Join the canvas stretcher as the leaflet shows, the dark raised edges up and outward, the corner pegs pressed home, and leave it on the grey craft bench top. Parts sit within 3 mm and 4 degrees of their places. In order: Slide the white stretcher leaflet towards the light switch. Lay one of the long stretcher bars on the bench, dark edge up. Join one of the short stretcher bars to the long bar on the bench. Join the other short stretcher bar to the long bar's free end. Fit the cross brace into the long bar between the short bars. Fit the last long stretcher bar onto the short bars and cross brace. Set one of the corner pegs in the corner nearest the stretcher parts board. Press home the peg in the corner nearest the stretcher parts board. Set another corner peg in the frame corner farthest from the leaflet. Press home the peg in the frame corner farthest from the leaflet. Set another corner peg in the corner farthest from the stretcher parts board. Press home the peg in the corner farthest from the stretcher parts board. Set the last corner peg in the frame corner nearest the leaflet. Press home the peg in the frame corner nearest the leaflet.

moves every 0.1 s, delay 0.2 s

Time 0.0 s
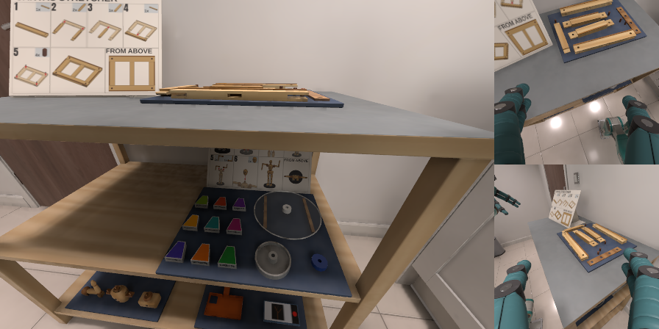C529 R573454307422532554558503581126t500425646i512574647m488574647e626497233 L433453300525580555587506451126t500575645i512426647m488426647e365459268 E524528

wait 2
L501500502500501500500
L503500505499503499500
L505500508498506499500
L506500510498507499500e501504508
L507501513498509499500e503505512
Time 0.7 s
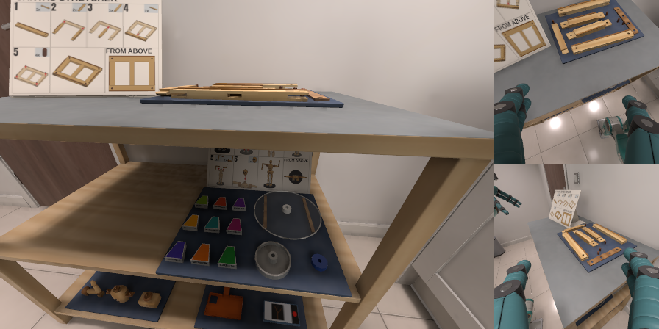C528 R573454307422532554558503581126t500425646i512574647m488574647e626497233 L434453302529580552585504447126t500575645i512426647m488426647e365459269 E524528

L509502517498510498500e504505512
L510502520498511498500e504504512
L511503522498512498500e504505514
L512505524499513498500e505505514
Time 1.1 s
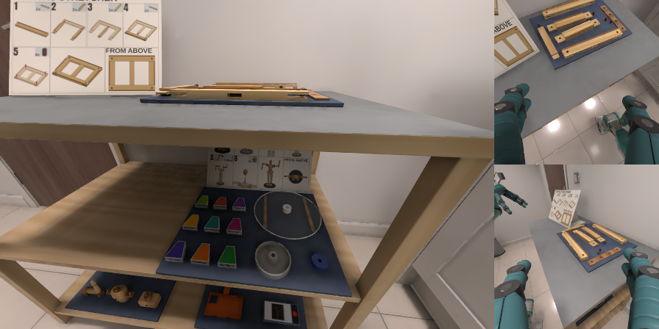C529 R573454307422532554558503581126t500425646i512574647m488574647e626496233 L438453309538581544576500435126t500575645i512426647m488426647e367461274 E524528

L513507526499513498500e504505514
Re500501500 L513509527499512499500e506506515
Re500499500 L513511528500511499500e506505515
L513513528500511499500e506506513
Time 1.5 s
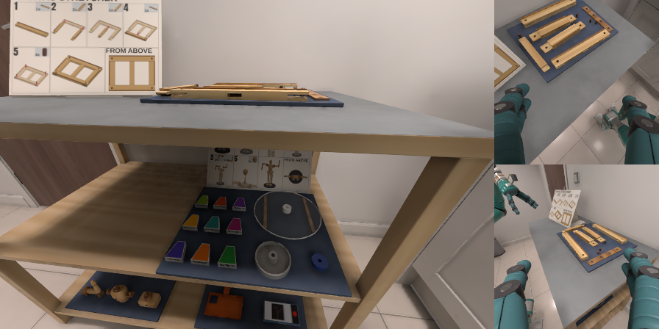C529 R573454307422532554558503581126t500425646i512574647m488574647e626496233 L444456320547582534561497421126t500575645i512426647m488426647e369463281 E524528

L512514527501511499500e506506513
L511516526501509500500e506504512
L509516524501508501500e505504511
L508515522502507501500e505504510
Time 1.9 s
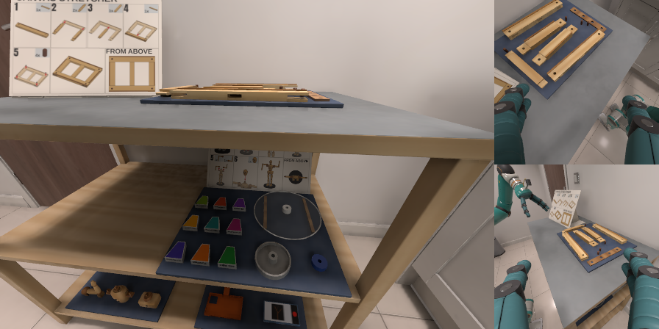C528 R573454307422532554558503581126t500425646i512574647m488574647e626497233 L449463332552581525548497412126t500575645i512426647m488426647e371465287 E524528

L507515519502506501500e504504508
L506513516501505501500e503501506
L504511512501504501500e502501504
L503508508e502501503
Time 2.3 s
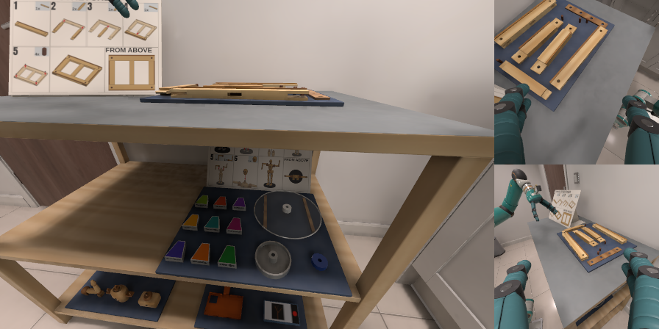C528 R570456304423532555559503581126t500425646i512574647m488574647e623499229 L450472339554582521538499407126t500575645i512426647m488426647e371468290 E524528

L502505505501501500500e501503502
hold
hold
L500499500500500500500
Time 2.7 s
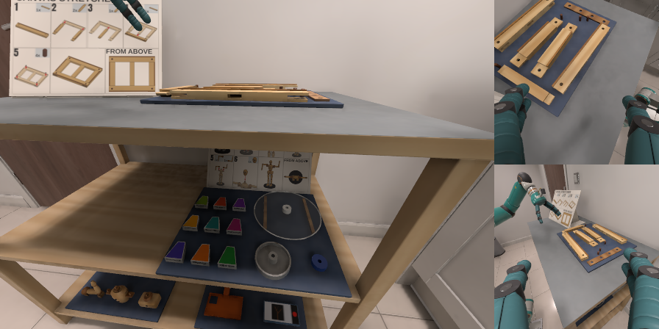C528 R573454307422532554558503581126t500425646i512574647m488574647e626497233 L453473343553582521536500407126t500575645i512426647m488426647e374467292 E524528

hold
L500500500
R500500501
R501499502502501499500
R503498505504503498500e501498496
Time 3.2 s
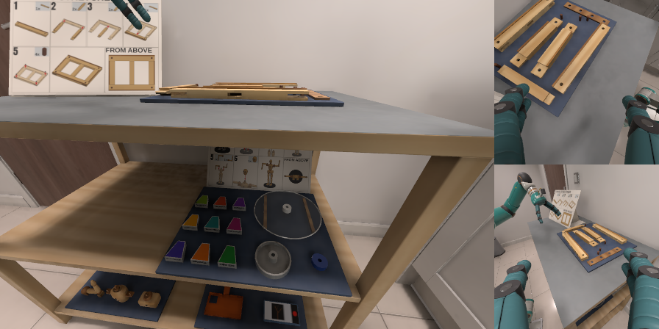C528 R570457305423532555559503581126t500425646i512574647m488574647e623499230 L451475342554582521535500406126t500575645i512426647m488426647e371469291 E524528

R505497508505504498500e503496494
R507496511507505497500e504495494
R509496513509506495500e505495494
R512493515512508493500e506493492
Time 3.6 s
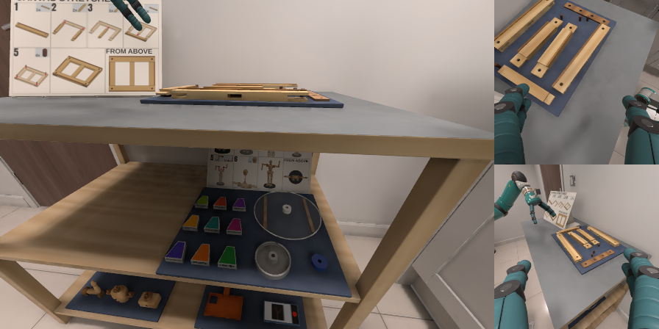C528 R575453311426530561562495578126t500425646i512574647m488574647e627495231 L453472343553582521536500407126t500575645i512426647m488426647e374466292 E524528

R514491516514509492500e506492490
R516489517516509490500e506491489
R518488518518510487500e507489489
R519485517520511485500e507488487
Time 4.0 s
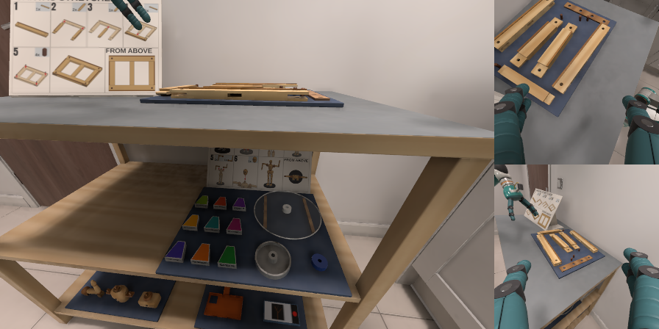C529 R582449318438524575569471566126t500425646i512574647m488574647e630491227 L453472343553582521536500407126t500575645i512426647m488426647e374466292 E524528

R520481515522511483500e507487486
R520479513523511480500e507485487
R520477511524511477500e508483484
R518472508526510474500e507481485
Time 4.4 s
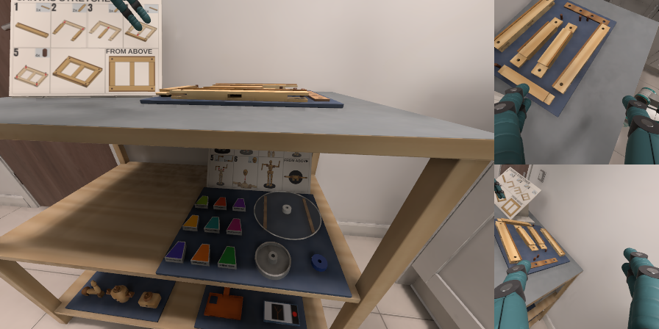C528 R591441326457511590565435539126t500425646i512574647m488574647e633486221 L453473343553582521536500407126t500575645i512426647m488426647e374466291 E524528

R513469504528510470500e506481485
R508469499528510467500e505480486
R501467494529508465500e505479485
R492466489531506462500e504478485
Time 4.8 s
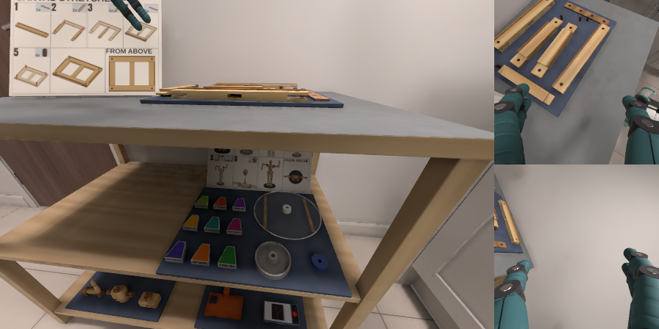C529 R597427328471488595530405497126t500425646i512574647m488574647e636477215 L453472343553582521536500407126t500575645i512426647m488426647e374466292 E524528

R483467484532505459500e503477486
R473470479533503457500e502476488
R462476473534500455500
R454484468534497454500
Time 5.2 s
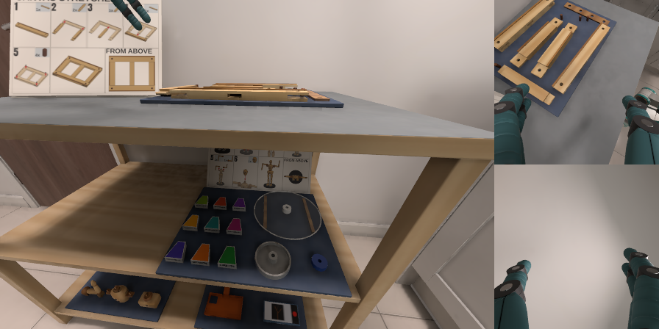C528 R590412321462463585470418451126t500425646i512574647m488574647e638466209 L453472343553582521536500407126t500575645i512426647m488426647e374466292 E524528

R450493466533495454500e500476493
R450504465531493455500e499479494
R454514465529492456500e498479494
R460523466526491456500e497479495
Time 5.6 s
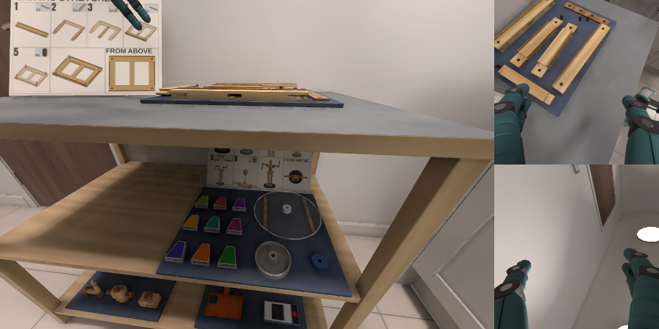C528 R568409305430464561439487422126t500425646i512574647m488574647e638456205 L453472343553582521536500407126t500575645i512426647m488426647e374466292 E524528

R468531469523490457500
R477538473521490458500
R487543478519491458500
R498546482517492458500
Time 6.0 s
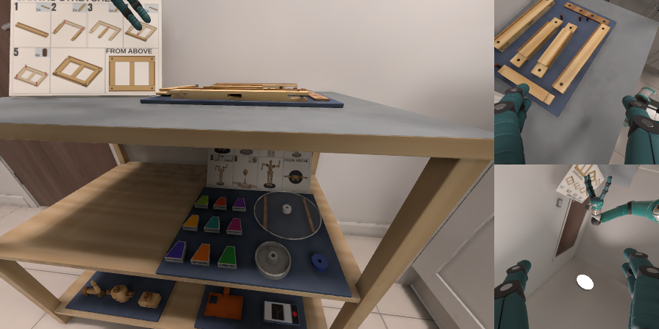C528 R553423291409499542464551422126t500425646i512574647m488574647e636447202 L453472343553582521536500407126t500575645i512426647m488426647e374466292 E524528

R509546486514493458500
R520544490512494459500
R529540494510495460500
R536535496508497461500
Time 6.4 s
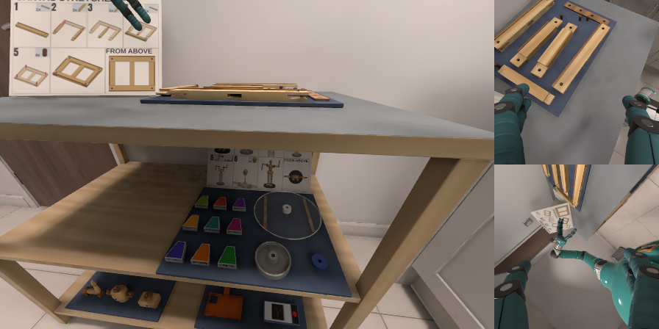C528 R555442285417541537508575434126t500425646i512574647m488574647e635442200 L453472343553582521536500407126t500575645i512426647m488426647e374466292 E524528

R542528497506499463500
R546521497504500464500
R549515497503502466500
R549508496503503469500
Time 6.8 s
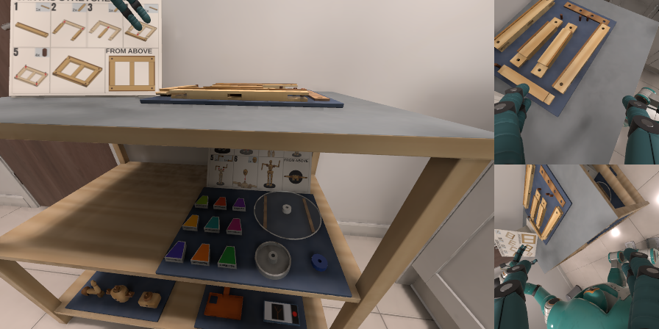C529 R576458283455579541556561444126t500425646i512574647m488574647e633437196 L453472343553582521536500407126t500575645i512426647m488426647e374466292 E524528

R547503494502504471500
R545498494501505474500
R542495494500505477500e499498496
R539493492500506479500e500501497
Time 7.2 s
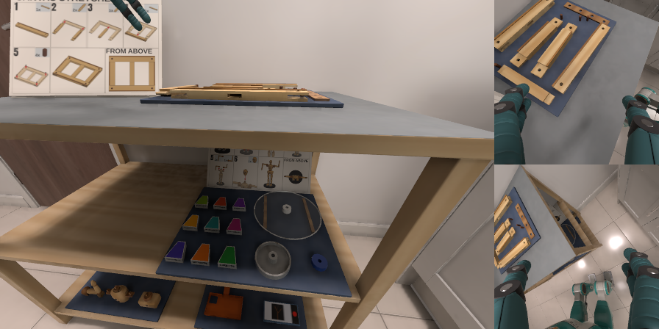C528 R598460281495589545574533442126t500425646i512574647m488574647e630433191 L453472343553582521536500407126t500575645i512426647m488426647e374466292 E524528

R534491492500506481500e499499496
R529490492499506484500
R524491492499505487500
R520492493500504489500
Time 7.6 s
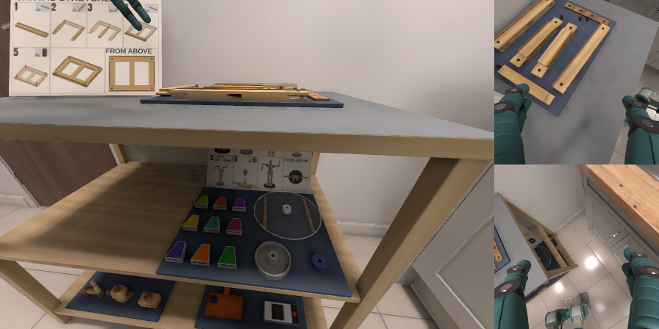C529 R614456277524587544575511435126t500425646i512574647m488574647e630432189 L453472343553582521536500407126t500575645i512426647m488426647e374466291 E524528

R516493494500504491500
R511494495500503494500
R506497497500502496500
R503499499
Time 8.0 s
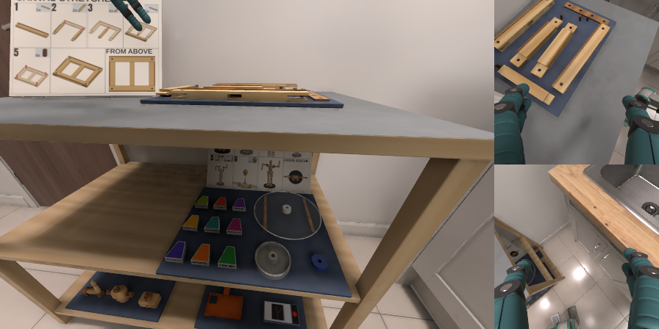C528 R622453275538583542573501431126t500425646i512574647m488574647e629432187 L453472343553582521536500407126t500575645i512426647m488426647e374466291 E524528

hold
R500500500
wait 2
B500501503
B502504511
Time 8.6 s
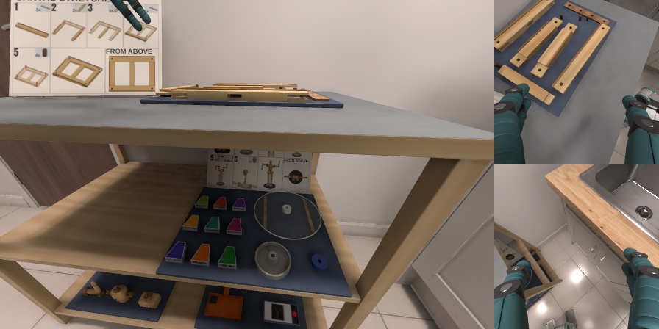C529 R623452274540582542572500431126t500425646i512574647m488574647e629432187 L453472343553582521536500407126t500575645i512426647m488426647e374466291 E524528

B503508523
B504512534
B505516544
B507520552
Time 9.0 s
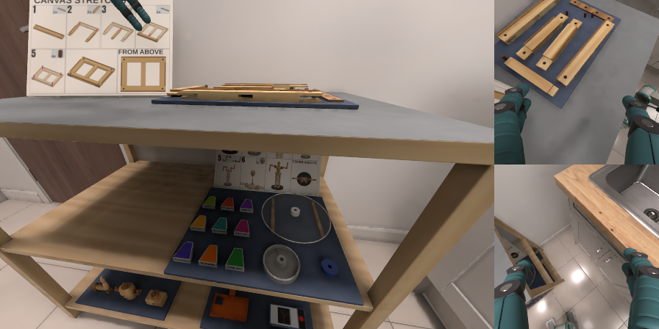C529 R614452276539582543574500432126t500425646i512574647m488574647e622431189 L443471341553582522539500408126t500575645i512426647m488426647e365465288 E524528

B508522561
B508524567
B508526572
B508528574
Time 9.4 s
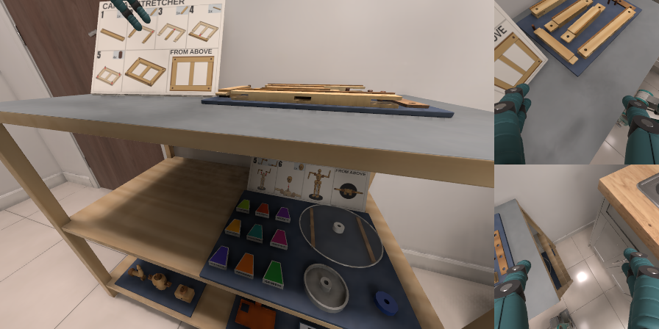C528 R614456282537582544576500435126t500425646i512574647m488574647e625435195 L441475342552582524541500409126t500575645i512426647m488426647e365469286 E524528

B508528576
B509528577
B509527575
B508526572
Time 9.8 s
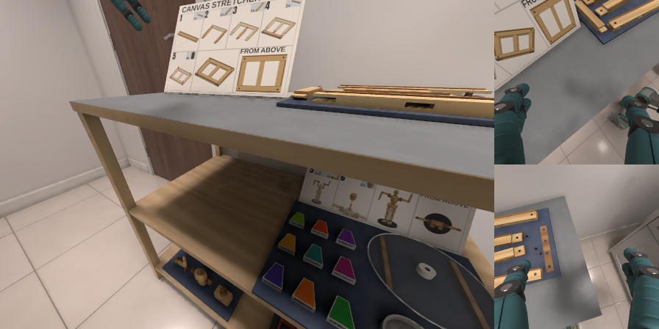C529 R615458286537582544577500436126t500425646i512574647m488574647e628438200 L441478343552582525543500410126t500575645i512426647m488426647e366472285 E524528

B507524566
B507522560
B506519551
B505515542
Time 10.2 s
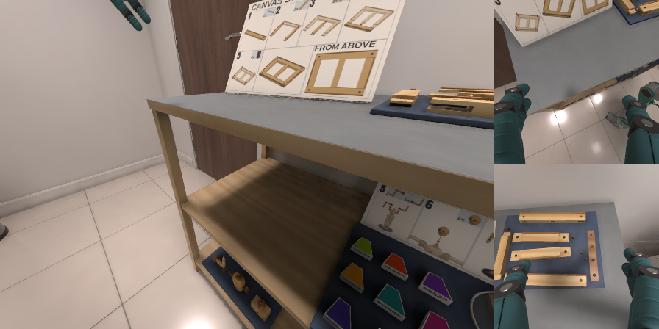C529 R617455278538582543575500434126t500425646i512574647m488574647e627434191 L444475340553582523540500409126t500575645i512426647m488426647e368469285 E524528

B504511532
B503507521
B502503510
hold
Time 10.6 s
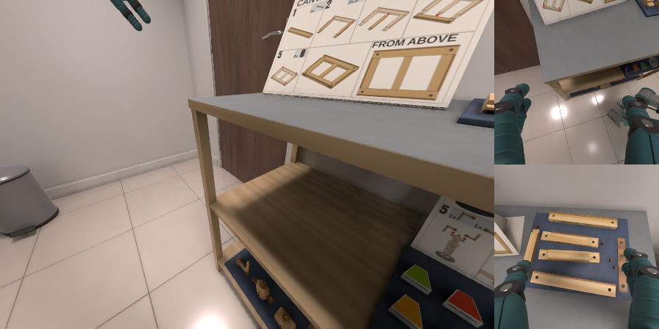C528 R620458271539582542573500432126t500425646i512574647m488574647e628437184 L450478338553582522538500407126t500575645i512426647m488426647e372472285 E524528

hold
hold
hold
hold
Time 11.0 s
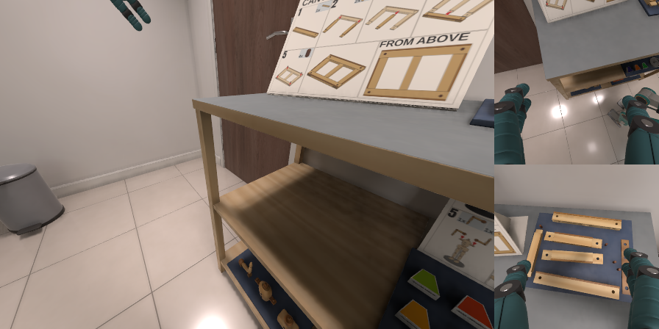C528 R622457271540582541572500430126t500425646i512574647m488574647e628436184 L453477341553582521536500407126t500575645i512426647m488426647e374471290 E524528

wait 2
E488496
E462488
E428477
E399467
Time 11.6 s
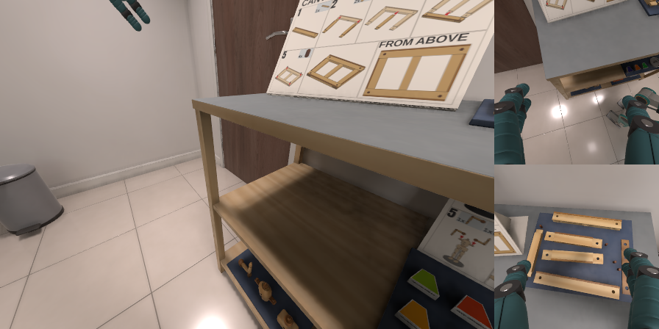C528 R622457272540582541572500430126t500425646i512574647m488574647e628436184 L453477341553582521536500407126t500575645i512426647m488426647e373471290 E522528

E384462
E386463
E406470
E440481
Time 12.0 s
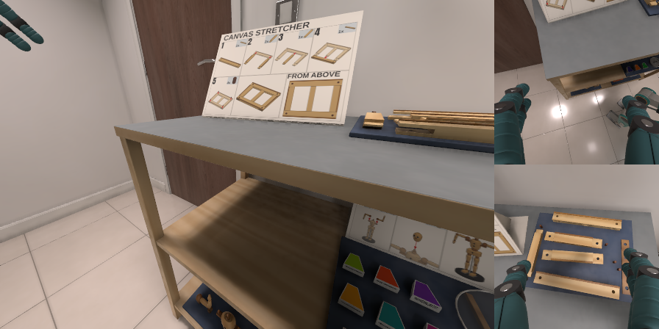C523 R602457306524582552590500457126t500425646i512574647m488574647e636436225 L420477318544582537564500423126t500575645i512426647m488426647e361471243 E498520

hold
hold
hold
hold
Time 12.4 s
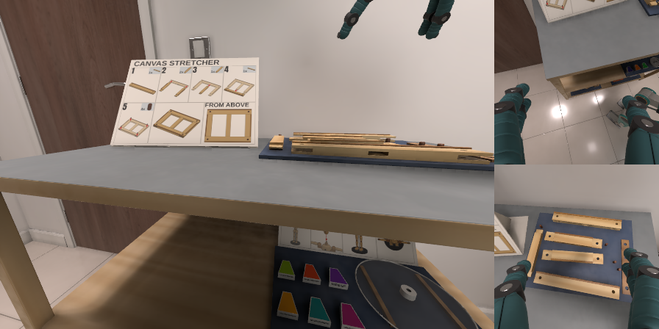C515 R568459335504582557600500493126t500425646i512574647m488574647e629438273 L394479279527582551588500452126t500575645i512426647m488426647e366473189 E482515

hold
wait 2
Le499507506
Re500500500 Le499513510
Le499515512
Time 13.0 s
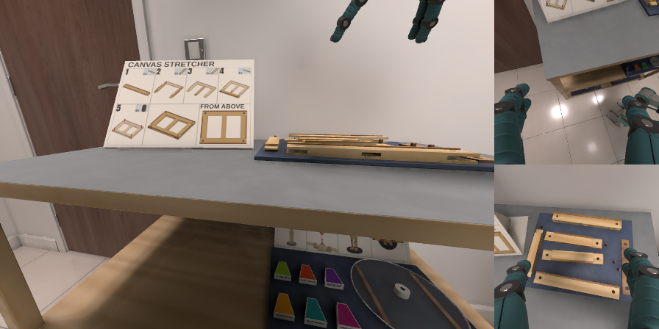C515 R563463340502582557600500497126t500425646i512574647m488574647e626443280 L391483278525582551589500455126t500575645i512426647m488426647e366478188 E482515

Le499518513
Le499519515
Le500518517
Le501518519
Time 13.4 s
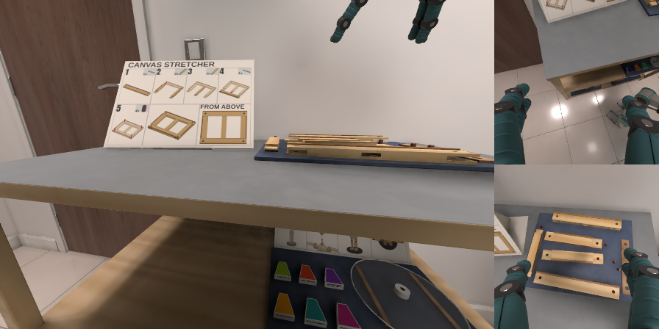C515 R563464341502582557600500497126t500425646i512574647m488574647e626443280 L391484279526582552589500455126t500575645i512426647m488426647e366486194 E482515

Le502518521
Le502518521
L504502504
L512505513500499500500e498491500
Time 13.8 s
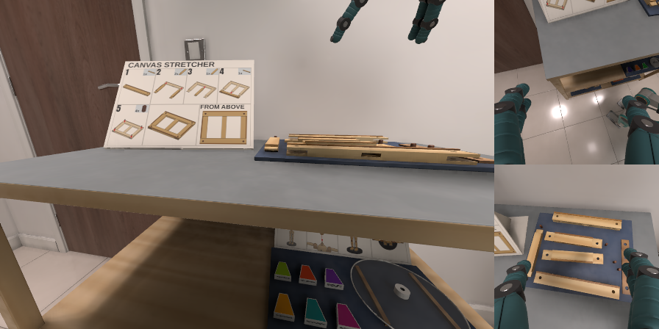C515 R563464341502582557600500497126t500425646i512574647m488574647e626443280 L391484279526582551589500455126t500575645i512426647m488426647e367494203 E482515

L519507521501498500500e496480494
L524510526501497500500e496481501
L528512530501496500500
L531512534501496499500e497482520
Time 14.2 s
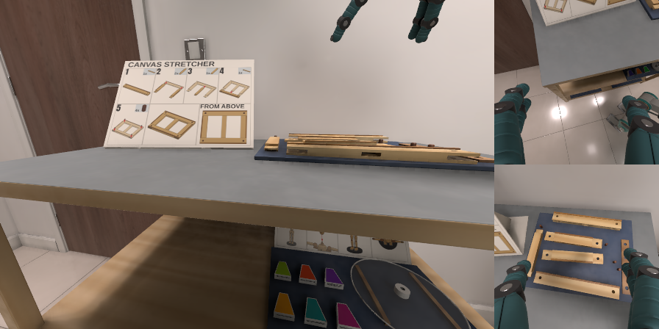C515 R563463340502582557600500497126t500425646i512574647m488574647e626443280 L398487287524582552591500458126t500575645i512426647m488426647e365488203 E482515

L534513537502496499500e498482527
L534513537502495499500e500487534
L532513536502495499500e503496540
L532513536502495499500e507508547
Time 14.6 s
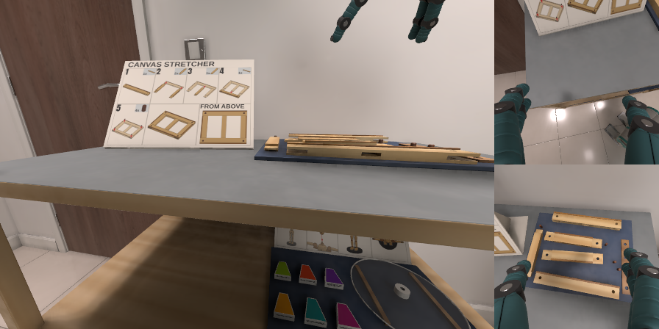C515 R563463341502582557600500497126t500425646i512574647m488574647e626443280 L412493303520581555593501464126t500575645i512426647m488426647e364480215 E482515

L532513536502495499500
L532513536502495499500
L530513534502495500500
L529513534502495500500
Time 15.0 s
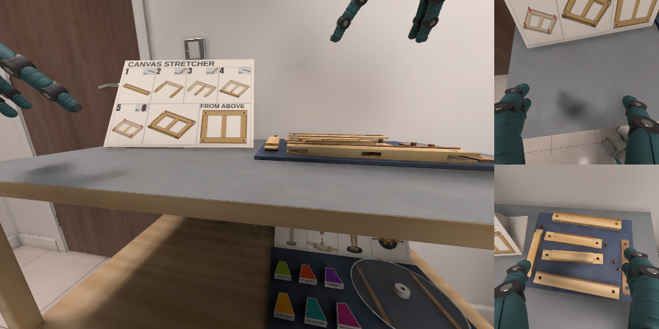C515 R563463341502582557600500497126t500425646i512574647m488574647e626443280 L426498319517580558596500472126t500575645i512426647m488426647e369485237 E482515

L528512533502494499500
L527512533502494499500e523508535
L526513533502494500500e524507532
L525513532503493500500
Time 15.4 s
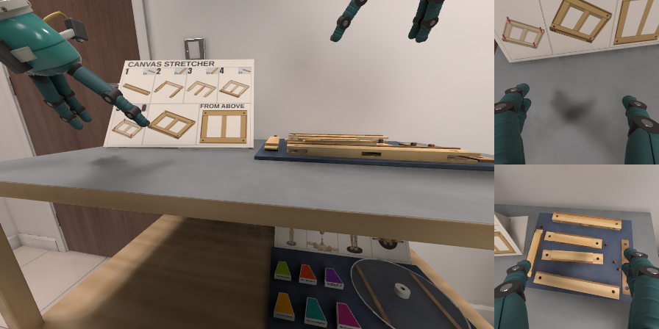C515 R563463341502582557600500497126t500425646i512574647m488574647e626443280 L438504334512578561598500480126t500575645i512426647m488426647e379490255 E482515

L523513531503492499500
L521513531503490499500
L517512531503490499500
L511509530502491499500
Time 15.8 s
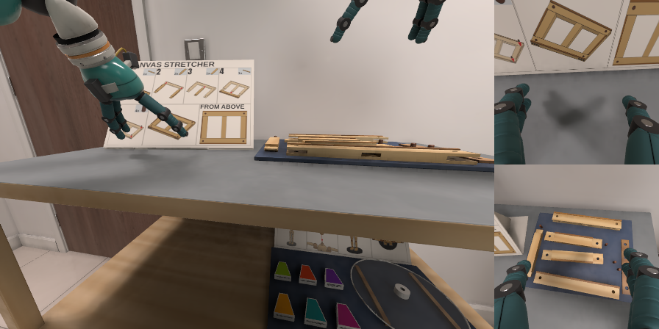C515 R563464340502582557600500497126t500425646i512574647m488574647e626443280 L448510348505576565600500492126t500575645i512426647m488426647e391494267 E482515

L506505528502494500500
L502503524502497500500
L501500523501501500500
L503500524501506500500
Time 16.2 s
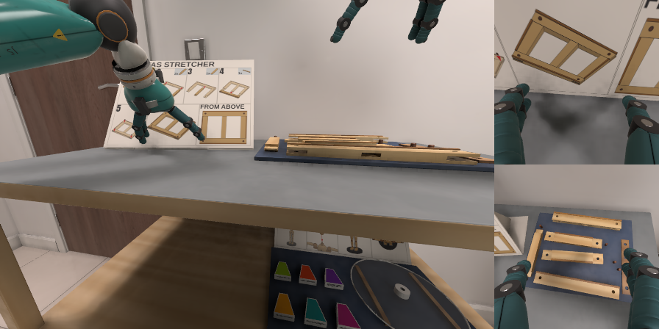C515 R563464341502582557600500497126t500425646i512574647m488574647e626443280 L451513361499574567600500502126t500575645i512426647m488426647e400494274 E482515

L504500528502510499500
L505500532503510499500
L506500533504508500500i500502501
L506500530503505500500
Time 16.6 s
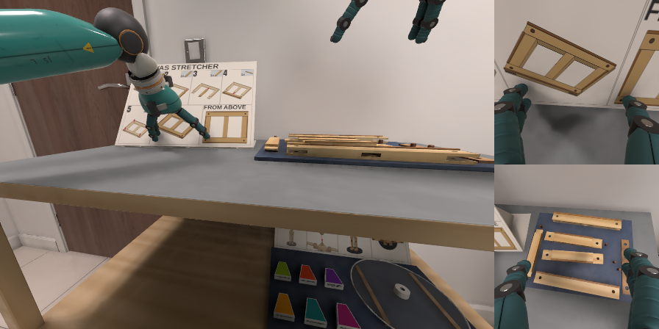C515 R563464341502582558600500497126t500425646i512574647m488574647e626443280 L452513373507573568600500490126t500575645i512424646m488426647e404492278 E482515

L503498517502502499500i500503501
L496494496501502500500
L487490478500504500500i500501500
L477488466499507501500
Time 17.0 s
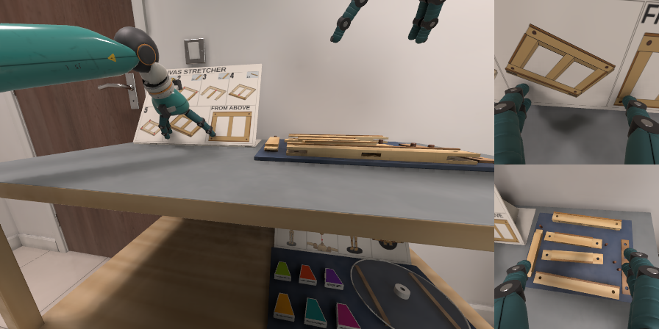C515 R563464341502582557600500497126t500425646i512574647m488574647e626443280 L453512380510571570599500485126t500575645i512427647m488426647e406491280 E482515

L470488460498511501500i500499500
L467488460498513501500
L472491468498511501500
L486496483498506501500
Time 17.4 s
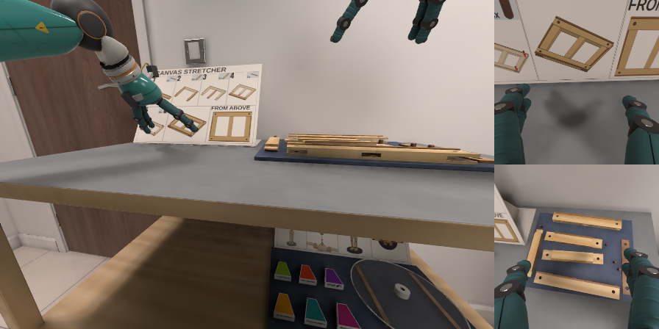C515 R563464341502582557600500497126t500425646i512574647m488574647e626442279 L442507364519572566596501471126t500575645i512426647m488426647e390490268 E482515

L497499496
hold
hold
R494506501500506500500t500507500i500493500m500493500 L484496484499507501500e487500485
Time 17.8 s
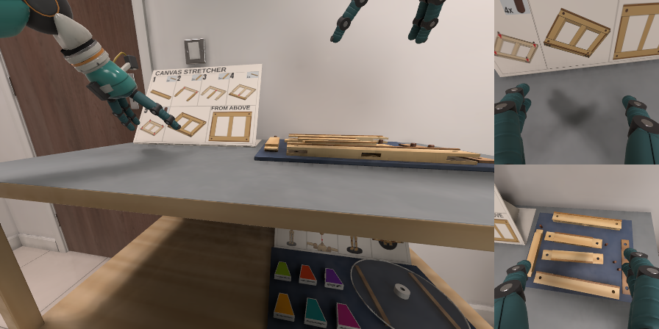C515 R563464341502582557600500497126t500425646i512574647m488574647e626442280 L438506359522573564594502466126t500575645i512426647m488426647e386489264 E482515

R489512502499513500500t500512500i500488500m500488500 L469492470498513501500
R488514502499516500500t500511500i500489500m500489500 L468492471498513501500
R490514501499516501500t500509499i500490499m500490499 L475493477498511501500
R491513501499516501500t500507500i500489500m500489500e480509530 L479494479498509501500
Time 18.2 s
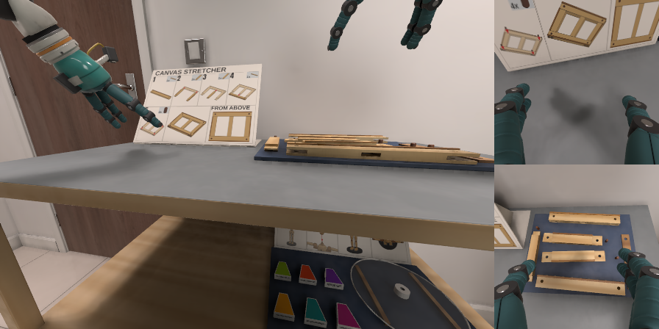C515 R560467341509582556599500484113t500434646i512564647m488564647e623446289 L430503351529575560589502455126t500575646i512426647m488426647e381488258 E482515

R490513501499517500500t500506500i500489500m500489500e481495521 L478495480498509501500
R490513500499517500500t500506500i500488500m500488500e484485512 L477495480499509501500
R492513499499518501500t500507500i500489500m500489500e487483508 L477495480499510501500
R493514498499519501500t500507500i500489500m500489500e484483509 L476494479498510502500
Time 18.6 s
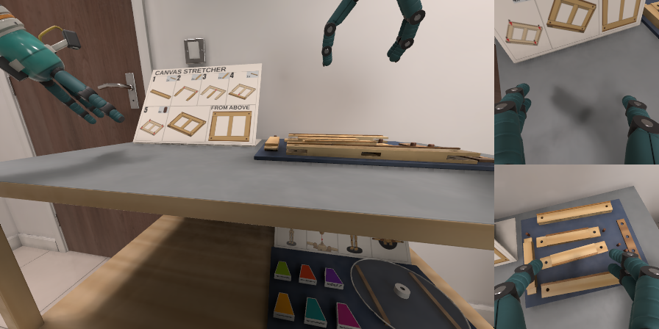C515 R555473341523583551590501457089t500444646i512550647m488550647e612448303 L419500341537577553581502441126t500575646i512426647m488426647e373484246 E482515

R492517498499523501500t500508500i500489500m500489500e480482511 L470493474497513502500
R492520496499528501500t500509500i500495500m500495500e477482512 L464492469497516502500
R494521495499530501500t500509500i500495500m500495500e477486512 L462492468497516502500
R497521494499530502500t500509500e480492511 L464493470497515502500
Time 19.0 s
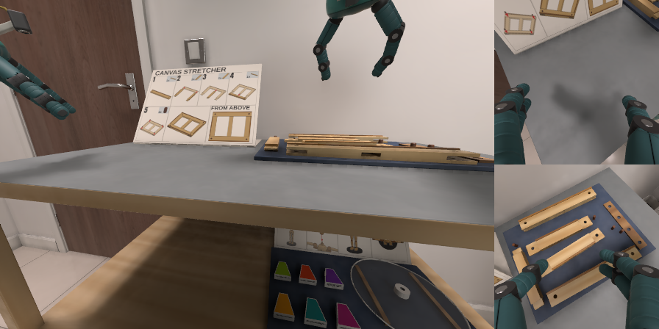C515 R552481340538584539570501428067t500453646i512538647m488538647e604440308 L406497329544579542567502426126t500575646i512426647m488426647e369481237 E482515

R499521493499531502500t500499500i500498500m500498500e484497510 L470493476498513501500
R500522491499531502500t500505499i500493499m500493499e486496507 L477495481498510501500
R501522491500530502500t500504500i500499500m500499500e489493503 L487497490499506501500
R502522491500530502500t500508499i500495499m500495499e494496502 L496499497
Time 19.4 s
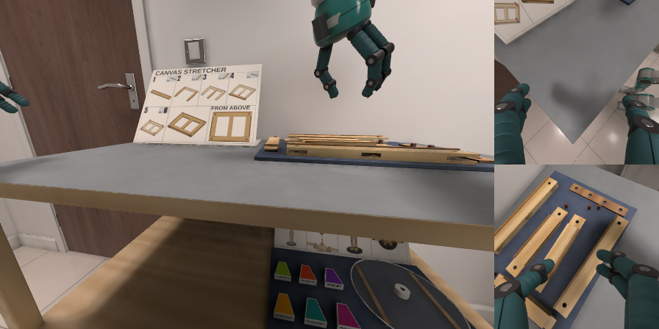C515 R552490336550585517529502404059t500459646i512535647m488535647e596437312 L393495317550581530552500415126t500575646i512426647m488426647e367477231 E482515

R504524490500530502500t500503500i500502500m500502500e498503503
R505525490500529501500
R504523493500522501500t500499500
R503520496500514501500
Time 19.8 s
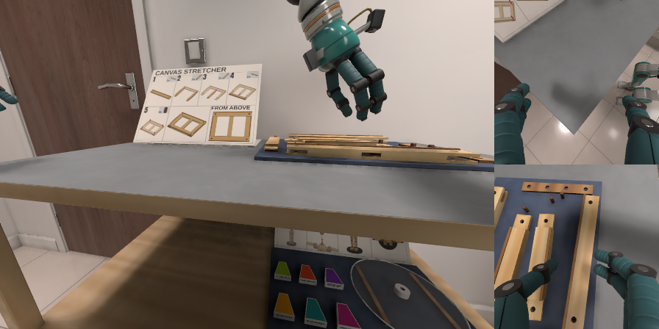C515 R554500331551586494484503401051t500465645i512533646m488533646e595438313 L392494316550582529550500414126t500575646i512426647m488426647e367477231 E482515

R501511498500507501500
R500503500
hold
R500500500
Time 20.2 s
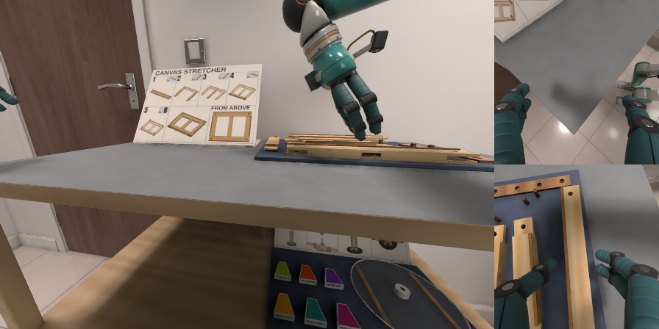C515 R554506330548587488471502404053t500464645i512534646m488534646e595440314 L392494316550582529550500414126t500575646i512426647m488426647e367477231 E482515

hold
R501502500
R502504501
R502505501
R501506501
R501506500
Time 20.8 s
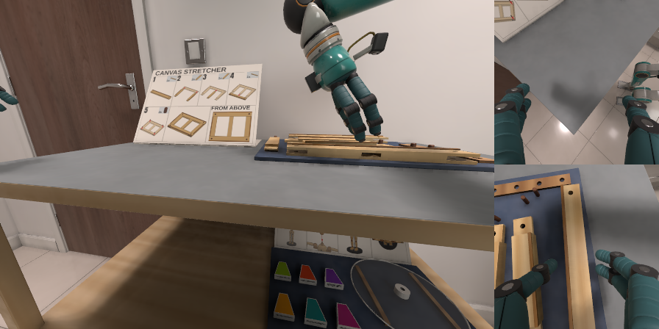C515 R555507330548587488472502404053t500464645i512534646m488534646e596441314 L392494316550582529550500414126t500575646i512426647m488426647e367477231 E482515

R501505500
R500505500
R500505500
R500505500
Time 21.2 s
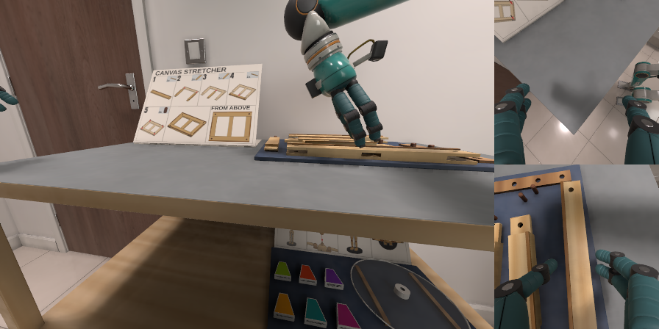C515 R555509330548587488471502404053t500464645i512534646m488534646e596442314 L392494316550582529550500414126t500575646i512426647m488426647e367477231 E482515

R500505500
R500506500
R500506500
R500505500
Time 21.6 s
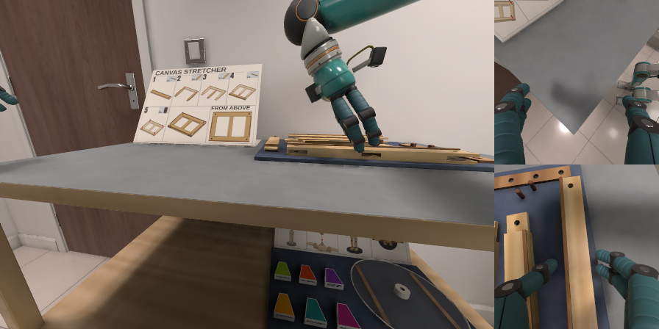C515 R555512330548587488472502404053t500464645i512534646m488534646e595443315 L392494316550582529550500414126t500575646i512426647m488426647e367477231 E482515

R500505500
hold
hold
hold
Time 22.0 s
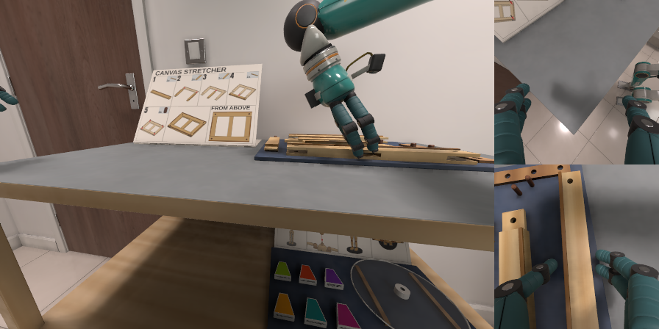C515 R555514330548587488472502404053t500464645i512534646m488534646e595443315 L392494316550582529550500414126t500575646i512426647m488426647e367477231 E482515

Rt500508500i500492500m500492500
Rt500512500i500488500m500488500
Rt500512500
Rt500506499i500496499m500496499
Rt500513495i500492497m500490497
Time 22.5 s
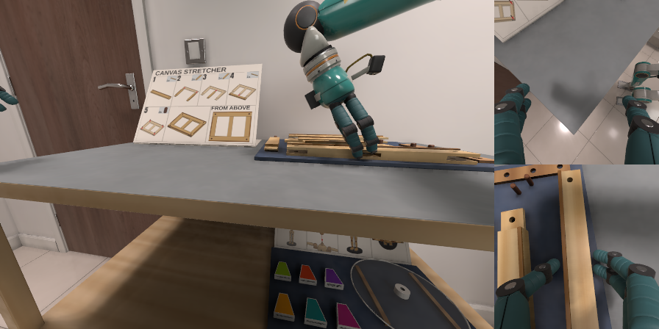C515 R555514330548587488472502404037t500472645i512526646m488527647e595443315 L392494316550582529550500414126t500575646i512426647m488426647e367477231 E482515

Rt500522491i500486495m500482494
R500495500t500523490i500485495m500480493
R500486500t500524490i500484495m500476492
R494477500500497500500t500523491i500483495
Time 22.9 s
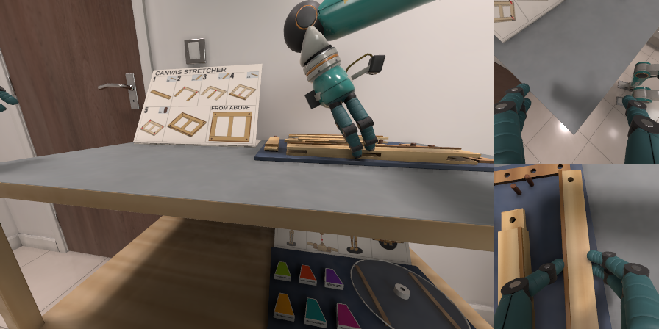C515 R555514330549587488472502404032t500476644i512522645m488527646e595443315 L392494316550582529550500414126t500575646i512426647m488426647e367477231 E482515

R484472501500494500500e487485501
R470476501500490500500
R457485501500487499500
R450493502500485499500
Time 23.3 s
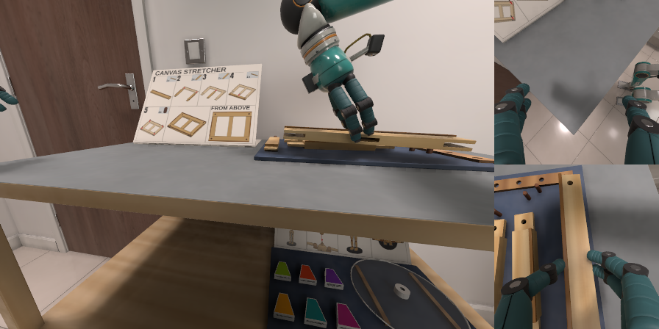C515 R550504331549587491478502403031t500476644i512522646m488527646e590438315 L392494316550582529550500414126t500575646i512426647m488426647e367477231 E482515

R449498502500483500500e453493513
R448500501500482501500e451488507
R449500501500481501500e451488503
R449500501500480500500e454494502
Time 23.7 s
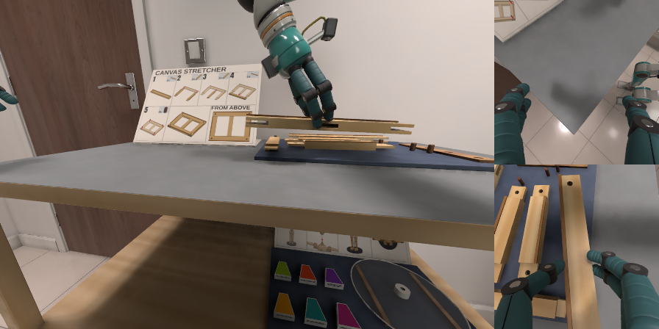C515 R531501331550586501498502400031t500476644i512522646m488527646e575435320 L392494316550582529550500414126t500575646i512426647m488426647e367477231 E482515

R449500502501479500500e456499501
R449500502500479501500e458501499
R450500501500479501500
R450500501500478501500
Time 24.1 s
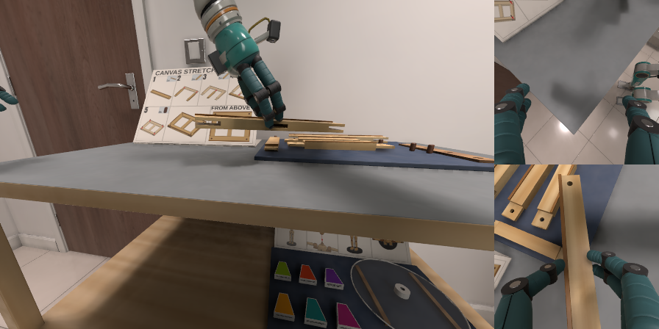C515 R509501332548586516528502404031t500476644i512522646m488527646e553433321 L392494316550582529550500414126t500575646i512426647m488426647e367477231 E482515

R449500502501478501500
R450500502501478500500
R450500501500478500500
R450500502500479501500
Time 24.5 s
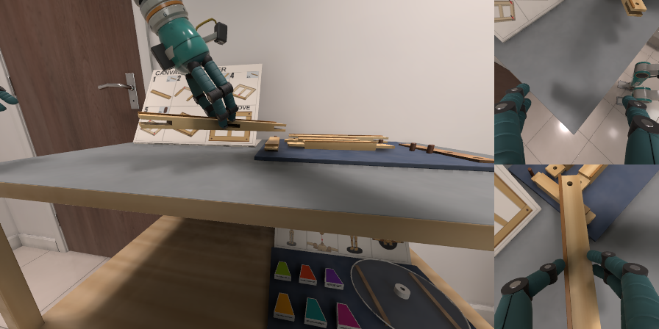C515 R486501333540587531558502419031t500476644i512522646m488527646e536434319 L392494316550582529550500414126t500575646i512426647m488426647e367477231 E482515

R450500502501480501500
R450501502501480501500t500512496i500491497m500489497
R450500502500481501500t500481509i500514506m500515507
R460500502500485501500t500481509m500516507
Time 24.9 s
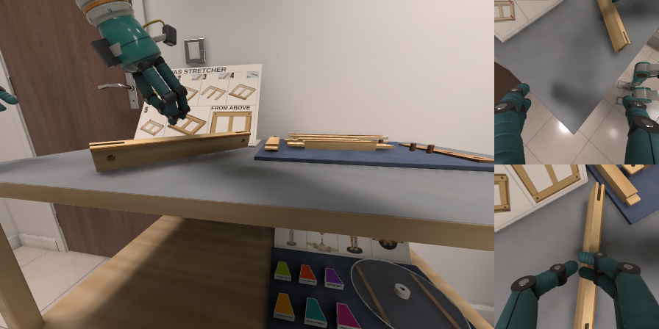C515 R460501334527586543583502444000t500497636i512507641m488506640e517439313 L392494316550582529550500414126t500575646i512426647m488426647e367477231 E482515

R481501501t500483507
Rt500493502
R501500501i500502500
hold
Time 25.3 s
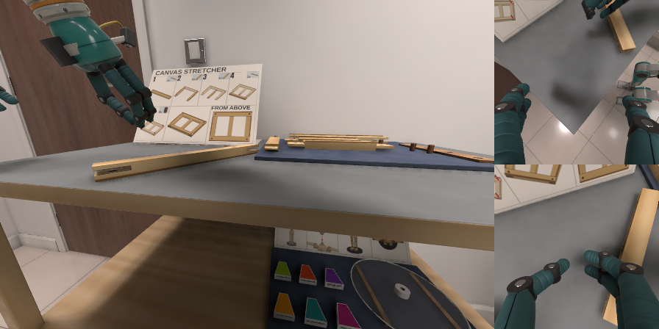C515 R447501335519587546591502459023t500480645i512520647m488520646e510441309 L392494316550582529550500414126t500575646i512426647m488426647e367477231 E482515

Rt500499500i500501500m500502500 Lt500498500i500502500m500502500
R504494499499498504500t500490500i500509500m500510500 Lt500490500i500510500m500510500
R510486498498496509500t500482500i500518500m500518500 Lt500488500i500511500m500512500
R519476497497493515500 Lt500489500i500510500m500511500
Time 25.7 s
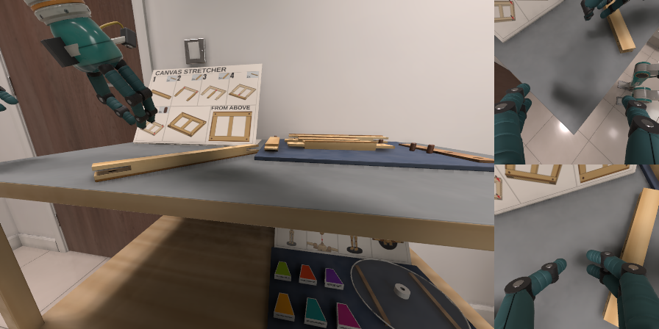C515 R447500335516587546592505460031t500475646i512524647m488524647e512440311 L392494316550582529550500414124t500571646i512430647m488430647e367477231 E482515

R526469496496490522500 Lt500492499i500510499m500511499
R532466495495489526500 Lt500494500i500510500m500511500
R535465493495488527500 Lt500495500i500510500m500511500
R537465493495487527500 L506500501t500494500i500511500m500512500
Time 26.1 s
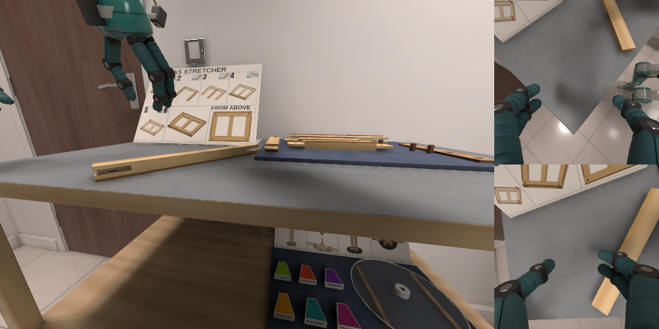C515 R457488333482589541591531472062t500460646i512539647m488539647e541433320 L392494316550582529550500414097t500559646i512444647m488445647e367477231 E482515

R539466492495487527500 L514500503t500493500i500511500m500512500
R541466492495488526500e589517486 L526500505499499501500t500492500i500511500m500511500
R541466492495489525500e582517476 L536500507498499502500t500492500i500504500m500505500
R540466492495489523500e573517469 L543500509498499502500t500491500i500505500m500504500
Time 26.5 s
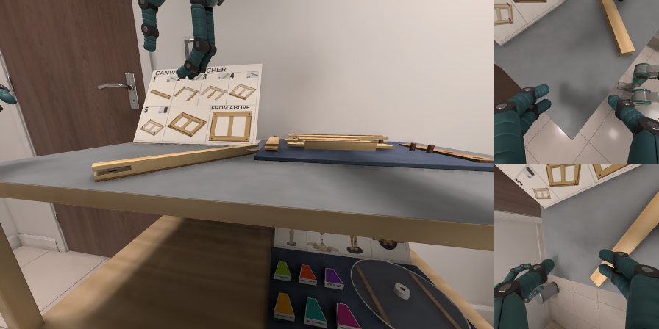C515 R473473329441576528575564485063t500459645i512540647m488539647e581438319 L399494317549582529551500414076t500551646i512457647m488459647e367477233 E482515

R540467492495489521500e565515463 L548500510498499502500t500491500i500505500
R541467492496490520500 L550501510497499502500t500501500i500501500m500501500
R541468492497492518500 L550501510497498503500t500494499i500508499m500508499
R541468492497493516500 L550502510497498503500t500496500i500502500m500501500
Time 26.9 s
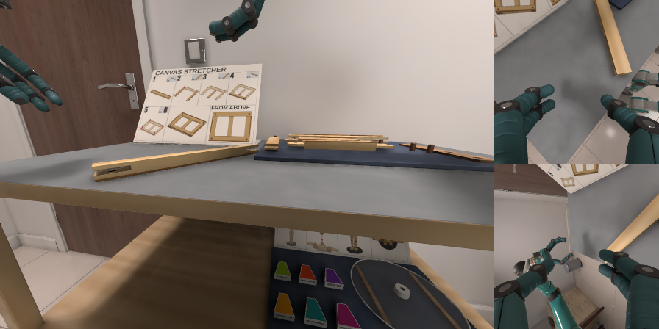C515 R490457325416553512553584490063t500459645i512540647m488539647e610445304 L419494322546585527552499415063t500543646i512462647m488462647e371478243 E482515

R540468492497493514500 L550502510497498503500t500490499i500507499m500506499
R534472493498494511500 L550502511496498503500t500498500i500498500m500497500
R526478494498496508500 L550503511496498504500
R515487497499498504500 L550505511495497504500
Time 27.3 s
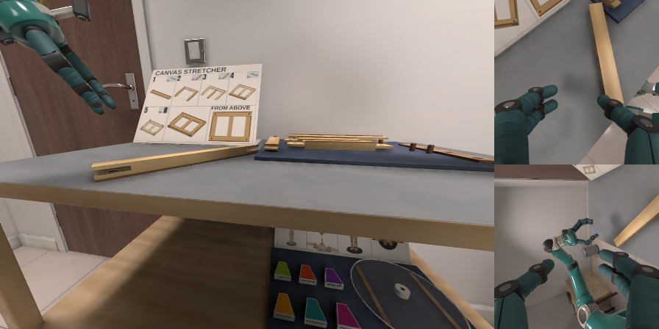C515 R507444321406535502535593491063t500459645i512540647m488539647e624446286 L441495327541588523555497417052t500536645i512466646m488466646e380478259 E482515

R505495499 L550505510495497505500
L550507511495497506500
L549509511494496506500
L547512510493496506500
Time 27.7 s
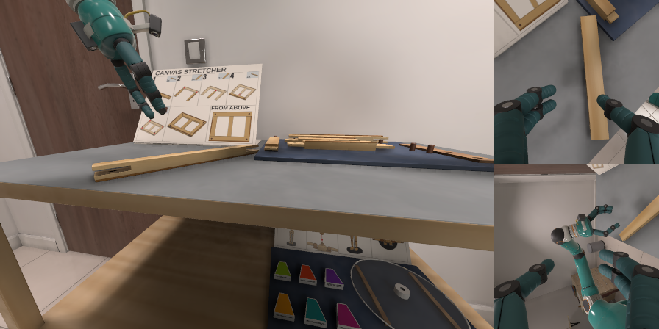C515 R511440320405532500532594490063t500459645i512540647m488539647e626446282 L463498332533593518559495419057t500538645i512463647m488463646e396476276 E482515

L544516509492496507500
L533519507493496507500
L520519504494496506500
L509513502497497504500
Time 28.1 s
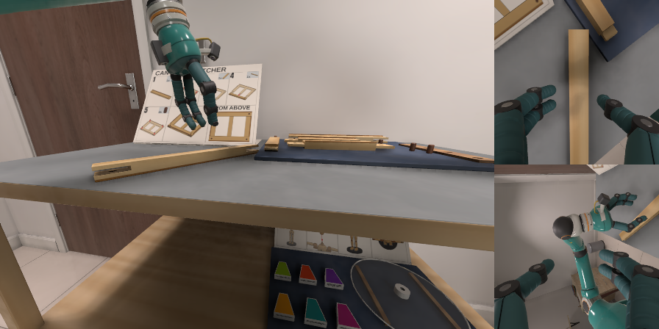C515 R511440320405532500532594490063t500459645i512540647m488539647e626446282 L482505336522597508565492424057t500538645i512463647m488463646e415473287 E482515

L502505501
hold
L500500500
hold
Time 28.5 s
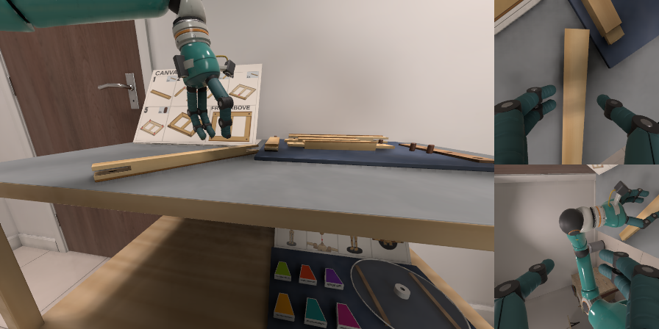C515 R511440320405532500532594490063t500459645i512540647m488539647e626446282 L484509336518598506567492426057t500538645i512463647m488463646e418474288 E482515

hold
L500501500
L500503500
L501504501
L501504501
L501505500
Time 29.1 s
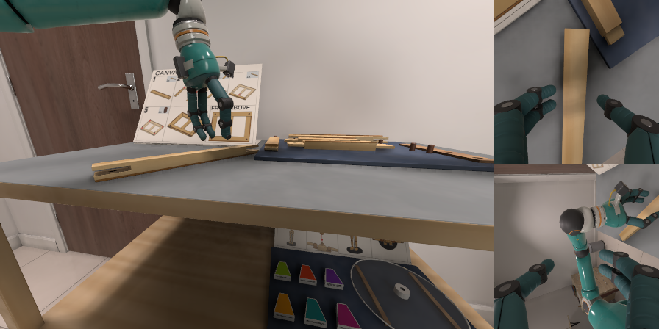C515 R511440320405532500532594490063t500459645i512540647m488539647e626446282 L484509336518598506567492426057t500538645i512463647m488463646e418474288 E482515

L501505500
L501505501
L500505501
L500505500
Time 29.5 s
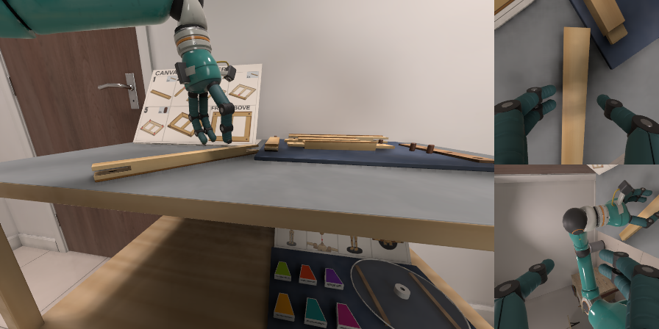C515 R511440320405532500532594490063t500459645i512540647m488539647e626446282 L484511337518598506567492426057t500538645i512463647m488463646e419475288 E482515

L500505500
L500505500
L500505500
L500505500
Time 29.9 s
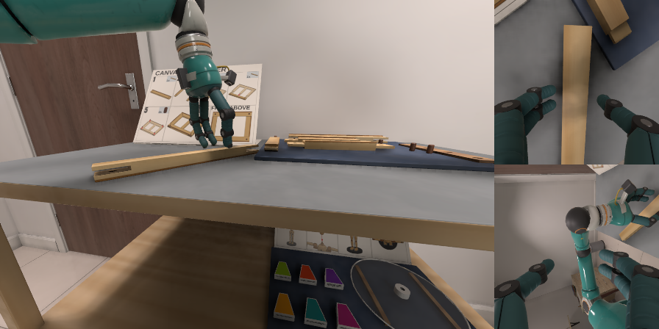C515 R511440320405532500532594490063t500459645i512540647m488539647e626446282 L484514337518598506567492426057t500538645i512463647m488463646e418477288 E482515

L500505500
L500505500
L500505500
L500505500
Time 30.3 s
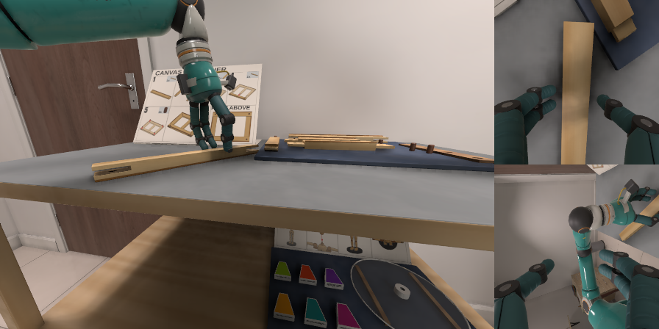C515 R511440320405532500532594490063t500459645i512540647m488539647e626446282 L484516337518598506567492426057t500538645i512463647m488463646e418478288 E482515

L500504500
L500504500
L500506500
L500500500m500500501
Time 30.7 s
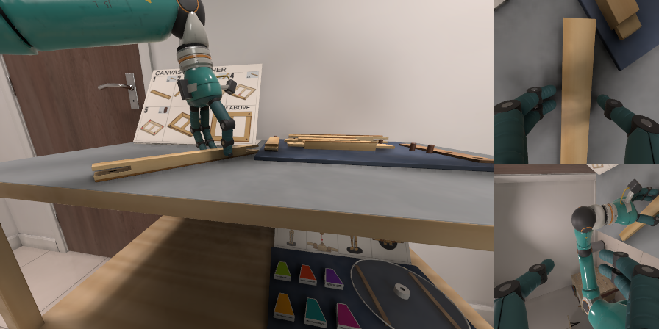C515 R511440320405532500532594490063t500459645i512540647m488539647e626446282 L484518337518598506567492426057t500538645i512463647m488463646e418479288 E482515

hold
hold
hold
hold
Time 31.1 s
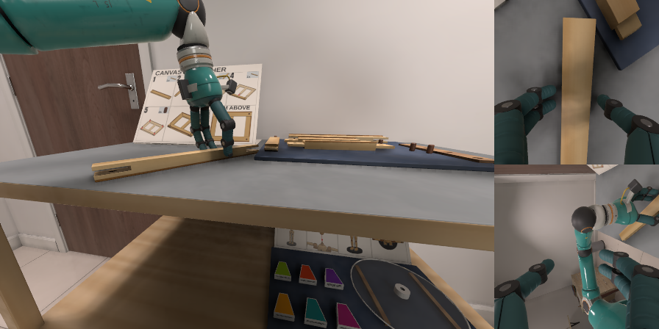C515 R511440320405532500532594490063t500459645i512540647m488539647e626446282 L484517337518598506567492426057t500538645i512463647m488463647e418478288 E482515

hold
Lt500495500i500505500m500505500
Lt500488500i500512500m500512500
Lt500488500i500512500m500512500
Lt500490500i500511500m500511500
Lt500493498i500505499m500505499
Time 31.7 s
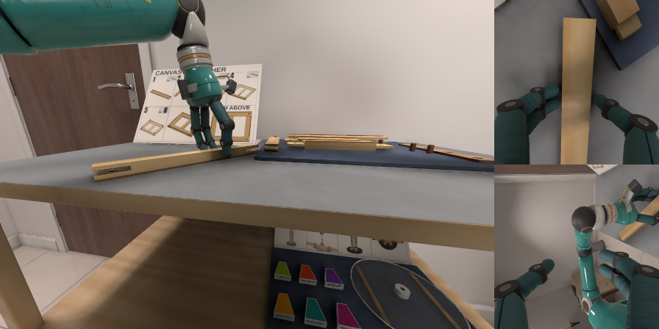C515 R511440320405532500532594490063t500459645i512540647m488539647e626446282 L484518337518598506567492426040t500529646i512472647m488471647e418479288 E482515

Lt500486495i500511497m500510497
Lt500477491i500518494m500516495
Lt500477491i500519494m500517495
L500498500t500475490i500521493m500519494
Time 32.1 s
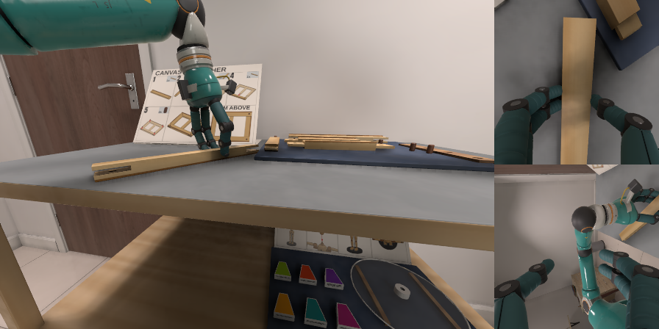C515 R511440320405532500532594490063t500459645i512540647m488539647e626446282 L484518337518598506567492426035t500526645i512474647m488474646e418479288 E482515

L500489500m500520494
L500481500499499498500t500475490i500522493
L498477500496495491500t500474490
L497476500493492484500
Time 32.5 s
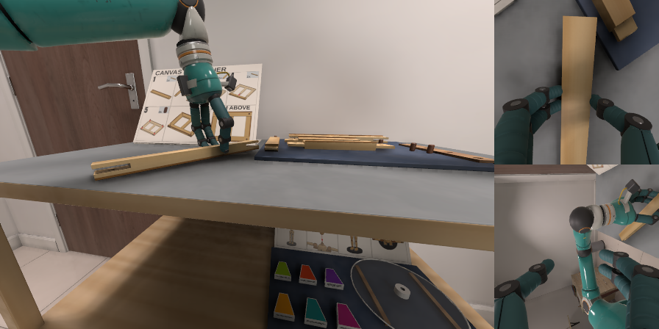C515 R511440320405532500532594490063t500459645i512540647m488539647e626446282 L485513337519598505567491427034t500525645i512474646m488474646e418477288 E482515

L495478501491490479500m500520493
L494480501490489477500
L494481501489488476500
L494481501489488476500
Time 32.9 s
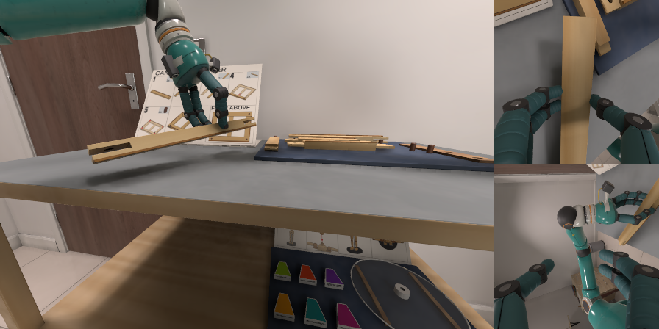C515 R511440320405532500532594490063t500459645i512540647m488539647e626446282 L483504337547588499570462440034t500525645i512474646m488474646e411480285 E482515

L492482502489488476500
L492482501489488476500
L492482501489488476500
L492482501490489475500
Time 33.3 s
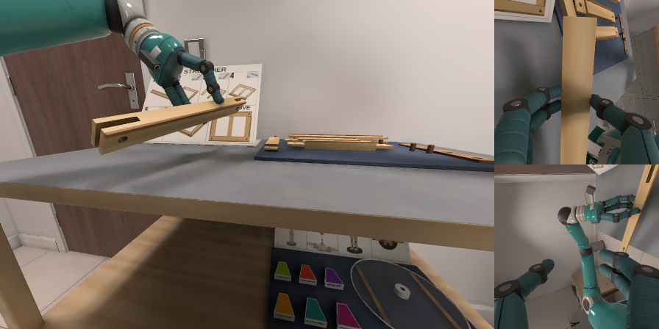C515 R511440320405532500532594490063t500459645i512540647m488539647e626446282 L481495337576565498559429461034t500525645i512474646m488474646e404489279 E482515

L491481501490488475500
L491480501489488476500
L490480501489489476500
R498501500 L489479501490488475500
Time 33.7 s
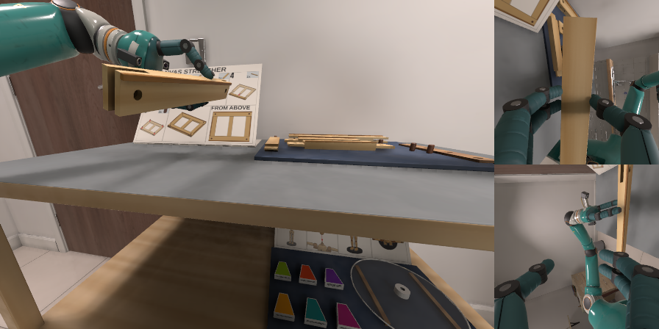C515 R511440320405532500532594490063t500459645i512540647m488539647e626446282 L478487338593537506537409480034t500525645i512474646m488474646e400498274 E482515

R491504500 L489476501490488475500
R482508500 L488474501489489476500
R472514500 L486471502489489476500
R465517501 L485469502490489477500
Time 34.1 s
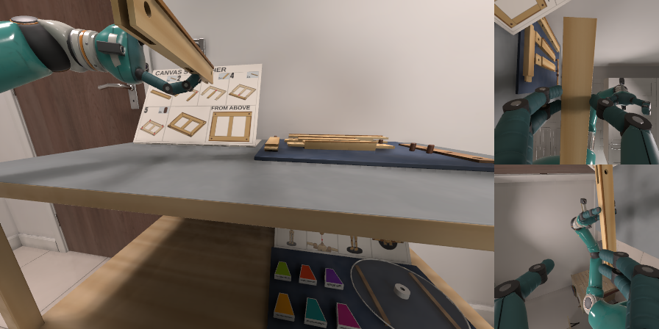C515 R507442320405532500532594490063t500459645i512540647m488539647e625446285 L473474339597498522498400500034t500525645i512474646m488474646e398512264 E482515

R462519501 L486473502493491482500
R463518500 L489479501495494487500
R470514500 L495489500
R479510500 L499497500499499498500
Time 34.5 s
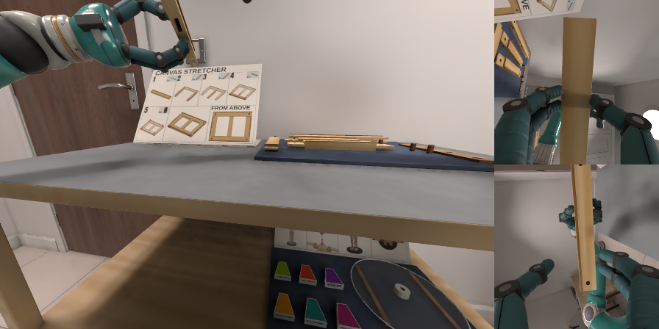C515 R491450320405532500532594490063t500459645i512540647m488539647e616448299 L467462340590475537470405509033t500525645i512474646m488474646e397517259 E482515

R490505500
R498502499 L500500500
hold
hold
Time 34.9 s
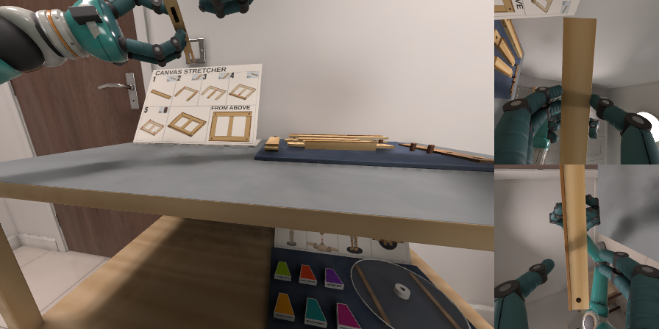C515 R485453320405532500532594490063t500459645i512540647m488539647e612448304 L466461340589474538468406510033t500525645i512474646m488474646e397517258 E482515

R493501500500499500500t500505500i500495500m500495500
R487504500
R484505499499499500500t500505500i500495500m500495500e487497511
R483505498t500507499i500495499m500495499
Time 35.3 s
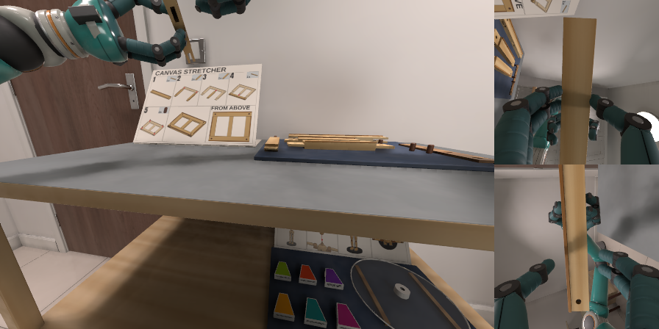C515 R482454320405532500532594491057t500463646i512537647m488536647e610449306 L466461340589474538468406510033t500525645i512474646m488474646e397517258 E482515

R485504498t500501500i500499500m500499500
R489504498
R495502499
hold
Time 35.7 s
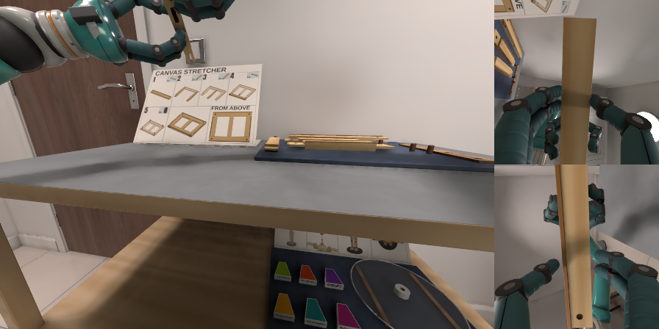C515 R476456319405532499532594490051t500466645i512534646m488534647e605447310 L466462340589474538468406510033t500525645i512474646m488474646e397517258 E482515

hold
Rt500508500i500492500m500491500
Rt500502500i500498500m500498500
Rt500511497i500491498m500491498
Rt500505500i500495500m500495500
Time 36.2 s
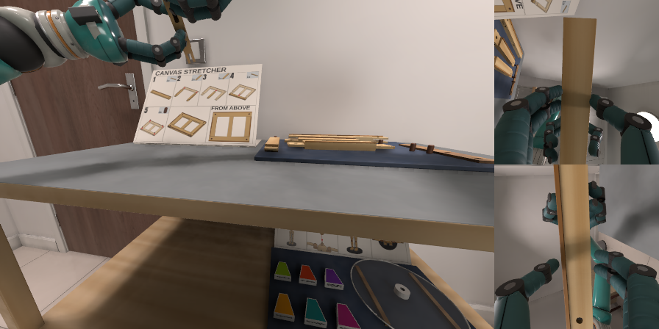C515 R475456319405532499532594490043t500469646i512530647m488530647e604447310 L466462340589474538468406510033t500525645i512474646m488474646e397517258 E482515

hold
Rt500502500i500499500m500498500
Rt500513496i500491497m500490497
Rt500523491i500483495m500483494
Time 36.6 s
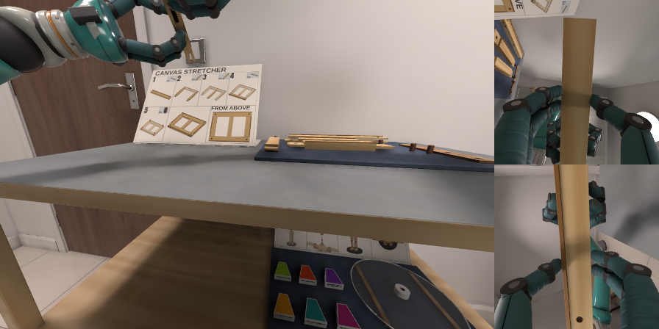C515 R475456319405532499532594490037t500472646i512527647m488527647e604447310 L466462340589474538468406510033t500525645i512474646m488474646e397517258 E482515

Rt500525490i500481494m500481494
Rt500526490i500480494m500479494
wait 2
Rm500479493 L500500500t500487496i500512497m500511497
Lt500499500i500501500m500501500
Lt500501500i500499500m500499500
Lt500502500i500497500m500497500
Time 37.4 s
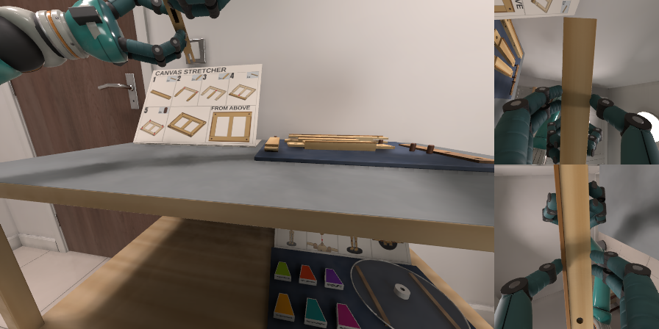C515 R475456319405532499532594490034t500475645i512525646m488526646e604447310 L466462340589474538469406510036t500526645i512473647m488473647e397517258 E482515

Lt500503500i500497500m500497500
Lt500506500i500495500m500495500
hold
Lt500504500
hold
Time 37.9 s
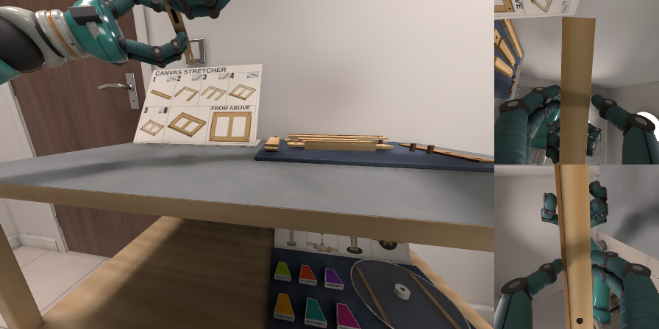C515 R475456319405532499532594490034t500475645i512526646m488526646e604447310 L466462340589474538468406510046t500532645i512468647m488468647e397517258 E482515

hold
L495501498t500509500i500492500m500492500
L486504494t500513500i500487500m500487500
L477507491503501504500i500489500m500489500
L471508489508503509500
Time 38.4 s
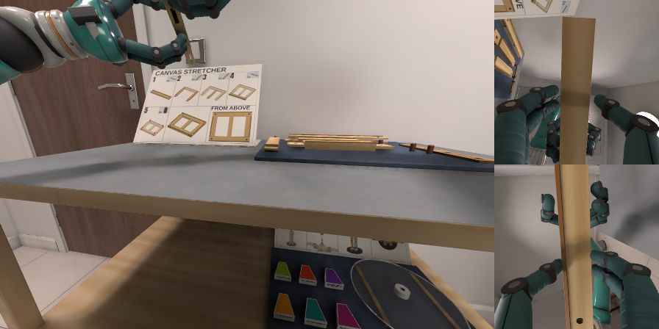C515 R475456319405532499532594490034t500475645i512526646m488526646e604447310 L465462340589474538468406510052t500535645i512466647m488466647e397518258 E482515

L470509490512506516500
L472509491517508523500
R496503501500500499500 L473508492521509526500
R489508503501500497500 L473509492521510527500
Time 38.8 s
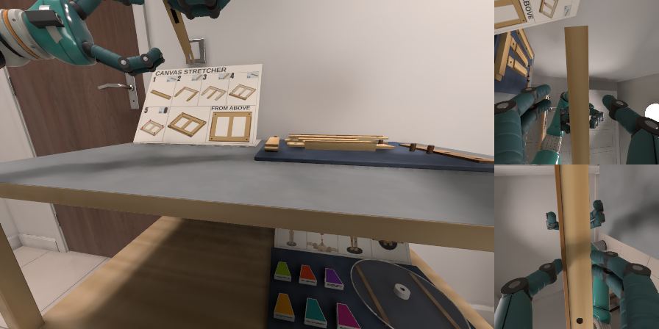C515 R475456319405532499532594490034t500475645i512526646m488526646e604447310 L454466335593483531482402501073t500546645i512455647m488455647e392515255 E482515

R480515505501501493500 L472510492521510528500
R471523507501502488500 L471511492521510528500
R464528507502503484500 L469513491521510528500
R461531508502503480500e443482519 L467514490521510528500
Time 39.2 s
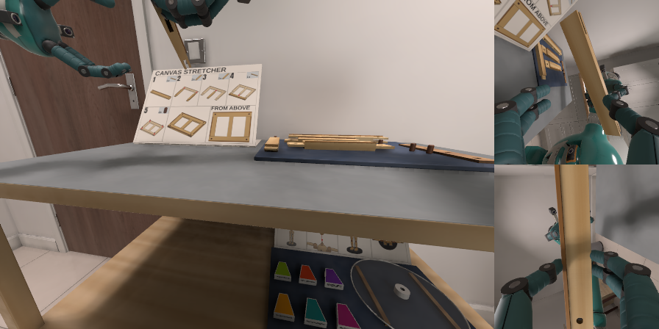C515 R471460320407537500537592490034t500475645i512526646m488526646e599446314 L442470331597516517520407470074t500546645i512455647m488455647e386501258 E482515

R460532509502504476500 L465515489521509527500
R460534509503505472500 L462517488521509527500e482478483
R463533508504505471500 L460519488521510527500e478475474
R465532507504505470500 L457521487520509526500e477479468
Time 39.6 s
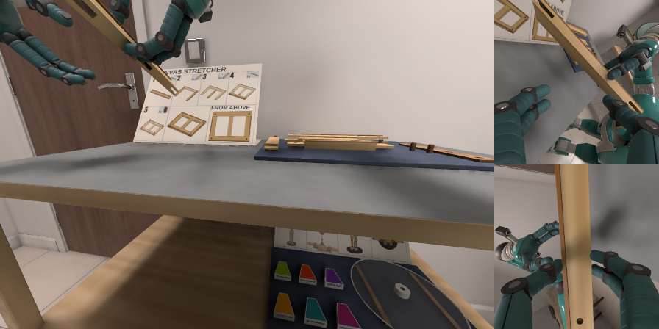C515 R452476324426567506567574491034t500475645i512526646m488526646e566437323 L425478326583554514549441436074t500546645i512455647m488455647e379488255 E482515

R468532506503506469500 L456523486518508523500
R471532505503505469500 L455524486516507521500
R475530504504504472500 L462520488512506516500
R481528503503504476500 L474513492507504510500
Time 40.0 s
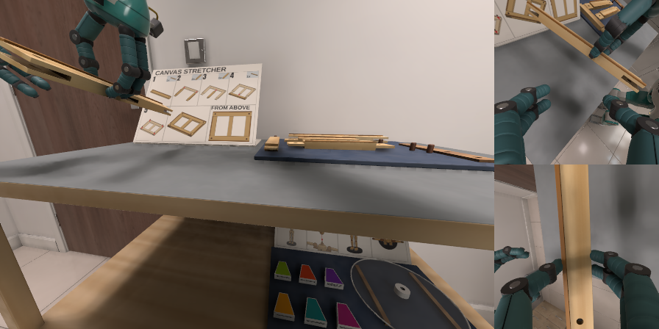C515 R438491328464592514592537487034t500475645i512526646m488526646e530435317 L405488320560576523554482418074t500546645i512455647m488455647e370482241 E482515

R485527503503504478500 L482509495505502506500
R488529502502503484500 L488506497503501504500
R491532500501501492500 L495503498
R496529501501500497500
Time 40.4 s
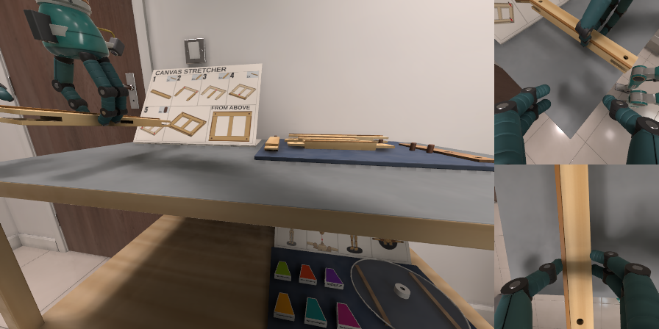C515 R431503329500598519598503483034t500475645i512526646m488526646e503444305 L393494316550582529551499414074t500546645i512455647m488455647e368482234 E482515

R498523501
R499514500
hold
R500500500 L500500500
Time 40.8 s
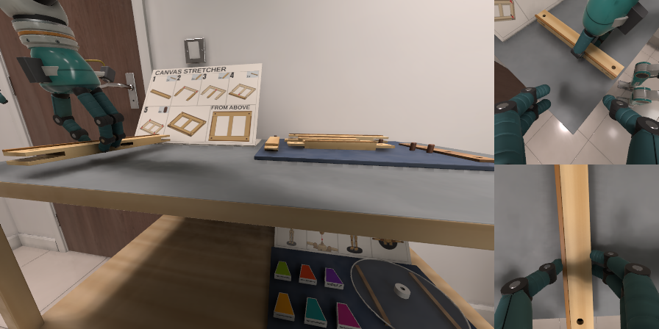C515 R429514330505598520598499482034t500475645i512526646m488526646e500450304 L393494316549582529551500414074t500546645i512455647m488455647e368482234 E482515

hold
hold
R500501500
R500503500
R500505500
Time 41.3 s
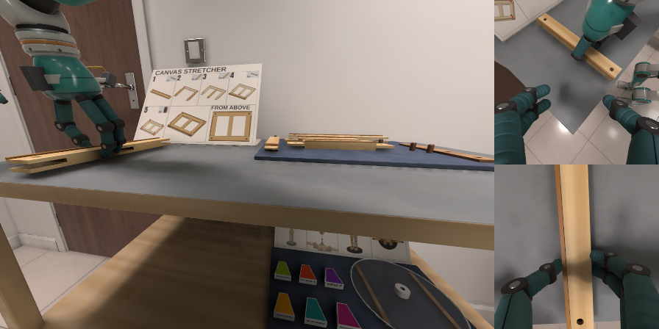C515 R429515329504598520598499483034t500475645i512526646m488526646e500450304 L393494316549582529551500414074t500546645i512455647m488455647e368482234 E482515

R500505500
R500505500
R500505499
R500500500
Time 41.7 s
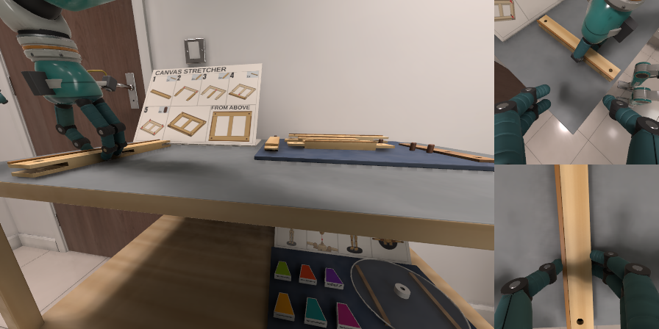C515 R429517330504598520598499483034t500475644i512526646m488526646e500451304 L393494316549582529551500414074t500546645i512455647m488455647e368482234 E482515

hold
hold
hold
hold
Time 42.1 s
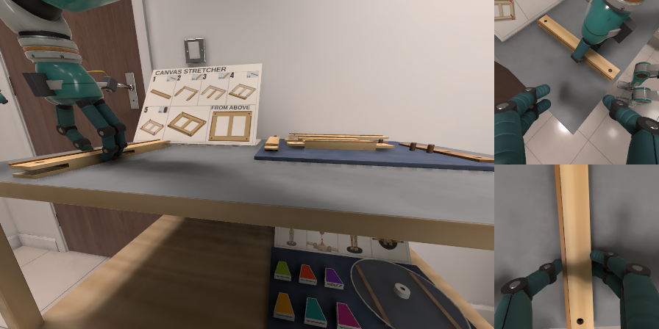C515 R429517330504598520598499483034t500475645i512526646m488526646e500451304 L393494316549582529551500414074t500546645i512455647m488455647e368482234 E482515

hold
Rt500519493i500485495m500484495
Rt500507498i500495499m500494499
Rt500499500i500501500m500501500
Rt500498500i500502500m500502500
Rt500497500i500503500m500503500
Rt500496500i500504500m500504500
Rt500492500i500507500m500507500
Rt500494501i500505500
Rm500504500
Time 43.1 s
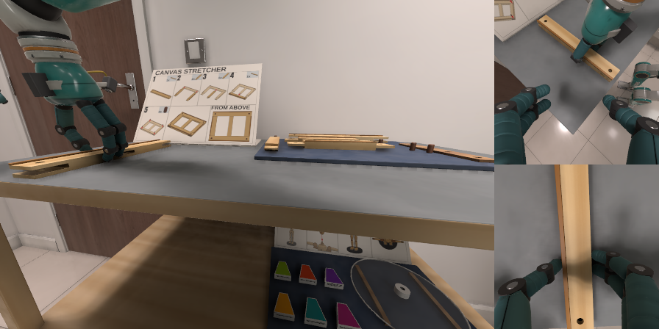C515 R429517330504598520598499483043t500470645i512530646m488530647e500451304 L393494316549582529551500414074t500546645i512455647m488455647e368482234 E482515

hold
R500499500t500499500i500501500
R500495500
R500491500
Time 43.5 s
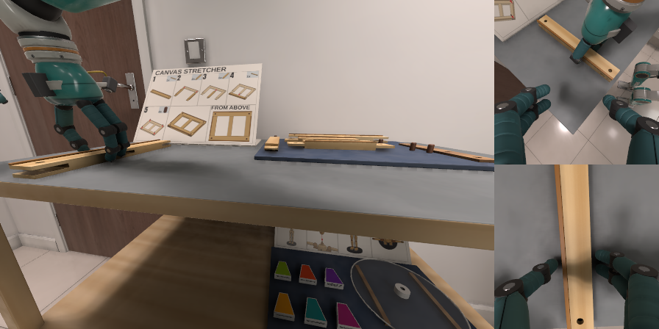C515 R429517330504598520598499483052t500465646i512534646m488535647e500451304 L393494316549582529551500414074t500546645i512455647m488455647e368482234 E482515

R500486500
R502481500m500499500
R511476503503496499500
R522473507507492499500 L502500501
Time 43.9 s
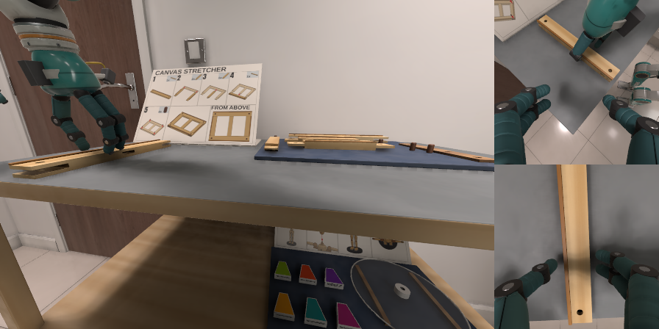C515 R430511329504598520598499482053t500464645i512534646m488535647e501448304 L393494316549582529551500414074t500546645i512455647m488455647e368482234 E482515

R536479511510490499500 L510501506
R546489513511488499500 L520503512
R551496514511486499500 L532504520500502500500
R551498514510485500500 L540505525501505500500
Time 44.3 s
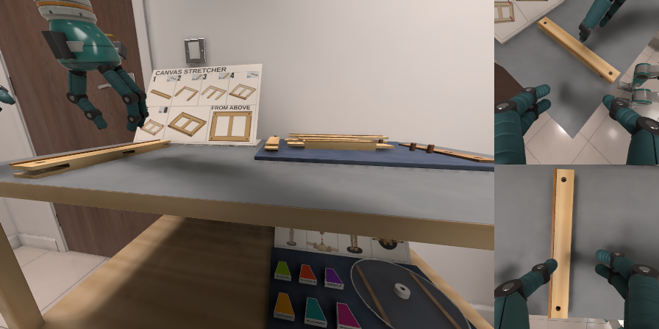C515 R444502335502594534600499497053t500464645i512534646m488534647e517436312 L397495319549582529551500414074t500546645i512455647m488455647e369483237 E482515

R551499515510484501500e559484513 L543505527502515501500
R551499515510483501500e562487509 L542506527503525502500
R552500515508482501500e566493506 L541507527504530501500
R552500515507481501500 L539509525504530501500
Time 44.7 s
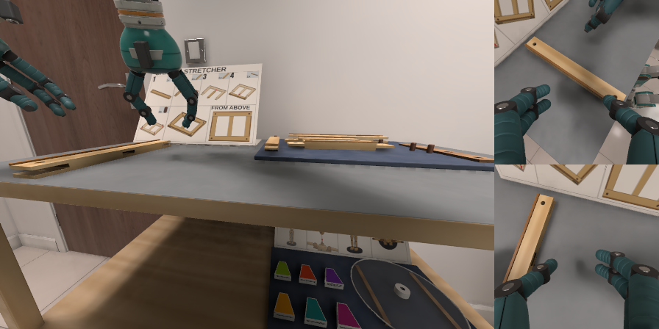C515 R467501342490587548598499522053t500464645i512535646m488534647e544428318 L415497330554582519530503405074t500546645i512455647m488455647e378485254 E482515

R552499515506481502500 L534515522504528501500
R552499515504481502500 L528521519503524501500
R552499516502481501500e573513484 L517523511502515500500
R552499517501481500500e568514477 L506520504501507500500
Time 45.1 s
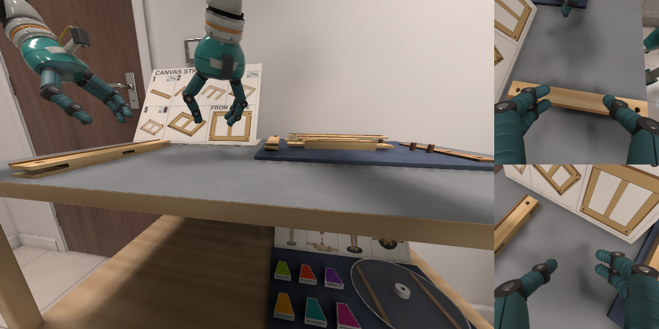C515 R489501348473582550587499549053t500464645i512535646m488534647e577431318 L430504340557582499488507401074t500546645i512455647m488455647e392484271 E482515

R551498516500481500500e561517473 L500512501
R551498517499481499500
R551498518498481497500 L500500500501500500500
R551499518497482495500
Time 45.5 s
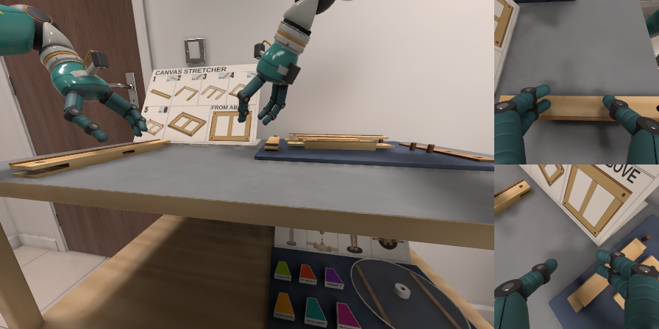C515 R512500356459582540569499572053t500464645i512535646m488534647e604438307 L432509341557582496482508402074t500546645i512455647m488455647e394486273 E482515

R551498518496482494500
R551498517496483494500
R550499517497484493500
R549500517497484492500
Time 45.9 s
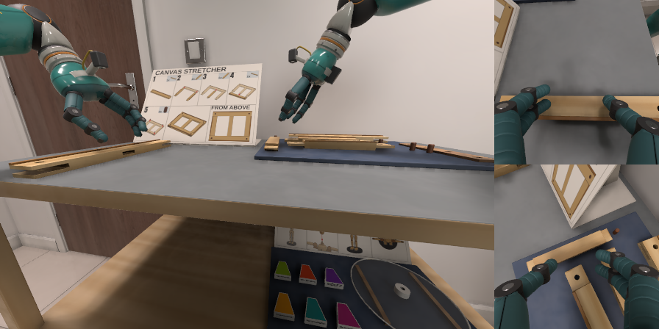C515 R531500362457587525551500586053t500464645i512535646m488534647e613443300 L432509341557582497482509402074t500546645i512455647m488455647e394486273 E482515

R547502516497486491500e498499502
R543506515497489492500e496498504
R530512511499492494500
R516517505499495495500
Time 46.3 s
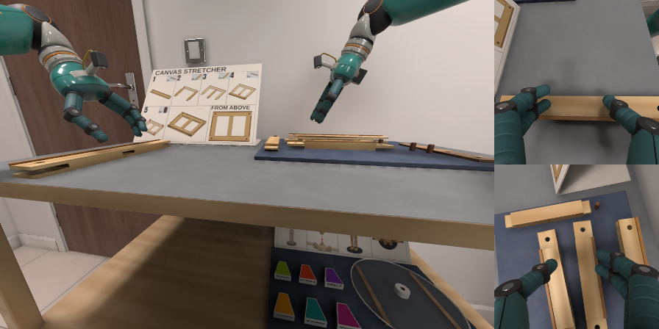C515 R555501370464593511529500596053t500464645i512535646m488534647e615445299 L432509341557582497482509402074t500546645i512455647m488455647e394486273 E482515

R507511502
R502503501500499499500
hold
hold
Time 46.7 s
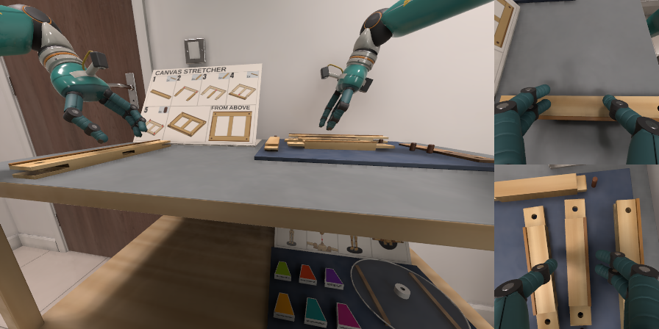C515 R560506371467594508524500597053t500464645i512535646m488534647e614446300 L432510341557582497482509402074t500546645i512455647m488455647e394486272 E482515

hold
L499504500
L498509501
L498510501
L499508500
L500507499
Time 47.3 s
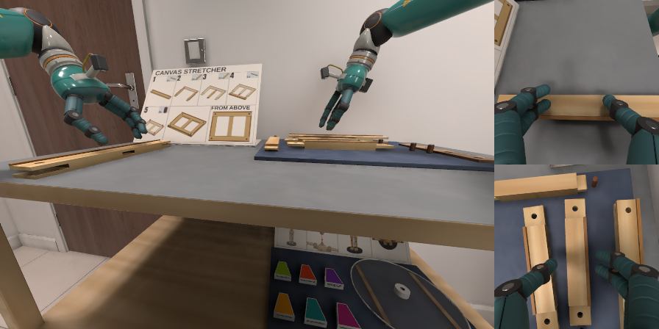C515 R560506371467594508524500597053t500464645i512535646m488534647e614446301 L431512341557582497482509402074t500546645i512455647m488455647e394488272 E482515

L500507499
L499507499499499500500
Lt500501501
Lt500502501
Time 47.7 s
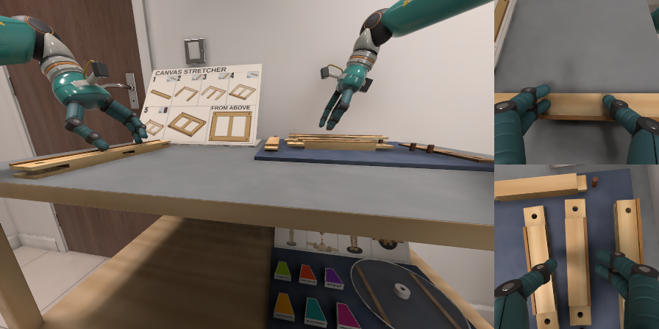C515 R560505371467594508524500597053t500464645i512535646m488534647e614446301 L431514341557582497482509402073t500546645i512455647m488455647e394488272 E482515

Lt500503501
hold
hold
R499502502 Lt500504501e504512500
R499503503
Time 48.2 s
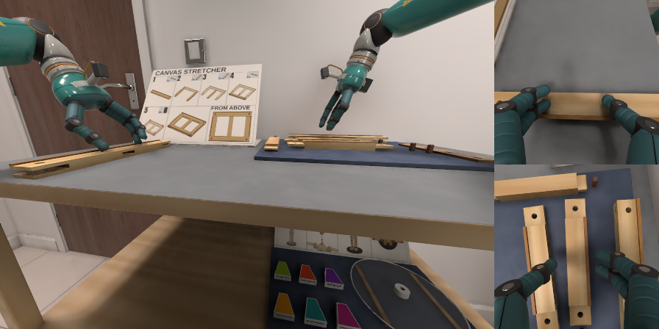C515 R560506371467594508524500597053t500464645i512535646m488534647e614446301 L431514341557582496482507402073t500545645i512455647m488455647e394488272 E482515

R499502502 L500507500
Lt500505501
Lt500505500
hold
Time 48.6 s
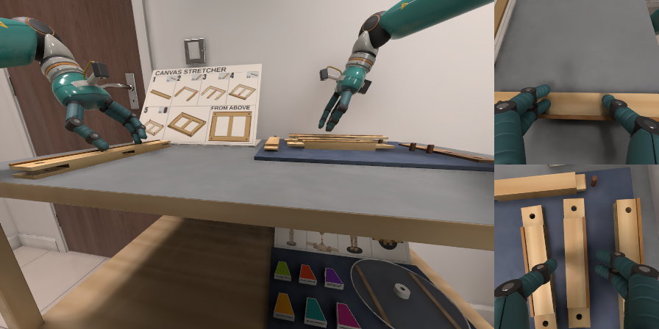C515 R559506372467594508524500597053t500464645i512535646m488534647e613446301 L431514341557582496482507402073t500545646i512455647m488455647e396490273 E482515

hold
R500502501 Lt500506500
R501504500
R501505500
R501506500
R500506500
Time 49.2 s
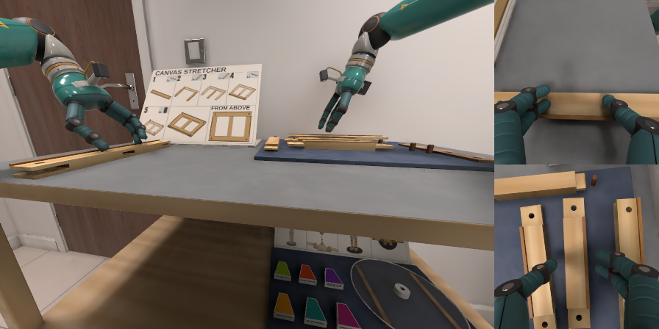C515 R560507372467594508524500597053t500464645i512535646m488534647e614446301 L431514341557582496482507402073t500546645i512455647m488455647e396490273 E482515

R500506500 Lt500507501
R500505500
R500505500
R500505501 Lt500507500
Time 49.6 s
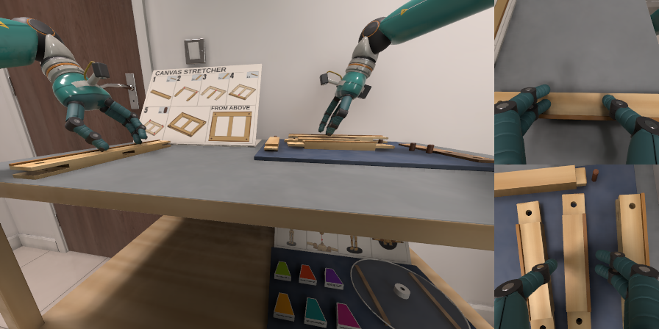C515 R560510372467594508524500597053t500464645i512535646m488534647e614446301 L431514341557582496482507402073t500546645i512455647m488455647e396490273 E482515

R500505501
R499505500
R499506500
R500506500
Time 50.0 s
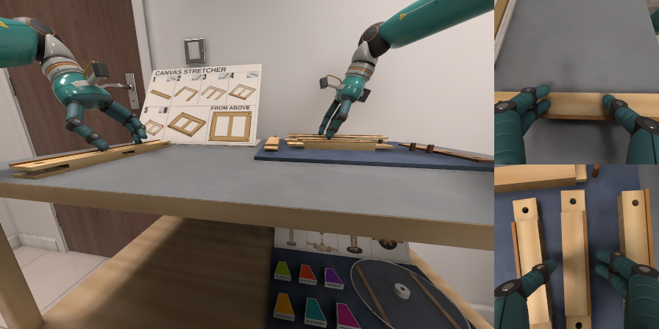C515 R560512372467594508524500597053t500464645i512535646m488534647e614447301 L431514341557582496482507402074t500546646i512455647m488455647e396490273 E482515

R500505501 Lt500508500
R500505501
R500505500
R500506500
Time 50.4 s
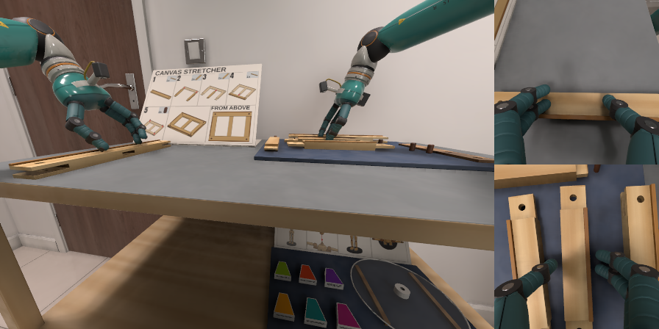C515 R560514372467594508524500597053t500464645i512535646m488534647e613447302 L431514341557582496482507402074t500546646i512455647m488455647e396490273 E482515

R500500500 Le504513499
hold
Rm500501500 Lt500508499
hold
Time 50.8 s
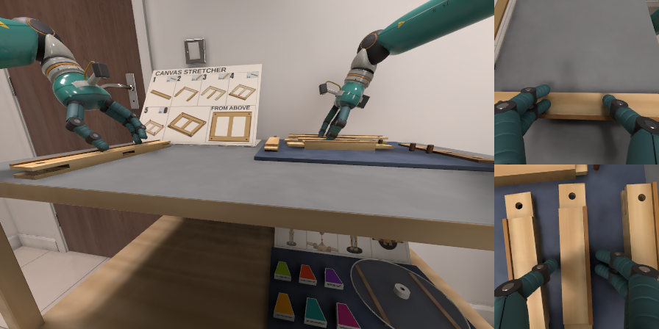C515 R560515372467594509524499597053t500464645i512535646m488534646e614448302 L431514341557582496482507402074t500546646i512455647m488455647e397492274 E482515

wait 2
Rt500504500i500496500m500496500 L500508499
R499500500t500512500i500488500m500488500 L500509499
Rt500512500 Lt500507501
Rt500503500i500498500m500498500 L500510498
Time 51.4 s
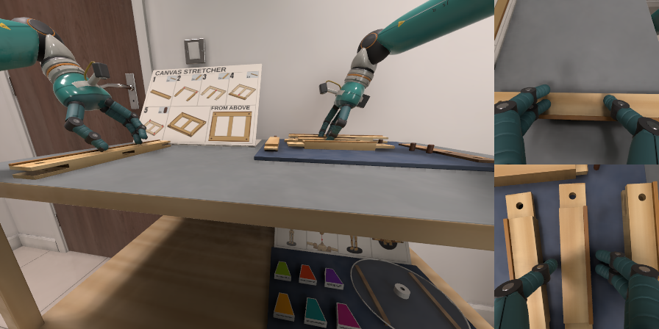C515 R560515372467594508524500597050t500466645i512533646m488533646e613448302 L431514341557582496482507402075t500547645i512455647m488455647e397492274 E482515

Rt500510497i500493498m500493498
Rt500521492i500485495m500485495
R500499501t500526490i500480494m500480494
R500490500t500524490
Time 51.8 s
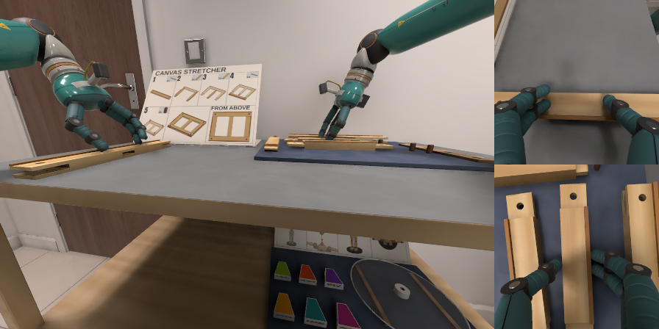C515 R560515372467594508524500597036t500473645i512526646m488526646e613448302 L431514341557582495482507402074t500546645i512455647m488455647e397492274 E482515

R497480499t500525490i500479493m500479493
R488474496
R476473492500499500500 Lm500499500
R463480488
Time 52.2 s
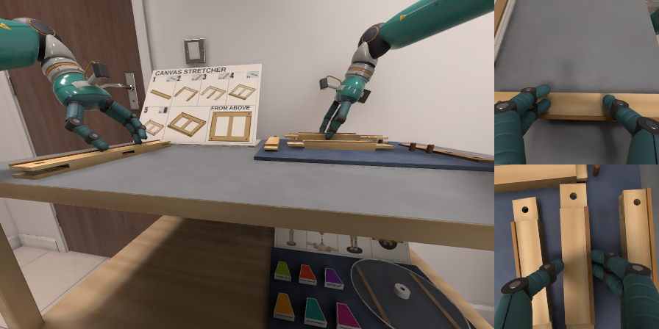C515 R560511372467594508524500597034t500475645i512526646m488526646e614447301 L431514341557582495482507402074t500546645i512455647m488455647e397492274 E482515

R453491486500499500500
R448497486e482491514
R448499488500499500500e478490516 Lt500507501
R447500491500498500500e474491518
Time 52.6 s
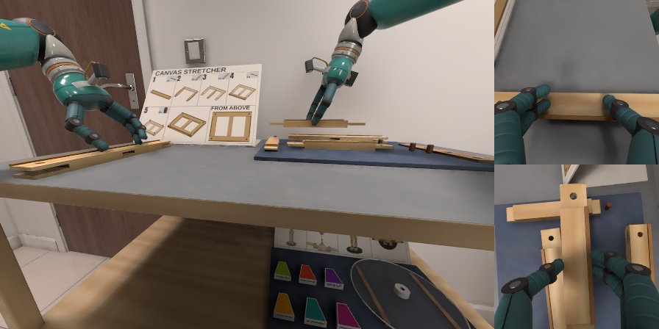C515 R542502366467594508523499597034t500475645i512526646m488526646e608443305 L431514341557582495482507402074t500546645i512455647m488455647e397492274 E482515

R447501494e470492519 L500511499
R447501496499499501500e466493520
R447500499499498501500e463493519
R447500502 Lt500506501m500501500
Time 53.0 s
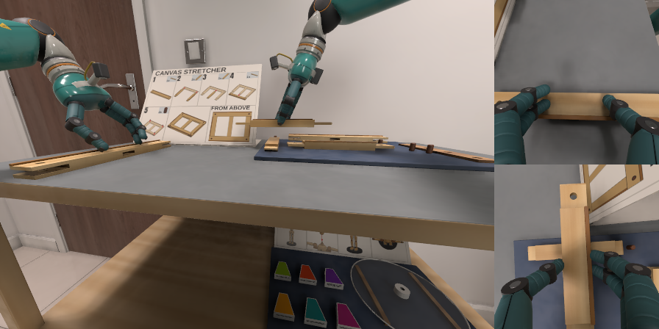C515 R519502362467594508521499598034t500475645i512526646m488526646e595439314 L431514341557582495482507402074t500546645i512455647m488454647e397492274 E482515

R447501504500499500500 Lt500499500i500503500m500504500
R448502507500499500500 Lt500495500i500506500m500506500
R449505509 Lt500493500m500507500
R454513510 Lt500494500i500503500m500505500
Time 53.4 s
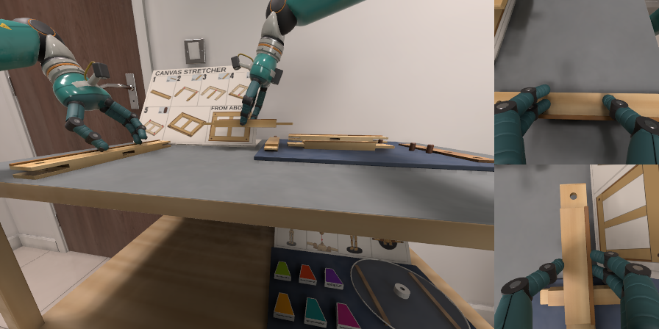C515 R495502363467594506519500598034t500475645i512526646m488526646e575438322 L431514341557582495482506402072t500545645i512456647m488455647e397492274 E482515

R462521510501499501500e462510509 Lt500497500i500499500m500503500
R477526507 Lt500499500i500498500m500501500
R491526503 Li500497500
R499521502500500500500 Lt500500501i500497500m500500501
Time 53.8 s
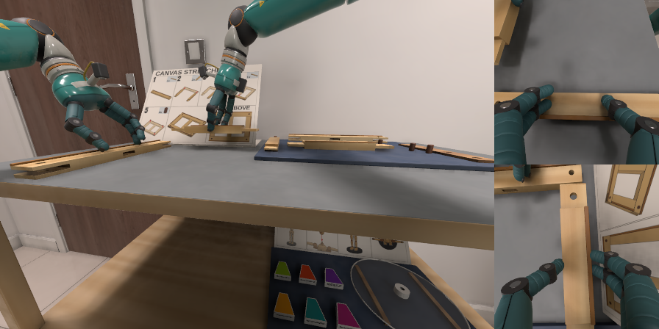C515 R478508366467594506518500598034t500475645i512526646m488526646e561442325 L431514340557582495482507402068t500544645i512460647m488456646e397492274 E482515

R500515501 Lm500499500
R500508501 Lt500501501
Li500499500
R500501501 Li500499500
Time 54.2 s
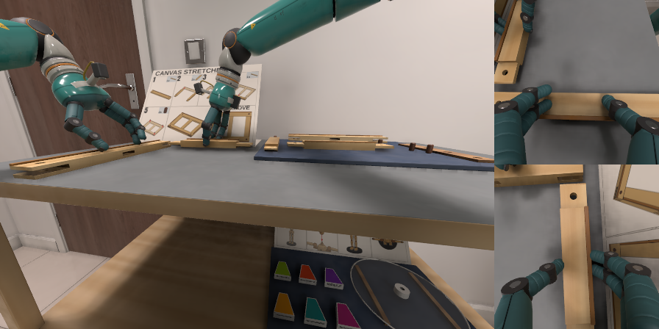C515 R476517366467594506517500599034t500475645i512526646m488526646e558446327 L431514340557582496482507402070t500544645i512457647m488457646e397492274 E482515

hold
Li500499500
hold
R499501501
R499501502
hold
R500501501
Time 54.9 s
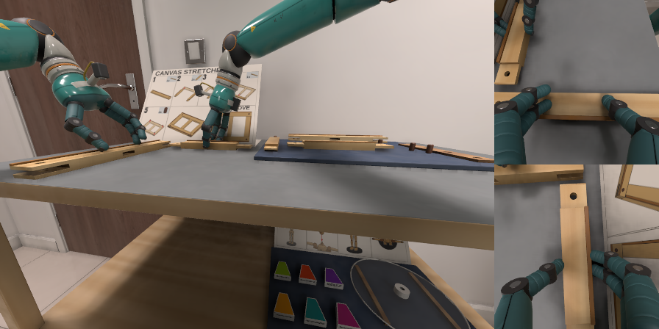C515 R476517367467594506517500598034t500475645i512526646m488526646e558446327 L431514340557582495482507402071t500544645i512456647m488457646e397492274 E482515

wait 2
R499502501
R499504501
R500506501
R500501501
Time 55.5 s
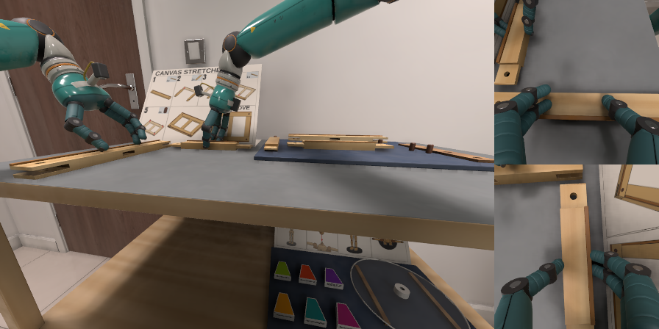C515 R476517367466594507517499598033t500475645i512526646m488525646e558446327 L431514340557582495482507402071t500544645i512456647m488457646e397492274 E482515

hold
hold
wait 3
R499501500
R497501499
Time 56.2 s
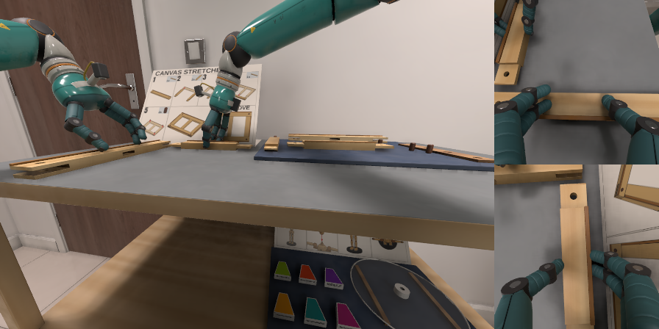C515 R476517367467594506517499598033t500475645i512526646m488525646e558447327 L431514340557582495482507402071t500544645i512456647m488457646e397492274 E482515

R495501499
R494501499
R494502500
R494502501
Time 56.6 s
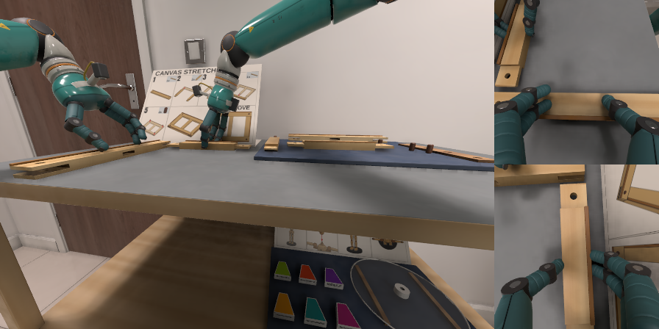C515 R474517366467594506517499598033t500475645i512526646m488525646e557446327 L431514340557582495482507402071t500544645i512456647m488457646e397492274 E482515

R495502502
R494502502
R494502502
R494502502
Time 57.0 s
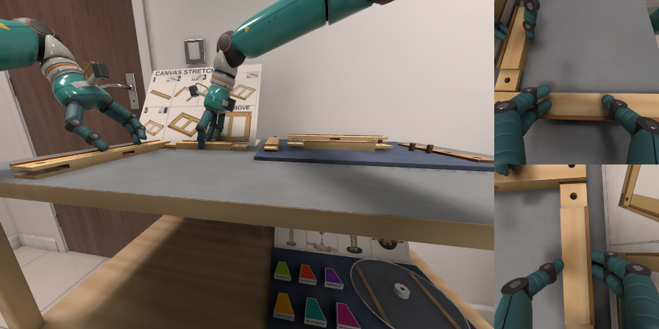C515 R472517366467594506517499598033t500475645i512526646m488525646e555447327 L431514340557582495482507402071t500544645i512456647m488457646e397492274 E482515

R494502502
R494502501
R494502501
R493502501
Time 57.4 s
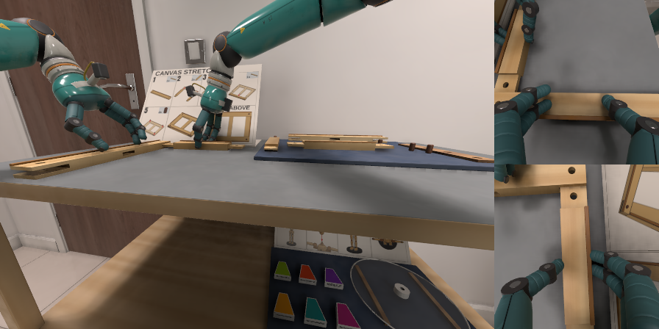C515 R470517367467594507517499598033t500475645i512526646m488525646e553447327 L431514340557582495482507402071t500544645i512456647m488457646e397492274 E482515

R493502501
R494502501
R494502502
R494502502
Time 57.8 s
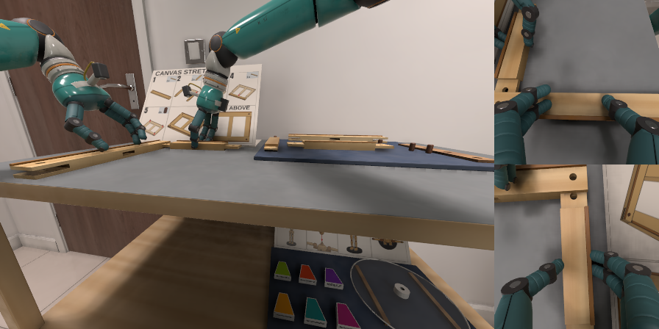C515 R467517367467594507517499598033t500475645i512526646m488525646e550448327 L431514340557582495482507402071t500544645i512456647m488457646e397492274 E482515

R494502502
R494502502
R494502501
R494502501
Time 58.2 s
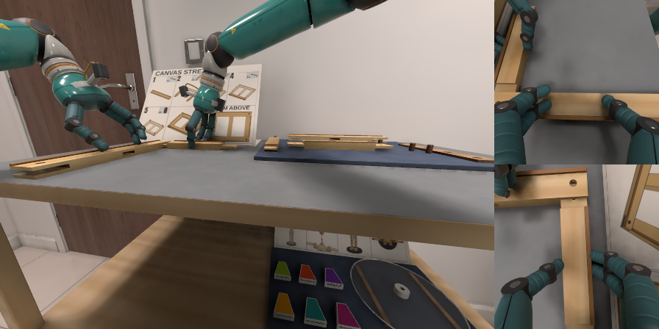C515 R465517367467594507517499598033t500475645i512526646m488525646e549449327 L431514340557582495482507402071t500544645i512456647m488457646e397492274 E482515

R494502502
R494502502
R494502502
R494502502
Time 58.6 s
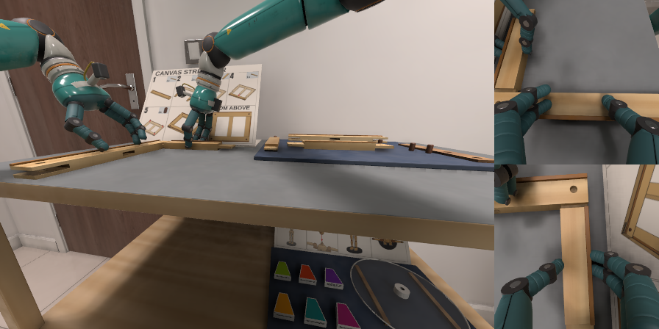C515 R463517368467594507517499598033t500475645i512526646m488525646e546449327 L431514340557582495482507402071t500544645i512456647m488457646e397492274 E482515

R495502501
R496502501
hold
R499501501500500500500
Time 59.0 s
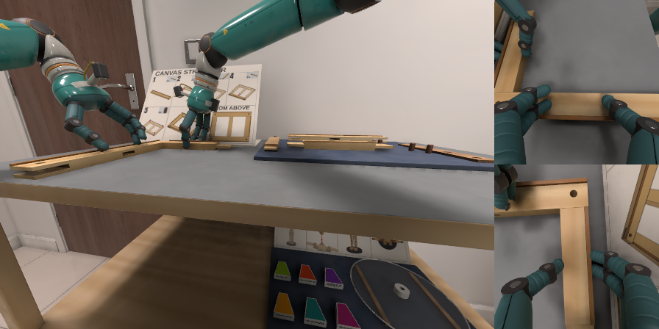C515 R462517368467594507517499598033t500475645i512526646m488525646e544450327 L431514340557582495482507402071t500544645i512456647m488457646e397492274 E482515

hold
hold
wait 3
R499502501499499501500
R499503502
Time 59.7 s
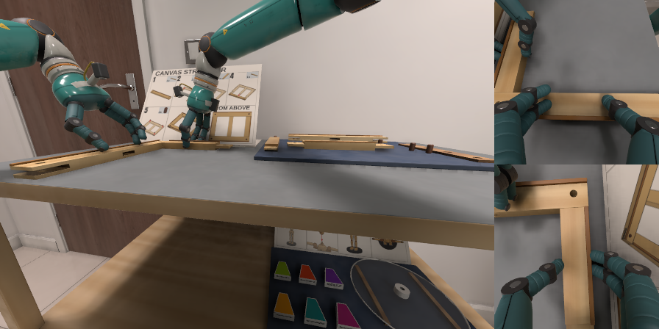C515 R462517368467594507517499598033t500475645i512526646m488525646e544450327 L431514340557582495482507402071t500544645i512456647m488457646e397492274 E482515

R499503502500499500500
Rt500519494i500484496m500485496
Rt500507498i500494499m500495499
R499502501t500499500i500501500m500501500
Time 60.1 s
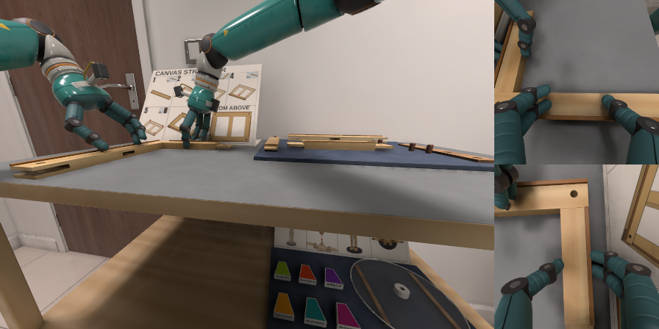C515 R462517368466594506516499599034t500474645i512526646m488525646e544450327 L431514340557582495482507402071t500544645i512456647m488456646e397492274 E482515

Rt500498500i500502500m500502500
Rt500497500i500503500m500503500
Rt500497500i500504500m500504500
Rt500492500i500507500m500509501
Rt500494500m500510501
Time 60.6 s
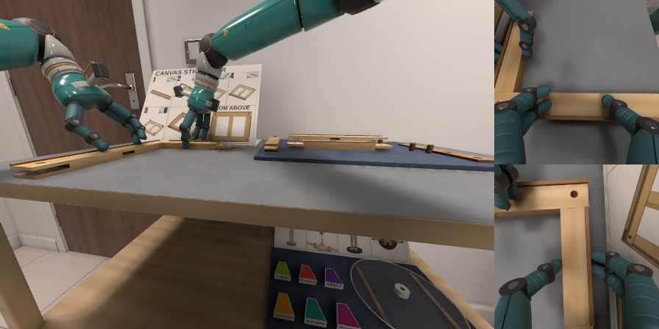C515 R461517368466594506516499599040t500471645i512528646m488527645e544450327 L431514340557582495482507402071t500544645i512456647m488456646e397492274 E482515

Rm500510501
Rm500509501
Rm500508501
hold
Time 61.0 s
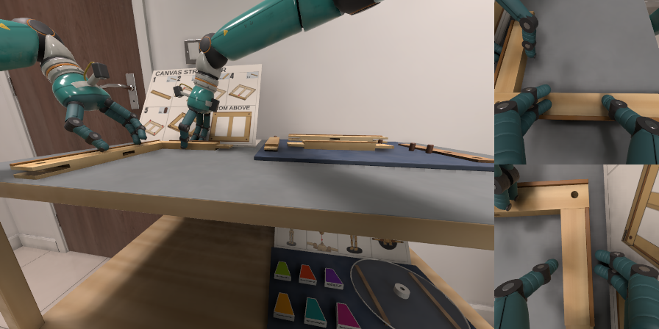C515 R461517368466594506516499599051t500465645i512534646m488534646e544450327 L431514340557582495482507402071t500544645i512456647m488456646e397492274 E482515

Rm500506501
R500502502
R500501502
R500498502m500504501
R500493502m500503501
R500487502m500501501
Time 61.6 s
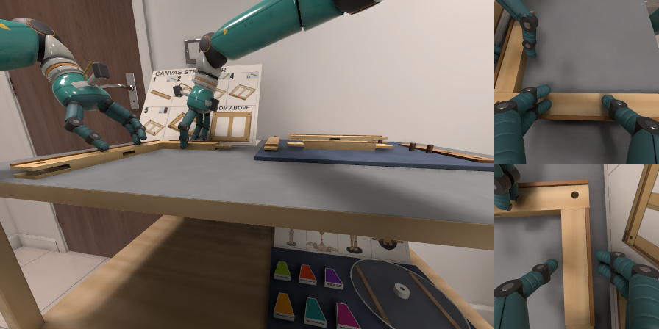C515 R461517368467594506516499599055t500465645i512535646m488539647e544450327 L431514341557582495482507402071t500544645i512456647m488456646e397492274 E482515

R502482501m500497500
R511477499500500503500m500495499
R522475497501500506500
R536480496502500509500
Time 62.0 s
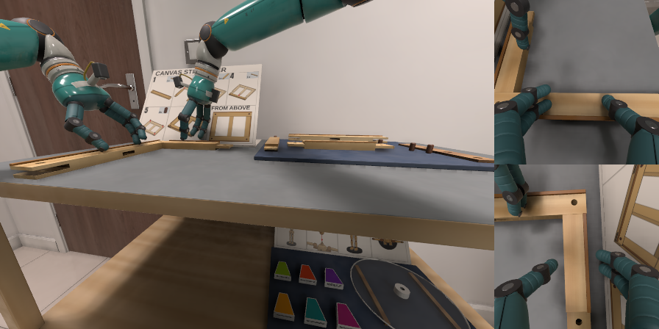C515 R463509368465593506516499599054t500465645i512535646m488538647e548446326 L431514340557582495482507402071t500544645i512456647m488457646e397492274 E482515

R546489494502499510500
R551497493501499510500m500499500e566500489
R552499493501500509500e563503484
R551500493500500508500e557506481
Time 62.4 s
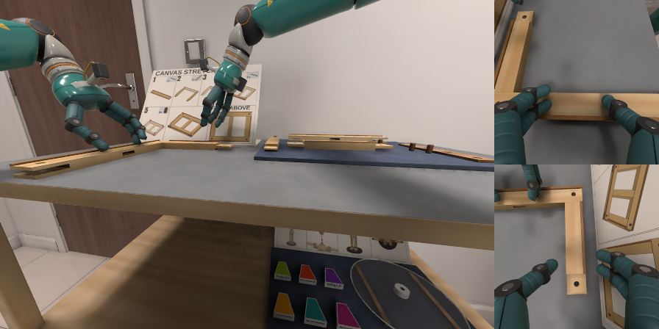C515 R482503365452587509516499599053t500465645i512535646m488536646e575443323 L431514340557582495482507402071t500545645i512456647m488457646e397492274 E482515

R551501494500499506500e552507478
R550500494500499503500e545505476
R550499493e540505475
R550500493499500499500e535503474
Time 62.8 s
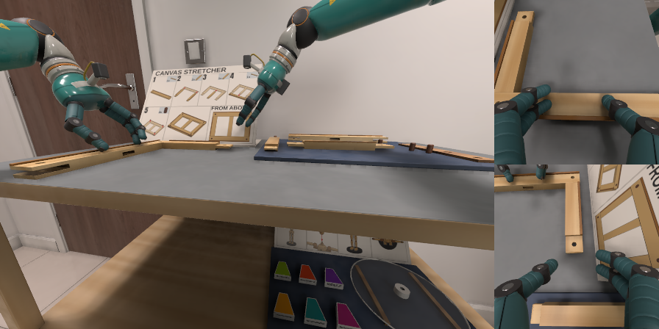C515 R505502362444582510516499599053t500465645i512535646m488535647e599446314 L431514340557582495482507402071t500545645i512456647m488457646e397492274 E482515

R550500494498500497500
R549500494498499495500
R549500493498499493500
R549500493498500491500
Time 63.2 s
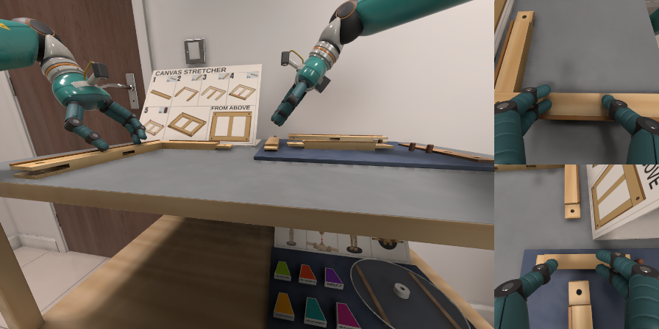C515 R527502359446584508515500599053t500465645i512535646m488535647e613447303 L431514341557582495482507402071t500544645i512456647m488457646e397492274 E482515

R549501494498500490500
R547503494498500490500
R542507495498500490500
R529513497498500492500
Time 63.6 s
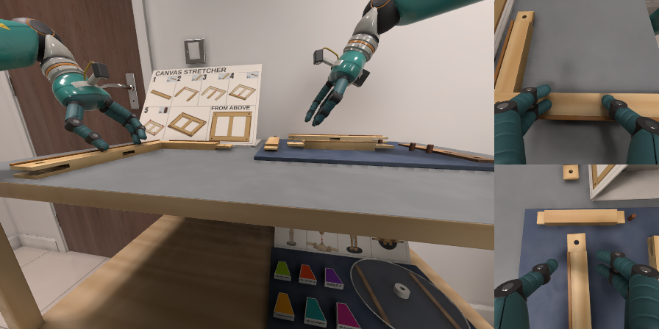C515 R549502355458591506515500599053t500465645i512535646m488535647e620448294 L431514340557582495482507402071t500544645i512456647m488457646e397492274 E482515

R515516499499499495500
R506511500
hold
R499501501
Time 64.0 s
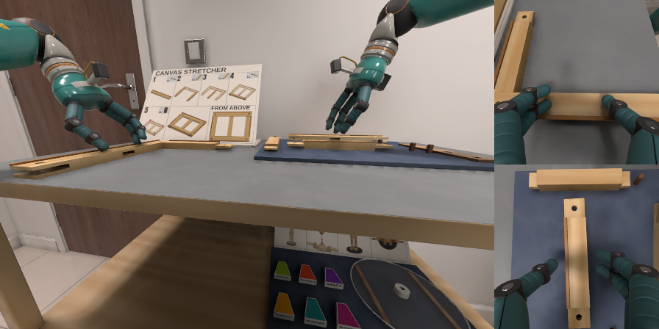C515 R558507354465594505514501599053t500465645i512535646m488535647e622449291 L431514340557582495482507402071t500545645i512456647m488457646e397492274 E482515

hold
R499501501
R499503501
R499505501
R498506500
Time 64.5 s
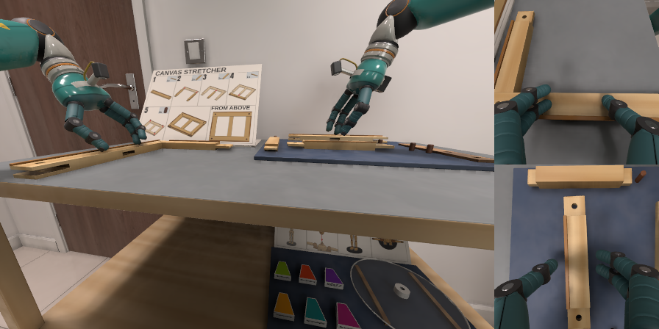C515 R558508354465594505514500599053t500465645i512535646m488535647e622449291 L431514340557582495482507402071t500544645i512456647m488457646e397492274 E482515

R498506500
R499506501
R500506501
R500506501
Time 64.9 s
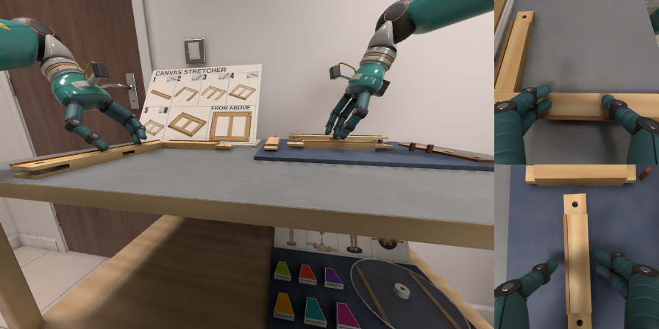C515 R558510354465594505514500599053t500465645i512535646m488535647e622449291 L431514340557582495482507402071t500544645i512456647m488457646e397492274 E482515

R500506501
R499506501
R499506501
R500506501
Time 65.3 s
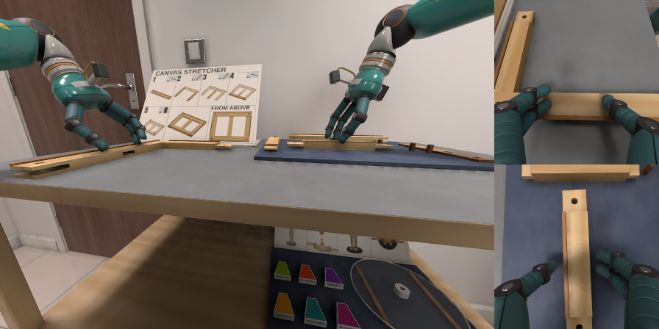C515 R558512354465594505514500599053t500465645i512535646m488535647e622450292 L431514340557582495482507402071t500544645i512456647m488457646e397492274 E482515

R500506501
R499506500
R499506500
R500501501
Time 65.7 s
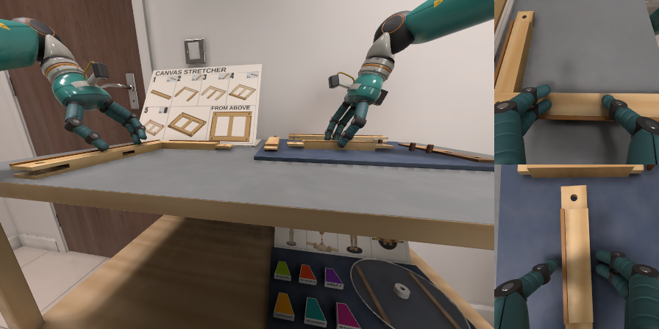C515 R558515354465594505514500599053t500465645i512535646m488535646e622450292 L431514340557582495482507402071t500544645i512456647m488457646e397492274 E482515

hold
hold
hold
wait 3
Rt500509500i500491500m500491500
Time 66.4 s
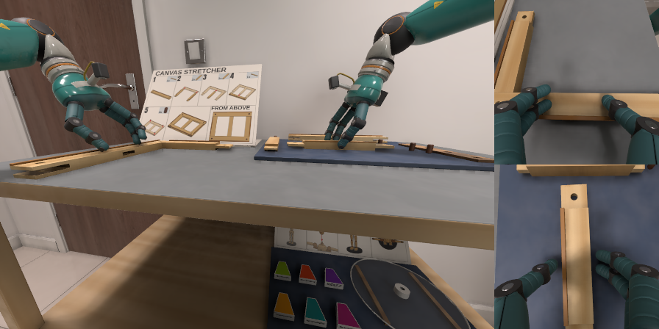C515 R558515354465594505514500599053t500465645i512535646m488535646e622450292 L431514340557582495482507402071t500544645i512456647m488456646e397492274 E482515

Rt500511500i500489500m500488500
Rt500511500i500489500m500488500
Rt500503500i500498500m500498500
Rt500510497i500493498m500494498
Rt500520492i500485495m500486495
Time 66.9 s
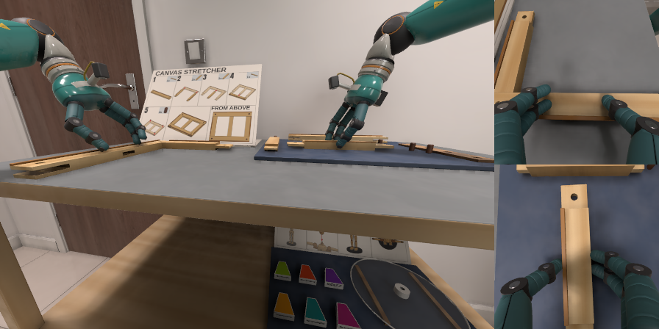C515 R558515354465594505514500599035t500474645i512527646m488527646e622450292 L431514340557582495482507402071t500544645i512456647m488456646e397492274 E482515

Rt500524490i500481494m500482494
Ri500481494
R500494501t500519494i500483496m500485497
R500485501t500517495i500484496m500487497
R493476497
R483471492
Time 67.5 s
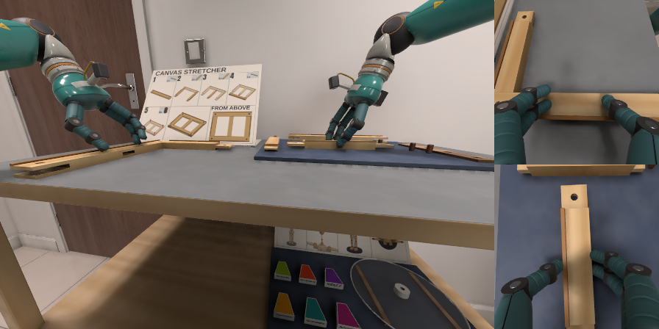C515 R558513354465594505514500599034t500475644i512526646m488527646e622450291 L431514340557582495482507402071t500544645i512456647m488456646e397492274 E482515

R471476485t500520493i500483495m500484496
R461487480t500523491i500481494m500482495
R455495476499501500500t500525490i500478493m500481494
R454499475
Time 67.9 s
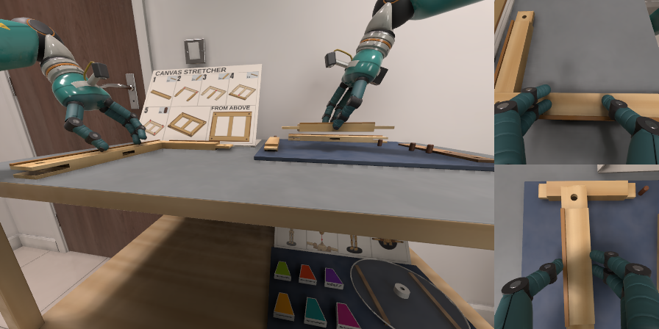C515 R549503349465594505514500599034t500475645i512526646m488526646e621448293 L431514340557582495482507402071t500544645i512456647m488456646e397492274 E482515

R454500475m500481494
R455500476i500479493e480492520
R454500476e477490521
R454500475
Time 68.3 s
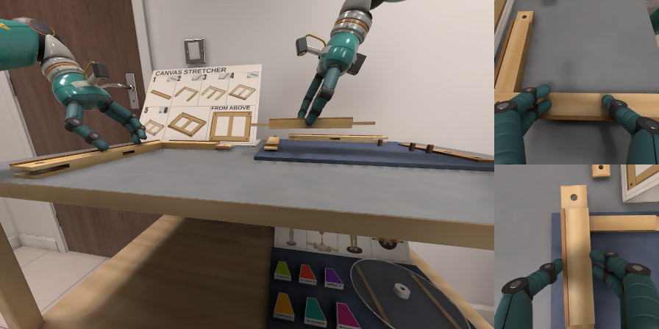C515 R529502337466594505515501599034t500475645i512526646m488526646e614446301 L431514340557582495482507402071t500544645i512456647m488456646e397492274 E482515

R454500475
R454499475
R454500475e461488522
R454500475499501500500
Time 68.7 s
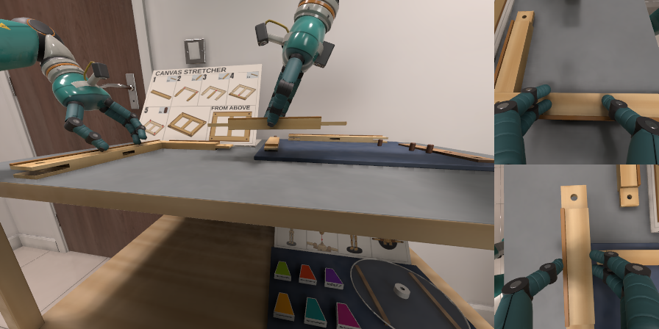C515 R509502326466594505515500599034t500475645i512526646m488526646e600443312 L431514340557582495482507402071t500545645i512456647m488456646e397492274 E482515

R454500475
R455500476
R455500476e451490512
R454502475e448489508
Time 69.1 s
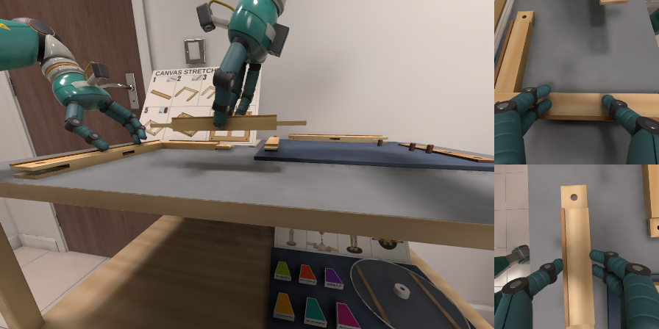C515 R489502314466594505516501599034t500475645i512526646m488526646e579438320 L431514341557582495482507402071t500545645i512456647m488456646e397492274 E482515

R457509477
R463518480
R475524487
R488526494
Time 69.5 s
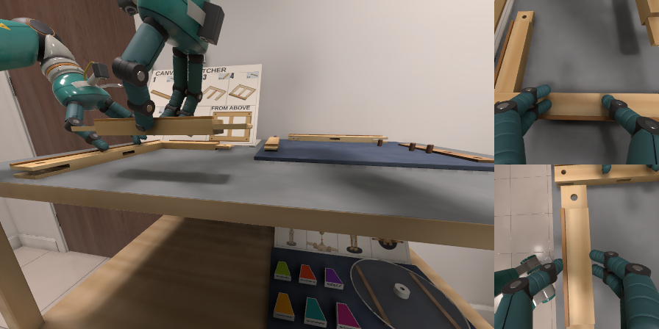C515 R470504304466594505516500599034t500475645i512526646m488526646e557436323 L431514340557582495482507402071t500544645i512456647m488456646e397492274 E482515

R497522499
R500517501
R500510501e499503501
R500504501e500500500
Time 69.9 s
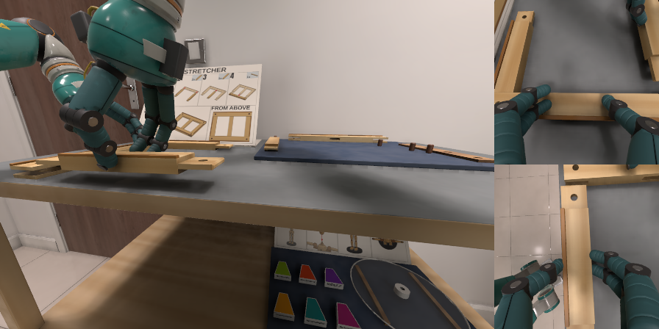C515 R465514301466594505517500599034t500475645i512526646m488526646e552441325 L431514340557582495482507402071t500545645i512456647m488456646e397492274 E482515

Re501499500
hold
hold
R500502501
R500504501
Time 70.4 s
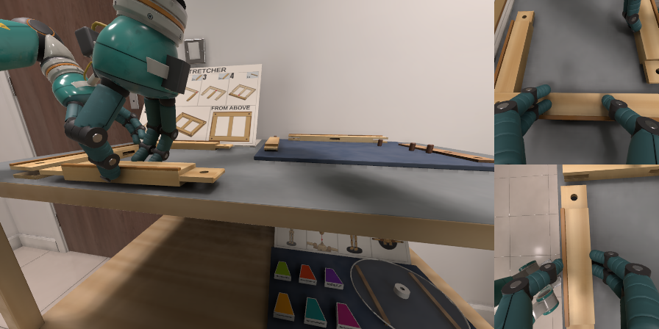C515 R465516301466594505516500599034t500475645i512526646m488526646e552441325 L431514340557582495482507402071t500544645i512456647m488456646e397492274 E482515

R499505501
R499505501
hold
R500500501
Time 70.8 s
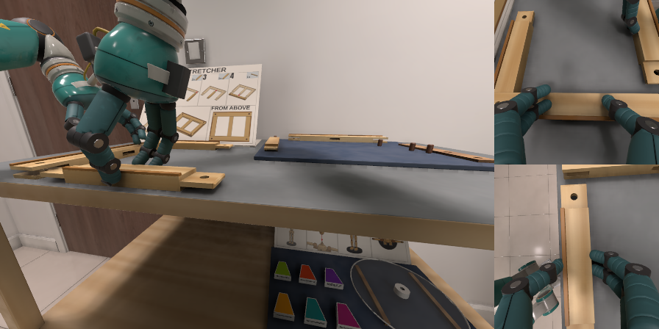C515 R465517301466594505516500599034t500475645i512526646m488526646e551442325 L431514340557582495482507402071t500544645i512456647m488456646e397492274 E482515

hold
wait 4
R499501501
R497501502
R496501503
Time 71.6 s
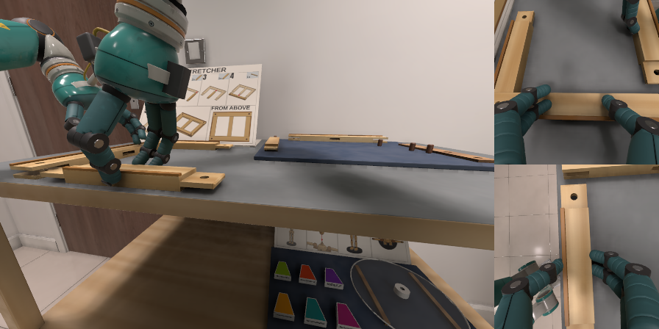C515 R465517301466594505516500599034t500475645i512526646m488526646e551442325 L431514340557582495482507402071t500544645i512456647m488456646e397492274 E482515

R495501504
R495502504
R495502503
R495501502
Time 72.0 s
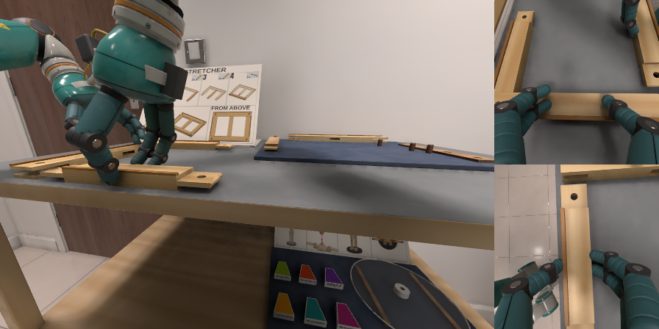C515 R464517302466594505516500599034t500475645i512526646m488526646e550442325 L431514340557582495482507402071t500544645i512456647m488456646e397492274 E482515

R494501501
R494501501
R494501502
R495501502
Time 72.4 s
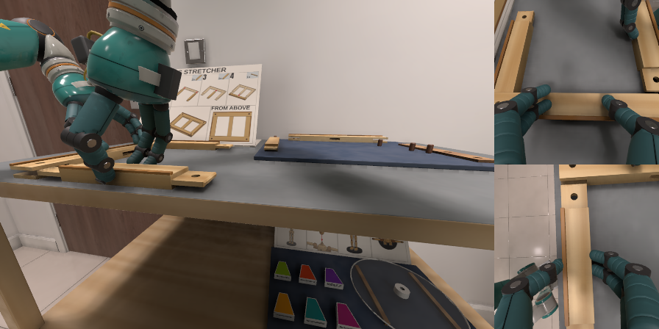C515 R461517302466594506516500599034t500475645i512526646m488526646e549442325 L431514340557582495482507402071t500544645i512456647m488456646e397492274 E482515

R495501502
R494501502
R494501502
R494501502
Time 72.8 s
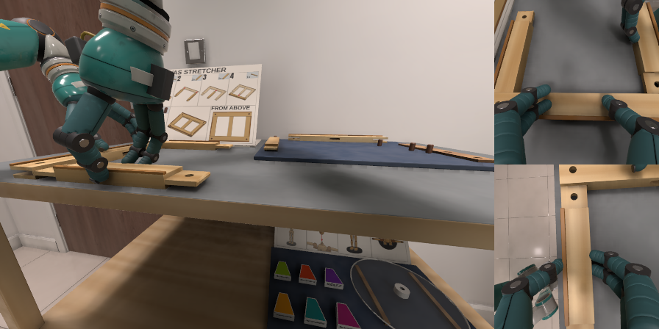C515 R459517303466594506516500599034t500475645i512526646m488526646e546443325 L431514340557582495482507402071t500544645i512456647m488456646e397492274 E482515

R494501503
R494501503
R494501502
R494501502
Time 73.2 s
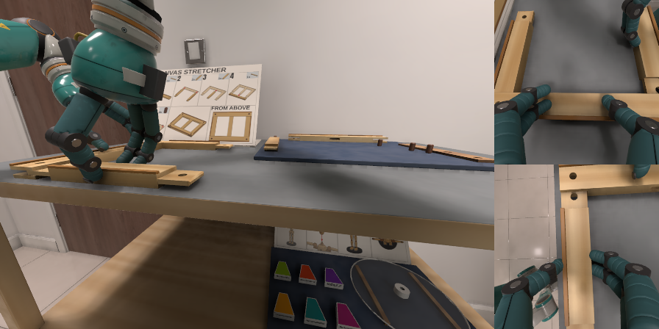C515 R457517304466594506516500599034t500475645i512526646m488526646e544443325 L431514340557582495482507402071t500544645i512456647m488456646e397492274 E482515

R494501502
R494501502
R494501502
R494501502
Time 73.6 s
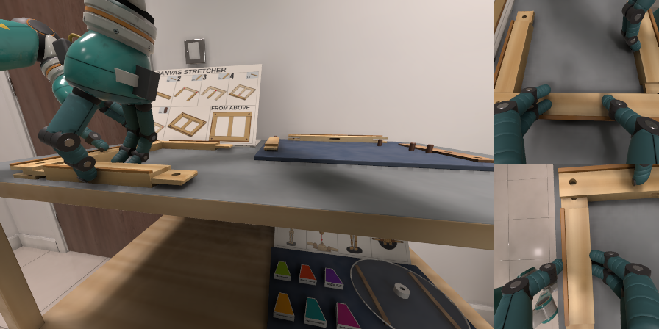C515 R455517304466594506516500599034t500475645i512526646m488526646e543443325 L431514340557582495482507402071t500544645i512456647m488456646e397492274 E482515

R495501502
R495501502
R494501502
R494501502
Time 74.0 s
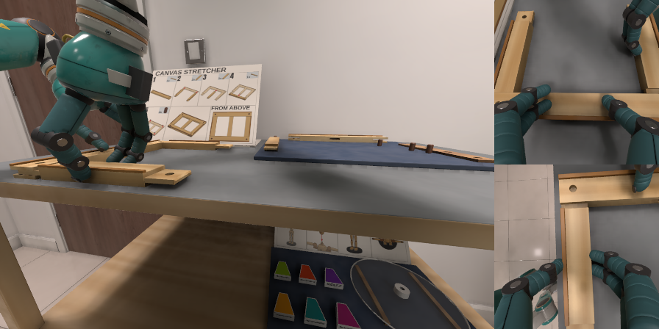C515 R453517304466594506516500599034t500475645i512526646m488526646e541444324 L431514340557582495482507402071t500544645i512456647m488456646e397492274 E482515

R494501502
R495501501
R499500501
R500501501
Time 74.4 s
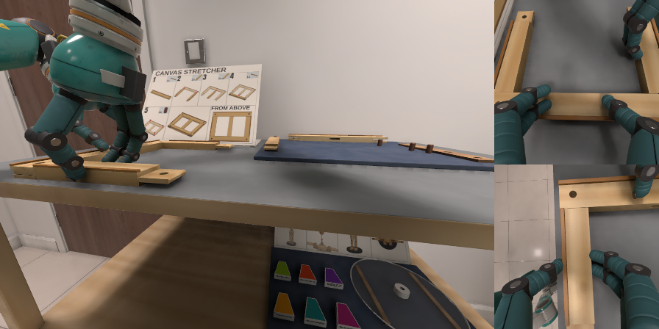C515 R451517305466594506516500599034t500475645i512526646m488526646e539444324 L431514340557582495482507402071t500544645i512456647m488456646e397492274 E482515

hold
hold
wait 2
R499501500t500523491i500480494m500483495
R499501500499499501500t500511497i500491498m500492498
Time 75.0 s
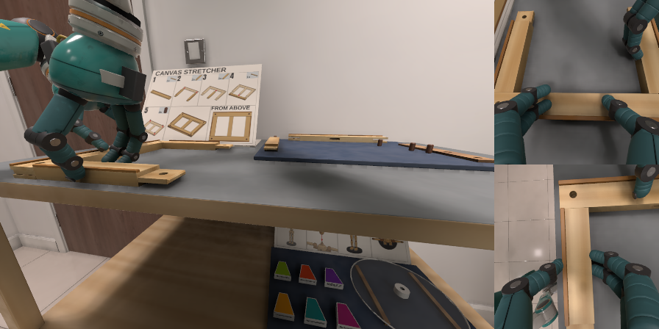C515 R451517305466594506516500599034t500475645i512526646m488526646e540444324 L431514340557582495482507402071t500544645i512456647m488456646e397492274 E482515

Rt500499500i500501500m500501500
Rt500498500i500502500m500502500
Rt500497500i500503500m500503500
R499500501t500497500i500503500m500504500
R499497501t500492500i500507500m500508500
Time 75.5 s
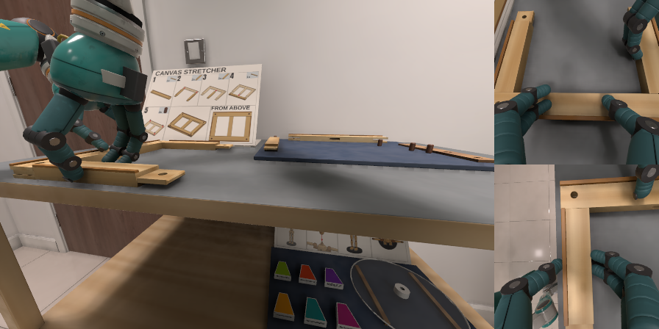C515 R451517304465594505516501599038t500472645i512528646m488528646e540445325 L431514340557582495482507402071t500544645i512456647m488456646e397492274 E482515

R499492501i500505500
R500487501i500504500m500504500
R501482502500501500500t500503500i500497500m500496500
R509477508501507503500t500508499i500495500
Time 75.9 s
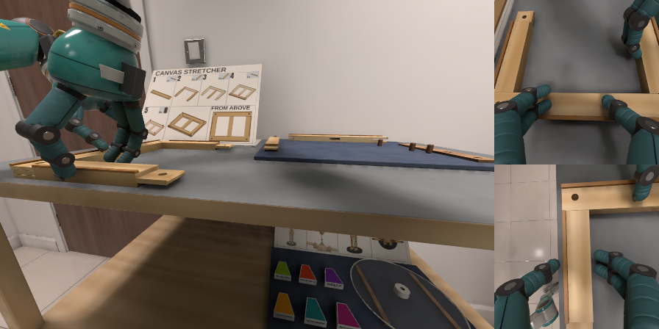C515 R451515304465594505515501599050t500466645i512533646m488534646e540444324 L431514340557582495482507402071t500544645i512456647m488456646e397492274 E482515

R519474516502513507500t500503500i500497500m500498500
R529481524503518509500t500506499i500495499m500495499
R536491531503522510500t500499500i500499500m500499500e548493498
R540497533503525509500t500499501e544495495
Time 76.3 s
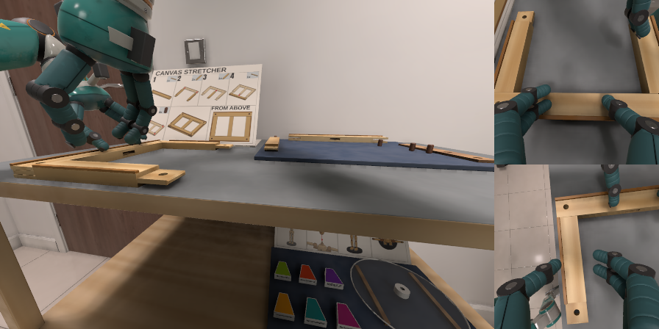C515 R456504309459591512529500596043t500470645i512530646m488531646e553438324 L431514340557582495482507402071t500544645i512456647m488456646e397492274 E482515

R540499533504527507500i500501501m500501501
R539500533504529505500
R539501534503530503500
R538501534501531500500
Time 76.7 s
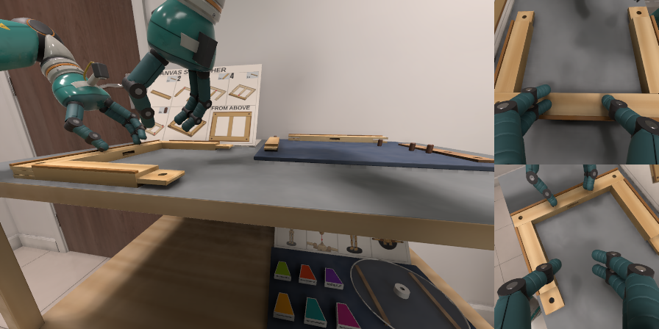C515 R474502324457584534563501577043t500469646i512530647m488530646e571437322 L431514340557582495482507402071t500544645i512456647m488456646e397492274 E482515

R538500534499531498500e511496495
R538500535496531498500e510496495
R538499535494530497500e511500497
R538500535491528497500e511501497
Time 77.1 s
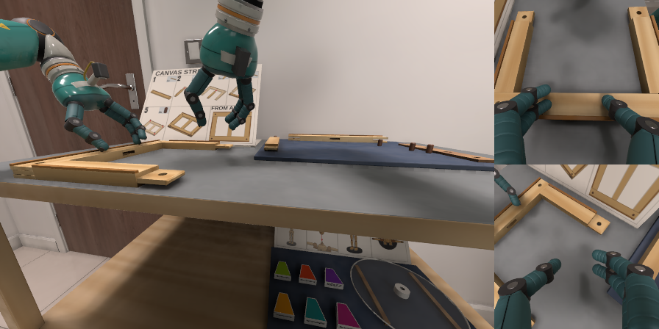C515 R491502339477583550591501541043t500469646i512530647m488530647e578437320 L431514340557582495482507402071t500544645i512456647m488456646e397492274 E482515

R538501535490526498500e511502497
R537503535489523499500e512503497
R534507532489519500500
R524512523492514500500
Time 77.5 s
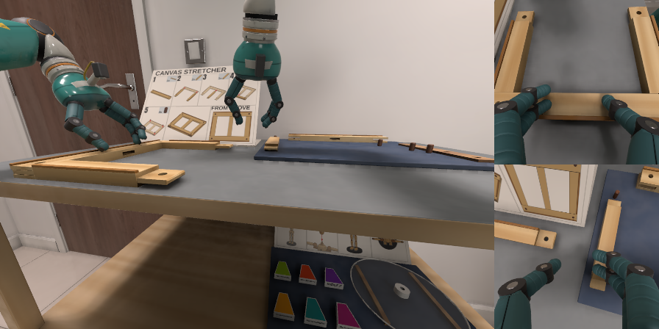C515 R509502354499590543600501499043t500469646i512530647m488530647e583438319 L431514340557582495482507402071t500544645i512456647m488456646e397492274 E482515

R512516512496508500500
R504512505498503500500
hold
hold
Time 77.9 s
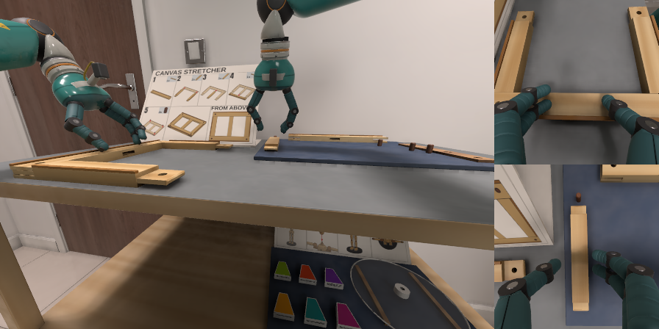C515 R518507362506594533598501481043t500469646i512530647m488530647e585441319 L431514340557582495482507402071t500544645i512456647m488456646e397492274 E482515

hold
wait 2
R500503502
R501505502
R501505502500501500500
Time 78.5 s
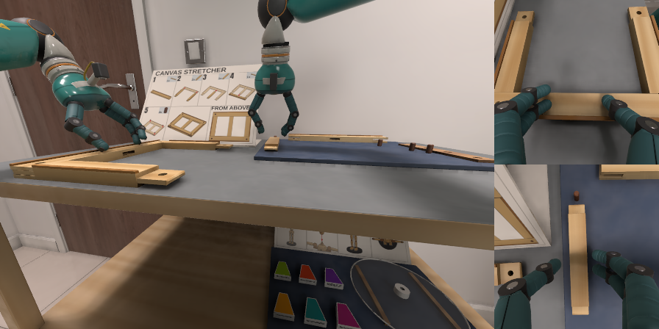C515 R519508362506594533598500481043t500469646i512530647m488530647e585441319 L431514340557582495482507402071t500544645i512456647m488456646e397492274 E482515

R500505502
R500506501
R500506501
R500506501
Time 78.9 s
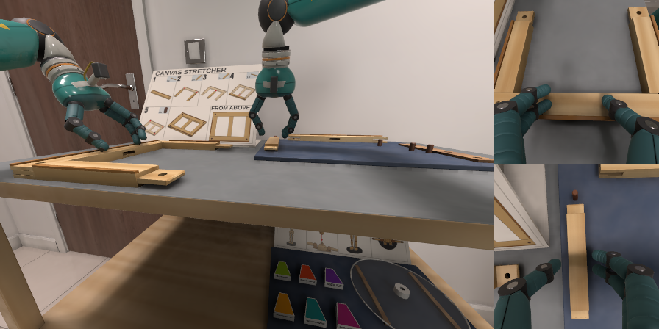C515 R519510363506594533598501480043t500469646i512530647m488530647e585442320 L431514340557582495482507402071t500544645i512456647m488456646e397492274 E482515

R499506501
R499506501
R499506501
R500506501
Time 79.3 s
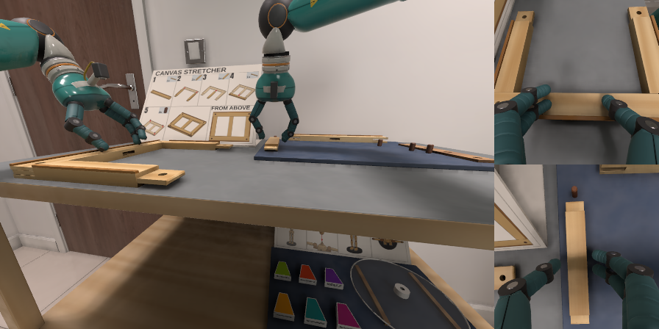C515 R519512363506594533598500481043t500469646i512530647m488530647e585443320 L431514340557582495482507402071t500544645i512456647m488456646e397492274 E482515

R500506500
R499506501
R499506501
R500501501
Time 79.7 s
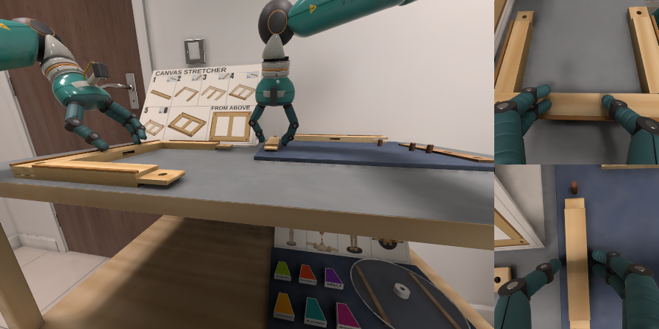C515 R519515363506594533598500481043t500469646i512530647m488530647e585444321 L431514340557582495482507402071t500544645i512456647m488456646e397492274 E482515

hold
hold
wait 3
Rt500503500i500497500m500497500
R499501501t500511500i500489500m500489500
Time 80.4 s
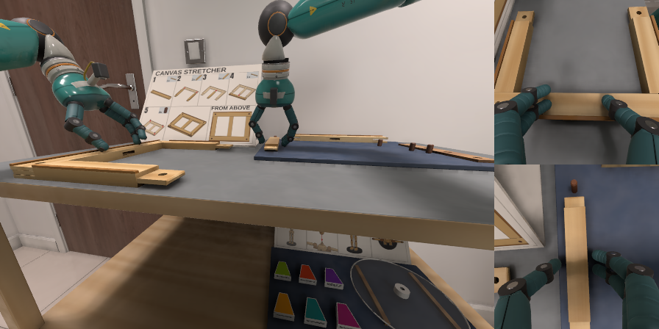C515 R519515363506594533598500481043t500469646i512530647m488530647e585444321 L431514340557582495482507402071t500544645i512456647m488456646e397492274 E482515

Rt500512500i500488500m500488500
Rt500506500i500494500m500489500
Rt500501500i500499500m500494500
Rt500509497i500493498m500495498
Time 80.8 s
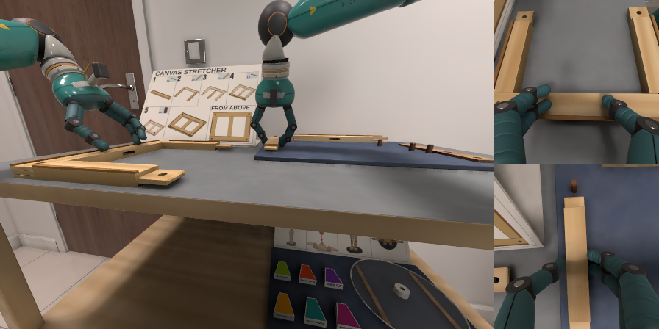C515 R519515363506594533598500480027t500478646i512522647m488522647e585444321 L431514340557582495482507402071t500544645i512456647m488456646e397492274 E482515

Rt500519493i500485495m500488496
Rt500525489i500480493m500482493
R500500501t500523490i500481493m500483494
R500492501
R499482500
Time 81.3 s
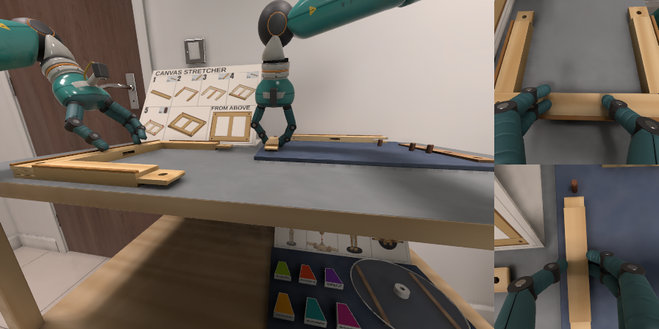C515 R519515363506594533598500481024t500480645i512521647m488521647e585444321 L431514340557582495482507402071t500544645i512456647m488456646e397492274 E482515

R495475490t500521491
R490473477
R482480465
R475489458500498500500
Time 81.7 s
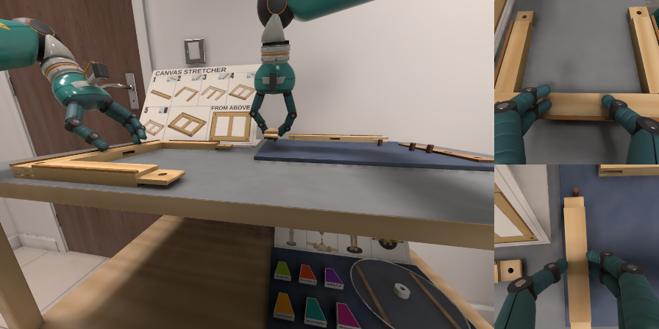C515 R517505357506594533598501481024t500480645i512521647m488521647e585440319 L431514340557582495482507402071t500545645i512456647m488456646e397492274 E482515

R470496459500489500500e483490502
R467499465500477500500e484492502
R466500473500470500500e487497503
R468500481499467500500e489500503
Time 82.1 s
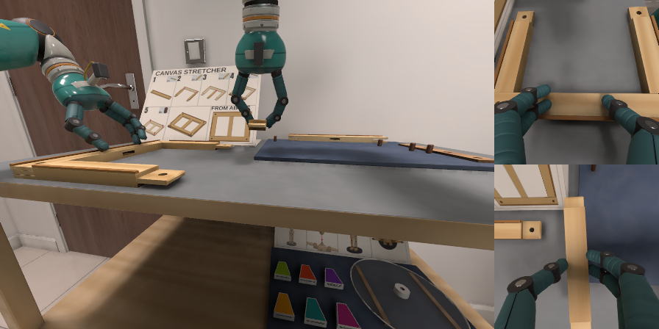C515 R504501340500594534600501498024t500480645i512521647m488521647e579436320 L431514340557582495482507402071t500544645i512456647m488456646e397492274 E482515

R469501487499466500500
R469500492500466501500
R468501496500466501500
R467501499500466500500
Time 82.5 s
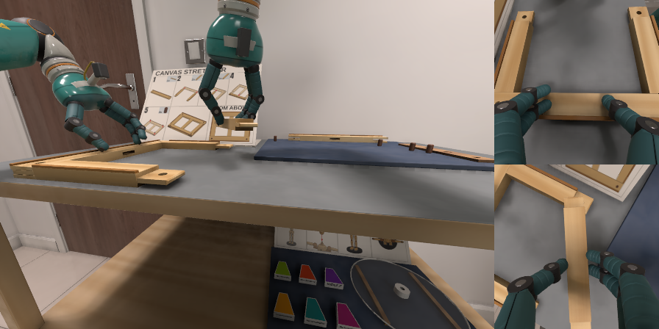C515 R492501333485594530591501542024t500480645i512521647m488521647e575436321 L431514340557582495482507402071t500545645i512456647m488456646e397492274 E482515

R467502503500466500500e485507506
R467504506501466501500
R466511508501467501500
R466518509500468501500
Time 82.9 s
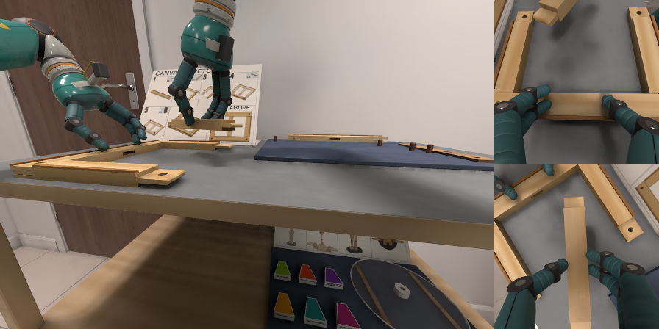C515 R475502333471594517553501585024t500480645i512521647m488521647e567441324 L431514340557582495482507402071t500544645i512456647m488456646e397492274 E482515

R476523508500475501500
R488526505501484501500
R496523502501493500500
R499518500500498500500
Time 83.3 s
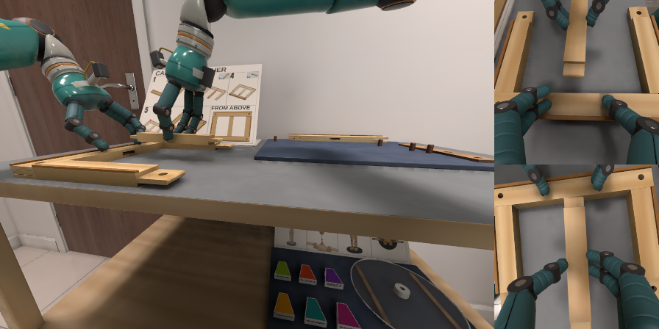C515 R465512335466594505518501598024t500480645i512521647m488521647e559451328 L431514340557582495482507402071t500545645i512456647m488456646e397492274 E482515

R500510501
hold
hold
hold
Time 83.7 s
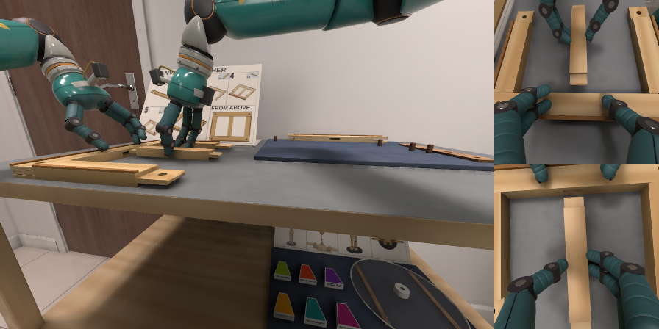C515 R465516335466594505516501599024t500480645i512521647m488521647e559453328 L431514340557582495482507402071t500545645i512456647m488456646e397492274 E482515

R500501500
R499503500
R499505501
R499505501
R500500501
hold
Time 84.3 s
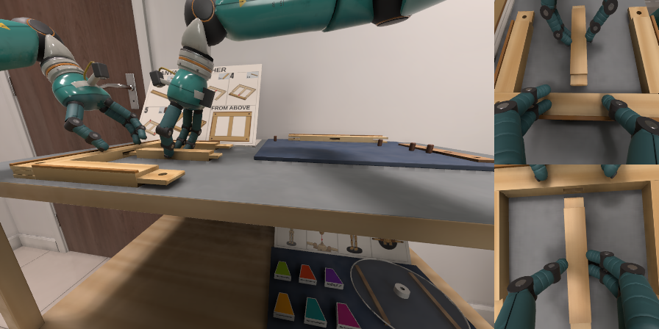C515 R464517335466594505516501599024t500480645i512521647m488521646e559454328 L431514340557582495482507402071t500545645i512456647m488456646e397492274 E482515

hold
R499501501
hold
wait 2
R498501501
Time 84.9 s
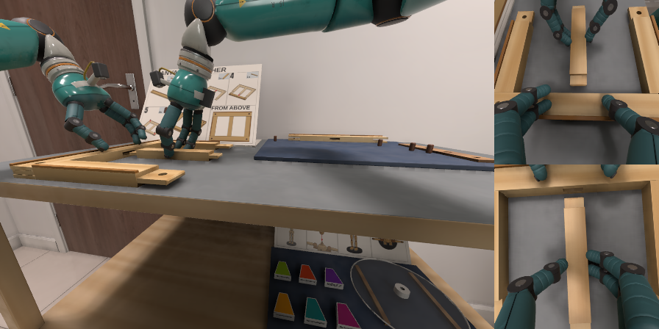C515 R464517335466594505516501599024t500480645i512521647m488521646e559454328 L431514340557582495482507402071t500545645i512456647m488456646e397492274 E482515

R496501500
R495501500500501500500
R494501501
R494502502
R494501502
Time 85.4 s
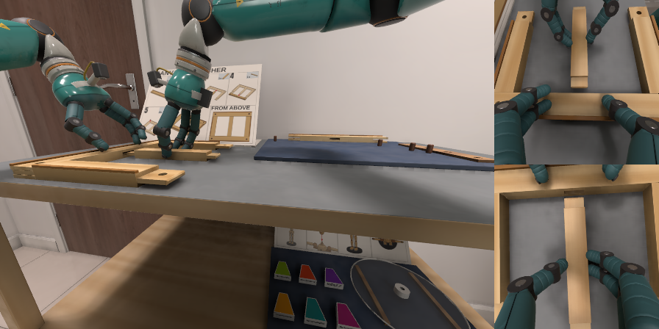C515 R463517335466594505517501599024t500480645i512521647m488521646e557454329 L431514340557582495482507402071t500545645i512456647m488456646e397492274 E482515

R494501501
R494502501
R495501502
R494501502
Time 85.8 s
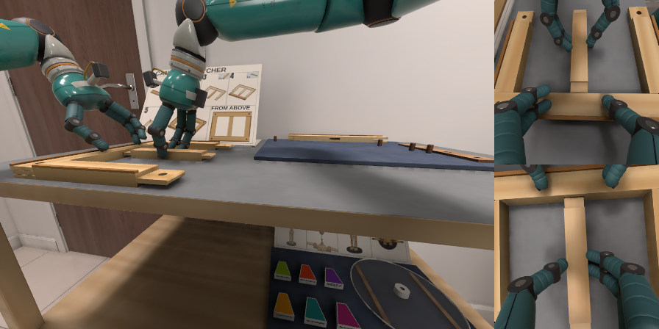C515 R461517335466594505517501599024t500480645i512521647m488521646e555454329 L431514340557582495482507402071t500545645i512456647m488456646e397492274 E482515

R494501502
R494501502
R494501502
R494501502
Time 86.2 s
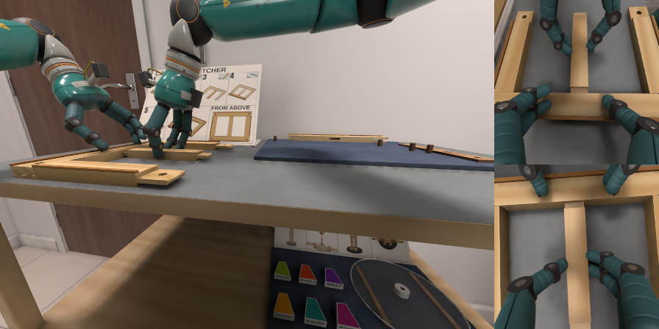C515 R458517336466594505517501599024t500480645i512521647m488521646e552454329 L431514340557582495482507402071t500545645i512456647m488456646e397492274 E482515

R494501502
R495501502
R496501501
hold
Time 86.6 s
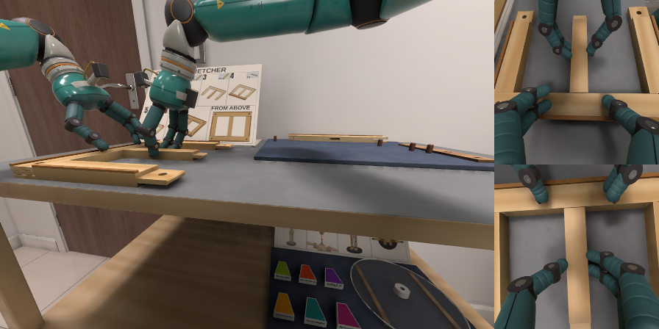C515 R456517336466594505517501599024t500480645i512521647m488521646e550455328 L431514340557582495482507402071t500544645i512456647m488456646e397492274 E482515

R499501501
hold
R499501501
hold
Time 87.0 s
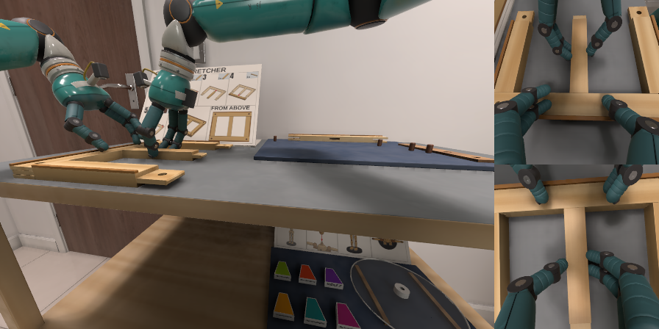C515 R456517336466594505517500599024t500480645i512521647m488521646e550455328 L431514340557582495482507402071t500545645i512456647m488456646e397492274 E482515

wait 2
Rt500513495i500488496m500489497
R498501501499500501500t500502500i500498500m500498500
R498497501t500499500i500501500m500501500
R499492501t500498500i500503500m500503500
R499486501t500497500i500504500m500503500
R501482502t500501500i500499500m500499500
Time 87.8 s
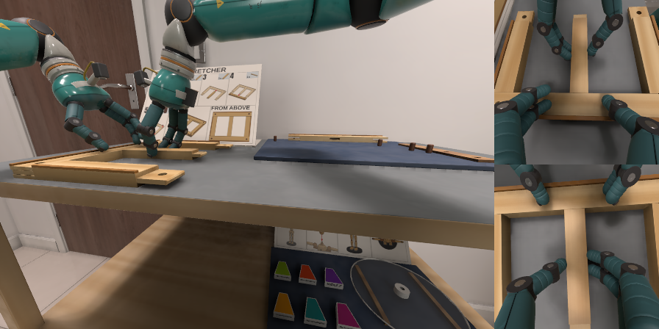C515 R456515336465594505517501599028t500477646i512523647m488523647e551454328 L431514340557582495482507402071t500545645i512456647m488456646e397492274 E482515

R511477506501500502500t500494500i500505500m500506500
R523474510501500505500t500487500i500511500m500511500
R537481516501501507500
R546492520501501508500
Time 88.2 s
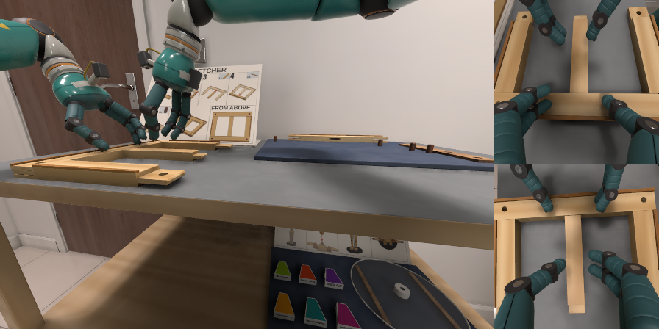C515 R461505338462592506517501599039t500472646i512528647m488528647e558450328 L431514340557582495482507402071t500544645i512456647m488456646e397492274 E482515

R550498522501501508500e559505489
R550500522501501507500e555504485
R550501521501500507500e551506482
R550501521501500506500e548506479
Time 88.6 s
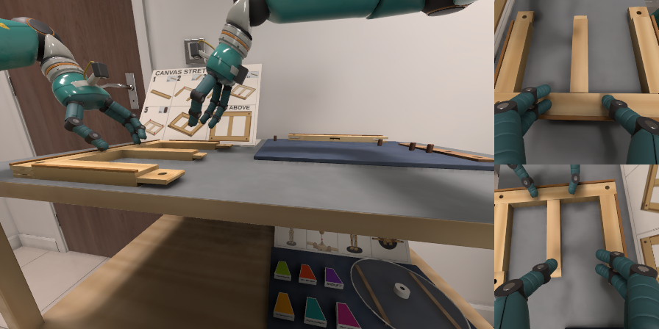C515 R482503347451587508519501598054t500464646i512535647m488535647e583452323 L431514340557582495482507402071t500544645i512456647m488456646e397492274 E482515

R550501522501501505500e542506478
R550500522501501504500e536501477
R550500522500501502500
R549500522500501501500
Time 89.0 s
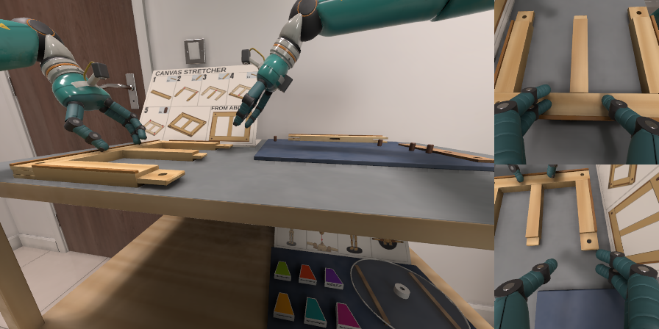C515 R504503356444582510519501598054t500464646i512535647m488535647e602454314 L431514340557582495482507402071t500545645i512456647m488456646e397492274 E482515

R550501522500501499500
R550501522500501498500
R549501522499501496500
R548500522499501495500
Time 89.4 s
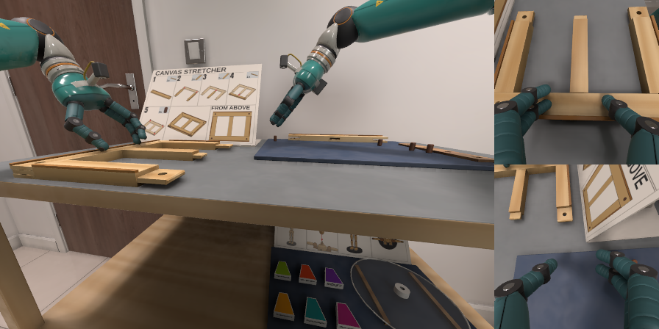C515 R524502365444582511521501598054t500464646i512535647m488535647e610454308 L431514340557582495482507402071t500544645i512456647m488456646e397492274 E482515

R548500522499501493500
R549500522498501492500
R549500522498501491500e496498504
R548501522498501490500e494498505
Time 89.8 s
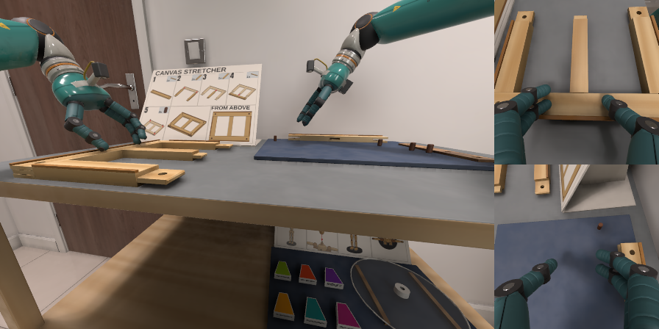C515 R549502375452587510522501598054t500464646i512535647m488535647e613455305 L431514340557582495482507402071t500544645i512456647m488456646e397492274 E482515

R547500522498501490500e491499508
R548502522497501489500
R546504521498501490500
R542508519498501490500
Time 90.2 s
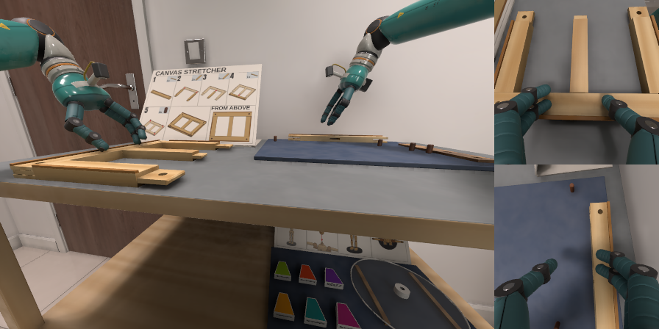C515 R568502383463593508523501597054t500464646i512535647m488535647e611454307 L431514341557582495482507402071t500544645i512456647m488456646e397492274 E482515

R530514514498500492500
R516517509499500495500
R506512504
R501505502
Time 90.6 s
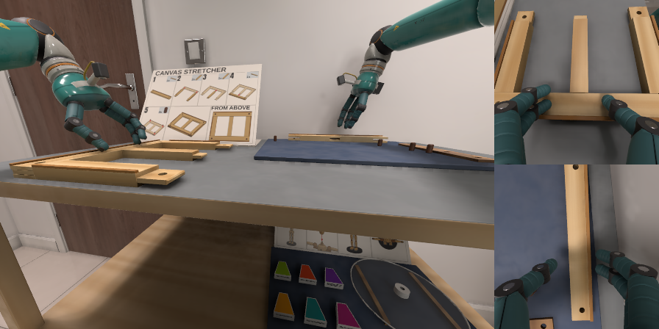C515 R585507390475597505524501597054t500464646i512535647m488535647e604457313 L431514340557582495482507402071t500545645i512456647m488456646e397492274 E482515

hold
hold
hold
R500502500
R501504500
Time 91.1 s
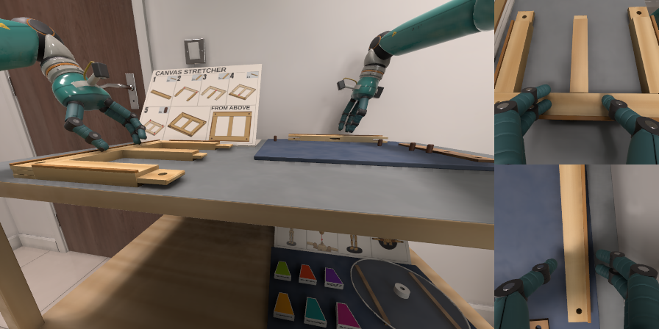C515 R585508391476597505524501597054t500464646i512535647m488535647e604457313 L431514340557582495482507402071t500545645i512456647m488456646e397492274 E482515

R501505501
R500506501
R500506501
R500506501
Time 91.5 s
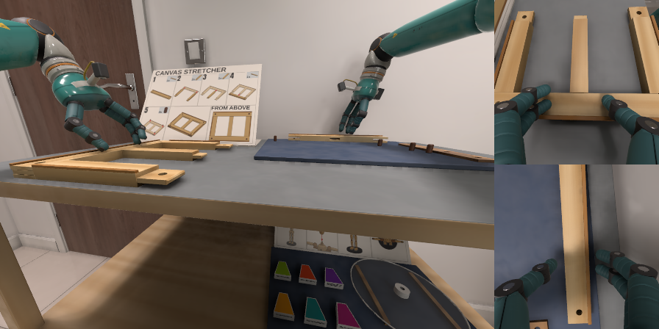C515 R585510390476597505524501597054t500464646i512535647m488535647e604458313 L431514341557582495482507402071t500545645i512456647m488456646e397492274 E482515

R499506501
R499505501
R500505501
R500506501
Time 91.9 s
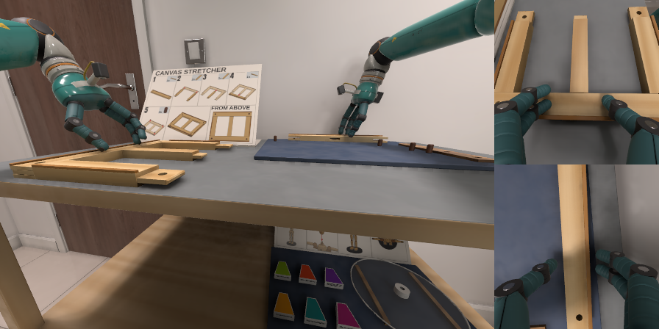C515 R585512391476597505524501597054t500464646i512535647m488535647e605459313 L431514340557582495482507402071t500545645i512456647m488456646e397492274 E482515

R499506501
R499505501
R500504500
hold
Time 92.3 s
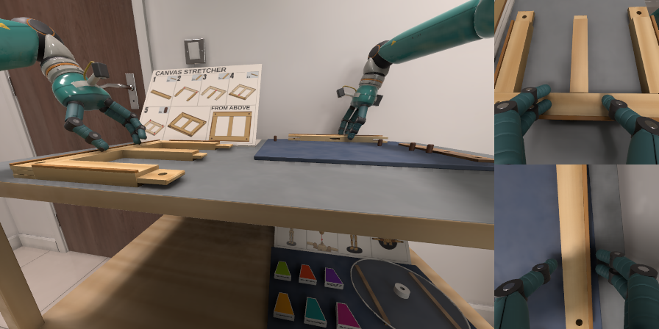C515 R585514391476597505524501597054t500464646i512535647m488535647e605459313 L431514340557582495482507402071t500545645i512456647m488456646e397492274 E482515

hold
R499500501
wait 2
Rt500509500i500491500m500491500
Rt500512500i500487500m500488500
Rt500506500i500495500m500496500
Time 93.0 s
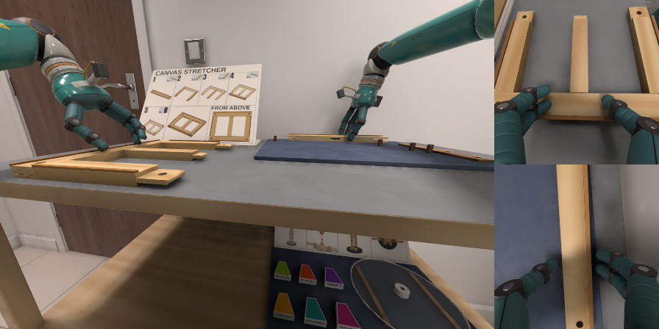C515 R585515390476597505524501597051t500465646i512534647m488533647e605459313 L431514340557582495482507402071t500545645i512456647m488456646e397492274 E482515

Rt500509498i500493498m500493499
Rt500517494i500487496m500487496
Rt500526489i500479493m500479493
R500495501t500526489i500479493m500479493
R500486501t500526489i500478492m500479493
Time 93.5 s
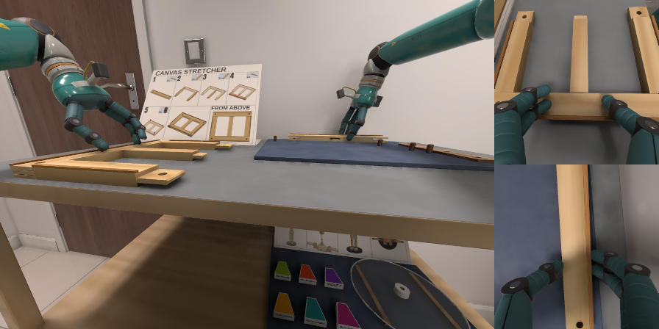C515 R585515390476597505524501597034t500474645i512526647m488526646e605459313 L431514340557582495482507402071t500545645i512456647m488456646e397492274 E482515

R495477496500503500500t500525490i500478493
R488472487500509500500
R480475478500514500500
R472485469499519500500
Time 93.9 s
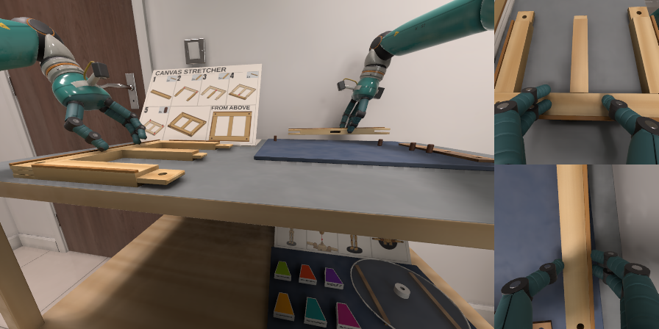C515 R583506388476597507530501595034t500475645i512526647m488526646e608456310 L431514340557582495482507402071t500545645i512456647m488456646e397492274 E482515

R467494464499523500500
R464498463499526500500
R462499463499528501500
R460500464499529501500
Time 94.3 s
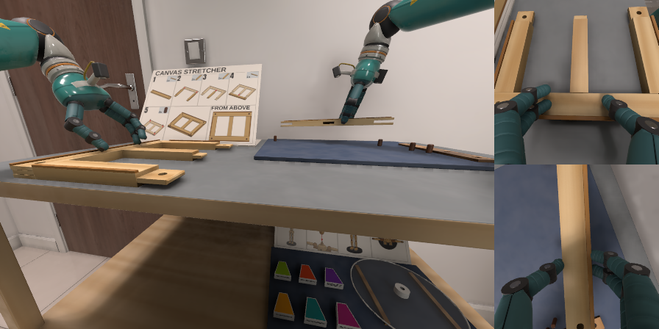C515 R570502373481597514560500580033t500475645i512526647m488526646e617451299 L431514340557582495482507402071t500545645i512456647m488456646e397492274 E482515

R459500465499530501500e500493497
R459500466499531501500
R458500467499531501500
R458501468498530500500
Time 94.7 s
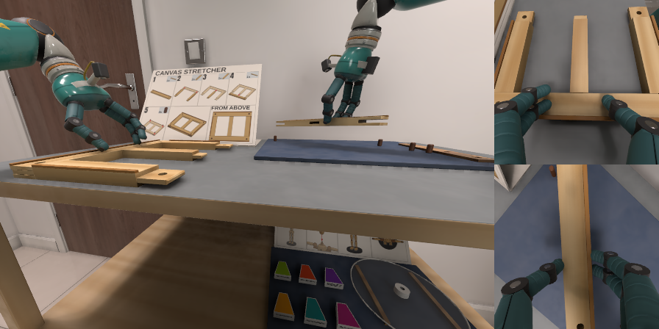C515 R555501359488597521586500550033t500475645i512526647m488526646e618449297 L431514341557582495482507402071t500545645i512456647m488456646e397492274 E482515

R457500469499528500500
R456500471499526501500
R455500472499524501500
R455500473499520500500e457493529
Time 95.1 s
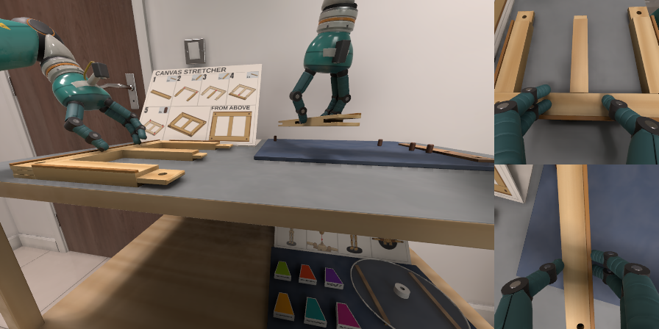C515 R534501343499597524600500504033t500475645i512526647m488526646e607448309 L431514340557582495482507402071t500545645i512456647m488456646e397492274 E482515

R454501474499514500500e455492526
R454500475e454494522
R454501476e453496519
R453502478e450497516
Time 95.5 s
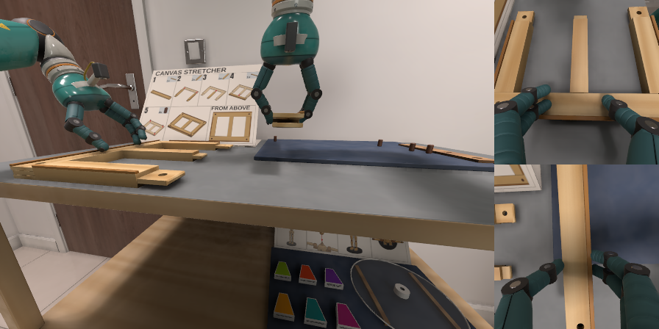C515 R514501330504597524599500483033t500475645i512526647m488526646e587446320 L431514340557582495482507402071t500545645i512456647m488456646e397492274 E482515

R456508480e452501513
R461518483e457505510
R471524488
R485526494
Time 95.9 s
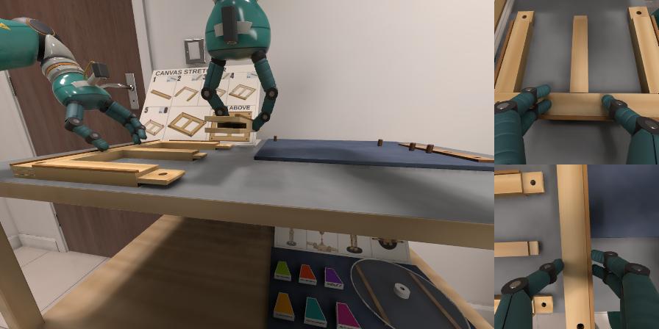C515 R497504322504597524599500483033t500475645i512526647m488526646e570445325 L431514341557582495482507402071t500545645i512456647m488456646e397492274 E482515

R495524499
R499518501
R500511501
R500505501
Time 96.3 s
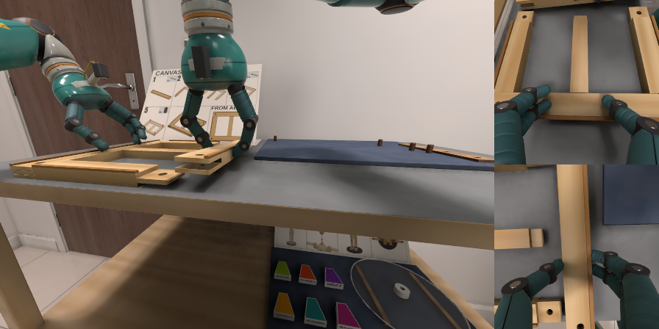C515 R491515319504597524599500483033t500475645i512526647m488526646e560451328 L431514340557582495482507402071t500545645i512456647m488456646e397492274 E482515

R500502501
hold
hold
hold
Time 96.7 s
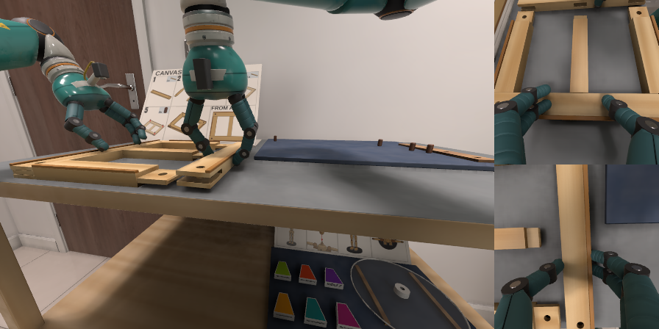C515 R491516319504597524599500483033t500475645i512526647m488526646e560452328 L431514340557582495482507402071t500545645i512456647m488456646e397492274 E482515

R500502501499501500500
R500504501
R499505501500500500500
R499505501
R500500501
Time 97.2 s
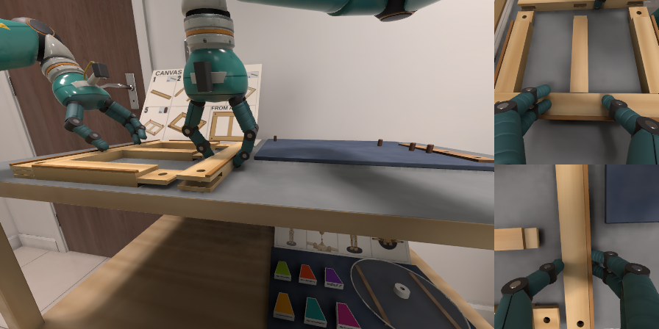C515 R491517319504597523599500483033t500475645i512526646m488526646e560452328 L431514340557582495482507402071t500545645i512456647m488456646e397492274 E482515

hold
hold
hold
hold
hold
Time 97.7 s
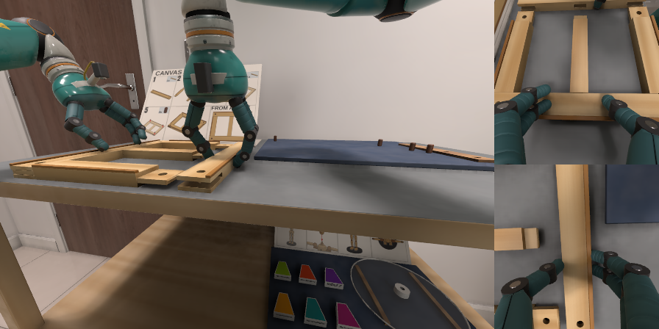C515 R492517319504597523599500483033t500475645i512526646m488526646e560452328 L431514340557582495482507402071t500544645i512456647m488456646e397492274 E482515

R499500501
R497501501
R495501501
R494501502
R494501502
R494501501
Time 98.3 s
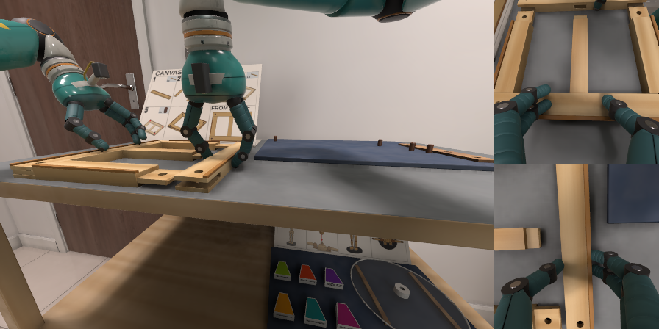C515 R490517320504597523599500483033t500475645i512526646m488526646e559452328 L431514340557582495482507402071t500544645i512456647m488456646e397492274 E482515

R494501501
R494501502
R494501502
R494501502
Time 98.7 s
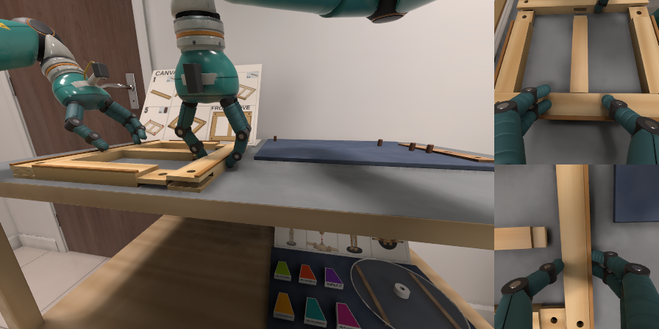C515 R488517320504597523599500483033t500475645i512526646m488526646e557453328 L431514340557582495482507402071t500544645i512456647m488456646e397492274 E482515

R494501502
R494501502
R494501502
R494501501
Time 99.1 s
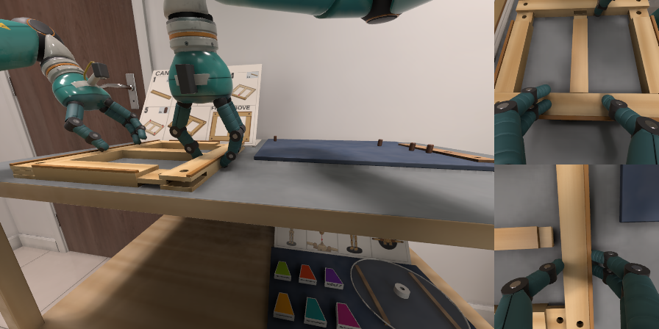C515 R486517320504597523599500483033t500475645i512526646m488526646e554453328 L431514340557582495482507402071t500544645i512456647m488456646e397492274 E482515

R494501501
R494501502
R494501502
R494501502
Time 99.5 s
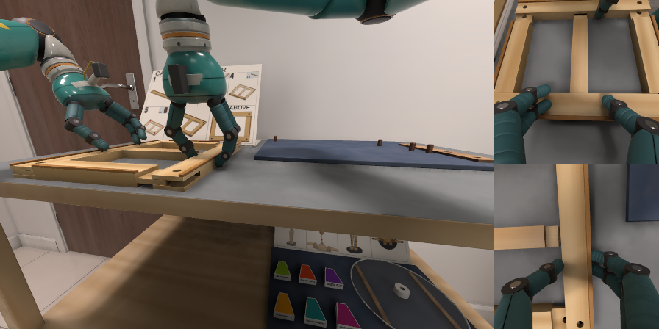C515 R483517321504597523599500483033t500475645i512526646m488526646e552453328 L431514340557582495482507402071t500544645i512456647m488456646e397492274 E482515

R493501502
R494501502
R494501502
R494501502
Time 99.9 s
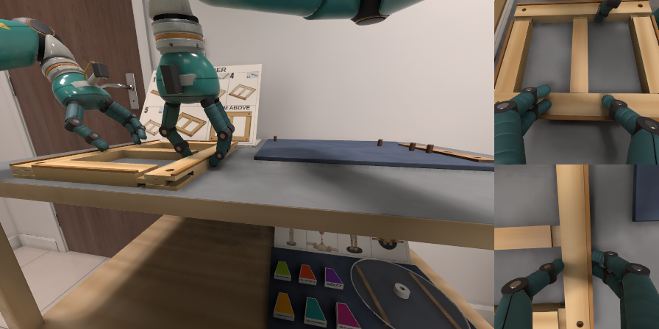C515 R481517321504597523599500483033t500475645i512526646m488526646e550453328 L431514340557582495482507402071t500544645i512456647m488456646e397492274 E482515

R494501502m500478493
R494501502
R495501502
R496501501
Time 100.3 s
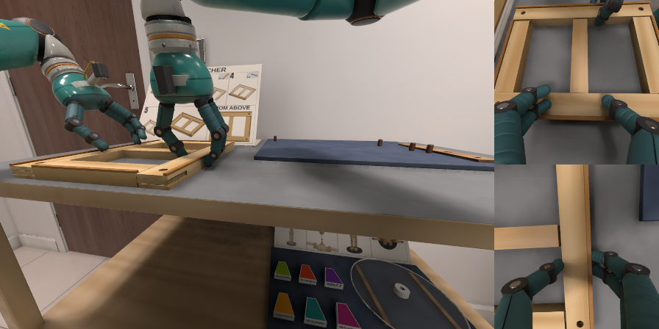C515 R479517322504597523599500483033t500475645i512526646m488526646e548454328 L431514340557582495482507402071t500544645i512456647m488456646e397492274 E482515

R500501501
hold
hold
R499501501
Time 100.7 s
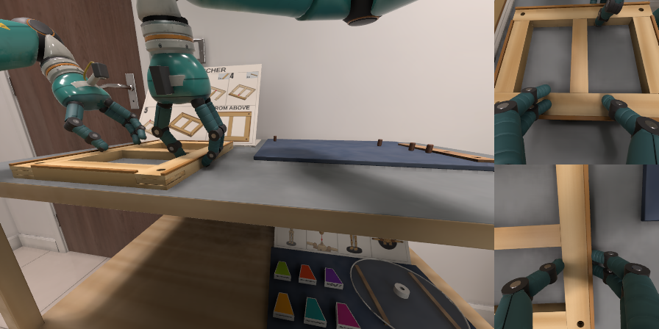C515 R478517322504597524599500483033t500475645i512526646m488526646e548454328 L431514340557582495482507402071t500544645i512456647m488456646e397492274 E482515

hold
hold
hold
R499502502499500501500
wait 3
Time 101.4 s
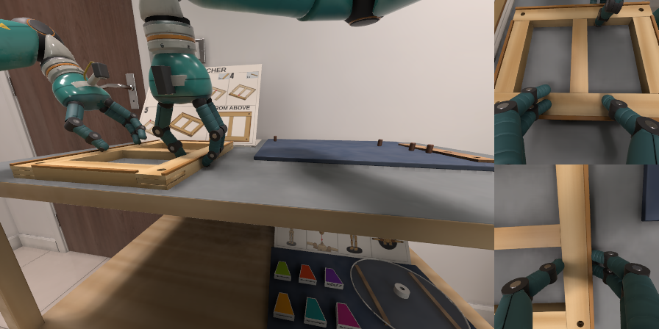C515 R478517322503597523599500483034t500475645i512526646m488526646e548454328 L431514340557582495482507402071t500544645i512456647m488456646e397492274 E482515

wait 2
Rt500513496i500488497m500488497
R499501501t500500501i500499500m500499500
R499501501499500501500t500499500i500501500m500501500
Rt500498500i500502500m500502500
Rt500497499i500503500m500503500
R499500501t500492500i500507500m500507500
R500497501i500507500m500508500
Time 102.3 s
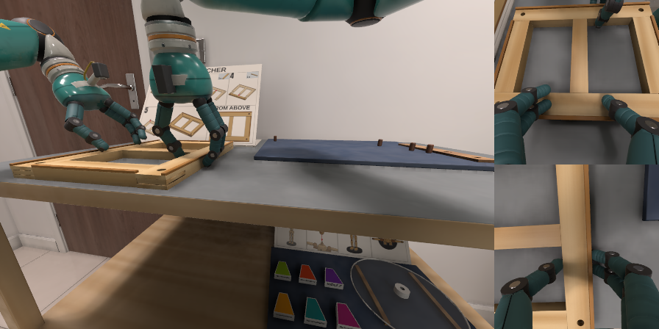C515 R478517322503598522599501483039t500472645i512529647m488529647e549454328 L431514340557582495482507402071t500544645i512456647m488456646e397492274 E482515

R500492501i500505500m500505500
R500487501t500497500i500502500
R500482502t500504500i500495500m500495500 L500509501
R504477507502495499500t500512500i500488500m500488500 L500501500e495499496
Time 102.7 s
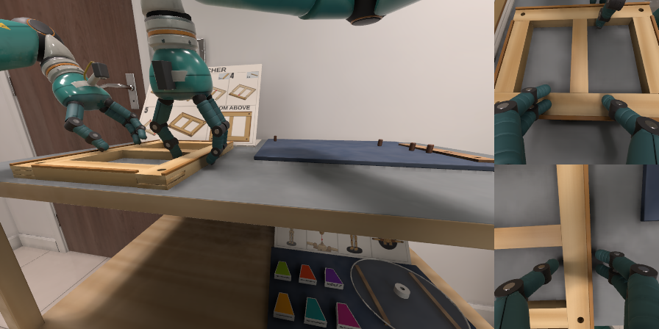C515 R478515322503598522599501483052t500465645i512535647m488535647e549452328 L431514340557582495482507402071t500544645i512456647m488456646e397492274 E482515

R510475515505489497500i500488500m500488500 L499491499502499500500e490491495
R518480525507483496500t500511500i500488500m500488500 L490477493501494500500e479484487
R524488534509479495500t500506499i500494499m500495499 L479470486500487500500t500501500i500499500m500499500e472486479
R527494539511475494500t500502500i500497500m500497500 L468475479499482499500t500501500e467494469
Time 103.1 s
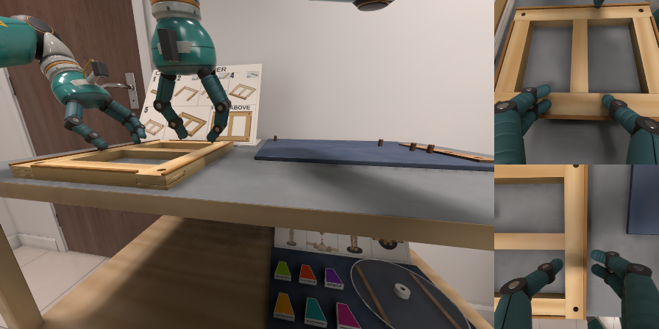C515 R481505326502596527600499495032t500475645i512525647m488525647e555447327 L431511340557582497484507402072t500545646i512456647m488456646e393488271 E482515

R528499539512474493500t500506498i500495498m500495498 L461484475498478499500
R528501539513473492500t500513496i500489497m500489497 L457490472497476499500
R528501539513473492500t500502500i500498500m500498500 L457491472497476499500
R528501539513475492500t500495502i500503501m500502501e539501490 L457493473497478499500
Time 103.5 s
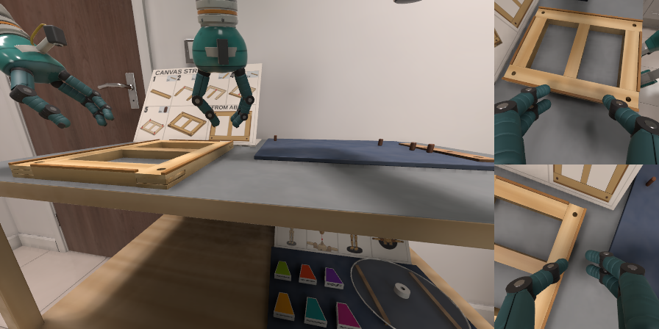C515 R493502344498591542594488531019t500482644i512518646m488519646e571447325 L416501331556582512514505401073t500546646i512455647m488455646e378486254 E482515

R529501540512477492500m500505502 L459493474498480498500
R529500540511481494500i500503501 L466495478498485499500
R529501540509485495500 L476496484499490499500
R528502541505491497500 L488498493
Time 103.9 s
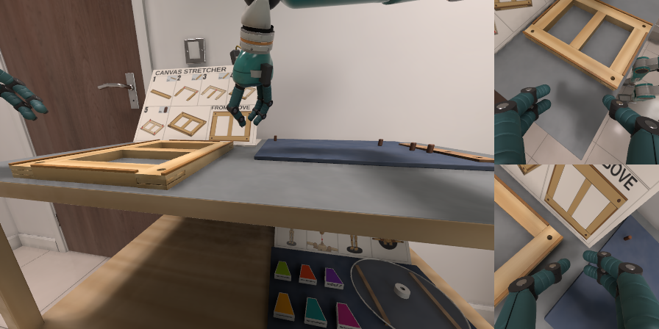C515 R505502362490582556575469559020t500481645i512518646m488518646e588449321 L397498319551582527545502411074t500546646i512455647m488455646e369484235 E482515

R527502541 L496500498499499500500
R526506538
R524511533
R516516522
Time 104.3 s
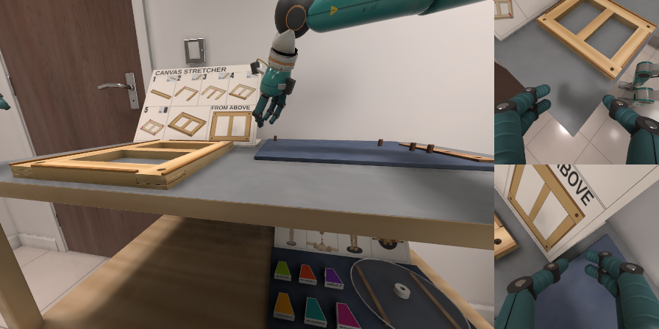C515 R517503380486579559567463564022t500480645i512519647m488519647e596452318 L393497316550582530551501414074t500546646i512455647m488455646e367483232 E482515

R507518511e500504501
R502511504
R500503500
R500501499
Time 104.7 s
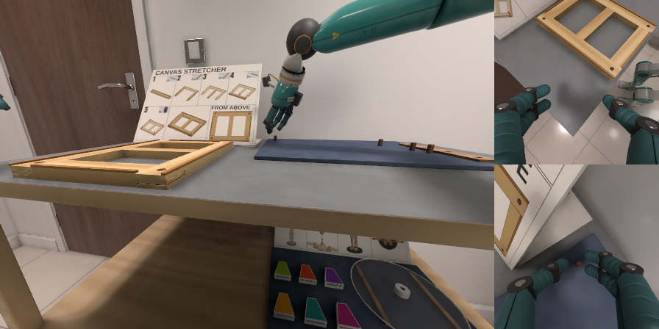C515 R523510388486579559567463565022t500480645i512519647m488519647e596454317 L393497316549582529550501414074t500546646i512455647m488455646e368483232 E482515

hold
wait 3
R500499499
hold
hold
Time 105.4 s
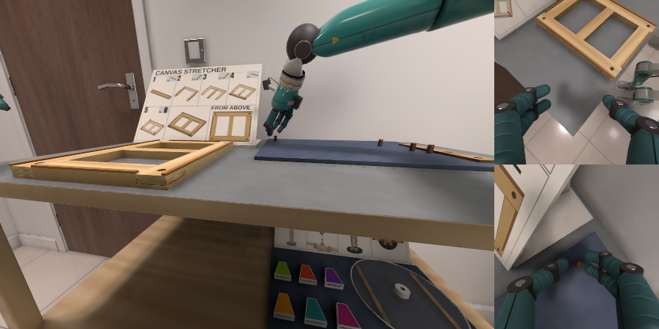C515 R523510388486579560567463564022t500480645i512519647m488519647e597454317 L393497316550582529550501414074t500546646i512455647m488455646e368483232 E482515

hold
R500501501
R501502502
R501504503
R501504504
R501503504
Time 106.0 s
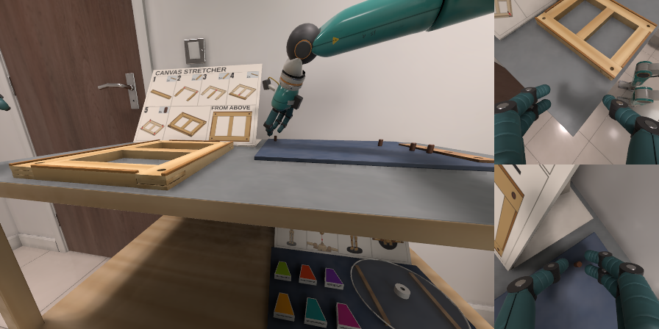C515 R524510388486579560567463564022t500480645i512519647m488519647e597454317 L393497316550582529550501414074t500546646i512455647m488455646e368483232 E482515

R501503504
R501503503
R501503502
R500504501
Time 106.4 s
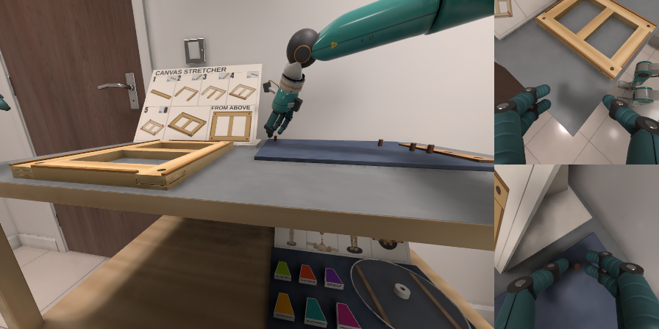C515 R524512390486579559567463564022t500480645i512519647m488519647e596455318 L393497316549582529550501414074t500546646i512455647m488455646e368483232 E482515

R500505501
R500505501
R500505500
R500505499
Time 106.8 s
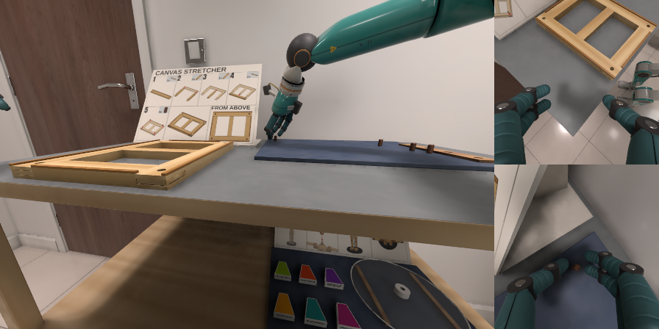C515 R524514391486579560567463564022t500480645i512519647m488519647e596456318 L393497316549582529550501414074t500546646i512455647m488455646e368483232 E482515

R500500500
hold
hold
hold
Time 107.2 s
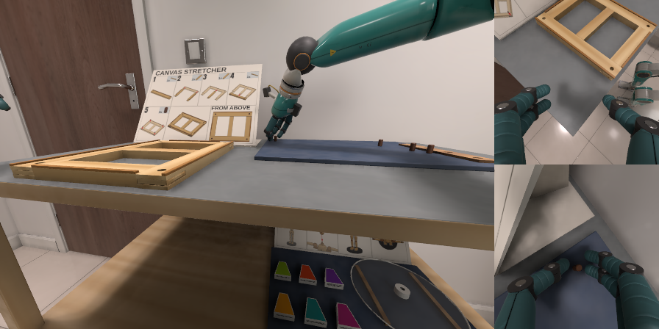C515 R524515390486579560567463564021t500481645i512519647m488519647e596456318 L393497316550582529550501414074t500546646i512455647m488455646e368483232 E482515

R501500500
hold
Rt500502500i500497500m500497500
R500500499i500498500m500498500
Rt500504499i500497499m500497499
Rt500505499i500496499m500496499
R500499500t500501500i500498500m500498500
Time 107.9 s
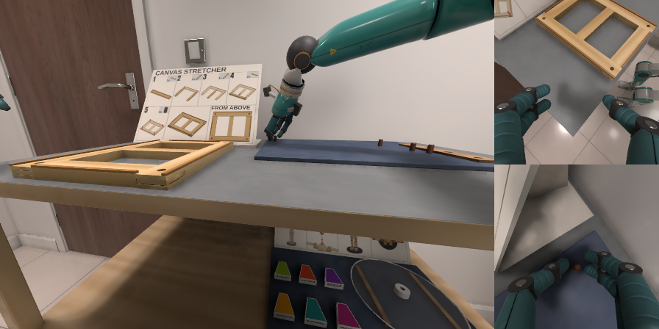C515 R524514390486579560567463564018t500482645i512517647m488517647e596456318 L393497316550582529550501414074t500546646i512455647m488455646e368483232 E482515

Rt500503501i500497501m500497501
Rt500503501i500497501m500497501
Ri500496500m500496500
Rt500505500i500494500m500495500
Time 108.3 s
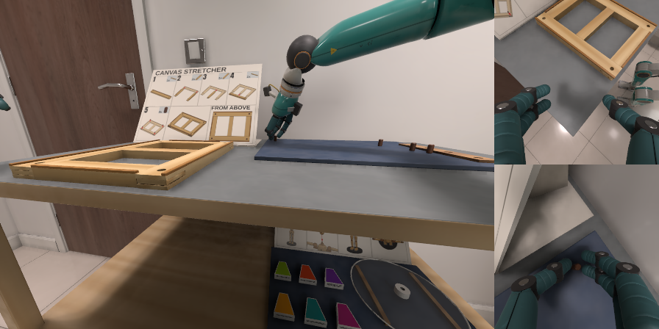C515 R524514390486579560567463564012t500485645i512514647m488514647e596456318 L393497316550582529550501414074t500546646i512455647m488455646e368483232 E482515

Rt500505500i500495500m500495500
Rt500505500i500495500m500495500
Rt500501499i500499499m500498499
Rt500504498i500498499m500496498
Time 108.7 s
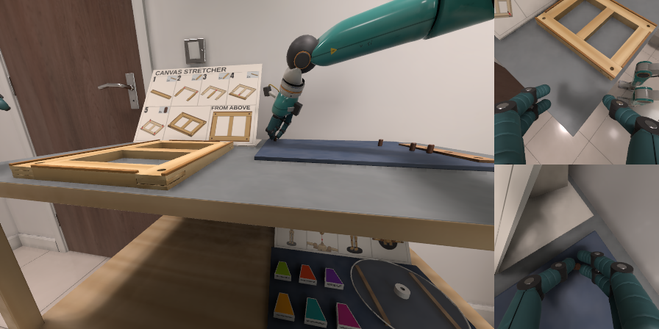C515 R524514390486579560567463564002t500490646i512508647m488511648e596456318 L393497316550582529550501414074t500546646i512455647m488455646e368483232 E482515

Rt500505497i500497498m500494497
R500499500
R500492500t500505498
R500483498
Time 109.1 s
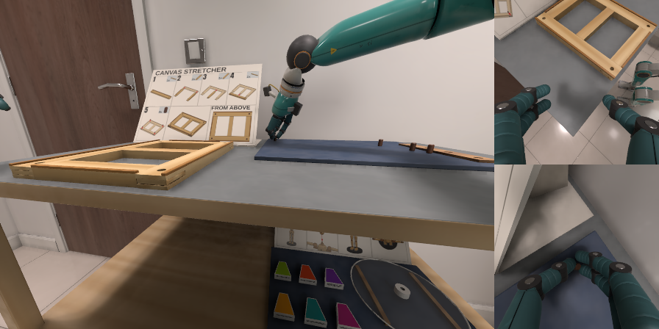C515 R524514390486579560567463564000t500491645i512506645m488510647e596456318 L393497316550582529550501414074t500546646i512455647m488455646e368483232 E482515

R497477489500498500500
R492475479500496500500
R485479469500495500500
R478488462500494500500
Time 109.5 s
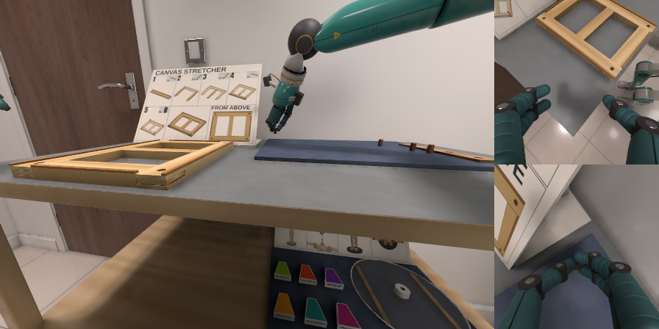C515 R523505385484579559565463566000t500491645i512505645m488510647e598453316 L393497316550582529550501414074t500546646i512455647m488455646e368483232 E482515

R471495462500493500500
R467499466500493500500e486496507
R462501472500493500500e478495511
R458503477499493500500
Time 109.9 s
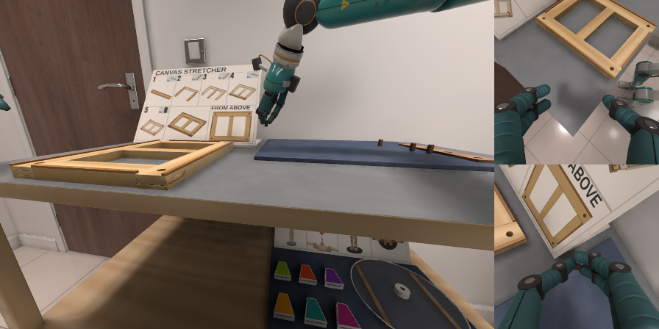C515 R513502371479579558559463571000t500491645i512505645m488510647e597451316 L393497316550582529550501414074t500546646i512455647m488455646e368483232 E482515

R459507484499494500500
R464512490500496500500
R476515495500497500500
R488516497
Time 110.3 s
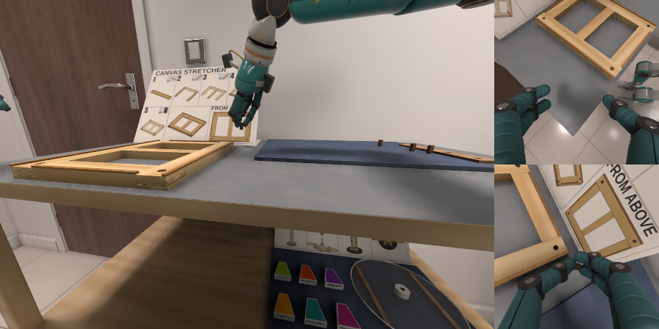C515 R493505362474579556552463577000t500491645i512504645m488510647e583452323 L393497316549582529550501414074t500546646i512455647m488455646e368483232 E482515

R496510499
R500504500
hold
R500500500500499500500
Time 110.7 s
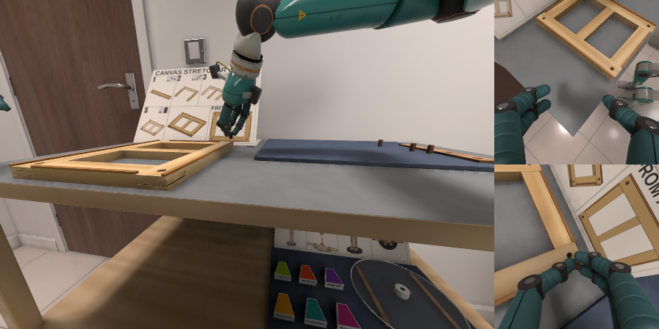C515 R490509361473579555551463578000t500491645i512504645m488510647e580454325 L393497316549582529550501414074t500546646i512455647m488455646e368483232 E482515

hold
hold
Rt500505498i500499500m500493497
R498500501t500510495i500495498m500489495
R496501502t500515492i500491496m500485493
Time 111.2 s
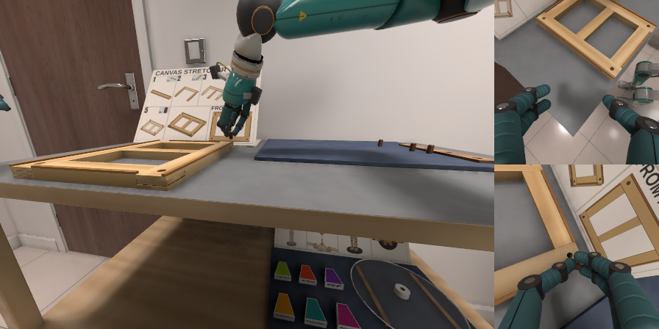C515 R490509361473579555550463578000t500491645i512504645m488510647e580454325 L393497316550582529550501414074t500546646i512455647m488455646e368483232 E482515

R495502502
R495502502t500514493m500485493
R495502503t500513494m500484493
R495502503
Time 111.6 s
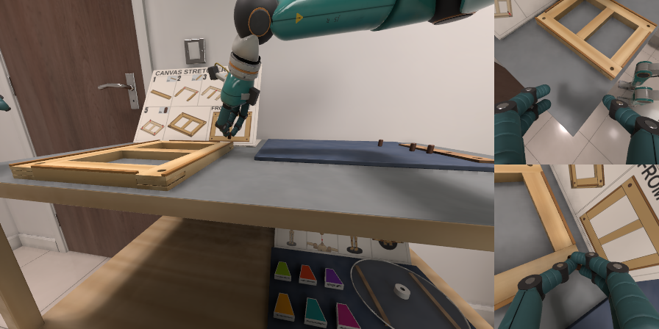C515 R488510361473579555550463578000t500492644i512500643m488510647e578455325 L393497316549582529550501414074t500546646i512455647m488455646e368483232 E482515

R495502502
R496503501
R497503501
R498503501
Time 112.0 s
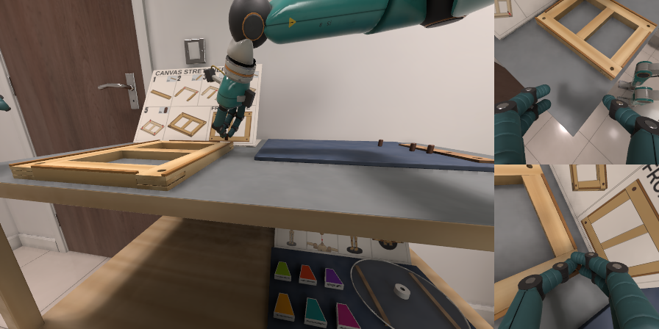C515 R486511362473579555550463578000t500492644i512500643m488510647e576455326 L393497316549582529550501414074t500546646i512455647m488455646e368483232 E482515

R498504501
R499505501
R500505500
R500505500
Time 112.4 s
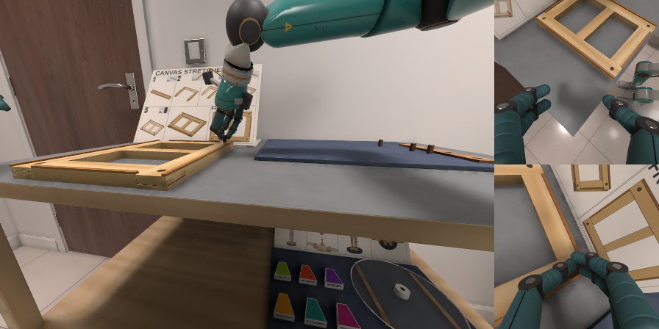C515 R485512363473579555550463578000t500492644i512500643m488510647e575456326 L393497316549582529550501414074t500546646i512455647m488455646e368483232 E482515

hold
R500501500
hold
hold
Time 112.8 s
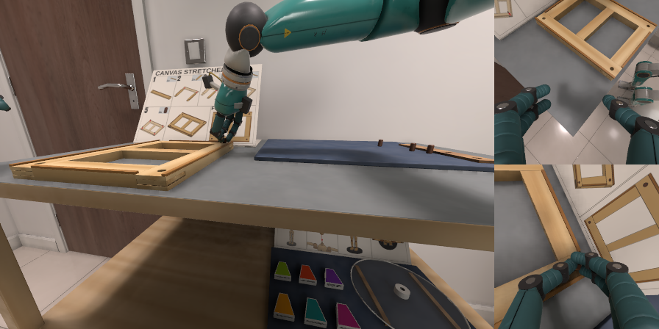C515 R485514363473579555550463578000t500493644i512500643m488510647e575457327 L393497316549582529550501414074t500546646i512455647m488455646e368483232 E482515

Rt500508497i500497499m500490496
Rt500501500i500499500m500498500
Rt500499500i500501500m500501500
Rt500497500i500502500m500502500
Rt500496500i500504500m500503499
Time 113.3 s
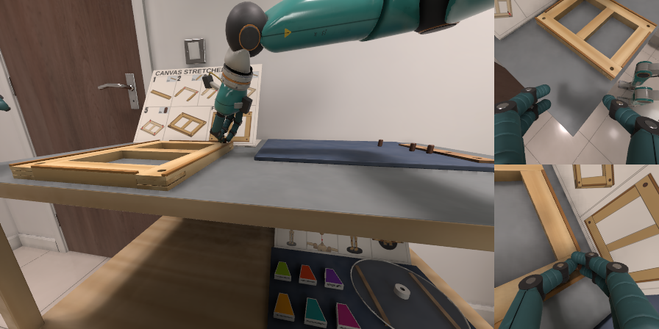C515 R485514363473579555550463578000t500492645i512501644m488512648e575457327 L393497316549582529550501414074t500546646i512455647m488455646e368483232 E482515

Rt500493500i500508500m500504499
Rt500490501i500510502m500504499
Rt500489502i500510502
Rt500489503i500507502m500501500
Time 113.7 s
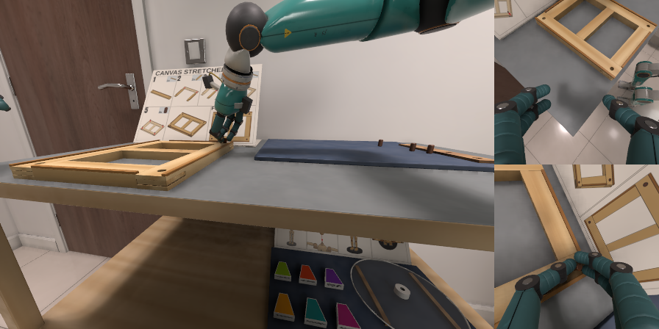C515 R485514363473579555550463578005t500489643i512508644m488516647e575457327 L393497316550582529550501414074t500546646i512455647m488455646e368483232 E482515

Rt500489503m500499500
R499501499t500489504i500503501
R499499499t500489504
R499495499499502501500t500489504e499493499
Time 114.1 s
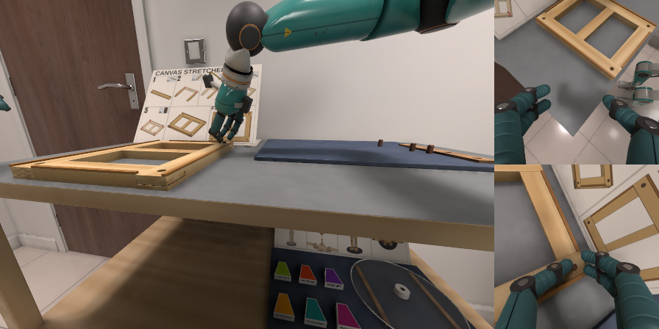C515 R485513363473579555550463578013t500485644i512515646m488516646e575457327 L393497316549582529550501414074t500546646i512455647m488455646e368483232 E482515

R497491498497507504500e496495500
R494490497495511507500e494498501
R490493496495513509500t500504499e492500502
R490496495495512508500t500507498e491500502
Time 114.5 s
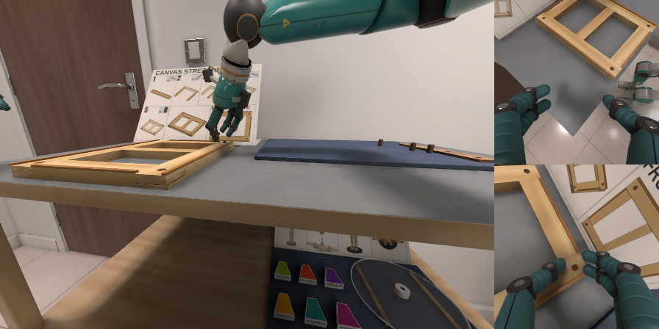C515 R484510362473580554560470574024t500475647i512516646m488516646e574455327 L393497316550582529550501414074t500546646i512455647m488455646e368483232 E482515

R494499497497507505500t500507498
hold
Rt500502500
hold
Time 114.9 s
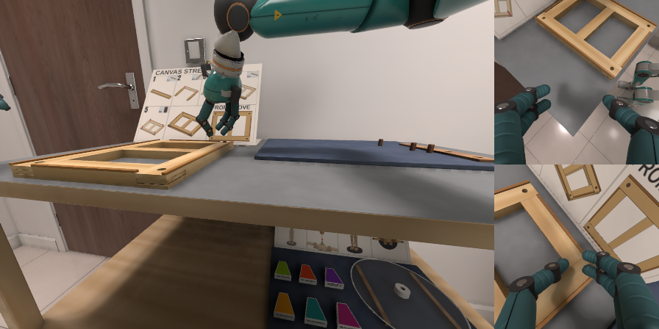C515 R481509361473580554570478568017t500482645i512516646m488516646e572455327 L393497316550582529550501414074t500546646i512455647m488455646e368483232 E482515

R500501500t500501500
R500503500
R500505500
R500505500
R500505500
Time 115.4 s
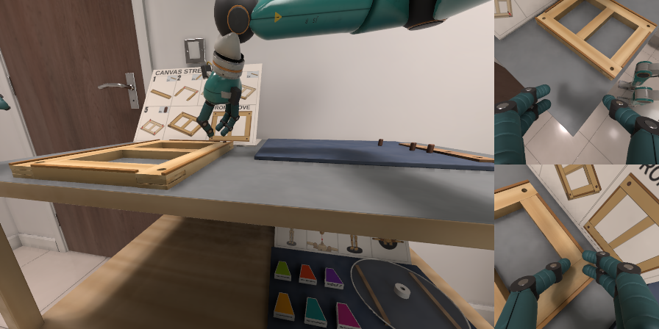C515 R481510361473580554570478568016t500483646i512516646m488516646e572456327 L393497316549582529550501414074t500546646i512455647m488455646e368483232 E482515

R500505500
R500505500
R500506500
R501506500
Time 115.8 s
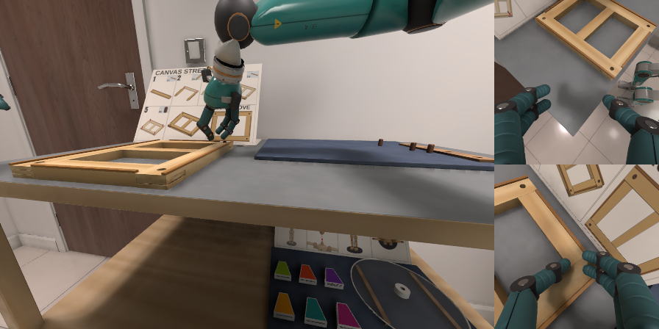C515 R481512361473580554570478568016t500483646i512516646m488516646e571457327 L393497316549582529550501414074t500546646i512455647m488455646e368483232 E482515

R501508499
R501510500
R501511500m500500501
R501513500
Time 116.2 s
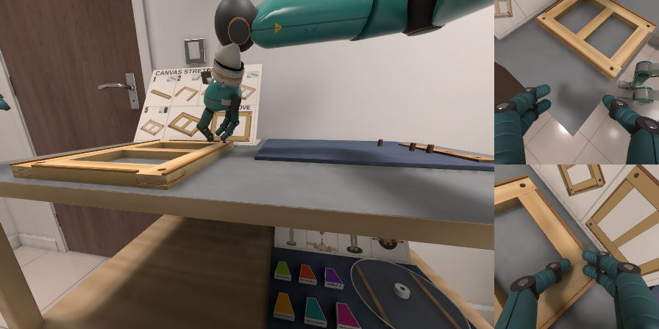C515 R481512361472579555570477568016t500483646i512516646m488516646e571457328 L393497316549582529550501414074t500546646i512455647m488455646e368483232 E482515

R501515500
R500501501499500500500m500501502
R501500500
Rm500500502
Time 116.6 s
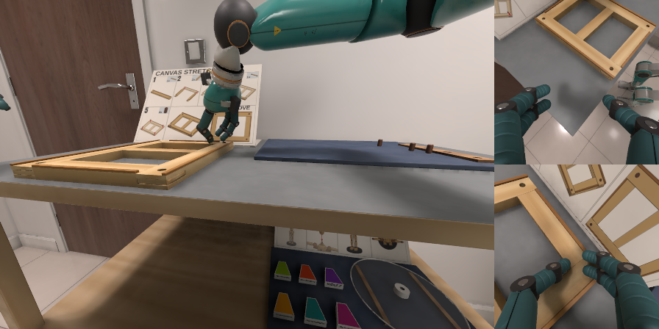C515 R481513361473579555569477568016t500483646i512516646m488517646e571458328 L393497316549582529550501414074t500546646i512455647m488455646e368483233 E482515

hold
hold
hold
R501496500499500499500
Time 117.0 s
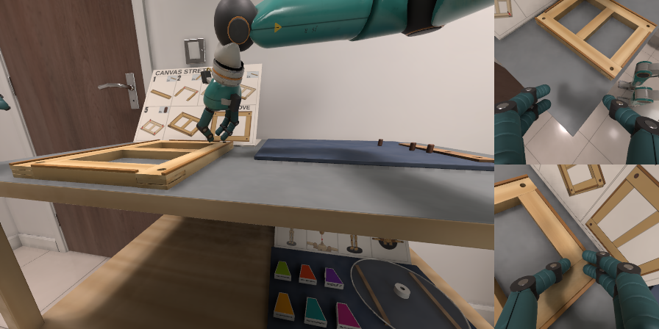C515 R481512361473579555570477568016t500483646i512516646m488516647e571457328 L393497316550582529550501414074t500546646i512455647m488455646e368483232 E482515

R502488500499501499500t500497500i500503500m500503500
R508477501499502500500
R519472501500503500500m500502499
R533478500500505499500
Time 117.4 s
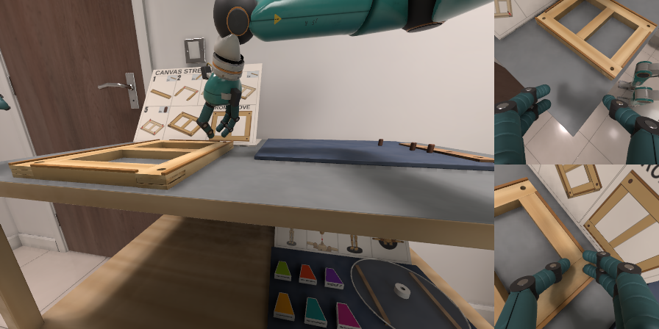C515 R483507361474580554570477567020t500481646i512518646m488518648e573455327 L393497316550582529550500414074t500546646i512455647m488455646e368483232 E482515

R545489500500506498500
R550495500500507497500e536493485
R552499500500508497500e536492482
R551500500500509497500
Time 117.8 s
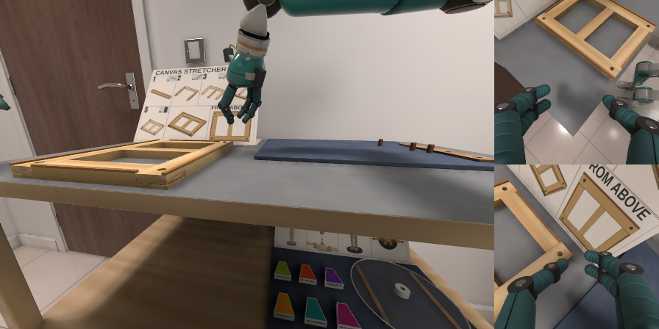C515 R501501361481580556575475561022t500480646i512519646m488519647e587451322 L393497316550582529550501414074t500546646i512455647m488455646e368483232 E482515

R551501500500509497500
R552501501499510497500
R551501501499510497500
R550500500499509497500
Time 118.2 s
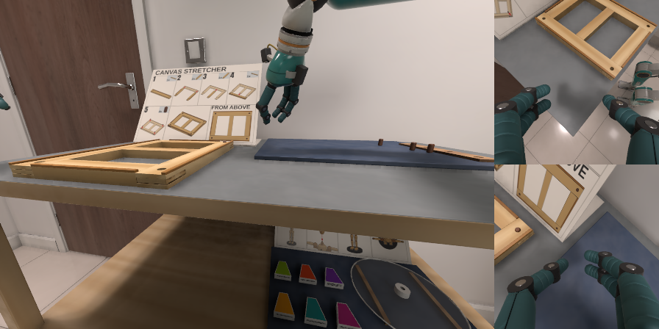C515 R521501361490581558581473551022t500480646i512519646m488519647e599449315 L393497316550582529550501414074t500546646i512455647m488455646e368483232 E482515

R551500500499510496500
R551500501499510497500
R551501501499509497500
R551501500499509497500
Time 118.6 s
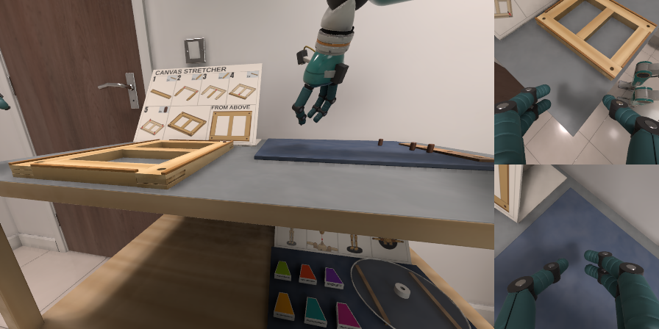C515 R547501362504582557587469538022t500480646i512519646m488519647e615449301 L393497316550582529550501414074t500546646i512455647m488455646e368483232 E482515

R551500500499509497500
R551500501499508498500
R551502501499508498500
R549506501499507498500
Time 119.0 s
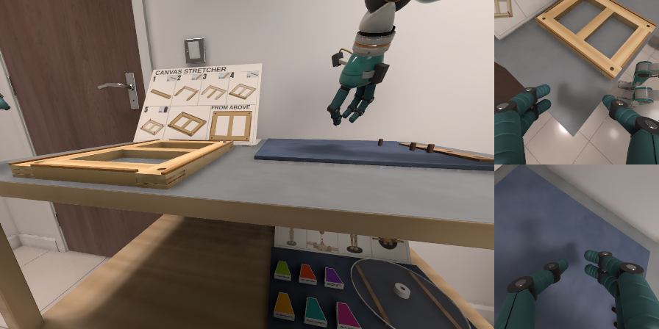C515 R570501362514582555590467527022t500480646i512519646m488519647e624449288 L393497316550582529550501414074t500546646i512455647m488455646e368483232 E482515

R544511500499506498500
R530515500500504498500
R514517500500503499500
R505512500
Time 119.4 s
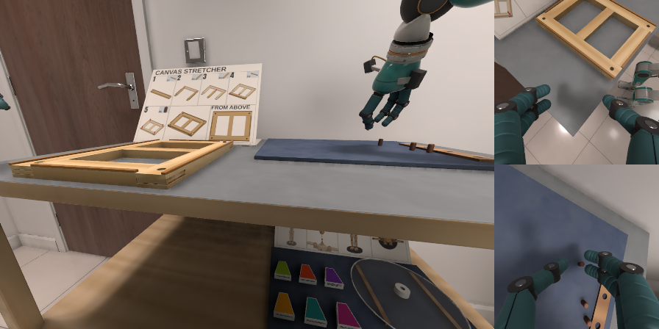C515 R588506362521583552592465519022t500480646i512519646m488519647e628448279 L393497316550582529550501414074t500546646i512455647m488455646e368483232 E482515

R501504500
hold
hold
hold
R501502501
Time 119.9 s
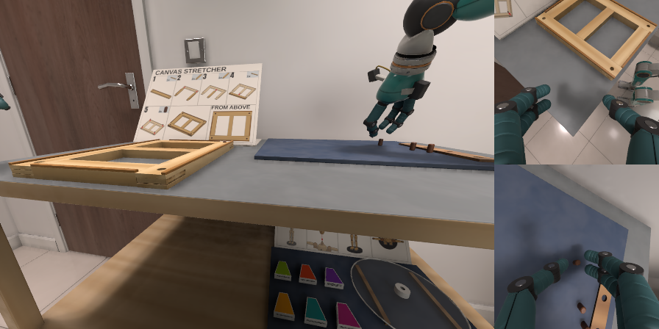C515 R590509362522583552592464518022t500480646i512519646m488519647e629448279 L393497316550582529550501414074t500546646i512455647m488455646e368483232 E482515

R501504502
R502504503
R502504503
R502504502
R502504502
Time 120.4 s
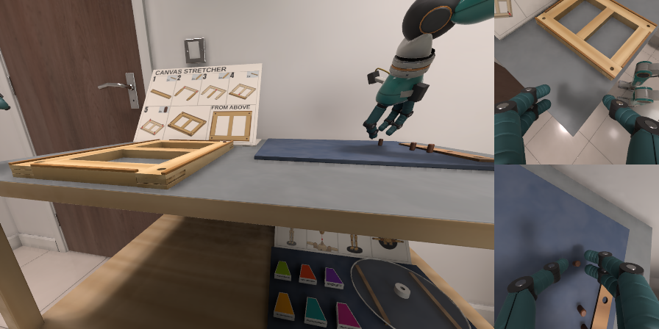C515 R590510363522583552592464518022t500480646i512519646m488519647e628448279 L393497316549582529550501414074t500546646i512455647m488455646e368483232 E482515

R502504502
R501504501
R500504500
R500505500
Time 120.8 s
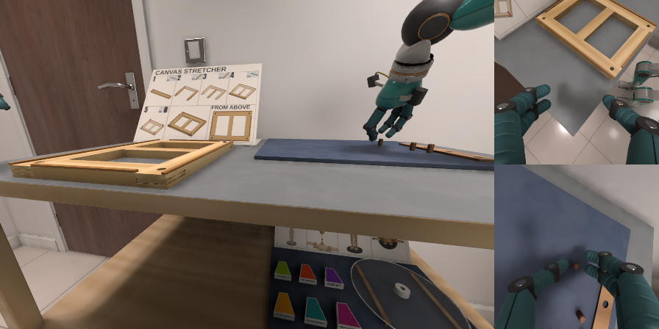C515 R591512364522583552592464518022t500480646i512519646m488519647e628448280 L393497316549582529550501414074t500546646i512455647m488455646e368483232 E482515

R500505500
R500505500
R500505500
R500500500
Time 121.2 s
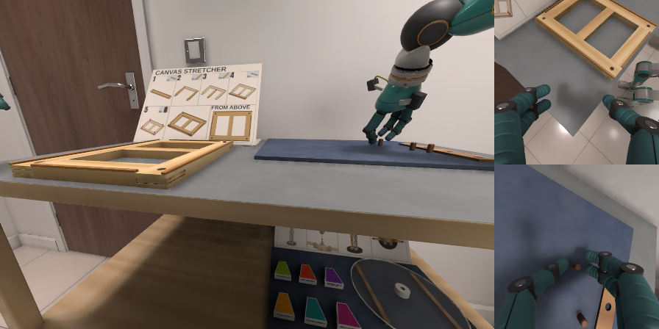C515 R591514364522583552592464518022t500480646i512519646m488519647e628449280 L393497316550582529550501414074t500546646i512455647m488455646e368483232 E482515

hold
hold
hold
hold
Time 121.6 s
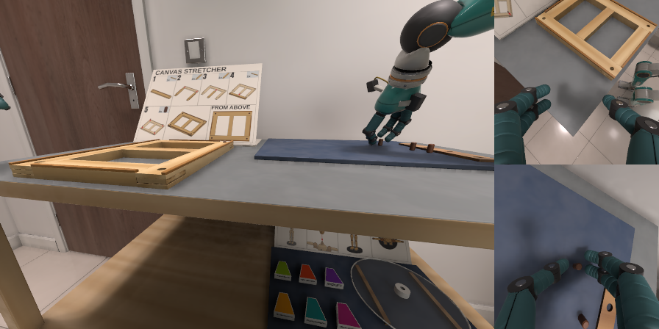C515 R591514364522583552592464518021t500480645i512519646m488519647e628449280 L393497316550582529550501414074t500546646i512455647m488455646e368483232 E482515

hold
R500500501t500502500i500498500m500497500
R500500501501499501500m500498499
R500500501t500505498i500496499m500495498
Rt500505498i500496499m500495499
Rt500502500i500498500m500498500
Rt500502501i500497501m500498501
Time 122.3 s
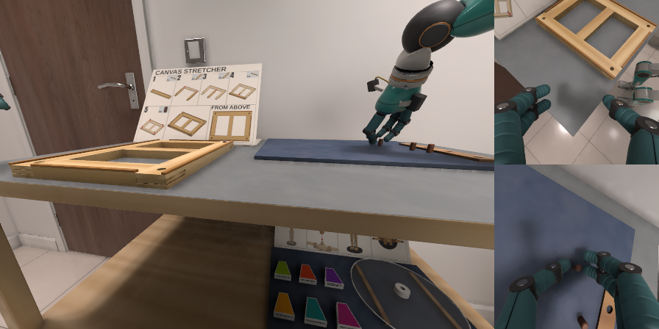C515 R591514364521582553592465518015t500484644i512516646m488515646e628448279 L393497316550582529550501414074t500546646i512455647m488455646e368483232 E482515

Ri500497501m500497501
Rt500503501i500496501
Rt500504501i500495500m500495500
Rt500504500i500494500m500495500
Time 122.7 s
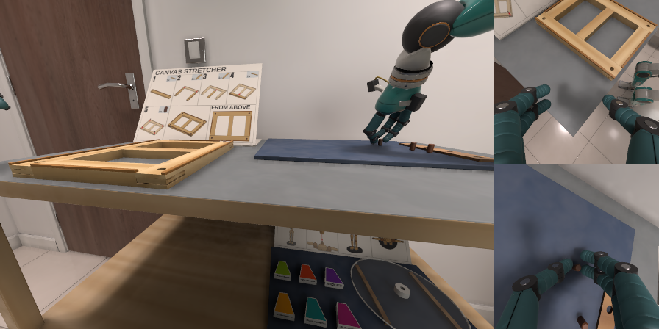C515 R591514364521582553592465518008t500487645i512512647m488512647e628448279 L393497316550582529550501414074t500546646i512455647m488455646e368483232 E482515

Rt500505500i500494500m500495500
Rt500502499i500499499m500499499
Rt500504498i500498498m500496498
R500498500t500505497i500498498m500494497
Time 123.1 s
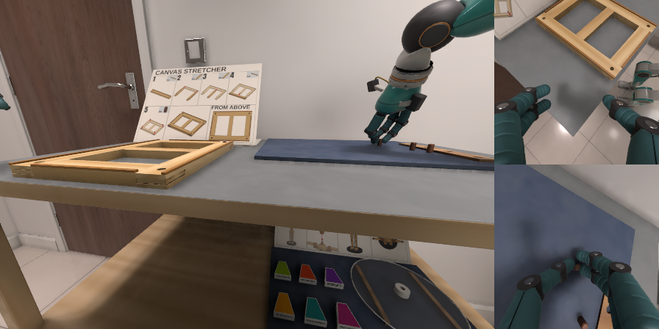C515 R591514364521582553592465518001t500490646i512507647m488510648e628448279 L393497316550582529550501414074t500546646i512455647m488455646e368483232 E482515

R500489500t500505498
R497480500
R483475501500498500500i500499500
R468475501500496499500
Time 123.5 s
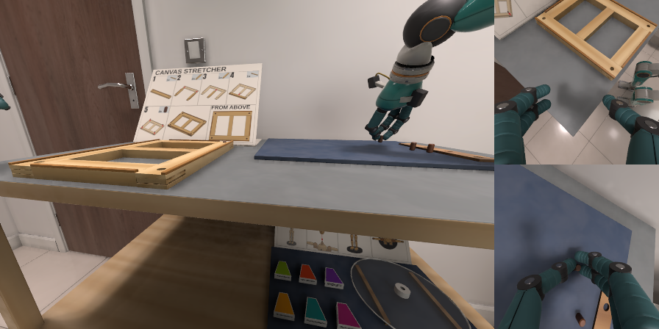C515 R591509364521582553592465518000t500491645i512505645m488510647e628448279 L393497316550582529550501414074t500546646i512455647m488455646e368483232 E482515

R455483500500495500500
R448492498500495500500
R446497496500495500500
R446499494500495500500
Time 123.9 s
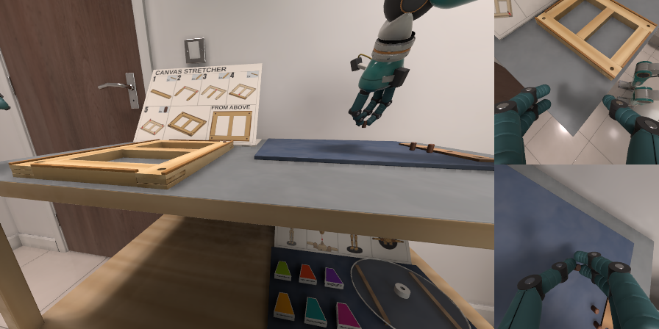C515 R573502364517582554590465525000t500491645i512504645m488510647e624449289 L393497316549582529550501414074t500546646i512455647m488455646e368483232 E482515

R447500491500494500500e476503533
R447501489500493500500e472501532
R448500486500493500500
R449500482500493501500
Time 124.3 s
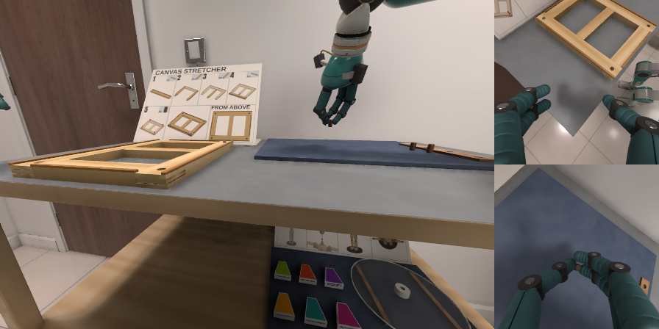C515 R549501360513582556588464533000t500491645i512504645m488510647e612451304 L393497316549582529550501414074t500546646i512455647m488455646e368483232 E482515

R451500479500493501500
R451501477499493500500
R453501474499492500500e462499523
R454500471500492500500e460496520
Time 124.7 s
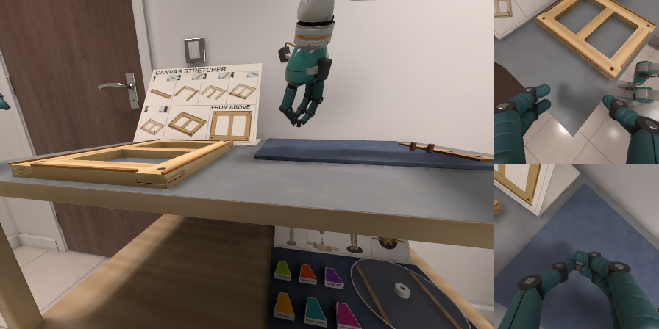C515 R526501351507582557584465542000t500491645i512504645m488510647e597452317 L393497316549582529550501414074t500546646i512455647m488455646e368483232 E482515

R457500467500493500500
R459501465499493500500
R461500463499493501500m500493497
R462500461500493501500e453490508
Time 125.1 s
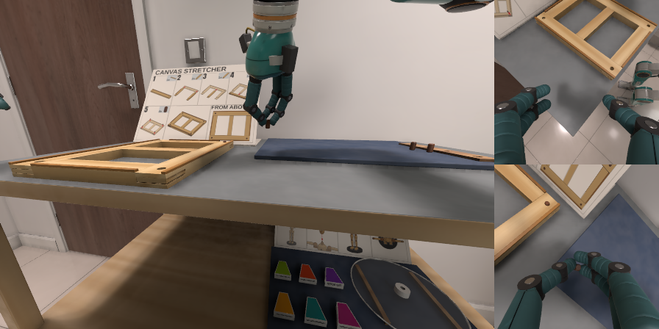C515 R507501337500582557578464551000t500491645i512504645m488510647e579451325 L393497316549582529550501414074t500546646i512455647m488455646e368483232 E482515

R464500459500493500500e450479502
R467500457499494500500e449474496
R470501455499494500500e449478493
R472503454500494500500e448477488
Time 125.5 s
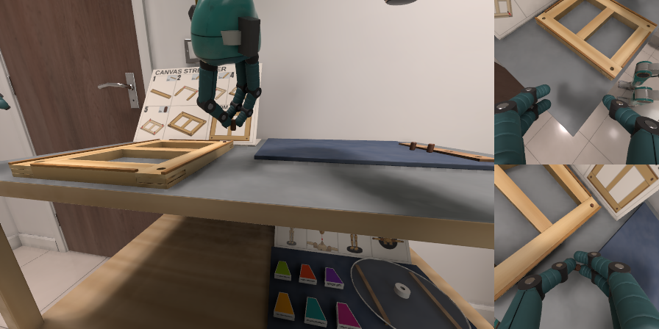C515 R491501318494582557573465559000t500491645i512504645m488510647e557444326 L393497316549582529550501414074t500546646i512455647m488455646e368483232 E482515

R475507456500495500500e449485487
R480511462499496500500e455497488
R487515475
R494516487
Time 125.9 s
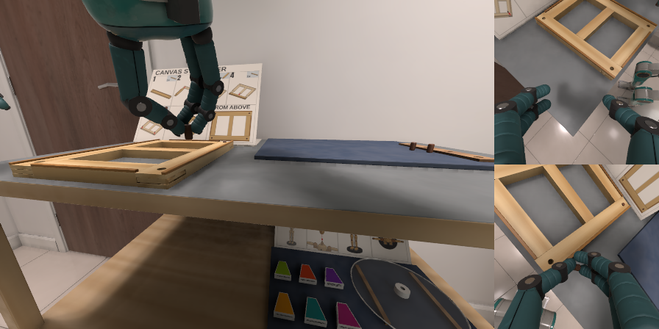C515 R480504299490582556568464564000t500491645i512504645m488510647e534438321 L393497316549582529550501414074t500546646i512455647m488455646e368483232 E482515

R498511495500499500500
hold
hold
hold
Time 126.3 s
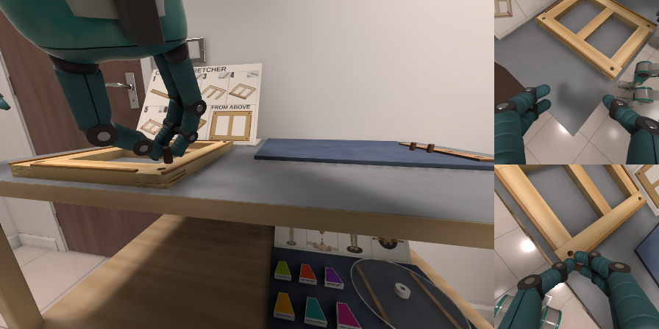C515 R478509296489582556567464565000t500491645i512504645m488510647e529441320 L393497316549582529550501414074t500546646i512455647m488455646e368483232 E482515

R499500501t500507497i500497499m500490496
R497501502t500513494i500492496m500485493
R496501504t500515493i500491496m500484493
R495501504m500483492
R496501504
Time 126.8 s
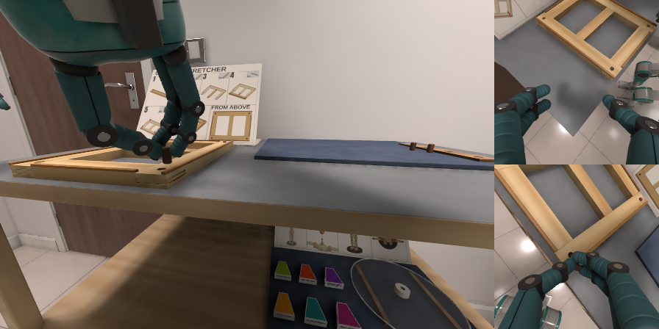C515 R477509297489582556567464565000t500492645i512501643m488510647e529441320 L393497316550582529550501414074t500546646i512455647m488455646e368483232 E482515

R496501503
R496501503
R496502503
R496502503
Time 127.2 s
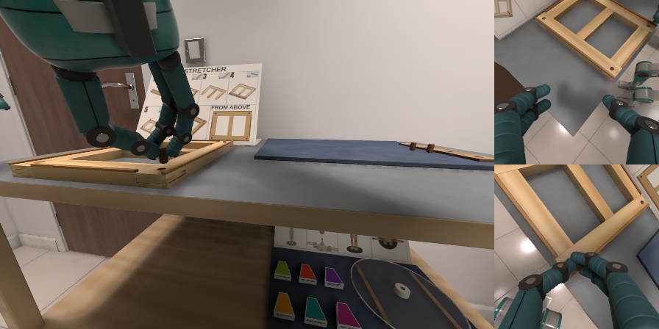C515 R476510298489582556567464565000t500492645i512500643m488510647e529441320 L393497316549582529550501414074t500546646i512455647m488455646e368483232 E482515

R497502503
R498502502
R499503501
R499505500
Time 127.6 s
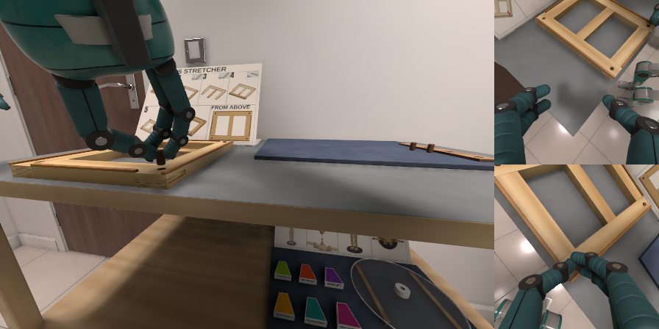C515 R474511299489582556567464565000t500492645i512500643m488510647e529443320 L393497316549582529550501414074t500546646i512455647m488455646e368483232 E482515

R499505500
R500504500
hold
R500501500
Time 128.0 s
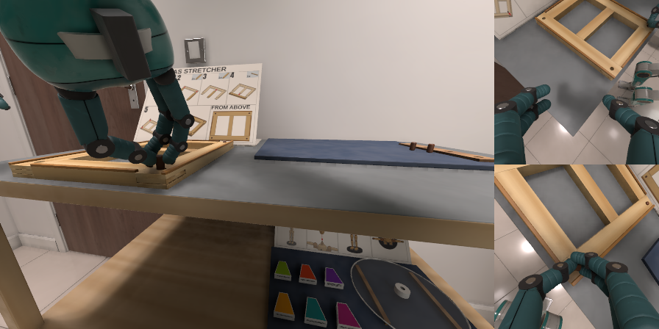C515 R474513300489582556567464565000t500492645i512500643m488510647e528444320 L393497316550582529550501414074t500546646i512455647m488455646e368483232 E482515

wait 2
Rt500509496i500496498m500487494
Rt500503499i500499500m500496499
Rt500499500i500501500m500501500
Rt500498500i500502500m500502500
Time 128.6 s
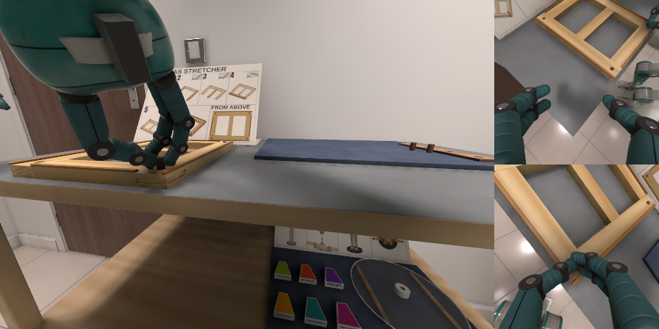C515 R474513300489582556567464565000t500492645i512500644m488510647e528444321 L393497316550582529550501414074t500546646i512455647m488455646e368483232 E482515

Rt500496500i500503500m500503500
Rt500495500i500506500m500503499
Rt500491501i500511502m500505499
Rt500490501i500511502m500503499
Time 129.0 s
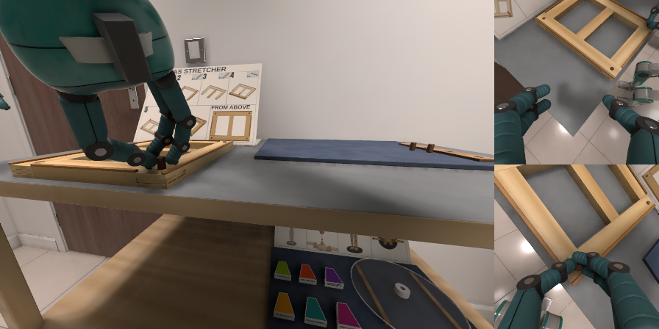C515 R474513300489582556567464565001t500491644i512503644m488514647e528444321 L393497316550582529550501414074t500546646i512455647m488455646e368483232 E482515

Rt500490502i500508502m500501500
Rt500490502i500505501
Rt500490503i500503501
R500499500
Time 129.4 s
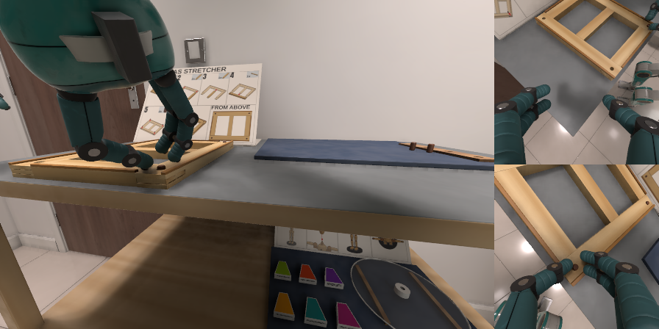C515 R474512300489582556567464565013t500485644i512514646m488517647e528444321 L393497316549582529550501414074t500546646i512455647m488455646e368483232 E482515

R499495500499501501500t500491503
R497491499498506504500t500492503
R494489498498511507500
R490492497498514509500t500503500
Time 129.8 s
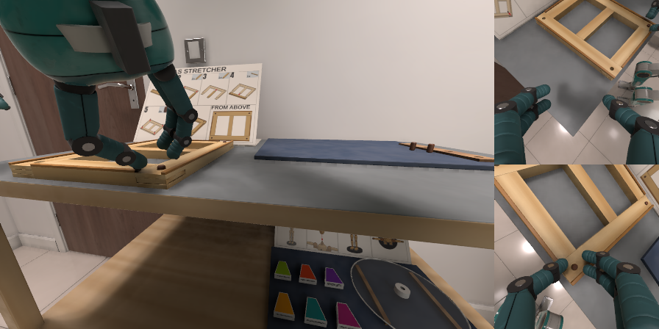C515 R473510299489583555571467563022t500477647i512516646m488516647e529443320 L393497316550582529550501414074t500546646i512455647m488455646e368483232 E482515

R489496497497513509500t500506499
R493499498498508505500t500507498
hold
hold
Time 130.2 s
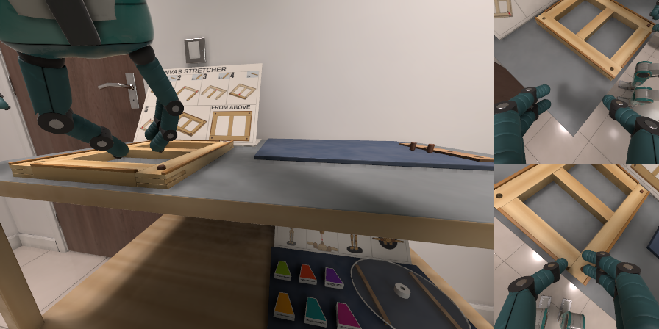C515 R470508298489583554584478550018t500481646i512516646m488516647e526443320 L393497316549582529550501414074t500546646i512455647m488455646e368483232 E482515

hold
R500502501
R500504501
R500505500
R500505499
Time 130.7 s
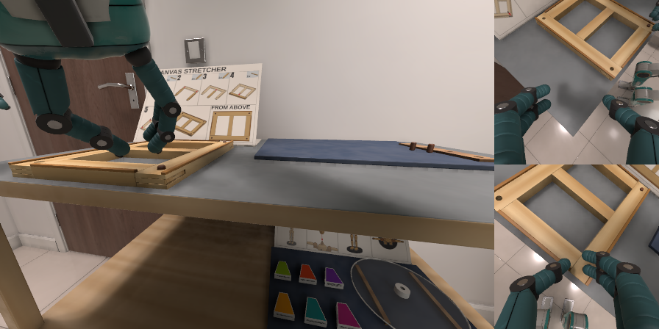C515 R470509298489583555584478550016t500483645i512516646m488516647e526444320 L393497316550582529550501414074t500546646i512455647m488455646e368483232 E482515

R500505500
R500506500
R500506500
R500505500
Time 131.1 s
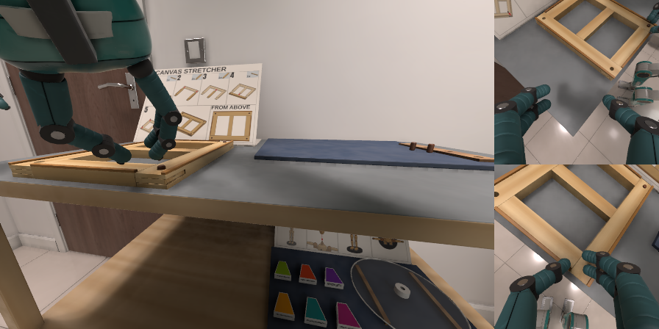C515 R470511298489583555584478550016t500483645i512516646m488516647e525445320 L393497316549582529550501414074t500546646i512455647m488455646e368483232 E482515

R500505500
R501507500t500499501
R501509500e498503500
R501511500e498503500
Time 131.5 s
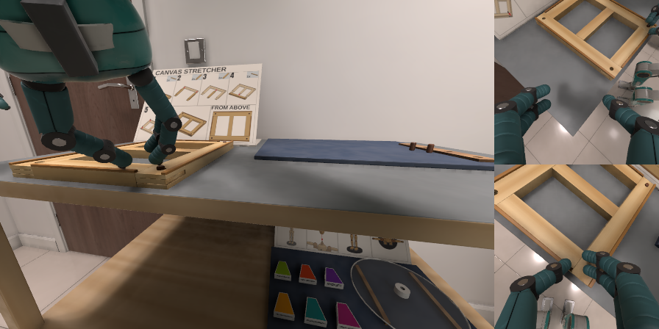C515 R469512298489583555584478550014t500484645i512516646m488516646e525446320 L393497316549582529550501414074t500546646i512455647m488455646e368483232 E482515

R501500501e502500501
Rt500496502m500498501e502501501
hold
Rt500498501m500499500
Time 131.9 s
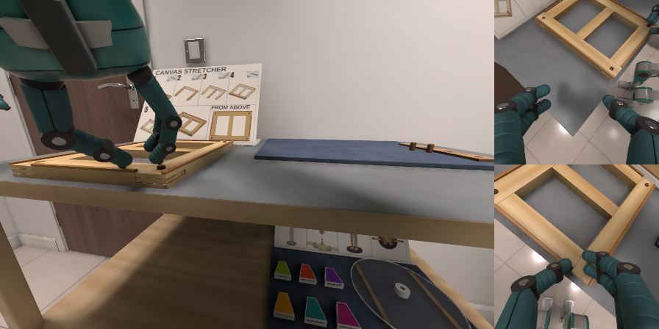C515 R469512298489583555584478550015t500484645i512516646m488517647e525445320 L393497316550582529550500414074t500546646i512455647m488455646e368483232 E482515

hold
R500501500500500500500
R500502500
R500504500
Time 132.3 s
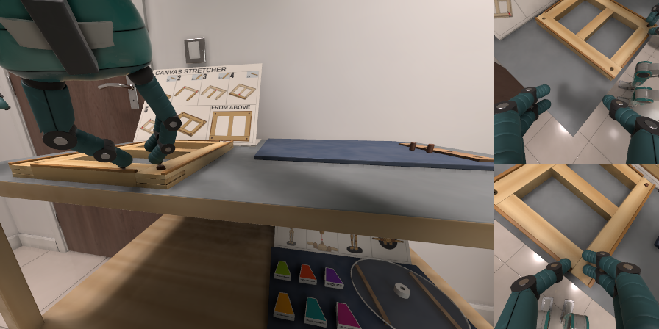C515 R469512298489583555584478550015t500484646i512516646m488515647e525446320 L393497316549582529550501414074t500546646i512455647m488455646e368483232 E482515

R501506500
R501508500t500497501
R501510500
R501512501t500496501
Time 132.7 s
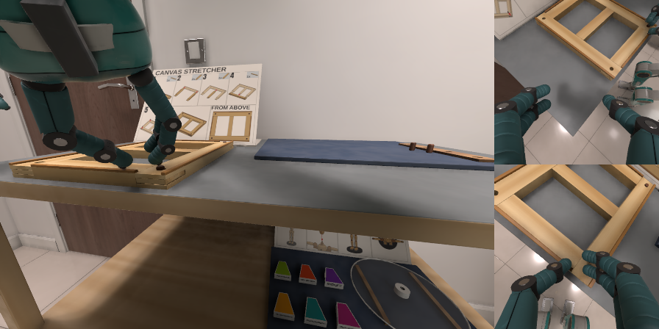C515 R469512298488583555584478550014t500485645i512516646m488516646e525446320 L393497316549582529550501414074t500546646i512455647m488455646e368483232 E482515

R501514501
R501500501499500499500t500494502
hold
Rt500494502
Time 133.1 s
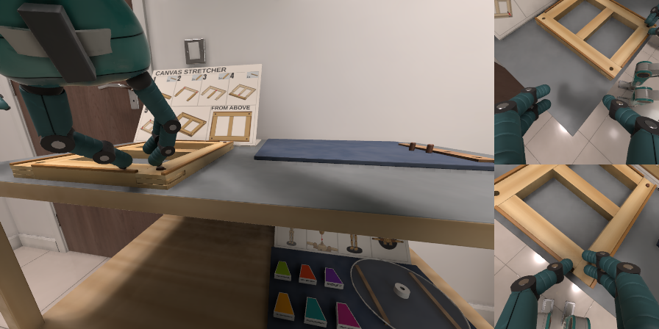C515 R469512298489583555584478550014t500484645i512516646m488517647e525446320 L393497316550582529550501414074t500546646i512455647m488455646e367483233 E482515

Rt500497501
hold
hold
R501495500t500498501
R502487502t500495501i500503500m500503500
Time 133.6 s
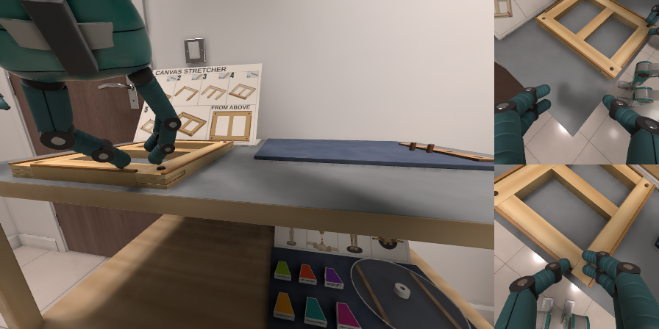C515 R469512298489583555584478550016t500482645i512516646m488516647e525446320 L393497316550582529550501414074t500546646i512455647m488455646e368483232 E482515

R505478509t500497500
R511473519t500499499i500503500m500503500
R520479531t500501499
R527488541
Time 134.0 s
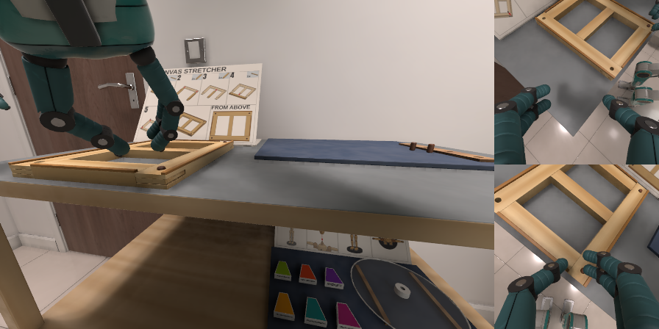C515 R471505301489583555584478550022t500478646i512518646m488518647e532441321 L393497316550582529550501414074t500546646i512455647m488455646e368483232 E482515

R531495544t500501500
R533499543e557504505
R535501541e556504500
R537500539
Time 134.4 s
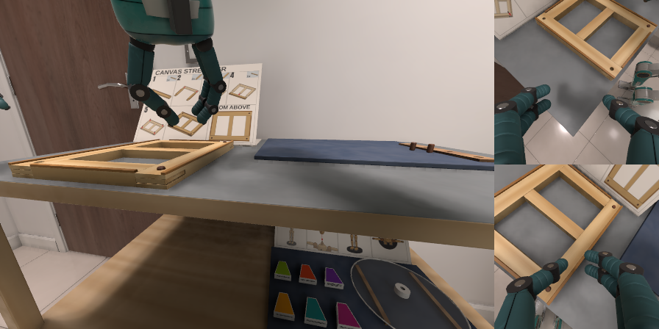C515 R483500319489583554584478550022t500480645i512519647m488519647e556442325 L393497316550582529550501414074t500546646i512455647m488455646e368483232 E482515

R540500537501499499500
R542501534501497499500
R544501531501496499500
R546500528502495498500e555503475
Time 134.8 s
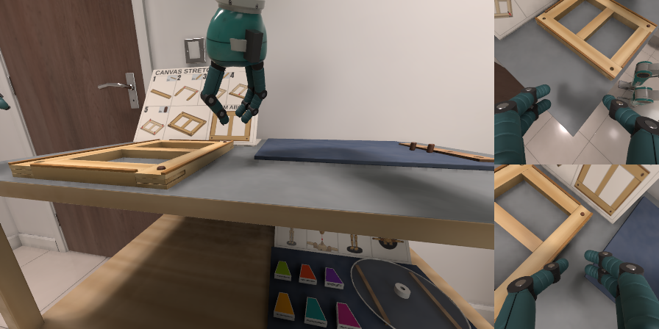C515 R498500334489583555583478551022t500480645i512519647m488519647e575444324 L393497316550582529550501414074t500546646i512455647m488455646e368483232 E482515

R548500524502494498500e553502469
R549500520501494498500e551503465
R551501517501494498500
R553501514502493498500
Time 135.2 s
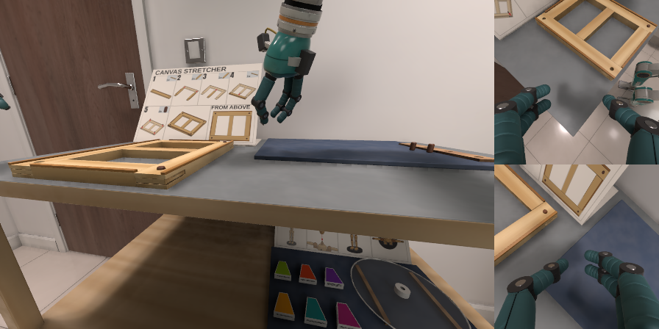C515 R518500347487582555579475557022t500480645i512519647m488519647e600447313 L393497316550582530550501414074t500546646i512455647m488455646e368483232 E482515

R554501509502493497500
R554500505502493497500
R554500501501493497500
R554500498501493498500
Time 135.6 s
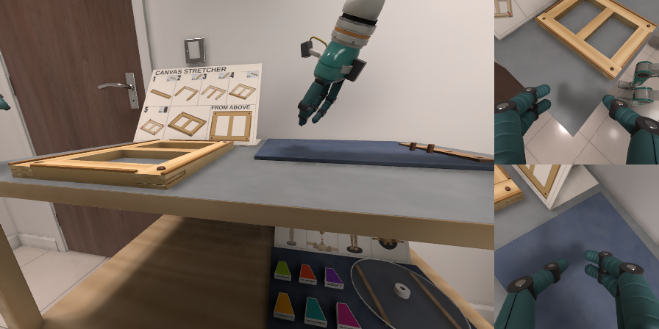C515 R544501353483582555571471565022t500480645i512519647m488519647e624449288 L393497316550582529550501414074t500546646i512455647m488455646e368483232 E482515

R554500494502493498500e520504445
R554501491502494497500e516507447
R553501489502494497500
R552502487501494498500
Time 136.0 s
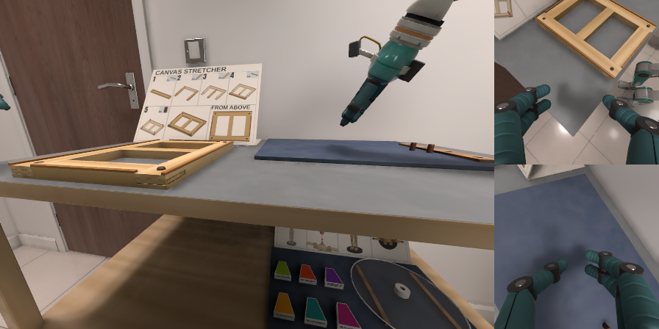C515 R568501351480581555563467571022t500480645i512519647m488519647e634450264 L393497316550582529550501414074t500546646i512455647m488455646e368483232 E482515

R550506484501494498500
R545511484501495498500e501510461
R531516489
R516518494500498499500
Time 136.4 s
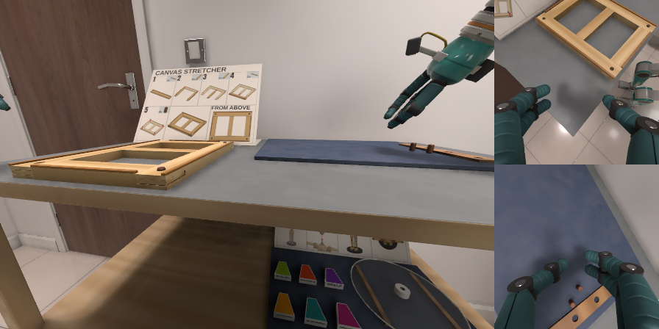C515 R590503345477581555555464575022t500480645i512519647m488519647e635453244 L393497316550582529550501414074t500546646i512455647m488455646e368483232 E482515

R506512498
hold
R500500500
hold
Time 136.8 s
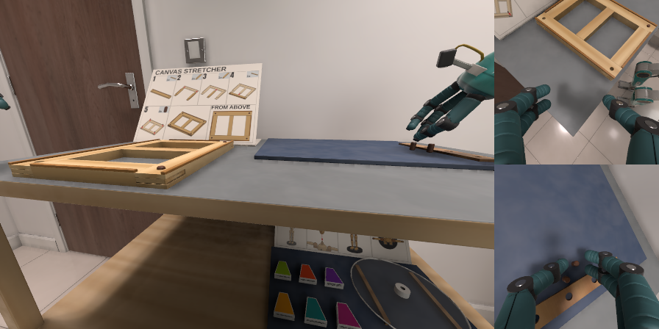C515 R597509343476580554553464577022t500480645i512519647m488519647e635454241 L393497316550582529550501414074t500546646i512455647m488455646e368483232 E482515

hold
R499502501
R499504502
R499505503
R499504503
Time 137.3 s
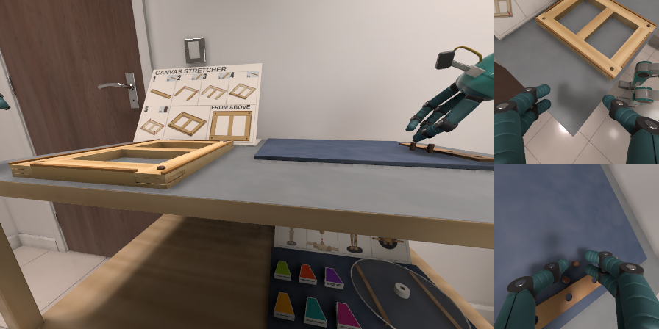C515 R596510343477581554553464577022t500480645i512519647m488519647e635453242 L393497316549582529550501414074t500546646i512455647m488455646e368483232 E482515

R499504503
R499504503
R500505501
R500505500
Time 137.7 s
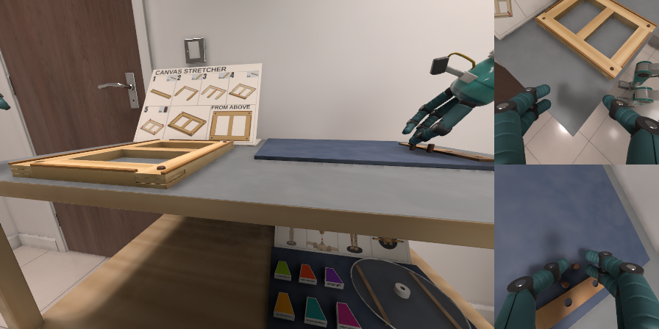C515 R596511345477581554553464577022t500480645i512519647m488519647e635453243 L393497316549582529550501414074t500546646i512455647m488455646e368483232 E482515

R500505500
R500506500
R500506500
R500505500
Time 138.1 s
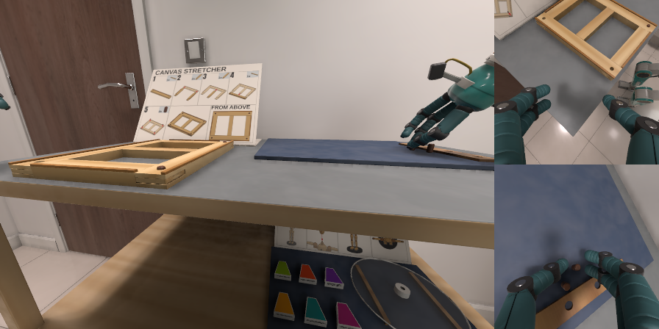C515 R596514345477581554553464577022t500480645i512519647m488519647e635453244 L393497316550582529550501414074t500546646i512455647m488455646e368483232 E482515

R500500500
hold
hold
hold
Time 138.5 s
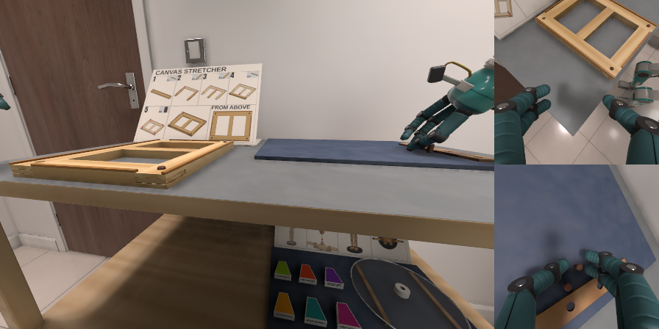C515 R596514345477581554553464577021t500481645i512519647m488519647e635453244 L393497316550582529550501414074t500546646i512455647m488455646e368483232 E482515

Rt500499501
hold
Rt500503500i500496500m500496500
R500500501t500503499i500497499m500497499
R501499502t500505498i500496499m500496499
Rt500505498i500496499m500496499
Rt500504499
Rt500502502i500497501m500497501
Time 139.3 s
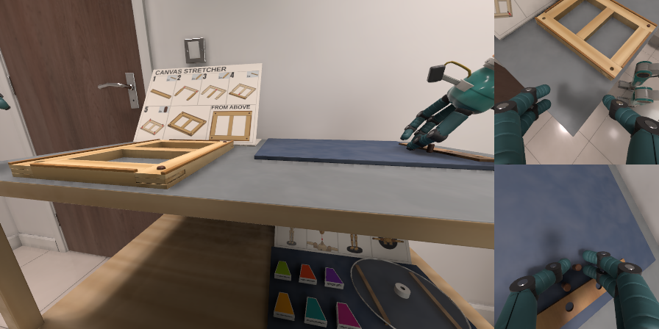C515 R596514345477581554553464577014t500484644i512516646m488515646e635453244 L393497316550582529550501414074t500546646i512455647m488455646e368483232 E482515

Rt500501502i500497501m500497501
Rt500502501i500497501m500497501
Rt500505500i500495500m500495500
Rt500505500i500495500m500495500
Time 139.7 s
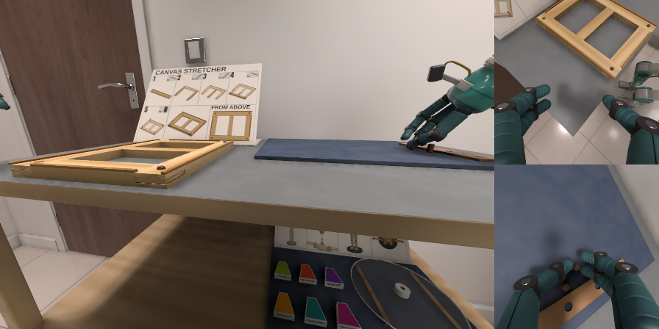C515 R596514345477581554553464577007t500487646i512512647m488512647e635453244 L393497316550582529550501414074t500546646i512455647m488455646e368483232 E482515

Rt500500499i500495500m500499500
Rt500501499i500499500m500498499
Rt500505498i500498499m500495498
Rt500507497i500498498m500494497
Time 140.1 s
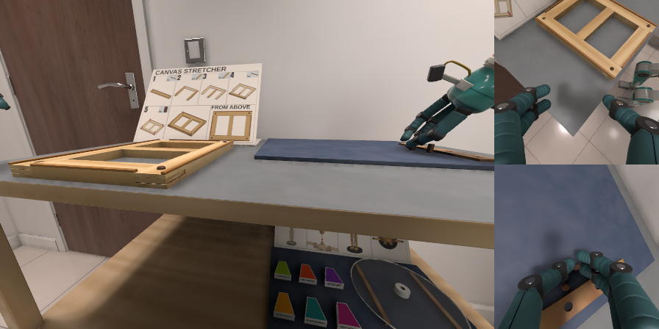C515 R596514345477581554553464577002t500489646i512507647m488511648e635453244 L393497316550582529550501414074t500546646i512455647m488455646e368483232 E482515

R499498500t500506498
R499489500
R496480501500499500500m500493498
R483474504500498500500
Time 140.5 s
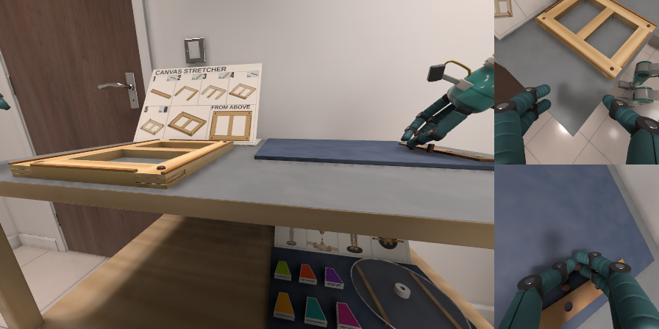C515 R596514345477581554553464577000t500491645i512505645m488510647e635453244 L393497316550582529550501414074t500546646i512455647m488455646e368483232 E482515

R468475508500497500500
R455484510500496500500e500498530
R449493511500495500500
R447498510500494500500
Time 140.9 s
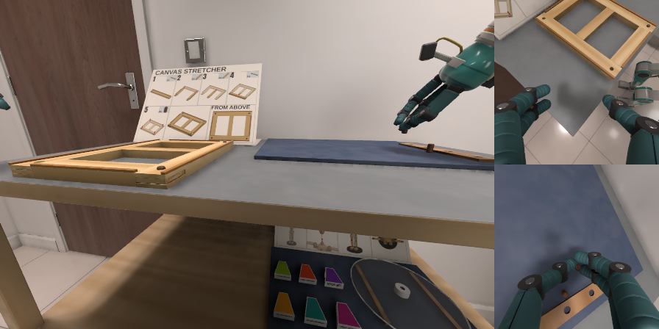C515 R586503348475581554550463578000t500491645i512505645m488510647e635451252 L393497316549582529550501414074t500546646i512455647m488455646e367483232 E482515

R447500507500494501500
R446500506500494501500
R446500505500494500500
R446501503500494500500
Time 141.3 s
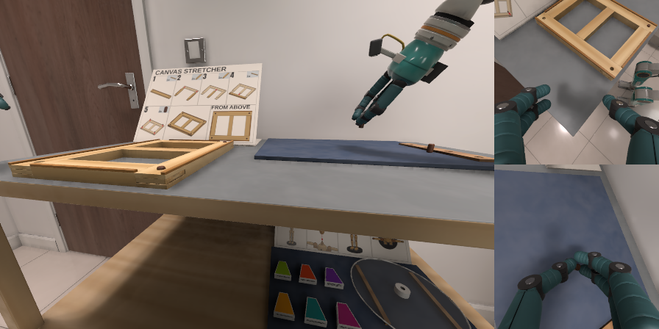C515 R563502351470581551544464582000t500491645i512505645m488510647e632449270 L393497316549582529550501414074t500546646i512455647m488455646e368483232 E482515

R446500501500494500500
R446500498500493501500
R446500497500493501500
R446500495500493500500e469498541
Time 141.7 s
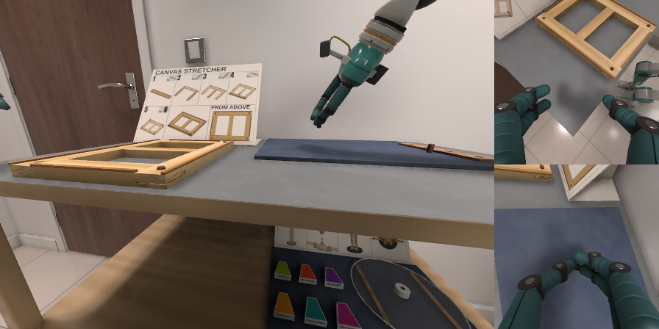C515 R538502352466581548535464586000t500491645i512505645m488510647e623449291 L393497316549582529550501414074t500546646i512455647m488455646e368483232 E482515

R447500493500494500500
R447499491501494501500
R447500489500494501500
R448500487500494500500
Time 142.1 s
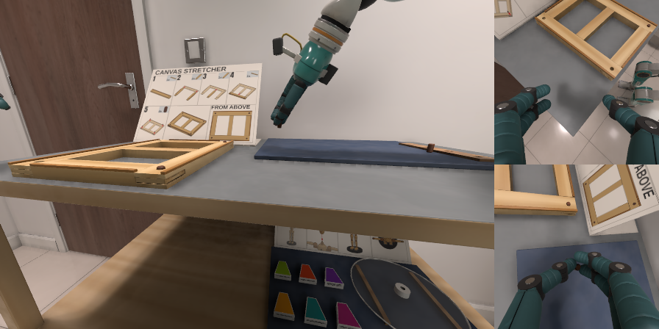C515 R517501350462581545528464589000t500491645i512505645m488510647e612448304 L393497316549582529550501414074t500546646i512455647m488455646e368483232 E482515

R448500485500494500500e455496527
R448500483500495500500
R449499481500496501500
R451500480500496501500
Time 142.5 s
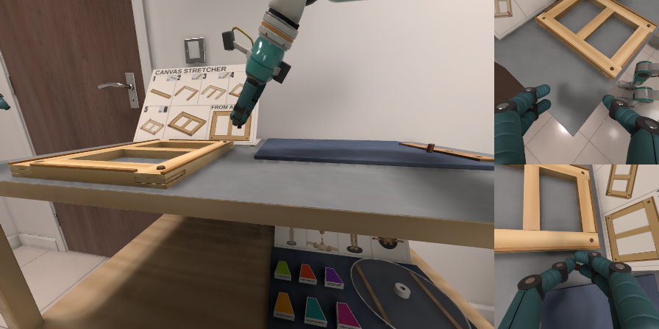C515 R494502344458581541520464591000t500491645i512505645m488510647e593448318 L393497316549582529550501414074t500546646i512455647m488455646e368483232 E482515

R451500477e448497513
R451500475500499500500
R452499474
R453500473
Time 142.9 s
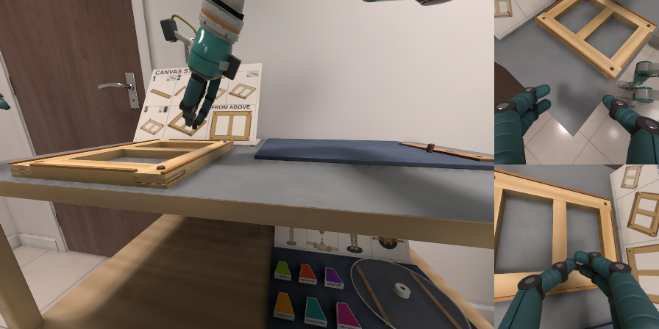C515 R469502333455581539515464592000t500491645i512505645m488510647e565447326 L393497316549582529550501414074t500546646i512455647m488455646e368483232 E482515

R454500471e447497497
R455500469e446497492
R457502469t500504499m500492497e449498489
R461507470
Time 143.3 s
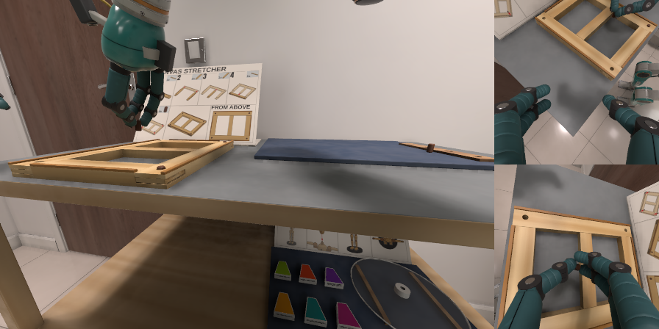C515 R448502321456581539515464592000t500491645i512505645m488510647e540446325 L393497316549582529550501414074t500546646i512455647m488455646e368483232 E482515

R467512474
R479516483
R490516492
R497510497
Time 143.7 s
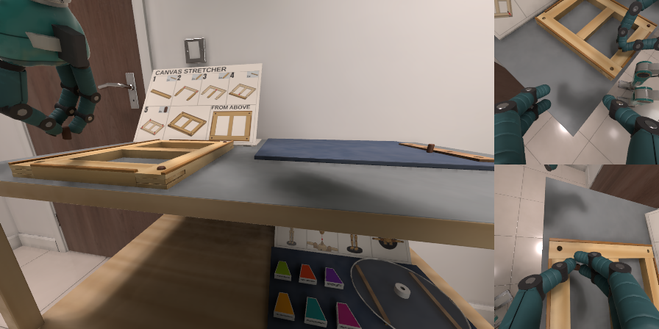C515 R432505308456580539515463592000t500491646i512505645m488510647e523449320 L393497316549582529550501414074t500546646i512455647m488455646e368483232 E482515

hold
hold
hold
R500501500t500506497i500498500m500491496
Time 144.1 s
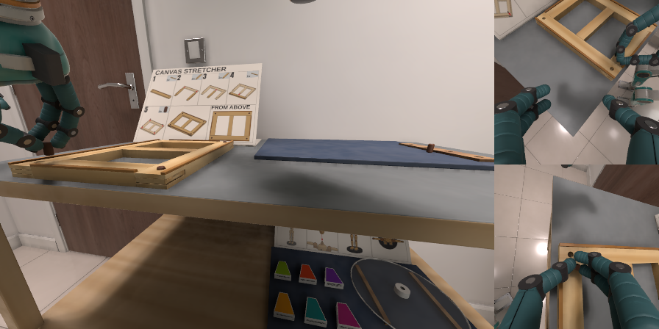C515 R431509307455580539515463592000t500491646i512505645m488510647e522450320 L393497316550582529550501414074t500546646i512455647m488455646e368483232 E482515

R497501500t500512495i500494498m500487494
R495501500t500516492i500492496m500484492
R495501500
R495501500i500494497m500482492
R494502501t500514493
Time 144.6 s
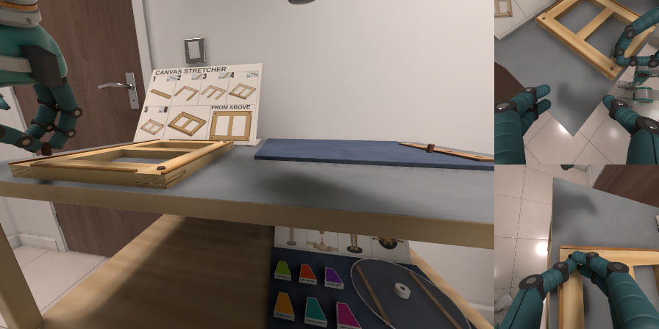C515 R429509307455580539515463592000t500493645i512501643m488510647e521451319 L393497316550582529550501414074t500546646i512455647m488455646e368483232 E482515

R494502501
R495502501
R495502501
R496502500
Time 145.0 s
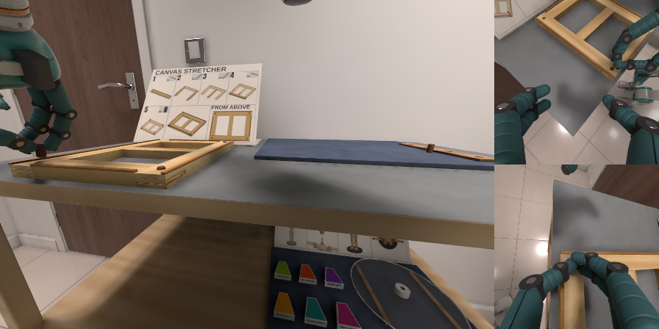C515 R427510307455580539515463592000t500493645i512500643m488510647e519451318 L393497316549582529550501414074t500546646i512455647m488455646e368483232 E482515

R497503500
R499504501
R499504501
R500504500
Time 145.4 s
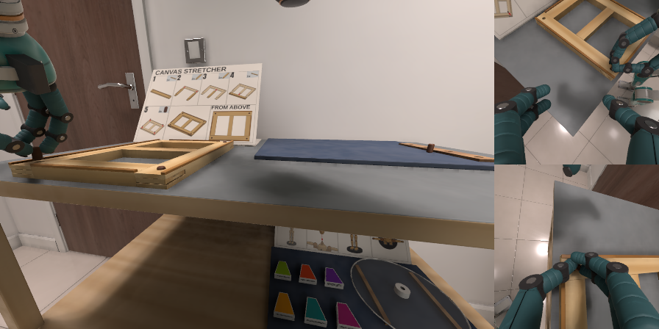C515 R425512308455580539515463592000t500493645i512500643m488510647e518452318 L393497316549582529550501414074t500546646i512455647m488455646e368483232 E482515

R500505500
R500504500
hold
hold
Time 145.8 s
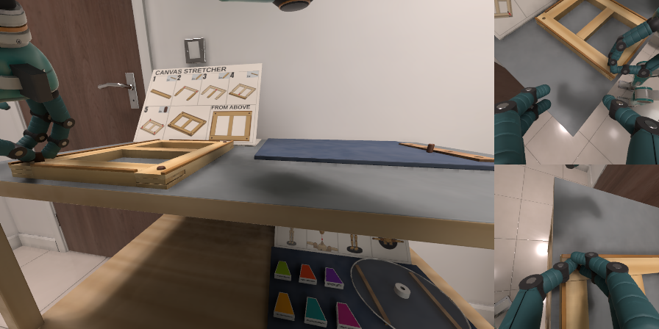C515 R425513308455580539515463592000t500493645i512500643m488510647e517453318 L393497316549582529550501414074t500546646i512455647m488455646e368483232 E482515

Rt500508496i500497498m500488495
Rt500501500i500499500m500498500
Rt500499500i500501500m500501500
Rt500497500i500502500m500502500
Rt500496500i500504500m500503499
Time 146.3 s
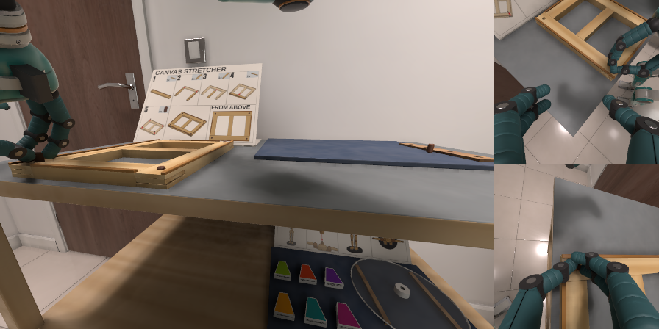C515 R425513308455580539515463592000t500493645i512501644m488512648e517453318 L393497316549582529550501414074t500546646i512455647m488455646e368483232 E482515

Rt500492501i500508501m500505499
Rt500490501i500510502m500505499
Rt500489501i500510502m500502499
Rt500489502i500507502
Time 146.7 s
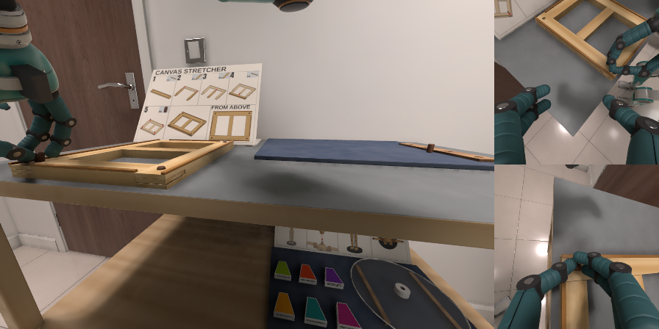C515 R425513308455580539515463592003t500490644i512506644m488516647e517453318 L393497316550582529550501414074t500546646i512455647m488455646e368483232 E482515

Rt500489503m500499500
R500501499t500489504m500499500
R500498499t500489504i500502501
R499495498498502500500
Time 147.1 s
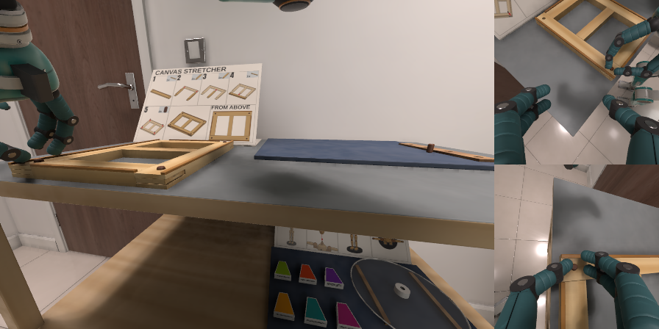C515 R425513308455580540515463592013t500486643i512515646m488517647e517453318 L393497316549582529550501414074t500546646i512455647m488455646e368483232 E482515

R498491496495507502500t500491503i500501500
R496489494493511505500t500495502
R493492492492513506500t500505499
R493497491493512505500t500508498
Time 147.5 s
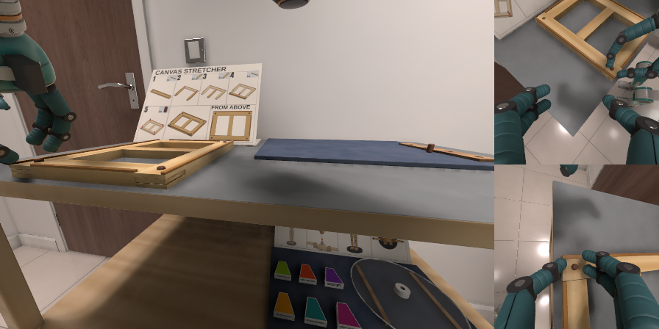C515 R425510307456581539522468592023t500475647i512516647m488516647e517452317 L393497316550582529550501414074t500546646i512455647m488455646e368483232 E482515

R496499495496507503500
R499500499
hold
hold
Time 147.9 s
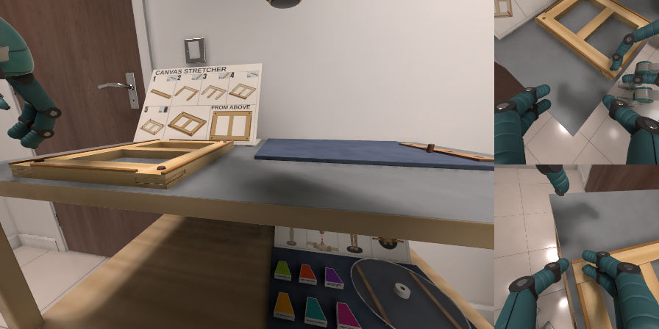C515 R423508304456582538536477590017t500481646i512516646m488516647e514453316 L393497316550582529550501414074t500546646i512455647m488455646e368483232 E482515

R500501500
R500503500
R500505500
R500505500
R500505500
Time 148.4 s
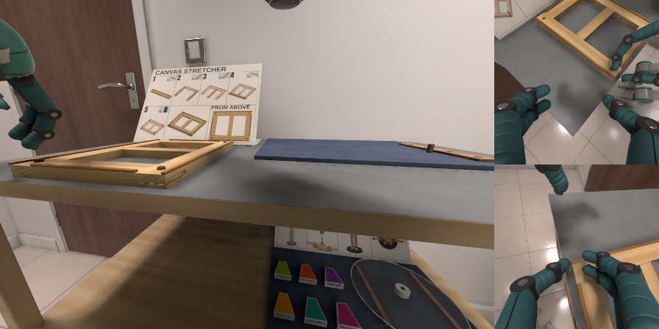C515 R423509304456582538536478590016t500482646i512516646m488516647e514454316 L393497316549582529550501414074t500546646i512455647m488455646e368483232 E482515

R500505500
R500505500
R500505500
R500506500
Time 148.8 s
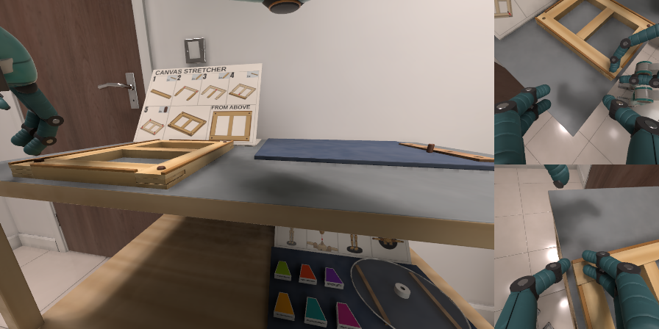C515 R423511304456582538536477590016t500482646i512516646m488516647e514455317 L393497316549582529550501414074t500546646i512455647m488455646e368483232 E482515

R500507500
R500509500
R500511500m500500501
R501512500
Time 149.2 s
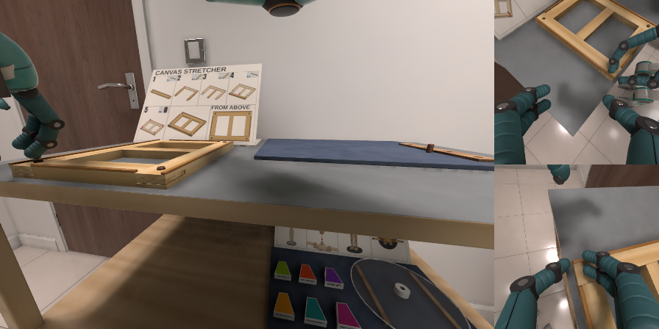C515 R422512304456581539536477590016t500482646i512516646m488516646e514456317 L393497316549582529550501414074t500546646i512455647m488455646e367483232 E482515

R500500501500500500500m500500502
R500500501499500499500
hold
hold
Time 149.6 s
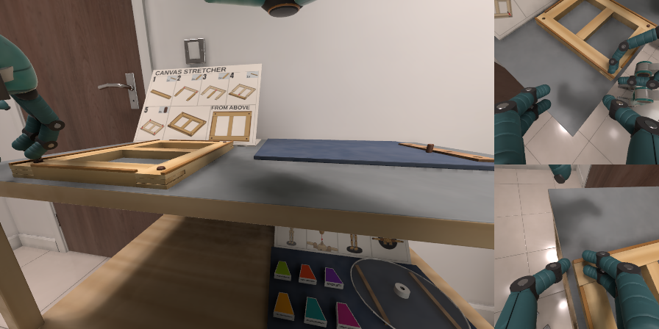C515 R422512304456581539536476590016t500482646i512516646m488517647e513456317 L393497316550582529550501414074t500546646i512455647m488455646e367483232 E482515

hold
R500502500
hold
R500496500499500500500m500499500
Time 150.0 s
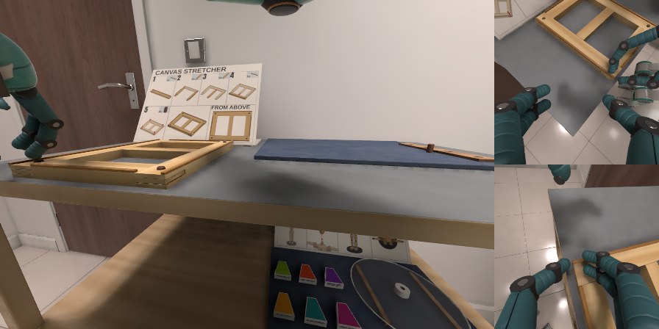C515 R422512304456581539536477590016t500482646i512516646m488516647e514456316 L393497316550582529550501414074t500546646i512455647m488455646e367483232 E482515

R500490500
R500490500e501508502 Le500500500
R501496500e499529504
R500500501e499539504
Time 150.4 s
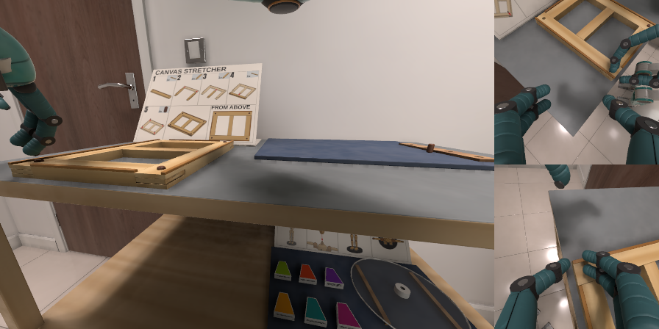C515 R422509304456581538536477590016t500482646i512516646m488516647e514456317 L393497316550582529550501414074t500546646i512455647m488455646e368483232 E482515

Re498538501
Re497537498
R500499500e496538495
R500500501e494538492
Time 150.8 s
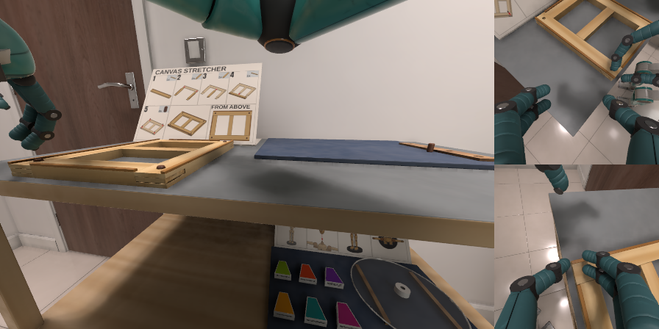C515 R422509304456582537536478591016t500483646i512516646m488516647e513473317 L393497316549582529550501414074t500546646i512455647m488455646e368483232 E482515

R500500501t500499500i500502500m500502500e494536490
R505491505t500497500i500503500m500503500
R513479511
R523478520501500500500
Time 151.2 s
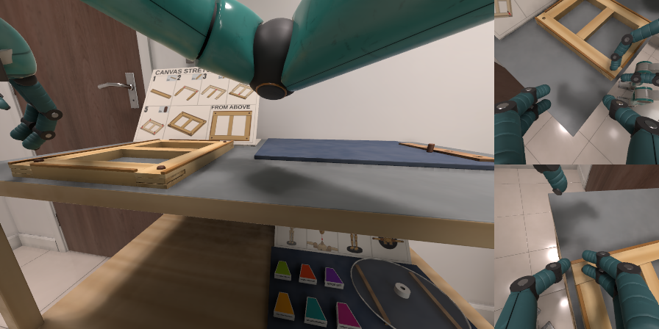C515 R423509304456582537536478591017t500482646i512517646m488516647e512486315 L393497316550582529550501414074t500546646i512455647m488455646e368483232 E482515

R533486529
R539493533501500500500
R542498533501500499500
R542500531501500499500e545507514
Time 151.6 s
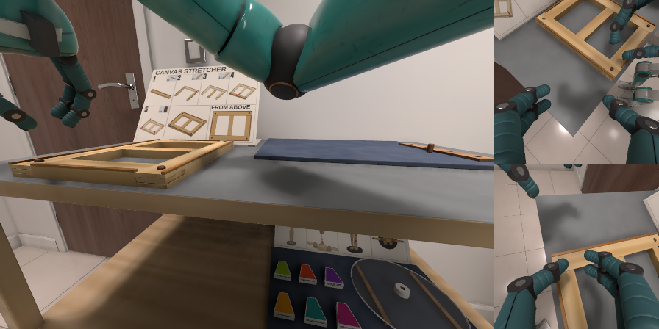C515 R434501314456581538536477590022t500480646i512519646m488519647e525483322 L393497316550582529550501414074t500546646i512455647m488455646e368483232 E482515

R543501529501500499500e544508510
R544501528501500499500
R545500527502500499500
R546500525
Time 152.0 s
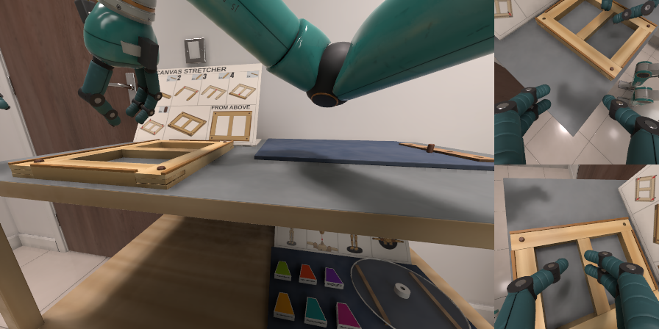C515 R453501328457581539535475590022t500480646i512519646m488519647e545486328 L393497316550582530550501414074t500546646i512455647m488455646e368483232 E482515

R547501523501499499500
R548501522501499499500
R548500520501500499500
R549500517501500499500
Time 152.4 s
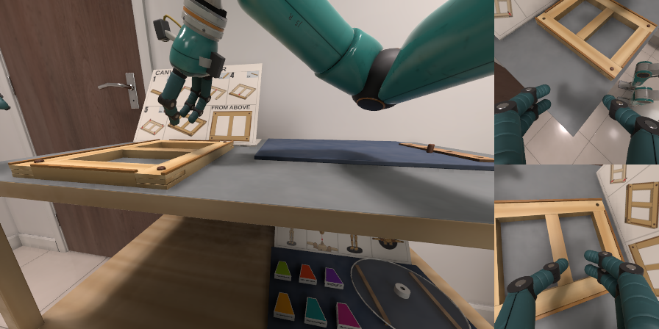C515 R474501339457581540534473590022t500480646i512519646m488519647e568487328 L393497316550582529550501414074t500546646i512455647m488455646e368483232 E482515

R550501515501499499500e551499484
R550501513501499499500e550498480
R551500512502500499500e548498476
R551500509502500499500e548495472
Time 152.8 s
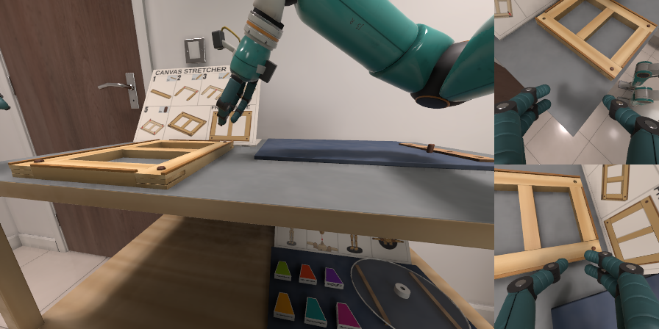C515 R496501347457581541533472590022t500480646i512519646m488519647e592486321 L393497316550582529550501414074t500546646i512455647m488455646e368483232 E482515

R552501507501499498500e548489468
R551500505
R547500502501500499500
R543501500501500499500e537471460
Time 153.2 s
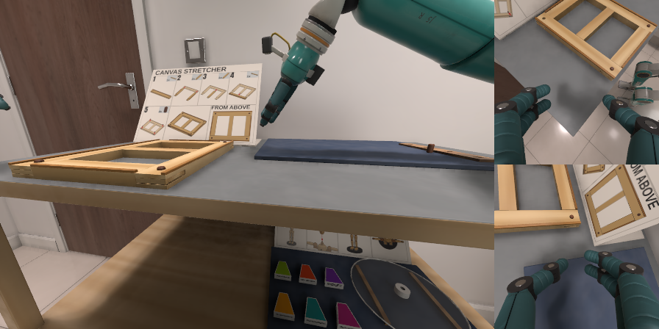C515 R519501351458580543532469590022t500480646i512519646m488519647e613481307 L393497316550582529550501414074t500546646i512455647m488455646e368483232 E482515

R536500499e529473464
R531500499501499499500e522489470
R531501498e516513476
R540500497501500499500e513534476
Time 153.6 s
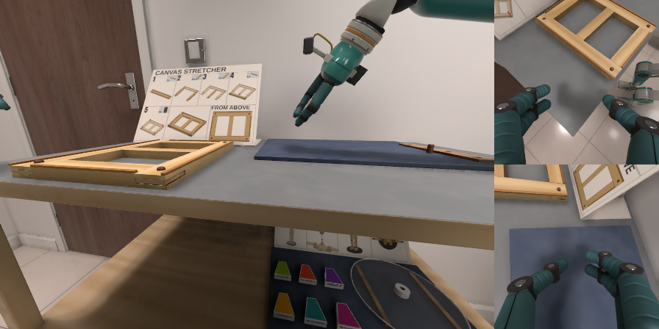C515 R537501351459580544531468589022t500480646i512519646m488519647e626472291 L393497316550582529550500414074t500546646i512455647m488455646e368483232 E482515

R549501494e513543471
R553501492501501499500
R553501490501500498500
R552500488
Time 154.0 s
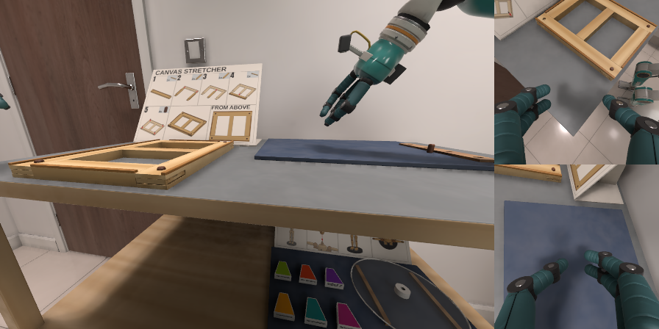C515 R555501349459580544530466589022t500480646i512519646m488519647e632489278 L393497316550582529550501414074t500546646i512455647m488455646e368483232 E482515

R552501486
R551502485501500499500
R549503483501500498500
R547507482
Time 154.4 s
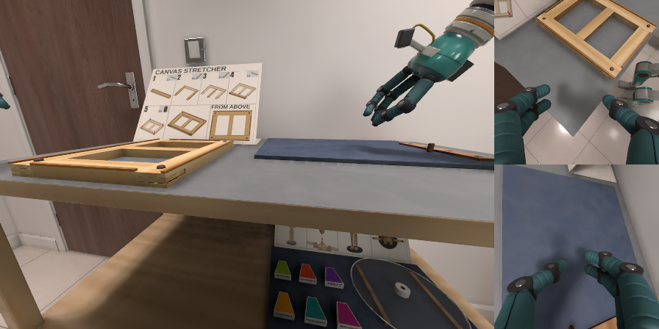C515 R578501343459579545529464589022t500480646i512519646m488519647e634500265 L393497316550582529550501414074t500546646i512455647m488455646e368483232 E482515

R542511484500500499500
R528516489
R514518494
R506512498
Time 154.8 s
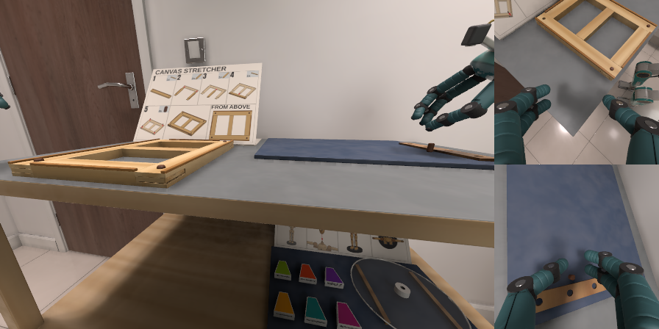C515 R598504336460579546529463588022t500480646i512519646m488519647e634507253 L393496316550582529550501414074t500546646i512455647m488455646e368483232 E482515

hold
R499501500
hold
hold
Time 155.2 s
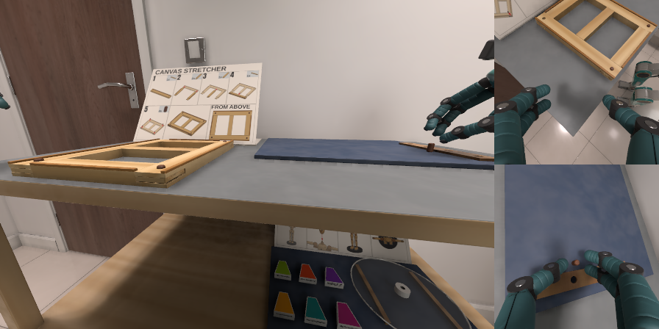C515 R600509335460579546529463588022t500480646i512519646m488519647e633509251 L393497316550582529550501414074t500546646i512455647m488455646e368483232 E482515

hold
R500501501
R499502502
R498503503
R498503503
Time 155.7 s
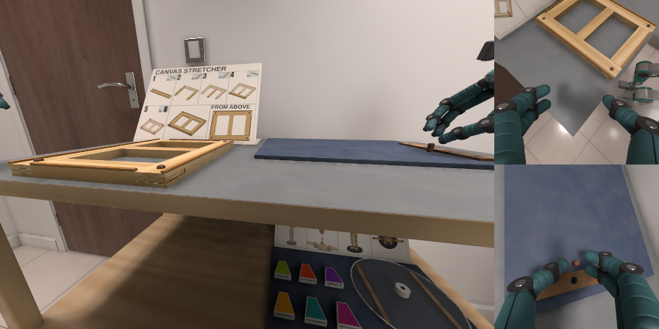C515 R600509336460579546529463588022t500480646i512519646m488519647e633509251 L393497316550582529550501414074t500546646i512455647m488455646e368483232 E482515

R499504503
R499504503
R499504502
R499504502
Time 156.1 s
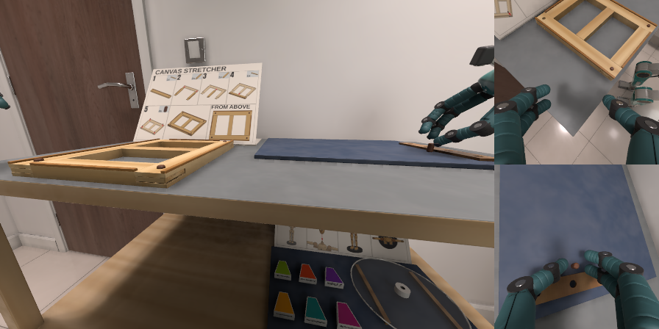C515 R599511337460579546529463588022t500480646i512519646m488519647e633509252 L393497316549582529550501414074t500546646i512455647m488455646e368483232 E482515

R499504501
R499504500
R500505500
R500505500
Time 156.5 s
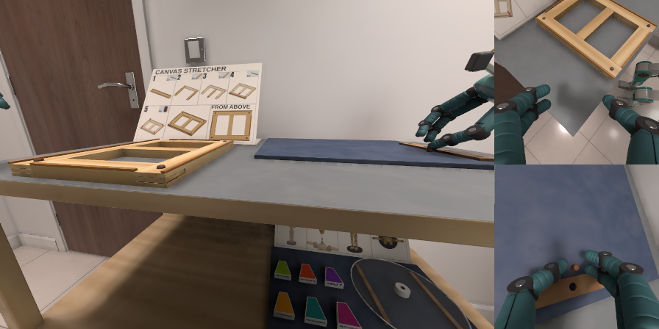C515 R599512338460579546529463588022t500480646i512519646m488519647e633510252 L393497316550582529550501414074t500546646i512455647m488455646e368483232 E482515

R500505500
R500505500
R500500500
hold
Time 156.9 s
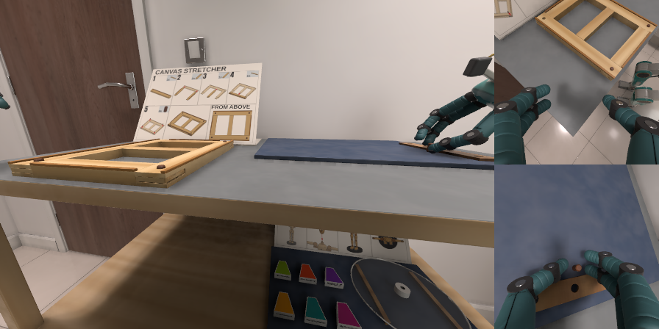C515 R598514337460579546529463588021t500481645i512519646m488519647e632511251 L393497316550582529550501414074t500546646i512455647m488455646e368483232 E482515

hold
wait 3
R501500500t500503500i500497500m500496499
R502499500i500498500m500497499
Rt500505498i500496499m500495498
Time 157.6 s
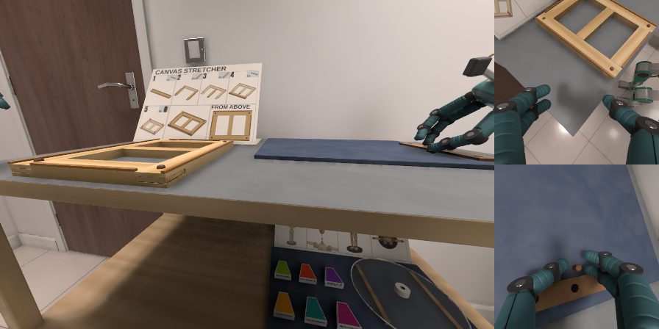C515 R598514338460579546529463588021t500480645i512519646m488519647e632511251 L393497316550582529550501414074t500546646i512455647m488455646e368483232 E482515

Rt500505498i500496499m500495499
Rt500504500i500496500m500496500
Ri500497501
Ri500497501m500497501
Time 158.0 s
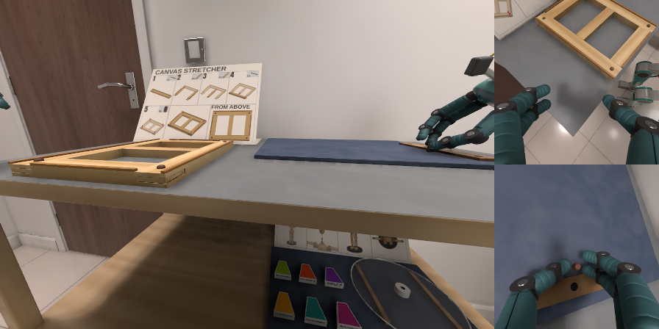C515 R599514338460579546529463588011t500485644i512515646m488513645e632511251 L393497316550582529550501414074t500546646i512455647m488455646e368483232 E482515

Rt500503501i500496500m500497501
Rt500504501i500495500m500496501
Rt500504500i500495500m500495500
Rt500500499i500495500m500499500
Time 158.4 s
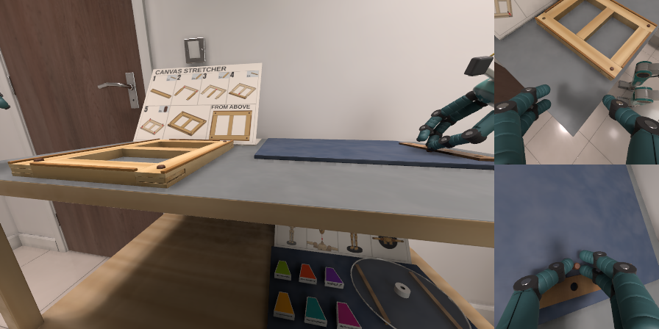C515 R599514338460579546529463588005t500488645i512511647m488510647e632511251 L393497316550582529550501414074t500546646i512455647m488455646e368483232 E482515

Rt500502499i500499499m500497498
Rt500506498i500498499m500495498
R500499500t500507498i500498499m500494498
R499490500i500498499
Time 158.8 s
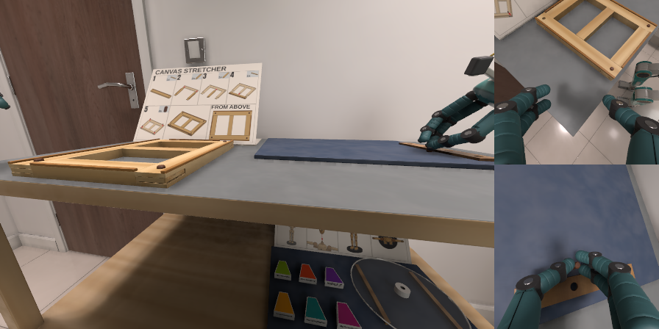C515 R599514338460579546529463588001t500489645i512506646m488509647e632511251 L393497316550582529550501414074t500546646i512455647m488455646e368483232 E482515

R497480500m500493497
R485475503
R470475507
R458482509
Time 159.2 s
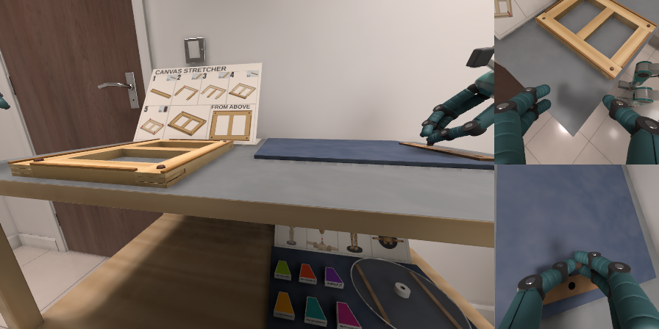C515 R598508338460579546529463588000t500491645i512505645m488510647e634507255 L393497316550582529550501414074t500546646i512455647m488455646e368483232 E482515

R451491510
R448497511
R448500511
R448500511
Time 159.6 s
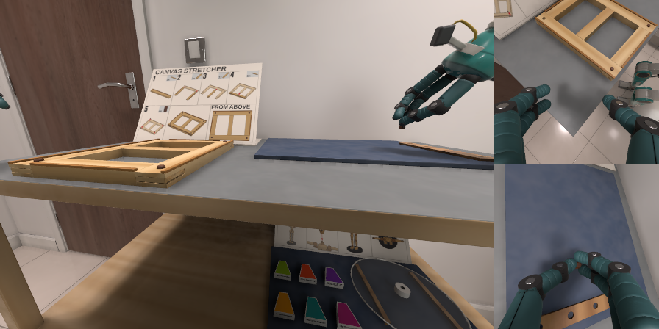C515 R579501342461580546529463588000t500491645i512504645m488509647e634498267 L393497316549582529550501414074t500546646i512455647m488455646e368483232 E482515

R447500512
R446500511e491465535
R449500511500501501500
R462500508
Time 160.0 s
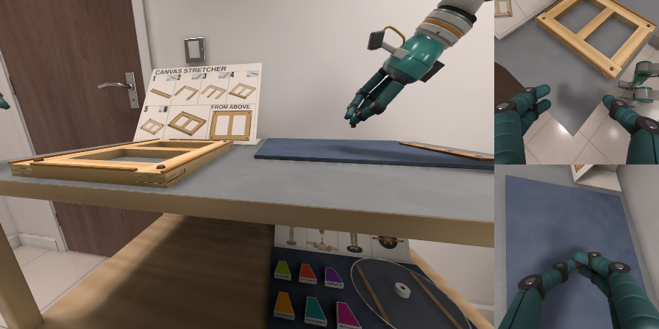C515 R555501347461580546529463588000t500491645i512504645m488509647e632484281 L393497316549582529550501414074t500546646i512455647m488455646e368483232 E482515

R475499505
R480500504
R481500504e491472510
R482500505e490486513
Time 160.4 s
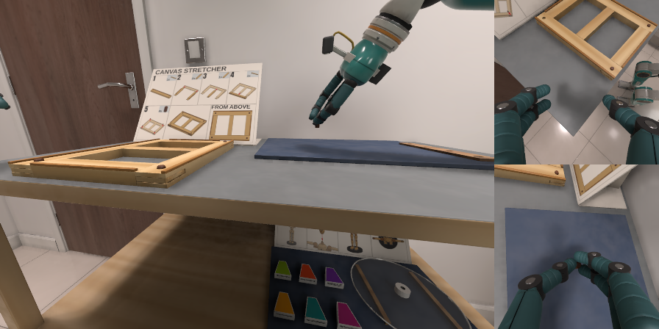C515 R540501349462580547530463588000t500491645i512504645m488509647e627467289 L393497316549582529550501414074t500546646i512455647m488455646e368483232 E482515

R480500505e488507520
R474500506500500501500
R470499507
R466500508
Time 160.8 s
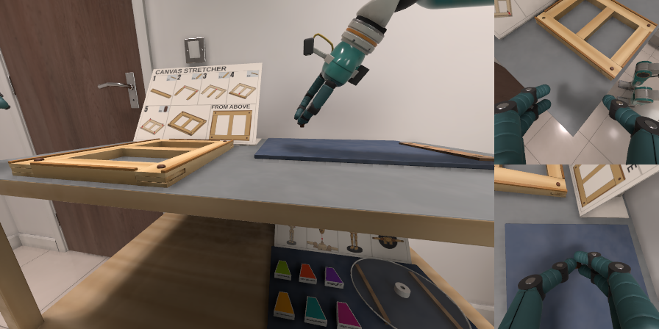C515 R530499350462580547531463588000t500491645i512504645m488509647e619466296 L391494316550582529550501413074t500546646i512455647m488455646e365480233 E482515

R459500509
R451500510500501500500
R447500511
R448500512
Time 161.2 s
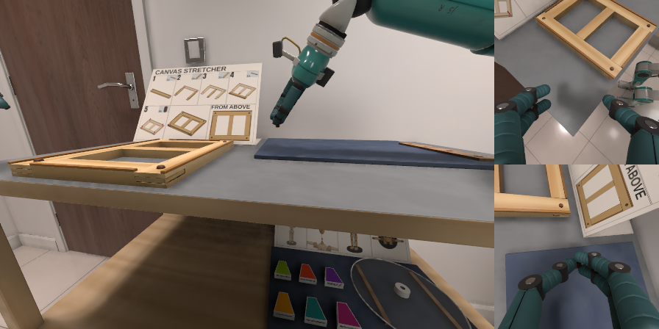C515 R514501355461580547530463588000t500491645i512504645m488509647e603481315 L393497316549582529550501414074t500546646i512455647m488455646e368483232 E482515

R448500511
R448500511
R448500511
R448500511501501501500
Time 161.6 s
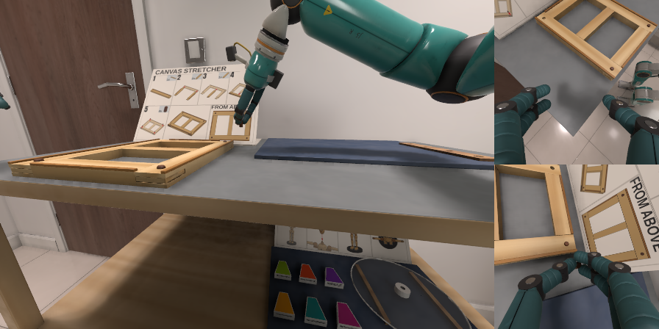C515 R491501360462580547531463588000t500491645i512504645m488509647e579485326 L393497316549582529550501414074t500546646i512455647m488455646e368483232 E482515

R448500511
R448500511
R449500512
R450502512
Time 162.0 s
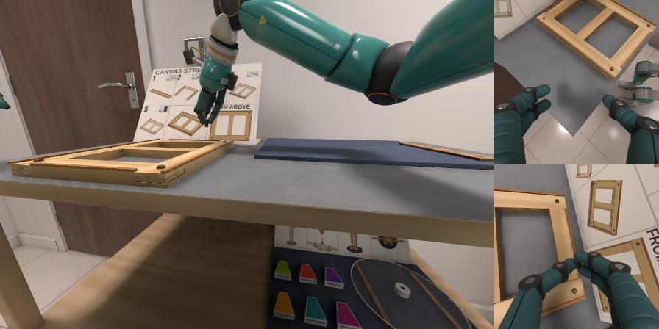C515 R468501365462579548531463587000t500491645i512504645m488509647e556483329 L393497316549582529550501414074t500546646i512455647m488455646e368483232 E482515

R453507510500501501500
R460512509
R476516506e477506494
R489517503e490511496
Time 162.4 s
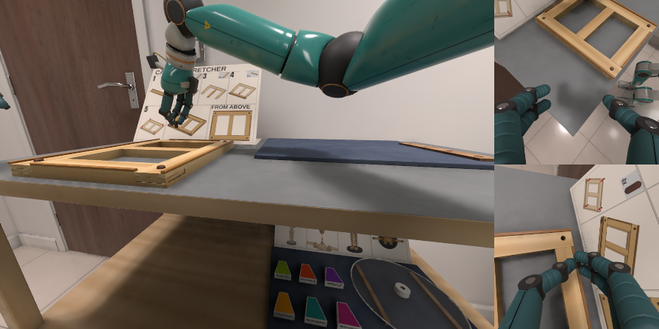C515 R446504369463580548532463587000t500491645i512504645m488509647e536481327 L393497316549582529550501414074t500546646i512455647m488455646e368483232 E482515

R497512502
hold
hold
hold
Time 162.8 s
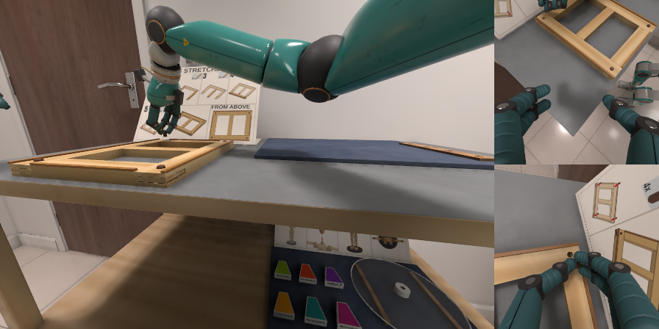C515 R441509370462579548532463587000t500491645i512504645m488509647e533484325 L393497316549582529550501414074t500546646i512455647m488455646e368483232 E482515

R499500501t500508496i500496498m500488495
R497500501t500514493i500492496m500484492
R495501501t500515493i500492496m500483492
R494501501
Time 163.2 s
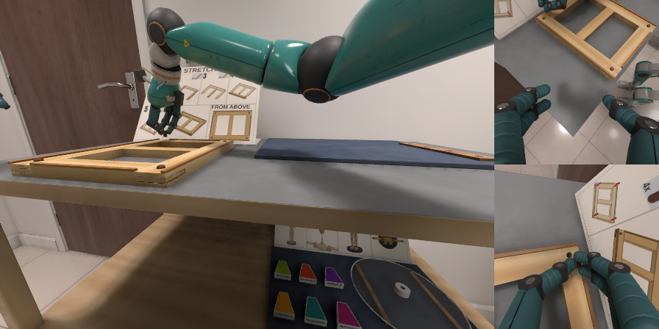C515 R441509370462579548532463587000t500492645i512502644m488509647e533483325 L393497316550582529550501414074t500546646i512455647m488455646e368483232 E482515

R495501500t500513494
R495501501
R495501501
R496501501
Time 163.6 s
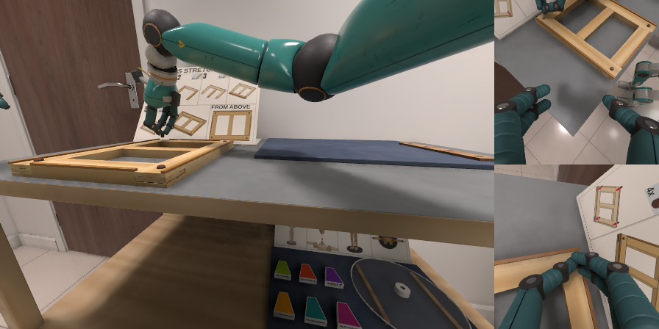C515 R438509371462579548532463587000t500493645i512501643m488509647e531483325 L393497316549582529550501414074t500546646i512455647m488455646e368483232 E482515

R497502501
R497503500
R498504500
R499505500
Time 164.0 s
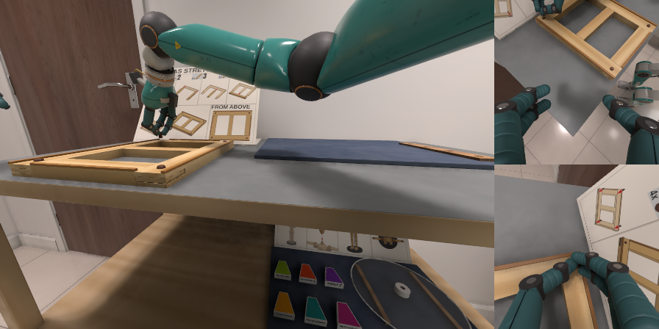C515 R437510371462579548532463587000t500493645i512501643m488509647e529483324 L393497316549582529550501414074t500546646i512455647m488455646e368483232 E482515

R500505500
R500505500
hold
R500501500
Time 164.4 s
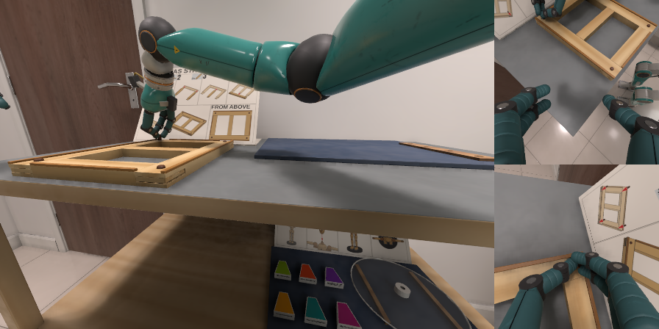C515 R436512371462579548532463587000t500493645i512501643m488509647e529484324 L393497316550582529550501414074t500546646i512455647m488455646e368483232 E482515

hold
hold
Rt500512494
Rt500506498i500498499m500492497
Rt500499500i500501500m500501500
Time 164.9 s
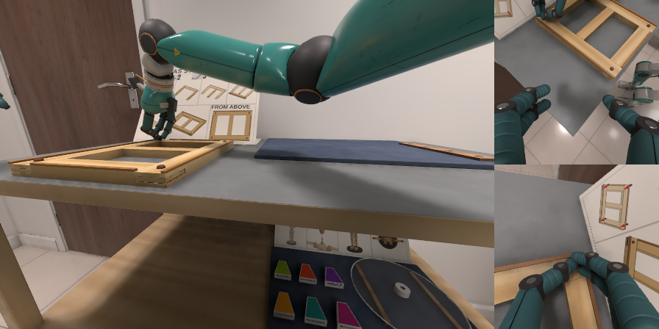C515 R436513371462579548532463587000t500493645i512501643m488509647e529484324 L393497316550582529550501414074t500546646i512455647m488455646e368483232 E482515

Rt500498500i500502500m500502500
Rt500497500i500503500m500502500
Rt500496500i500504500m500503500
Rt500493500i500509501m500506499
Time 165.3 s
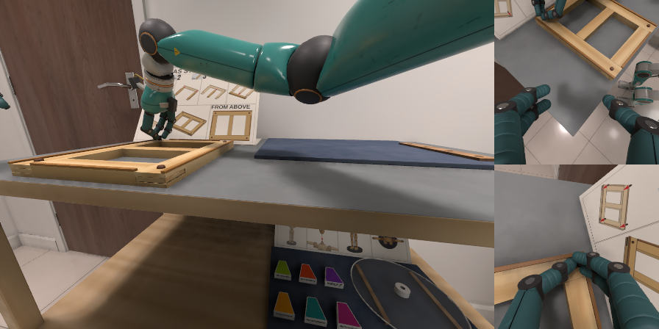C515 R436512371462579548532463587000t500491645i512503643m488511647e529484324 L393497316550582529550501414074t500546646i512455647m488455646e368483232 E482515

Rt500491500i500510502m500504499
Rt500491501i500509502
R500501500t500492502i500506502
Rt500492502
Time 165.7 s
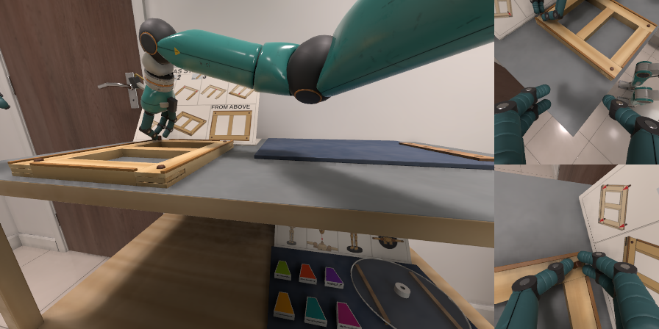C515 R436512371462579548533463587011t500485644i512512645m488516646e529484324 L393497316549582529550501414074t500546646i512455647m488455646e368483232 E482515

R500500500
R499498499t500493502
R498494499498503501500t500494502
R496489497495508504500t500496502
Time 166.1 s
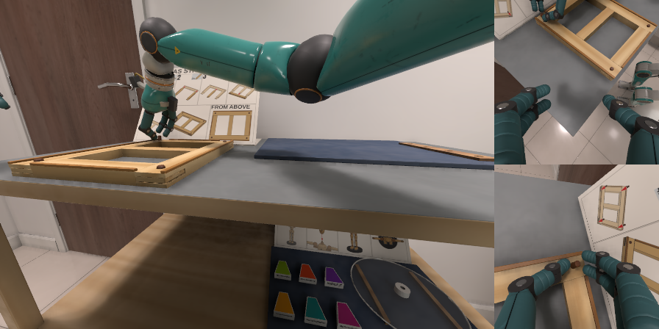C515 R436512371462579548533463587016t500482644i512515646m488516646e529484324 L393497316549582529550501414074t500546646i512455647m488455646e368483232 E482515

R493490495493512507500t500502500
R490495493492514508500t500505499
R492498494494511505500t500505499
R496499497498505502500
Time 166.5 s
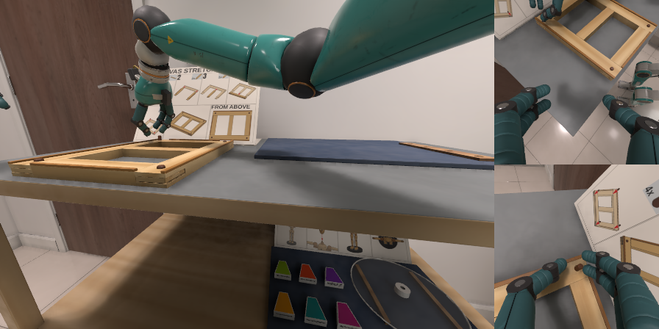C515 R434508369463580547549475583019t500479646i512515646m488516646e525482323 L393497316549582529550501414074t500546646i512455647m488455646e368483232 E482515

hold
Rt500501500
hold
R500502500
R500504500
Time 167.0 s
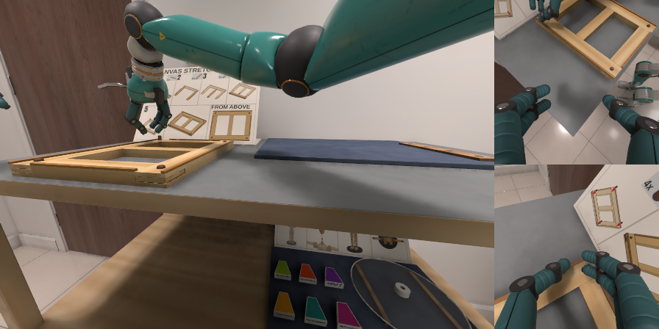C515 R433508368463580547553477581016t500482645i512515646m488516646e524482322 L393497316549582529550501414074t500546646i512455647m488455646e368483232 E482515

R500505500
R500505500
R500505500
R500505500
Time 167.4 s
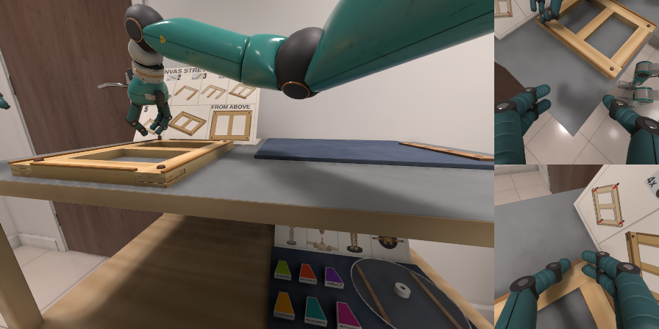C515 R433509368463580547553477581015t500483645i512515646m488516646e524483322 L393497316550582529550501414074t500546646i512455647m488455646e368483232 E482515

R500505500
R500505500
R500505500
R500507500
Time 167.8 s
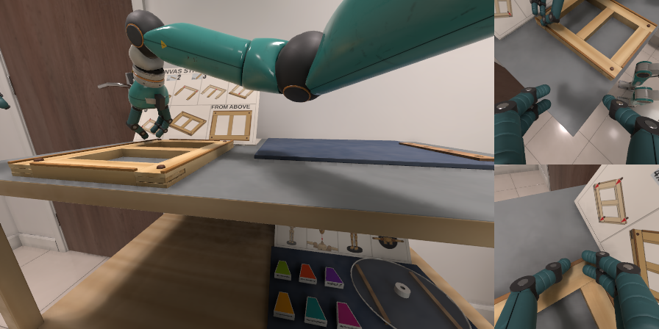C515 R433512368463580547553477581015t500483645i512515646m488516646e524484322 L393497316550582529550501414074t500546646i512455647m488455646e368483232 E482515

R500509501m500500501
R500511500
R501513500
R501514501
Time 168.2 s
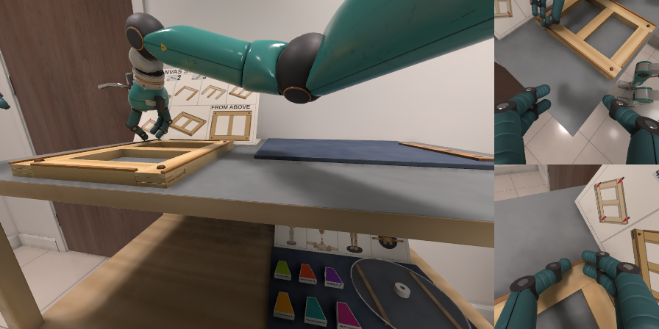C515 R432512368463580548553476581015t500483645i512515646m488516646e524484322 L393496316549582529550501414074t500546646i512455647m488455646e367483233 E482515

R500501501500500500500
R500501501499500500500m500500502
Rm500499501
hold
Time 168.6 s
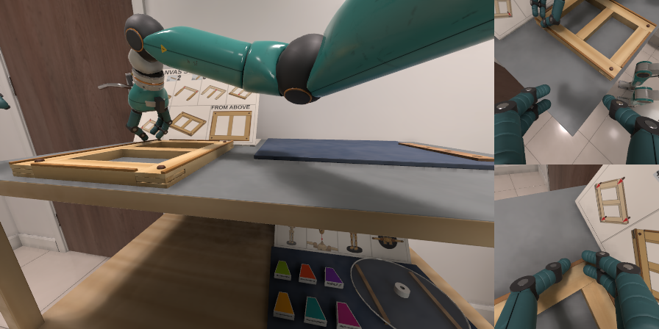C515 R432512368463579548553475581016t500483645i512515646m488517647e524484322 L393497316550582529550501414074t500546646i512455647m488455646e367483233 E482515

R500502500499500500500
hold
R500502501
R501497501499500500500
R501491500t500498500i500502500m500502500
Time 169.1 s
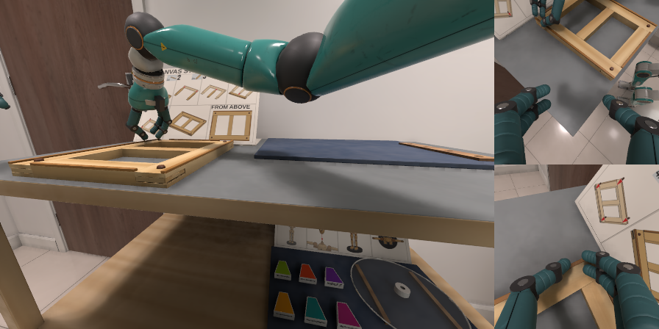C515 R432512368463580548553476581015t500483645i512515646m488516647e524484322 L393496316550582529550501414074t500546646i512455647m488455646e368483233 E482515

R500482500t500490500i500511500m500510499
R500476500t500483500i500517500m500517499
R509473495499499501500t500486500
R522470487499497503500i500509500
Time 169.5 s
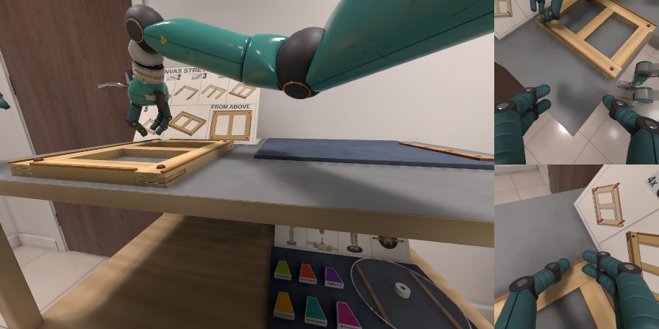C515 R433508368463580547553477581021t500480645i512518646m488518647e524481322 L393497316550582529550501414074t500546646i512455647m488455646e368483232 E482515

R534475480499495505500
R542483475498494505500e546513511
R546490472497494505500
R547493471496494505500
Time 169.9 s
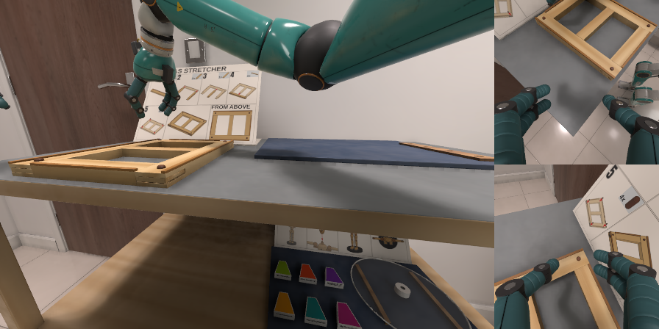C515 R444495362456579544550481585049t500466646i512532646m488533646e539481327 L393496316550582529550501414074t500546646i512455647m488455646e368483232 E482515

R548494470496493505500
R547494470496492506500
R547494471495493505500
R547494471495493504500
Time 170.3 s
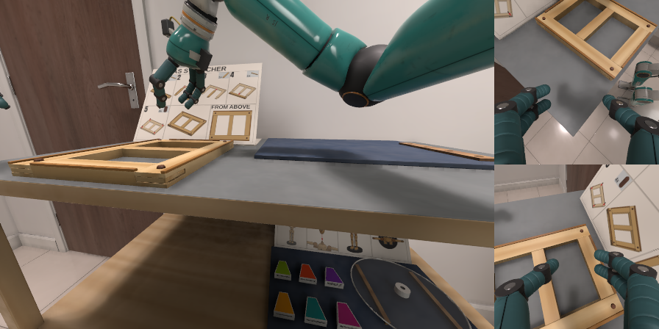C515 R464491349446576535542489590049t500466646i512533646m488533646e562487328 L393497316550582529550501414074t500546646i512455647m488455646e368483232 E482515

R545494472495493504500e545510488
R542495474495494504500
R534496479496496502500
R524496484498497501500
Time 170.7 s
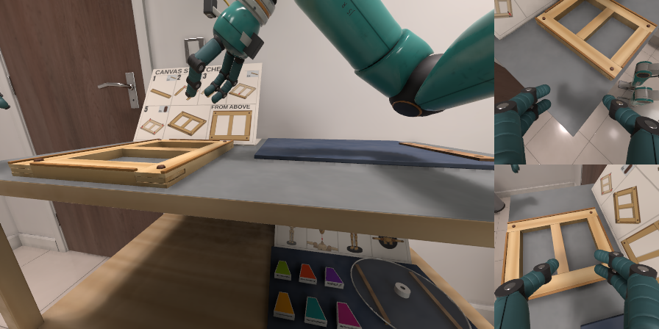C515 R482489338438574526535496594049t500466646i512533646m488533646e578490325 L393497316550582530550501414074t500546646i512455647m488455646e368483232 E482515

R514498490
hold
R500500500499500500500
hold
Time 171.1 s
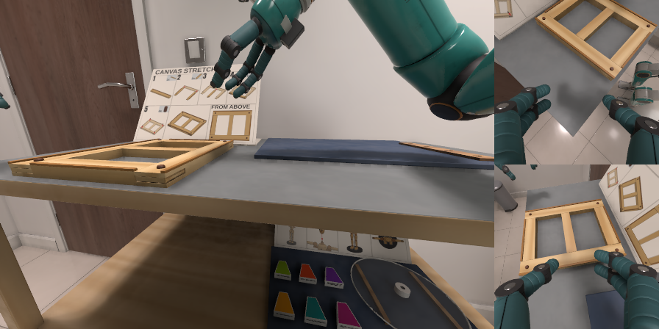C515 R493487330435573521531500595049t500466646i512533646m488533646e590491320 L393496316550582529550501414074t500546646i512455647m488455646e367483232 E482515

R500500500
hold
hold
hold
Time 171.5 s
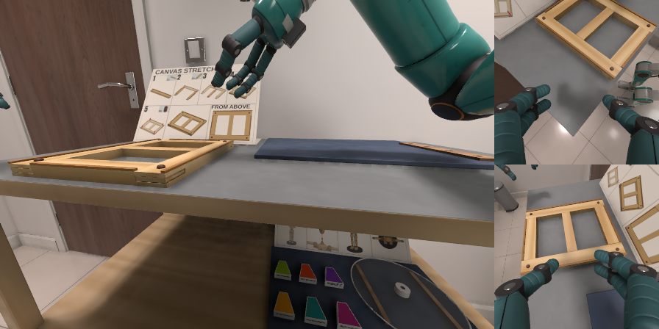C515 R493487330435573520531501595049t500466646i512533646m488533646e590491320 L393496316550582529550501414074t500546646i512455647m488455646e368483232 E482515

hold
hold
hold
hold
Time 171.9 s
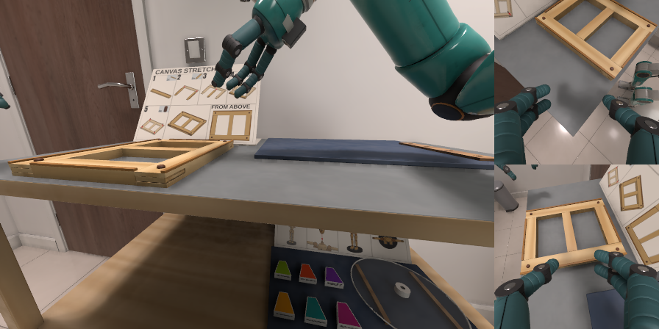C515 R493487330435573520531501595049t500466646i512533646m488533646e589491320 L393496316550582529550501414074t500546646i512455647m488455646e368483232 E482515

hold
hold
hold
hold
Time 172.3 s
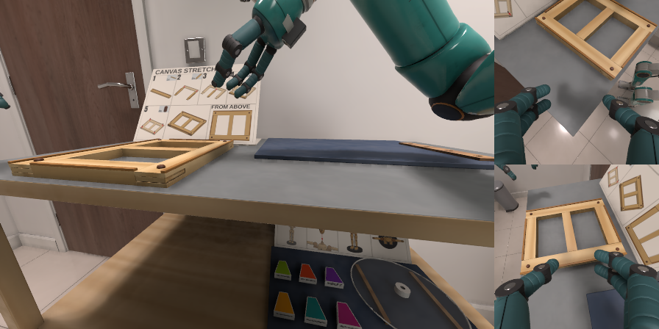C515 R493487330435573520531501595049t500466646i512533646m488533646e589491320 L393496316550582529550501414074t500546646i512455647m488455646e368483232 E482515

done
